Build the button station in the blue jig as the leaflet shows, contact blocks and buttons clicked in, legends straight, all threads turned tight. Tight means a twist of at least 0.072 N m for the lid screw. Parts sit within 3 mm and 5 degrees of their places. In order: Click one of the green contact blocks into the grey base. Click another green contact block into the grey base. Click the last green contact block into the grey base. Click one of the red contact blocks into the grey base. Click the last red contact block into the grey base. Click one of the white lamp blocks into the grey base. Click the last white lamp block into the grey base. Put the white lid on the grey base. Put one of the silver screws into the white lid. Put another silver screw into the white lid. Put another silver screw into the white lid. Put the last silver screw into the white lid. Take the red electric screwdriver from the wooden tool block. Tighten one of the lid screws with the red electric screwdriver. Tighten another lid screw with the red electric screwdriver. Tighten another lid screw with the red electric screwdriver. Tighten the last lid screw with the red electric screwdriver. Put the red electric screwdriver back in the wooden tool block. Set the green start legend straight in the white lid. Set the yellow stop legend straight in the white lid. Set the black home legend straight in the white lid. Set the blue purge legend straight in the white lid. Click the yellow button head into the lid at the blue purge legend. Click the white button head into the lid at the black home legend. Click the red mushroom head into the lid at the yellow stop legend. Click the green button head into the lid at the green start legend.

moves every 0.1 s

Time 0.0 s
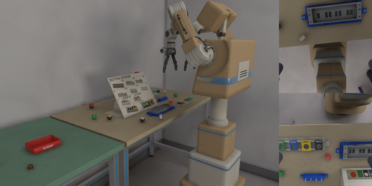C513 R597547676500600500435500424126t500426646i500574647e650468687 L553544629500600500565500576126t500575646i500426647e552458569

R500499498 L500499498
R500496498e497503504 L500496498
R500489498e493506510 L500489498e497494503
R500480498e493500511 L500480498e495487503
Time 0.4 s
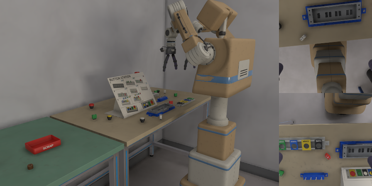C513 R597546676500600500435500424126t500426646i500574647e649469689 L553542628500600500565500576126t500575646i500426647e552457569

R501474498e495488505 L500475498e496482502
R501473498e497480500 L501473498e498481502
R501475498e498478499 L501475498e498482503
R500478498e498480500 L500478498e497483504
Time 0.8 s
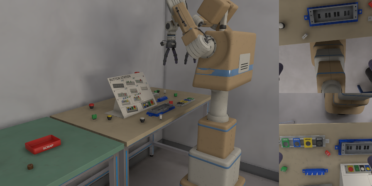C513 R597534676500600500435500424126t500426646i500574647e648462690 L553531628500600500565500576126t500575646i500426647e551448569

R500483498e497482502 L500484498e495485505
Re497490502 Le494492505
L500497498
hold
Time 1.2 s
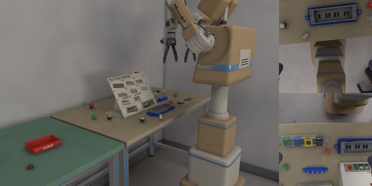C513 R597532676500600500435500424126t500426646i500574647e648457691 L553529629500600500565500576126t500575646i500426647e549444570

hold
hold
L486510485500485500500t500495500i500506500
L470521472500470500500t500488500i500512500
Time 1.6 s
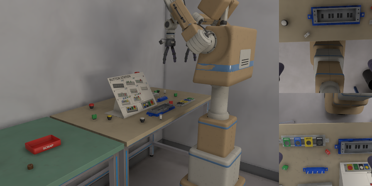C513 R598532676500600500435500424126t500426646i500574647e648457691 L549531625500600499555501584126t500572646i500429647e547445569

L461527465501463500500t500488500i500512500
L461527464501463500500t500490500i500511500
L463526465500463500500t500493500i500511500
R502498499 L463526465499462500500t500495500i500511500
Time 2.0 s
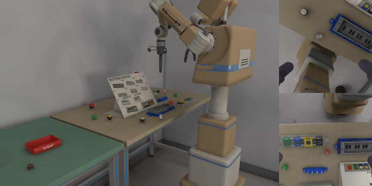C513 R597532675500600500435500424126t500426646i500574647e648457691 L535541613501600500511499599100t500559646i500442647e528450560

L464526466499463500500t500495500i500511500
L464526467500463501500t500494500i500511500
L463527466500463501500t500493500i500511500
L463527466500463500500t500492500i500511500
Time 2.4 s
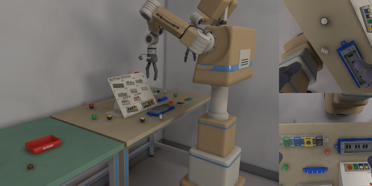C513 R597531676500600500435500424126t500426646i500574647e648457691 L518554598500600500453500588077t500551646i500457647e515458549

L463527465500463500500t500492500i500512500e474529472
L463527466500463500500t500492500i500511500e475534471
L464525467500464501500t500492500i500505500e480532472
L464525467499464501500t500492500i500505500e485527475
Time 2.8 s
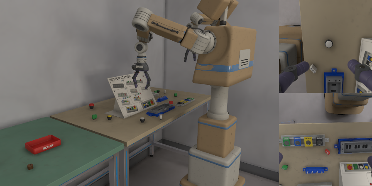C513 R597531675500600500435500424126t500426646i500574647e648457691 L502566585501600501415500552057t500541646i500467647e505471536

L464526467500464501500t500489500e488528476
L463527467500463500500t500497499i500508498e490529477
L463527466500463500500t500485497i500524493e493527479
L464525467500463501500t500496499i500505499e495524483
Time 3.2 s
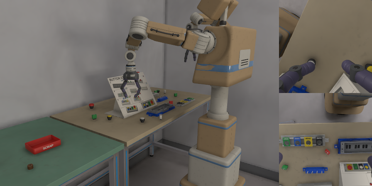C513 R597531675500600500435500424126t500426646i500574647e648457691 L486578571501600500400501502031t500529645i500481644e501482526

L464526467500463501500t500485497i500514496
L464525468500463501500t500503501i500487503e497525489
L464526467499463501500e497527492
L464525468499464501500t500507502e497525499
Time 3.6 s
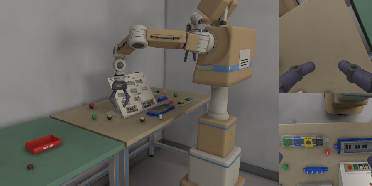C513 R597531675500600500435500424126t500426646i500574647e648457691 L470589557501600500413501450038t500529645i500474646e500492520

L464525468500464501500e500524504
L467524471500466501500e499523510
L479515481500478502500
L493503494500492502500
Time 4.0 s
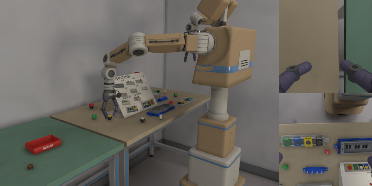C513 R597531675500600500435500424126t500426646i500574647e648458691 L458598547501600500439501421043t500530646i500471646e499501522

hold
hold
hold
hold
L502498501
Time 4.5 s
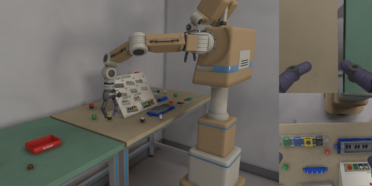C513 R597531675500600500435500424126t500426646i500574647e648458691 L459597548500600500439500421043t500530646i500471646e499501521

L503497501
hold
hold
hold
B501500499
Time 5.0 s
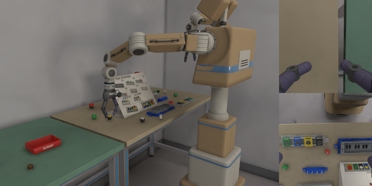C513 R597531675500600500435500424126t500426646i500574647e648458691 L459597548500600500439500421043t500530646i500471646e499500521

B506501495
B514503489
B522504483
B528505478
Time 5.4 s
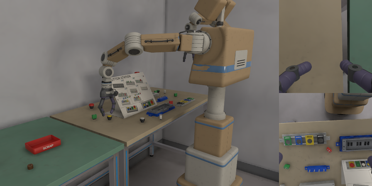C513 R595531679500600500432500427126t500426646i500574647e647458693 L452597557500600500436500423043t500530646i500471646e493501528

B534506473
B538507470
B541508468
B542508467
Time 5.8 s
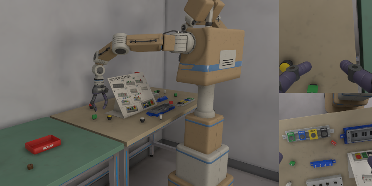C513 R590531690500600500426500433126t500426646i500574647e643458698 L437597581500600500429500429043t500530646i500471646e476500546

B539507469
B535506472
B531505475
B524504481
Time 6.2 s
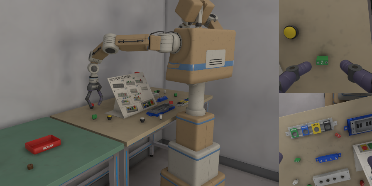C513 R587531700500600500421500439126t500426646i500574647e641458704 L426597602500600500424500435043t500530646i500471646e462500565

L503498499 B516503488
B508502494
hold
hold
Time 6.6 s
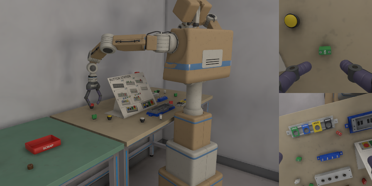C513 R586531701500600500420500440126t500426646i500574647e640458705 L424597607500600500423500436043t500530646i500471646e458500571

hold
hold
hold
hold
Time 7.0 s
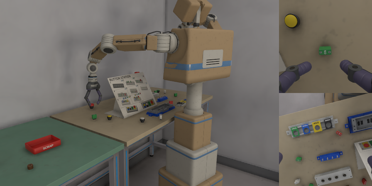C513 R586531702500600500420500440126t500426646i500574647e640458705 L424597607500600500423500436043t500530646i500471646e458500572

hold
hold
hold
hold
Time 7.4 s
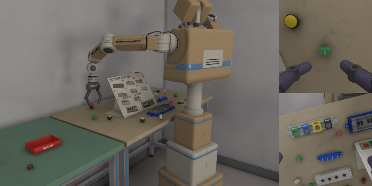C513 R586531701500600500420500440126t500426646i500574647e640458705 L424597607500600500423500436043t500530646i500471646e458500571

L501511501
L501523502
L500530503500501500500
L500529503
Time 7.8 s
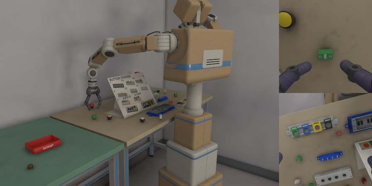C513 R586531701500600500420500440126t500426646i500574647e640458705 L424605607501600500423500436043t500530646i500471646e459506576

L501527502t500495499i500507499
L501524501t500497500i500503500
L501518500500501501500t500493498i500510498
L502511499t500500501i500499501
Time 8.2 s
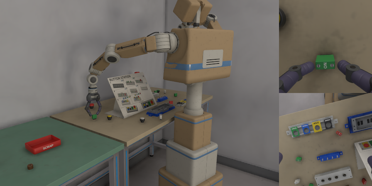C513 R586531701500600500420500440126t500426646i500574647e640458705 L423616608501600500422500437031t500525645i500477645e462514581

L502504499
L502500499t500502501
hold
Lt500494500i500505500
Lt500495500
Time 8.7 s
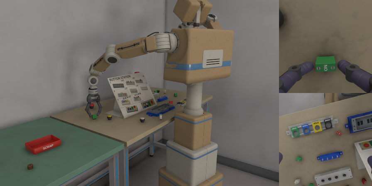C513 R586531701500600500420500440126t500426646i500574647e640458705 L423618608500600500422500437035t500526646i500474647e462515581

Lt500495500i500505500
Lt500495500i500505500
Lt500496499i500506498
Lt500489496i500516494
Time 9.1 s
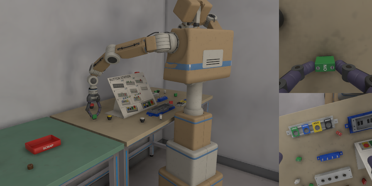C513 R586531701500600500420500440126t500426646i500574647e640458705 L423617608500600500422500437026t500521646i500478647e462515581

Lt500483493i500526489
Lt500482492i500527488
Lt500481492i500527488
Lt500482493
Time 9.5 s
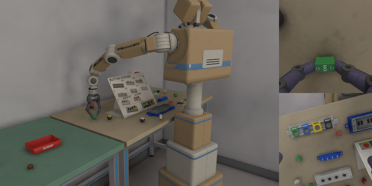C513 R586531701500600500420500440126t500426646i500574647e640458705 L423617608500600500422500437024t500520646i500479646e462515581

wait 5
L502497498
hold
hold
L502498500
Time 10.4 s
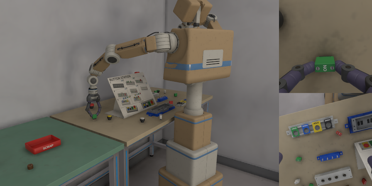C513 R586531701500600500420500440126t500426646i500574647e640458705 L423617608500600500422500437024t500520646i500479646e462515581

L502495500
L503481499
L504465499
L509459499
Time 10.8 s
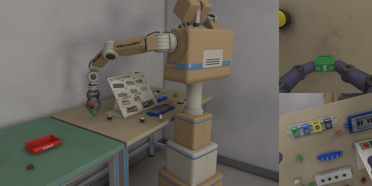C513 R586531701500600500420500440126t500426646i500574647e640458705 L424608608500600500422500437024t500520646i500479646e460510577

L515462499500501500500
L522471498500510500500
L529477498500521499500e497480483
L538486498499531499500e498484486
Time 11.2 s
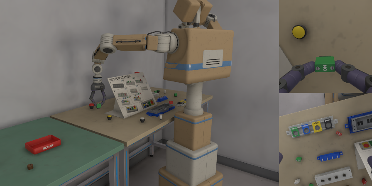C513 R586531701500600500420500440126t500426646i500574647e640458705 L431599607499600501414500449024t500520646i500479646e457500567

L545492498499537500500e499489487
L553496497500540500500e500495486
L555497497500539499500e499500489
L557499497500539499500
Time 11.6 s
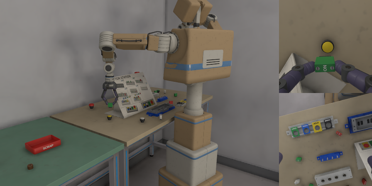C513 R586531701500600500420500440126t500426646i500574647e640458705 L454597606499600500400499507024t500520646i500479646e457497561

L557499499499540499500
L556499503499540499500
L552499510500539499500
L551499518500539499500
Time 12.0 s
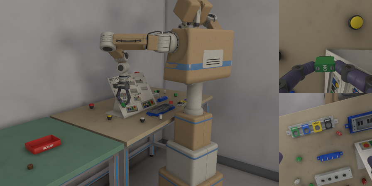C513 R586531701500600500420500440126t500426646i500574647e640458705 L476597609500600501421499561024t500520646i500479646e457498566

L545499523500536500500
L528499516500523500500
L512498507e503497514
hold
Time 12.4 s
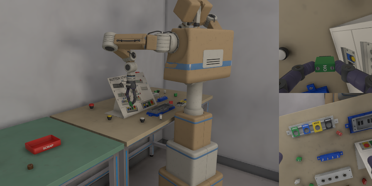C513 R587531702500600500420500440126t500426646i500574647e640458705 L486597614499600500440499580024t500520646i500479646e459498578

hold
L500499498500500499500
L501499499 B501494504
B502483510
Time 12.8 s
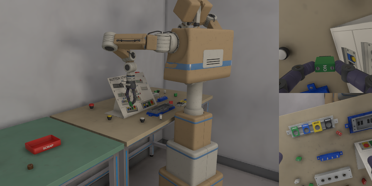C513 R586531702500600500420500440126t500426646i500574647e640457706 L486597614501600501440500580024t500520646i500479646e460497578

B503470518
B505458525
B506449530
B508441535
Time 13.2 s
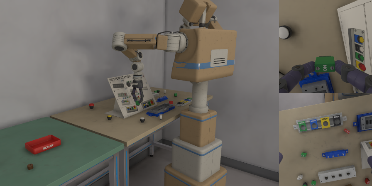C513 R593531715500600500425500434126t500426646i500574647e645458721 L499597620500600501434500575024t500520646i500479646e473497581

B509435538
B509433540
B508434539
B508436538
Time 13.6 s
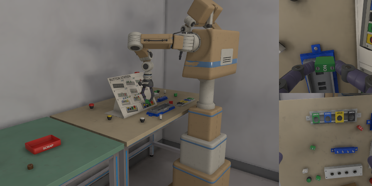C513 R599531734500600500433500426126t500426646i500574647e649458745 L516597629500600500426500567024t500520646i500479646e495497587

B508441535
B507448531
B505457525
B503470517
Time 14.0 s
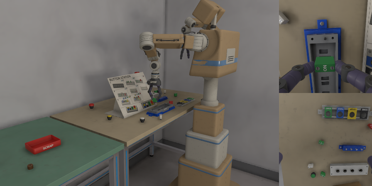C513 R602532749500600499439499421126t500426646i500574647e652457765 L529597638500600500421500561024t500520646i500479646e512497594

B502483510
hold
hold
hold
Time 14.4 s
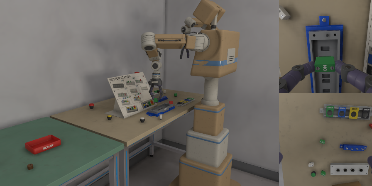C513 R601531750500600500440500420126t500426646i500574647e651457769 L530597638500600501420500560024t500520646i500479646e515497595

hold
hold
hold
hold
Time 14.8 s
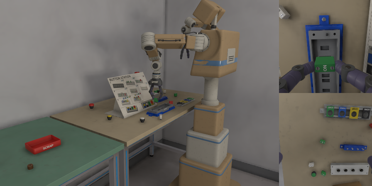C513 R602531751500600500440500420126t500426646i500574647e652457769 L530597638500600501420500560024t500520646i500479646e515497596

hold
L501510499
L501521499500501500500
L502525500
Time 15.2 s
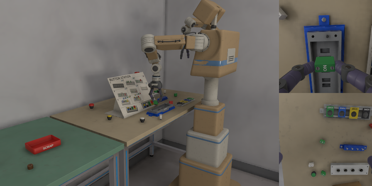C513 R602531750500600500440500420126t500426646i500574647e652457769 L530603638500600500420500560024t500520646i500479646e515500597

L502523500
L501519500
L501514500
L501511499
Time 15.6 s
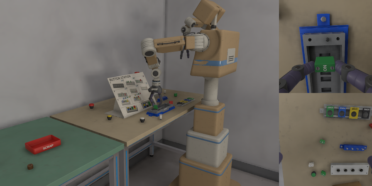C513 R602531750500600500440500420126t500426646i500574647e652457769 L530611638500600500420500560024t500520646i500479646e515506598

L501509499
L501505499
hold
hold
hold
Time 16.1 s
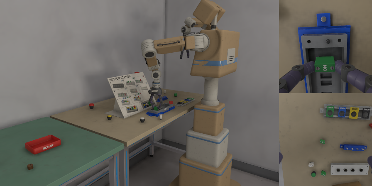C513 R602531750500600500440500420126t500426646i500574647e652457769 L530613638500600501420500560024t500520646i500479646e515508598

hold
L501499500
L500499500
hold
hold
L501499500
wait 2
L502499500
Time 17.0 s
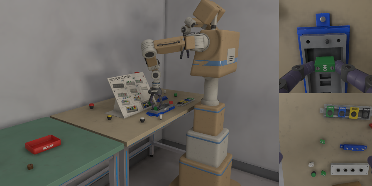C513 R602531750500600500440500420126t500426646i500574647e652457769 L530613638500600501420500560024t500520646i500479646e515508599

L503500500499501500500
L503500500
L502501500
hold
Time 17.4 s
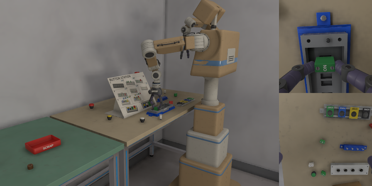C513 R602531750500600500440500420126t500426646i500574647e652457769 L530614638500600500421501561024t500520646i500479646e515509600

hold
hold
L501502500
L501505500
L501507499
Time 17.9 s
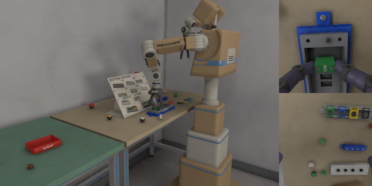C513 R602531750500600500440500420126t500426646i500574647e652457769 L530614639500600500421500561024t500520646i500480646e515509600

L501508499
L501507498
hold
hold
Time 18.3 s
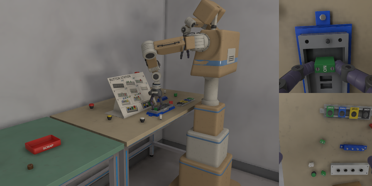C513 R602531750500600500440500420126t500426646i500574647e652458769 L530616639500600500421500561023t500520645i500479645e516510600

hold
L501500499t500491497i500514496
L501498499t500501500i500501500
L501498499t500502500i500498500
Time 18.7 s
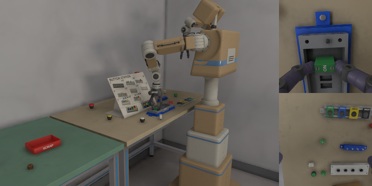C513 R602531750500600500440500420126t500426646i500574647e652458769 L530615639500600500421500561026t500521646i500478646e516510600

L501498499t500504500i500497500
L501497499i500497500
L501496499
Lt500502500i500499500
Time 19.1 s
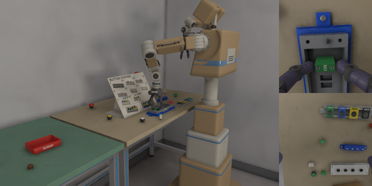C513 R602531750500600500440500420126t500426646i500574647e652457769 L530615638500600500421501561033t500524646i500475646e515510600

Lt500502500i500499500
L501498500t500502500
hold
R501502500t500505500i500494500 L502495500i500499500
R497519504500503500500t500512500i500488500e495504501 L501480500
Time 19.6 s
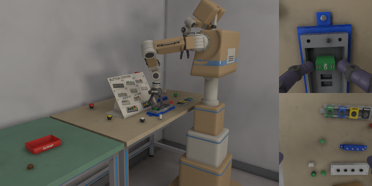C513 R601532751500600500440500420125t500428646i500570647e652458769 L531613638500600500421501561036t500526646i500474646e515509600

R493538509500506500500t500512500i500489500e490510503 L501463500e498474496
R491548511500508500500t500510499i500490499e485519507 L501453500
R490551512500508501500t500507500i500489500 L501449499
R491550512500508501500t500505500i500489500 L500449500
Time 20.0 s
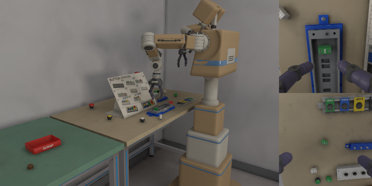C513 R597552755501600499432500427098t500442646i500556647e646465772 L530594638500600500421500561036t500526646i500474646e515497596

R491550512501508501500t500505500i500488500 L500449500500500500500
R491551511501508501500t500506500i500489500 L500447500
R490551511501508501500t500507500i500489500 L500445500e507464493
R490551512500508501500t500508500i500488500 L500443501e511456495
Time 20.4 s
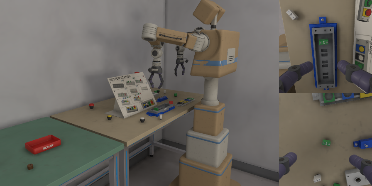C513 R593573760501600500424501435077t500449646i500543647e639478775 L530573639499600501421499561036t500526646i500474646e517484592

R490549512500508501500t500508500i500488500 L500442501e514456495
R492548511501508501500t500508500i500489500 L500441501e518456494
R492545510501508502500t500508500i500495500 L500444501e519459494
R494540508501506502500t500508500i500496500 L500463501e514473498
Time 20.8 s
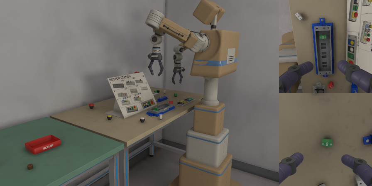C513 R589593765501600500417500444057t500459646i500532647e633491774 L529550639499600501421499561036t500526646i500474646e524466588

R496533505501503501500t500511500 L501485500
R499530502t500504499i500492498
R499526500t500514497i500476493
R501515500t500504499i500495499
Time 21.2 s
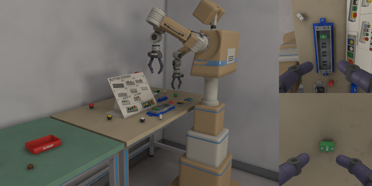C513 R588605766501600500416501445031t500471645i500519644e630501773 L529549639500600500421500561036t500526646i500474646e525463587

Rt500502501i500506502
R502499500
hold
hold
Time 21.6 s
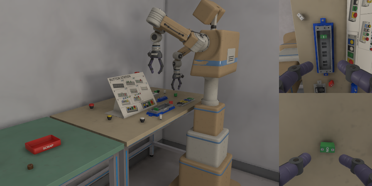C513 R588606766500600500416500445043t500470646i500529647e630502773 L529549639500600500421500561036t500526646i500474646e525463587

L501499500
hold
R502498499
hold
hold
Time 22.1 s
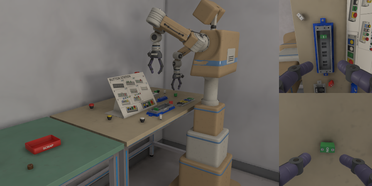C513 R588606766500600500416500445043t500470646i500529647e631502773 L529549639500600500421500561036t500526646i500474646e525464587

R501498500
hold
R500504500e495501496
R499515500
R498522499t500503499i500496499
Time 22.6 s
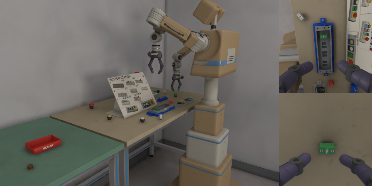C513 R587610766500600500416501445043t500470646i500529647e629503772 L529549639500600500421500561036t500526646i500474646e525463587

R499523499t500509498i500487497
R500518500500500501500t500504499i500494499
R501512500t500510498i500486496
R501506500t500497501i500505501
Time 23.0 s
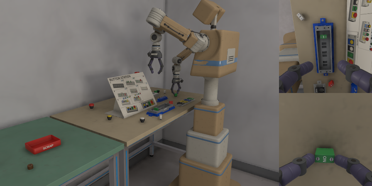C513 R587617766500600500416500445026t500477645i500520645e628509770 L529549639500600500421500561036t500526646i500474646e525463587

R501502499i500506502
Ri500508502
Rt500498501i500504501
Rt500504500i500495500
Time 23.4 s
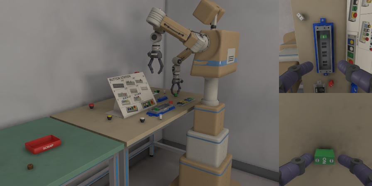C513 R587617766500600500416500445037t500473646i500527647e627510770 L529549639500600500421500561036t500526646i500474646e525464587

Ri500495500
Rt500505500i500495500
Rt500505500i500495500
Ri500495500
Rt500503499i500494498
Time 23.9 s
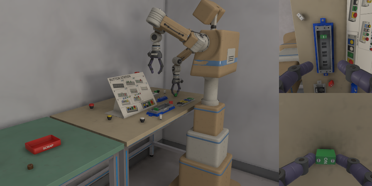C513 R587617766500600500416500445027t500478646i500522647e627510770 L529549639500600500421500561036t500526646i500474646e525463587

Rt500510496i500484494
Rt500517493i500475489
Rt500518492i500474488
Rt500519493i500473489
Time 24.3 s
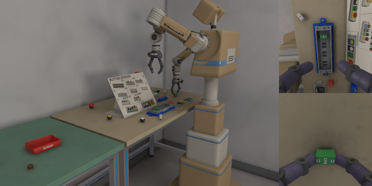C513 R587617766500600500416500445024t500479645i500520646e627510770 L529549639500600500421500561036t500526646i500474646e525464587

Rt500518493
Ri500473488
hold
R502489500
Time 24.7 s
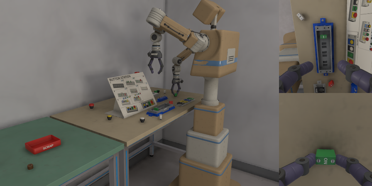C513 R587617766500600500416500445024t500480645i500520646e627510770 L529549639500600500421500561036t500526646i500474646e525463587

R502472499
R502460496
R503460490
R504467482500493499500
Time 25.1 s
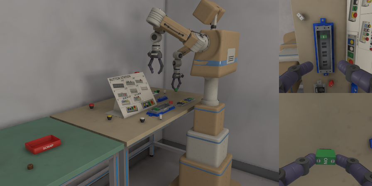C513 R587603763499600500417500444024t500480645i500520646e630501773 L529549639500600500421500561036t500526646i500474646e525463587

R506474473500481499500
R507483464500470499500
R509491457500464500500
R510496449499460499500
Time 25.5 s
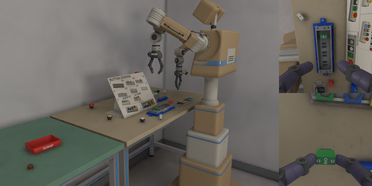C513 R590597748499600501448500415024t500480645i500520646e628495771 L529549639500600500421500561036t500526646i500474646e525464588

R511498446499459499500
R509499455500468500500e479497481
R506499476500484500500
hold
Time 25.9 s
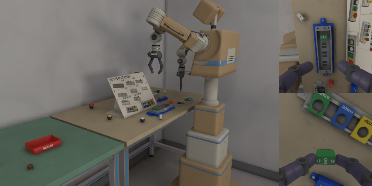C513 R592597733500600501482501402024t500480645i500520646e621493765 L529549639500600500421500561036t500526646i500474646e525463588

hold
R502499501499500500500
hold
R501499500
hold
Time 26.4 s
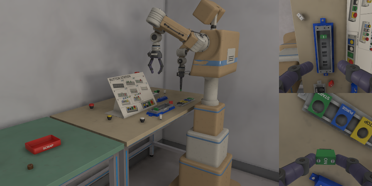C513 R592597733500600500482500402024t500480645i500520646e621494765 L529549639500600500421500561036t500526646i500474646e525463588

B500500502
B500500508
B501501517
B502501527
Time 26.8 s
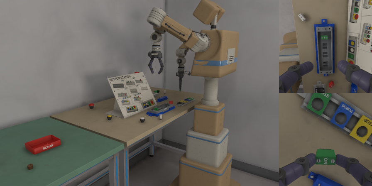C513 R591597733500600500484500401024t500480645i500520646e618494765 L529549637500600500419500559036t500526646i500474646e527463585

B502502536
B502502544
B502503553
B502503561
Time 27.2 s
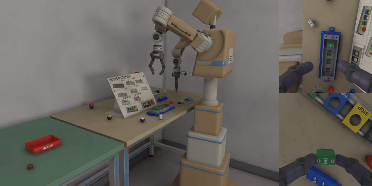C513 R580597727500600500497500400024t500480645i500520646e604494762 L531549624500600500413500549036t500526646i500474646e535463572

B503504567
B503504571
B503504576
B504504580
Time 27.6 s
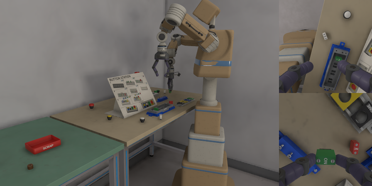C513 R566597715500600500514500401024t500480645i500520646e581494753 L536549606500600500406500533036t500526646i500474646e551463553

B504505585
B504505585
B503505586
B503505587
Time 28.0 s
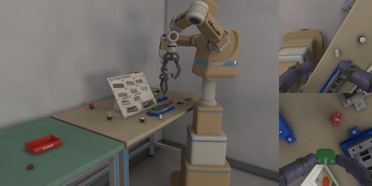C513 R549597694500600500541500409024t500480645i500520646e555494736 L550549580500600500400500506036t500526646i500474646e576463535

B504504584
B504504583
B503504577
B503504575
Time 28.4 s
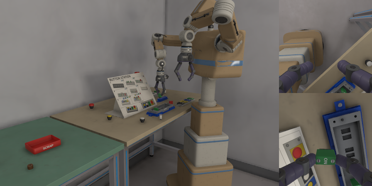C513 R541597675500600500559500419024t500480645i500520646e536494715 L565549564500600500401500485036t500526646i500474646e603463524

B503504568
B503504562
B502503554
B502502546
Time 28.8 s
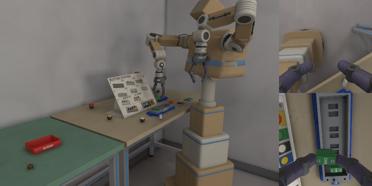C513 R537597656500600500573500432024t500480645i500520646e525494695 L581549551500600500406500467036t500526646i500474646e625463520

B502502537
B501501529
B501501519
B501501510
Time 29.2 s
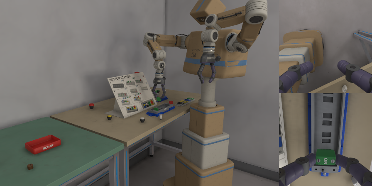C513 R536597646500600500580500440024t500480645i500520646e521494686 L591549546500600500410500457036t500526646i500474646e636463520

hold
hold
hold
R501510503
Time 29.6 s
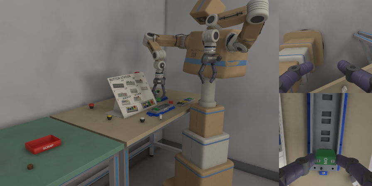C513 R536597645500600500580500440024t500480645i500520646e520494685 L592549546500600500410500456036t500526646i500474646e637463520

R502521504
R502526504
R502522503
R502518503
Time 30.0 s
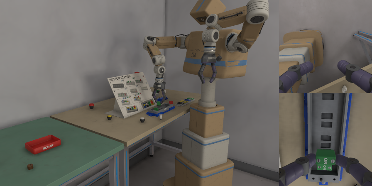C513 R536606646500600500580500440024t500480645i500520646e520501684 L592549546500600500410500456036t500526646i500474646e636463520

R501514502
R501511501e501516501
R501510501e500514504
R500506501e500509503
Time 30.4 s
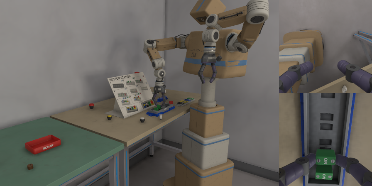C513 R536612646500600500580500440024t500480645i500520646e521507684 L592549546500600500410500456036t500526646i500474646e636463520

hold
R501499501
hold
hold
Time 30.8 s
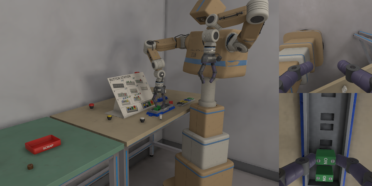C513 R536613646500600500580500440024t500480645i500520646e521508684 L592549546500600500410500456036t500526646i500474646e636463520

R501499501500501500500
R500499501
R500500501
R500501500
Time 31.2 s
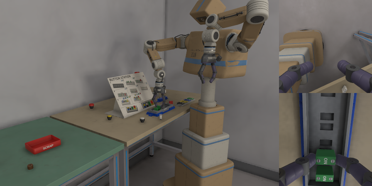C513 R536613646500600500580500439024t500480645i500520646e521508684 L592549546500600500410500456036t500526646i500474646e636463520

hold
R501501501
hold
hold
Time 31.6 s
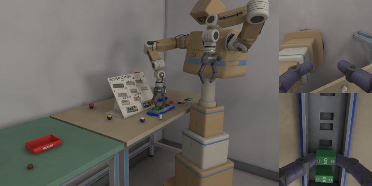C513 R536614646500600500580500439024t500480645i500520646e521508684 L592549546500600500410500456036t500526646i500474646e636463520

hold
R500503501
R500506501
R501507502
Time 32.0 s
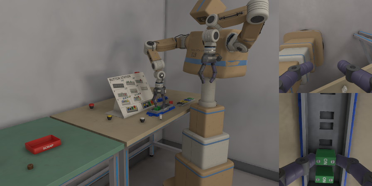C513 R536615645500600500579500439024t500480645i500520646e521509684 L592549546500600500410500456036t500526646i500474646e636463520

R501508502
R501508502
hold
hold
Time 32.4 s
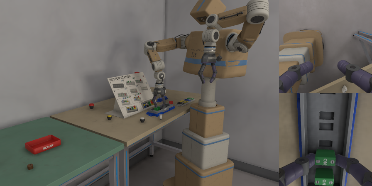C513 R536616645500600500580500439024t500479645i500519645e521510684 L592549546500600500410500456036t500526646i500474646e636463520

R501501502t500509497i500486496
R501498502t500501500i500499500
Rt500498500i500502500
R501499502t500496500i500504500
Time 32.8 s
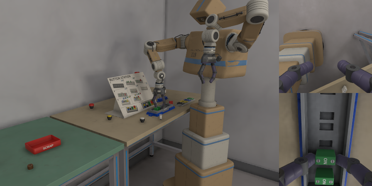C513 R536615646500600500580500439028t500477646i500522646e521510684 L592549546500600500410500456036t500526646i500474646e636463520

R501498502
R501496502
Ri500502500
Rt500499500i500502500
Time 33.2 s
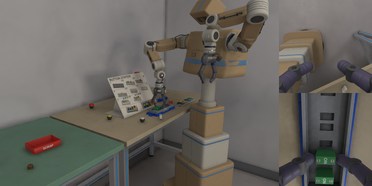C513 R536614646500600500580500439034t500474646i500525646e521509684 L592549546500600500410500456036t500526646i500474646e636463520

hold
hold
R501481503
R501464505t500496500i500504500
R500459512500501501500
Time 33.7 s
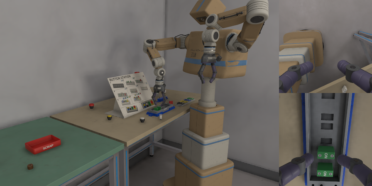C513 R536607646500600500580500439037t500473646i500526646e520504686 L592549546500600500410500456036t500526646i500474646e636463520

R501468521500504500500
R501477530500511499500e494482527 Le498501500
R502485538500517499500
R502492548501521500500
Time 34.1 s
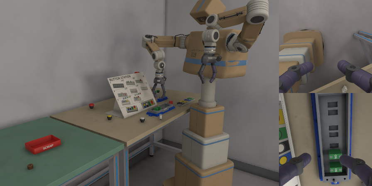C513 R537597657500600499570500429043t500470646i500529646e517497697 L592549546500600500410500456036t500526646i500474646e636464520

R502497555501522500500
R502499559500522500500
R503500560500522499500
R502500559500522499500e515507569
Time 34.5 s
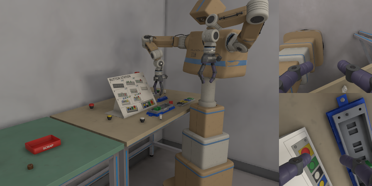C513 R537597678499600499548500412043t500470646i500529646e518497722 L592549546500600500410500456036t500526646i500474646e636464519

R502500558501521500500e522509568
R503499559501522500500e532509571
R503499559500522500500e544507569
R502499560500522500500e553505567
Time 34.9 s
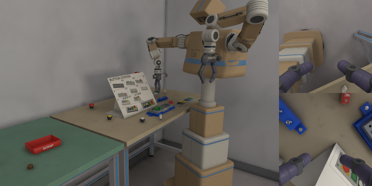C513 R538597704500600499515499401043t500470646i500529646e532501751 L592549546500600500410500456036t500526646i500474646e636464519

R502500559501522500500
R502499558501522500500
R503499558501522500500
R503499558501522501500
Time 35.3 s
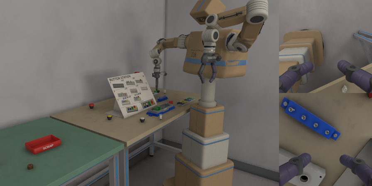C513 R539597728500600499484499401043t500470646i500529646e558503772 L592549546500600500410500456036t500526646i500474646e636464520

R503499559501522501500
R503499558501522500500
R503499559501522500500
R502499557501522500500
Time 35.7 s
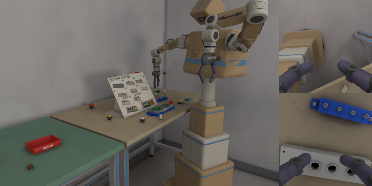C513 R540597750500600499457499410043t500470646i500529646e579503779 L592549546500600500410500456036t500526646i500474646e636464520

R502499557501522501500
R502499557501521501500
R503499558501522500500
R502499556501522500500e502501500
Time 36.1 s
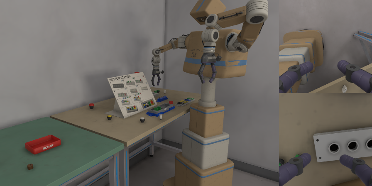C513 R540597774500600499432499427043t500470646i500529646e587501779 L592549546500600500410500456036t500526646i500474646e636464520

R502500552501521500500e498504499
R502504541501516501500
R502510527501510501500
R502518514501505500500
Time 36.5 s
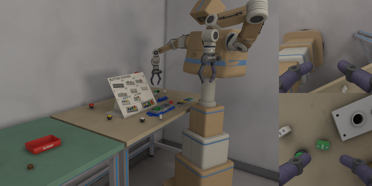C513 R541600795500600499414499449043t500470646i500529646e585503779 L591549546500600500410500456036t500526646i500474646e636464520

R501521506
R500514502
R501504500
hold
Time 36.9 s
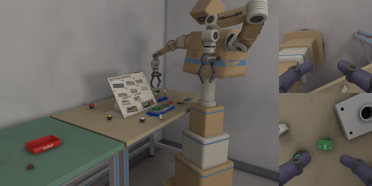C513 R541606797500600499413500450043t500470646i500529646e582505779 L591549546500600500410500456036t500526646i500474646e636464519

hold
hold
hold
R501499498
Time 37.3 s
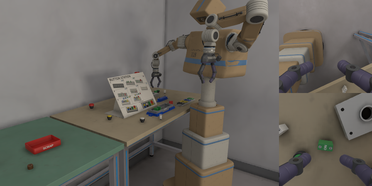C513 R541606797500600500413500450043t500470646i500529646e582505779 L591549546500600500410500456036t500526646i500474646e636464520

hold
hold
hold
R502507499
R503517498501500500500t500503500i500497500
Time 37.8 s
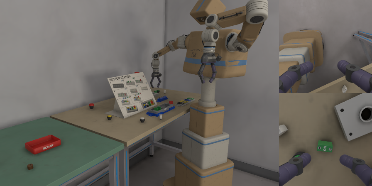C513 R541607796500600500413500450043t500470646i500529646e582506779 L592549546500600500410500456036t500526646i500474646e636464520

R502521498t500504499i500494499
R502518499t500503500i500497500
R502513500t500505499i500492498
R502508500t500499501i500501501
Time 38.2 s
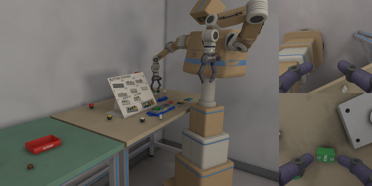C513 R541616796500600500413500450034t500474645i500525646e579509778 L591549546500600500410500456036t500526646i500474646e636464520

Rt500505499i500491498
Rt500498501i500504501
R501498499i500503501
Rt500501500i500499500
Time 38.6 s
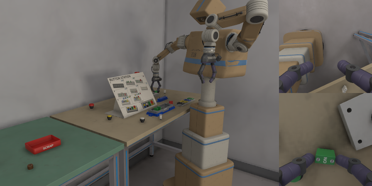C513 R542617796500600500413500450033t500474646i500524646e578510778 L592549546500600500410500456036t500526646i500474646e636464519

Rt500510497i500486496
Rt500517494i500475491
Rt500499501i500502501
Rt500505499i500493498
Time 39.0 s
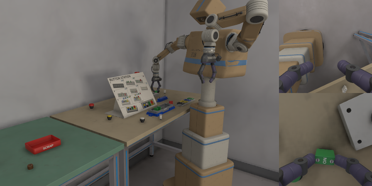C513 R541617796500600500413500450025t500478645i500519645e578510778 L591549546500600500410500456036t500526646i500474646e636464520

Rt500512496i500484494
Rt500517494i500476490
hold
Rt500517494i500476490
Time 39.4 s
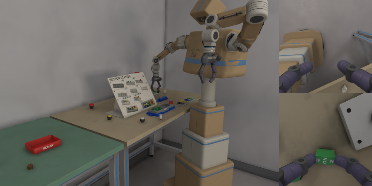C513 R541617796500600500413500450024t500478645i500519645e578510778 L591549546500600500410500456036t500526646i500474646e636464520

hold
hold
R501481499
R501463497
R502457492e519485504
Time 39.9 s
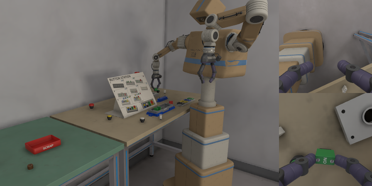C513 R541610795500600500413500450024t500479645i500519645e581506779 L591549546500600500410500456036t500526646i500474646e636464520

R502462485500498500500
R501470476500491500500
R501479468500484499500
R500488458499479499500
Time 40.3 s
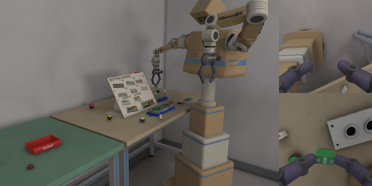C513 R541597784500600501422500437024t500479645i500519645e588502779 L592549546500600500410500456036t500526646i500474646e636464520

R499494449499476500500
R500498445500476500500e491501500
R500498441500475500500e485502499
R500498442499476499500e477502498
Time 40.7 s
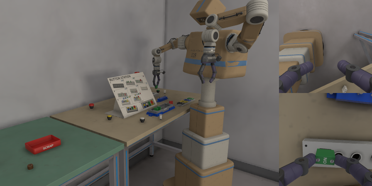C513 R540597762499600501448501414024t500479645i500519645e585502779 L592549546500600500410500456036t500526646i500474646e636464520

R499498442499476499500e469503496
R499499441499475499500
R499498442499475500500
R500498441499475500500
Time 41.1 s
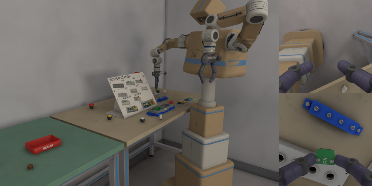C513 R539597740500600501477501403024t500479645i500519645e569502776 L591549546500600500410500456036t500526646i500474646e636464520

R500498442499476500500
R501498440499475499500
R502498441499476499500
R504498442500476500500
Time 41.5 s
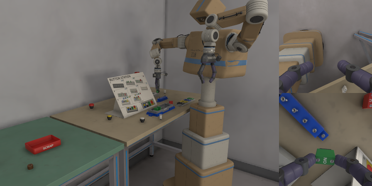C513 R539597713500600501516501401024t500479645i500519645e543503763 L591549546500600500410500456036t500526646i500474646e636464520

R506498443500476500500e445501438
R509498442499475500500e452499433
R509498441499475500500e461501428
R510499443500476499500
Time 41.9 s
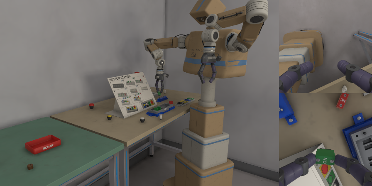C513 R541596690499600501549501413024t500479645i500519645e523503736 L592549546500600500410500456036t500526646i500474646e636463520

R510499442500475499500
R510498442499475500500e487493428
R509498443499476500500e495491431
R508501451500479500500e500495443
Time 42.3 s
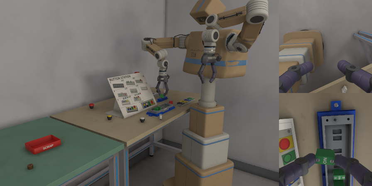C513 R545596666500600501576501435024t500479645i500519645e517502706 L592549546500600500410500456036t500526646i500474646e636464520

R507506463499483500500
R504515479499490500500
R502520492
R501514500
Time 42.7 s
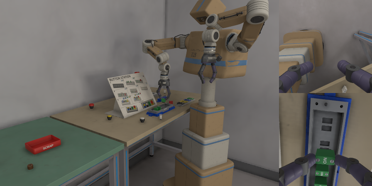C513 R546603658500600501583500444024t500479645i500519645e518506694 L592549546500600500410500456036t500526646i500474646e636464520

R501505501
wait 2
R500499501
R500500501
R500507502
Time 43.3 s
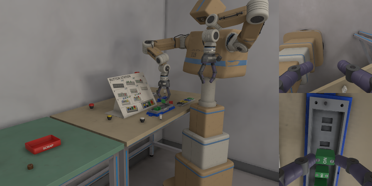C513 R546604658500600500583500444024t500479645i500519645e518508694 L592549546500600500410500456036t500526646i500474646e636464520

R500514503
R500516503
R500513502499500500500
R501511501
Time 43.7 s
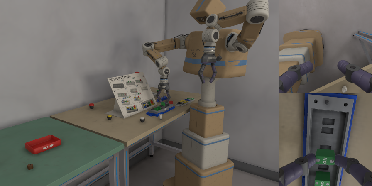C513 R546610658500600500583500444024t500479645i500519645e519512695 L592549546500600500410500456036t500526646i500474646e636464520

R501509501
R501505501
R501501501
hold
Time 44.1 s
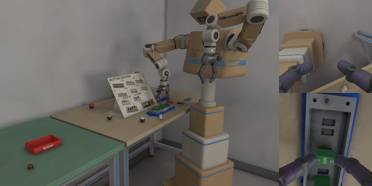C513 R546613658500600500583500444024t500479645i500519645e519514695 L592549546500600500410500456036t500526646i500474646e636464520

hold
hold
hold
hold
R501499502
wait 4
R500500500
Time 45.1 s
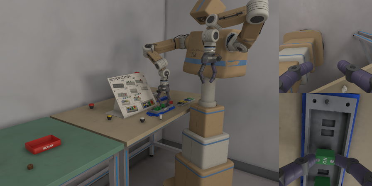C513 R546613658500600500583500444024t500479645i500519645e519514695 L592549546500600500410500456036t500526646i500474646e636464520

R500501500
R501501500
R501501501
hold
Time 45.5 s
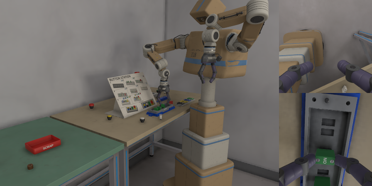C513 R546613658500600500583500444024t500479645i500519645e519515695 L592549546500600500410500456036t500526646i500474646e636464520

hold
hold
R501503501
R501506501
R501507501
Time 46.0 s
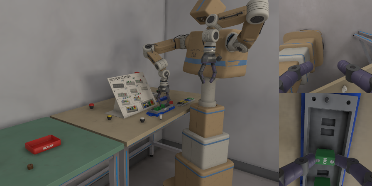C513 R546614658500600500583500444024t500479645i500519645e520515695 L592549546500600500410500456036t500526646i500474646e636464520

R501508502
R501507502
hold
hold
R500501501t500512496i500482494
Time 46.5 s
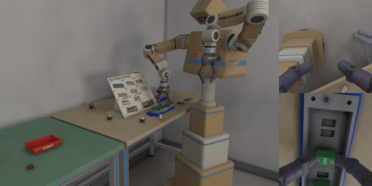C513 R546615658500600500583500444024t500479645i500519645e520516695 L592549546500600500410500456036t500526646i500474646e636464520

R500498501t500504499i500493499
Rt500499500i500501500
R501499501t500497500i500502500
R501498501
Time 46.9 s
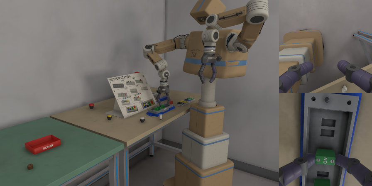C513 R546615658500600500583500444028t500477645i500522645e520516695 L592549546500600500410500456036t500526646i500474646e636464520

R501496501
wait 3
Rt500498500i500502500
hold
Ri500502500
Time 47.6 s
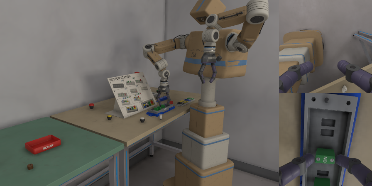C513 R546614658500600500583500444033t500474645i500523645e520515695 L592549546500600500410500456036t500526646i500474646e636464520

Rt500498500i500503500
Rt500498501i500504501
Rt500498501
Ri500503501
Rt500499500
hold
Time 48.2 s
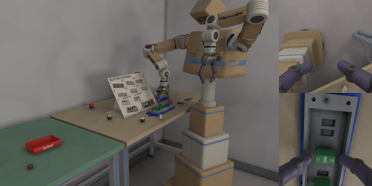C513 R546614658500600500583500444040t500471646i500528646e520515695 L592549546500600500410500456036t500526646i500474646e636464520

R501489501
R501472501e496478498
R501459502
R501454502
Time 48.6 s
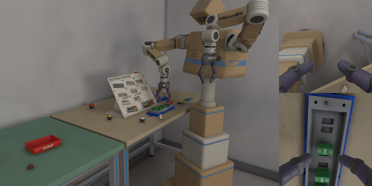C513 R546605658500600499583500444041t500471646i500528647e518508695 L592549546500600500410500456036t500526646i500474646e636464520

R501454501
R500454501e500456500
R500453501501500500500e503452499
R501453501e504456504
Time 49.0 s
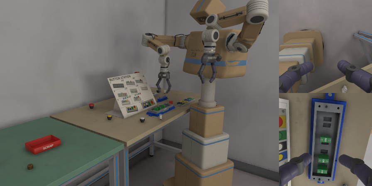C513 R546586658499600499583500444041t500471646i500528647e518491696 L592549546500600500410500456036t500526646i500474646e636464520

R502453501e506462507
R501454501e508462510
R500455502e512457512
R498454504e514458517
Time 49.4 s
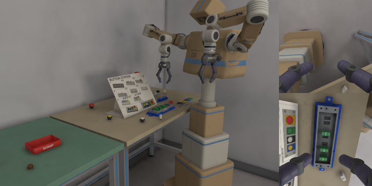C513 R546567659499600500583500444041t500471646i500528647e522474700 L592549546500600500410500456036t500526646i500474646e636464520

R494459508t500499500i500502500
R489466514500502499500
R482475521500504499500t500499500
R476484528501506500500e508492537
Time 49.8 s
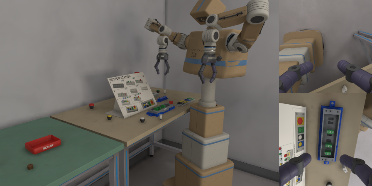C513 R541554664500600499582500442043t500470646i500530647e525465712 L592549546500600500410500456036t500526646i500474646e636464520

R470491534501508500500e509495541
R465496540501509500500e511499543
R462498543500509500500e511504543
R461498544500509501500e511508539
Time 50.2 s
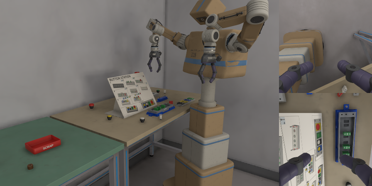C513 R527551679501600500574499433044t500470646i500530647e530465731 L592549546500600500410500456036t500526646i500474646e636464520

R461499543501508501500
R461500544501508501500
R461499544501509501500
R461499543501509502500
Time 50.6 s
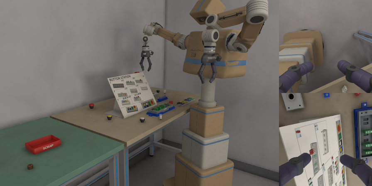C513 R513552694501600499567499426044t500470646i500530647e534471744 L592549546500600500410500456036t500526646i500474646e636464520

R461499544501509502500e504506510
R461499544502509501500
R461498543502509501500
R460498543501508502500
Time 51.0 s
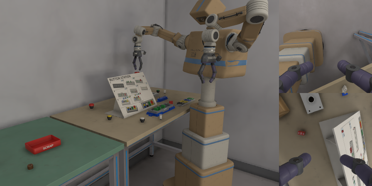C513 R495552715501600499555499417044t500470646i500530647e535473748 L592549546500600500410500456036t500526646i500474646e636464519

R465499537501508502500
R473502530502509502500
R480506522502507502500
R484510517
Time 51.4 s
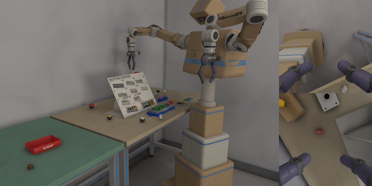C513 R483553728500600499546499411044t500470646i500530647e533475745 L591549546500600500410500456036t500526646i500474646e636464520

R488516513
R492522509
R496525505
R499526502
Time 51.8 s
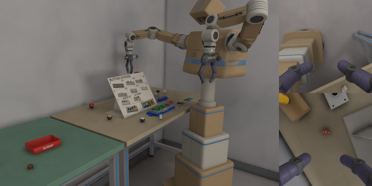C513 R478562732500600500545500411044t500470646i500530647e530479743 L591549546500600500410500456036t500526646i500474646e636464520

R501526500
R502525499
R502523499e495518499
R502524500500500500500e494520497
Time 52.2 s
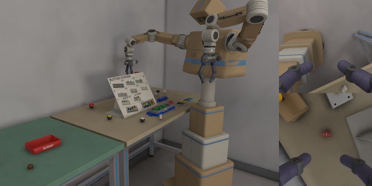C513 R478573732500600500545501411044t500470646i500530647e529486744 L592549546500600500410500456036t500526646i500474646e636464520

R502525500e496519499
R501524499e496519498
R502524499
R502524500
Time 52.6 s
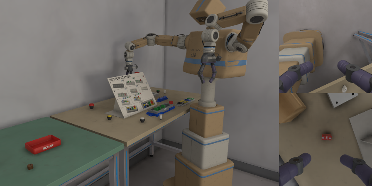C513 R478584732500600500545500411044t500470646i500530647e527493743 L591549546500600500410500456036t500526646i500474646e636464520

R501523500
R501524499e496519494
R501524499
R502525500
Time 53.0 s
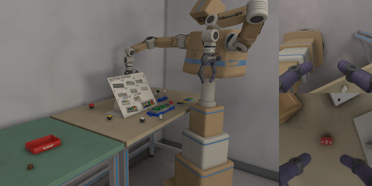C513 R478595732500600500545500411044t500470646i500530647e526500741 L591549546500600500410500456036t500526646i500474646e636464520

R502518500
hold
hold
R501498499
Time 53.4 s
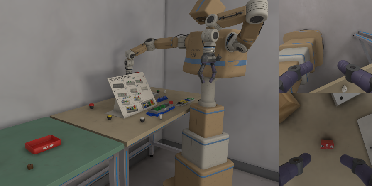C513 R478600732500600500545500411044t500470646i500530647e525503741 L591549546500600500410500456036t500526646i500474646e636464520

hold
hold
R502508500
R502517500
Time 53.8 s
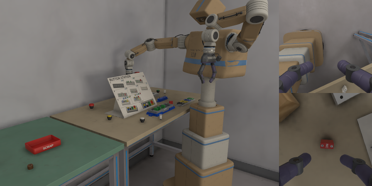C513 R478602732500600500545500411044t500470646i500530647e525504740 L591549546500600500410500456036t500526646i500474646e636464520

R502514500
hold
hold
R502498499
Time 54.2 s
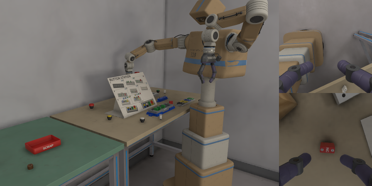C513 R478606732500600500545500411044t500470646i500530647e525506739 L591549546500600500410500456036t500526646i500474646e636464520

R502500499
R501508498500501500500
R501517496500503500500
R501522496t500505499i500492498
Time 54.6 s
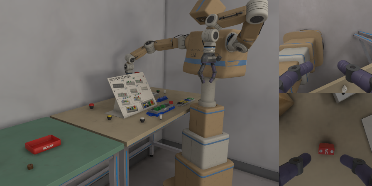C513 R478610731500600500544500410044t500470646i500530647e524509737 L592549546500600500410500456036t500526646i500474646e636464520

R501520498t500503500i500497500
R502514500t500507499i500490498
R502508500t500499501i500501501
Rt500499501
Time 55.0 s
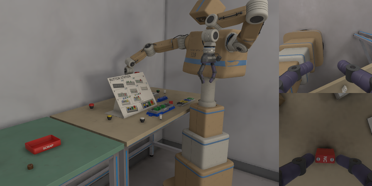C513 R478617731500600500543500410031t500475645i500523645e524514733 L591549546500600500410500456036t500526646i500474646e636464520

hold
hold
Rt500506500i500495500
Ri500495500
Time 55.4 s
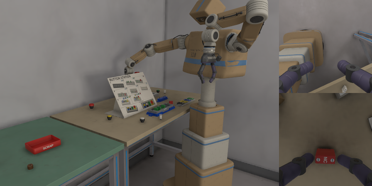C513 R478617731500600500543500410035t500474646i500526647e524514733 L591549546500600500410500456036t500526646i500474646e636464520

Rt500506500i500495500
Rt500506500i500495500
Rt500504498i500494498
Rt500511495i500484494
Rt500517493i500474489
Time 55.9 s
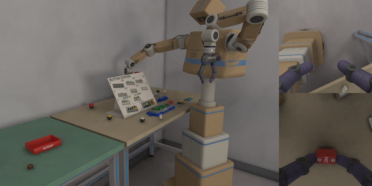C513 R478617731500600500543500410026t500479646i500522646e524514733 L591549546500600500410500456036t500526646i500474646e636464520

Rt500518493i500473489
Rt500518493
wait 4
R502498498
hold
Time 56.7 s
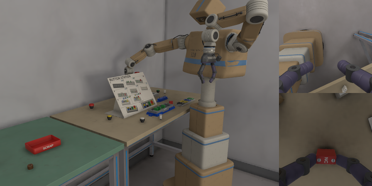C513 R478617731500600500543500410024t500480646i500521646e524514733 L591549546500600500410500456036t500526646i500474646e636464520

hold
hold
R503479500
R505462500
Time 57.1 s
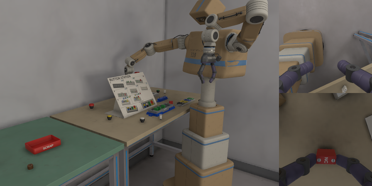C513 R478615731500600500543500410024t500480646i500521646e524512734 L591549546500600500410500456036t500526646i500474646e636464520

R510456500
R517462500
R525471500
R533478499
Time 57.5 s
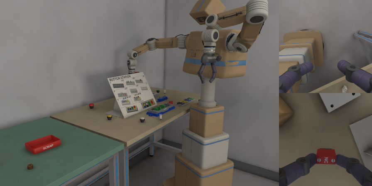C513 R485599731499600500543501410024t500480646i500521646e529502746 L592549546500600500410500456036t500526646i500474646e636464520

R543487499
R551493499
R557498499
R559499499
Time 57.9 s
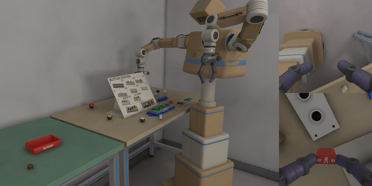C513 R506597730499600501543501410024t500480646i500521646e540501760 L592549546500600500410500456036t500526646i500474646e636464520

R559499498
R557499496
R546499489
R532499479
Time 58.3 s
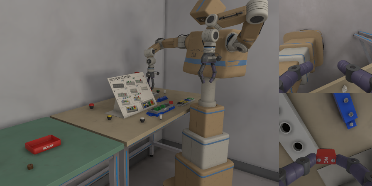C513 R525597728499600501543501410024t500480646i500521646e550502767 L592549546500600500410500456036t500526646i500474646e636464520

R511499464e473499481
R496498452e458496467
R487498447e454495457
R484498446e457495451
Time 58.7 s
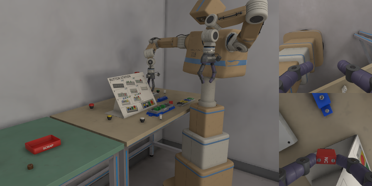C513 R524597708500600501543501410024t500480646i500521646e536501755 L591549546500600500410500456036t500526646i500474646e636464520

R484498446
R485498447
R492498467499500501500
R497498486
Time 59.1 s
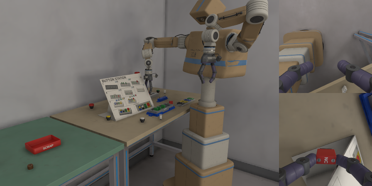C513 R518597691499600500543501410024t500480646i500521646e524500737 L591549546500600500410500457036t500526646i500474646e636463520

hold
hold
hold
hold
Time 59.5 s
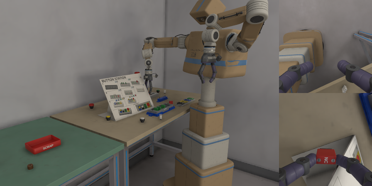C513 R518597691499600500543500410024t500480646i500521646e524500737 L592549546500600500410500456036t500526646i500474646e636464520

R501499501
R500500502
hold
R501499501
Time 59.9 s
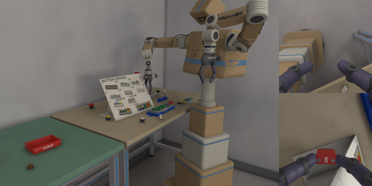C513 R518597691499600500543500410024t500480646i500521646e524501737 L592549546500600500410500456036t500526646i500474646e636464520

hold
hold
B498502502
B494509505
B487519509
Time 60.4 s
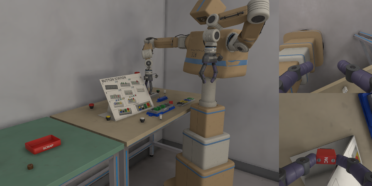C513 R519597689499600500544500410024t500480646i500521646e525501736 L594549545500600500410500456036t500526646i500474646e639464519

B480529514
B474537519
B471541521
B468545522
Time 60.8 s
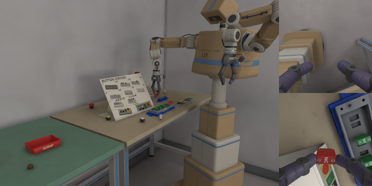C513 R533597676499600500548500412024t500480646i500521646e536500723 L614549535500600500413500452036t500526646i500474646e661464511

B467545522
B469543522
B473538520
B478531516
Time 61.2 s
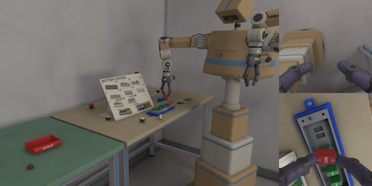C513 R552597659499600500554500416024t500480646i500521646e550501708 L643549524499600500416500446036t500526646i500474646e687464504

B484523511
B491513506
hold
hold
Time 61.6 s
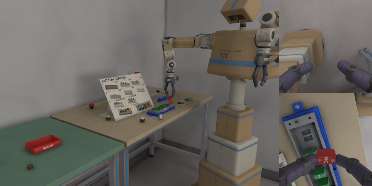C513 R556597656499600500555500417024t500480646i500521646e556501702 L649549522500600500417500444036t500526646i500474646e696463502

hold
hold
R503497500500500500500
hold
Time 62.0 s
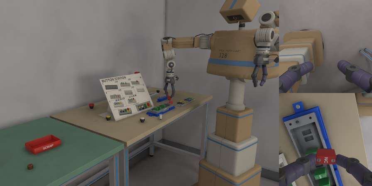C513 R556597656499600500555500416024t500480646i500521646e556501702 L649549522500600500417500445036t500526646i500474646e697464502

hold
R501499500
hold
hold
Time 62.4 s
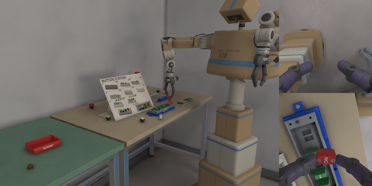C513 R556597656500600500555500416024t500480646i500521646e556501702 L649549522500600500417500445036t500526646i500474646e697464502

R495499512500485500500
R490500522500472500500
R490504522500474500500
R492509516500483500500
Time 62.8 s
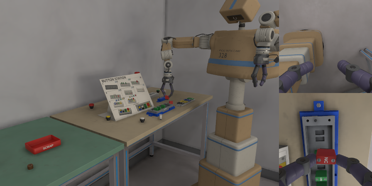C513 R553598663500600500577500436024t500480646i500521646e558501708 L649549523500600500417500445036t500526646i500474646e697464502

R496515509501492500500
R499518504i500473488
R501512501
hold
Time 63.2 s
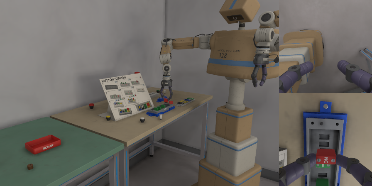C513 R552604665500600501580500440024t500480646i500521646e558504708 L649549522500600500417500445036t500526646i500474646e697464502

hold
hold
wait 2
R501498499
hold
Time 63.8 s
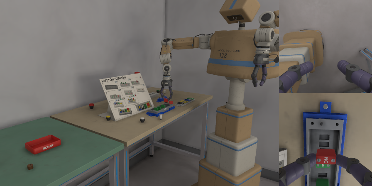C513 R552604665500600501580500440024t500480646i500521646e558504708 L649549522500600500417500445036t500526646i500474646e697464502

hold
hold
R500506502499499500500
R499513504
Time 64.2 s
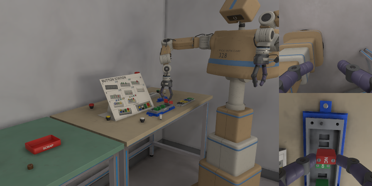C513 R551606665500600500580500440024t500480646i500521646e558504708 L649549522500600500417500445036t500526646i500474646e697464502

R499515504
R500512502
R501510500
R501508500
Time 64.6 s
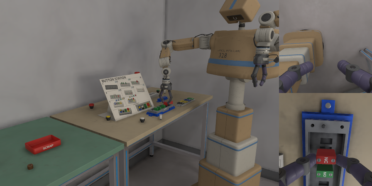C513 R551612665500600500580500440024t500480646i500521646e558507707 L649549522500600500417500445036t500526646i500474646e697464502

R501505500
hold
hold
hold
R501502500
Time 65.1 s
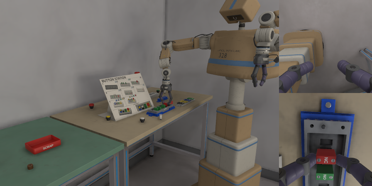C513 R551613665500600500580500440024t500480646i500521646e558508707 L649549522500600500417500445036t500526646i500474646e697464502

R501506500
R502508500
R502509501
R502508501
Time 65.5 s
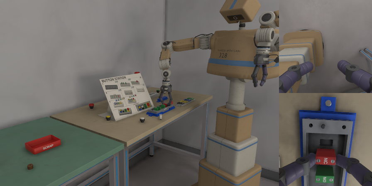C513 R551615665500600500580500440024t500480645i500520645e558509706 L649549522500600500417500445036t500526646i500474646e697464502

hold
hold
R502501501t500509497i500486496
R502498501t500501500i500499500e499498498
R501498501t500498500i500502500e499497499
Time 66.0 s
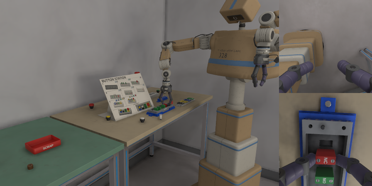C513 R551615665500600500580500440025t500479646i500521646e558509706 L649549522500600500417500445036t500526646i500474646e697464502

R501498501t500496500i500504500e499498498
R502497500
R502496500
Rt500498500
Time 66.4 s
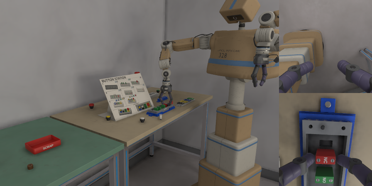C513 R551614665500600500580500440033t500475646i500524646e557508706 L649549522500600500417500445036t500526646i500474646e697463502

Ri500501500
R501498500t500498500
hold
R501496500i500501500
R502482501
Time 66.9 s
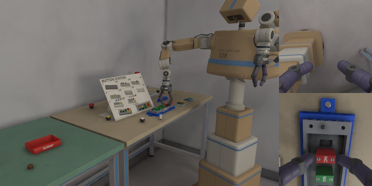C513 R551614665500600500580500440036t500473646i500525646e558508706 L649549522500600500417500445036t500526646i500474646e697464502

R503468503i500501501
R505463509
R508467515500498500500t500499500i500502500
R511475522500488500500i500501500
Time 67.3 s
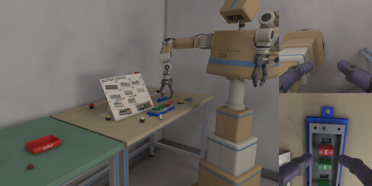C513 R552603667500600499580500441037t500473646i500527647e560502714 L649549522500600500417500445036t500526646i500474646e697464502

R513483528501476500500
R517490536501469500500
R520495541501467500500
R521499542501467500500
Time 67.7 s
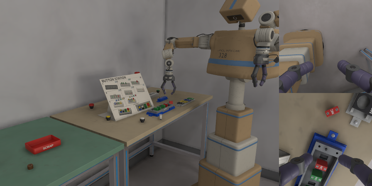C513 R559597682500600500597500477039t500472646i500527647e570501728 L649549522500600500417500445036t500526646i500474646e697464502

R520501540501468500500
R516506531500477500500
R511511520500487500500
R506517510
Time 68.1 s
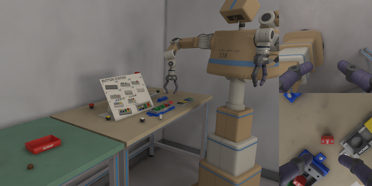C513 R565599695500600500599500510039t500472646i500527647e581502739 L649549523500600500417500444036t500526646i500474646e697464502

R503520504500498500500
R502514502
hold
hold
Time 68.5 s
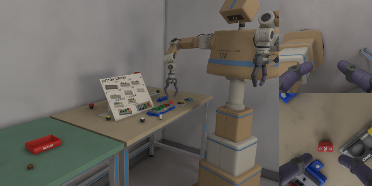C513 R566605697500600500599500512039t500472646i500527647e580503738 L649549522500600500417500445036t500526646i500474646e697464502

hold
R501510499501500500500
R501520499
R501524499
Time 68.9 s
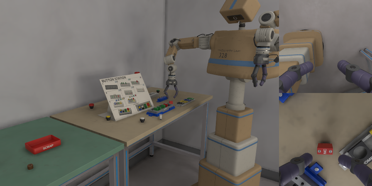C513 R566610697500600501599500512039t500472646i500527647e577504736 L649549522500600500417500445036t500526646i500474646e697464502

R501520499
R501515500
R502509500
hold
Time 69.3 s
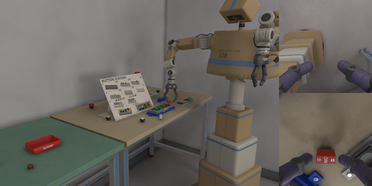C513 R566617696500600501599500512039t500472646i500527647e574506732 L649549522500600500417500445036t500526646i500474646e697464502

hold
hold
Rt500504500i500495500
hold
R501499500t500504500i500495500
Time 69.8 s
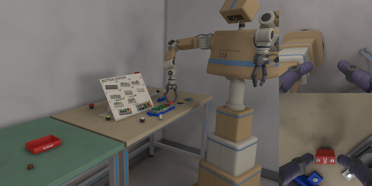C513 R566617696500600500599500512033t500475646i500524647e574506732 L649549522500600500417500445036t500526646i500474646e697464502

Rt500504500i500495500
Rt500504500i500495500
Rt500504500i500495500
Rt500505498i500491497
Rt500512495i500481492
Rt500518492i500473487
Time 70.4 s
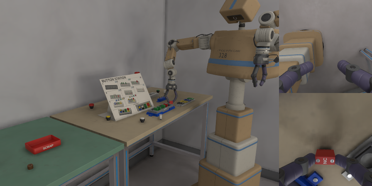C513 R566617696500600500599500512024t500479645i500520646e574506732 L649549522500600500417500445036t500526646i500474646e697464502

Ri500474488
Rt500518493i500474489
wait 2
R501480499
R500462497
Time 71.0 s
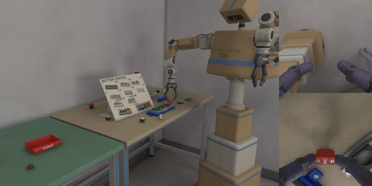C513 R566612696500600500599500512024t500479645i500519646e575505733 L649549522500600500417500445036t500526646i500474646e697464502

R498456493
R496462487500502500500
R492471478500514500500
R488479469501529499500
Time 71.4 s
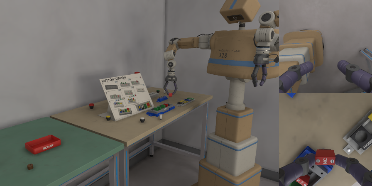C513 R564600691499600500600501505024t500479645i500519646e577502735 L649549523500600500417500445036t500526646i500474646e697464502

R483488460501539499500
R481494455500542500500
R484500457500538500500
R489506467500530500500
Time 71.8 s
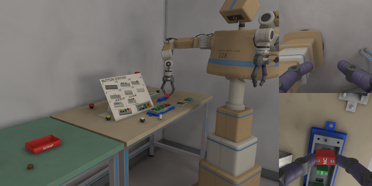C513 R555598672500600501585500447024t500479645i500519646e564502720 L649549522500600500417500445036t500526646i500474646e697464502

R493515480500518500500
R497520492
R500515498499501501500
hold
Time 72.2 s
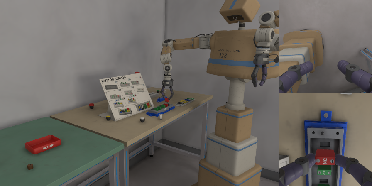C513 R554604669500600500579500439024t500479645i500519646e560506713 L649549522500600500417500445036t500526646i500474646e697464502

hold
hold
R501506500
R501513501
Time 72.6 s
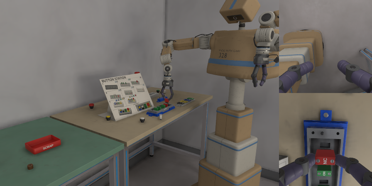C513 R554605669500600500579500439024t500479645i500519646e560506713 L649549522500600500417500445036t500526646i500474646e697464502

R501515501
R501512500
R501509500
R501508500
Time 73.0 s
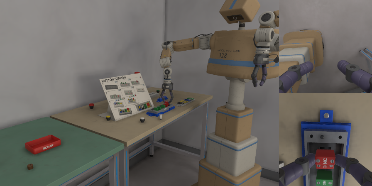C513 R554612669500600500579500439024t500479645i500519646e560509712 L649549522500600500417500445036t500526646i500474646e697464502

R501504500
hold
hold
R501499501
hold
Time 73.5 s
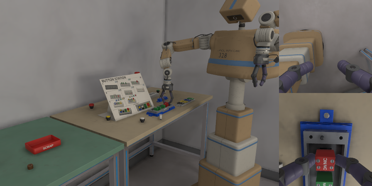C513 R554613669500600500579500439024t500479645i500519646e560510711 L649549522500600500417500445036t500526646i500474646e697464502

R501503500
R501506500
R501508500
R501509500
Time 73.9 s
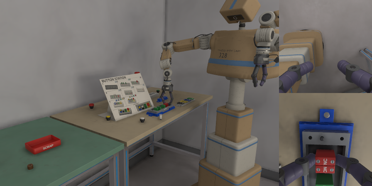C513 R554615669500600500579500439024t500479645i500520646e560511711 L649549522500600500417500445036t500526646i500474646e697463502

R501508501
hold
hold
R501501501t500513496i500480493
R501498501t500504499i500493498
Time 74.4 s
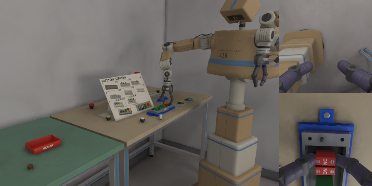C513 R554615669500600500579500439024t500479645i500519646e560511711 L649549522500600500417500445036t500526646i500474646e697464502

Rt500499500i500501500
R501499500t500497500i500503500
R502497500t500497500i500503500
R502496500
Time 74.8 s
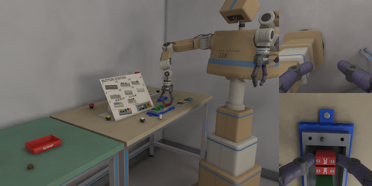C513 R554615669500600500579500439030t500476645i500523646e560511711 L649549522500600500417500445036t500526646i500474646e697464502

Ri500501500
Rt500499500i500502500
Rt500498500i500502500
Ri500502500
R501496500t500499501
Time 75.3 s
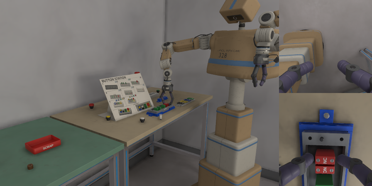C513 R554615669500600500579500439035t500474645i500525646e560511711 L649549522500600500417500445036t500526646i500474646e697464502

R500481499t500499501
R500465496t500496500i500504500
R499461490500501500500t500496500
R497467482500503500500
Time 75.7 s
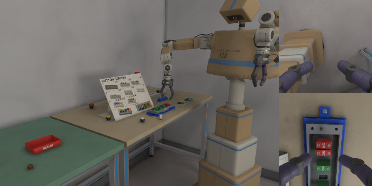C513 R553604667499600499579500439041t500471646i500528646e560506713 L649549522500600500417500445036t500526646i500474646e697463502

R493476473501511500500
R491484465501519499500
R489492456500523499500e486498456
R487496449500525500500e487500447
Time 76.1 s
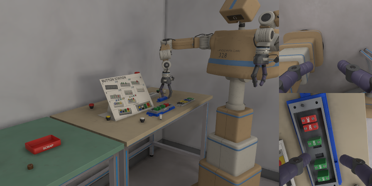C513 R548597650500600500559500419043t500470646i500529646e555504700 L649549522500600500417500445036t500526646i500474646e697463502

R486498446500524501500e491502445
R487498445500524500500e495503443
R486498444500524500500
R486499446500524501500e505500440
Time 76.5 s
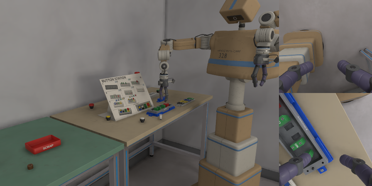C513 R542597627501600501528500404043t500470646i500529646e553505677 L649549522500600500417500445036t500526646i500474646e697464502

R486499446499525501500e510500440
R487499451499523501500e514503441
R490504461499518501500
R493510474500512501500
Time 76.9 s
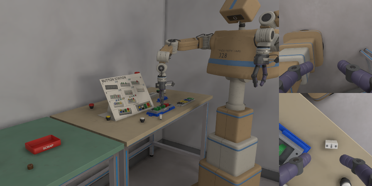C513 R537598608501600500499500400043t500470646i500529646e558506654 L649549522500600500417500445036t500526646i500474646e697463502

R496518488
R499522496
R500516501499500502500
hold
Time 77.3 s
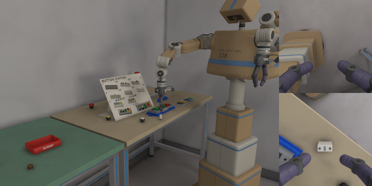C513 R536606606500600500496500400043t500470646i500529646e562512646 L649549522500600500417500445036t500526646i500474646e697463502

hold
R501498502500500500500
hold
hold
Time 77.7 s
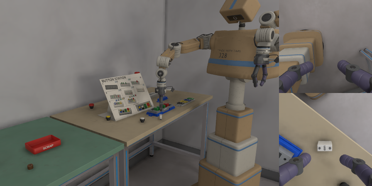C513 R536605606500600500496500400043t500470646i500529646e562512647 L649549522500600500417500445036t500526646i500474646e697463502

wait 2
R501499503
R502499504
R502499504
hold
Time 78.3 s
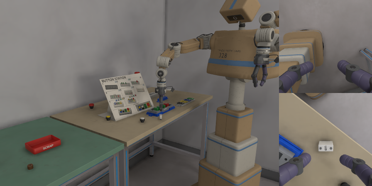C513 R536606606500600500496500400043t500470646i500529646e562512647 L649549522500600500417500445036t500526646i500474646e697463502

hold
R502509501500498500500
R502519501500496500500
R502524501t500505499i500493499
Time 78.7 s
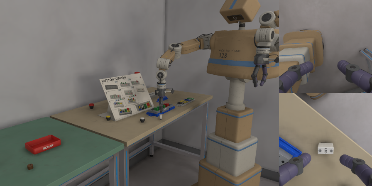C513 R536610606500600500498500400043t500470646i500529646e563515645 L649549522500600500417500445036t500526646i500474646e697463502

R501520501499498500500t500503500i500497500
R501514502t500507498i500490498
R502509502t500499500i500501500
R502503502t500499501i500502501
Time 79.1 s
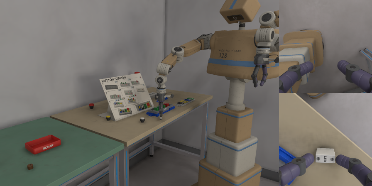C513 R536617606500600500500500400031t500475645i500523645e567520642 L649549522500600500417500445036t500526646i500474646e697463502

hold
Ri500502501
Rt500505500i500495500
Rt500506500i500495500
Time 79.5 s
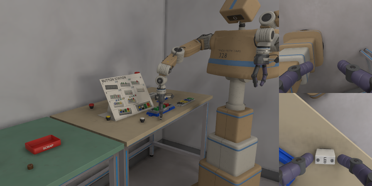C513 R536617606500600500500500400033t500475646i500524647e567520642 L649549522500600500417500445036t500526646i500474646e697463502

Rt500506500i500495500
Rt500505500i500495500
Rt500502499i500498499
Rt500508497i500488496
Rt500514494i500479491
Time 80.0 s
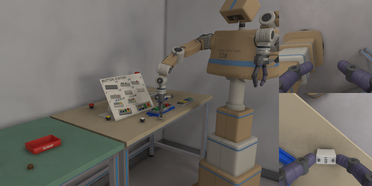C513 R536617606500600500500500400026t500479646i500522646e567520642 L649549522500600500417500445036t500526646i500474646e697463502

Rt500519492i500473488
Rt500518493i500474489
hold
Ri500474489
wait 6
R503482503
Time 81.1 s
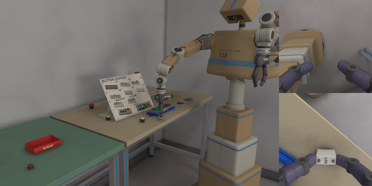C513 R536617606500600500500500400024t500480645i500521646e567520642 L649549522500600500417500445036t500526646i500474646e697463502

R503466504
R502459508
R502463514501499500500
R502470521501493499500
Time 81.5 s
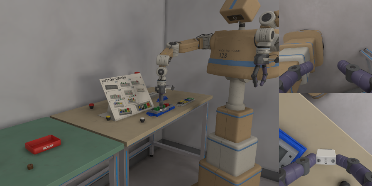C513 R536602609499600500501500400024t500480645i500521646e560511651 L649549522500600500417500445036t500526646i500474646e697463502

R503477527500485499500e485480527
R504485535500477499500
R504491541500472500500
R503495548501468500500
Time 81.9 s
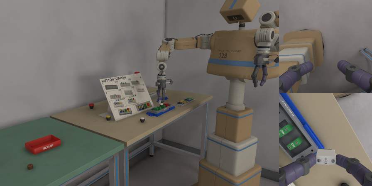C513 R537597623499600500535500406024t500480645i500521646e554504667 L649549522500600500417500445036t500526646i500474646e697464502

R503497551501468499500
R504499553501468499500
R504500552500469499500
R504503540500475499500
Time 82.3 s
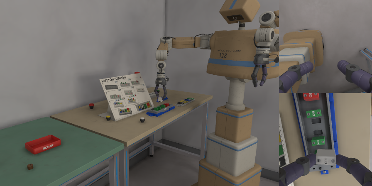C513 R539597644500600500572500431024t500480645i500521646e553501687 L649549522500600500417500445036t500526646i500474646e697464502

R503508528500482500500
R502515514501491500500
R501519507
R501513502
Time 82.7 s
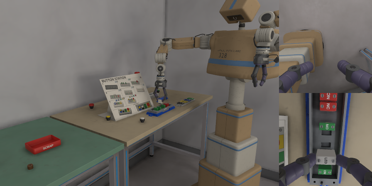C513 R539603650500600501580500440024t500480645i500521646e553503692 L649549522500600500417500444036t500526646i500474646e697464502

hold
hold
hold
hold
R501499500
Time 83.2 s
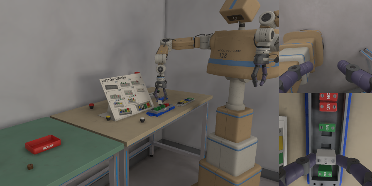C513 R539604650500600501580500439024t500480645i500521646e553504692 L649549522500600500417500445036t500526646i500474646e697464502

R500499498
hold
hold
hold
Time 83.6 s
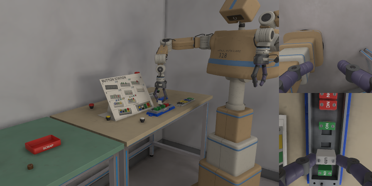C513 R539604649500600501580500439024t500480645i500521646e553504691 L649549522500600500417500445036t500526646i500474646e697464502

R501507500499500500500
R501514499
R501515500
R501512500
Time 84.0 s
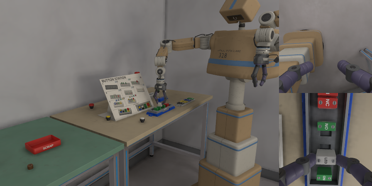C513 R539609649500600500580500439024t500480645i500521646e553507690 L649549522500600500417500445036t500526646i500474646e697464502

R501510501
R502509500
R502505501
hold
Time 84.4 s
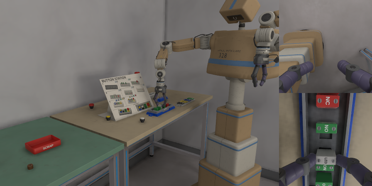C513 R539613649500600500580500439024t500480645i500521646e554509689 L649549522500600500417500445036t500526646i500474646e697464502

hold
R501498500
hold
R500499500
R500500500500499501500
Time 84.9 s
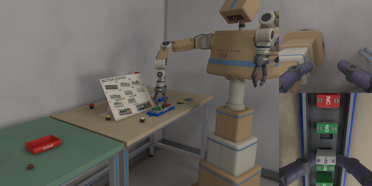C513 R538613649500600500580500439024t500480645i500521646e554509689 L649549522500600500417500445036t500526646i500474646e697464502

R500501500
R501501500
hold
hold
hold
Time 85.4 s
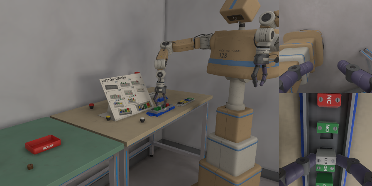C513 R538614649499600500580500440024t500480645i500521646e554510689 L649549522500600500417500445036t500526646i500474646e697464502

R501502501
R501505501
R501507501
R502509501e500503493
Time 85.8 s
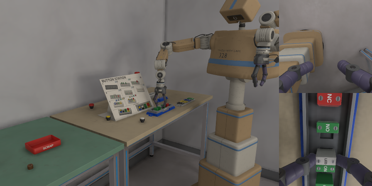C513 R538615649499600500580500440024t500480645i500520645e554510689 L649549522500600500417500445036t500526646i500474646e697464502

hold
hold
hold
R501501501t500513495i500481493
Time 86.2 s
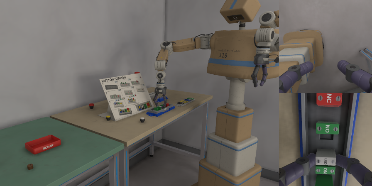C513 R538615649499600500580501440024t500480645i500520645e554510688 L649549522500600500417500445036t500526646i500474646e697464502

R501498501t500505499i500493499
R501498501t500499500i500501500
Rt500497500i500503500
R501498501t500497500
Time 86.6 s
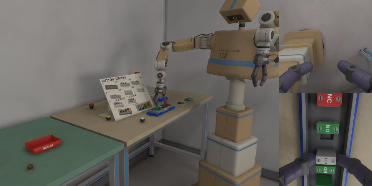C513 R538615649499600500580500440029t500477646i500523646e554510688 L649549522500600500417500445036t500526646i500474646e697464502

R501496501i500502500
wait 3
Rt500498500
Rt500497500i500501500
R502499501i500502501
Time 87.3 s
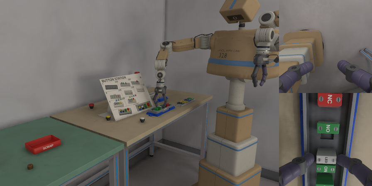C513 R538614649499600500580500440033t500475646i500524646e554509688 L649549522500600500417500445036t500526646i500474646e697463502

hold
hold
hold
R501480501
R502462502500501500500t500496500i500504500
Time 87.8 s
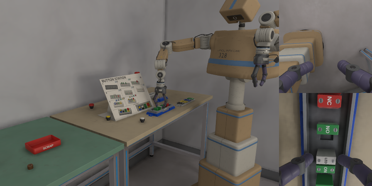C513 R538612649499600500580500440036t500473646i500526647e553508689 L649549522500600500417500445036t500526646i500474646e697464502

R502458504500503500500
R502467507500507499500
R501476510500522499500
R502486512500537499500
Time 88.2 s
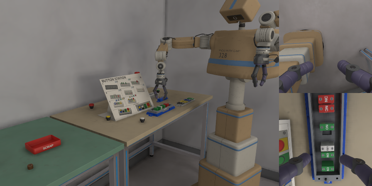C513 R539599651499600499575500434044t500469646i500530647e554501696 L649549522500600500417500445036t500526646i500474646e697463502

R502493515500545499500
R503497517501543499500e504500513
R502499512501527500500
R502498505500511500500
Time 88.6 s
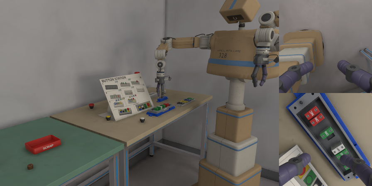C513 R539597657500600500523500403044t500469646i500530647e555501701 L649549522500600500417500445036t500526646i500474646e697464502

hold
hold
R501499500
B500497494
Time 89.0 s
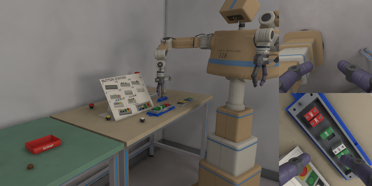C513 R539597657500600500522500402044t500469646i500530647e556501702 L649549522500600500417500445036t500526646i500474646e697464502

B501490483
B501483470
B501476458
B501470447
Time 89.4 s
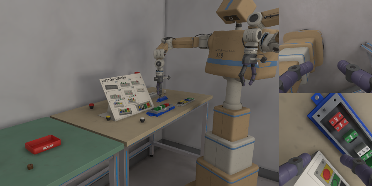C513 R539597672500600500514500401044t500469646i500530647e558501715 L637549529500600500413500451036t500526646i500474646e683463505

B500464437
B500461430
B500457423
B500455419
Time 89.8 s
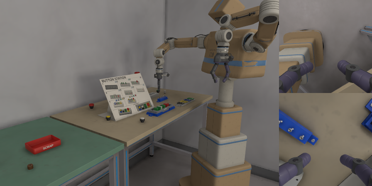C513 R542597715500600500492500400044t500469646i500530647e569501749 L607549554500600500404500472036t500526646i500474646e651464518

B500454419
B500453418
B500456421
B500459427
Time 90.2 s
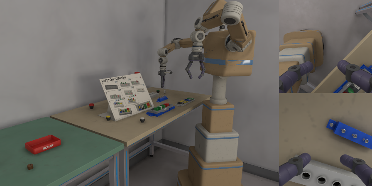C513 R554597753500600499472499404044t500469646i500530647e590501784 L585549582500600500400500492036t500526646i500474646e617463541

B501463435
B501468443
B501475454
B500481466
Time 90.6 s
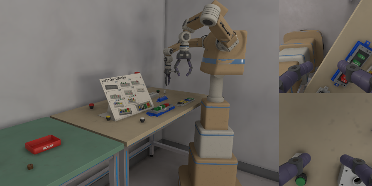C513 R569597782500600499457499410044t500469646i500530647e609501806 L571549608500600500400500508036t500526646i500474646e596464562

B500487479
B500494491
hold
hold
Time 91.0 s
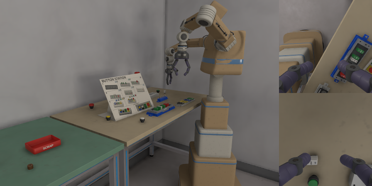C513 R574597788500600499453499412044t500469646i500530647e615501811 L569549614500600500401500512036t500526646i500474646e592464567

hold
hold
hold
hold
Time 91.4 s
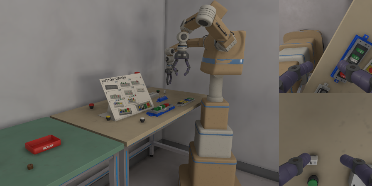C513 R574597788500600499453500412044t500469646i500530647e615501811 L569549614500600500401500512036t500526646i500474646e592464567

hold
R499498502
R490498519
R481499535
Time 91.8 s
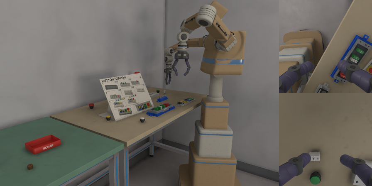C513 R572597791500600500453500412044t500469646i500530647e614501811 L569549614500600500401500512036t500526646i500474646e592464567

R482504535
R487510525
R493518513
R498521505502500501500
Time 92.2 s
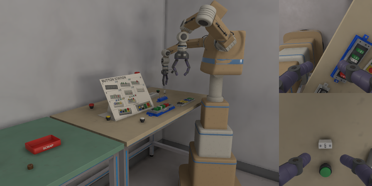C513 R565603802501600499453499412044t500469646i500530647e612504809 L569549614500600500401500512036t500526646i500474646e592464567

R501515501
hold
hold
hold
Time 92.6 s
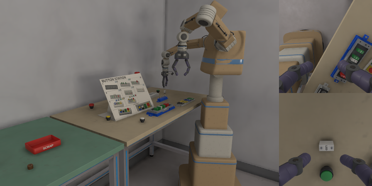C513 R565605803500600501453500412044t500469646i500530647e611506808 L569549614500600500401500512036t500526646i500474646e592464567

R501509498
R501519498499501500500t500504500i500496500
R501523498t500504499i500493498
R501520499t500503500i500497500
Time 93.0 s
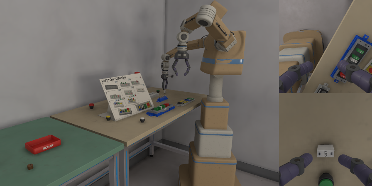C513 R565613802500600500453500412037t500473645i500526646e609510806 L569549614500600500401500512036t500526646i500474646e592464567

R501515499t500506499i500491498
R502509499t500499501i500501501
R502504499t500499501
R501500499
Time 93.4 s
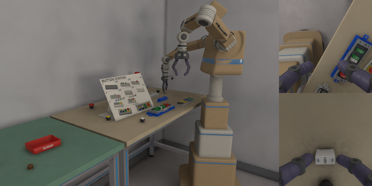C513 R565617802500600500453500412035t500473646i500525646e609513805 L569549614500600500401500512036t500526646i500474646e592464567

hold
Rt500505500i500495500
Ri500495500
Rt500505500i500495500
Rt500505500i500495500
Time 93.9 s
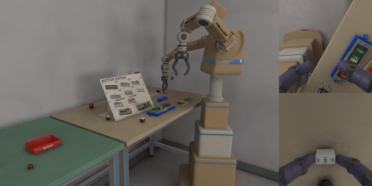C513 R565617802500600500453500412028t500477646i500522647e609513805 L569549614500600500401500512036t500526646i500474646e592464567

Rt500504499i500495499
Rt500510496i500485494
Rt500517493i500475489
Rt500518493i500473488
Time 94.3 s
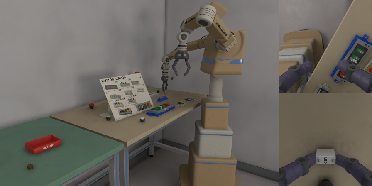C513 R565617802500600500453500412024t500479646i500520646e609513805 L569549614500600500401500512036t500526646i500474646e592464567

Rt500518493
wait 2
R501482499
R501466498
R502460494e503476507
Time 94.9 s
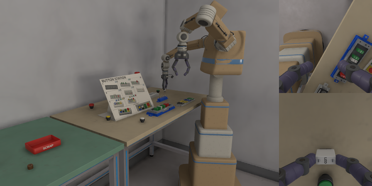C513 R565611802500600500453500412024t500479646i500520646e610509807 L569549614500600500401500512036t500526646i500474646e592464567

R502464489
R502470482500495500500
R503477476500489500500
R503484469500482499500
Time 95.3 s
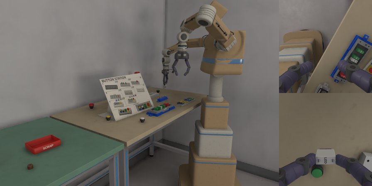C513 R566600797499600500457500410024t500480646i500520646e611502809 L569549614500600500401500512036t500526646i500474646e592463567

R504491462500477499500
R504495455500474500500
R505497450500473500500
R505498448500474500500
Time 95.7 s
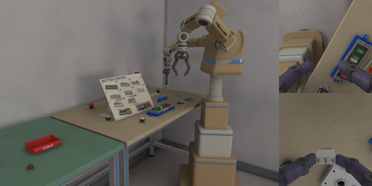C513 R567597778499600500493500400024t500480646i500520646e606501805 L569549614500600500401500512036t500526646i500474646e592463567

R504499451500476499500e474498475
R503499468500484499500
R502499487
hold
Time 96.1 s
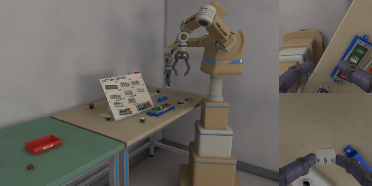C513 R568597765500600501516501401024t500480646i500520646e599500798 L569549614500600500401500512036t500526646i500474646e592463567

hold
hold
hold
R501498501
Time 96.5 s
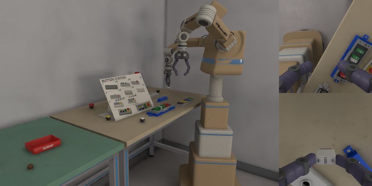C513 R568597765500600500516500401024t500480646i500520646e599501798 L569549614500600500401500512036t500526646i500474646e592464567

hold
hold
R501499500
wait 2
B500501503
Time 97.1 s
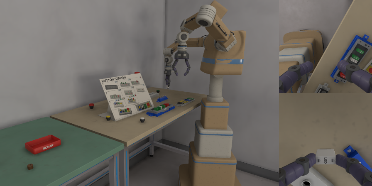C513 R568597765500600500516500401024t500480646i500520646e600500798 L569549614500600500401500512036t500526646i500474646e592464567

B500504511
B499509523
B499513536
B498518548
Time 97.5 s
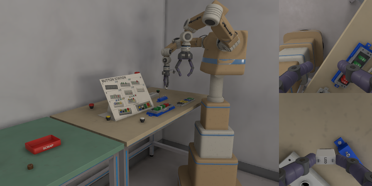C513 R561597754500600500523500403024t500480646i500520646e592501792 L574549604500600500400500504036t500526646i500474646e599464560

B498522558
B497525568
B497527574
B497529579
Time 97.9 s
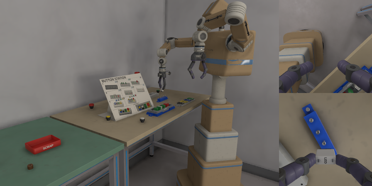C513 R550597729500600500539500408024t500480646i500520646e573500769 L588549583500600500401500488036t500526646i500474646e622464543

B496531582
B496530580
R502498500500500501500 B496529579
B497527574
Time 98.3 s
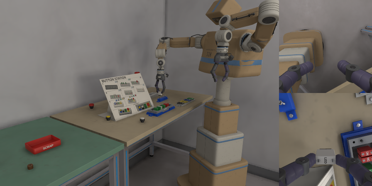C513 R542597687500600501562501421024t500480646i500520646e556500737 L616549555500600500407500462036t500526646i500474646e655464527

R500499502 B497526569
B498522559
B498519551
B499515539
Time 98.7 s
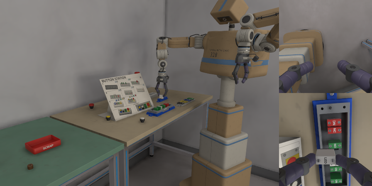C513 R542597660499600501574501432024t500480646i500520646e547500709 L637549542500600500415500448036t500526646i500474646e682464521

B499510525
B499504512
hold
hold
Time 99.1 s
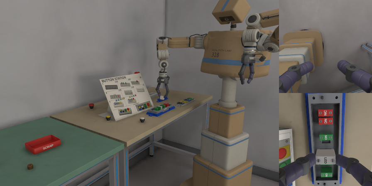C513 R543597655499600500576501435024t500480646i500520646e546501702 L641549541500600500416500445036t500526646i500474646e689463520

hold
hold
hold
hold
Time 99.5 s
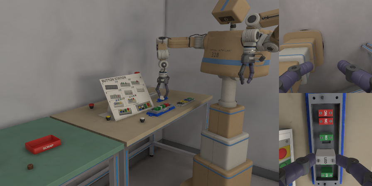C513 R543597655499600500576501435024t500480646i500520646e546500702 L641549541500600500416500445036t500526646i500474646e689464520

hold
R501510501
R501521500500499500500
R501526500
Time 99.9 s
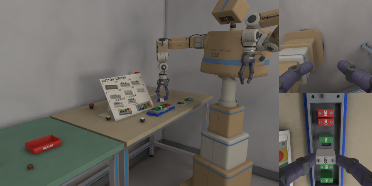C513 R543602655500600500576501435024t500480646i500520646e546503701 L641549541500600500416500445036t500526646i500474646e689464520

R500524500499499500500
R501519500
R501514500
R501511501500500500500
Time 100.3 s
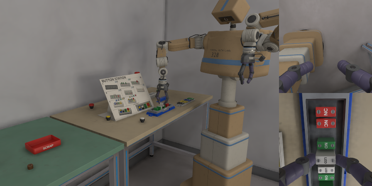C513 R543611655500600500577500436024t500480646i500520646e547509699 L641549541500600500416500445036t500526646i500474646e689463520

R501510500
R501506501
hold
hold
hold
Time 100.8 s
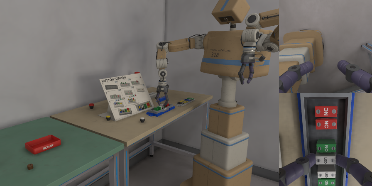C513 R543613655500600500577500436024t500480646i500520646e547511699 L641549541500600500416500445036t500526646i500474646e689464520

hold
hold
R502498499
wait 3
R500500501
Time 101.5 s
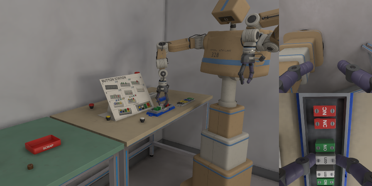C513 R543613655500600500577500436024t500480646i500520646e547511698 L641549541500600500416500445036t500526646i500474646e689464520

R500501501
R500501501
R501501501
R501501501
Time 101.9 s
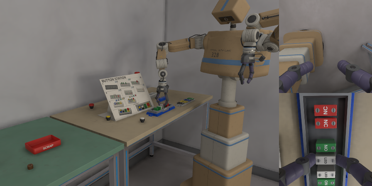C513 R543613655500600500577500436024t500480646i500520646e547511698 L641549541500600500416500445036t500526646i500474646e689464520

hold
hold
R501503501
R501506501
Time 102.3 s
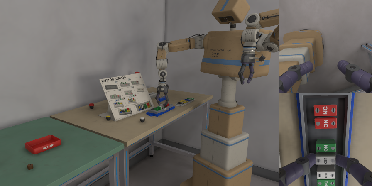C513 R543614655500600500577500436024t500480646i500520646e547511698 L641549541500600500416500445036t500526646i500474646e689464520

R501508501
R501509502
R502508502
hold
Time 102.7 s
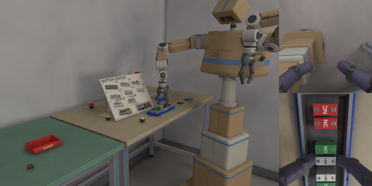C513 R543615655500600500577500436024t500480645i500520645e547512697 L642549541500600500416500445036t500526646i500474646e689464520

R501505502
hold
Rt500514495i500480493
R501502502t500505498i500493498
R501499502t500499500i500501500
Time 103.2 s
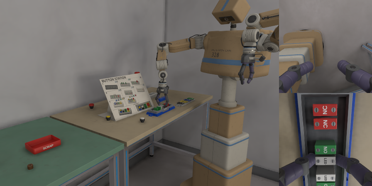C513 R543615655500600500577500436025t500479645i500521646e547512697 L641549541500600500416500445036t500526646i500474646e689464520

R501498502t500497500i500503500
Rt500496500i500503500
R501498501t500497500
R501496501
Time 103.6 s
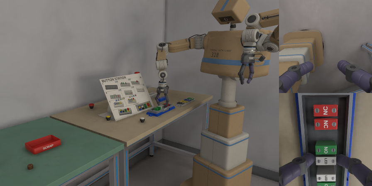C513 R543615655500600500577500436032t500475645i500524646e547512698 L641549541500600500416500445036t500526646i500474646e689464520

hold
Rt500499500i500502500
Ri500502501
Rt500499501
R501496501t500499501
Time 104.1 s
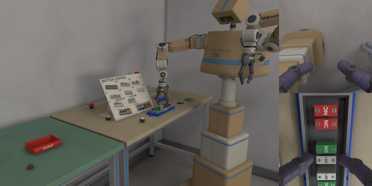C513 R543614655500600500577500436036t500474646i500526646e547512698 L641549541500600500416500445036t500526646i500474646e689463520

R501481502i500501500
R500466504t500494500i500506500e497478508
R498463510t500482500i500518500
R496468518t500475500i500525500
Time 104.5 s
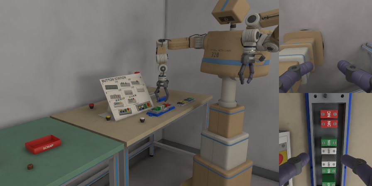C513 R542602658500600500577500436057t500463647i500536647e546505702 L641549541500600500416500445036t500526646i500474646e689463520

R494476527
R492484534
R490491544
R488496550
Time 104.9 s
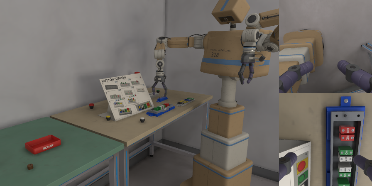C513 R539597670500600500577500436087t500448646i500551647e548500716 L641549541500600500416500445036t500526646i500474646e689464520

R487499554
R486499555
R487499554e516498536
R487499554e516496532
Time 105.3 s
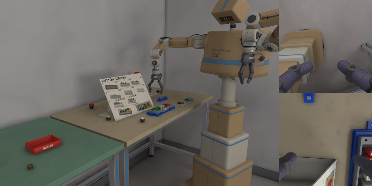C513 R532597695500600499577499436088t500447646i500552647e554500734 L641549541500600500416500445036t500526646i500474646e689464520

R486499555
R486498554
R487498553
R488499552
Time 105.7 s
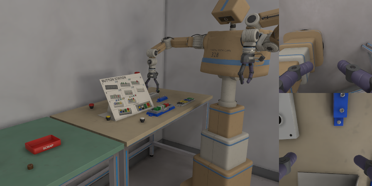C513 R526597718501600499577499436088t500447646i500552647e562500745 L641549541500600500416500445036t500526646i500474646e689464520

R490499544501502501500
R493498533501506501500
R496498526501520501500
R498498524501535500500
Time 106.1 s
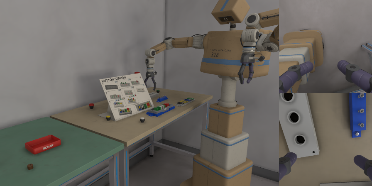C513 R523597731500600500563500422088t500447646i500552647e566501750 L641549541500600500416500445036t500526646i500474646e689464520

R499498522500543500500
R500499520500544500500
R501499517500544501500
R502498515501544500500
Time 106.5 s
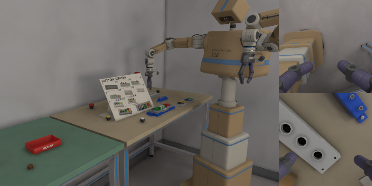C513 R523597740500600500505500400088t500447646i500552647e569501752 L641549541500600500416500445036t500526646i500474646e689464520

R502498513501544500500
R502498512500544500500
R502498512500544501500
R503498512500543500500
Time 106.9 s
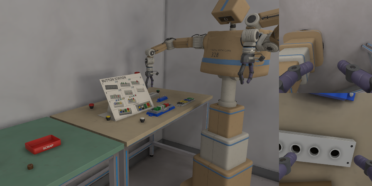C513 R523597745500600500445500416088t500447646i500552647e570502754 L641549541500600500416500445036t500526646i500474646e689464520

R503498512500544500500
R503498512500545500500
R502498512500544500500
R502498511500544501500
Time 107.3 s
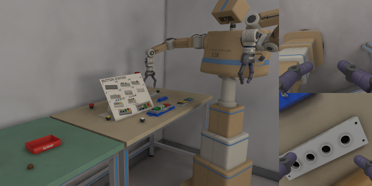C513 R524597750500600500407500464088t500447646i500552647e571502755 L641549541500600500416500445036t500526646i500474646e689464520

R503499512500544500500
R503498512500544500500
R502498512500544500500
R502499511500543501500
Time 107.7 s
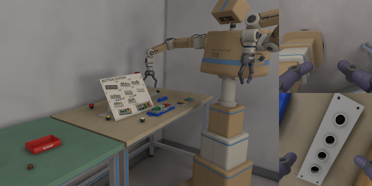C513 R524597755500600500404500527088t500447646i500552647e572502755 L641549541500600500416500445036t500526646i500474646e689464520

R502503509500536501500
R503507507500527500500
R502505504500514500500
hold
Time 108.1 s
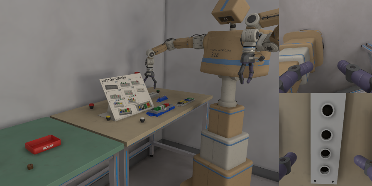C513 R524600757500600500417500556088t500447646i500552647e572502755 L641549541500600500416500445036t500526646i500474646e689464520

hold
R502498499500500500500
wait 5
R502498499
hold
hold
hold
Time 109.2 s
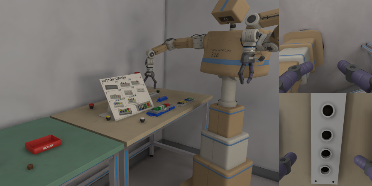C513 R525600757500600500417500556088t500447646i500552647e572502755 L641549541500600500416500445036t500526646i500474646e689464520

R501511500
R500524499
R500530499501500500500
R500529499t500503500i500499500
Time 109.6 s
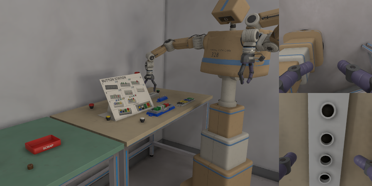C513 R524608757500600500417500556088t500447646i500552647e569505752 L641549541500600500416500445036t500526646i500474646e689464520

R501528499t500510500i500490500
R502525500t500504500i500496500
R501518500t500509500i500486500
R501512500t500497500i500502500
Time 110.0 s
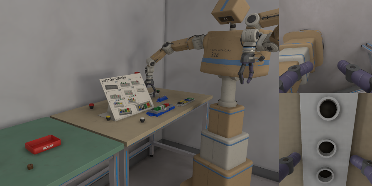C513 R524619757501600500417500556074t500454646i500545647e565511747 L641549541500600500416500445036t500526646i500474646e689464520

hold
Ri500506500
R502498500i500503500
Rt500505500i500495500
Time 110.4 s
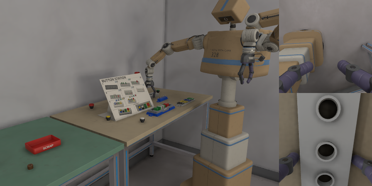C513 R524620757500600500417500556079t500452646i500548647e565512747 L641549541500600500416500445036t500526646i500474646e689464520

Ri500495500
Ri500495500
Rt500502500i500495500
Rt500504500i500495500
Ri500501500
Ri500493499
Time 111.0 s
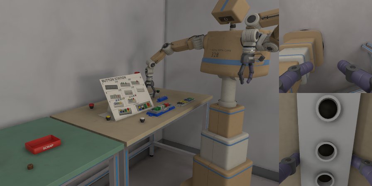C513 R524621757500600500417500556070t500457646i500544647e565512747 L641549541500600500416500445036t500526646i500474646e689464520

Rt500513498i500478497
Rt500522495i500464491
Rt500525494i500462490
Rt500527494i500461489
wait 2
R501480500
R501463500
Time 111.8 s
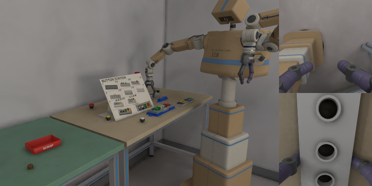C513 R524618757500600501417500556065t500459646i500541646e566511748 L641549541500600500416500445036t500526646i500474646e689464520

R502458499
R504464497500499500500
R506469494500493500500
R507474492500485499500
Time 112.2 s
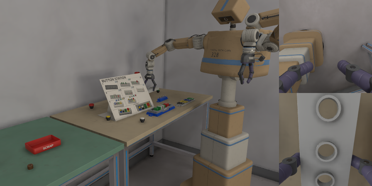C513 R524605756499600501416499555065t500459646i500541646e571503755 L641549541500600500416500445036t500526646i500474646e689464520

R509479490500472499500
R511483487500461499500
R514488484500456500500
R515492482500456500500
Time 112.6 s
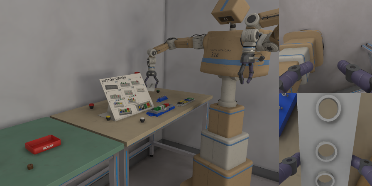C513 R529597751499600501400499505065t500459646i500541646e576501758 L641549541500600500416500445036t500526646i500474646e689464520

R516495482500456499500
R515497482500456499500
R515498482500456500500
R515499482499456500500
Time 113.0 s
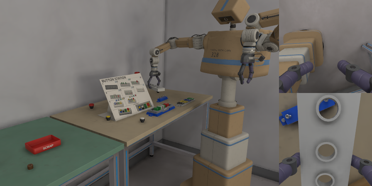C513 R534596743499600501416500445065t500459646i500541646e578500760 L641549541500600500416500445036t500526646i500474646e689464520

R516499482499456499500
R515498482500456499500e501503501 Le499500500
R515497482500456500500
R515497481500455500500
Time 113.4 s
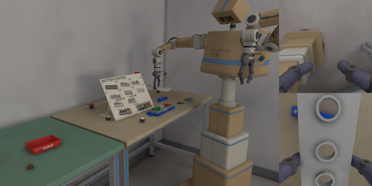C513 R540597736499600500465500406065t500459646i500541646e580500761 L641549541500600500416500445036t500526646i500474646e689464520

R517498482500455499500
R516498481500455499500
R516498479500456500500
R517499476500455500500
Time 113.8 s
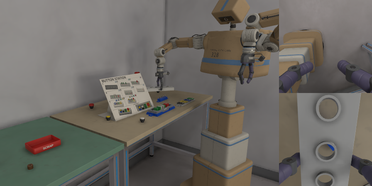C513 R546597728500600501528501404065t500459646i500541646e579500761 L641549541500600500416500445036t500526646i500474646e689464520

R516498472499455500500
R515498471500458499500
R511498470500470499500
R508498468500484500500
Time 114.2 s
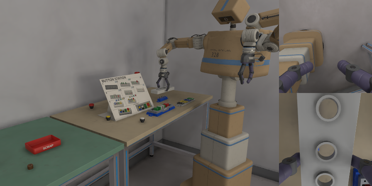C513 R551597716500600500576500434065t500459646i500541646e574501757 L641549541500600500416500445036t500526646i500474646e689464520

R507498459500494500500
R507498450e466508465
R507498443e462506455
R506498442
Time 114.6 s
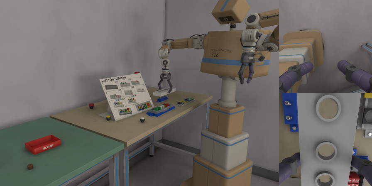C513 R553597697500600501579500439065t500459646i500541646e561504744 L641549541500600500416500445036t500526646i500474646e689463520

R507498442499499500500e468502444
R507498443e473499442
R506497443e477493438
R506498443e483495436
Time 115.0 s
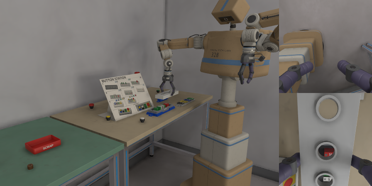C513 R555597673500600500579500439065t500459646i500541646e549504720 L641549541500600500416500445036t500526646i500474646e689463520

R506498444500500500500
R506498443e495499438
R507497443e500495438
R506497447e504495444
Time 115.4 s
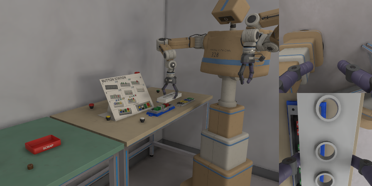C513 R557597653500600501579500439065t500459646i500541646e546503695 L641549541500600500416500445036t500526646i500474646e689463520

R504498466
hold
hold
hold
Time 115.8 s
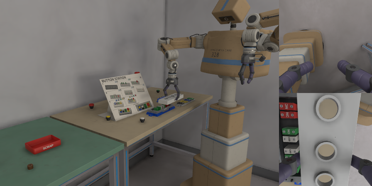C513 R558596640500600501579500439065t500459646i500541646e547502686 L641549540500600500416500445036t500526646i500474646e689463520

hold
hold
hold
R500499502
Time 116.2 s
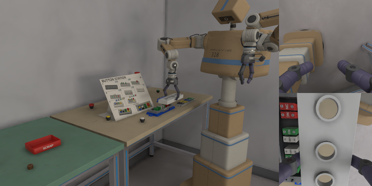C513 R558596641500600500579500439065t500459646i500541646e547502687 L641549541500600500416500445036t500526646i500474646e689463520

hold
hold
hold
hold
B501499501
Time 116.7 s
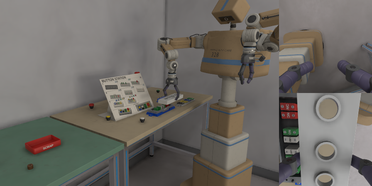C513 R558597641500600500579500439065t500459646i500541646e547502687 L641549541500600500416500445036t500526646i500474646e689463520

B502498503
hold
hold
hold
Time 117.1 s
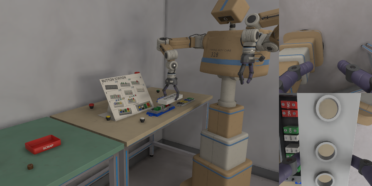C513 R557597641500600500580500440065t500459646i500541646e546502686 L641549541500600500417500445036t500526646i500474646e689463520

hold
hold
hold
R492504507
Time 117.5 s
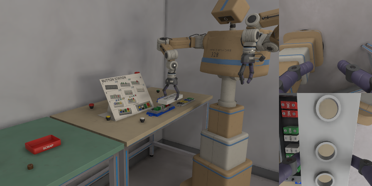C513 R557597641500600500580500440065t500459646i500541646e546502686 L641549541500600500417500445036t500526646i500474646e689463520

R484509514
R480511518
R480511517
R480510516
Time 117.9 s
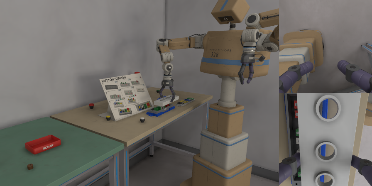C513 R550601646500600500580500440065t500459646i500541646e546505692 L641549541500600500417500445036t500526646i500474646e689463520

R481510516
R484510514
R488509510
R492510507
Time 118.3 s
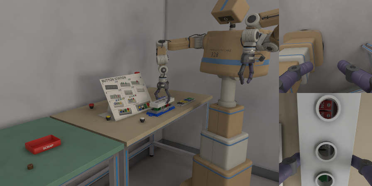C513 R542606652500600500580500440065t500459646i500541646e546507697 L641549541500600500417500445036t500526646i500474646e689463520

R496511505
R499507503
hold
hold
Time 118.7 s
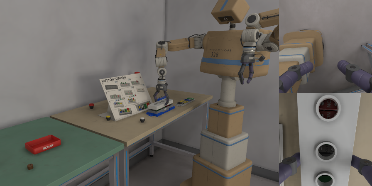C513 R541610653500600500580500440065t500459646i500541646e546509697 L641549541500600500417500445036t500526646i500474646e689463520

hold
hold
hold
R502498500
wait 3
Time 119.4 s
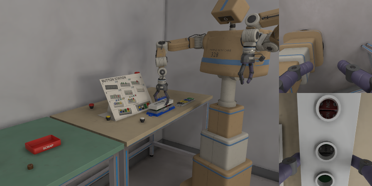C513 R541610653500600500580500440065t500459646i500541646e546509697 L641549541500600500417500445036t500526646i500474646e689463520

R501501500
R501504500500501500500
R501505501
R500504501
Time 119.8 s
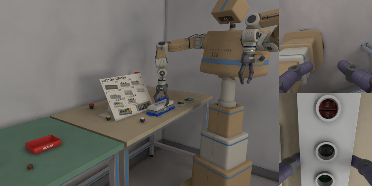C513 R541611653500600500579500439065t500459646i500541646e546510696 L641549541500600500417500445036t500526646i500474646e689463520

R500503500
R501503500
R501502500499500501500
hold
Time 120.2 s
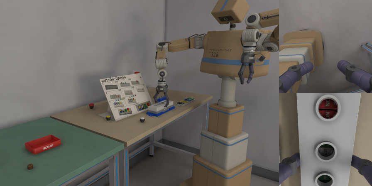C513 R541613653500600500579500439065t500459646i500541646e546511696 L641549541500600500417500445036t500526646i500474646e689463520

hold
Rt500520497i500470494
R501499500t500507499i500489499
Rt500499500i500501500
Rt500497500i500503500
Rt500495500i500505500
R501499501t500492500i500507500
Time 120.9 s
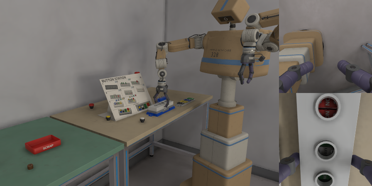C513 R541613652500600499579500439072t500455646i500544646e546511696 L641549541500600500417500445036t500526646i500474646e689463520

Rt500494500
Rt500497500i500503500
hold
Rt500501500
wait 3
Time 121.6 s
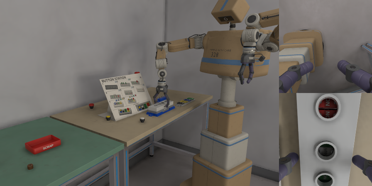C513 R541613653500600500579500439082t500451646i500549646e546511696 L641549541500600500417500445036t500526646i500474646e689463520

R501481503
R502465505t500505500i500493500e497478509
R502462511t500511500i500487500e497475513
R503469519t500511500
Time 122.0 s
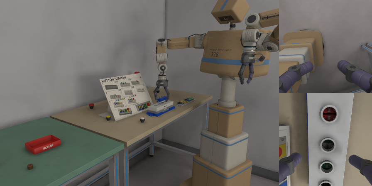C513 R542603654499600499579500439072t500455646i500544646e545504701 L641549541500600500417500445036t500526646i500474646e689463520

R504479531t500508500i500488500
R505487539t500511500i500488500
R506495548501500499500t500511500i500488500
R506498553t500512500i500488500
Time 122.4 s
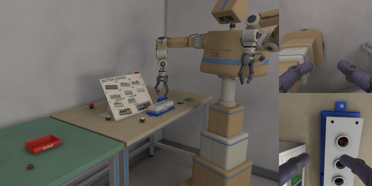C513 R543597670499600500579500439044t500469646i500530646e547500716 L641549541500600500417500445036t500526646i500474646e689463520

R507499555t500512500i500488500
R507499556t500506500i500496500
R508499555t500507498i500490497
R508499556t500504500i500496500
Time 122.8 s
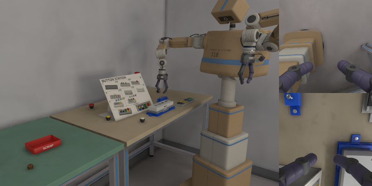C513 R546597693500600500579500439024t500479646i500520646e556501738 L641549541500600500417500445036t500526646i500474646e689463520

R507499556t500508498i500489497
R506499557t500514495i500480492
R503498555501499500500t500503499i500496499
R499499547t500496502i500507503
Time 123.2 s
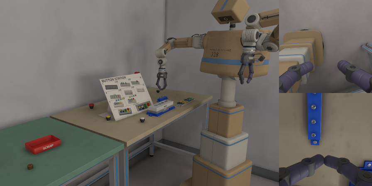C513 R548597718500600500580500440000t500489643i500506642e572501756 L641549541500600500417500445036t500526646i500474646e689463520

R496504531
R494511515
R495519505
R498523501
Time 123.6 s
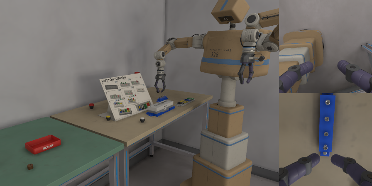C513 R545603724501600500580500440016t500483646i500516646e574502758 L641549541500600500417500445036t500526646i500474646e689463520

R501516501
hold
hold
hold
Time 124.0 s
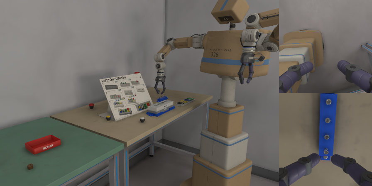C513 R546606725500600501580500440016t500483646i500516646e573502757 L641549541500600500417500445036t500526646i500474646e689463520

R501498499
hold
R501498498
R501498497
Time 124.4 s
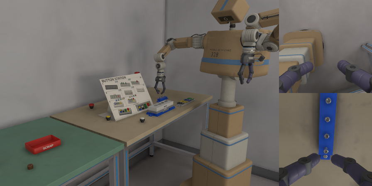C513 R545606724500600501580500440016t500483646i500516646e573502757 L641549541500600500417500445036t500526646i500474646e689463520

hold
hold
hold
R501507500
R501516500499501500500
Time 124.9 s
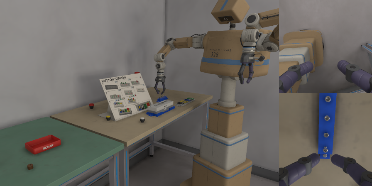C513 R545606724500600500580500440016t500483646i500516646e572502756 L641549541500600500417500445036t500526646i500474646e689463520

R501519500
R501516500
R501509500
R502503500
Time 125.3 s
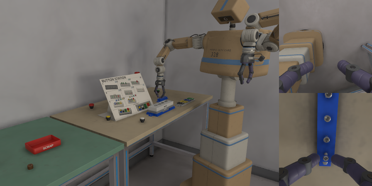C513 R545615724501600500579499439016t500483646i500516646e569504753 L641549541500600500417500445036t500526646i500474646e689463520

hold
R502499500
hold
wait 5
R502498501
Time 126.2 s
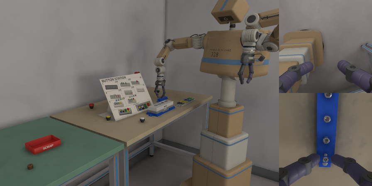C513 R545615724500600500579500439016t500483646i500516646e569504753 L641549541500600500417500445036t500526646i500474646e689463520

hold
R501498500
hold
hold
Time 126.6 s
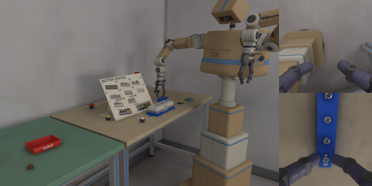C513 R545615724500600500579500439016t500483646i500516646e569504753 L641549541500600500417500445036t500526646i500474646e689463520

R501499499
hold
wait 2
R501498499
Rt500504500i500496500
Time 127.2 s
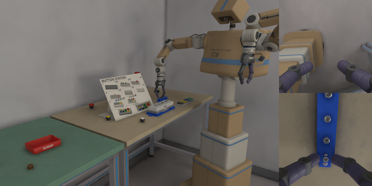C513 R545615724500600500579500439016t500483646i500516646e569504753 L641549541500600500417500445036t500526646i500474646e689463520

hold
Rt500504500i500496500
Rt500501500i500499500
Rt500501500i500498500
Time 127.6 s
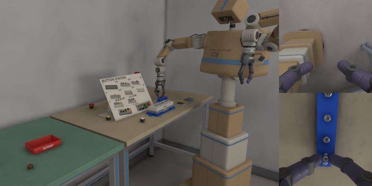C513 R545615724500600500579500439008t500488646i500512646e569504753 L641549541500600500417500445036t500526646i500474646e689463520

hold
hold
Rt500501500
Ri500498499
hold
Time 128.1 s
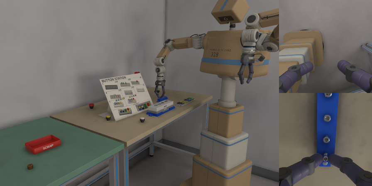C513 R545615724500600500579500439007t500488646i500511646e569504753 L641549541500600500417500445036t500526646i500474646e689463520

hold
R501487500t500502500
R501473500
R503458499
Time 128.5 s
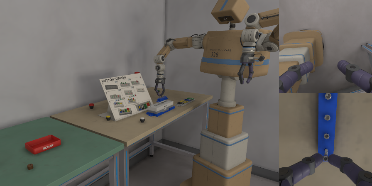C513 R545608724500600499579500439006t500488646i500511646e571503755 L641549541500600500417500445036t500526646i500474646e689463520

R505451497
R508459495
R509475489
R503489472
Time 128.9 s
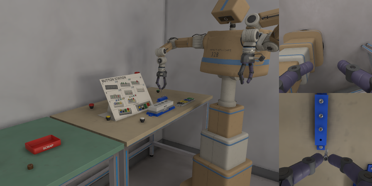C513 R547595722500600499579500439006t500488646i500511646e576501759 L641549541500600500417500445036t500526646i500474646e689463520

R494495453
R488498445
R485498443
R484498445
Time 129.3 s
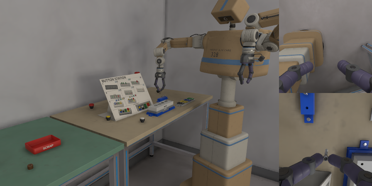C513 R542594698500600500579500439006t500488646i500511646e561501745 L641549541500600500417500445036t500526646i500474646e688463520

R484498445
R483498445
R483498444
R483498445e481500444
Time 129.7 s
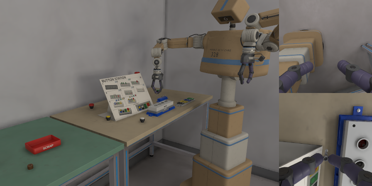C513 R534594675501600500579499439006t500488646i500511646e549502724 L641549541500600500417500445036t500526646i500474646e689463520

R483498446500499501500e486498443
R482498446
R483498446
R484498446
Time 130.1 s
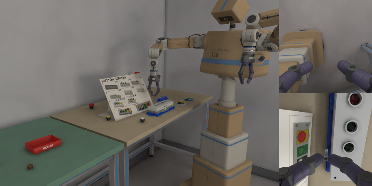C513 R526594653501600500580500440006t500488646i500511646e545502701 L641549541500600500417500445036t500526646i500474646e689463520

R484499446
R485502453
R488505463500500501500
R493503480
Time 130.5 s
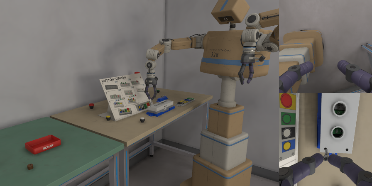C513 R521595636501600501580499440006t500489646i500511646e549504676 L641549541500600500417500445036t500526646i500474646e689463520

R498500494
hold
hold
hold
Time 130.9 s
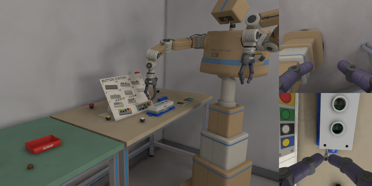C513 R520596634500600500580500440006t500489646i500511646e550505673 L641549541500600500417500445036t500526646i500474646e689463520

hold
R501500503
R502500504
hold
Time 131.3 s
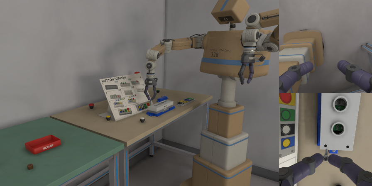C513 R520596634500600500580500440006t500489646i500511646e550505674 L641549541500600500417500445036t500526646i500474646e689463520

hold
hold
R501504501
R500509501
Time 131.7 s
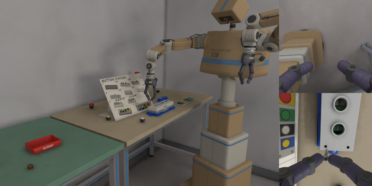C513 R520598634500600500580500440006t500489646i500511646e550506673 L641549541500600500417500445036t500526646i500474646e689463520

R500511502
R501507501
R501503501
hold
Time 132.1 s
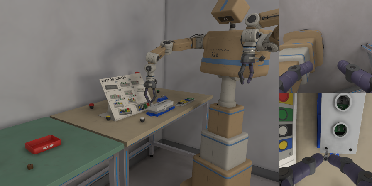C513 R519601634500600500580500440006t500489646i500511646e551508672 L641549541500600500417500445036t500526646i500474646e689463520

R502499502
hold
hold
R501500502
R501502502499501500500
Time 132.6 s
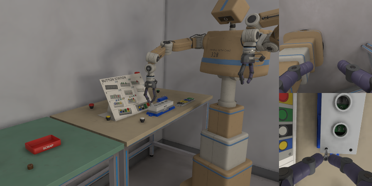C513 R519601634500600500580500440006t500489646i500511646e551508672 L641549541500600500417500445036t500526646i500474646e689463520

R502504502
R502505502
R502507502
R502508501
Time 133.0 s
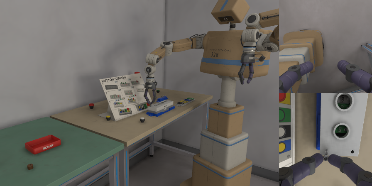C513 R519604634500600500579500439006t500489646i500511646e551510672 L641549541500600500417500445036t500526646i500474646e689463520

R502509501
R501508502
R502504502
R502501502
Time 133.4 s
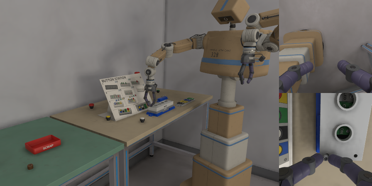C513 R519607634500600500579500439006t500489646i500511646e553513670 L641549541500600500417500445036t500526646i500474646e689463520

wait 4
R502498502
hold
hold
Ri500499500
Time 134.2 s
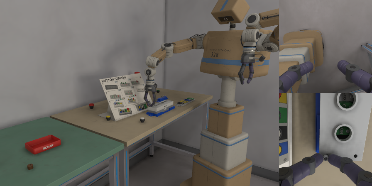C513 R519607634500600500579500439006t500489646i500511646e553513670 L641549541500600500417500445036t500526646i500474646e689463520

Rt500501500i500499500
Rt500498500i500502500
Rt500495500i500504500
Ri500504500
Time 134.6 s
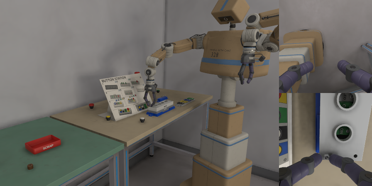C513 R519607634500600500579500439012t500486646i500514646e553513670 L641549541500600500417500445036t500526646i500474646e689463520

Rt500496500
hold
hold
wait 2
R503481505
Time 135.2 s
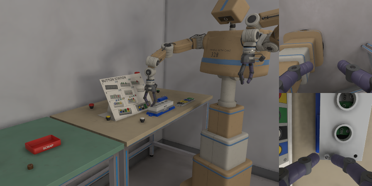C513 R519607634500600500579500439017t500483646i500516646e553513670 L641549541500600500417500445036t500526646i500474646e689463520

R505467511
R509469524
R513483537e487485546
R516491548
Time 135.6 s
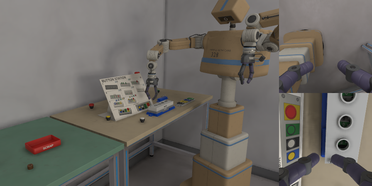C513 R523597645499600499579500439017t500483646i500516646e547505686 L641549541500600500417500445036t500526646i500474646e689463520

R518496556
R519499557
R519499559
R519499559
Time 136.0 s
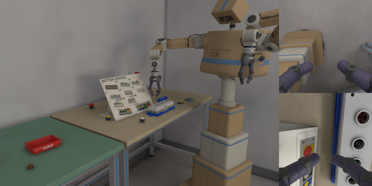C513 R530597668499600499579500439017t500483646i500516646e546504711 L641549541500600500417500445036t500526646i500474646e689463520

R519499558501499499500
R519499557
R519499556
R519499557
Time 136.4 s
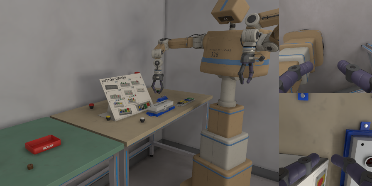C513 R538597692500600500580500440017t500483646i500516646e554503733 L641549541500600500417500445036t500526646i500474646e689463520

R519499557
R519499557
R519499557
R518499554
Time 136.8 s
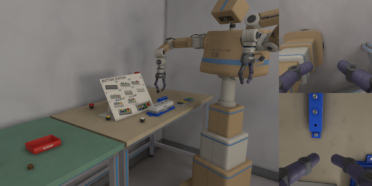C513 R545597715500600500580500440017t500483646i500516646e568502753 L641549541500600500417500445036t500526646i500474646e689463520

R517500550
R513505537
R510511525
R505519514
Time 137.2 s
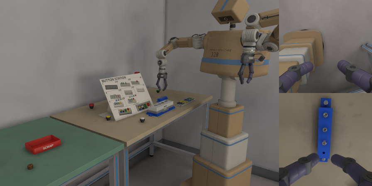C513 R550601729500600500580500440017t500483646i500516646e580500762 L641549541500600500417500445036t500526646i500474646e689463520

R503522506
R502515502
R502505500500500501500
hold
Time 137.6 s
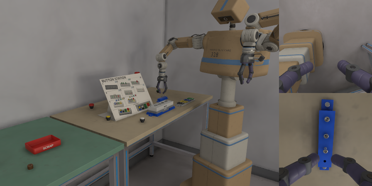C513 R550606730500600500580500440017t500483646i500516646e578501761 L641549541500600500417500445036t500526646i500474646e689463520

R501498500
R501499500
R500507499
R500515498
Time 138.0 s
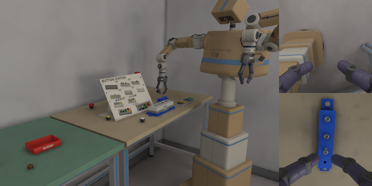C513 R550609730500600500580500440017t500483646i500516646e578501760 L641549541500600500417500445036t500526646i500474646e689463520

R500518498
R501515499
R502509500
R501503500
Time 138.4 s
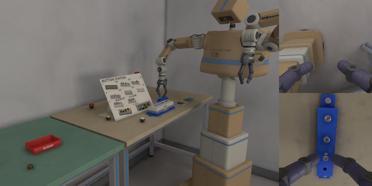C513 R550615730500600500580500440017t500483646i500516646e574503757 L641549541500600500417500445036t500526646i500474646e689463520

R501500500
hold
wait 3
R501498498
hold
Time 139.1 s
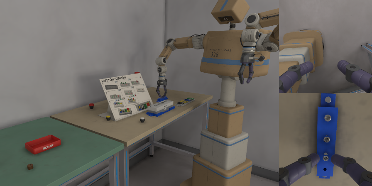C513 R550615730500600500580500440017t500483646i500516646e574503757 L641549541500600500417500445036t500526646i500474646e689463520

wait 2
R502499500
R502500500t500506500i500495500
hold
R502499500
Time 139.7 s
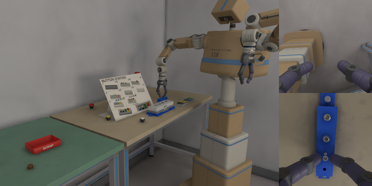C513 R550615729500600500580500440010t500487646i500513647e573503757 L641549541500600500417500445036t500526646i500474646e689463520

Rt500503499i500497499
Ri500497499
Rt500502499
hold
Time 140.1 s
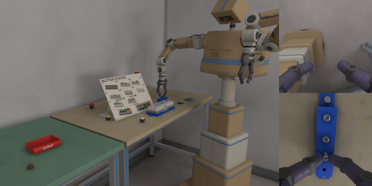C513 R550615729500600500580500440006t500489646i500511646e573503757 L641549541500600500417500445036t500526646i500474646e689463520

hold
Rt500501500i500499500
Rt500499500i500501500
Rt500498500i500502500
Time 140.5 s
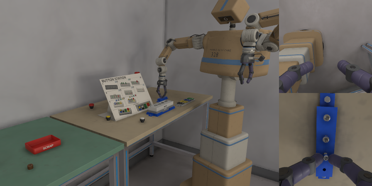C513 R550615729500600500580500440007t500489646i500512647e573503757 L641549541500600500417500445036t500526646i500474646e689463520

Rt500496500i500504500
hold
Rt500497500
hold
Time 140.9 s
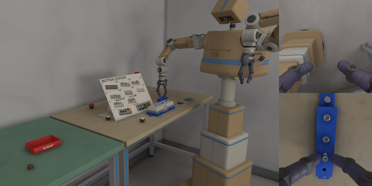C513 R550615729500600500580500440014t500484646i500515647e573503757 L641549541500600500417500445036t500526646i500474646e689463520

hold
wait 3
Rt500505500i500495500
hold
Rt500501500i500498500
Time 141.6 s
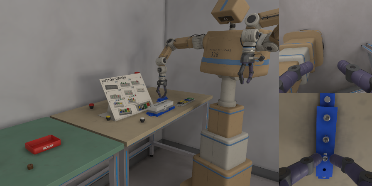C513 R550615729500600500580500440009t500487646i500513647e573503757 L641549541500600500417500445036t500526646i500474646e689463520

Rt500502499i500497499
Rt500502499i500497499
hold
hold
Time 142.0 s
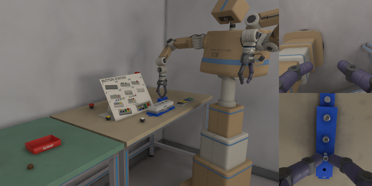C513 R550615729500600500580500440006t500488646i500511646e573503757 L641549541500600500417500445036t500526646i500474646e689463520

R501487500
R501474499
R501465496
R500462492e512497507
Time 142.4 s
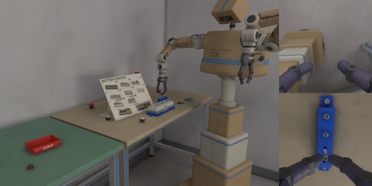C513 R550607729500600500580500440006t500488646i500511646e577501760 L641549541500600500417500445036t500526646i500474646e689463520

R498465485
R497472478
R495481469
R493488461
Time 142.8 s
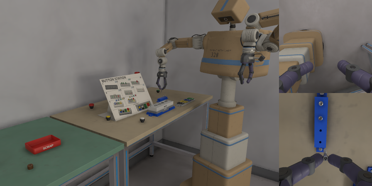C513 R548595721500600500580500440006t500488646i500511646e576501759 L641549541500600500417500445036t500526646i500474646e689464520

R492493452
R491497447e459500461
R491498444e460497455
R491498446e466499454
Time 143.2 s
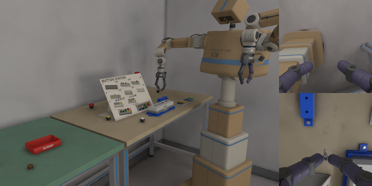C513 R544594700500600500580500440006t500488646i500511646e560501744 L641549541500600500417500445036t500526646i500474646e689463520

R492498445e470502451
R492498445e474503449
R491498446e478501447
R491499447
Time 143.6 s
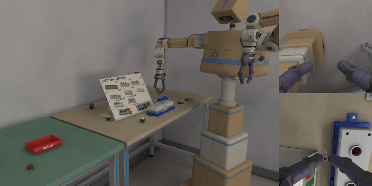C513 R539594677500600500580500440006t500488646i500511646e549502724 L641549541500600500417500445036t500526646i500474646e689463520

R491498446
R491498446
R491498447
R492498446e500497443
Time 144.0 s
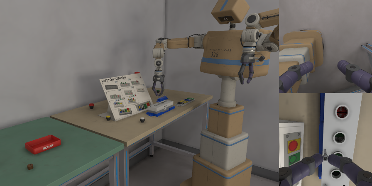C513 R535594655500600501580500440006t500488646i500511646e545503702 L641549541500600500417500445036t500526646i500474646e689463520

R491498445e504494438
R490498446
R491501453
R494504462
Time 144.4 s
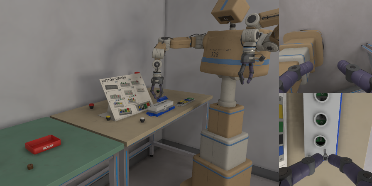C513 R531594635501600500580500440006t500488646i500511646e548502678 L641549541500600500417500445036t500526646i500474646e689463520

R497503479
hold
R500499501
hold
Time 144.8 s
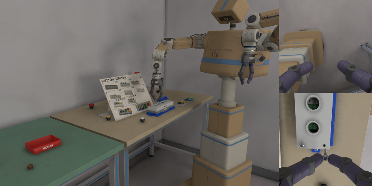C513 R530595626500600500580500440006t500488646i500511646e551503671 L641549541500600500417500445036t500526646i500474646e689463520

hold
R501499502
hold
R501502502500501501500
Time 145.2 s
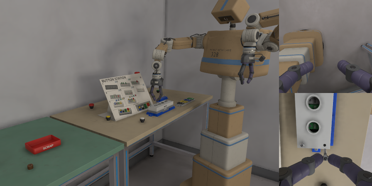C513 R529596626500600500580500440006t500488646i500511646e551503671 L641549541500600500417500445036t500526646i500474646e689463520

R500509502
R500512502
R500511502
R501507502
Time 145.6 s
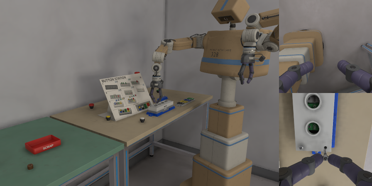C513 R529600627499600500579501439006t500488646i500511646e552506670 L641549541500600500417500445036t500526646i500474646e689463520

R501503502
hold
hold
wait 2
R501498502
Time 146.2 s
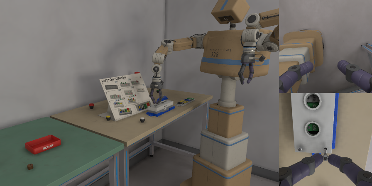C513 R529601627499600500579501439006t500488646i500511646e552507670 L641549541500600500417500445036t500526646i500474646e689463520

R501498503
hold
hold
R501499502500500499500
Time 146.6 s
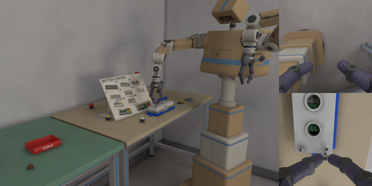C513 R529601627499600500579501439006t500488646i500511646e552507670 L641549541500600500417500445036t500526646i500474646e689463520

hold
hold
R502498500
hold
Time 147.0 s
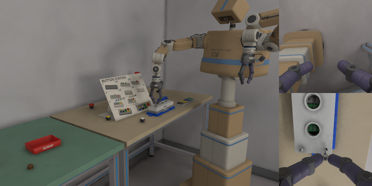C513 R529601627500600500579500439006t500488646i500511646e552507670 L641549541500600500417500445036t500526646i500474646e689463520

R502498500
hold
hold
hold
R501501502499499499500
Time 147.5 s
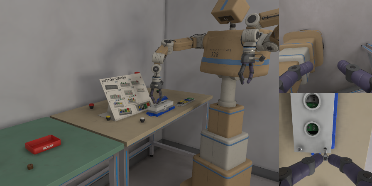C513 R529601626500600500579500439006t500488646i500511646e552507669 L641549541500600500417500445036t500526646i500474646e689463520

R501503501
R501507502
R501510502
R501512502
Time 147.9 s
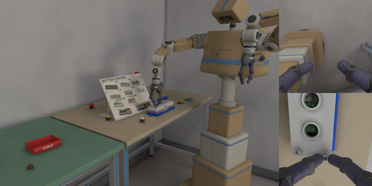C513 R529605627501600500580499440006t500488646i500511646e553509669 L641549541500600500417500445036t500526646i500474646e689463520

R501511501
R502507501
hold
hold
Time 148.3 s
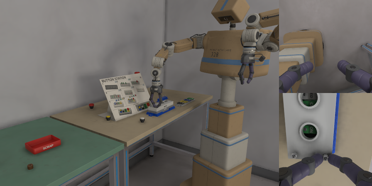C513 R529608626501600500580499440006t500488646i500511646e554511668 L641549541500600500417500445036t500526646i500474646e689463520

hold
Rt500501500i500499500
Rt500499500i500499500
Rt500498500i500502500
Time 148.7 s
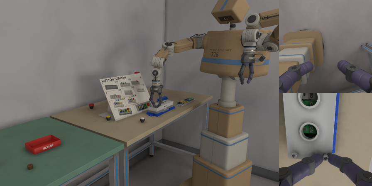C513 R529608626501600500580499440007t500488646i500511647e554511668 L641549541500600500417500445036t500526646i500474646e689463520

Rt500495500i500504500
hold
Ri500504500
hold
hold
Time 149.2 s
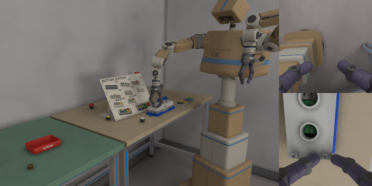C513 R529608626501600500580499440015t500483646i500515647e554511668 L641549541500600500417500445036t500526646i500474646e689463520

hold
hold
R502482505
R503467511
R506468524
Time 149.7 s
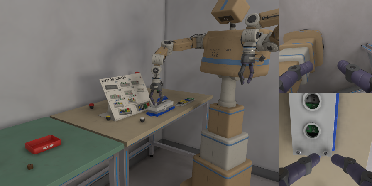C513 R529601628500600499580499440017t500483646i500516647e551507672 L641549540500600500417500445036t500526646i500474646e689463520

R510481537500500500500
R512492550e486492550
R513497556e490495553
R513499559e495496555
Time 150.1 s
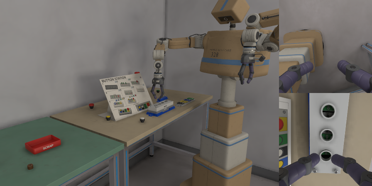C513 R534597646499600499580500440017t500483646i500516647e545503693 L641549541500600500417500445036t500526646i500474646e689463520

R514499560
R514499558
R514500560
R514500560
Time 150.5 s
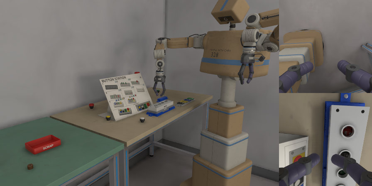C513 R539597670500600499580500440017t500483646i500516647e547502717 L641549541500600500417500445036t500526646i500474646e689463520

R514499558
R514499558501500500500
R514499557
R514499557
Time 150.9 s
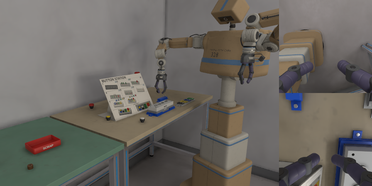C513 R544597694500600499580500440017t500483646i500516647e557502739 L641549541500600500417500445036t500526646i500474646e689463520

R514499558
R514499558
R514499557
R514499556
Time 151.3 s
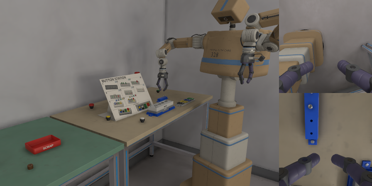C513 R549597715500600499580500440017t500483646i500516647e574501758 L641549541500600500417500445036t500526646i500474646e689463520

R513500551e542500526
R510505539e530501517
R507511527e516502508
R504519514
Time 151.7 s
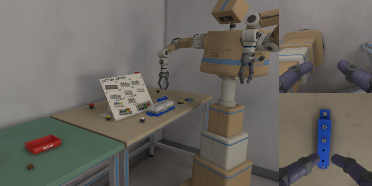C513 R554600734500600499580500440017t500483646i500516647e587502766 L641549541500600500417500445036t500526646i500474646e689463520

R503523506
R502516502
hold
hold
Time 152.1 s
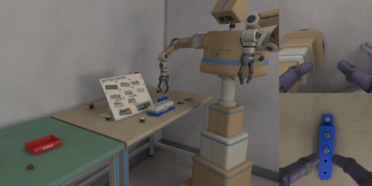C513 R554607736500600500580500440017t500483646i500516647e585502765 L641549541500600500417500445036t500526646i500474646e689463520

hold
hold
hold
R500498498
R501498497
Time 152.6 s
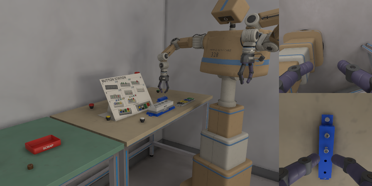C513 R554606736500600500580500440017t500483646i500516647e585502765 L641549541500600500417500445036t500526646i500474646e689463520

hold
hold
hold
R501507501
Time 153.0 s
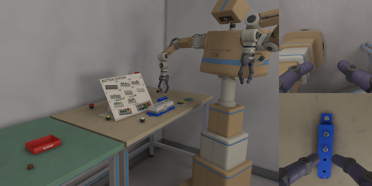C513 R554606736500600500580500440017t500483646i500516647e585502764 L641549541500600500417500445036t500526646i500474646e689463520

R501516501
R501519500
R502516500
R502509500
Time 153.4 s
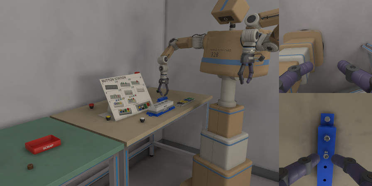C513 R554614736500600500580500440017t500483646i500516647e580503762 L641549541500600500417500445036t500526646i500474646e689463520

R502504500e494499497
Re496498498
hold
hold
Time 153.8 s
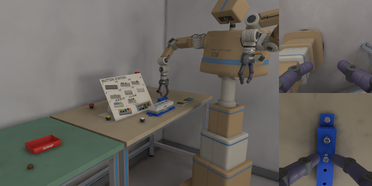C513 R554615736500600500580500440017t500483646i500516647e579502761 L641549541500600500417500445036t500526646i500474646e689463520

hold
Rt500504500i500495500
hold
Rt500504500i500495500
Ri500497499
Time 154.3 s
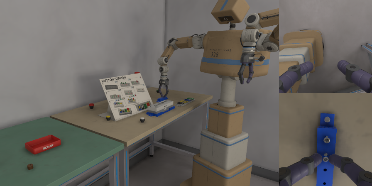C513 R554615736500600500580500440009t500487646i500512647e579502761 L641549541500600500417500445036t500526646i500474646e689463520

Ri500498499
Rt500502499i500498499
hold
hold
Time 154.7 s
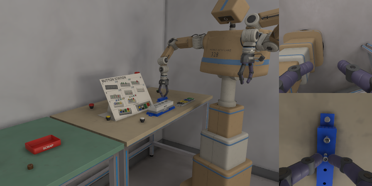C513 R554615736500600500580500440007t500488646i500511646e579502761 L641549541500600500417500445036t500526646i500474646e689463520

R502487500t500501500
R502474499
R502465497
R502463493
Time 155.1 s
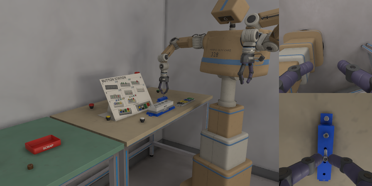C513 R554608736500600500580500440007t500488646i500511646e584501764 L641549541500600500417500445036t500526646i500474646e689463520

R503467486
R504472480
R505480472
R506487464
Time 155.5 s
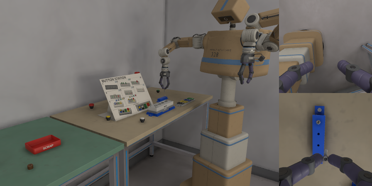C513 R556595728499600500580500439007t500488646i500511646e585500764 L641549541500600500417500445036t500526646i500474646e688463520

R507494456
R509497451
R509498447
R510498447
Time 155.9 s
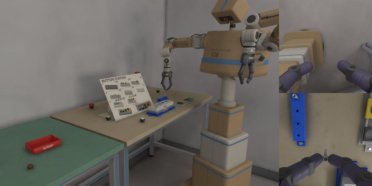C513 R558594708500600500580501440007t500488646i500511646e570501754 L641549541500600500417500445036t500526646i500474646e688463520

R509499447
R510499447
R510498447e465502442
R510498448e469493437
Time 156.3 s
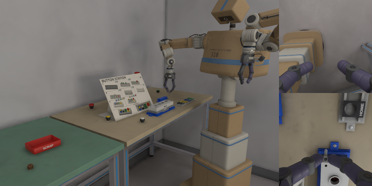C513 R561594687500600500580500440007t500488646i500511646e554504734 L641549541500600500417500445036t500526646i500474646e689463520

R508501454e477492442
R506504463e486497453
R504503479
hold
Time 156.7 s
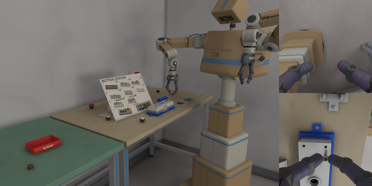C513 R563596672500600501580500440007t500488646i500511646e547502715 L641549541500600500417500445036t500526646i500474646e689463520

R501499500
hold
R501500501
R499505501
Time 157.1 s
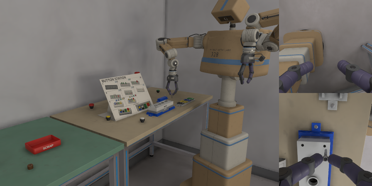C513 R564596671500600500580500440007t500488646i500511646e547502715 L641549541500600500417500445036t500526646i500474646e689463520

R498510502
R499511502
R500508501
R501504501
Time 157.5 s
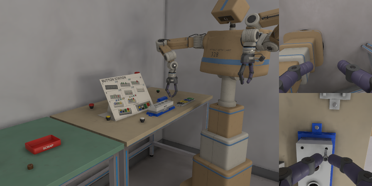C513 R563600671500600500580500440007t500488646i500511646e547505715 L641549541500600500417500445036t500526646i500474646e689463520

hold
hold
hold
R501499500500501500500
hold
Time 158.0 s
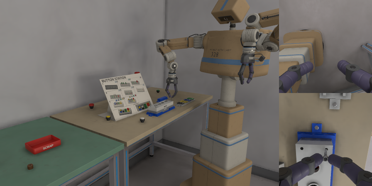C513 R563601671500600500579500439007t500488646i500511646e547505715 L641549541500600500417500445036t500526646i500474646e689463520

R502500500
R502502500i500499500
R502504500
R501506500
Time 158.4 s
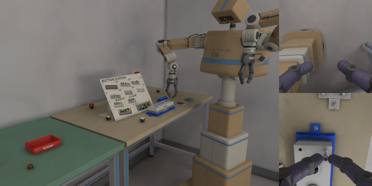C513 R563602671500600500579500439007t500488646i500512646e547506714 L641549541500600500417500445036t500526646i500474646e689463520

R501507500
R501509500i500498499
R501509501
R501509501
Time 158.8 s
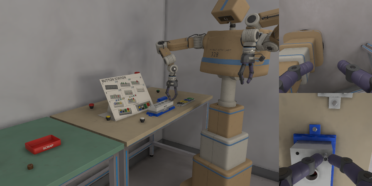C513 R563606671500600500579500439007t500488646i500511646e547509714 L641549541500600500417500445036t500526646i500474646e689463520

R501505500
hold
R501499500
hold
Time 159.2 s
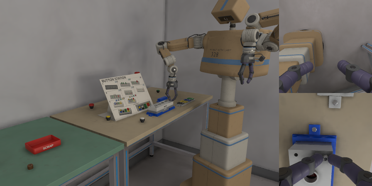C513 R563608671500600500579500439007t500488646i500511646e547510714 L641549541500600500417500445036t500526646i500474646e689463520

Ri500499500
hold
Rt500499500i500501500
Rt500496500i500503500
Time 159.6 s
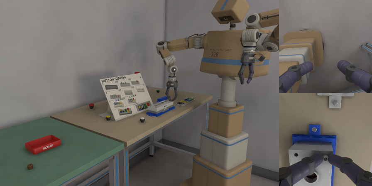C513 R563608671500600500579500439008t500488646i500512646e547510714 L641549541500600500417500445036t500526646i500474646e689463520

Rt500496500i500504500
hold
hold
Rt500499500
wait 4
R501499501
hold
hold
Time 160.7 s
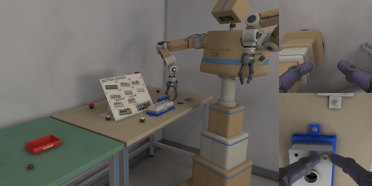C513 R563608671500600500579500439015t500484646i500515646e547510714 L641549541500600500417500445036t500526646i500474646e689463520

R501483504
R501468509
R500469521
R499481533i500501500
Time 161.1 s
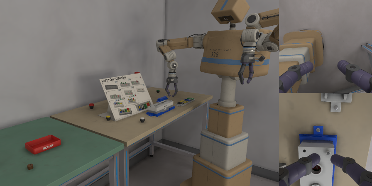C513 R563599675500600500579500439015t500484646i500515646e548504720 L641549541500600500417500445036t500526646i500474646e689463520

R498491546t500499500
R498496553
R497499557
R497500557
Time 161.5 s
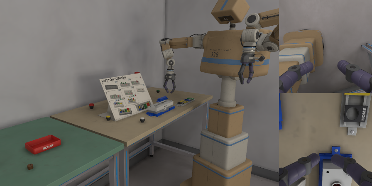C513 R562597692500600500579500439017t500483646i500516646e559502743 L641549541500600500417500445036t500526646i500474646e689463520

R498499557
R498498556
R498498556e550500536
R497499556e548501530
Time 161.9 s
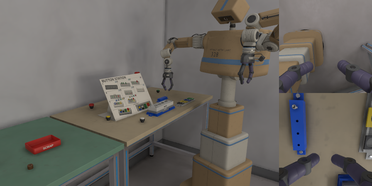C513 R560597719500600500579500439017t500483646i500516646e580501761 L641549541500600500417500445036t500526646i500474646e689463520

R498500553e542501522
R498501549e533498515
R499506536e521502508
R499511525e509502503
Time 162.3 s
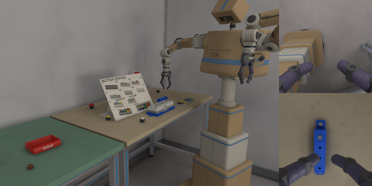C513 R559598738500600499579499439017t500483646i500516646e594502768 L641549541500600500417500445036t500526646i500474646e689463520

R500518513
R501522506
R501515502
hold
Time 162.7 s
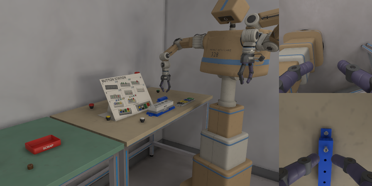C513 R559606742501600500579499439017t500483646i500516646e592502768 L641549541500600500417500445036t500526646i500474646e689463520

hold
hold
hold
hold
R501498499
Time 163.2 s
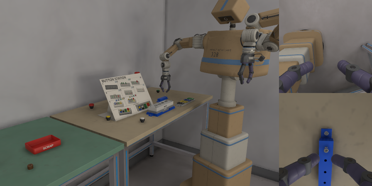C513 R559606742500600500579500439017t500483646i500516646e592502768 L641549541500600500417500445036t500526646i500474646e689463520

hold
hold
hold
R502508499500499500500
R502517499
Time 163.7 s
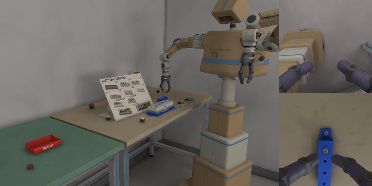C513 R559609742500600500580500440017t500483646i500516646e592502767 L641549541500600500417500445036t500526646i500474646e689463520

R501519500e483499493
R501516500e484497493
R502510500e488497495
R502503499e494498497
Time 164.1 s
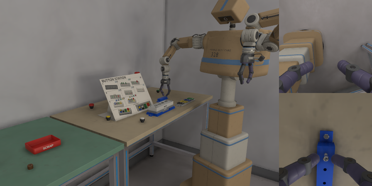C513 R559615742500600500580500440017t500483646i500516646e585502765 L641549541500600500417500445036t500526646i500474646e689463520

Re498500499
hold
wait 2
Rt500504500i500495500
hold
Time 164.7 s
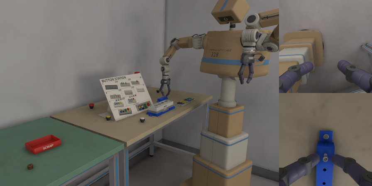C513 R559615742500600500580500440016t500484646i500516647e585502764 L641549541500600500417500445036t500526646i500474646e689463520

Rt500504500i500495500
Rt500501500i500499499
Rt500501500i500498499
Rt500502500i500499500
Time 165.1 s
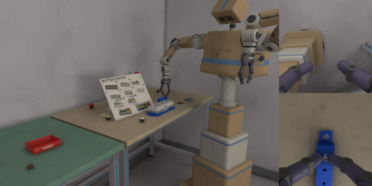C513 R559615742500600500580500440008t500487646i500512646e585502764 L641549541500600500417500445036t500526646i500474646e689463520

Rt500501500i500498500
hold
Ri500497499
hold
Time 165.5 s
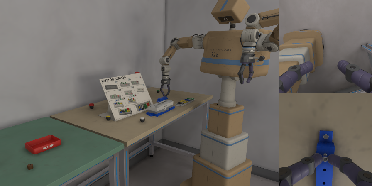C513 R559615742500600500580500440007t500487646i500511646e585502764 L641549541500600500417500445036t500526646i500474646e689463520

hold
R501487500t500501500
R501475499i500499500
R502466497
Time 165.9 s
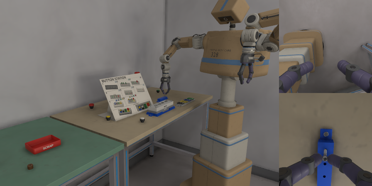C513 R559609741500600500580500440007t500487646i500511646e588501766 L641549541500600500417500445036t500526646i500474646e689463520

R502463493t500502499
R501467487i500498499
R499473481
R499480473
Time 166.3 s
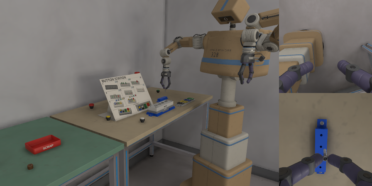C513 R558596736500600500580500439006t500488646i500511646e592499768 L641549541500600500417500445036t500526646i500474646e689463520

R499487466
R498493457
R497497451500500500500
R498498449
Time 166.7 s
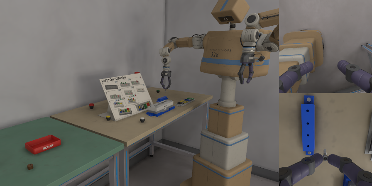C513 R557594717500600500580500440006t500488646i500511646e579500761 L641549541500600500417500445036t500526646i500474646e689463520

R498498448
R498498449
R498499448
R497499448e462502451
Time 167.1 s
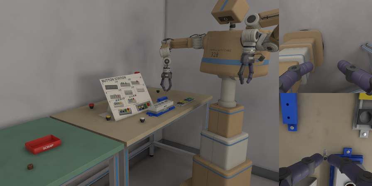C513 R555594696500600500580500440006t500488646i500511646e562503746 L641549541500600500417500445036t500526646i500474646e689463520

R497499449
R498501455
R499504463
R500502480
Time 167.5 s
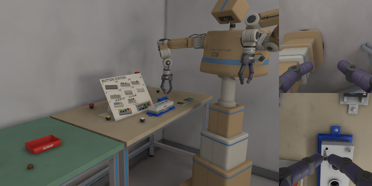C513 R554596679500600501580500439006t500488646i500511646e551504728 L641549541500600500417500445036t500526646i500474646e689463520

hold
hold
R501499501
hold
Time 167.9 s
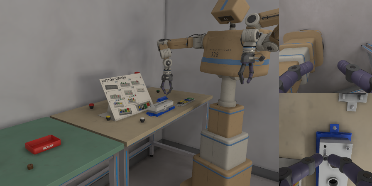C513 R554596678500600500580500439006t500488646i500511646e550504726 L641549541500600500417500445036t500526646i500474646e689463520

hold
hold
R501499501
hold
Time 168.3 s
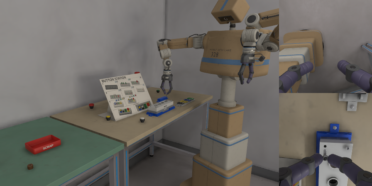C513 R554596678500600500580500440006t500488646i500511646e550504726 L641549541500600500417500445036t500526646i500474646e689463520

hold
hold
R500505499
R500510498500501500500
R500511499
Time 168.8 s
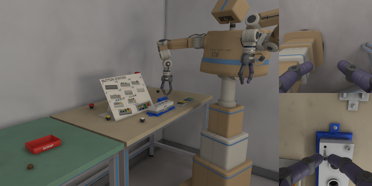C513 R554598678500600500580500440006t500488646i500511646e550506725 L641549541500600500417500445036t500526646i500474646e689463520

R501508500
R501504500
hold
hold
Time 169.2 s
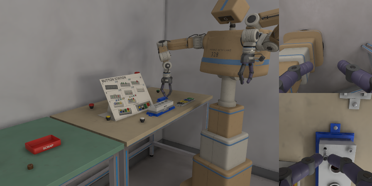C513 R553601678500600500579500439006t500488646i500511646e550507725 L641549541500600500417500445036t500526646i500474646e689463520

hold
hold
R501500501
R501503501500499501500
R501507501
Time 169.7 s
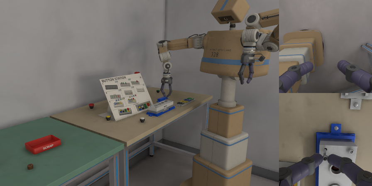C513 R553602678499600500580501440006t500488646i500511646e550507725 L641549541500600500417500445036t500526646i500474646e689463520

R502510500
R502512500
R501512501
hold
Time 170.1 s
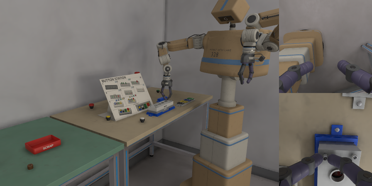C513 R553607678499600500580501440006t500488646i500511646e550510724 L641549541500600500417500445036t500526646i500474646e689463520

R501501501
hold
R501499500
Rt500501500
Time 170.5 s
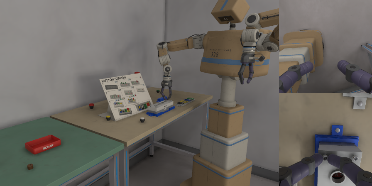C513 R553607678499600500580501440006t500488646i500511646e550511724 L641549541500600500417500445036t500526646i500474646e689463520

Ri500499500
Rt500499500i500501500
Rt500497500i500504500
Rt500496500i500504500
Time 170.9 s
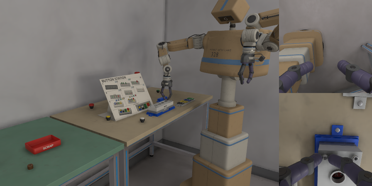C513 R553607678499600500580501440010t500486646i500513646e550511724 L641549541500600500417500445036t500526646i500474646e689463520

Ri500504500
hold
Rt500499500i500502500
hold
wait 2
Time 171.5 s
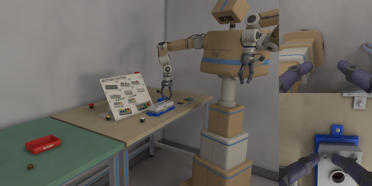C513 R553607678499600500580501440016t500483646i500516646e550511724 L641549541500600500417500445036t500526646i500474646e689463520

R501496500 L501496501e498507496
R501490500e504505504 L501490501e495516489
R501482500e508507507 L502484500e494511488
R501480501e509504506 L502480500e495496493
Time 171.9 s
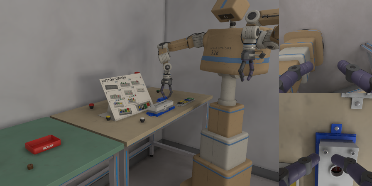C513 R553604678499600500580501440017t500483646i500516646e552512726 L641545541500600500417500445036t500526646i500474646e688467517

R502483501e507503503 L502483501e497488498
R502490501e506508502 L501490501e498491500
R501496500e504509500
hold
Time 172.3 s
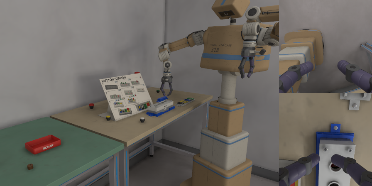C513 R553599678499600500580501439017t500483646i500516646e555514727 L641541541500600500417500445036t500526646i500474646e687463517

hold
hold
R492485510500499500500t500496500i500504500e498484507
R481472520500498500500t500484500i500516500e497467515
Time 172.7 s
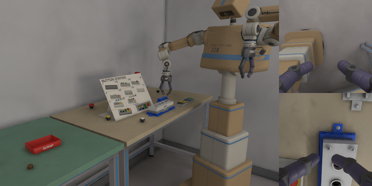C513 R552598679499600500580501440018t500482646i500517646e555512728 L641541541500600500417500445036t500526646i500474646e687463517

R471467528500497500500t500478500i500522500e500462521
R467469533500497499500e504466521
R464470535500497499500i500511500e506470519
R464470534500497500500e507473517
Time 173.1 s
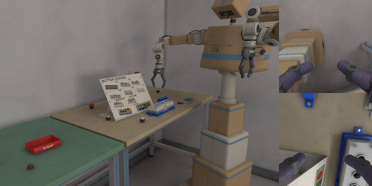C513 R539585692500600500582500443059t500461646i500537646e556497738 L641541541500600500417500445036t500526646i500474646e687463517

R465471533500496500500e505480511
R465471534500496500500e504483507 L502499500e498501500
R465470534501496500500e501482502 Le498500500
R465471534501497500500e499482498
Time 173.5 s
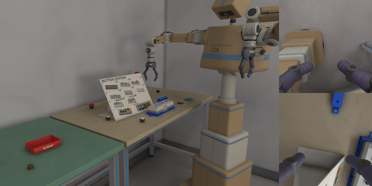C513 R522572707501600499586499449061t500461646i500539647e559489742 L641541541500600500417500445036t500526646i500474646e687464517

R465471533501497500500e495481491
R465471535501496501500e493481487
R469474538501496501500e492483485
R477480541502497501500e493487486
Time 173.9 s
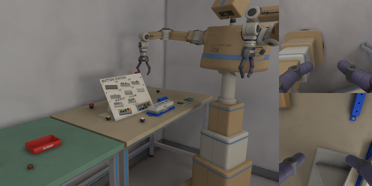C513 R508562723501600498588498453062t500461646i500539647e557482739 L641541541500600500417500445036t500526646i500474646e687464517

R484487547502497501500e495492490
R490493553502496501500
R495498557501496500500
R497500554501497500500
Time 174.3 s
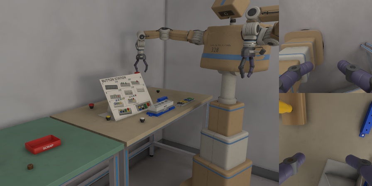C513 R504560745501600498590498457062t500461646i500539647e555481735 L641541541500600500417500445036t500526646i500474646e688463517

R497498535502497501500
hold
hold
hold
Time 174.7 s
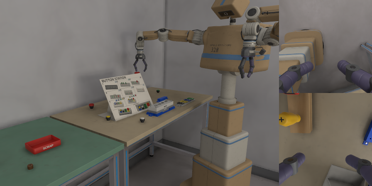C513 R503560750501600500591499459062t500461646i500539647e552483730 L641541541500600500417500445036t500526646i500474646e688464517

hold
hold
B500497499
B499487496
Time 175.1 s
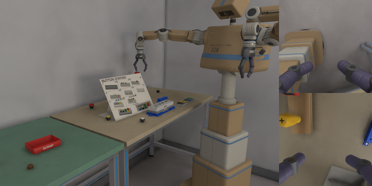C513 R503560751501600500591499459062t500461646i500539647e552483731 L640541541500600500416500445036t500526646i500474646e687463517

B497473492
B496462489
B495453486
B495450485
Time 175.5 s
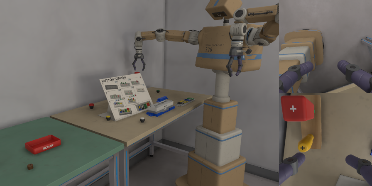C513 R500560768501600500590499456062t500461646i500539647e548483746 L631541555500600500415500447036t500526646i500474646e676463529

B495450485
B496456486
B497467490
B498481494
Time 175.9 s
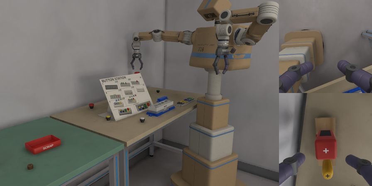C513 R495560790501600499588499453062t500461646i500539647e543483766 L619541572500600500413500451036t500526646i500474646e664464543

hold
hold
hold
hold
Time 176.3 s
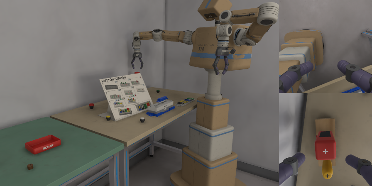C513 R496559791501600500588500452062t500461646i500539647e543483768 L618541572500600500413500451036t500526646i500474646e663464545

hold
R502500502
hold
hold
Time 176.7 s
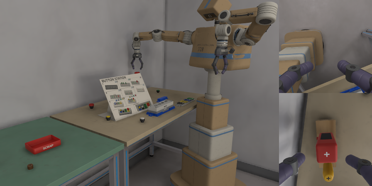C513 R495560792501600500588499452062t500461646i500539647e543483768 L618541573500600500413500451036t500526646i500474646e663463545

hold
hold
R502514496500496500500
R502529493500492501500
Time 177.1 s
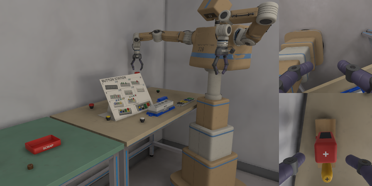C513 R495564791501600500590499456062t500461646i500539647e543484769 L618541573500600500413500451036t500526646i500474646e663463545

R502538494
R502540498500498501500
R502542499
R502540499t500504500i500496500
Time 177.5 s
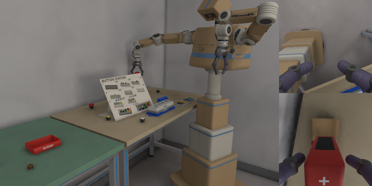C513 R495582790501600500591499459062t500461646i500539647e544492770 L618541573500600500413500451036t500526646i500474646e663463545

R502532500t500509499i500487498
R502522500t500504500i500496500
R501510500t500512498i500482497
R502501500t500498501i500504501
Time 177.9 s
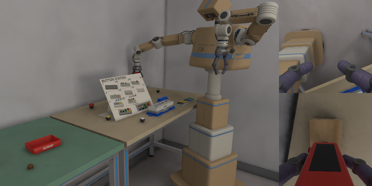C513 R495590790501600500591500459040t500470645i500527645e543499768 L618541573500600500413500451036t500526646i500474646e663463545

hold
Rt500504499i500494499
Rt500522494i500470491
Rt500534487i500453478
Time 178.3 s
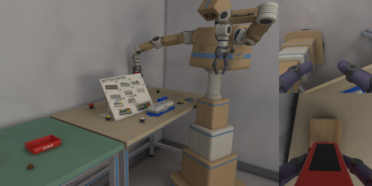C513 R495590790500600500591500459037t500472645i500526646e544499769 L618541573500600500413500451036t500526646i500474646e663463545

R502498499t500504500i500495500
Rt500516495i500476492
Rt500529488i500460480
Rt500534484i500454473
Rt500535484i500453473
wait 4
R503497499
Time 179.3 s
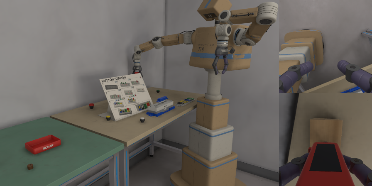C513 R495590790500600500591500459035t500474645i500525646e543499769 L618541573500600500413500451036t500526646i500474646e663463545

hold
hold
hold
R503484499
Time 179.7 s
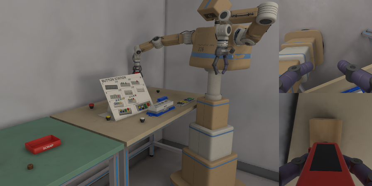C513 R496590790500600500591500459035t500474645i500525646e544498769 L618541573500600500413500451036t500526646i500474646e663463545

R503471499
R503464499
R503463499
R503464499
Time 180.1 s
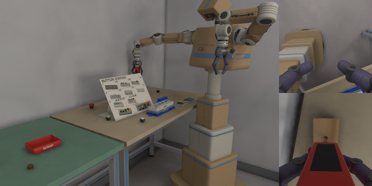C513 R495576790500600500591500459035t500474645i500525646e545491772 L618541573500600500413500451036t500526646i500474646e663464545

R503465498
R504463495
R506460490
R508465481500503500500
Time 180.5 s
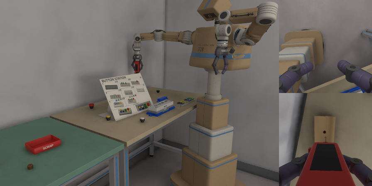C513 R496562788500600500591500459035t500474645i500525646e547483774 L618541573500600500413500451036t500526646i500474646e663464545

R511474472500507500500
R514485462500511500500
R517492454500513499500
R518496447499514499500
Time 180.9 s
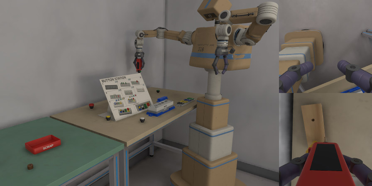C513 R501557772500600501583501445035t500474645i500525646e552478780 L618541573500600500413500451036t500526646i500474646e663464545

R518497444499514500500
R518498443499514500500
R518498444499515499500e491491486
R519498443499515499500e488489481
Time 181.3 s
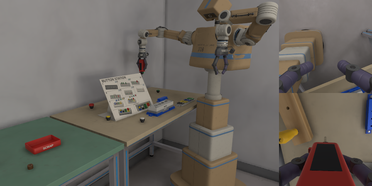C513 R507557749499600501570501429035t500474645i500525646e551476778 L618541573500600500413500451036t500526646i500474646e663464545

R518497443499514499500e486489477
R518497442498514500500e485491474
R517498446498514500500e485492472
R512498466499509499500
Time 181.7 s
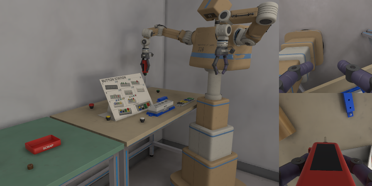C513 R513557727499600501555501417035t500474645i500525646e546472769 L618541573500600500413500451036t500526646i500474646e663463545

R507498485
hold
R502499500
B500500501
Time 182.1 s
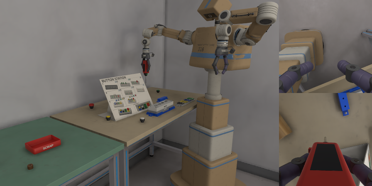C513 R514557726500600500554500416035t500474645i500525646e545472767 L618541573500600500413500451036t500526646i500474646e663463545

B496504509
B489511525
B482518541
B476524555
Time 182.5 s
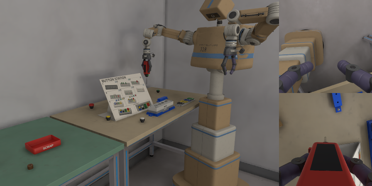C513 R517557712500600500561500421035t500474645i500525646e544472759 L634541569500600500417500444036t500526646i500474646e677464545

B472528565
B470529569
B470529568
B475525559
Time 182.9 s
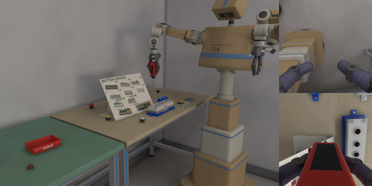C513 R530557684500600500575500434035t500474645i500525646e546472735 L671541565499600500429500429036t500526646i500474646e716463550

R498499502 B479521549
B486514533
hold
hold
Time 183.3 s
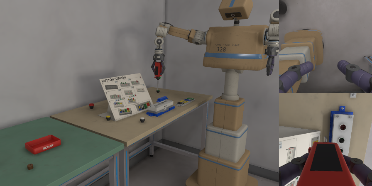C513 R536556673500600500580501440035t500474645i500525646e549472721 L686541565499600500435500424036t500526646i500474646e736463555

hold
hold
hold
hold
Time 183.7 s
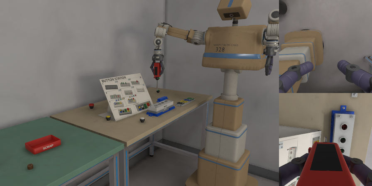C513 R535557673500600500580500440035t500474645i500525646e549472722 L685541566500600500435500424036t500526646i500474646e736463555

hold
hold
R500499497
R494503483
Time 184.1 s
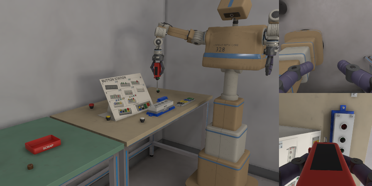C513 R534557672500600500580500440035t500474645i500525646e549472722 L685541566500600500435500424036t500526646i500474646e736463555

R489507467
R486509458
R486510456
R485510456
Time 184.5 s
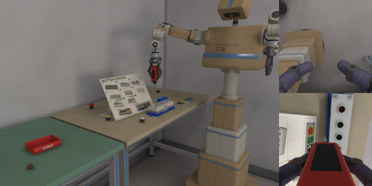C513 R528562655501600501580500440035t500474645i500525646e549473704 L685541565500600500435500424036t500526646i500474646e736463555

R485510457
R485510458
R485511459
R489512466
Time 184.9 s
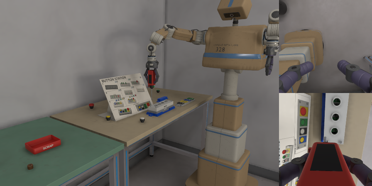C513 R521568638501600501580500440035t500474645i500525646e554479681 L685541566500600500435500424036t500526646i500474646e736463555

R493513477
R497508490t500533485i500452472
hold
R501497502
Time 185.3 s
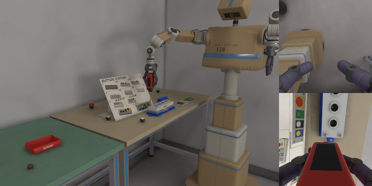C513 R520571633500600500580500440035t500474645i500525646e559485671 L685541566500600500435500424036t500526646i500474646e736463555

hold
hold
hold
hold
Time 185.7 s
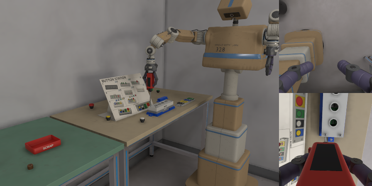C513 R519571633500600500580500440035t500474645i500525646e559485671 L685541565500600500435500424036t500526646i500474646e736463555

R503498503
R503498504
hold
hold
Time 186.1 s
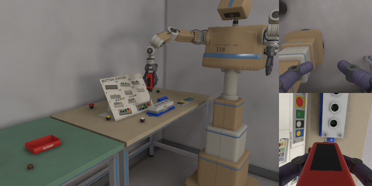C513 R520571634500600500580500440035t500474645i500525646e558485672 L685541566500600500435500424036t500526646i500474646e736463555

hold
R503503503
R503507504500501499500
R503506504
hold
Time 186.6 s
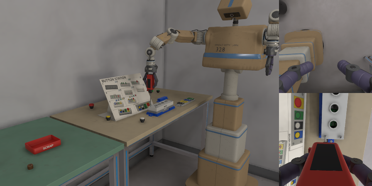C513 R520574634501600500579499439035t500474645i500525646e558487671 L685541566500600500435500424036t500526646i500474646e736463555

hold
hold
R502498503
R502500503
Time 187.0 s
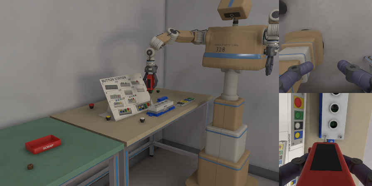C513 R520574634501600500579500439035t500474645i500525646e558487671 L685541566500600500435500424036t500526646i500474646e736463555

R502502503500499501500
R503502502
R503502502
R502503502
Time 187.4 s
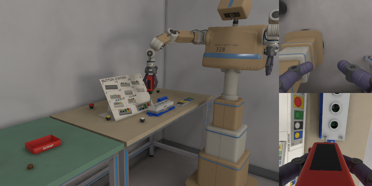C513 R520576634500600500580500440035t500474645i500525646e558488672 L685541566500600500435500424036t500526646i500474646e736463555

hold
hold
hold
R502502503
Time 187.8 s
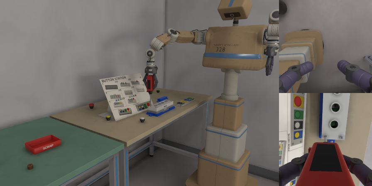C513 R520576634500600500580500440035t500474645i500525646e558488671 L685541565500600500435500424036t500526646i500474646e736463555

hold
hold
hold
hold
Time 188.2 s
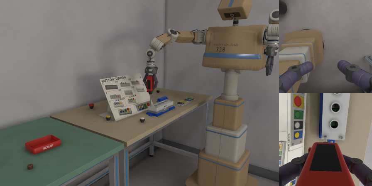C513 R520576634500600500580500440035t500474645i500525646e558488671 L685541565500600500435500424036t500526646i500474646e736463555

hold
hold
hold
hold
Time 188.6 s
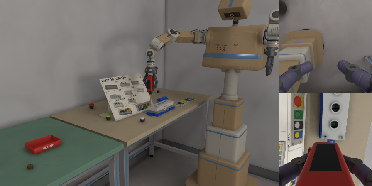C513 R520576634500600500580500440035t500474645i500525646e558488671 L685541565500600500435500424036t500526646i500474646e736463555

R502502503
hold
hold
hold
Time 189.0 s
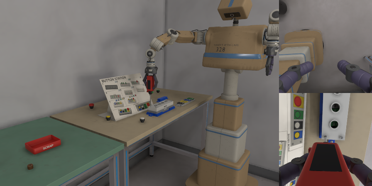C513 R520576634500600500580500440035t500474645i500525646e558489671 L685541565500600500435500424036t500526646i500474646e736463555

hold
hold
hold
R503502503
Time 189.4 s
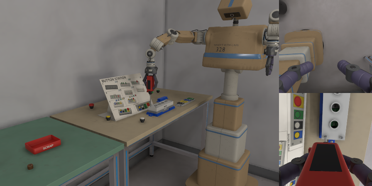C513 R520576634500600500580500440035t500474645i500525646e558489671 L685541565500600500435500424036t500526646i500474646e736463555

hold
R502502503
hold
hold
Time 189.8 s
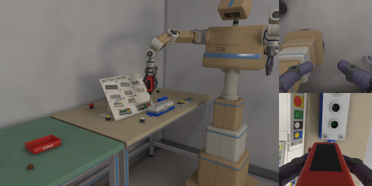C513 R520576634500600500580500440035t500474645i500525646e558489671 L685541565500600500435500424036t500526646i500474646e736463555

hold
hold
hold
hold
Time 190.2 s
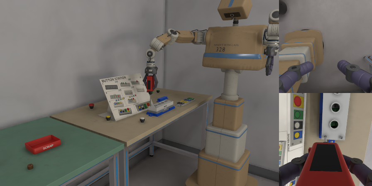C513 R520576634500600500580500440035t500474645i500525646e558489671 L685541565500600500435500424036t500526646i500474646e736463555

R502502503
hold
hold
hold
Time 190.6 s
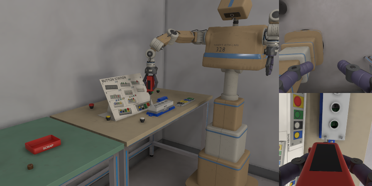C513 R520576634500600500580500440035t500474645i500525646e558489671 L685541565500600500435500424036t500526646i500474646e736463555

hold
R502502503
hold
hold
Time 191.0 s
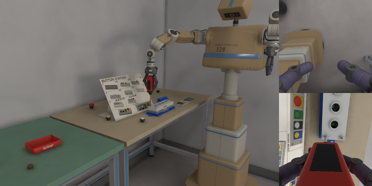C513 R520577634500600500580500440035t500474645i500525646e558489671 L685541565500600500435500424036t500526646i500474646e736463555

hold
R502502503
hold
hold
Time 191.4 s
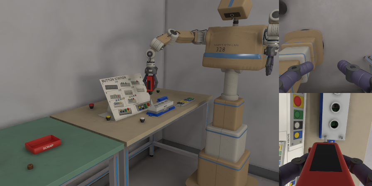C513 R520577634500600500580500440035t500474645i500525646e558489671 L685541565500600500435500424036t500526646i500474646e736463555

hold
R502502503
hold
hold
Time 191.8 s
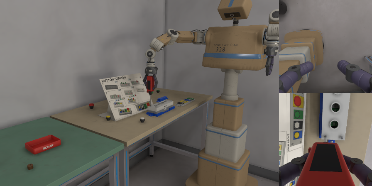C513 R520577634500600500580500440035t500474645i500525646e559489671 L685541565500600500435500424036t500526646i500474646e736463555

R502503503
hold
hold
hold
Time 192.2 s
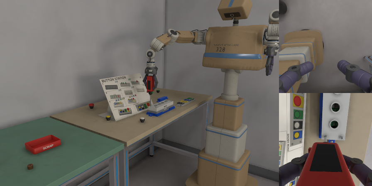C513 R520577634500600500580500440035t500474645i500525646e559489671 L685541565500600500435500424036t500526646i500474646e736463555

hold
hold
hold
hold
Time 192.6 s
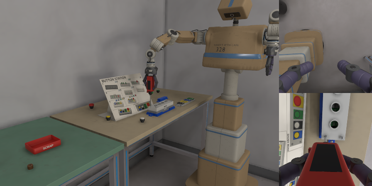C513 R520577634500600500580500440035t500474645i500525646e559489671 L685541565500600500435500424036t500526646i500474646e736463555

hold
hold
hold
hold
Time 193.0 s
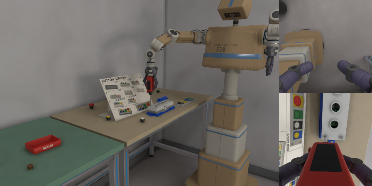C513 R520577634500600500580500440035t500474645i500525646e559489671 L685541565500600500435500424036t500526646i500474646e736463555

hold
hold
hold
R502502503
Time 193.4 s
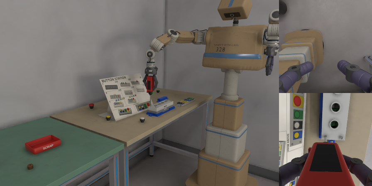C513 R520577634500600500580500440035t500474645i500525646e559489671 L685541565500600500435500424036t500526646i500474646e736463555

hold
hold
hold
hold
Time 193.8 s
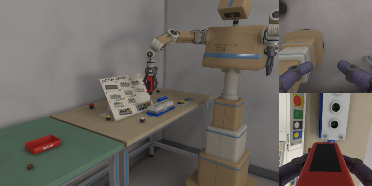C513 R520577634500600500580500440035t500474645i500525646e559489671 L685541565500600500435500424036t500526646i500474646e736463555

hold
hold
hold
R502502504500497500500
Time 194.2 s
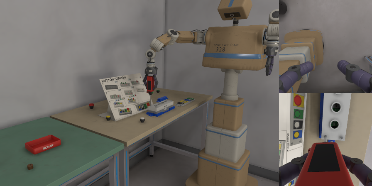C513 R520577634500600500581500441035t500474645i500525646e559489671 L685541565500600500435500424036t500526646i500474646e736463555

R503501504500493500500
R503500503500494500500
R502499503
R502496503500500500500e503506495
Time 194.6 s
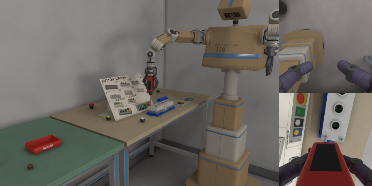C513 R520577634500600500586500448035t500474645i500525646e558488672 L685541565500600500435500424036t500526646i500474646e736463555

R502495503
R502495502
R502495502500500500500
hold
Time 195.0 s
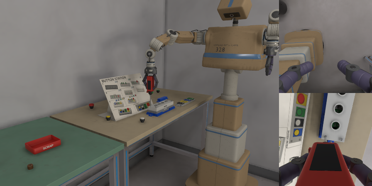C513 R520577634500600500586500448035t500474645i500525646e558489671 L685541566500600500435500424036t500526646i500474646e736463555

hold
R503498503500499500500
R503500502500498500500
R503502502500498500500
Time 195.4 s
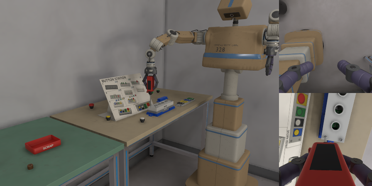C513 R520577634500600500586500450035t500474645i500525646e558490671 L685541566500600500435500424036t500526646i500474646e737463555

R502501502500498500500
hold
R503499503500499500500
R503497503
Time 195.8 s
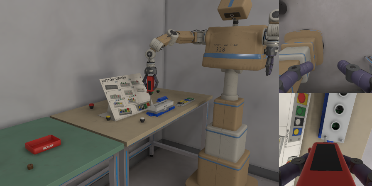C513 R520577634500600500587500451035t500474645i500525646e559490671 L685541565500600500435500424036t500526646i500474646e736463555

R502495503
hold
R502495502
hold
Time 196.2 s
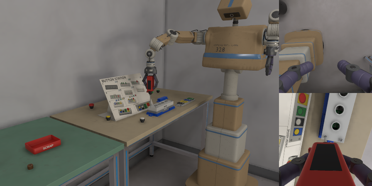C513 R520576634500600500587500451035t500474645i500525646e558489671 L685541566500600500435500424036t500526646i500474646e736463555

hold
R508486498500502500500t500533486i500452471
R515476493500505500500
R524481487500509500500
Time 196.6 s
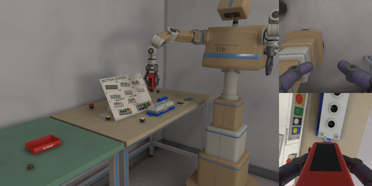C513 R523571632500600500585500447035t500474645i500525646e558486671 L685541566500600500435500424036t500526646i500474646e736463555

R529494483500511500500
R522500488500508500500
hold
hold
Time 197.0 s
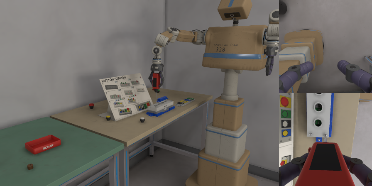C513 R529571627500600500580500440035t500474645i500525646e559485670 L685541565500600500435500424036t500526646i500474646e736463555

hold
hold
hold
R503504502500501500500
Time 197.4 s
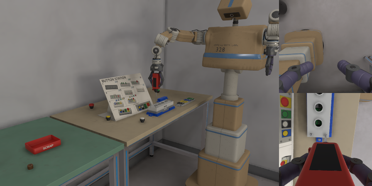C513 R529571627500600500580500440035t500474645i500525646e559485670 L685541566500600500435500424036t500526646i500474646e736463555

R503509502
R503507502
hold
hold
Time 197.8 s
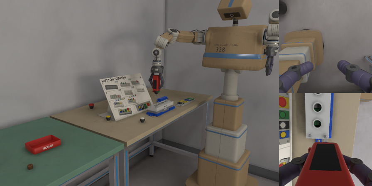C513 R530574627500600500579500439035t500474645i500525646e559487670 L685541566500600500435500424036t500526646i500474646e736463555

hold
R501499502
R501500502
R501501502
R502502503
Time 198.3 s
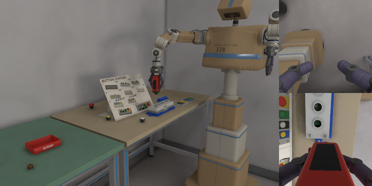C513 R529575627500600500579500439035t500474645i500525646e560488669 L685541565500600500435500424036t500526646i500474646e736463555

R502503503
R502503502
R502502502
hold
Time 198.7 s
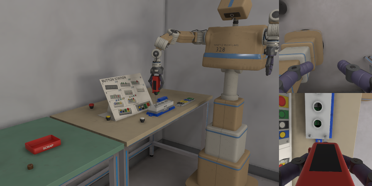C513 R529576627500600500579500439035t500474645i500525646e560489669 L685541566500600500435500424036t500526646i500474646e736463555

hold
hold
R502502503
hold
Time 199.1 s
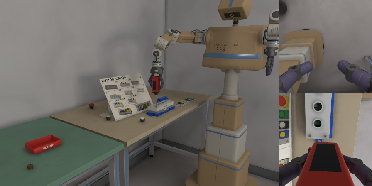C513 R529576627500600500579500439035t500474645i500525646e560489669 L685541565500600500435500424036t500526646i500474646e736463555

R502502503
hold
hold
hold
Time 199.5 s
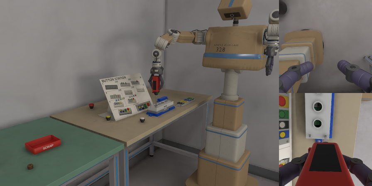C513 R529576627500600500579500439035t500474645i500525646e560489669 L685541565500600500435500424036t500526646i500474646e736463555

hold
hold
hold
R502502503
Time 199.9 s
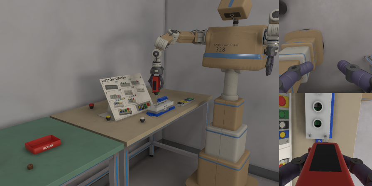C513 R529576627500600500579500439035t500474645i500525646e560489669 L685541565500600500435500424036t500526646i500474646e736463555

hold
hold
hold
hold
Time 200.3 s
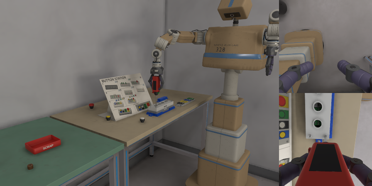C513 R529576627500600500579500439035t500474645i500525646e560489669 L685541565500600500435500424036t500526646i500474646e736463555

hold
R502502503
hold
hold
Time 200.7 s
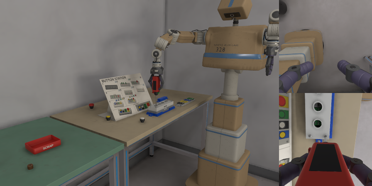C513 R529576627500600500579500439035t500474645i500525646e560489669 L685541565500600500435500424036t500526646i500474646e736463555

R502502502
hold
hold
R502502503
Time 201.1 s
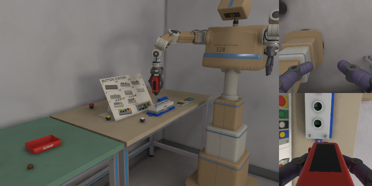C513 R529576627500600500579500439035t500474645i500525646e560489669 L685541565500600500435500424036t500526646i500474646e736463555

hold
hold
R502502503
hold
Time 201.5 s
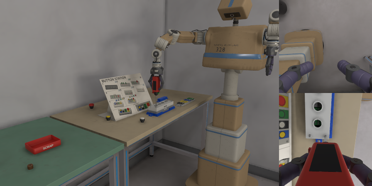C513 R529576627500600500579500439035t500474645i500525646e560489669 L685541565500600500435500424036t500526646i500474646e736463555

R502503503
hold
hold
hold
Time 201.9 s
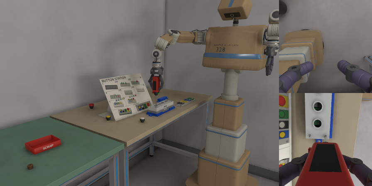C513 R529576627500600500579500439035t500474645i500525645e560489669 L685541565500600500435500424036t500526646i500474646e736463555

hold
hold
hold
hold
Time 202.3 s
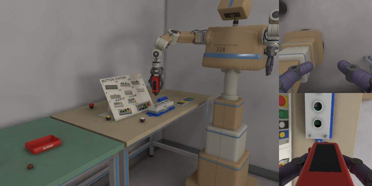C513 R529576627500600500579500439035t500474645i500525645e560489669 L685541565500600500435500424036t500526646i500474646e736463555

hold
hold
hold
R502503503
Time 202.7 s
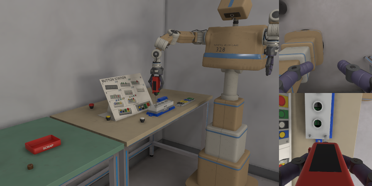C513 R529577627500600500579500439035t500474645i500525645e560489669 L685541565500600500435500424036t500526646i500474646e736463555

hold
hold
hold
hold
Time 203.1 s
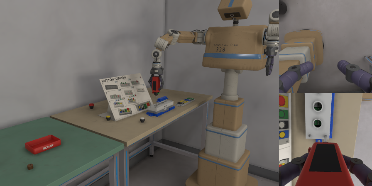C513 R529577627500600500579500439035t500474645i500525645e560489669 L685541565500600500435500424036t500526646i500474646e736463555

R502503503501500500500
hold
hold
hold
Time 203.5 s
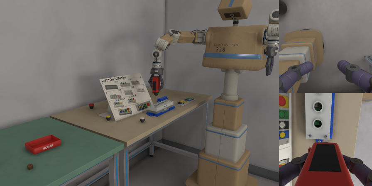C513 R529577627500600501579501439035t500474645i500525645e561490668 L685541565500600500435500424036t500526646i500474646e736463555

hold
hold
hold
hold
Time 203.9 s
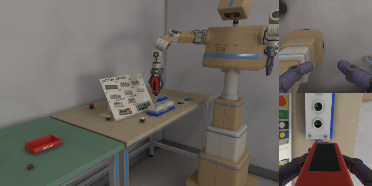C513 R529577627500600501579501439035t500474645i500525645e561490668 L685541565500600500435500424036t500526646i500474646e736463555

hold
R502502503
hold
hold
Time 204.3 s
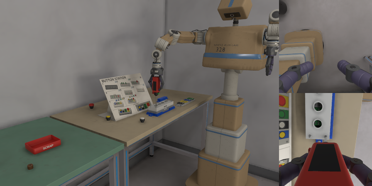C513 R529577627500600501580501440035t500474645i500525645e561490668 L685541565500600500435500424036t500526646i500474646e736463555

hold
hold
hold
hold
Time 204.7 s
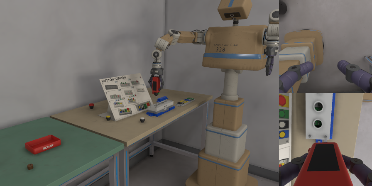C513 R529577627500600501580501440035t500473645i500525645e561490668 L685541565500600500435500424036t500526646i500474646e736463555

hold
hold
hold
hold
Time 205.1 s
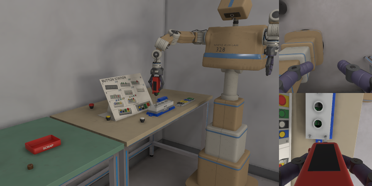C513 R529577627500600501580501440035t500474645i500525645e561490668 L685541565500600500435500424036t500526646i500474646e736463555

hold
R502502503500496500500
R502501503500492500500
R502500503500493499500
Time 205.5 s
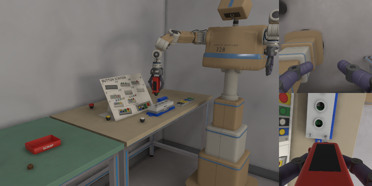C513 R529577627499600501584501446035t500474645i500525645e561489668 L685541565500600500435500424036t500526646i500474646e736463555

R502499503500496499500
R501497503
R502495503
R502495503
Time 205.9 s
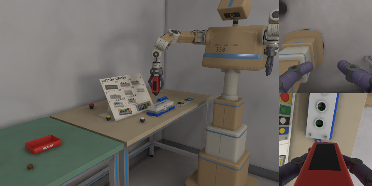C513 R529576627500600501585500448035t500473645i500525646e561489668 L685541565500600500435500424036t500526646i500474646e736463555

hold
hold
hold
R506486507
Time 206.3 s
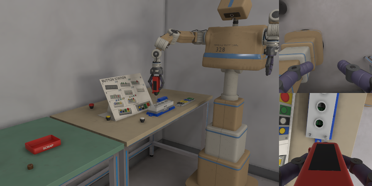C513 R529576627500600501585500448035t500473645i500525646e560488668 L685541566500600500435500424036t500526646i500474646e736463555

R511476515500501500500
R520479527500502500500
R528490537500503500500e478484547
R532496543499503500500e482486547
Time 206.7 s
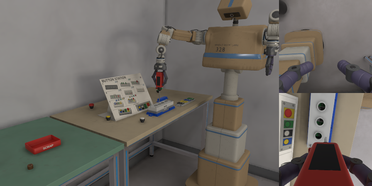C513 R538570638499600500584501446035t500473645i500525646e552481684 L685541566500600500435500424036t500526646i500474646e737463555

R534498545500503499500
R534499543500503499500
R534498543501503499500
R534498544501503499500e496495534
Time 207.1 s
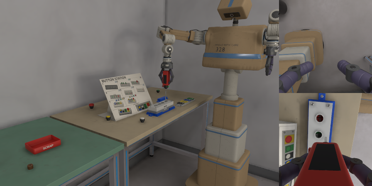C513 R549570653499600500582501443035t500473645i500525646e548480702 L685541566500600500435500424036t500526646i500474646e736463555

R533499543501503499500e498493531
R532500540501503499500e499499526
R527502534501502499500e499502522
R517501522
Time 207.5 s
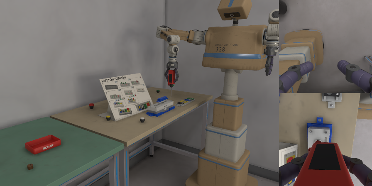C513 R563571670499600500580501440035t500473645i500525646e547479715 L685541566500600500435500424036t500526646i500474646e736463555

R507499509501501499500
hold
hold
hold
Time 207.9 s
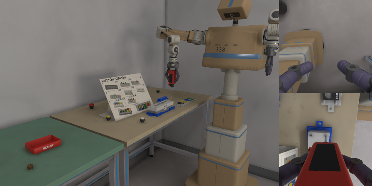C513 R563571671500600501579501439035t500473645i500525646e547479716 L685541566500600500435500424036t500526646i500474646e736463555

hold
R501498501
R500498500
hold
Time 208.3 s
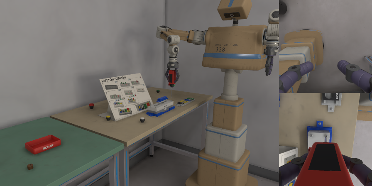C513 R563571671500600501579501439035t500473645i500525646e547479716 L685541566500600500435500424036t500526646i500474646e736463555

R501498500
hold
hold
R502504500
R502509500
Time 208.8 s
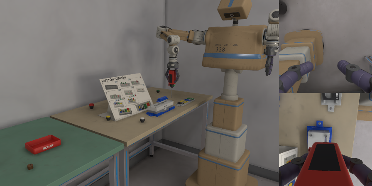C513 R563572671500600501579501439035t500473645i500525646e547479715 L685541566500600500435500424036t500526646i500474646e736463555

R502506500499500500500
hold
hold
R501498501
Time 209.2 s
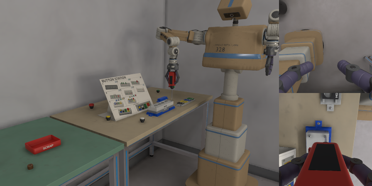C513 R563574671500600500579500439035t500473645i500525646e547481715 L685541566500600500435500424036t500526646i500474646e736463555

hold
R501499500
R501500500
R501501500501499501500
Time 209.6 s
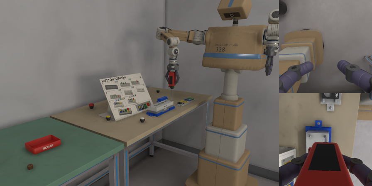C513 R563575671500600500579500439035t500473645i500525646e547481715 L685541566500600500435500424036t500526646i500474646e736463555

R501502501
R501503501
R501503501
R501502501
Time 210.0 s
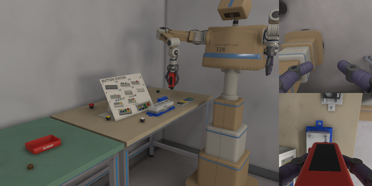C513 R563576671499600501580501440035t500473645i500525645e547482714 L685541566500600500435500424036t500526646i500474646e736463555

R501502501
hold
hold
hold
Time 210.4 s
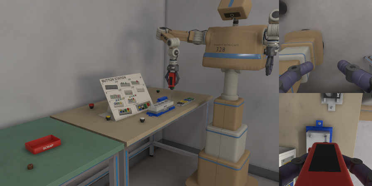C513 R563576670499600501580502440035t500473645i500525645e547482713 L685541566500600500435500424036t500526646i500474646e736463555

hold
hold
hold
hold
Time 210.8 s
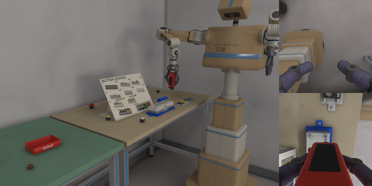C513 R563576670499600501580502440035t500473645i500525645e547482713 L685541566500600500435500424036t500526646i500474646e736463555

R501502501
hold
hold
R502502502
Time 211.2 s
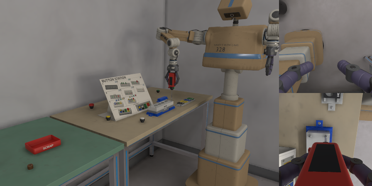C513 R563576670499600501580502440035t500473645i500525645e547482713 L685541566500600500435500424036t500526646i500474646e736463555

hold
R501502502
hold
hold
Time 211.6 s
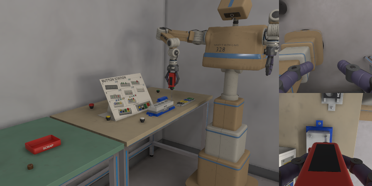C513 R563576670499600501580502440035t500473645i500525645e547482713 L685541566500600500435500424036t500526646i500474646e736463555

hold
hold
hold
R501502501
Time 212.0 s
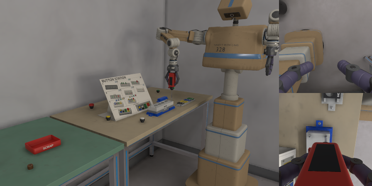C513 R563576671499600501580502440035t500473645i500525645e547482713 L685541566500600500435500424036t500526646i500474646e736463555

hold
hold
hold
hold
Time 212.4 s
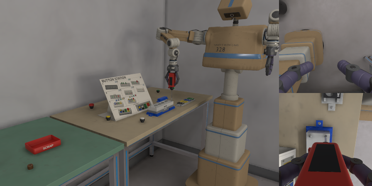C513 R563576670499600501580502440035t500473645i500525645e547482713 L685541566500600500435500424036t500526646i500474646e736463555

R502502502
hold
hold
R501502501
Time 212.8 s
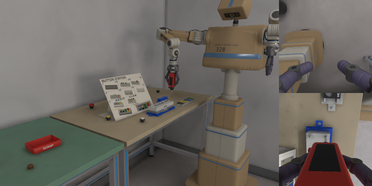C513 R563576671499600501580502440035t500473645i500525645e547482713 L685541566500600500435500424036t500526646i500474646e736463555

hold
hold
hold
hold
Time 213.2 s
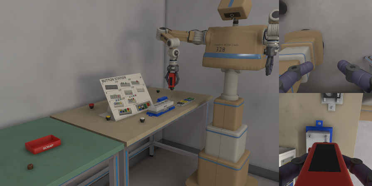C513 R563577670499600501580502440035t500473645i500525645e547482713 L685541566500600500435500424036t500526646i500474646e736463555

R501502502
hold
hold
hold
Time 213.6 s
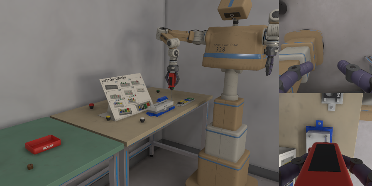C513 R563577671499600501580502440035t500473645i500525645e547482713 L685541566500600500435500424036t500526646i500474646e736463555

R501502501
hold
hold
hold
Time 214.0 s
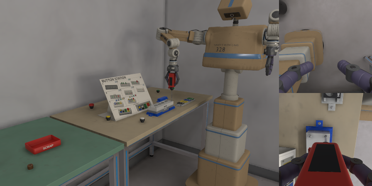C513 R563577670499600501580502440035t500473645i500525645e547482713 L685541566500600500435500424036t500526646i500474646e736463555

R502502502
hold
hold
R501502501
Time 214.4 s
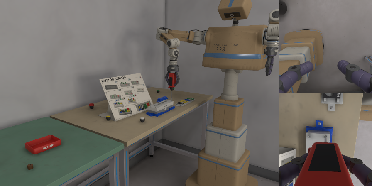C513 R563577671499600501580502440035t500473645i500525645e547482713 L685541566500600500435500424036t500526646i500474646e736463555

hold
hold
hold
hold
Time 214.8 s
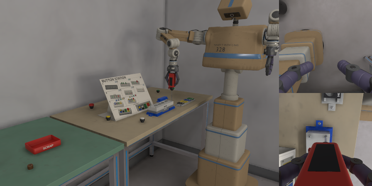C513 R563577670499600501580502440035t500473645i500525645e547482713 L685541566500600500435500424036t500526646i500474646e736463555

hold
R502502501
hold
Rt500534485i500453473
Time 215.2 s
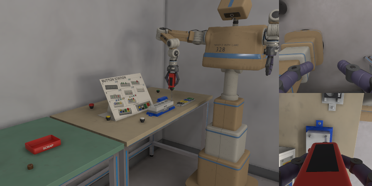C513 R563577670499600501581502441035t500473645i500525645e547482713 L685541566500600500435500424036t500526646i500474646e736463555

hold
hold
R501502502500498500500
R501501502500494500500
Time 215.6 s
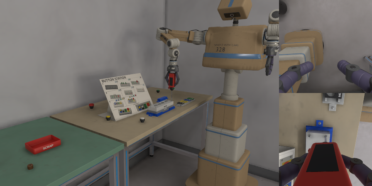C513 R563577670499600501582502443035t500473645i500525645e547482713 L685541566500600500435500424036t500526646i500474646e736463555

R502501502500491499500
R502500501500491499500
R501499501500494500500
R501498501
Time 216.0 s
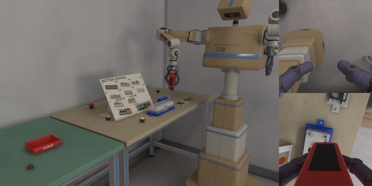C513 R563577671499600501589502454035t500473645i500525645e547482713 L685541566500600500435500424036t500526646i500474646e736463555

R501496501
R501494501
R501494501
hold
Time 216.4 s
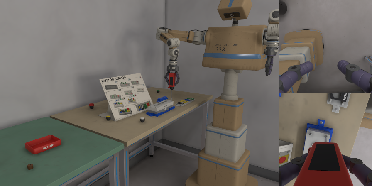C513 R563576671499600501589501454035t500473645i500525645e547482714 L685541566500600500435500424036t500526646i500474646e736463555

hold
hold
R496486505500502500500
R489477510500506500500
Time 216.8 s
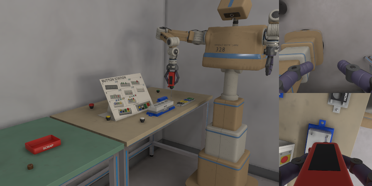C513 R562574671499600501588502453035t500473645i500525645e547481715 L685541566500600500435500424036t500526646i500474646e736463555

R480482517500511500500
R476495521500514500500
R483500516500511500500
hold
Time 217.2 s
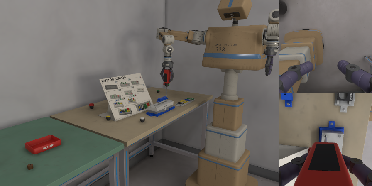C513 R554571678500600501579501439035t500473645i500525645e548481726 L685541566500600500435500424036t500526646i500474646e736463555

R500498500
R502498499
R502499500
R502504500e499498496
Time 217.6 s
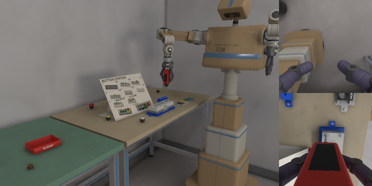C513 R554571678499600501579501439035t500473645i500525645e548482726 L685541566500600500435500424036t500526646i500474646e736463555

R501508500
R501506500
R501501500500500501500
hold
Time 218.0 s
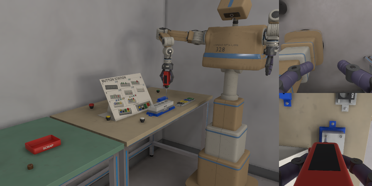C513 R554574678499600501579502439035t500473645i500525645e548482725 L685541566500600500435500424036t500526646i500474646e736463555

hold
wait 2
R501497500
R501497499
hold
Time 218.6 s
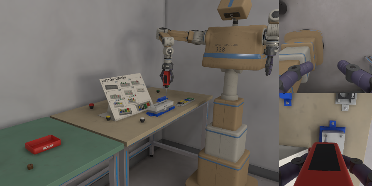C513 R554574678499600501579502439035t500473645i500525645e548482724 L685541566500600500435500424036t500526646i500474646e736463555

hold
hold
R501497502500500499500
R501497503
hold
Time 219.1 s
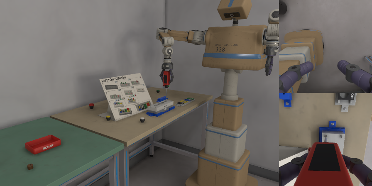C513 R554574678500600501579501439035t500473645i500525645e548482725 L685541566500600500435500424036t500526646i500474646e736463555

R502498501
hold
hold
R501499501
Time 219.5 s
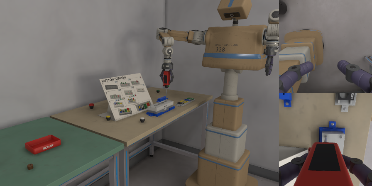C513 R554574678500600501579501439035t500473645i500525645e548482725 L685541566500600500435500424036t500526646i500474646e736463555

R501500501
R502501501
R502501500
R501503500
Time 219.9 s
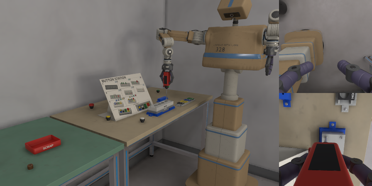C513 R554575678500600501579501439035t500473645i500525645e548482725 L685541566500600500435500424036t500526646i500474646e736463555

R501504500
hold
hold
R501502501
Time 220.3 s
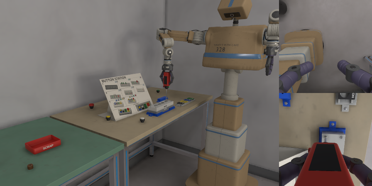C513 R554576678499600501579501439035t500473645i500525645e548483724 L685541566500600500435500424036t500526646i500474646e736463555

hold
hold
hold
hold
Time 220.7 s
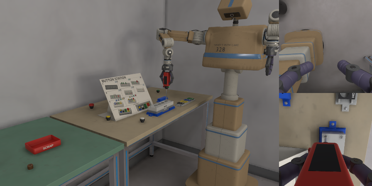C513 R554576678499600501579501439035t500473645i500525645e548483724 L685541566500600500435500424036t500526646i500474646e736463555

hold
hold
hold
hold
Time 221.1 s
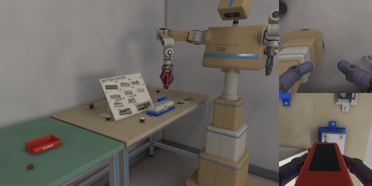C513 R554576678499600501579501439035t500473645i500525645e548483724 L685541566500600500435500424036t500526646i500474646e736463555

hold
hold
hold
hold
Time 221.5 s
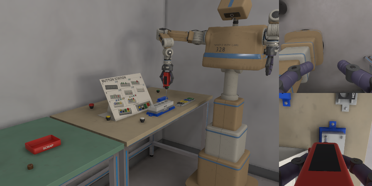C513 R554576678499600501579501439035t500473645i500525645e548483724 L685541566500600500435500424036t500526646i500474646e736463555

hold
R502502501
hold
hold
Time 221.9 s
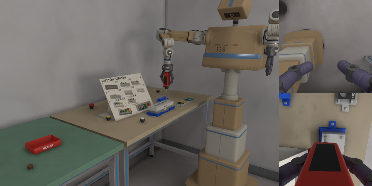C513 R554576678499600501579502439035t500473645i500525645e548483724 L685541566500600500435500424036t500526646i500474646e736463555

R501502502
hold
hold
hold
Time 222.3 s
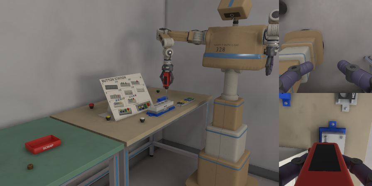C513 R554576678499600501579502439035t500473645i500525645e548483724 L685541566500600500435500424036t500526646i500474646e736463555

hold
hold
hold
hold
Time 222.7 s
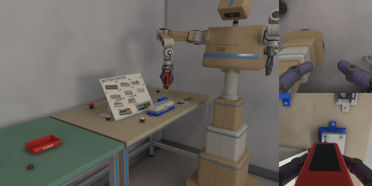C513 R554576678499600501579501439035t500473645i500525645e548483724 L685541566500600500435500424036t500526646i500474646e736463555

hold
R501502501
hold
hold
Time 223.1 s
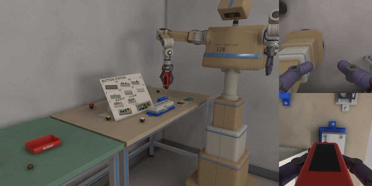C513 R554576678499600501579501439035t500473645i500525645e548483724 L685541566500600500435500424036t500526646i500474646e736463555

hold
hold
hold
R502502502
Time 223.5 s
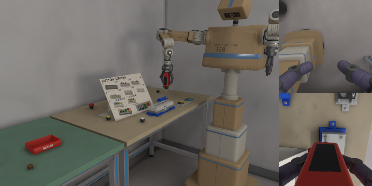C513 R554577678499600501579501439035t500473645i500525645e548483724 L685541566500600500435500424036t500526646i500474646e736463555

hold
hold
hold
hold
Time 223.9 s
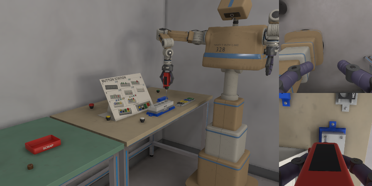C513 R554577678499600501579502439035t500473645i500525645e548483724 L685541566500600500435500424036t500526646i500474646e736463555

hold
R501502501
hold
hold
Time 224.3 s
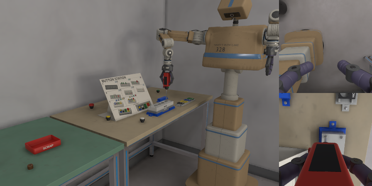C513 R554577678499600501579502439035t500473645i500525645e548483724 L685541566500600500435500424036t500526646i500474646e736463555

hold
R501502502
hold
hold
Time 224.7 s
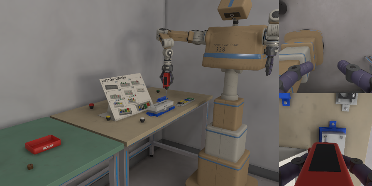C513 R554577678499600501579502439035t500473645i500525645e548483724 L685541566500600500435500424036t500526646i500474646e736463555

hold
hold
hold
hold
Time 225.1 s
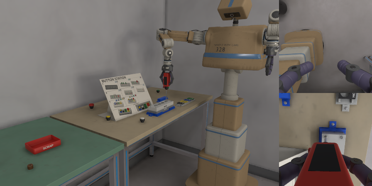C513 R554577678499600501579501439035t500473645i500525645e548483724 L685541566500600500435500424036t500526646i500474646e736463555

hold
hold
R502502502
hold
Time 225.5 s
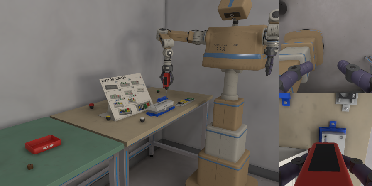C513 R554577678499600501579501439035t500473645i500525645e548483724 L685541566500600500435500424036t500526646i500474646e736463555

hold
hold
hold
hold
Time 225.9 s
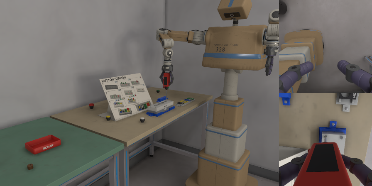C513 R554577678499600501580501441035t500473645i500525645e548483724 L685541566500600500435500424036t500526646i500474646e736463555

hold
hold
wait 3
R501501502500497500500
R501501502500492500500
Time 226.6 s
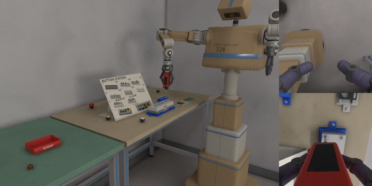C513 R554577678499600501582502443035t500473645i500525645e548483724 L685541566500600500435500424036t500526646i500474646e736463555

R501500501500492500500
R501498501500494499500
R501496501
R501494501
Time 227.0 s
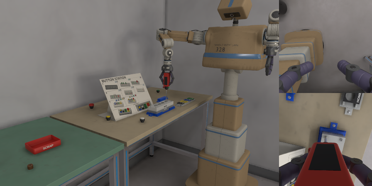C513 R554577678500600501587501451035t500473645i500525645e548483724 L685541566500600500435500424036t500526646i500474646e736463555

R502494501
hold
hold
hold
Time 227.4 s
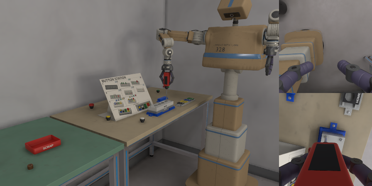C513 R554576678500600501587501450035t500473645i500525645e548483725 L685541566500600500435500424036t500526646i500474646e736463555

R501482500
R501466500
R501457501e504479506
R502460501e505476503
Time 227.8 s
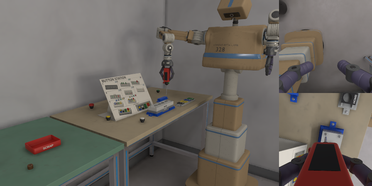C513 R554566678500600501587501451035t500473645i500525645e549479727 L685541566500600500435500424036t500526646i500474646e736463555

R501468500e504480501
R501479500
R501489501
R501495501
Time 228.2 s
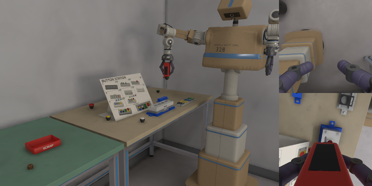C513 R554557678500600501587501451035t500473645i500525645e550473728 L685541566500600500435500424036t500526646i500474646e736463555

hold
hold
B500500499
R502498500500500501500 B504496491
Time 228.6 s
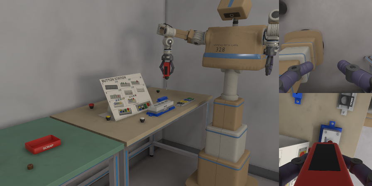C513 R554557678500600501587501450035t500473645i500525645e550473728 L685541566500600500435500424036t500526646i500474646e736463555

B510488476
B517480459
B523473444
R496500503 B527468434
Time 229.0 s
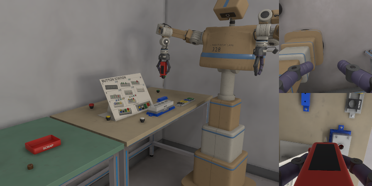C513 R546557691499600501581502442035t500473645i500525645e547473741 L665541565500600500427500431036t500526646i500474646e713463549

B529466430
B528467432
B524471440
B520476451
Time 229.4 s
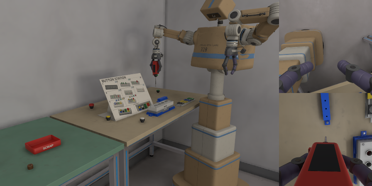C513 R534557716499600501569501427035t500473645i500525645e546473765 L627541570500600500416500446036t500526646i500474646e673463545

B513485468
B506493485
hold
hold
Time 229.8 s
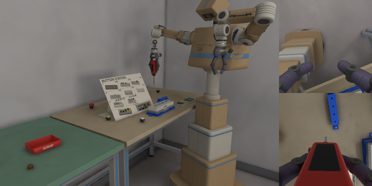C513 R532557724499600501564501423035t500473645i500525645e546473772 L616541573500600500413500451036t500526646i500474646e661464545

hold
hold
hold
hold
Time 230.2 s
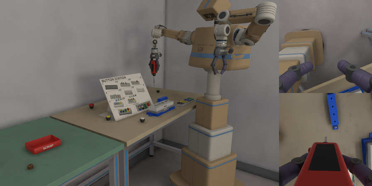C513 R532557724499600501564501423035t500473645i500525645e546473772 L616541573500600500413500451036t500526646i500474646e660463545

hold
hold
hold
R499498502
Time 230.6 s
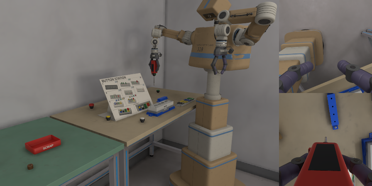C513 R532557724499600501564502423035t500473645i500525645e546473772 L616541573500600500413500451036t500526646i500474646e661463545

R484498513500497500500e503498503
R469497526500494500500e506499508
R460497533500493500500e506502510
R460498535500493501500e503504505
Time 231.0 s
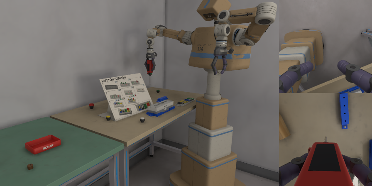C513 R521557732500600501569501428035t500473645i500525645e548474775 L616541573500600500413500451036t500526646i500474646e661463545

R463498538500493501500e502502503
R468497541501493501500e502503504
R475497544501493501500e504505507
R481497549501492501500e505505508
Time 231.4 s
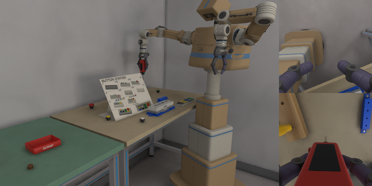C513 R507557749500600501576500435035t500473645i500525645e550476778 L616541573500600500413500451036t500526646i500474646e661463545

R484497551501492501500e505504507
R485497552501493501500e503502504
R486497552501493501500
R486497551501493501500
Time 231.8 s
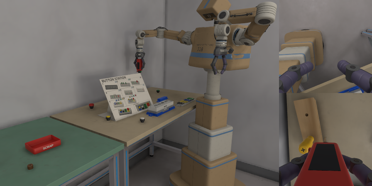C513 R500557771500600500583500443035t500473645i500525645e551477781 L616541573500600500413500451036t500526646i500474646e661463545

R487498546501493501500
R488499542501493501500
R491504531502494501500
R495510521e487513485
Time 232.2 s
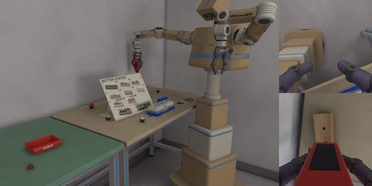C513 R495558786499600500587500451035t500473645i500525645e547478775 L616541573500600500413500451036t500526646i500474646e661463545

R499517511e491518491
R501520505
R502513501
hold
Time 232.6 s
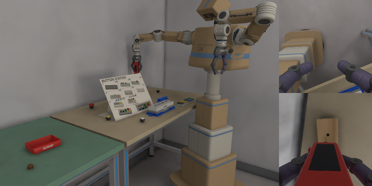C513 R494566791499600501588501452035t500473645i500525645e545484774 L616541573500600500413500451036t500526646i500474646e661463545

R502497499
hold
hold
hold
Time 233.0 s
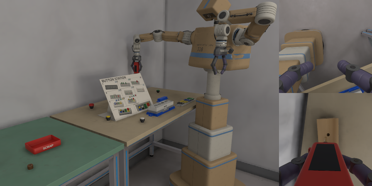C513 R494566791499600501588502452035t500473645i500525645e545484774 L616541573500600500413500451036t500526646i500474646e661464545

hold
R503497499
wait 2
Rt500534484i500453474
R503497499
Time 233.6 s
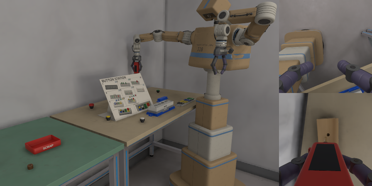C513 R494566791499600501588502452035t500473645i500525646e545484774 L616541573500600500413500451036t500526646i500474646e661464545

hold
R504501499
R507508497499500500500
R508513497
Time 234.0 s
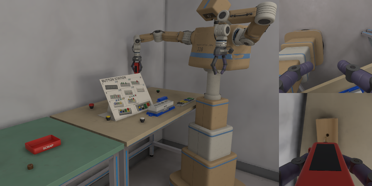C513 R495568790499600501588501452035t500474645i500525646e546485775 L616541573500600500413500451036t500526646i500474646e661463545

R506512499
R504507499
hold
R503498499
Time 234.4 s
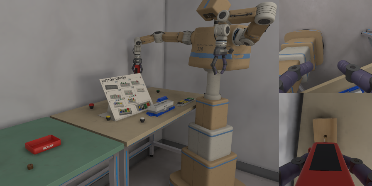C513 R496573790499600500588501452035t500474645i500525646e547486777 L616541573500600500413500451036t500526646i500474646e661464545

hold
hold
R502498500
R502500500
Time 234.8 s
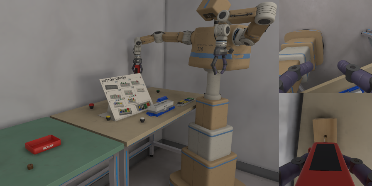C513 R496573790499600500588501452035t500474645i500525646e547487777 L616541573500600500413500451036t500526646i500474646e661464545

R502501500
R502502499
R502503499
R502503499
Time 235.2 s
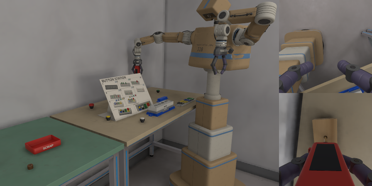C513 R496575790499600500588501452035t500474645i500525646e547488776 L616541573500600500413500451036t500526646i500474646e661464545

hold
hold
hold
R503509499e497511496
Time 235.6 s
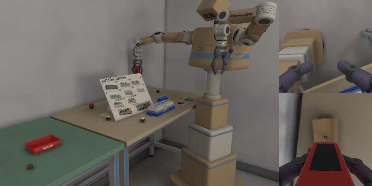C513 R496576790499600500588501452035t500474645i500525646e547488776 L616541573500600500413500451036t500526646i500474646e661464545

R503521499
R503526500501500500500
R502522500
R502517499
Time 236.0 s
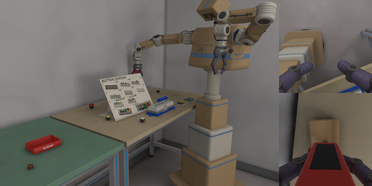C513 R496587790499600501588501452035t500474645i500525646e545494774 L616541573500600500413500451036t500526646i500474646e661464545

R502510499
R502503499
hold
hold
R502498500t500526489i500462482
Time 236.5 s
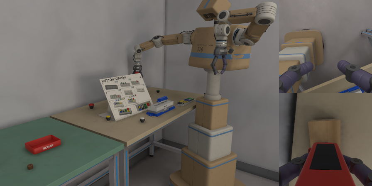C513 R496589790499600501588501452035t500474645i500525646e545496774 L616541573500600500413500451036t500526646i500474646e661464545

Rt500509497i500486496
Rt500499500i500501500
Rt500497500i500503500
Rt500496500i500504500
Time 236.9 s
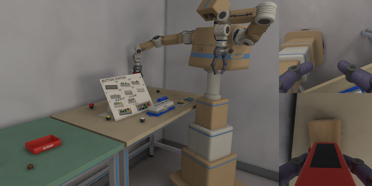C513 R496590790499600501588501452041t500471645i500528646e545497773 L616541573500600500413500451036t500526646i500474646e661464545

Rt500490500i500510500
Rt500492500i500510500
Ri500507500
hold
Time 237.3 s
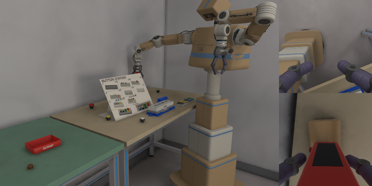C513 R496589790499600501588501452058t500462645i500537646e545496773 L616541573500600500413500451036t500526646i500474646e661464545

hold
Rt500500501
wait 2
R502478499
R502459499
R503450499
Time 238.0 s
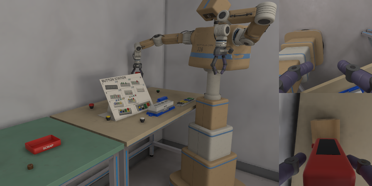C513 R496584790499600501588502452058t500462646i500537646e546492775 L616541573500600500413500451036t500526646i500474646e661464545

R503449499
R503449499
R502451496500499499500t500497500i500503501
R502463483500492499500
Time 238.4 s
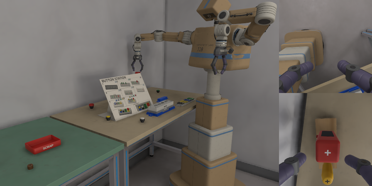C513 R496562790498600501588502453059t500462646i500538646e547483776 L616541573500600500413500451036t500526646i500474646e661464545

R501476467500485499500i500503500
R500488453500479499500
R498494446500475500500e494489489
R498498443500473500500
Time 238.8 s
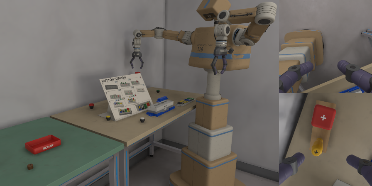C513 R494556773499600501598501478064t500460646i500540647e547477775 L616541573500600500413500451036t500526646i500474646e661464545

R500501446499474500500
R506508459499478499500
R514517477499484499500
R522527498499491500500
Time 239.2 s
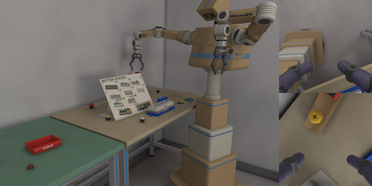C513 R496560756500600501600500510064t500460646i500541646e545477772 L616541573500600500413500451036t500526646i500474646e661463545

R529535514
R533540522
R534542523
R533541523e521525523
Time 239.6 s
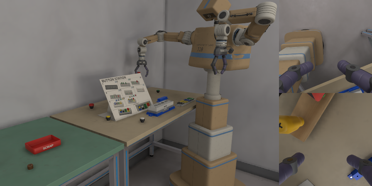C513 R508576763499600500599501512064t500460646i500541646e553486784 L616541573500600500413500451036t500526646i500474646e661463545

R534541523
R533539523499500500500
R532538523
R520523515
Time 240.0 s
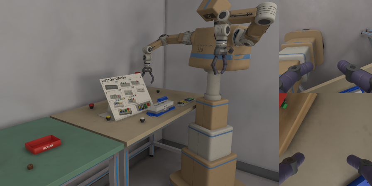C513 R520594773500600500599500512065t500460646i500541646e562494791 L616541573500600500413500451036t500526646i500474646e661464545

hold
R502499500
R501498499
hold
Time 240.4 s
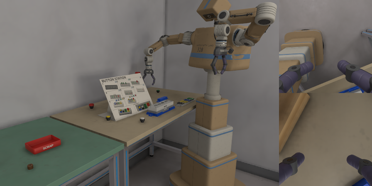C513 R522596774500600500599500512065t500460646i500541646e563495792 L616541573500600500413500451036t500526646i500474646e661464545

B501505494
B504513485
B507523473
B510533463
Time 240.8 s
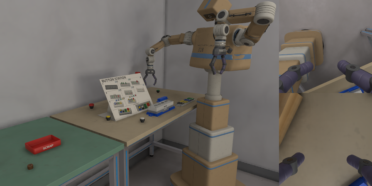C513 R526596775500600499600500509065t500460646i500541646e569494791 L614541571500600500411500454036t500526646i500474646e657464540

B513542452
B517549443
B520556434
B521561429
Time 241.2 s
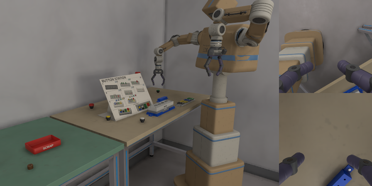C513 R548596771499600500600501493065t500460646i500541646e591494781 L601541555500600500405500469036t500526646i500474646e640464520

B523566423
B523566422
B524569419
B524568421
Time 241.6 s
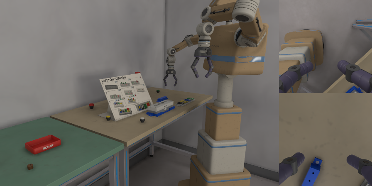C513 R577596762499600500596500471065t500460646i500541646e621494761 L580541540500600500400500491036t500526646i500474646e609464496

B523565425
R501499500 B522562427
B520558432
B517551441
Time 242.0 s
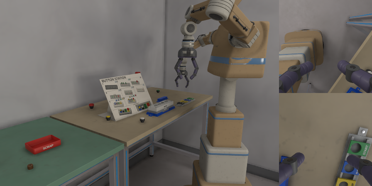C513 R600596747500600500587500451065t500460646i500541646e644495738 L557541529500600500401500512036t500526646i500474646e577464481

B514542451
B511534460
B508525471
B505516482
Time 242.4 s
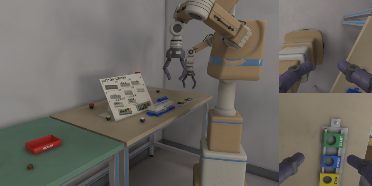C513 R612596736499600500581501441065t500460646i500541646e654495722 L543541525500600500403500524036t500526646i500474646e557464475

hold
hold
hold
hold
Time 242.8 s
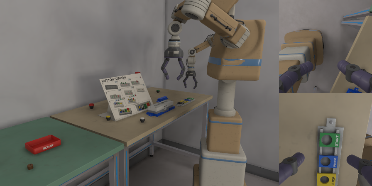C513 R613596735499600500580501440065t500460646i500541646e655495720 L542541525500600500403500525036t500526646i500474646e555464474

hold
hold
hold
hold
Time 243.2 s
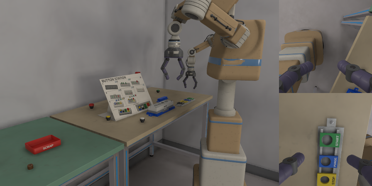C513 R613596735499600500580500440065t500460646i500541646e655495720 L542541525500600500403500525036t500526646i500474646e555464474

hold
R502499498500516500500t500508500i500492500
R503499497500533500500t500512500i500488500
R504500497500541500500t500512500i500488500
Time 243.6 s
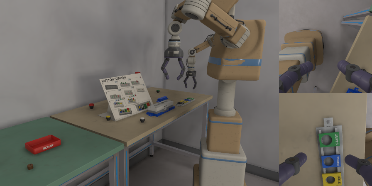C513 R613596735499600500565500424053t500466646i500535647e656495720 L542541525500600500403500525036t500526646i500474646e555464474

R504501497500542500500t500513500i500488500
R503502497500542500500t500513500i500488500
R503503498500542500500t500506500i500488500
R502504498500542500500t500506500i500495500
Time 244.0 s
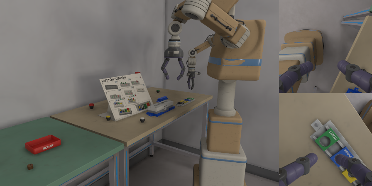C513 R614598735500600500512500401024t500480646i500521647e656495720 L542541525500600500403500525036t500526646i500474646e555464474

R503505498500542500500i500495500
R502505498500542500500t500509497i500490496
R502506498500540500500t500501500i500497500
R502507498500531500500t500499500
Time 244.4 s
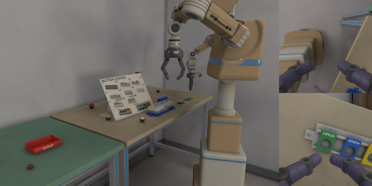C513 R615601734500600500455500411010t500487645i500513645e654495721 L542541525500600500403500525036t500526646i500474646e555464474

R502508498500519500500
R502509498500509501500
R502510499
R501512499e490506499
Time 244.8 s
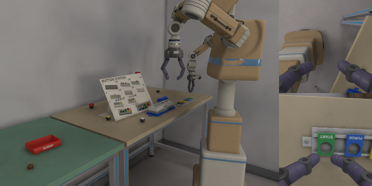C513 R615605734500600500440500420016t500483646i500515646e652496721 L542541525500600500403500525036t500526646i500474646e555464474

R500514499500500500500e490508499
R501510498
hold
hold
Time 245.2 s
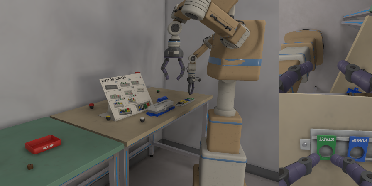C513 R615610734500600500440500420016t500483646i500515647e650498721 L542541525500600500403500525036t500526646i500474646e555464474

hold
R501498499500485500500t500488500i500512500
R500498499500471500500t500476500i500524500
R500498498500464500500t500478500i500523500
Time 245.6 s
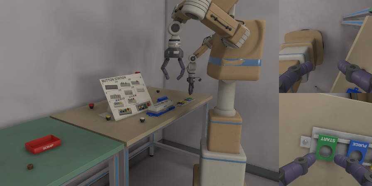C513 R615610734500600500456500410035t500473646i500525647e650498721 L542541525500600500403500525036t500526646i500474646e555464474

R501498498501463500500
R501498498501463500500
R501498499500464500500
R501499499500464500500
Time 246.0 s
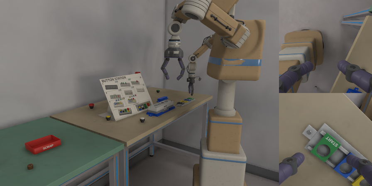C513 R615609734500600500508500400064t500459646i500540647e650498721 L542541525500600500403500525036t500526646i500474646e555464474

R501499498500464500500
R501498498500463500500
R501498499500464500500
R501498499501464500500
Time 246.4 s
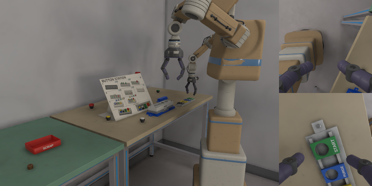C513 R615609734500600500556500417064t500459646i500540647e650498721 L542541525500600500403500525036t500526646i500474646e555464474

R500498498501466500500
R500498498500478500500
R501498499500491500500
hold
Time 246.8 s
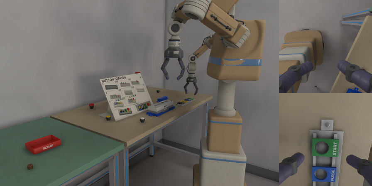C513 R615609734500600500580500440064t500459646i500540647e650498721 L542541525500600500403500525036t500526646i500474646e555464474

hold
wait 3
R500499499
hold
hold
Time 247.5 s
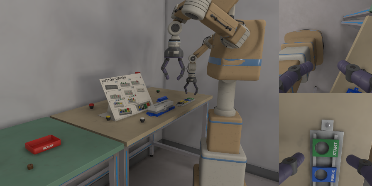C513 R615610734500600500580500440064t500459646i500540647e650498721 L542541525500600500403500525036t500526646i500474646e555464474

R501498499
hold
R500503499
R500513499500499500500
R500519499500498500500
R501519499
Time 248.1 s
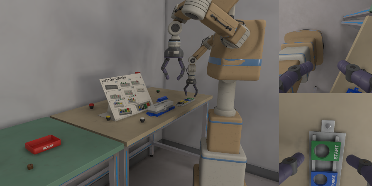C513 R615615734500600500581500441064t500459646i500540647e646500721 L542541525500600500403500525036t500526646i500474646e555464474

R501515499500500501500
R501510499
R501506499
hold
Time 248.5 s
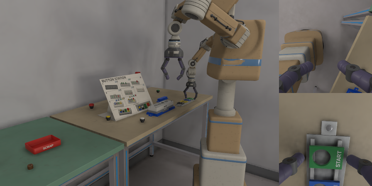C513 R615620734500600500581500441064t500459646i500540647e643503720 L542541525500600500403500525036t500526646i500474646e555464474

hold
hold
Rt500505500i500495500
hold
Rt500505500i500495500
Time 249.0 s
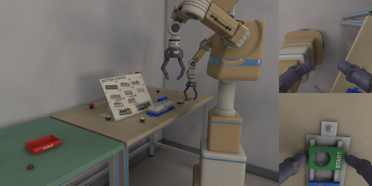C513 R615620734500600500581500441058t500463646i500537647e643503720 L542541525500600500403500525036t500526646i500474646e555464474

Rt500505500i500495500
Rt500505500i500495500
Rt500505500i500495500
Rt500501500i500498500
Rt500504499i500493499
hold
Rt500505499i500492499
Rt500505499
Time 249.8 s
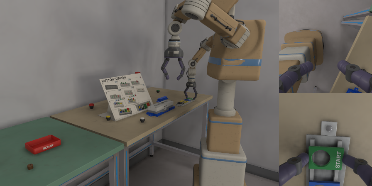C513 R615620734500600500581500441049t500467646i500533647e643503720 L542541525500600500403500525036t500526646i500474646e555464474

hold
hold
R501480499
R500462498
R498453496
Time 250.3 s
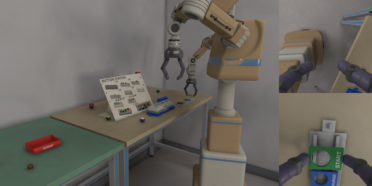C513 R615611734499600500581501441049t500467646i500533647e648499721 L542541525500600500403500525036t500526646i500474646e555464474

R496457492
R490464486
R483472479
R476482472
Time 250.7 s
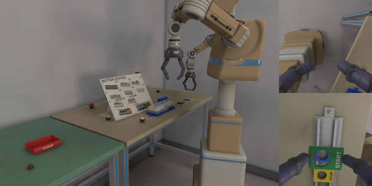C513 R610598728499600500581501441049t500467646i500533647e654495721 L542541525500600500403500525036t500526646i500474646e555464474

R472489466
R467494459
R464497456e459502500
R463499454500501501500e452501497
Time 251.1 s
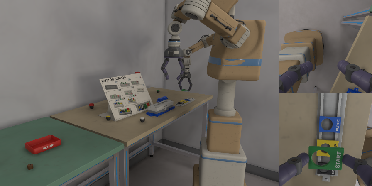C513 R595596711499600500581501441049t500467646i500533647e642496721 L542541525500600500403500525036t500526646i500474646e555464474

R462498454e451501494
R464498455e451505490
R463498454
R462498454
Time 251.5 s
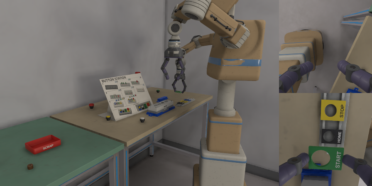C513 R580596693499600501580502440049t500467646i500533647e622497718 L542541525500600500403500525036t500526646i500474646e555464474

R462498454499500501500
R463498454
R463498455500501501500
R463499454
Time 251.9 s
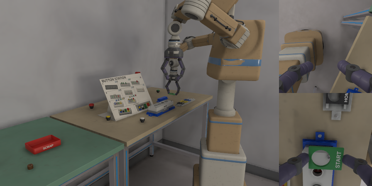C513 R563596675498600500580502440049t500467646i500533647e602500707 L542541525500600500403500525036t500526646i500474646e555464474

R463499454
R463498455500500501500e460502458
R465499458e465501457
R476506470
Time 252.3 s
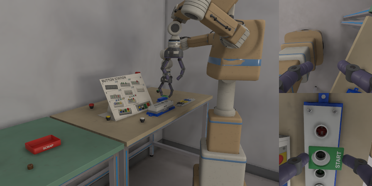C513 R548597657498600500580502439049t500467646i500533647e586501691 L542541525500600500403500525036t500526646i500474646e555464474

R487513483
R496511494
hold
hold
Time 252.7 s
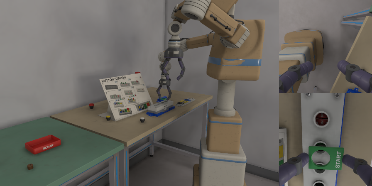C513 R546600654498600500580502440049t500467646i500533647e583504685 L542541525500600500403500525036t500526646i500474646e555464474

hold
hold
hold
R502499501
R502500502
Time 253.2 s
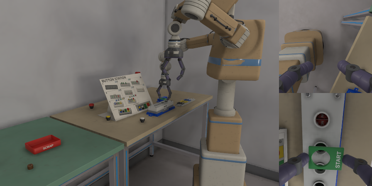C513 R546600654497600500580502439049t500467646i500533647e583504686 L542541525500600500403500525036t500526646i500474646e555464474

hold
hold
hold
R501505502499500500500
R501512503498499499500
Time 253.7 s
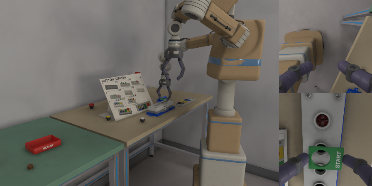C513 R546602655497600500580502439049t500467646i500533647e583505686 L542541525500600500403500525036t500526646i500474646e555464474

R501513503498499499500
R501511501
hold
hold
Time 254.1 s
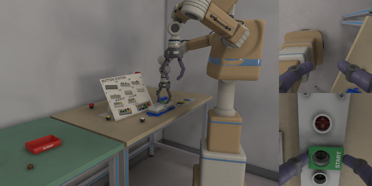C513 R546606656499600498580500440049t500467646i500533647e583508685 L542541525500600500403500525036t500526646i500474646e555464474

hold
hold
R501500501
R501501501
R501502500
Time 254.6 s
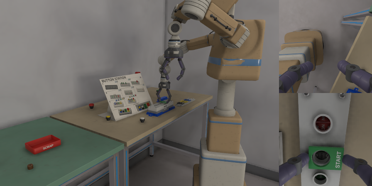C513 R546607656498600498580500440049t500467646i500533647e583508685 L542541525500600500403500525036t500526646i500474646e555464474

R502501500
R502501500
R502501500
R501501500
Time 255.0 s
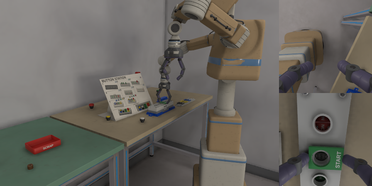C513 R546608656498600498580500440049t500467646i500533647e583509685 L542541525500600500403500525036t500526646i500474646e555464474

hold
hold
R501499500
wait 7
Ri500492498
Rt500502500i500496499
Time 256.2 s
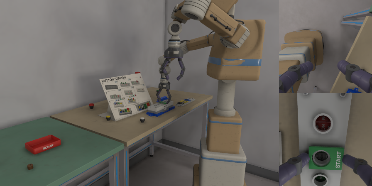C513 R546608655498600498580500440049t500468646i500533647e583509684 L542541525500600500403500525036t500526646i500474646e555464474

Rt500499500i500501500
R502500500t500497500i500503500
Rt500495500i500504500
Rt500495500i500504500
hold
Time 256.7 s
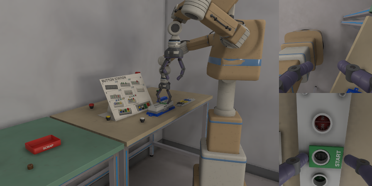C513 R546608655498600498580500440056t500465646i500537647e583509684 L542541525500600500403500525036t500526646i500474646e555464474

Rt500497500
Rt500497500
hold
R501499501t500497501
R502498501
hold
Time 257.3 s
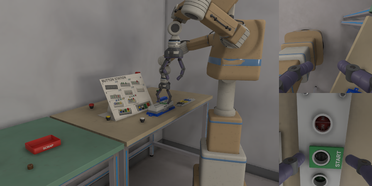C513 R546608656498600498580500440062t500460646i500538647e583509685 L542541525500600500403500525036t500526646i500474646e555464474

R501498500
R501498500t500501500
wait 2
R502496501i500499500
R504482503
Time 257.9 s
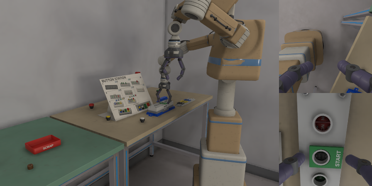C513 R546607656498600498580500440061t500461646i500538647e583508685 L542541525500600500403500525036t500526646i500474646e555464474

R507469506t500496500i500504500
R514470514
R522480522
R530490532
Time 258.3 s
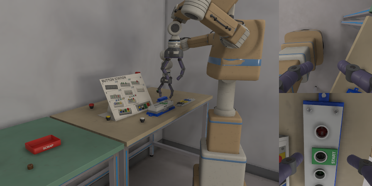C513 R551597661498600498580501440068t500457646i500542647e588502694 L542541525500600500403500525036t500526646i500474646e555464474

R536496539
R540499542500500499500
R540499541
R539499541500501499500
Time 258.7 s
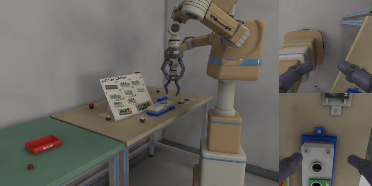C513 R566596677498600498580501440069t500457646i500542647e604500708 L542541525500600500403500525036t500526646i500474646e555464474

R538499541
R539499541501500499500e541491521
R539499540e541492517
R536499537
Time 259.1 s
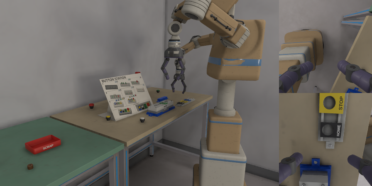C513 R580596692499600499580500440069t500457646i500542647e622497718 L542541525500600500403500525036t500526646i500474646e555464474

R532501533
R526504526501501499500
R519508519
R514514514
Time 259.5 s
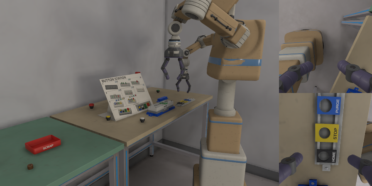C513 R592598705499600499579500439069t500457646i500542647e635497720 L542541525500600500403500525036t500526646i500474646e555464474

R510519509
R506523505
R503523502
R502515500
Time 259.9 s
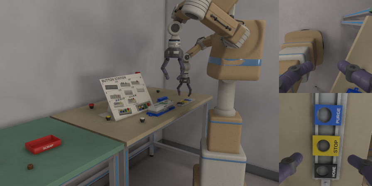C513 R595608709500600499579500439069t500457646i500542647e634501720 L542541525500600500403500525036t500526646i500474646e555464474

R501505499
hold
hold
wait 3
R500498498
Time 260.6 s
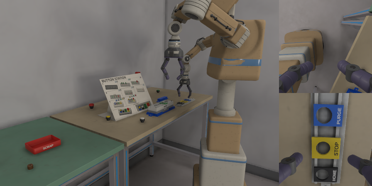C513 R595610709500600500579500439069t500457646i500542647e634501720 L542541525500600500403500525036t500526646i500474646e555464474

hold
hold
hold
R501508499
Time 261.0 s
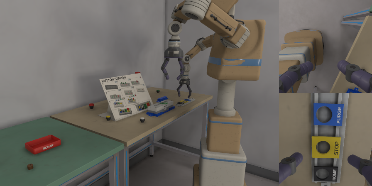C513 R595610708500600500579500439069t500457646i500542647e633501720 L542541525500600500403500525036t500526646i500474646e555464474

R502517500500499500500
R502520500
R501517500
R501513499
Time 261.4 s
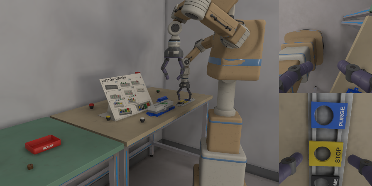C513 R595617709500600500580500440069t500457646i500542647e630505719 L542541525500600500403500525036t500526646i500474646e555464474

R502508499
R501503499
hold
hold
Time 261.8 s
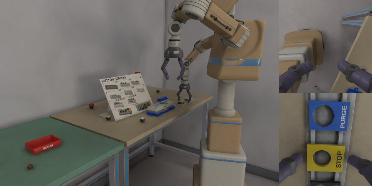C513 R596620709500600500580500440069t500457646i500542647e629507718 L542541525500600500403500525036t500526646i500474646e555464474

Rt500505500i500495500
hold
Rt500505500i500495500
Rt500505500i500495500
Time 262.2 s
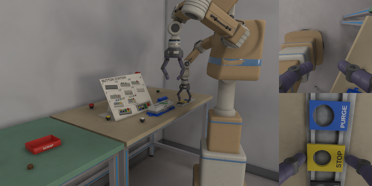C513 R595620709500600500580500440060t500461646i500538647e629507718 L542541525500600500403500525036t500526646i500474646e555464474

Rt500505500i500495500
Rt500505500i500495500
Rt500501500i500499500
Rt500504499i500493499
Rt500505499
Ri500492499
Rt500505499
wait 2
R501482499
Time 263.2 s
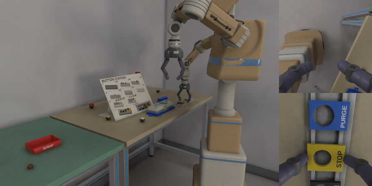C513 R595620709500600500580500440053t500466646i500535647e629507718 L542541525500600500403500525036t500526646i500474646e555464474

R501465499
R499456497
R496460494e504482503
R491466489
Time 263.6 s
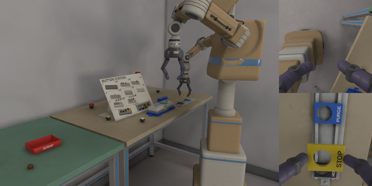C513 R595605708499600500580501440053t500466646i500535647e635500720 L542541525500600500403500525036t500526646i500474646e555464474

R486472484
R480481478
R475487474
R470493467
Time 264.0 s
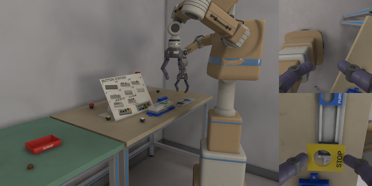C513 R588597701499600500580500440053t500466646i500535647e628497719 L542541525500600500403500525036t500526646i500474646e555464474

R466496462
R464498461
R464499460
R464499460500501500500e453503472
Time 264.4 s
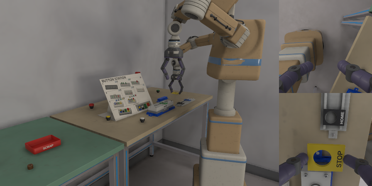C513 R574596687500600500580500440053t500466646i500535647e609500712 L542541525500600500403500525036t500526646i500474646e555464474

R464498460
R464498462
R467500464
R478508476
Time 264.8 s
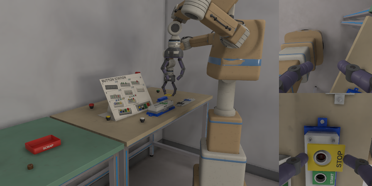C513 R556597669501600500579499439053t500466646i500535647e592501699 L542541525500600500403500525036t500526646i500474646e555464474

R490514489
R498511497
R501504500
hold
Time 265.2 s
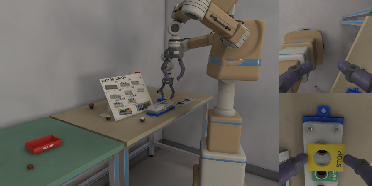C513 R553601666500600500579500439053t500466646i500535647e589504695 L542541525500600500403500525036t500526646i500474646e555464474

hold
hold
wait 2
R502499501
hold
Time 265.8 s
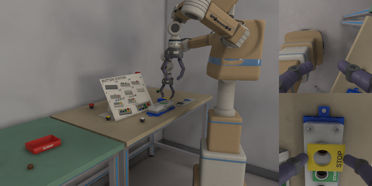C513 R553601666500600500579500439053t500466646i500535647e590504695 L542541525500600500403500525036t500526646i500474646e555464474

hold
hold
R502504500501500500500
R502510500
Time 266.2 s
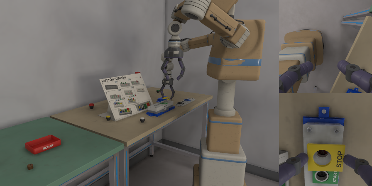C513 R554602666500600500579500439053t500466646i500535647e590504695 L542541525500600500403500525036t500526646i500474646e555464474

R502512500
R501509501
R501505500
hold
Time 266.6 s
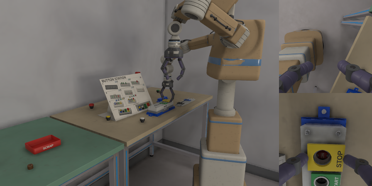C513 R554606666500600501579500439053t500466646i500535647e589507694 L542541525500600500403500525036t500526646i500474646e555464474

hold
hold
R501499500
R501500500499500500500
R501501500
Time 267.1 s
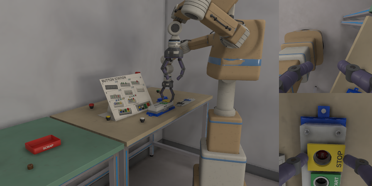C513 R554607666500600500579500439053t500466646i500535647e589507694 L542541525500600500403500525036t500526646i500474646e555464474

R501501500
R501502500
hold
R502500500
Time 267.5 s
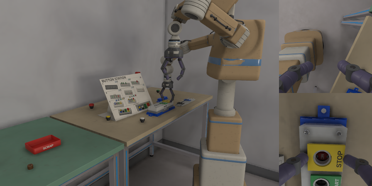C513 R554608666500600500579500439053t500466646i500535647e589508693 L542541525500600500403500525036t500526646i500474646e555464474

hold
R501499500
hold
Rt500503500i500494499
Rt500501500i500498500
Rt500499500i500501500
Rt500497500i500503500
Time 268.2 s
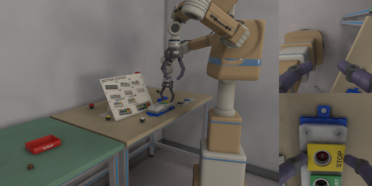C513 R554608666500600500579500439054t500465646i500536647e589508693 L542541525500600500403500525036t500526646i500474646e555464474

Rt500495500i500505500
hold
Rt500496500
hold
Rt500499500
hold
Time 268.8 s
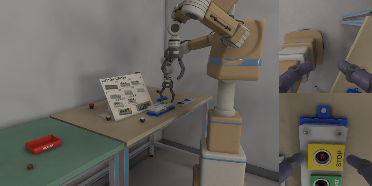C513 R554608666500600500579500439064t500459646i500540647e589508693 L542541525500600500403500525036t500526646i500474646e555464474

R502498500
R502497500
R501497500
hold
hold
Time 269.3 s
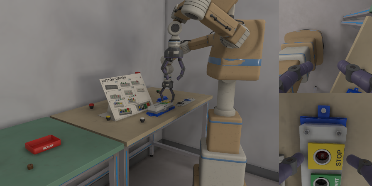C513 R554607666500600500579500439064t500459646i500540647e589508694 L542541525500600500403500525036t500526646i500474646e555464474

hold
R504483502
R507470505
R514470512
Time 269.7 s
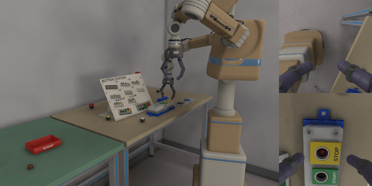C513 R555600667500600500579500439064t500459646i500540647e591504696 L542541525500600500403500525036t500526646i500474646e555464474

R521480518
R530489527
R536496532e532491528
R540499535
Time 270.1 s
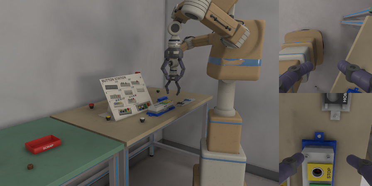C513 R567596679500600500579500439064t500459646i500540647e602500707 L542541525500600500403500525036t500526646i500474646e555464474

R539499535
R535500531500500500500
R530502525
R523505519
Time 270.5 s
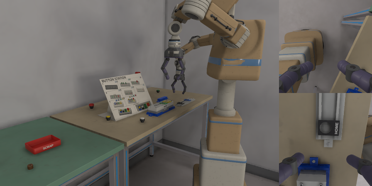C513 R581597691499600500579500439064t500459646i500540647e618499716 L542541525500600500403500525036t500526646i500474646e555464474

R518509515
R514515511
R509519507
R506523504
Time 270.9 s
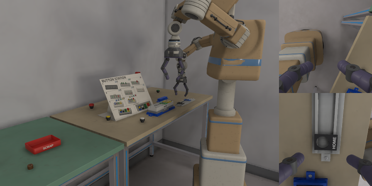C513 R586604695500600500579500439064t500459646i500540647e623501717 L542541525500600500403500525036t500526646i500474646e555464474

R503523502
R502514500
R501504499
hold
hold
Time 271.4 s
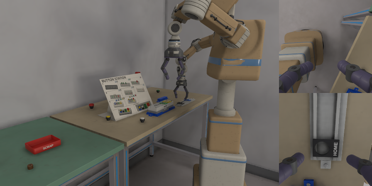C513 R586610696500600500579500439064t500459646i500540647e622504717 L542541525500600500403500525036t500526646i500474646e555464474

hold
hold
R500498499
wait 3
R502508499500499500500
R502517499
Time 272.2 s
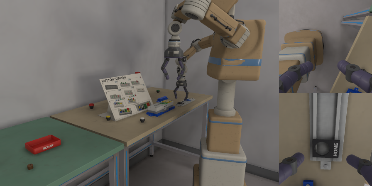C513 R586612696500600500580500440065t500459646i500540647e622505716 L542541525500600500403500525036t500526646i500474646e555464474

R502521499
R502518499
R502513499
R501508499
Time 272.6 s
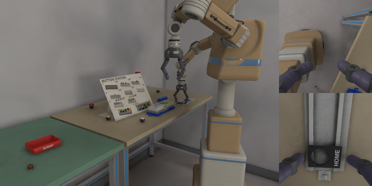C513 R586619695500600500580500440065t500459646i500540647e620509715 L542541525500600500403500525036t500526646i500474646e555464474

hold
hold
hold
Rt500505500i500495500
hold
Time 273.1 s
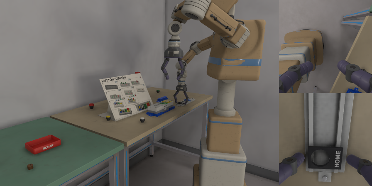C513 R586620695500600500580500440063t500460646i500540647e619510714 L542541525500600500403500525036t500526646i500474646e555464474

Rt500505500
Rt500505500i500495500
Rt500505500i500494500
Rt500505500
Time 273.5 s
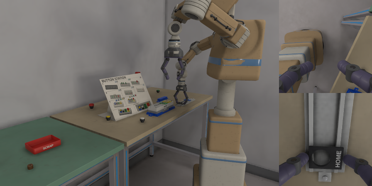C513 R586620695500600500580500440051t500466646i500534647e619510714 L542541525500600500403500525036t500526646i500474646e555464474

Rt500501499i500498499
Rt500504499i500493498
Rt500505499i500492498
hold
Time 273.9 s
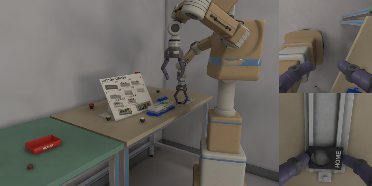C513 R586620695500600500580500440049t500467646i500533646e619510714 L542541525500600500403500525036t500526646i500474646e555464474

hold
R501481499
R500463499
R498455497e505475507
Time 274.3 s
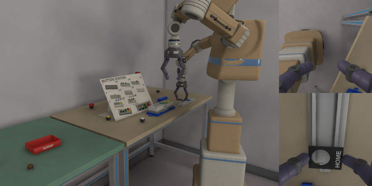C513 R586611695499600500580500440049t500467646i500533646e622506716 L542541525500600500403500525036t500526646i500474646e555464474

R495458492
R488464486
R482474480
R475482473
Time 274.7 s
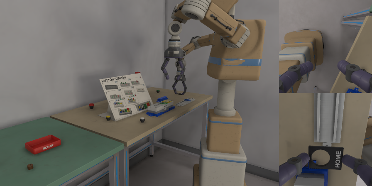C513 R580598689499600500580500440049t500467646i500533646e619499716 L542541525500600500403500525036t500526646i500474646e555464474

R470490467
R465495462
R462498458
R461498456
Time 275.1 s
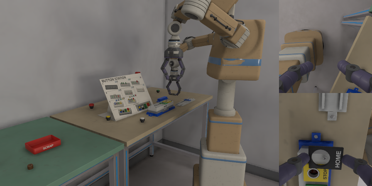C513 R567597676500600500580500440049t500467646i500533646e602501707 L542541525500600500403500525036t500526646i500474646e555464474

R461498456
R461498457e458500456
R461499457e461499452
R461498457501500501500e466502449
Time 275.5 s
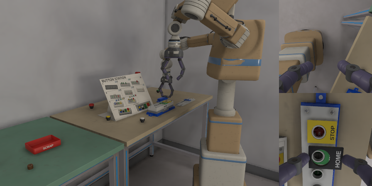C513 R549597656501600500580499440049t500467646i500533646e585501690 L542541525500600500403500525036t500526646i500474646e555464474

R463500459
R474507471
R487514486
R497511497
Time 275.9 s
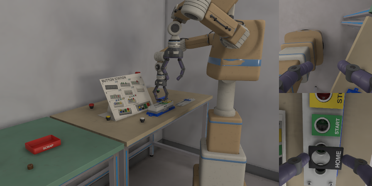C513 R539601646501600501580500440049t500467646i500533646e577504673 L542541524500600500403500525036t500526646i500474646e555464474

hold
hold
hold
R502499500
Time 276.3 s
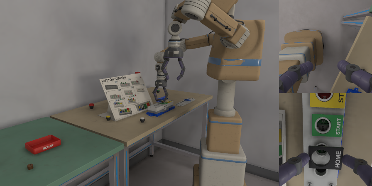C513 R539601646500600501580501440049t500467646i500533646e577505673 L542541525500600500403500525036t500526646i500474646e555464474

hold
R502500501
R503500502
hold
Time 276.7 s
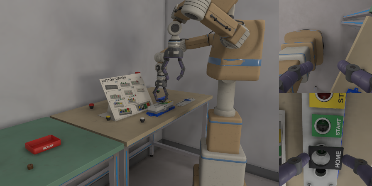C513 R539601646500600501580501440049t500467646i500533646e577505673 L542541525500600500403500525036t500526646i500474646e555464474

hold
hold
R502504501499501501500
R502509501498501503500
R502511501
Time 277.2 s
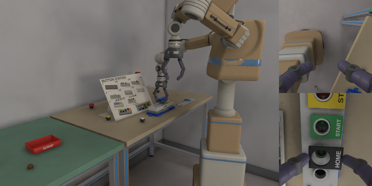C513 R539603646498600499579501439049t500467646i500533646e578507675 L542541525500600500403500525036t500526646i500474646e555464474

R502509501
hold
hold
hold
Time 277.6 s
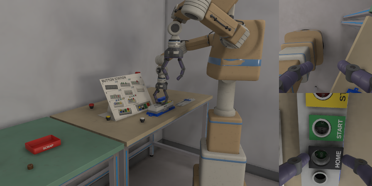C513 R539606646497600499579502439049t500467646i500533646e578508675 L542541525500600500403500525036t500526646i500474646e555464474

hold
R501499501
hold
R502500500
R502501500
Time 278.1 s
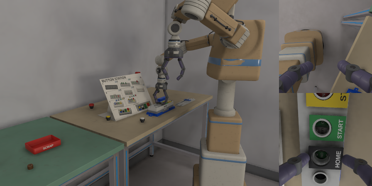C513 R539606646497600499579502439049t500467646i500533646e578508675 L542541525500600500403500525036t500526646i500474646e555464474

R502502501500499501500
R501502501
R501501501
R501501500
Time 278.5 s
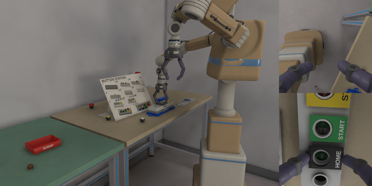C513 R539608646497600499580502440049t500467646i500533646e578509675 L542541525500600500403500525036t500526646i500474646e555464474

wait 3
R502499501
Rt500504499i500495499
Rt500501500i500498500
Rt500499500i500501500
Rt500497500i500503500
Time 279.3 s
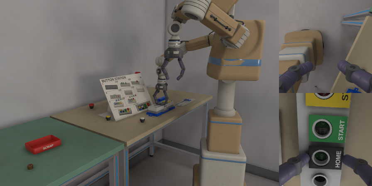C513 R539608646496600499580502440050t500467646i500533647e578509674 L542541525500600500403500525036t500526646i500474646e555464474

Rt500495500i500505500
Ri500504500
Rt500497500
Ri500501500
hold
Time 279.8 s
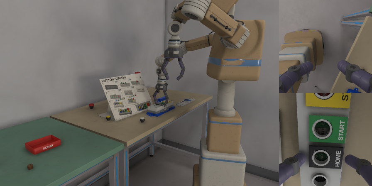C513 R539608646496600499580502440059t500462646i500538647e578509674 L542541525500600500403500525036t500526646i500474646e555464474

hold
R502498500
R502497500
hold
R501498501
R501498501
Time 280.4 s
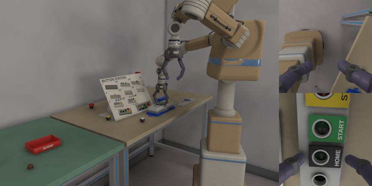C513 R539608646496600499580502440059t500462646i500538647e578509675 L542541525500600500403500525036t500526646i500474646e555464474

hold
hold
R504483503
R508469508t500497500i500503500
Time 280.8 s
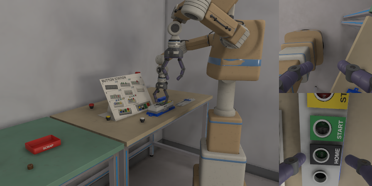C513 R539605647496600499580502440059t500462646i500538647e579508676 L542541525500600500403500525036t500526646i500474646e555464474

R516470518
R525481527500500499500
R533491536
R537497542
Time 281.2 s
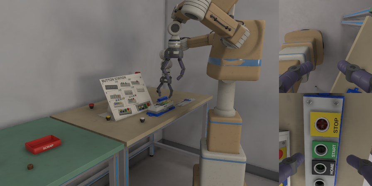C513 R550597659496600499580503440065t500459646i500540647e585502690 L542541525500600500403500525036t500526646i500474646e555464474

R540499545500500499500
R539499544e533493535
R539499544501500498500
R539499544
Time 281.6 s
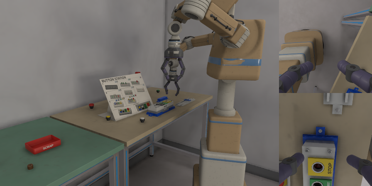C513 R566597677498600500580502440065t500459646i500540647e600500706 L542541525500600500403500525036t500526646i500474646e555464474

R540499544
R539499544
R539499544500500499500
R539499543
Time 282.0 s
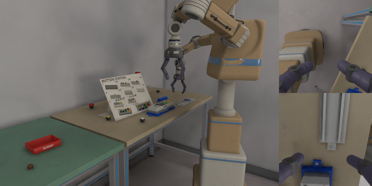C513 R582597695498600500580501440065t500459646i500540647e620498717 L542541525500600500403500525036t500526646i500474646e555464474

R539499542500500499500
R538499542
R536499540501500499500
R534500538501500499500
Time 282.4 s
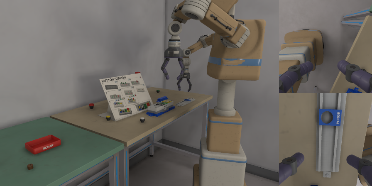C513 R597597713499600500580500440065t500459646i500540647e639496721 L542541525500600500403500525036t500526646i500474646e555464474

R527503530
R520507522
R514513514
R510519509
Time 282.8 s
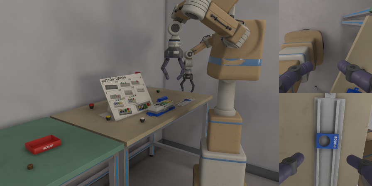C513 R605602721500600500580500440065t500459646i500540647e647496721 L542541525500600500403500525036t500526646i500474646e555464474

R506524505
R503524502
R502516500
hold
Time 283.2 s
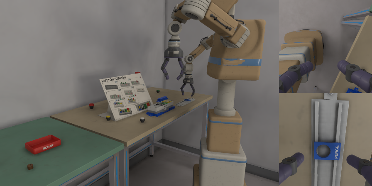C513 R606610723500600500580500440065t500459646i500540647e643500721 L542541525500600500403500525036t500526646i500474646e555464474

hold
hold
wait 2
R500498499
R499498498
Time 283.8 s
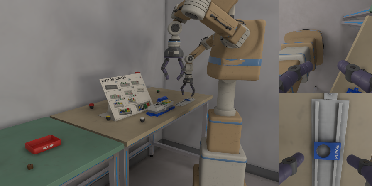C513 R606610723500600500580500440065t500459646i500540647e643500721 L542541525500600500403500525036t500526646i500474646e555464474

hold
R500498498
hold
hold
R501507497
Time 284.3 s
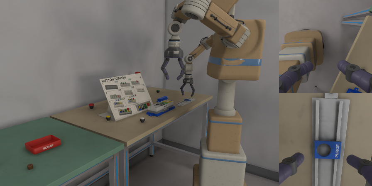C513 R605610722500600500580500440065t500459646i500540647e643500721 L542541525500600500403500525036t500526646i500474646e555464474

R501516495
R502520495e484508498
R501518497500500500500
R500512498
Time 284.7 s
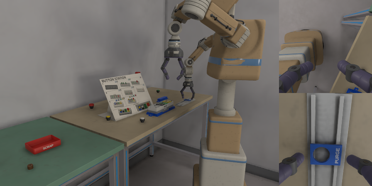C513 R605618721500600500580500440065t500459646i500540647e638503720 L542541525500600500403500525036t500526646i500474646e555464474

R502508498
hold
hold
hold
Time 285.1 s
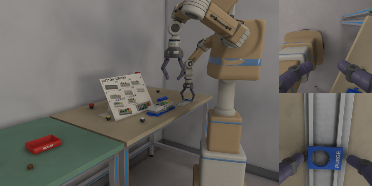C513 R606620721500600500580500440065t500459646i500540647e637504720 L542541525500600500403500525036t500526646i500474646e555464474

Rt500505500i500495500
hold
Rt500505500i500495500
Rt500505500i500495500
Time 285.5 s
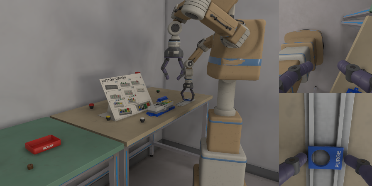C513 R605620721500600500580500440055t500464646i500536647e637504720 L542541525500600500403500525036t500526646i500474646e555464474

Rt500505500i500495500
Rt500505500i500495500
Rt500501500i500499500
Rt500504499i500494499
Ri500493499
Rt500505499i500492499
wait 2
R500483499
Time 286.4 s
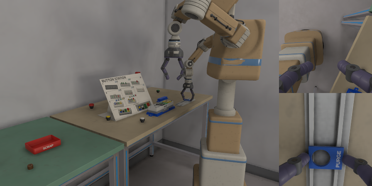C513 R605620721500600500580500440049t500467646i500533647e637504720 L542541525500600500403500525036t500526646i500474646e555464474

R500468499
R500458497
R500458494
R497464489
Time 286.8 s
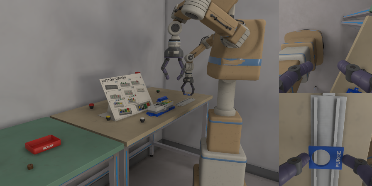C513 R605606720499600500580501439049t500467646i500533647e645497721 L542541525500600500403500525036t500526646i500474646e555464474

R495472485500502499500
R492480479500509499500
R490487472500515499500
R486493463500518500500
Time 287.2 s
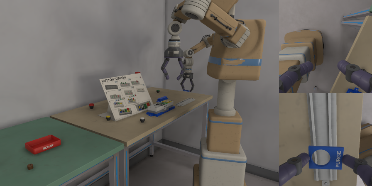C513 R602597712500600501572500431049t500467646i500533647e645496721 L542541525500600500403500525036t500526646i500474646e555464474

R485497460499517500500
R490499471499512500500
hold
hold
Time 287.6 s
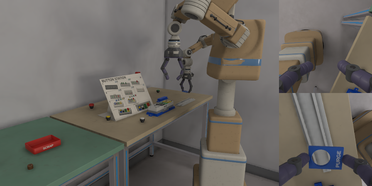C513 R597597701500600500559500420049t500467646i500533647e638497721 L542541525500600500403500525036t500526646i500474646e555464474

hold
R501498499
B500501501
B503506505
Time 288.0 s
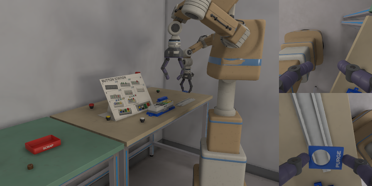C513 R597597701500600500560500420049t500467646i500533647e638497721 L542541525500600500403500525036t500526646i500474646e555464474

B509516512
B515529520
B520539528
B524549535
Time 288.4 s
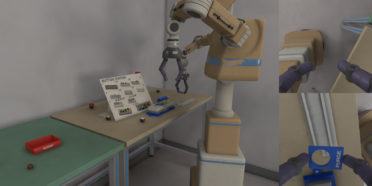C513 R583597690500600500564500423049t500467646i500533647e622497712 L537541512500600500402500520036t500526646i500474646e553464461

R501498498 B527555540
B528559543
B529560544
B528558542
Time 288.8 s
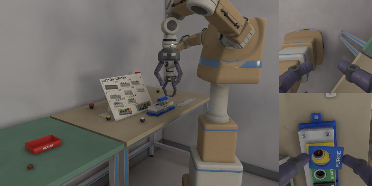C513 R554597663500600500573500431049t500467646i500533647e591497689 L530541480500600500400500508036t500526646i500474646e552464432

B525551537
B521544532
B516532524
B511522516
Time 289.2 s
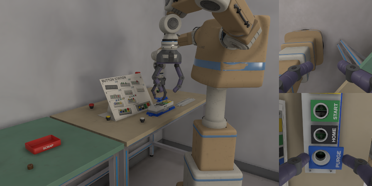C513 R534596639500600500579500438049t500467646i500533647e569497669 L527541454500600501400500499036t500526646i500474646e553464409

hold
hold
hold
hold
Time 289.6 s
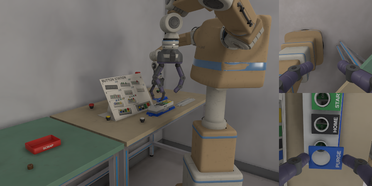C513 R532597637500600500579500439049t500467646i500533647e566497666 L527541452500600500400500498036t500526646i500474646e553463407

hold
hold
hold
hold
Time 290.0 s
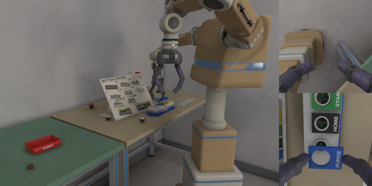C513 R532597636500600500579500439049t500467646i500533647e566497666 L526541452500600500400500498036t500526646i500474646e553464407

R501501500
R501511501
R501521502
R501522501
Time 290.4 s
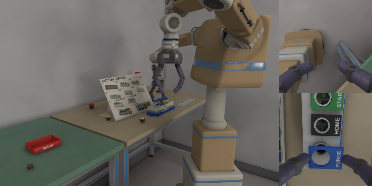C513 R532601637500600500579500439049t500467646i500533647e564499666 L527541452500600500400500498036t500526646i500474646e553464407

R501516500
R501508500
hold
hold
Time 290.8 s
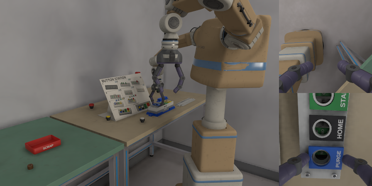C513 R532607637500600500579500439049t500467646i500533647e563501665 L527541452500600500400500498036t500526646i500474646e553464407

hold
R500498498
hold
hold
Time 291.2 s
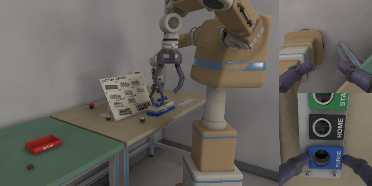C513 R532606637500600500579500439049t500467646i500533647e563501665 L527541452500600500400500498036t500526646i500474646e553464407

hold
R501500499
R501501499
R501501499
R501501499
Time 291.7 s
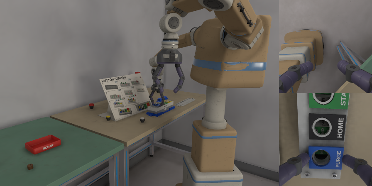C513 R531607637500600500579500439049t500467646i500533647e562501664 L527541452500600500400500498036t500526646i500474646e553464407

R501501499
R501501499
hold
hold
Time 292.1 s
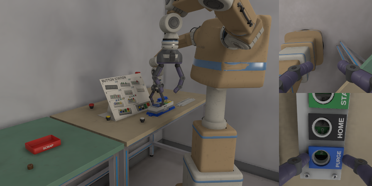C513 R531608637500600500579500439049t500467646i500533647e562502664 L527541452500600500400500498036t500526646i500474646e553464407

Rt500502500i500496500
Rt500501500i500499500
Rt500498500i500502500
Rt500495500i500504500
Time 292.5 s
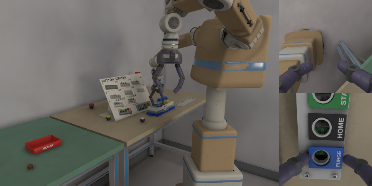C513 R531608637500600500579500439052t500467646i500535647e562502664 L527541452500600500400500498036t500526646i500474646e553464407

Rt500495500i500504500
hold
Rt500497500
Rt500497500
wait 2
R501498500
hold
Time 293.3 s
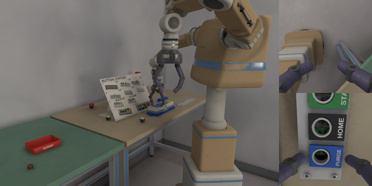C513 R531608637500600500579500439060t500461646i500538647e562502664 L527541452500600500400500498036t500526646i500474646e553464407

R501497500
hold
Rt500501500
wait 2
R503483502
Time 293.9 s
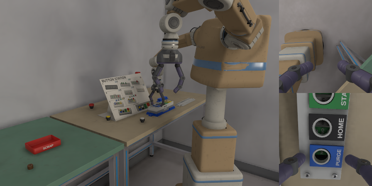C513 R531607637500600500579500439060t500461646i500538647e562501664 L527541452500600500400500498036t500526646i500474646e553464407

R505469506502500500500t500505500i500495499
R509468515508500497500
R513476524515500493500i500495500
R517483534520500490500t500505500i500495500
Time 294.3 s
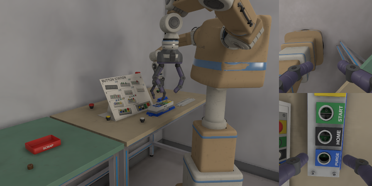C513 R535597643504599510579503439051t500466646i500534646e565497666 L527541452500600500400500498036t500526646i500474646e553464407

R518488538522500489500i500495500e476495490
R514493528516500492500t500505500i500495500e480495491
Rt500504500i500495500
Rt500505500i500495500
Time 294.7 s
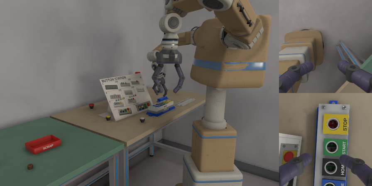C513 R540594654514595529580507440042t500471646i500529646e559496664 L526541452500600500400500498036t500526646i500474646e553464407

R502499500t500504500i500495500
R501498500501500500500t500504500i500495500
Rt500504500i500495500
Rt500504500i500495500 B503503507
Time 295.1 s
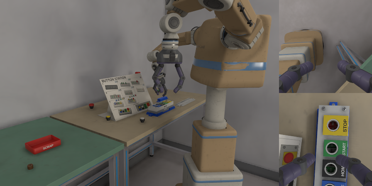C513 R540593655514594531580508440030t500476646i500523646e559496663 L527541452500600500400500498036t500526646i500474646e553464407

Rt500504500i500495500 B510509521
Rt500504500i500495500 B519517539
R499498496t500504500i500495500 B526524554
Rt500504500i500495500 B529528562
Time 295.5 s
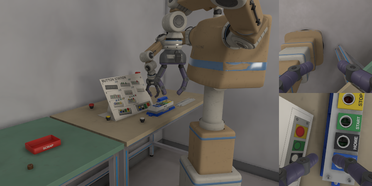C513 R522594642511594532585508448019t500481646i500517646e539496652 L528541439500600500401500488036t500526646i500474646e559464396

Rt500504500i500495500 B530529565
Rt500504500i500495500 B528526558
Rt500504500i500495500 B522520546
Rt500504500i500495500 B514512529
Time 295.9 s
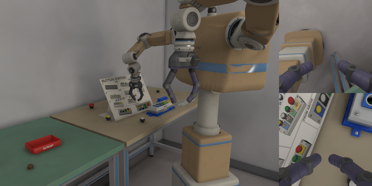C513 R493593615506594534593507463009t500486646i500511647e510496630 L533541416500600500404500472036t500526646i500474646e571463380

Rt500504500i500495500
Rt500504500i500495500
Rt500504500i500495500
Rt500504500
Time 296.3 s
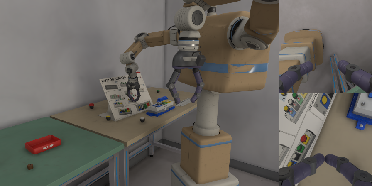C513 R491594613505594533593508465000t500491646i500507647e506496627 L535541415499600500405500470036t500526646i500474646e573463378

Rt500504500i500498500
Rt500503498i500494497
Rt500504498i500493497
hold
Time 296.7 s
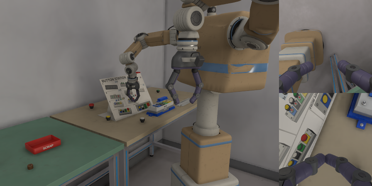C513 R491594613505594533593508465000t500492646i500505647e506496626 L534541414500600500405500470036t500526646i500474646e572464378

hold
hold
R483499488500504500500
R464499478500508500500t500503499e470495468
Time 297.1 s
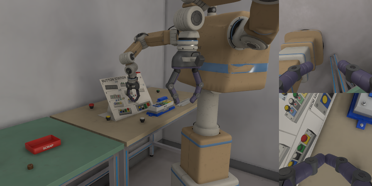C513 R489594612506594533593507463000t500492646i500505647e504496625 L534541415500600500405500470036t500526646i500474646e572464378

R452498472500510500500
R451498473500510500500
R454500476500510500500i500495498
R454503480500509501500e477506451
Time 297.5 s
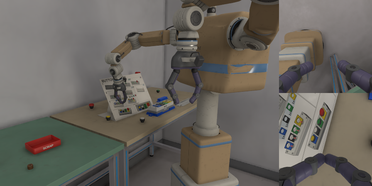C513 R469594601511594532586506450000t500492646i500505647e492496608 L534541414500600500405500470036t500526646i500474646e572464378

R455505485500509501500e479510446
R458507489500509501500
R471512493500506501500
R485517496t500502499
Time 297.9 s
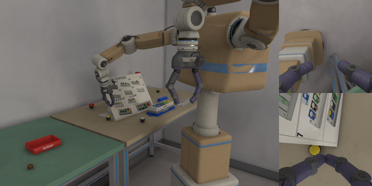C513 R452598596515594530580506440000t500492646i500505647e485502586 L534541414500600500405500470036t500526646i500474646e572464378

R496513500
R500505501
Ri500496498
hold
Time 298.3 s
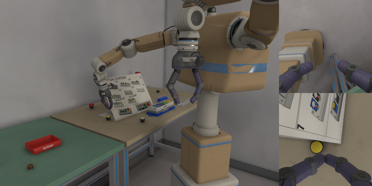C513 R450602596515594530580507440000t500492646i500505647e485506582 L534541414500600500405500470036t500526646i500474646e572464378

hold
Rt500502498
R503499501
R504499502
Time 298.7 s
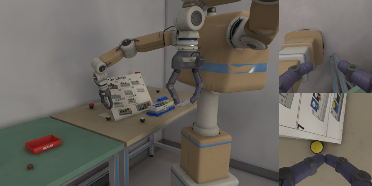C513 R450602596514594530580507440000t500491645i500505646e485506582 L534541414500600500405500470036t500526646i500474646e572464378

hold
hold
R503498500
hold
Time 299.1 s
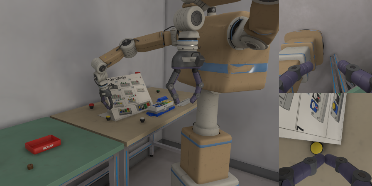C513 R451602596514594530580507440000t500491645i500505646e485506583 L534541414500600500405500470036t500526646i500474646e572464378

R503502501
R503510501
R504517502
R505518503
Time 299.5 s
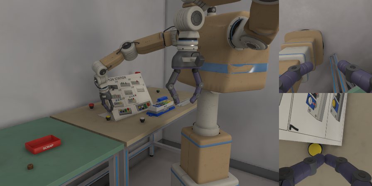C513 R451607597515594530580507440000t500491645i500505646e486510580 L534541414500600500405500470036t500526646i500474646e572464378

R506513504
R508507506
R509501508
R510499509
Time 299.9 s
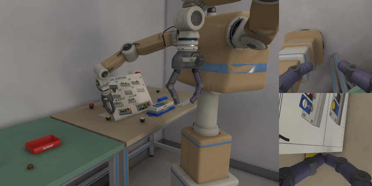C513 R453611599514594530580507440000t500491645i500505646e487512582 L534541414500600500405500470036t500526646i500474646e572464378

R510498510
R511498511
R512498512
R512498512
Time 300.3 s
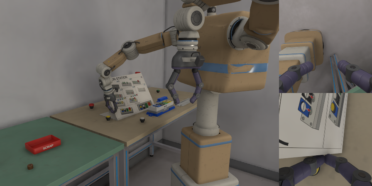C513 R456611603514594530580507440000t500491645i500505646e487510590 L534541414500600500405500470036t500526646i500474646e572464378

R511498512
R511498511
R511498511
R511498511
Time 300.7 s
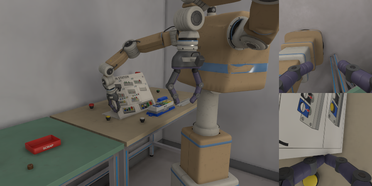C513 R461610608514594530580507440000t500491645i500505646e489508597 L534541414500600500405500470036t500526646i500474646e572464378

R510498511
R511498511
R510498511i500497498
R510498511
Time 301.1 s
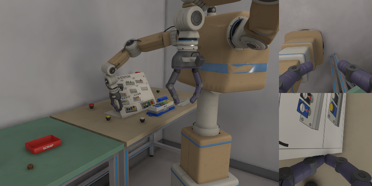C513 R464610613514594530580507440000t500491645i500505646e491507603 L534541415500600500405500470036t500526646i500474646e572464378

R509498509
R506498506
R502498500
R499497496
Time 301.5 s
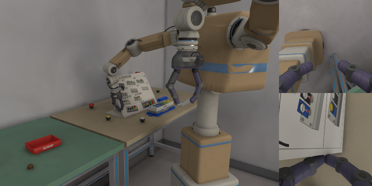C513 R466610614514594530580507440000t500491645i500505646e492506606 L534541415500600500405500470036t500526646i500474646e572464378

R496496492
R493494489
R493494489
R497496493
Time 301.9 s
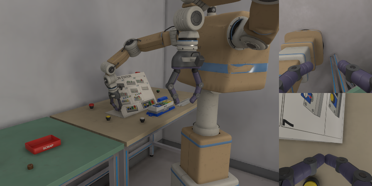C513 R463609610514594530580507440000t500491645i500505646e491506602 L534541414500600500405500470036t500526646i500474646e572464378

hold
hold
R497497498497505502500t500500499i500498499
R492496496495510504500t500492501i500508501
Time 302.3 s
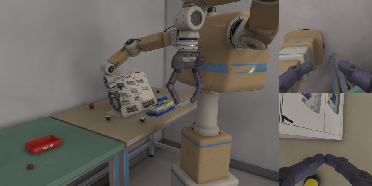C513 R462609610514595528578507438000t500491645i500505646e491506602 L534541415500600500405500470036t500526646i500474646e572464378

R489496495494512506500t500480501i500522501
R489496494494512506500t500477501i500527501
R489495494494512506500
R490495494494512505500t500493500
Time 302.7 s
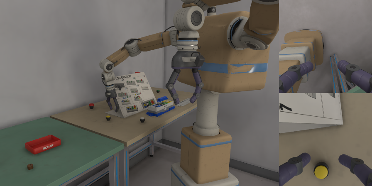C513 R456607607510598517564507424045t500468646i500530647e491506604 L534541415500600500405500470036t500526646i500474646e572464378

R490495494494512505500i500504500
R490496495494512505500
R490496494493512506500
R491496494493512506500
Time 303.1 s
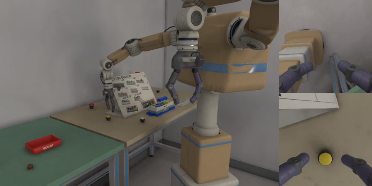C513 R451607605505600507550503413048t500467646i500532647e492506606 L534541415500600500405500470036t500526646i500474646e572464378

R490495494494512506500t500501500i500499500
R491495495494511505500
R495496497496508503500
R499498499
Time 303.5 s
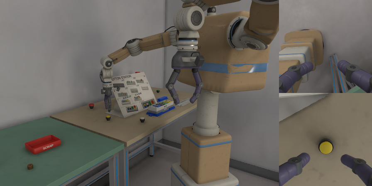C513 R448606603500600500538500407047t500468646i500531647e494506608 L534541415500600500405500470036t500526646i500474646e572464378

hold
hold
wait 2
R502498499
R501498498
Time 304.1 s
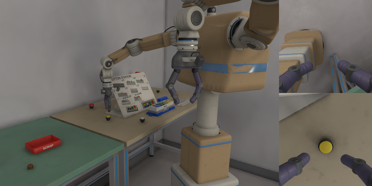C513 R448606603500600500538500407047t500468646i500531647e494506608 L534541415500600500405500470036t500526646i500474646e572464378

hold
hold
hold
R503509500
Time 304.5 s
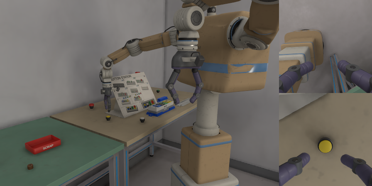C513 R447606603500600500538500407047t500468646i500531647e493506608 L534541415500600500405500470036t500526646i500474646e572464378

R503521500500499501500i500499500
R503526500t500507499i500490498
R502523500t500503500i500497500
R502516500t500510498i500486497
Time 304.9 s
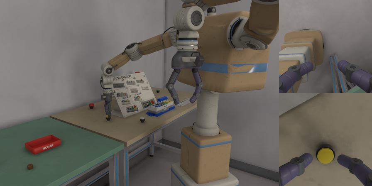C513 R448616603500600500539500408037t500472646i500526646e493513603 L534541415500600500405500470036t500526646i500474646e572464378

R502510500501500500500t500499500i500502500
hold
R502500499t500496501i500507501
hold
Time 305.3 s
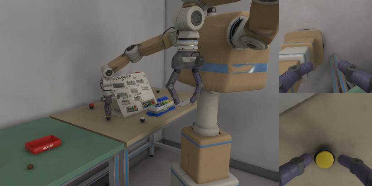C513 R448619603500600500539501408039t500472646i500527646e493515600 L534541414500600500405500470036t500526646i500474646e572464378

Rt500504501i500496501
Rt500505500i500496500
Rt500505500i500495500
Rt500506500i500495500
Rt500505500i500495500
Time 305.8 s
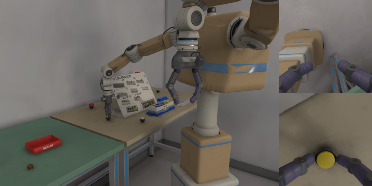C513 R448619603500600500539501408031t500476646i500524646e493515600 L534541415500600500405500470036t500526646i500474646e572464378

Rt500504499i500494499
Rt500512495i500481493
Rt500521491i500469486
Rt500523489i500466483
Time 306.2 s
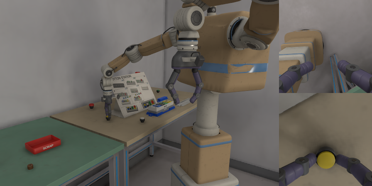C513 R448619603500600500539501408026t500479646i500522646e493515600 L534541415500600500405500470036t500526646i500474646e572464378

Rt500524490i500465483
Rt500523490
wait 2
R502481500
R502464500
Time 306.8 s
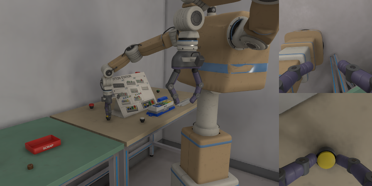C513 R448616603500600501538501408026t500480645i500522646e493513602 L534541414500600500405500470036t500526646i500474646e572464378

R503455500
R506456501
R511459503e507472521
R517466506e510477522
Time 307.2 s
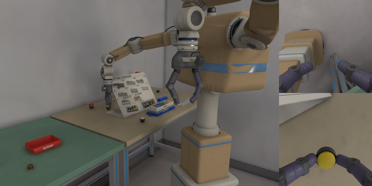C513 R449599604499600501539501408026t500480645i500522646e496501614 L534541415500600500405500470036t500526646i500474646e572464378

R524475509499497499500
R531483513499493499500
R539490517500491500500
R545494519500491500500
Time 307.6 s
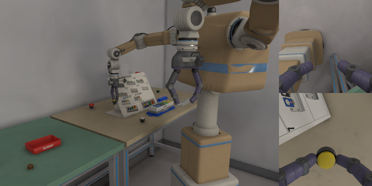C513 R459592608499600500544501410026t500480645i500522646e506496626 L534541415500600500405500470036t500526646i500474646e572464378

R550497521500491499500
R551498521500491499500
R552499522500490499500
R552499522499490499500
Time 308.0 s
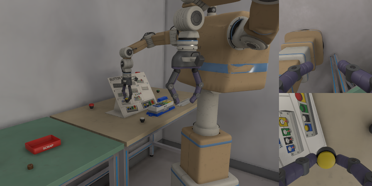C513 R482592618499600501557501418026t500480645i500522646e523494638 L534541415500600500405500470036t500526646i500474646e572464378

R551499521499491499500
R551498521500491500500
R552498522500491500500e549493513
R551498522500491500500e549494509
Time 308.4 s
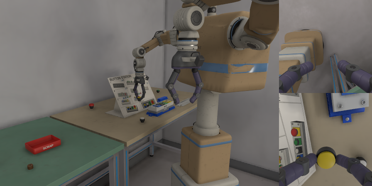C513 R500592626499600500566501425026t500480645i500522646e543491645 L534541415500600500405500470036t500526646i500474646e572464378

R550499521499491499500e549493505
R551499521499491499500e547490501
R550500521500491500500e547488498
R544501518500492500500e539491496
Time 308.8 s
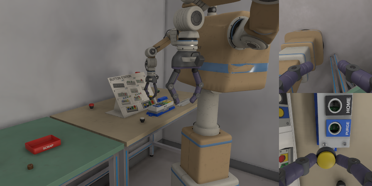C513 R523592636500600500576500436026t500480645i500522646e564487646 L534541415500600500405500470036t500526646i500474646e572463378

R528508511500495500500
R515516506
R505512502
hold
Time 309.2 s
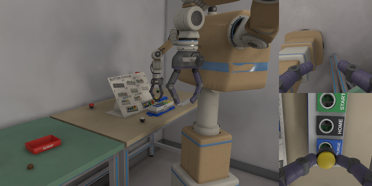C513 R530597639500600500579500439026t500480645i500522646e568488645 L534541415500600500405500470036t500526646i500474646e572463378

hold
hold
R501505498
R500511498501500500500
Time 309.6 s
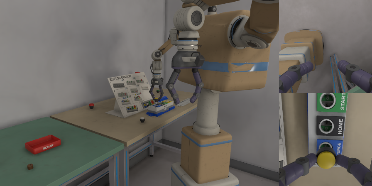C513 R531598639500600500579500439026t500480645i500522646e568488645 L534541415500600500405500470036t500526646i500474646e572463378

R500512498
R501509500
R501505499
hold
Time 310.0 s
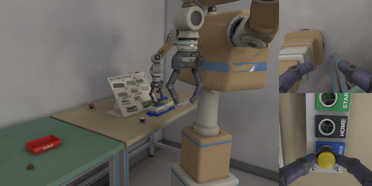C513 R530602638500600500579500439026t500480645i500522646e565490646 L534541415500600500405500470036t500526646i500474646e572463378

hold
hold
R501500500
R501502500
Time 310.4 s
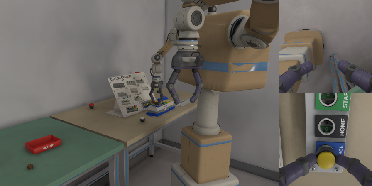C513 R530603638500600500579500439026t500480645i500522646e565490646 L534541415500600500405500470036t500526646i500474646e572463378

R501504500
R501506500
R501507499e498508500
R501508499e496507500
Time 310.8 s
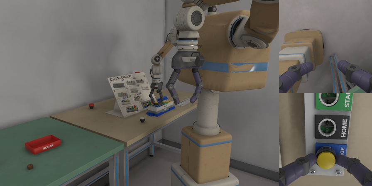C513 R530605638500600500579500439026t500480645i500522646e564492646 L534541415500600500405500470036t500526646i500474646e572463378

R501509500e495507500
R502511500
hold
hold
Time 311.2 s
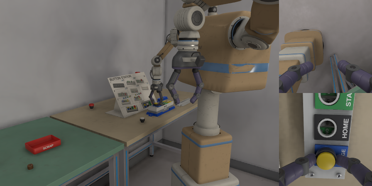C513 R530607638500600501579501439025t500479645i500521645e563493646 L534541414500600500405500470036t500526646i500474646e572464378

hold
R501501500499500500500t500518493i500474490
R501497500t500506498i500491498
R501497500t500499500i500501500
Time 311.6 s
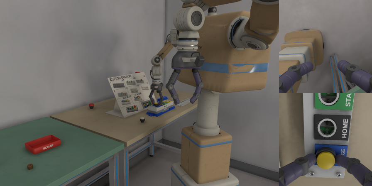C513 R530606638500600500579500439027t500478645i500522646e563493646 L534541415500600500405500470036t500526646i500474646e572464378

Rt500497500i500502500
R501497499t500495500i500504500
R502496499t500493500i500505500
R502496500i500505500
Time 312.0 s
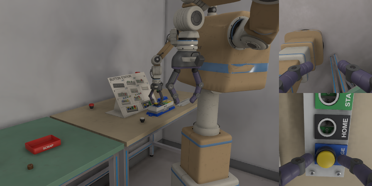C513 R530605638500600500579500439038t500472645i500527646e564492646 L534541415500600500405500470036t500526646i500474646e572464378

Ri500503500
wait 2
Rt500500501
hold
R500499499
hold
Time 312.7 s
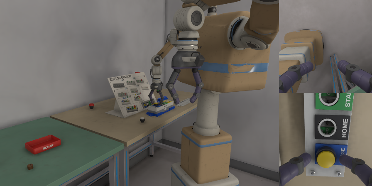C513 R530605638500600500579500439042t500470646i500529646e564492646 L534541415500600500405500470036t500526646i500474646e572464378

hold
hold
R500482497
R499467494t500498500i500502501
R496465488
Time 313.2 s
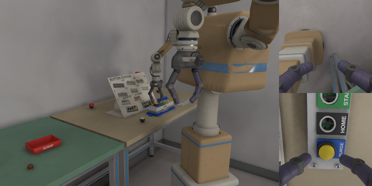C513 R529599637500600500579500439043t500470646i500529646e566489646 L534541415500600500405500470036t500526646i500474646e572464378

R491474481i500502500
R485484470e483503502
R480492462e470509503
R477497457
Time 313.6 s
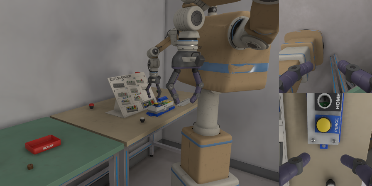C513 R523592626500600500579500439046t500468646i500531646e561488646 L534541415500600500405500470036t500526646i500474646e572464379

R476498454
R476498452
R476499452
R480500458
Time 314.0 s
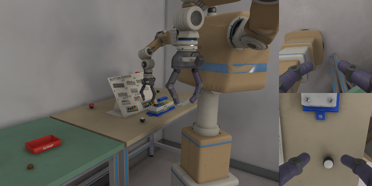C513 R513592607500600500579500439046t500468646i500531646e538492644 L534541415500600500405500470036t500526646i500474646e572464378

R483501465
R487505473
R490510480
R493516485
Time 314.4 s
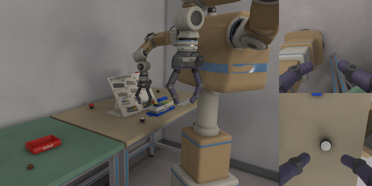C513 R507594596500600500579500439046t500468646i500531646e522496638 L534541415500600500405500470036t500526646i500474646e572464378

R496519490
R498523494
R500523498
R501514499
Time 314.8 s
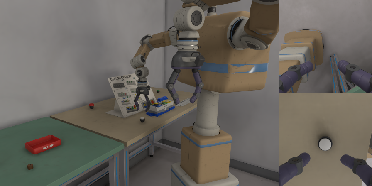C513 R504604593500600500579500439046t500468646i500531646e516500634 L534541415500600500405500470036t500526646i500474646e572464378

R502504500
R501499500
hold
R501500500
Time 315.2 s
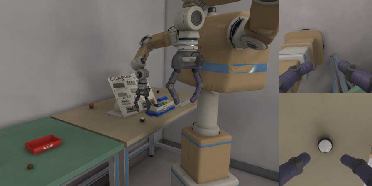C513 R504606592500600500579500439046t500468646i500531646e516501633 L534541415500600500405500470036t500526646i500474646e572464378

R501510501
R502521501t500501499
R502526501t500507498i500491498e489510490
R501523501t500503500i500497500
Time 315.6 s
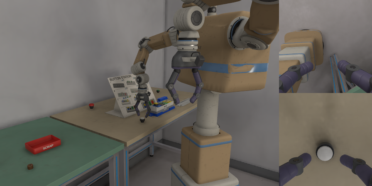C513 R505613593500600500579500439043t500470646i500530646e513504631 L534541415500600500405500470036t500526646i500474646e572464378

R501516501t500509498i500488497
R502511500t500500501i500500501
Rt500498501i500502501
R501500500i500506502
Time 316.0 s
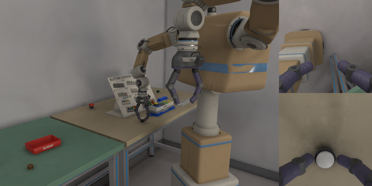C513 R505619593500600500579500439036t500473646i500526646e511506629 L534541415500600500405500470036t500526646i500474646e572464378

hold
R501499500t500505500i500496500
hold
Rt500506500i500495500
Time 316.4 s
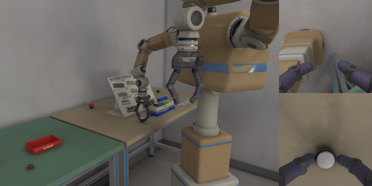C513 R505619593500600500579500439031t500476646i500524646e511506629 L534541415500600500405500470036t500526646i500474646e572464378

Rt500506500i500495500
Rt500504499i500495499
Rt500512495i500481493
Rt500520491i500469486
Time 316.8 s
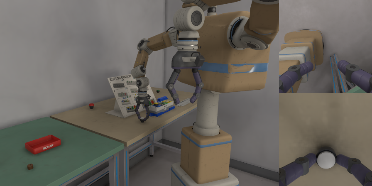C513 R505619593500600500579500439027t500479646i500523646e511506629 L534541415500600500405500470036t500526646i500474646e572464378

Rt500523489i500466483
Rt500523490i500466484
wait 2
R501480500
R501462500
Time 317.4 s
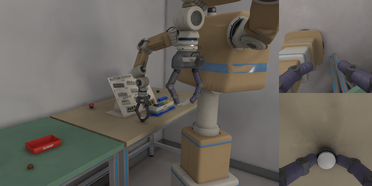C513 R505616593500600500579500439026t500480645i500522646e512505630 L534541415500600500405500470036t500526646i500474646e572464378

R502453501
R504455504
R507460510
R511467517
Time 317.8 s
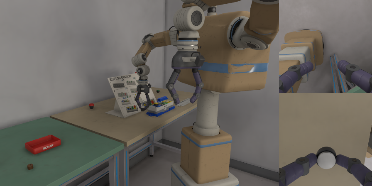C513 R506598595499600500579500439026t500480645i500522646e521497637 L534541415500600500405500470036t500526646i500474646e572464378

R517477526
R521485533
R526491542e557490517
R529496547e560491512 Le499502501
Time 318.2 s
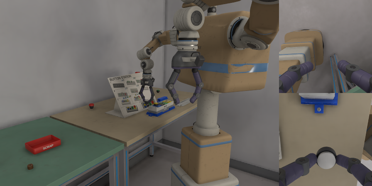C513 R513592608500600500579500439026t500480645i500522646e540492645 L534541415500600500405500470036t500526646i500474646e572464378

R531499550e561491508
R531499550e556490502
R531499551501500500500e551490497
R532499551
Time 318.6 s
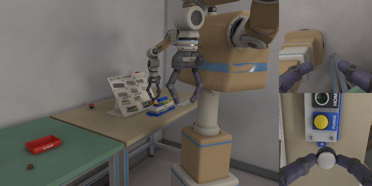C513 R525592627500600500579500439026t500480645i500522646e565488646 L534541415500600500405500470036t500526646i500474646e572464378

R530499548
R527500543
R518509529
R509516514
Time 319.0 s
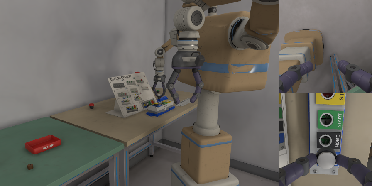C513 R536594646500600500579500439026t500480645i500522646e575485644 L534541415500600500405500470036t500526646i500474646e572464378

R503513504
hold
R502499499
hold
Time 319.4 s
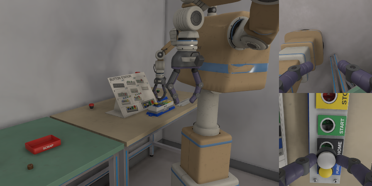C513 R537597648500600500579500439026t500480645i500522646e574487644 L534541415500600500405500470036t500526646i500474646e572464378

R502499499
R501505499e498506501
R501510499e497510501
R501511499e498509501
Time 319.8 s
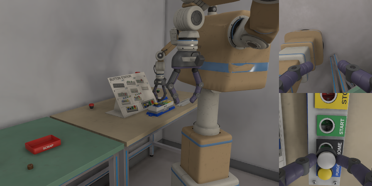C513 R537600648500600500579500439026t500480645i500522646e574488644 L534541415500600500405500470036t500526646i500474646e572463378

R502509499
R501504499
R502501500
hold
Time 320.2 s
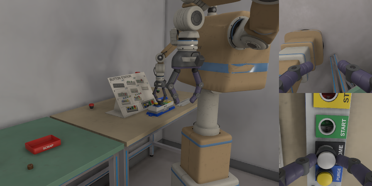C513 R537603648500600501579500439026t500480645i500522646e573491644 L534541415500600500405500470036t500526646i500474646e572464378

hold
R501499499499500500500
R501501499
R501504500
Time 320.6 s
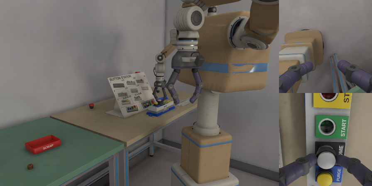C513 R537603648500600500579500439026t500480645i500522646e572491644 L534541415500600500405500470036t500526646i500474646e572464378

R501507500
R501508499
R501509499
R501510500
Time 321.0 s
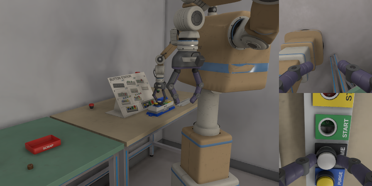C513 R537606647500600500579500439026t500480645i500522645e571492645 L534541414500600500405500470036t500526646i500474646e572464378

R502511500
hold
R502507500
hold
hold
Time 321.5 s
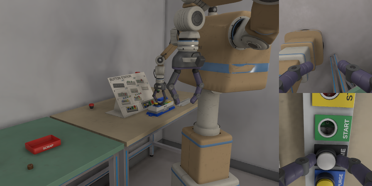C513 R537607647500600500579500439025t500480645i500522645e570493645 L534541414500600500405500470036t500526646i500474646e572464378

R501502500t500512496i500482495
R501497500t500500501i500499500
Rt500498500i500502500
R501498500t500496500i500503500
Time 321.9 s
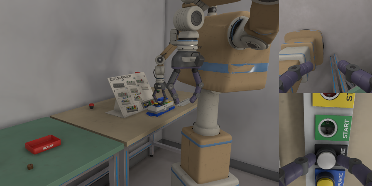C513 R537606648500600500579500439030t500478646i500524646e571492645 L534541415500600500405500470036t500526646i500474646e572464378

R502497499t500496499i500503499
R502496499i500502500
Rt500497500
Rt500497501i500501501
Ri500502501
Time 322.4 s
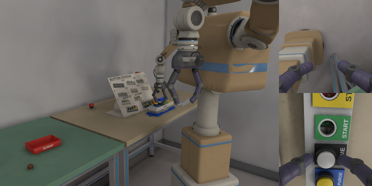C513 R537606648500600500579500439037t500473645i500527646e571492645 L534541415500600500405500470036t500526646i500474646e572464378

Rt500498501
R501495499
R500481498t500499500
R498466495500501500500t500494500i500506500e511483497
R492464488500503500500t500493500i500507500
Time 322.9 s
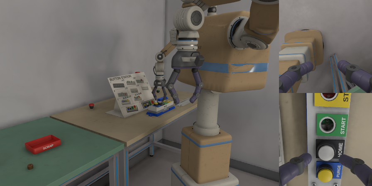C513 R536599647500600500579500439043t500470646i500529646e573488644 L534541415500600500405500470036t500526646i500474646e572464378

R486474479500506500500
R477485469500510500500t500498500
R471493461500513500500
R467497457499513500500e461513506
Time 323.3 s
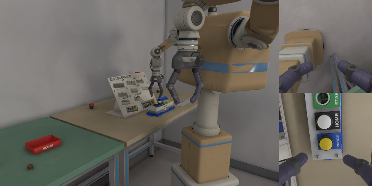C513 R528592635500600500570500429053t500465646i500535646e568487645 L534541415500600500405500470036t500526646i500474646e572464378

R466498455499514500500e454514505
R465498453500514500500e445513500
R465499453500514500500
R465499453500514500500
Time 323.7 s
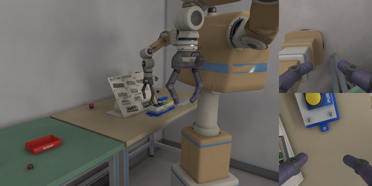C513 R513592617500600500555500417054t500465646i500535646e547492646 L534541415500600500405500470036t500526646i500474646e572464378

R466498453500515500500
R465498453500515500500
R468498457499514500500
R480498471499509500500
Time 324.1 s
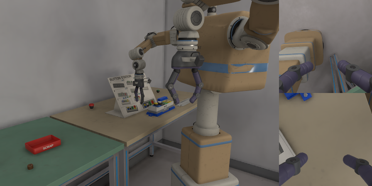C513 R500592600500600500540500408054t500465646i500535646e521495638 L534541415500600500405500470036t500526646i500474646e572464378

hold
R501499499
R502499501500500501500
hold
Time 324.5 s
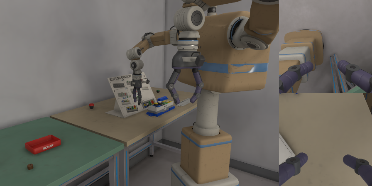C513 R496592596500600500535500406054t500465646i500535646e519495636 L534541415500600500405500470036t500526646i500474646e572464378

hold
hold
B499496505
B496489513
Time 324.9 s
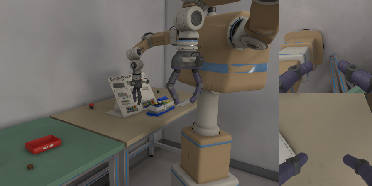C513 R496592595500600500535500406054t500465646i500535646e518495636 L534541415500600500405500470036t500526646i500474646e573464379

B493480522
B490473531
B488465540
B486459547
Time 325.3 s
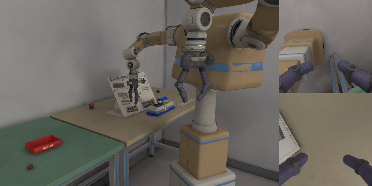C513 R490592598500600500541500409054t500465646i500535646e508495642 L542541421500600500407500463036t500526646i500474646e584464390

B484453553
B483449558
B482446561
B482446562
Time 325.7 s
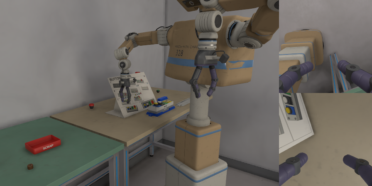C513 R475592604500600500557500418054t500465646i500535646e486495649 L557541439500600500415500447036t500526646i500474646e602464413

B482446561
B482446560
B483448558
B485454553
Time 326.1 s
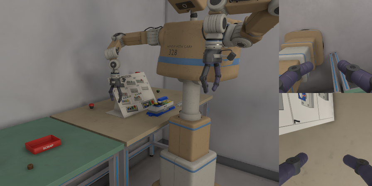C513 R459592607500600500570500429054t500465646i500535646e462495653 L568541458500600500425500433036t500526646i500474646e617464441

B486460546
B488466539
B491473531
B494482521
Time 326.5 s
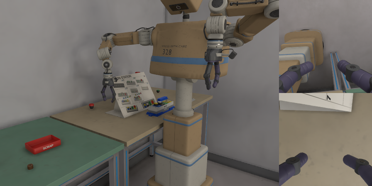C513 R448592608500600500578500437054t500465646i500535646e446495653 L574541472500600500434500425036t500526646i500474646e625464460

B496490511
hold
B501502498
B505506492
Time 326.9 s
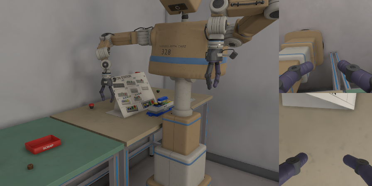C513 R447592607500600500579500439054t500465646i500535646e444495653 L575541474500600500435500424036t500526646i500474646e626464463

B507508488
hold
hold
hold
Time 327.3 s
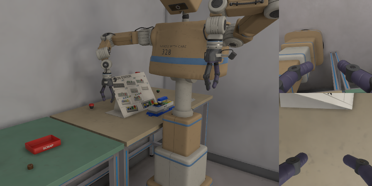C513 R448592607500600500578500437054t500465646i500535646e446495654 L573541470500600500433500426036t500526646i500474646e624464459

hold
hold
hold
hold
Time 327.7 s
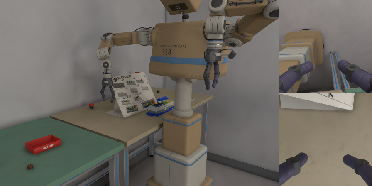C513 R448592607500600500578500437054t500465646i500535646e446495653 L573541471500600500433500426036t500526646i500474646e624464459

hold
hold
hold
hold
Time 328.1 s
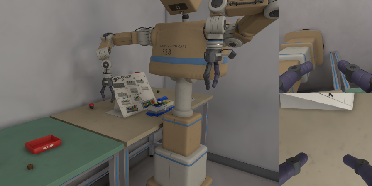C513 R448592607500600500578500437054t500465646i500535646e446495653 L573541471500600500433500426036t500526646i500474646e624464459

hold
hold
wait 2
B501501498
B501504496
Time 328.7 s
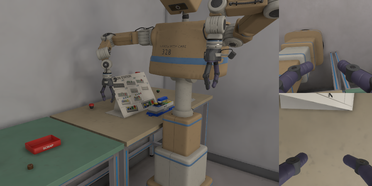C513 R448592607500600500577500437054t500465646i500535646e447495654 L572541471500600500433500426036t500526646i500474646e623464459

B502505495
B502504495
R499499500 B499500501
R480499502
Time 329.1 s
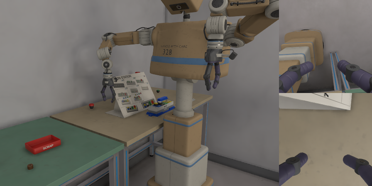C513 R448592607500600500577500436054t500465646i500535646e448495653 L573541469500600500433500426036t500526646i500474646e623464457

R457499504
R444498502500499500500
R443498502
R451498509500499501500
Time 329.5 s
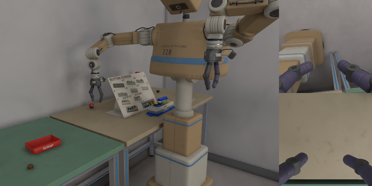C513 R426592608501600500578499437054t500465646i500535646e446495650 L572541470500600500433500426036t500526646i500474646e623464458

R459498521
R472498537500499501500
R482498548
R487498554500499501500
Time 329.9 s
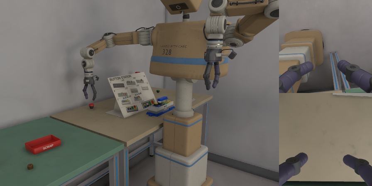C513 R414592624501600499578499438054t500465646i500535646e448494654 L573541470500600500433500426036t500526646i500474646e624464458

R489499556
R490499556501499501500
R490498557
R490498557
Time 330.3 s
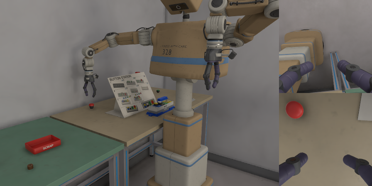C513 R410592647500600500579500439054t500465646i500535646e453494662 L572541470500600500433500426036t500526646i500474646e624464458

R490498556
R492500548500499501500
R494504536
R496510525
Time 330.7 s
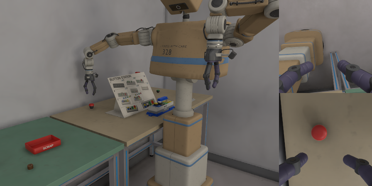C513 R406593664500600499580499440054t500465646i500535646e454494662 L573541470500600500433500426036t500526646i500474646e624464458

R498516518
R499521510
R500524505
R501517502
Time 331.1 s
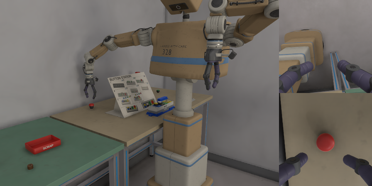C513 R405603669500600500580499440054t500465646i500535646e451499658 L572541470500600500433500426036t500526646i500474646e624464458

hold
hold
hold
R502498500
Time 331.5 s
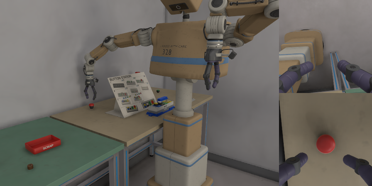C513 R405603670500600500580500440054t500465646i500535646e451500657 L573541470500600500433500426036t500526646i500474646e624464458

hold
R502504500
R503514501501500500500
R504523502t500503500i500497500
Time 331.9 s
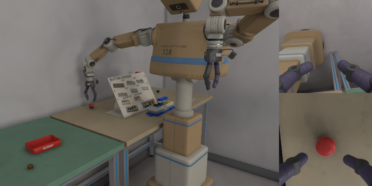C513 R405606670500600500580500440054t500465646i500535646e450502656 L573541470500600500433500426036t500526646i500474646e624464458

R503524502t500511498i500485497
R502521502500499500500t500504499i500494499
R502514501t500514497i500481496
R502508500t500496501i500506502
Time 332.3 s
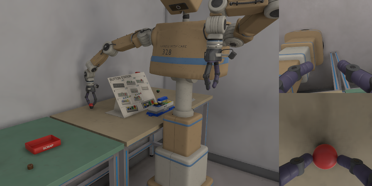C513 R406616670501600500580500440036t500472645i500525645e450510652 L572541470500600500433500426036t500526646i500474646e624464458

hold
Rt500500501i500500501
Rt500514497i500481495
Rt500524492i500466487
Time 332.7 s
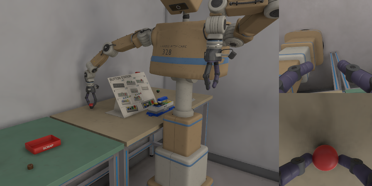C513 R406617670500600500580500440036t500473646i500526646e450511651 L572541470500600500433500426036t500526646i500474646e623464458

Rt500502500i500498500
Rt500511497i500484496
Rt500520493i500471489
Rt500525490i500464484
Rt500527489i500464483
hold
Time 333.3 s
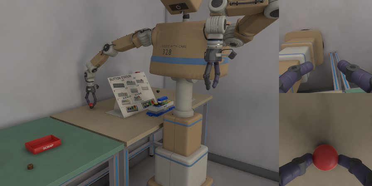C513 R406617670500600500580500440033t500475645i500524646e450511651 L572541470500600500433500426036t500526646i500474646e624464458

Rt500526490
Rt500524491i500466485
Rt500517495i500475491
Rt500511497i500483495
hold
Rt500512497
hold
R502497500
hold
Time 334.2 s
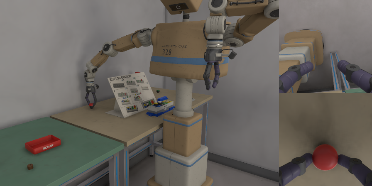C513 R406616670500600500580500440034t500474646i500524646e450510651 L572541470500600500433500426036t500526646i500474646e624464458

hold
R501481500
R501463500
R502454499t500514496i500481494
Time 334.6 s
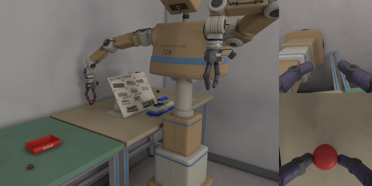C513 R406607671500600501580501440034t500474646i500524646e450504655 L572541470500600500433500426036t500526646i500474646e624464458

R503455496t500517495i500477492
R504460490t500519494i500474490
R504466483t500522492i500470487
R505474474500497499500t500524491i500467485
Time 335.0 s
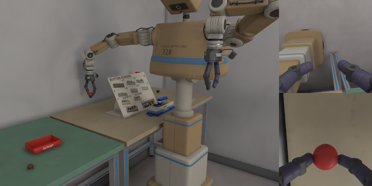C513 R406593666499600501580501441033t500475646i500524646e454495662 L573541470500600500433500426036t500526646i500474646e624464458

R505482466500494499500t500526489i500463482
R506489456500492499500
R506495450500492500500
R506497446499492500500t500519493i500471488
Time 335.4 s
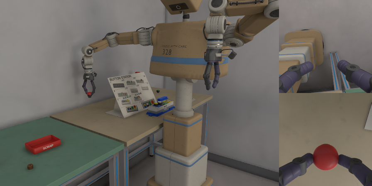C513 R408589650500600501586501448033t500475645i500524646e454493662 L572541470500600500433500426036t500526646i500474646e624464458

R507498445499492500500t500513496i500480493
R507498444500492500500t500511497i500482495
R508499445500492500500
R513499449499492499500e486500477
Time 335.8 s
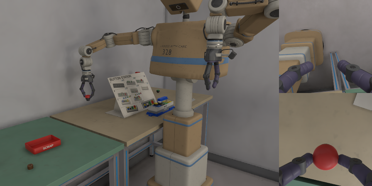C513 R410589624500600501592501460034t500474646i500525646e449495655 L572541470500600500433500426036t500526646i500474646e624464458

R520499454499492499500
R531497464499492500500
R543498475500492500500
R551498482500492500500t500513496i500480493
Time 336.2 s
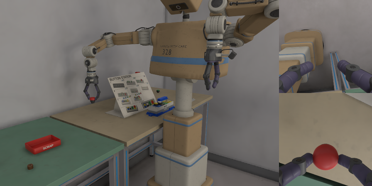C513 R424589610499600501596501471034t500474646i500525646e447494651 L573541470500600500433500426036t500526646i500474646e624464458

R554499483499492499500t500516495i500476491
R555499484499492499500t500518494i500473489
R555499485500493499500t500521492i500469487
R555499485500493499500t500523491i500466485
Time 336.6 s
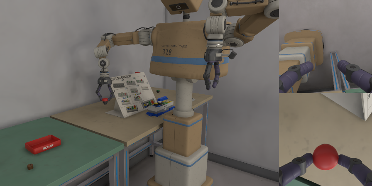C513 R443589604499600500598501480033t500475646i500524646e447495651 L573541470500600500433500426036t500526646i500474646e623464458

R551499486500493499500t500526489i500463482
R534498491500495499500t500523491i500466485e493502482
Rt500524491i500465484e496497491
R503499500t500518494i500472489
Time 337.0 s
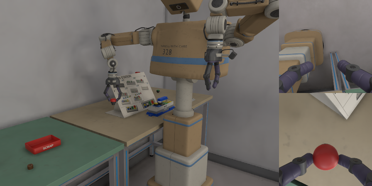C513 R457589600500600500599500487033t500475645i500524646e444496645 L573541470500600500433500426036t500526646i500474646e623464458

Rt500511497i500481494
Ri500482494
hold
hold
R500499500
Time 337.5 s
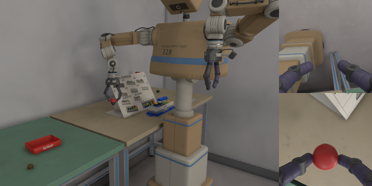C513 R457589600500600500599500487034t500474646i500524646e444496646 L573541470500600500433500426036t500526646i500474646e624464458

hold
hold
hold
B500502496
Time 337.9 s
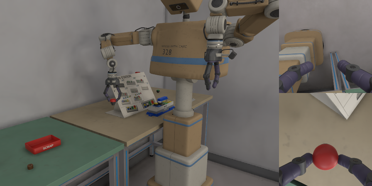C513 R457589600500600500599500487034t500474646i500524646e444496645 L572541470500600500432500426036t500526646i500474646e624464458

B497508486
B493517473
B490527460
B488535449
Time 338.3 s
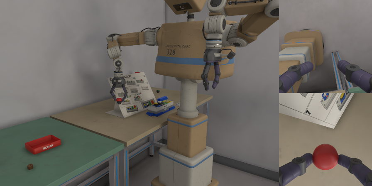C513 R469590608500600500597500477034t500474646i500524646e458496652 L571541466500600500425500433036t500526646i500474646e622464450

B487540440
B486544433
B485546430
B484546430
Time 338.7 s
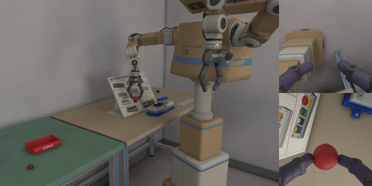C513 R497589618500600500590500457034t500474646i500524646e493496664 L567541458500600500413500450036t500526646i500474646e613464433

B485545434
B487540440
B488534449
B490527461
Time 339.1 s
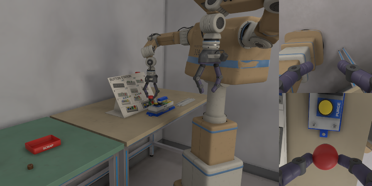C513 R522589622500600500582500442034t500474646i500524646e528496668 L563541452500600500406500466036t500526646i500474646e603464419

B494517474
B497508487
hold
hold
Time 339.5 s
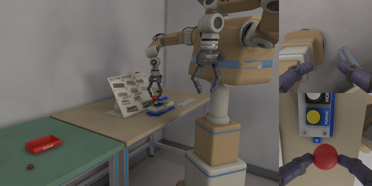C513 R526589622500600500579500439034t500474646i500524646e538496668 L562541452500600500405500470036t500526646i500474646e599464416

hold
hold
hold
hold
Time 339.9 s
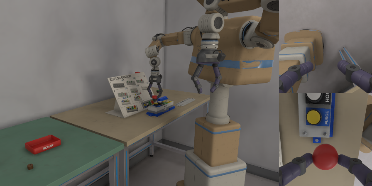C513 R527589622500600500579500439034t500474646i500524646e538496668 L562541452500600500405500469036t500526646i500474646e600464416

hold
R511499518
R521499536
R527498546
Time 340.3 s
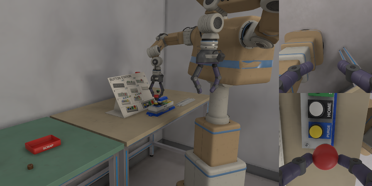C513 R532589632500600500579500439034t500474646i500524646e546495674 L562541452500600500405500469036t500526646i500474646e600464416

R528498547
R526499545
R525499544
R525499543e557493510
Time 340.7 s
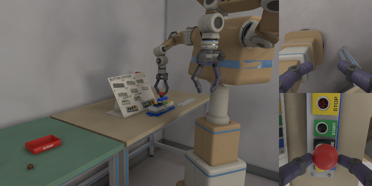C513 R542589651500600500579500439034t500474646i500524646e570491683 L562541452500600500405500470036t500526646i500474646e600464416

R526499544e556493504
R525500540t500515495i500479492
R522501535t500513496i500481494
R514509523t500512496i500483494
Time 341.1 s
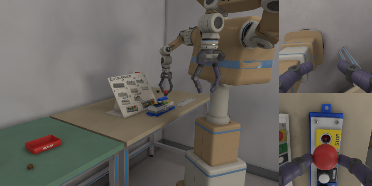C513 R551590666500600500579500439034t500474646i500524646e590488683 L562541452500600500405500469036t500526646i500474646e600464416

R506515510
R502512503
Rt500515496i500479493
R502499499t500513496i500480493
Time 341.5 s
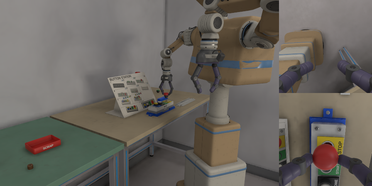C513 R552595668501600500580500439034t500474646i500525646e590489683 L562541452500600500405500469036t500526646i500474646e600464416

Rt500512497i500482495
R502500499
R502505497500499501500
R502510495
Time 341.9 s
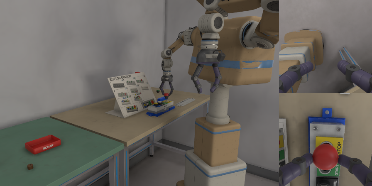C513 R552597667500600500580500440034t500474646i500525646e589489683 L562541452500600500405500469036t500526646i500474646e600464416

R502511495
R501509498e496506501
R501505499
hold
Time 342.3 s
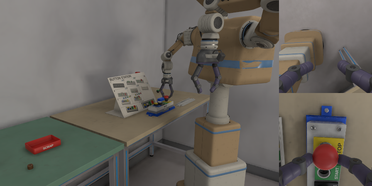C513 R552600666500600500580500440034t500474646i500525646e588491684 L562541452500600500405500469036t500526646i500474646e600464416

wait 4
R502498499
hold
hold
hold
R501499499
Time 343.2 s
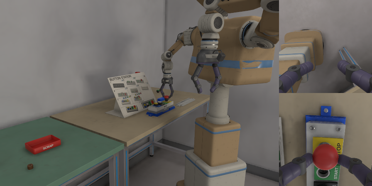C513 R553600666500600500580500440034t500474646i500525646e588491684 L562541452500600500405500469036t500526646i500474646e600464416

R500499500
R500499500500501500500
hold
R501499500500500500500
hold
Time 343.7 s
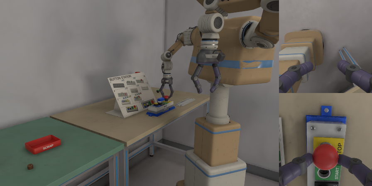C513 R552600667500600500580500440034t500474646i500525646e587491684 L562541452500600500405500469036t500526646i500474646e600464416

hold
R501500499
R501502499
R501504500
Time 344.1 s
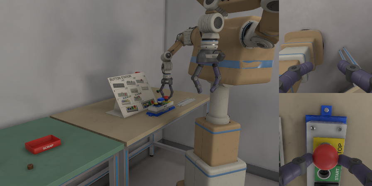C513 R552601666500600500580500440034t500474646i500525646e587492684 L562541452500600500405500469036t500526646i500474646e600464416

R501506500
R502508500
R501509500t500514495i500478492
R502510500t500517494i500475490
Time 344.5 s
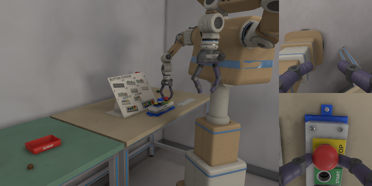C513 R552604666500600500580500440033t500474646i500524646e585492684 L562541452500600500405500469036t500526646i500474646e600464416

R502510501t500520493i500472489
R502508501t500523492i500469487
Rt500525491i500466486
Rt500526490i500465484
hold
Rt500520493i500472490
R502501500t500507499i500490498
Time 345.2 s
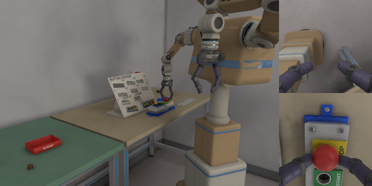C513 R552605666499600500580501440032t500475645i500524645e584493684 L562541452500600500405500469036t500526646i500474646e600464416

R502497500t500499500i500501500
R501497500t500497500i500503500
R501497500t500495500i500504500
R502496500t500494500i500505500
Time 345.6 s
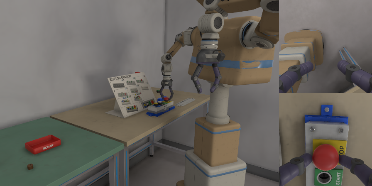C513 R552604667500600500580500440040t500471645i500527645e584492684 L562541452500600500405500469036t500526646i500474646e600464416

R502496499i500506501
Rt500498500i500504501
R501498500
R501498500
hold
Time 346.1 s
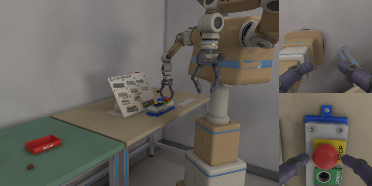C513 R552603667500600500580500440049t500467645i500532646e585492684 L562541452500600500405500469036t500526646i500474646e600464416

R501496499
R501484499
R501471499i500499500
R502470500t500505499i500491498
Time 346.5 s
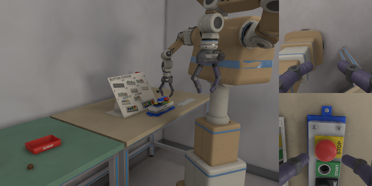C513 R552596667499600500580500440048t500467645i500532646e588490684 L562541452500600500405500469036t500526646i500474646e600464416

R502476500t500500501i500499500
R502487500500500499500t500508499i500488498
Rt500499501i500503501
hold
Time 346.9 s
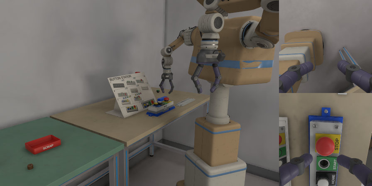C513 R552592667500600500580500440038t500471646i500526646e591487683 L562541452500600500405500469036t500526646i500474646e600464416

hold
hold
B498498500
B495493500
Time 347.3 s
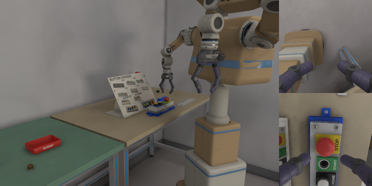C513 R553591667500600500580500440045t500469646i500530646e591487684 L562541452500600500405500469036t500526646i500474646e600464416

B493488500
B490483499
B486478499
B484474500
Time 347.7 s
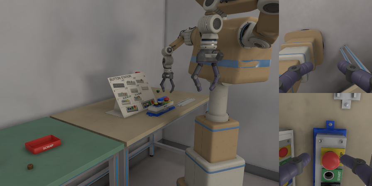C513 R555591677500600500580500440045t500469646i500530646e593487692 L564541462500600500405500470036t500526646i500474646e602464425

B482470500
B479466499
B477463499
B475461499
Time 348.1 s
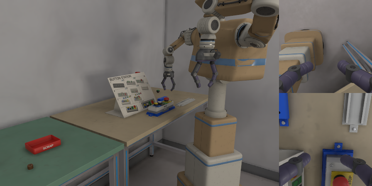C513 R560592695500600500580500439045t500469646i500530646e597487709 L568541481500600500405500470036t500526646i500474646e606464442

B474458499
B473456499
B472455499
B472455499
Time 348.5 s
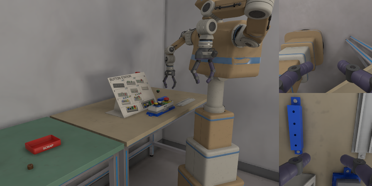C513 R565592718500600500579500439045t500469646i500530646e603487732 L573541504500600500405500470036t500526646i500474646e610464464

B472455499
B472455499
B473456499
B474458500
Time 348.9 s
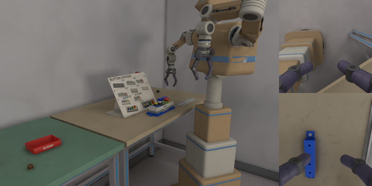C513 R571592742500600500579500439045t500469646i500530646e609487755 L579541527500600500404500470036t500526646i500474646e615464488

B475461500
B477463499
B480466499
B482470499
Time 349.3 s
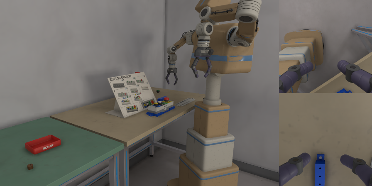C513 R576592760500600500579500439045t500469646i500530646e613487774 L583541545500600500404500471036t500526646i500474646e620464507

B484474499
B486479500
B489483500
B493488500
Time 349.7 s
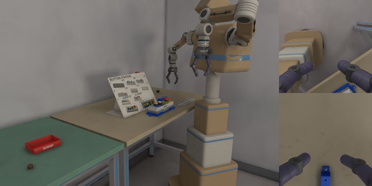C513 R579592770500600500579500439045t500469646i500530646e617487786 L585541556500600500404500471036t500526646i500474646e623464518

B496493500
hold
hold
hold
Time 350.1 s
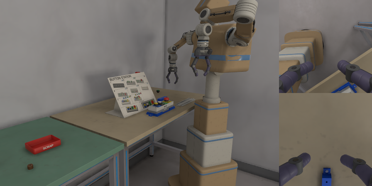C513 R579592771500600500579500439045t500469646i500530646e617487788 L585541556500600500404500471036t500526646i500474646e623464520

hold
hold
R488499517
R473499534
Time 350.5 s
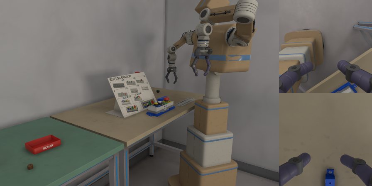C513 R577592774500600500579500439045t500469646i500531646e616487788 L586541557500600500404500471036t500526646i500474646e623464520

R466499542
R466499542e475507501
R466498543
R467498542501499501500
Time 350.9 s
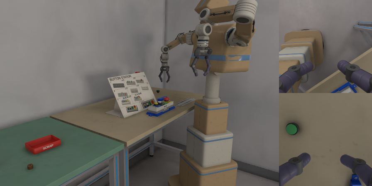C513 R561592794501600499579499439045t500469646i500531646e605489788 L585541557500600500404500471036t500526646i500474646e623464520

R472499537
R476501531
R481505525
R486510519
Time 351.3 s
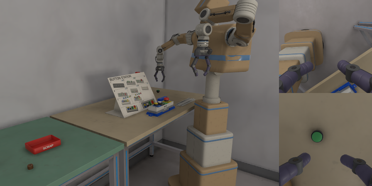C513 R552593805501600499579499439045t500469646i500531646e592491786 L585541557500600500404500471036t500526646i500474646e623464520

R490515513
R493519510
R496523506
R499523502
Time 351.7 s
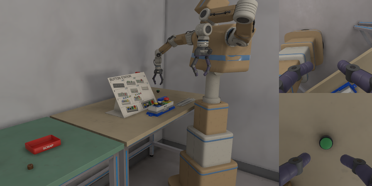C513 R548601810501600499580499439045t500469646i500531646e583496783 L585541557500600500404500471036t500526646i500474646e623464520

R501515500
R502504499
hold
hold
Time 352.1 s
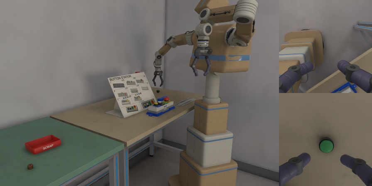C513 R548606810500600500580500439045t500469646i500531646e581497782 L586541557500600500404500471036t500526646i500474646e623464520

hold
hold
R502510500
R503522500
R503526500t500507498i500491498
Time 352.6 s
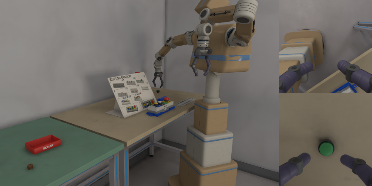C513 R548609810500600500580500439045t500469646i500531646e578500781 L586541557500600500404500471036t500526646i500474646e623464520

R503522500500500501500t500503500i500497500
R502516499t500509498i500487497
R502509499t500498501i500502501
R501504499
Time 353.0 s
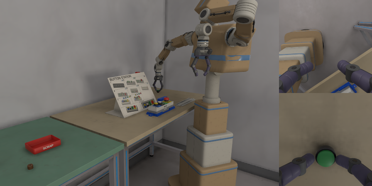C513 R549618810500600499580500439030t500476645i500522645e575506778 L585541557500600500404500471036t500526646i500474646e623464520

Rt500496501i500507502
Ri500503501
Rt500505500i500496500
hold
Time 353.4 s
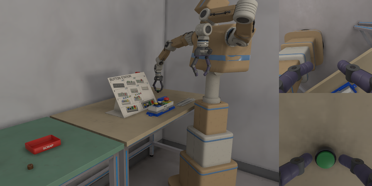C513 R549619810500600500579500439038t500473646i500527647e575506778 L585541557500600500404500471036t500526646i500474646e623464520

Rt500505500i500495500
Rt500505500i500495500
Rt500500501i500498500
Rt500508497i500487496
Rt500517493i500475489
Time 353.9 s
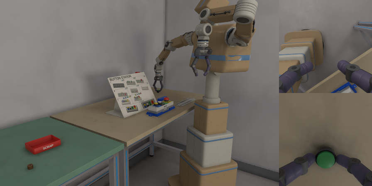C513 R549619810500600500580500439029t500477646i500523647e575506778 L585541557500600500404500471036t500526646i500474646e623464520

Rt500524489i500466483
Ri500467484
Rt500523490i500467484
hold
hold
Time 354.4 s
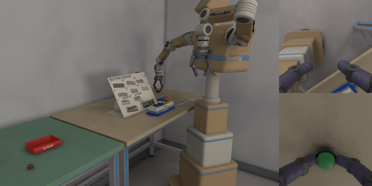C513 R549619810500600500580500439026t500479645i500521646e575506778 L585541557500600500404500471036t500526646i500474646e623464520

R501480499
R501462500
R502453500
R502453499
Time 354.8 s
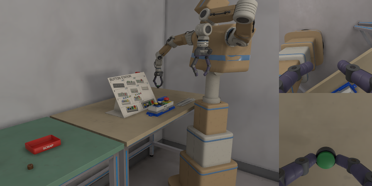C513 R549605810499600500580501439026t500479645i500521646e581497782 L585541557500600500404500471036t500526646i500474646e623464520

R502453497
R502453496
R501457490
R501464484
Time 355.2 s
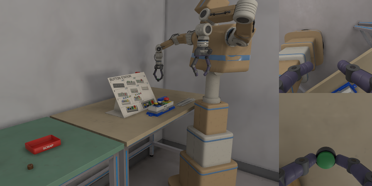C513 R549588808499600500580501439026t500479645i500521646e591491786 L585541557500600500404500471036t500526646i500474646e623464520

R501471475
R501479467
R501487456
R501494449
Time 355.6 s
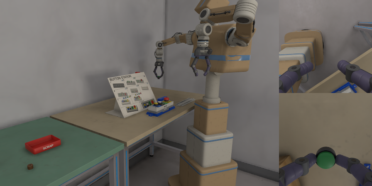C513 R548580793499600501580501439026t500479645i500521646e597489787 L585541557500600500404500471036t500526646i500474646e623464520

R501497443
R500498441
R500498442
R501498441
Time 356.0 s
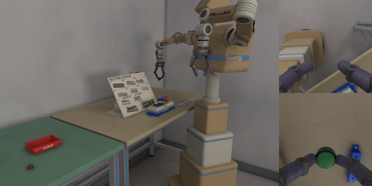C513 R548580770499600501580501439026t500479645i500521646e595489787 L585541557500600500404500471036t500526646i500474646e623464520

R501499442
R501499442
R500498441
R500498441
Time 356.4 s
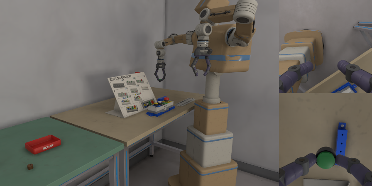C513 R547580746499600501580501439026t500479645i500521646e582492783 L585541557500600500404500471036t500526646i500474646e623464520

R500499441e452508477
R501499441e449506469
R501498441e447502461
R501498442e449497455
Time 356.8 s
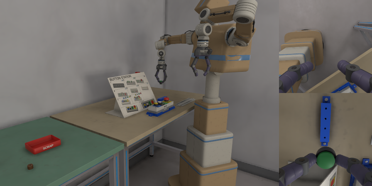C513 R547580722499600501580501440026t500479645i500521646e562494771 L585541557500600500404500471036t500526646i500474646e623464520

R501498441e450489447
R500498441
R500498441
R500499443
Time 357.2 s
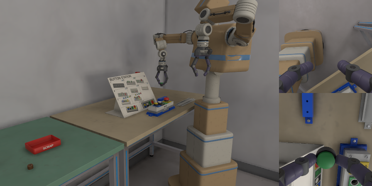C513 R546580701499600501579501439026t500479645i500521646e544492749 L585541556500600500404500471036t500526646i500474646e623464520

R500499442
R500498443
R500498443
R499499446
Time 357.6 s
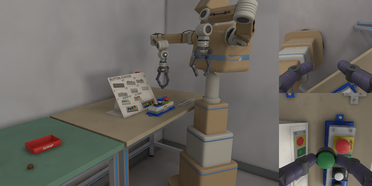C513 R545580674500600501579500439026t500479645i500521646e536493724 L585541556500600500404500471036t500526646i500474646e623464520

R500501457
R500504466
R500509475
R500514482
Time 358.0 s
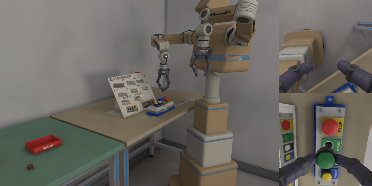C513 R545583661500600501579500439026t500479645i500521646e536495709 L586541556500600500404500471036t500526646i500474646e623464520

R500520488e502483475
R501525492e502490478
R499525497e502507490
R501523500e502520496
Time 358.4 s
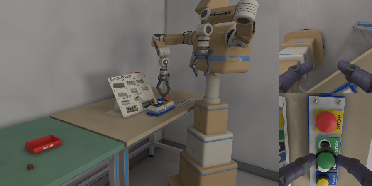C513 R545594656500600500580500439026t500479645i500521646e537495701 L586541556500600500404500471036t500526646i500474646e624464520

R500515502
hold
hold
hold
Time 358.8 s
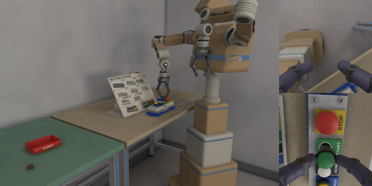C513 R545597657500600500580500439026t500479645i500521646e537498701 L586541556500600500404500471036t500526646i500474646e623464520

hold
R501499501
R501499502
R501500503
hold
R501499502
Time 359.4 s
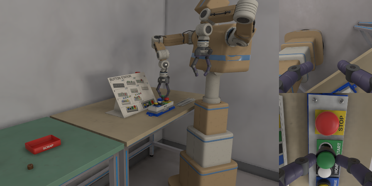C513 R545597657500600500580500439026t500479645i500521646e537498701 L586541556500600500404500471036t500526646i500474646e623464520

hold
hold
R500505501
R499511500
R499513500
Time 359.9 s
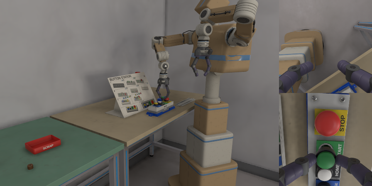C513 R544600657500600500580500439026t500479645i500521646e537500701 L586541556500600500404500471036t500526646i500474646e623464520

R500509501500500500500
R501505501
hold
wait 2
R501499501
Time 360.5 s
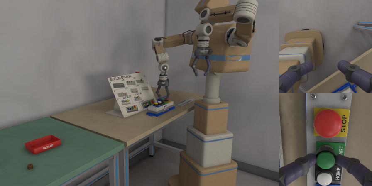C513 R544602657500600500580500439026t500479645i500521646e538502700 L586541556500600500404500471036t500526646i500474646e623464520

R501501501
R501504501
R501507501
R501508502
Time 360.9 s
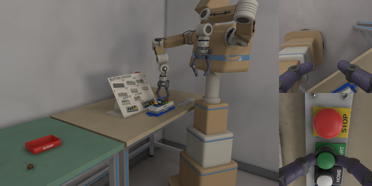C513 R544604656500600500579500439026t500479645i500521646e538503700 L586541556500600500404500471036t500526646i500474646e623464520

R501509502
R501510501
R501511502
R502510502
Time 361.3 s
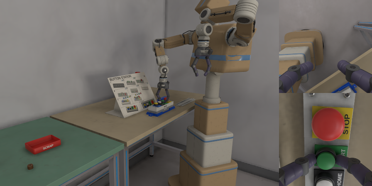C513 R544607656500600500580500439026t500479645i500521645e538505700 L586541556500600500404500471036t500526646i500474646e623464520

R501507502
hold
hold
R501501501t500512496i500482494
R501497501t500499500i500499500
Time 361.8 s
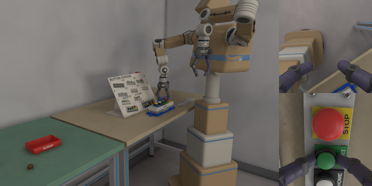C513 R544606656500600500580500439027t500479645i500522645e538505700 L586541556500600500404500471036t500526646i500474646e623464520

R501497501t500498500i500502500
Rt500496500i500503500
R501497501t500497500i500503500
R501496502
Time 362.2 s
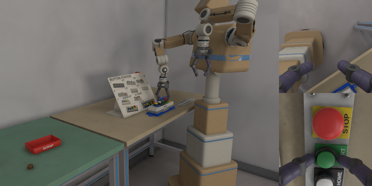C513 R544606656500600500580500439034t500475645i500525646e538505700 L586541556500600500404500471036t500526646i500474646e623464520

Rt500498500i500502500
R501498501t500497501i500502501
Rt500497501i500502501
Ri500502501
R501497502
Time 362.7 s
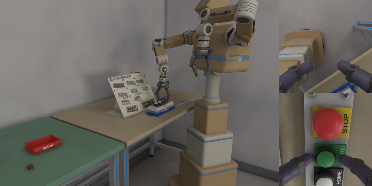C513 R544605656500600500580500439040t500472646i500528647e538504700 L586541556500600500404500471036t500526646i500474646e623464520

R501486502t500499500
R501474502t500494500i500506500
R503467504t500490500i500510500
R506466508
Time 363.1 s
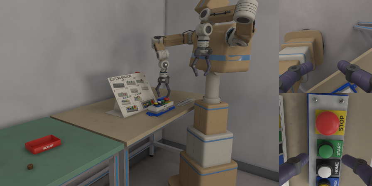C513 R545595657500600500580500439053t500465646i500534647e537499702 L586541556500600500404500471036t500526646i500474646e623464520

R510467512e496477510
R513468517e497475513
R515465520
R515467520e499473516
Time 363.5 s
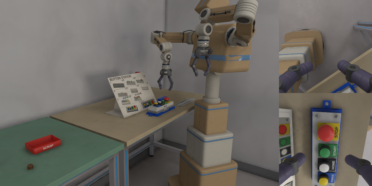C513 R550582664499600500580500439060t500462646i500538647e536489708 L586541556500600500404500471036t500526646i500474646e623464520

R516466521e501467515
R515468520e503470513
R510480513
R504492506
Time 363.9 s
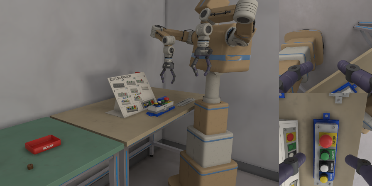C513 R554572670499600500580500439060t500462646i500538647e536478713 L586541556500600500404500471036t500526646i500474646e623464520

hold
hold
hold
R502499501
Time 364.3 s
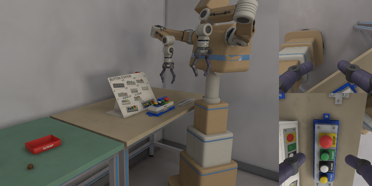C513 R554572670500600500580500439060t500462646i500538647e536478713 L586541556500600500404500471036t500526646i500474646e623464520

hold
hold
hold
hold
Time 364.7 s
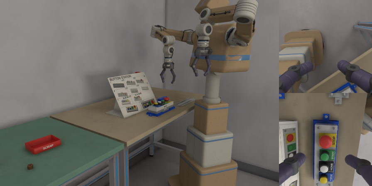C513 R554572670500600500580500439060t500462646i500538647e536478713 L586541556500600500404500471036t500526646i500474646e623464520

hold
hold
hold
hold
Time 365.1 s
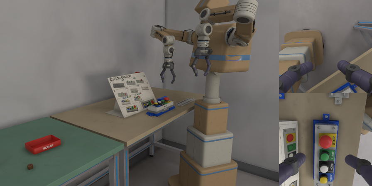C513 R554572670500600500580500439060t500462646i500538647e536478713 L586541556500600500404500471036t500526646i500474646e623464520

done
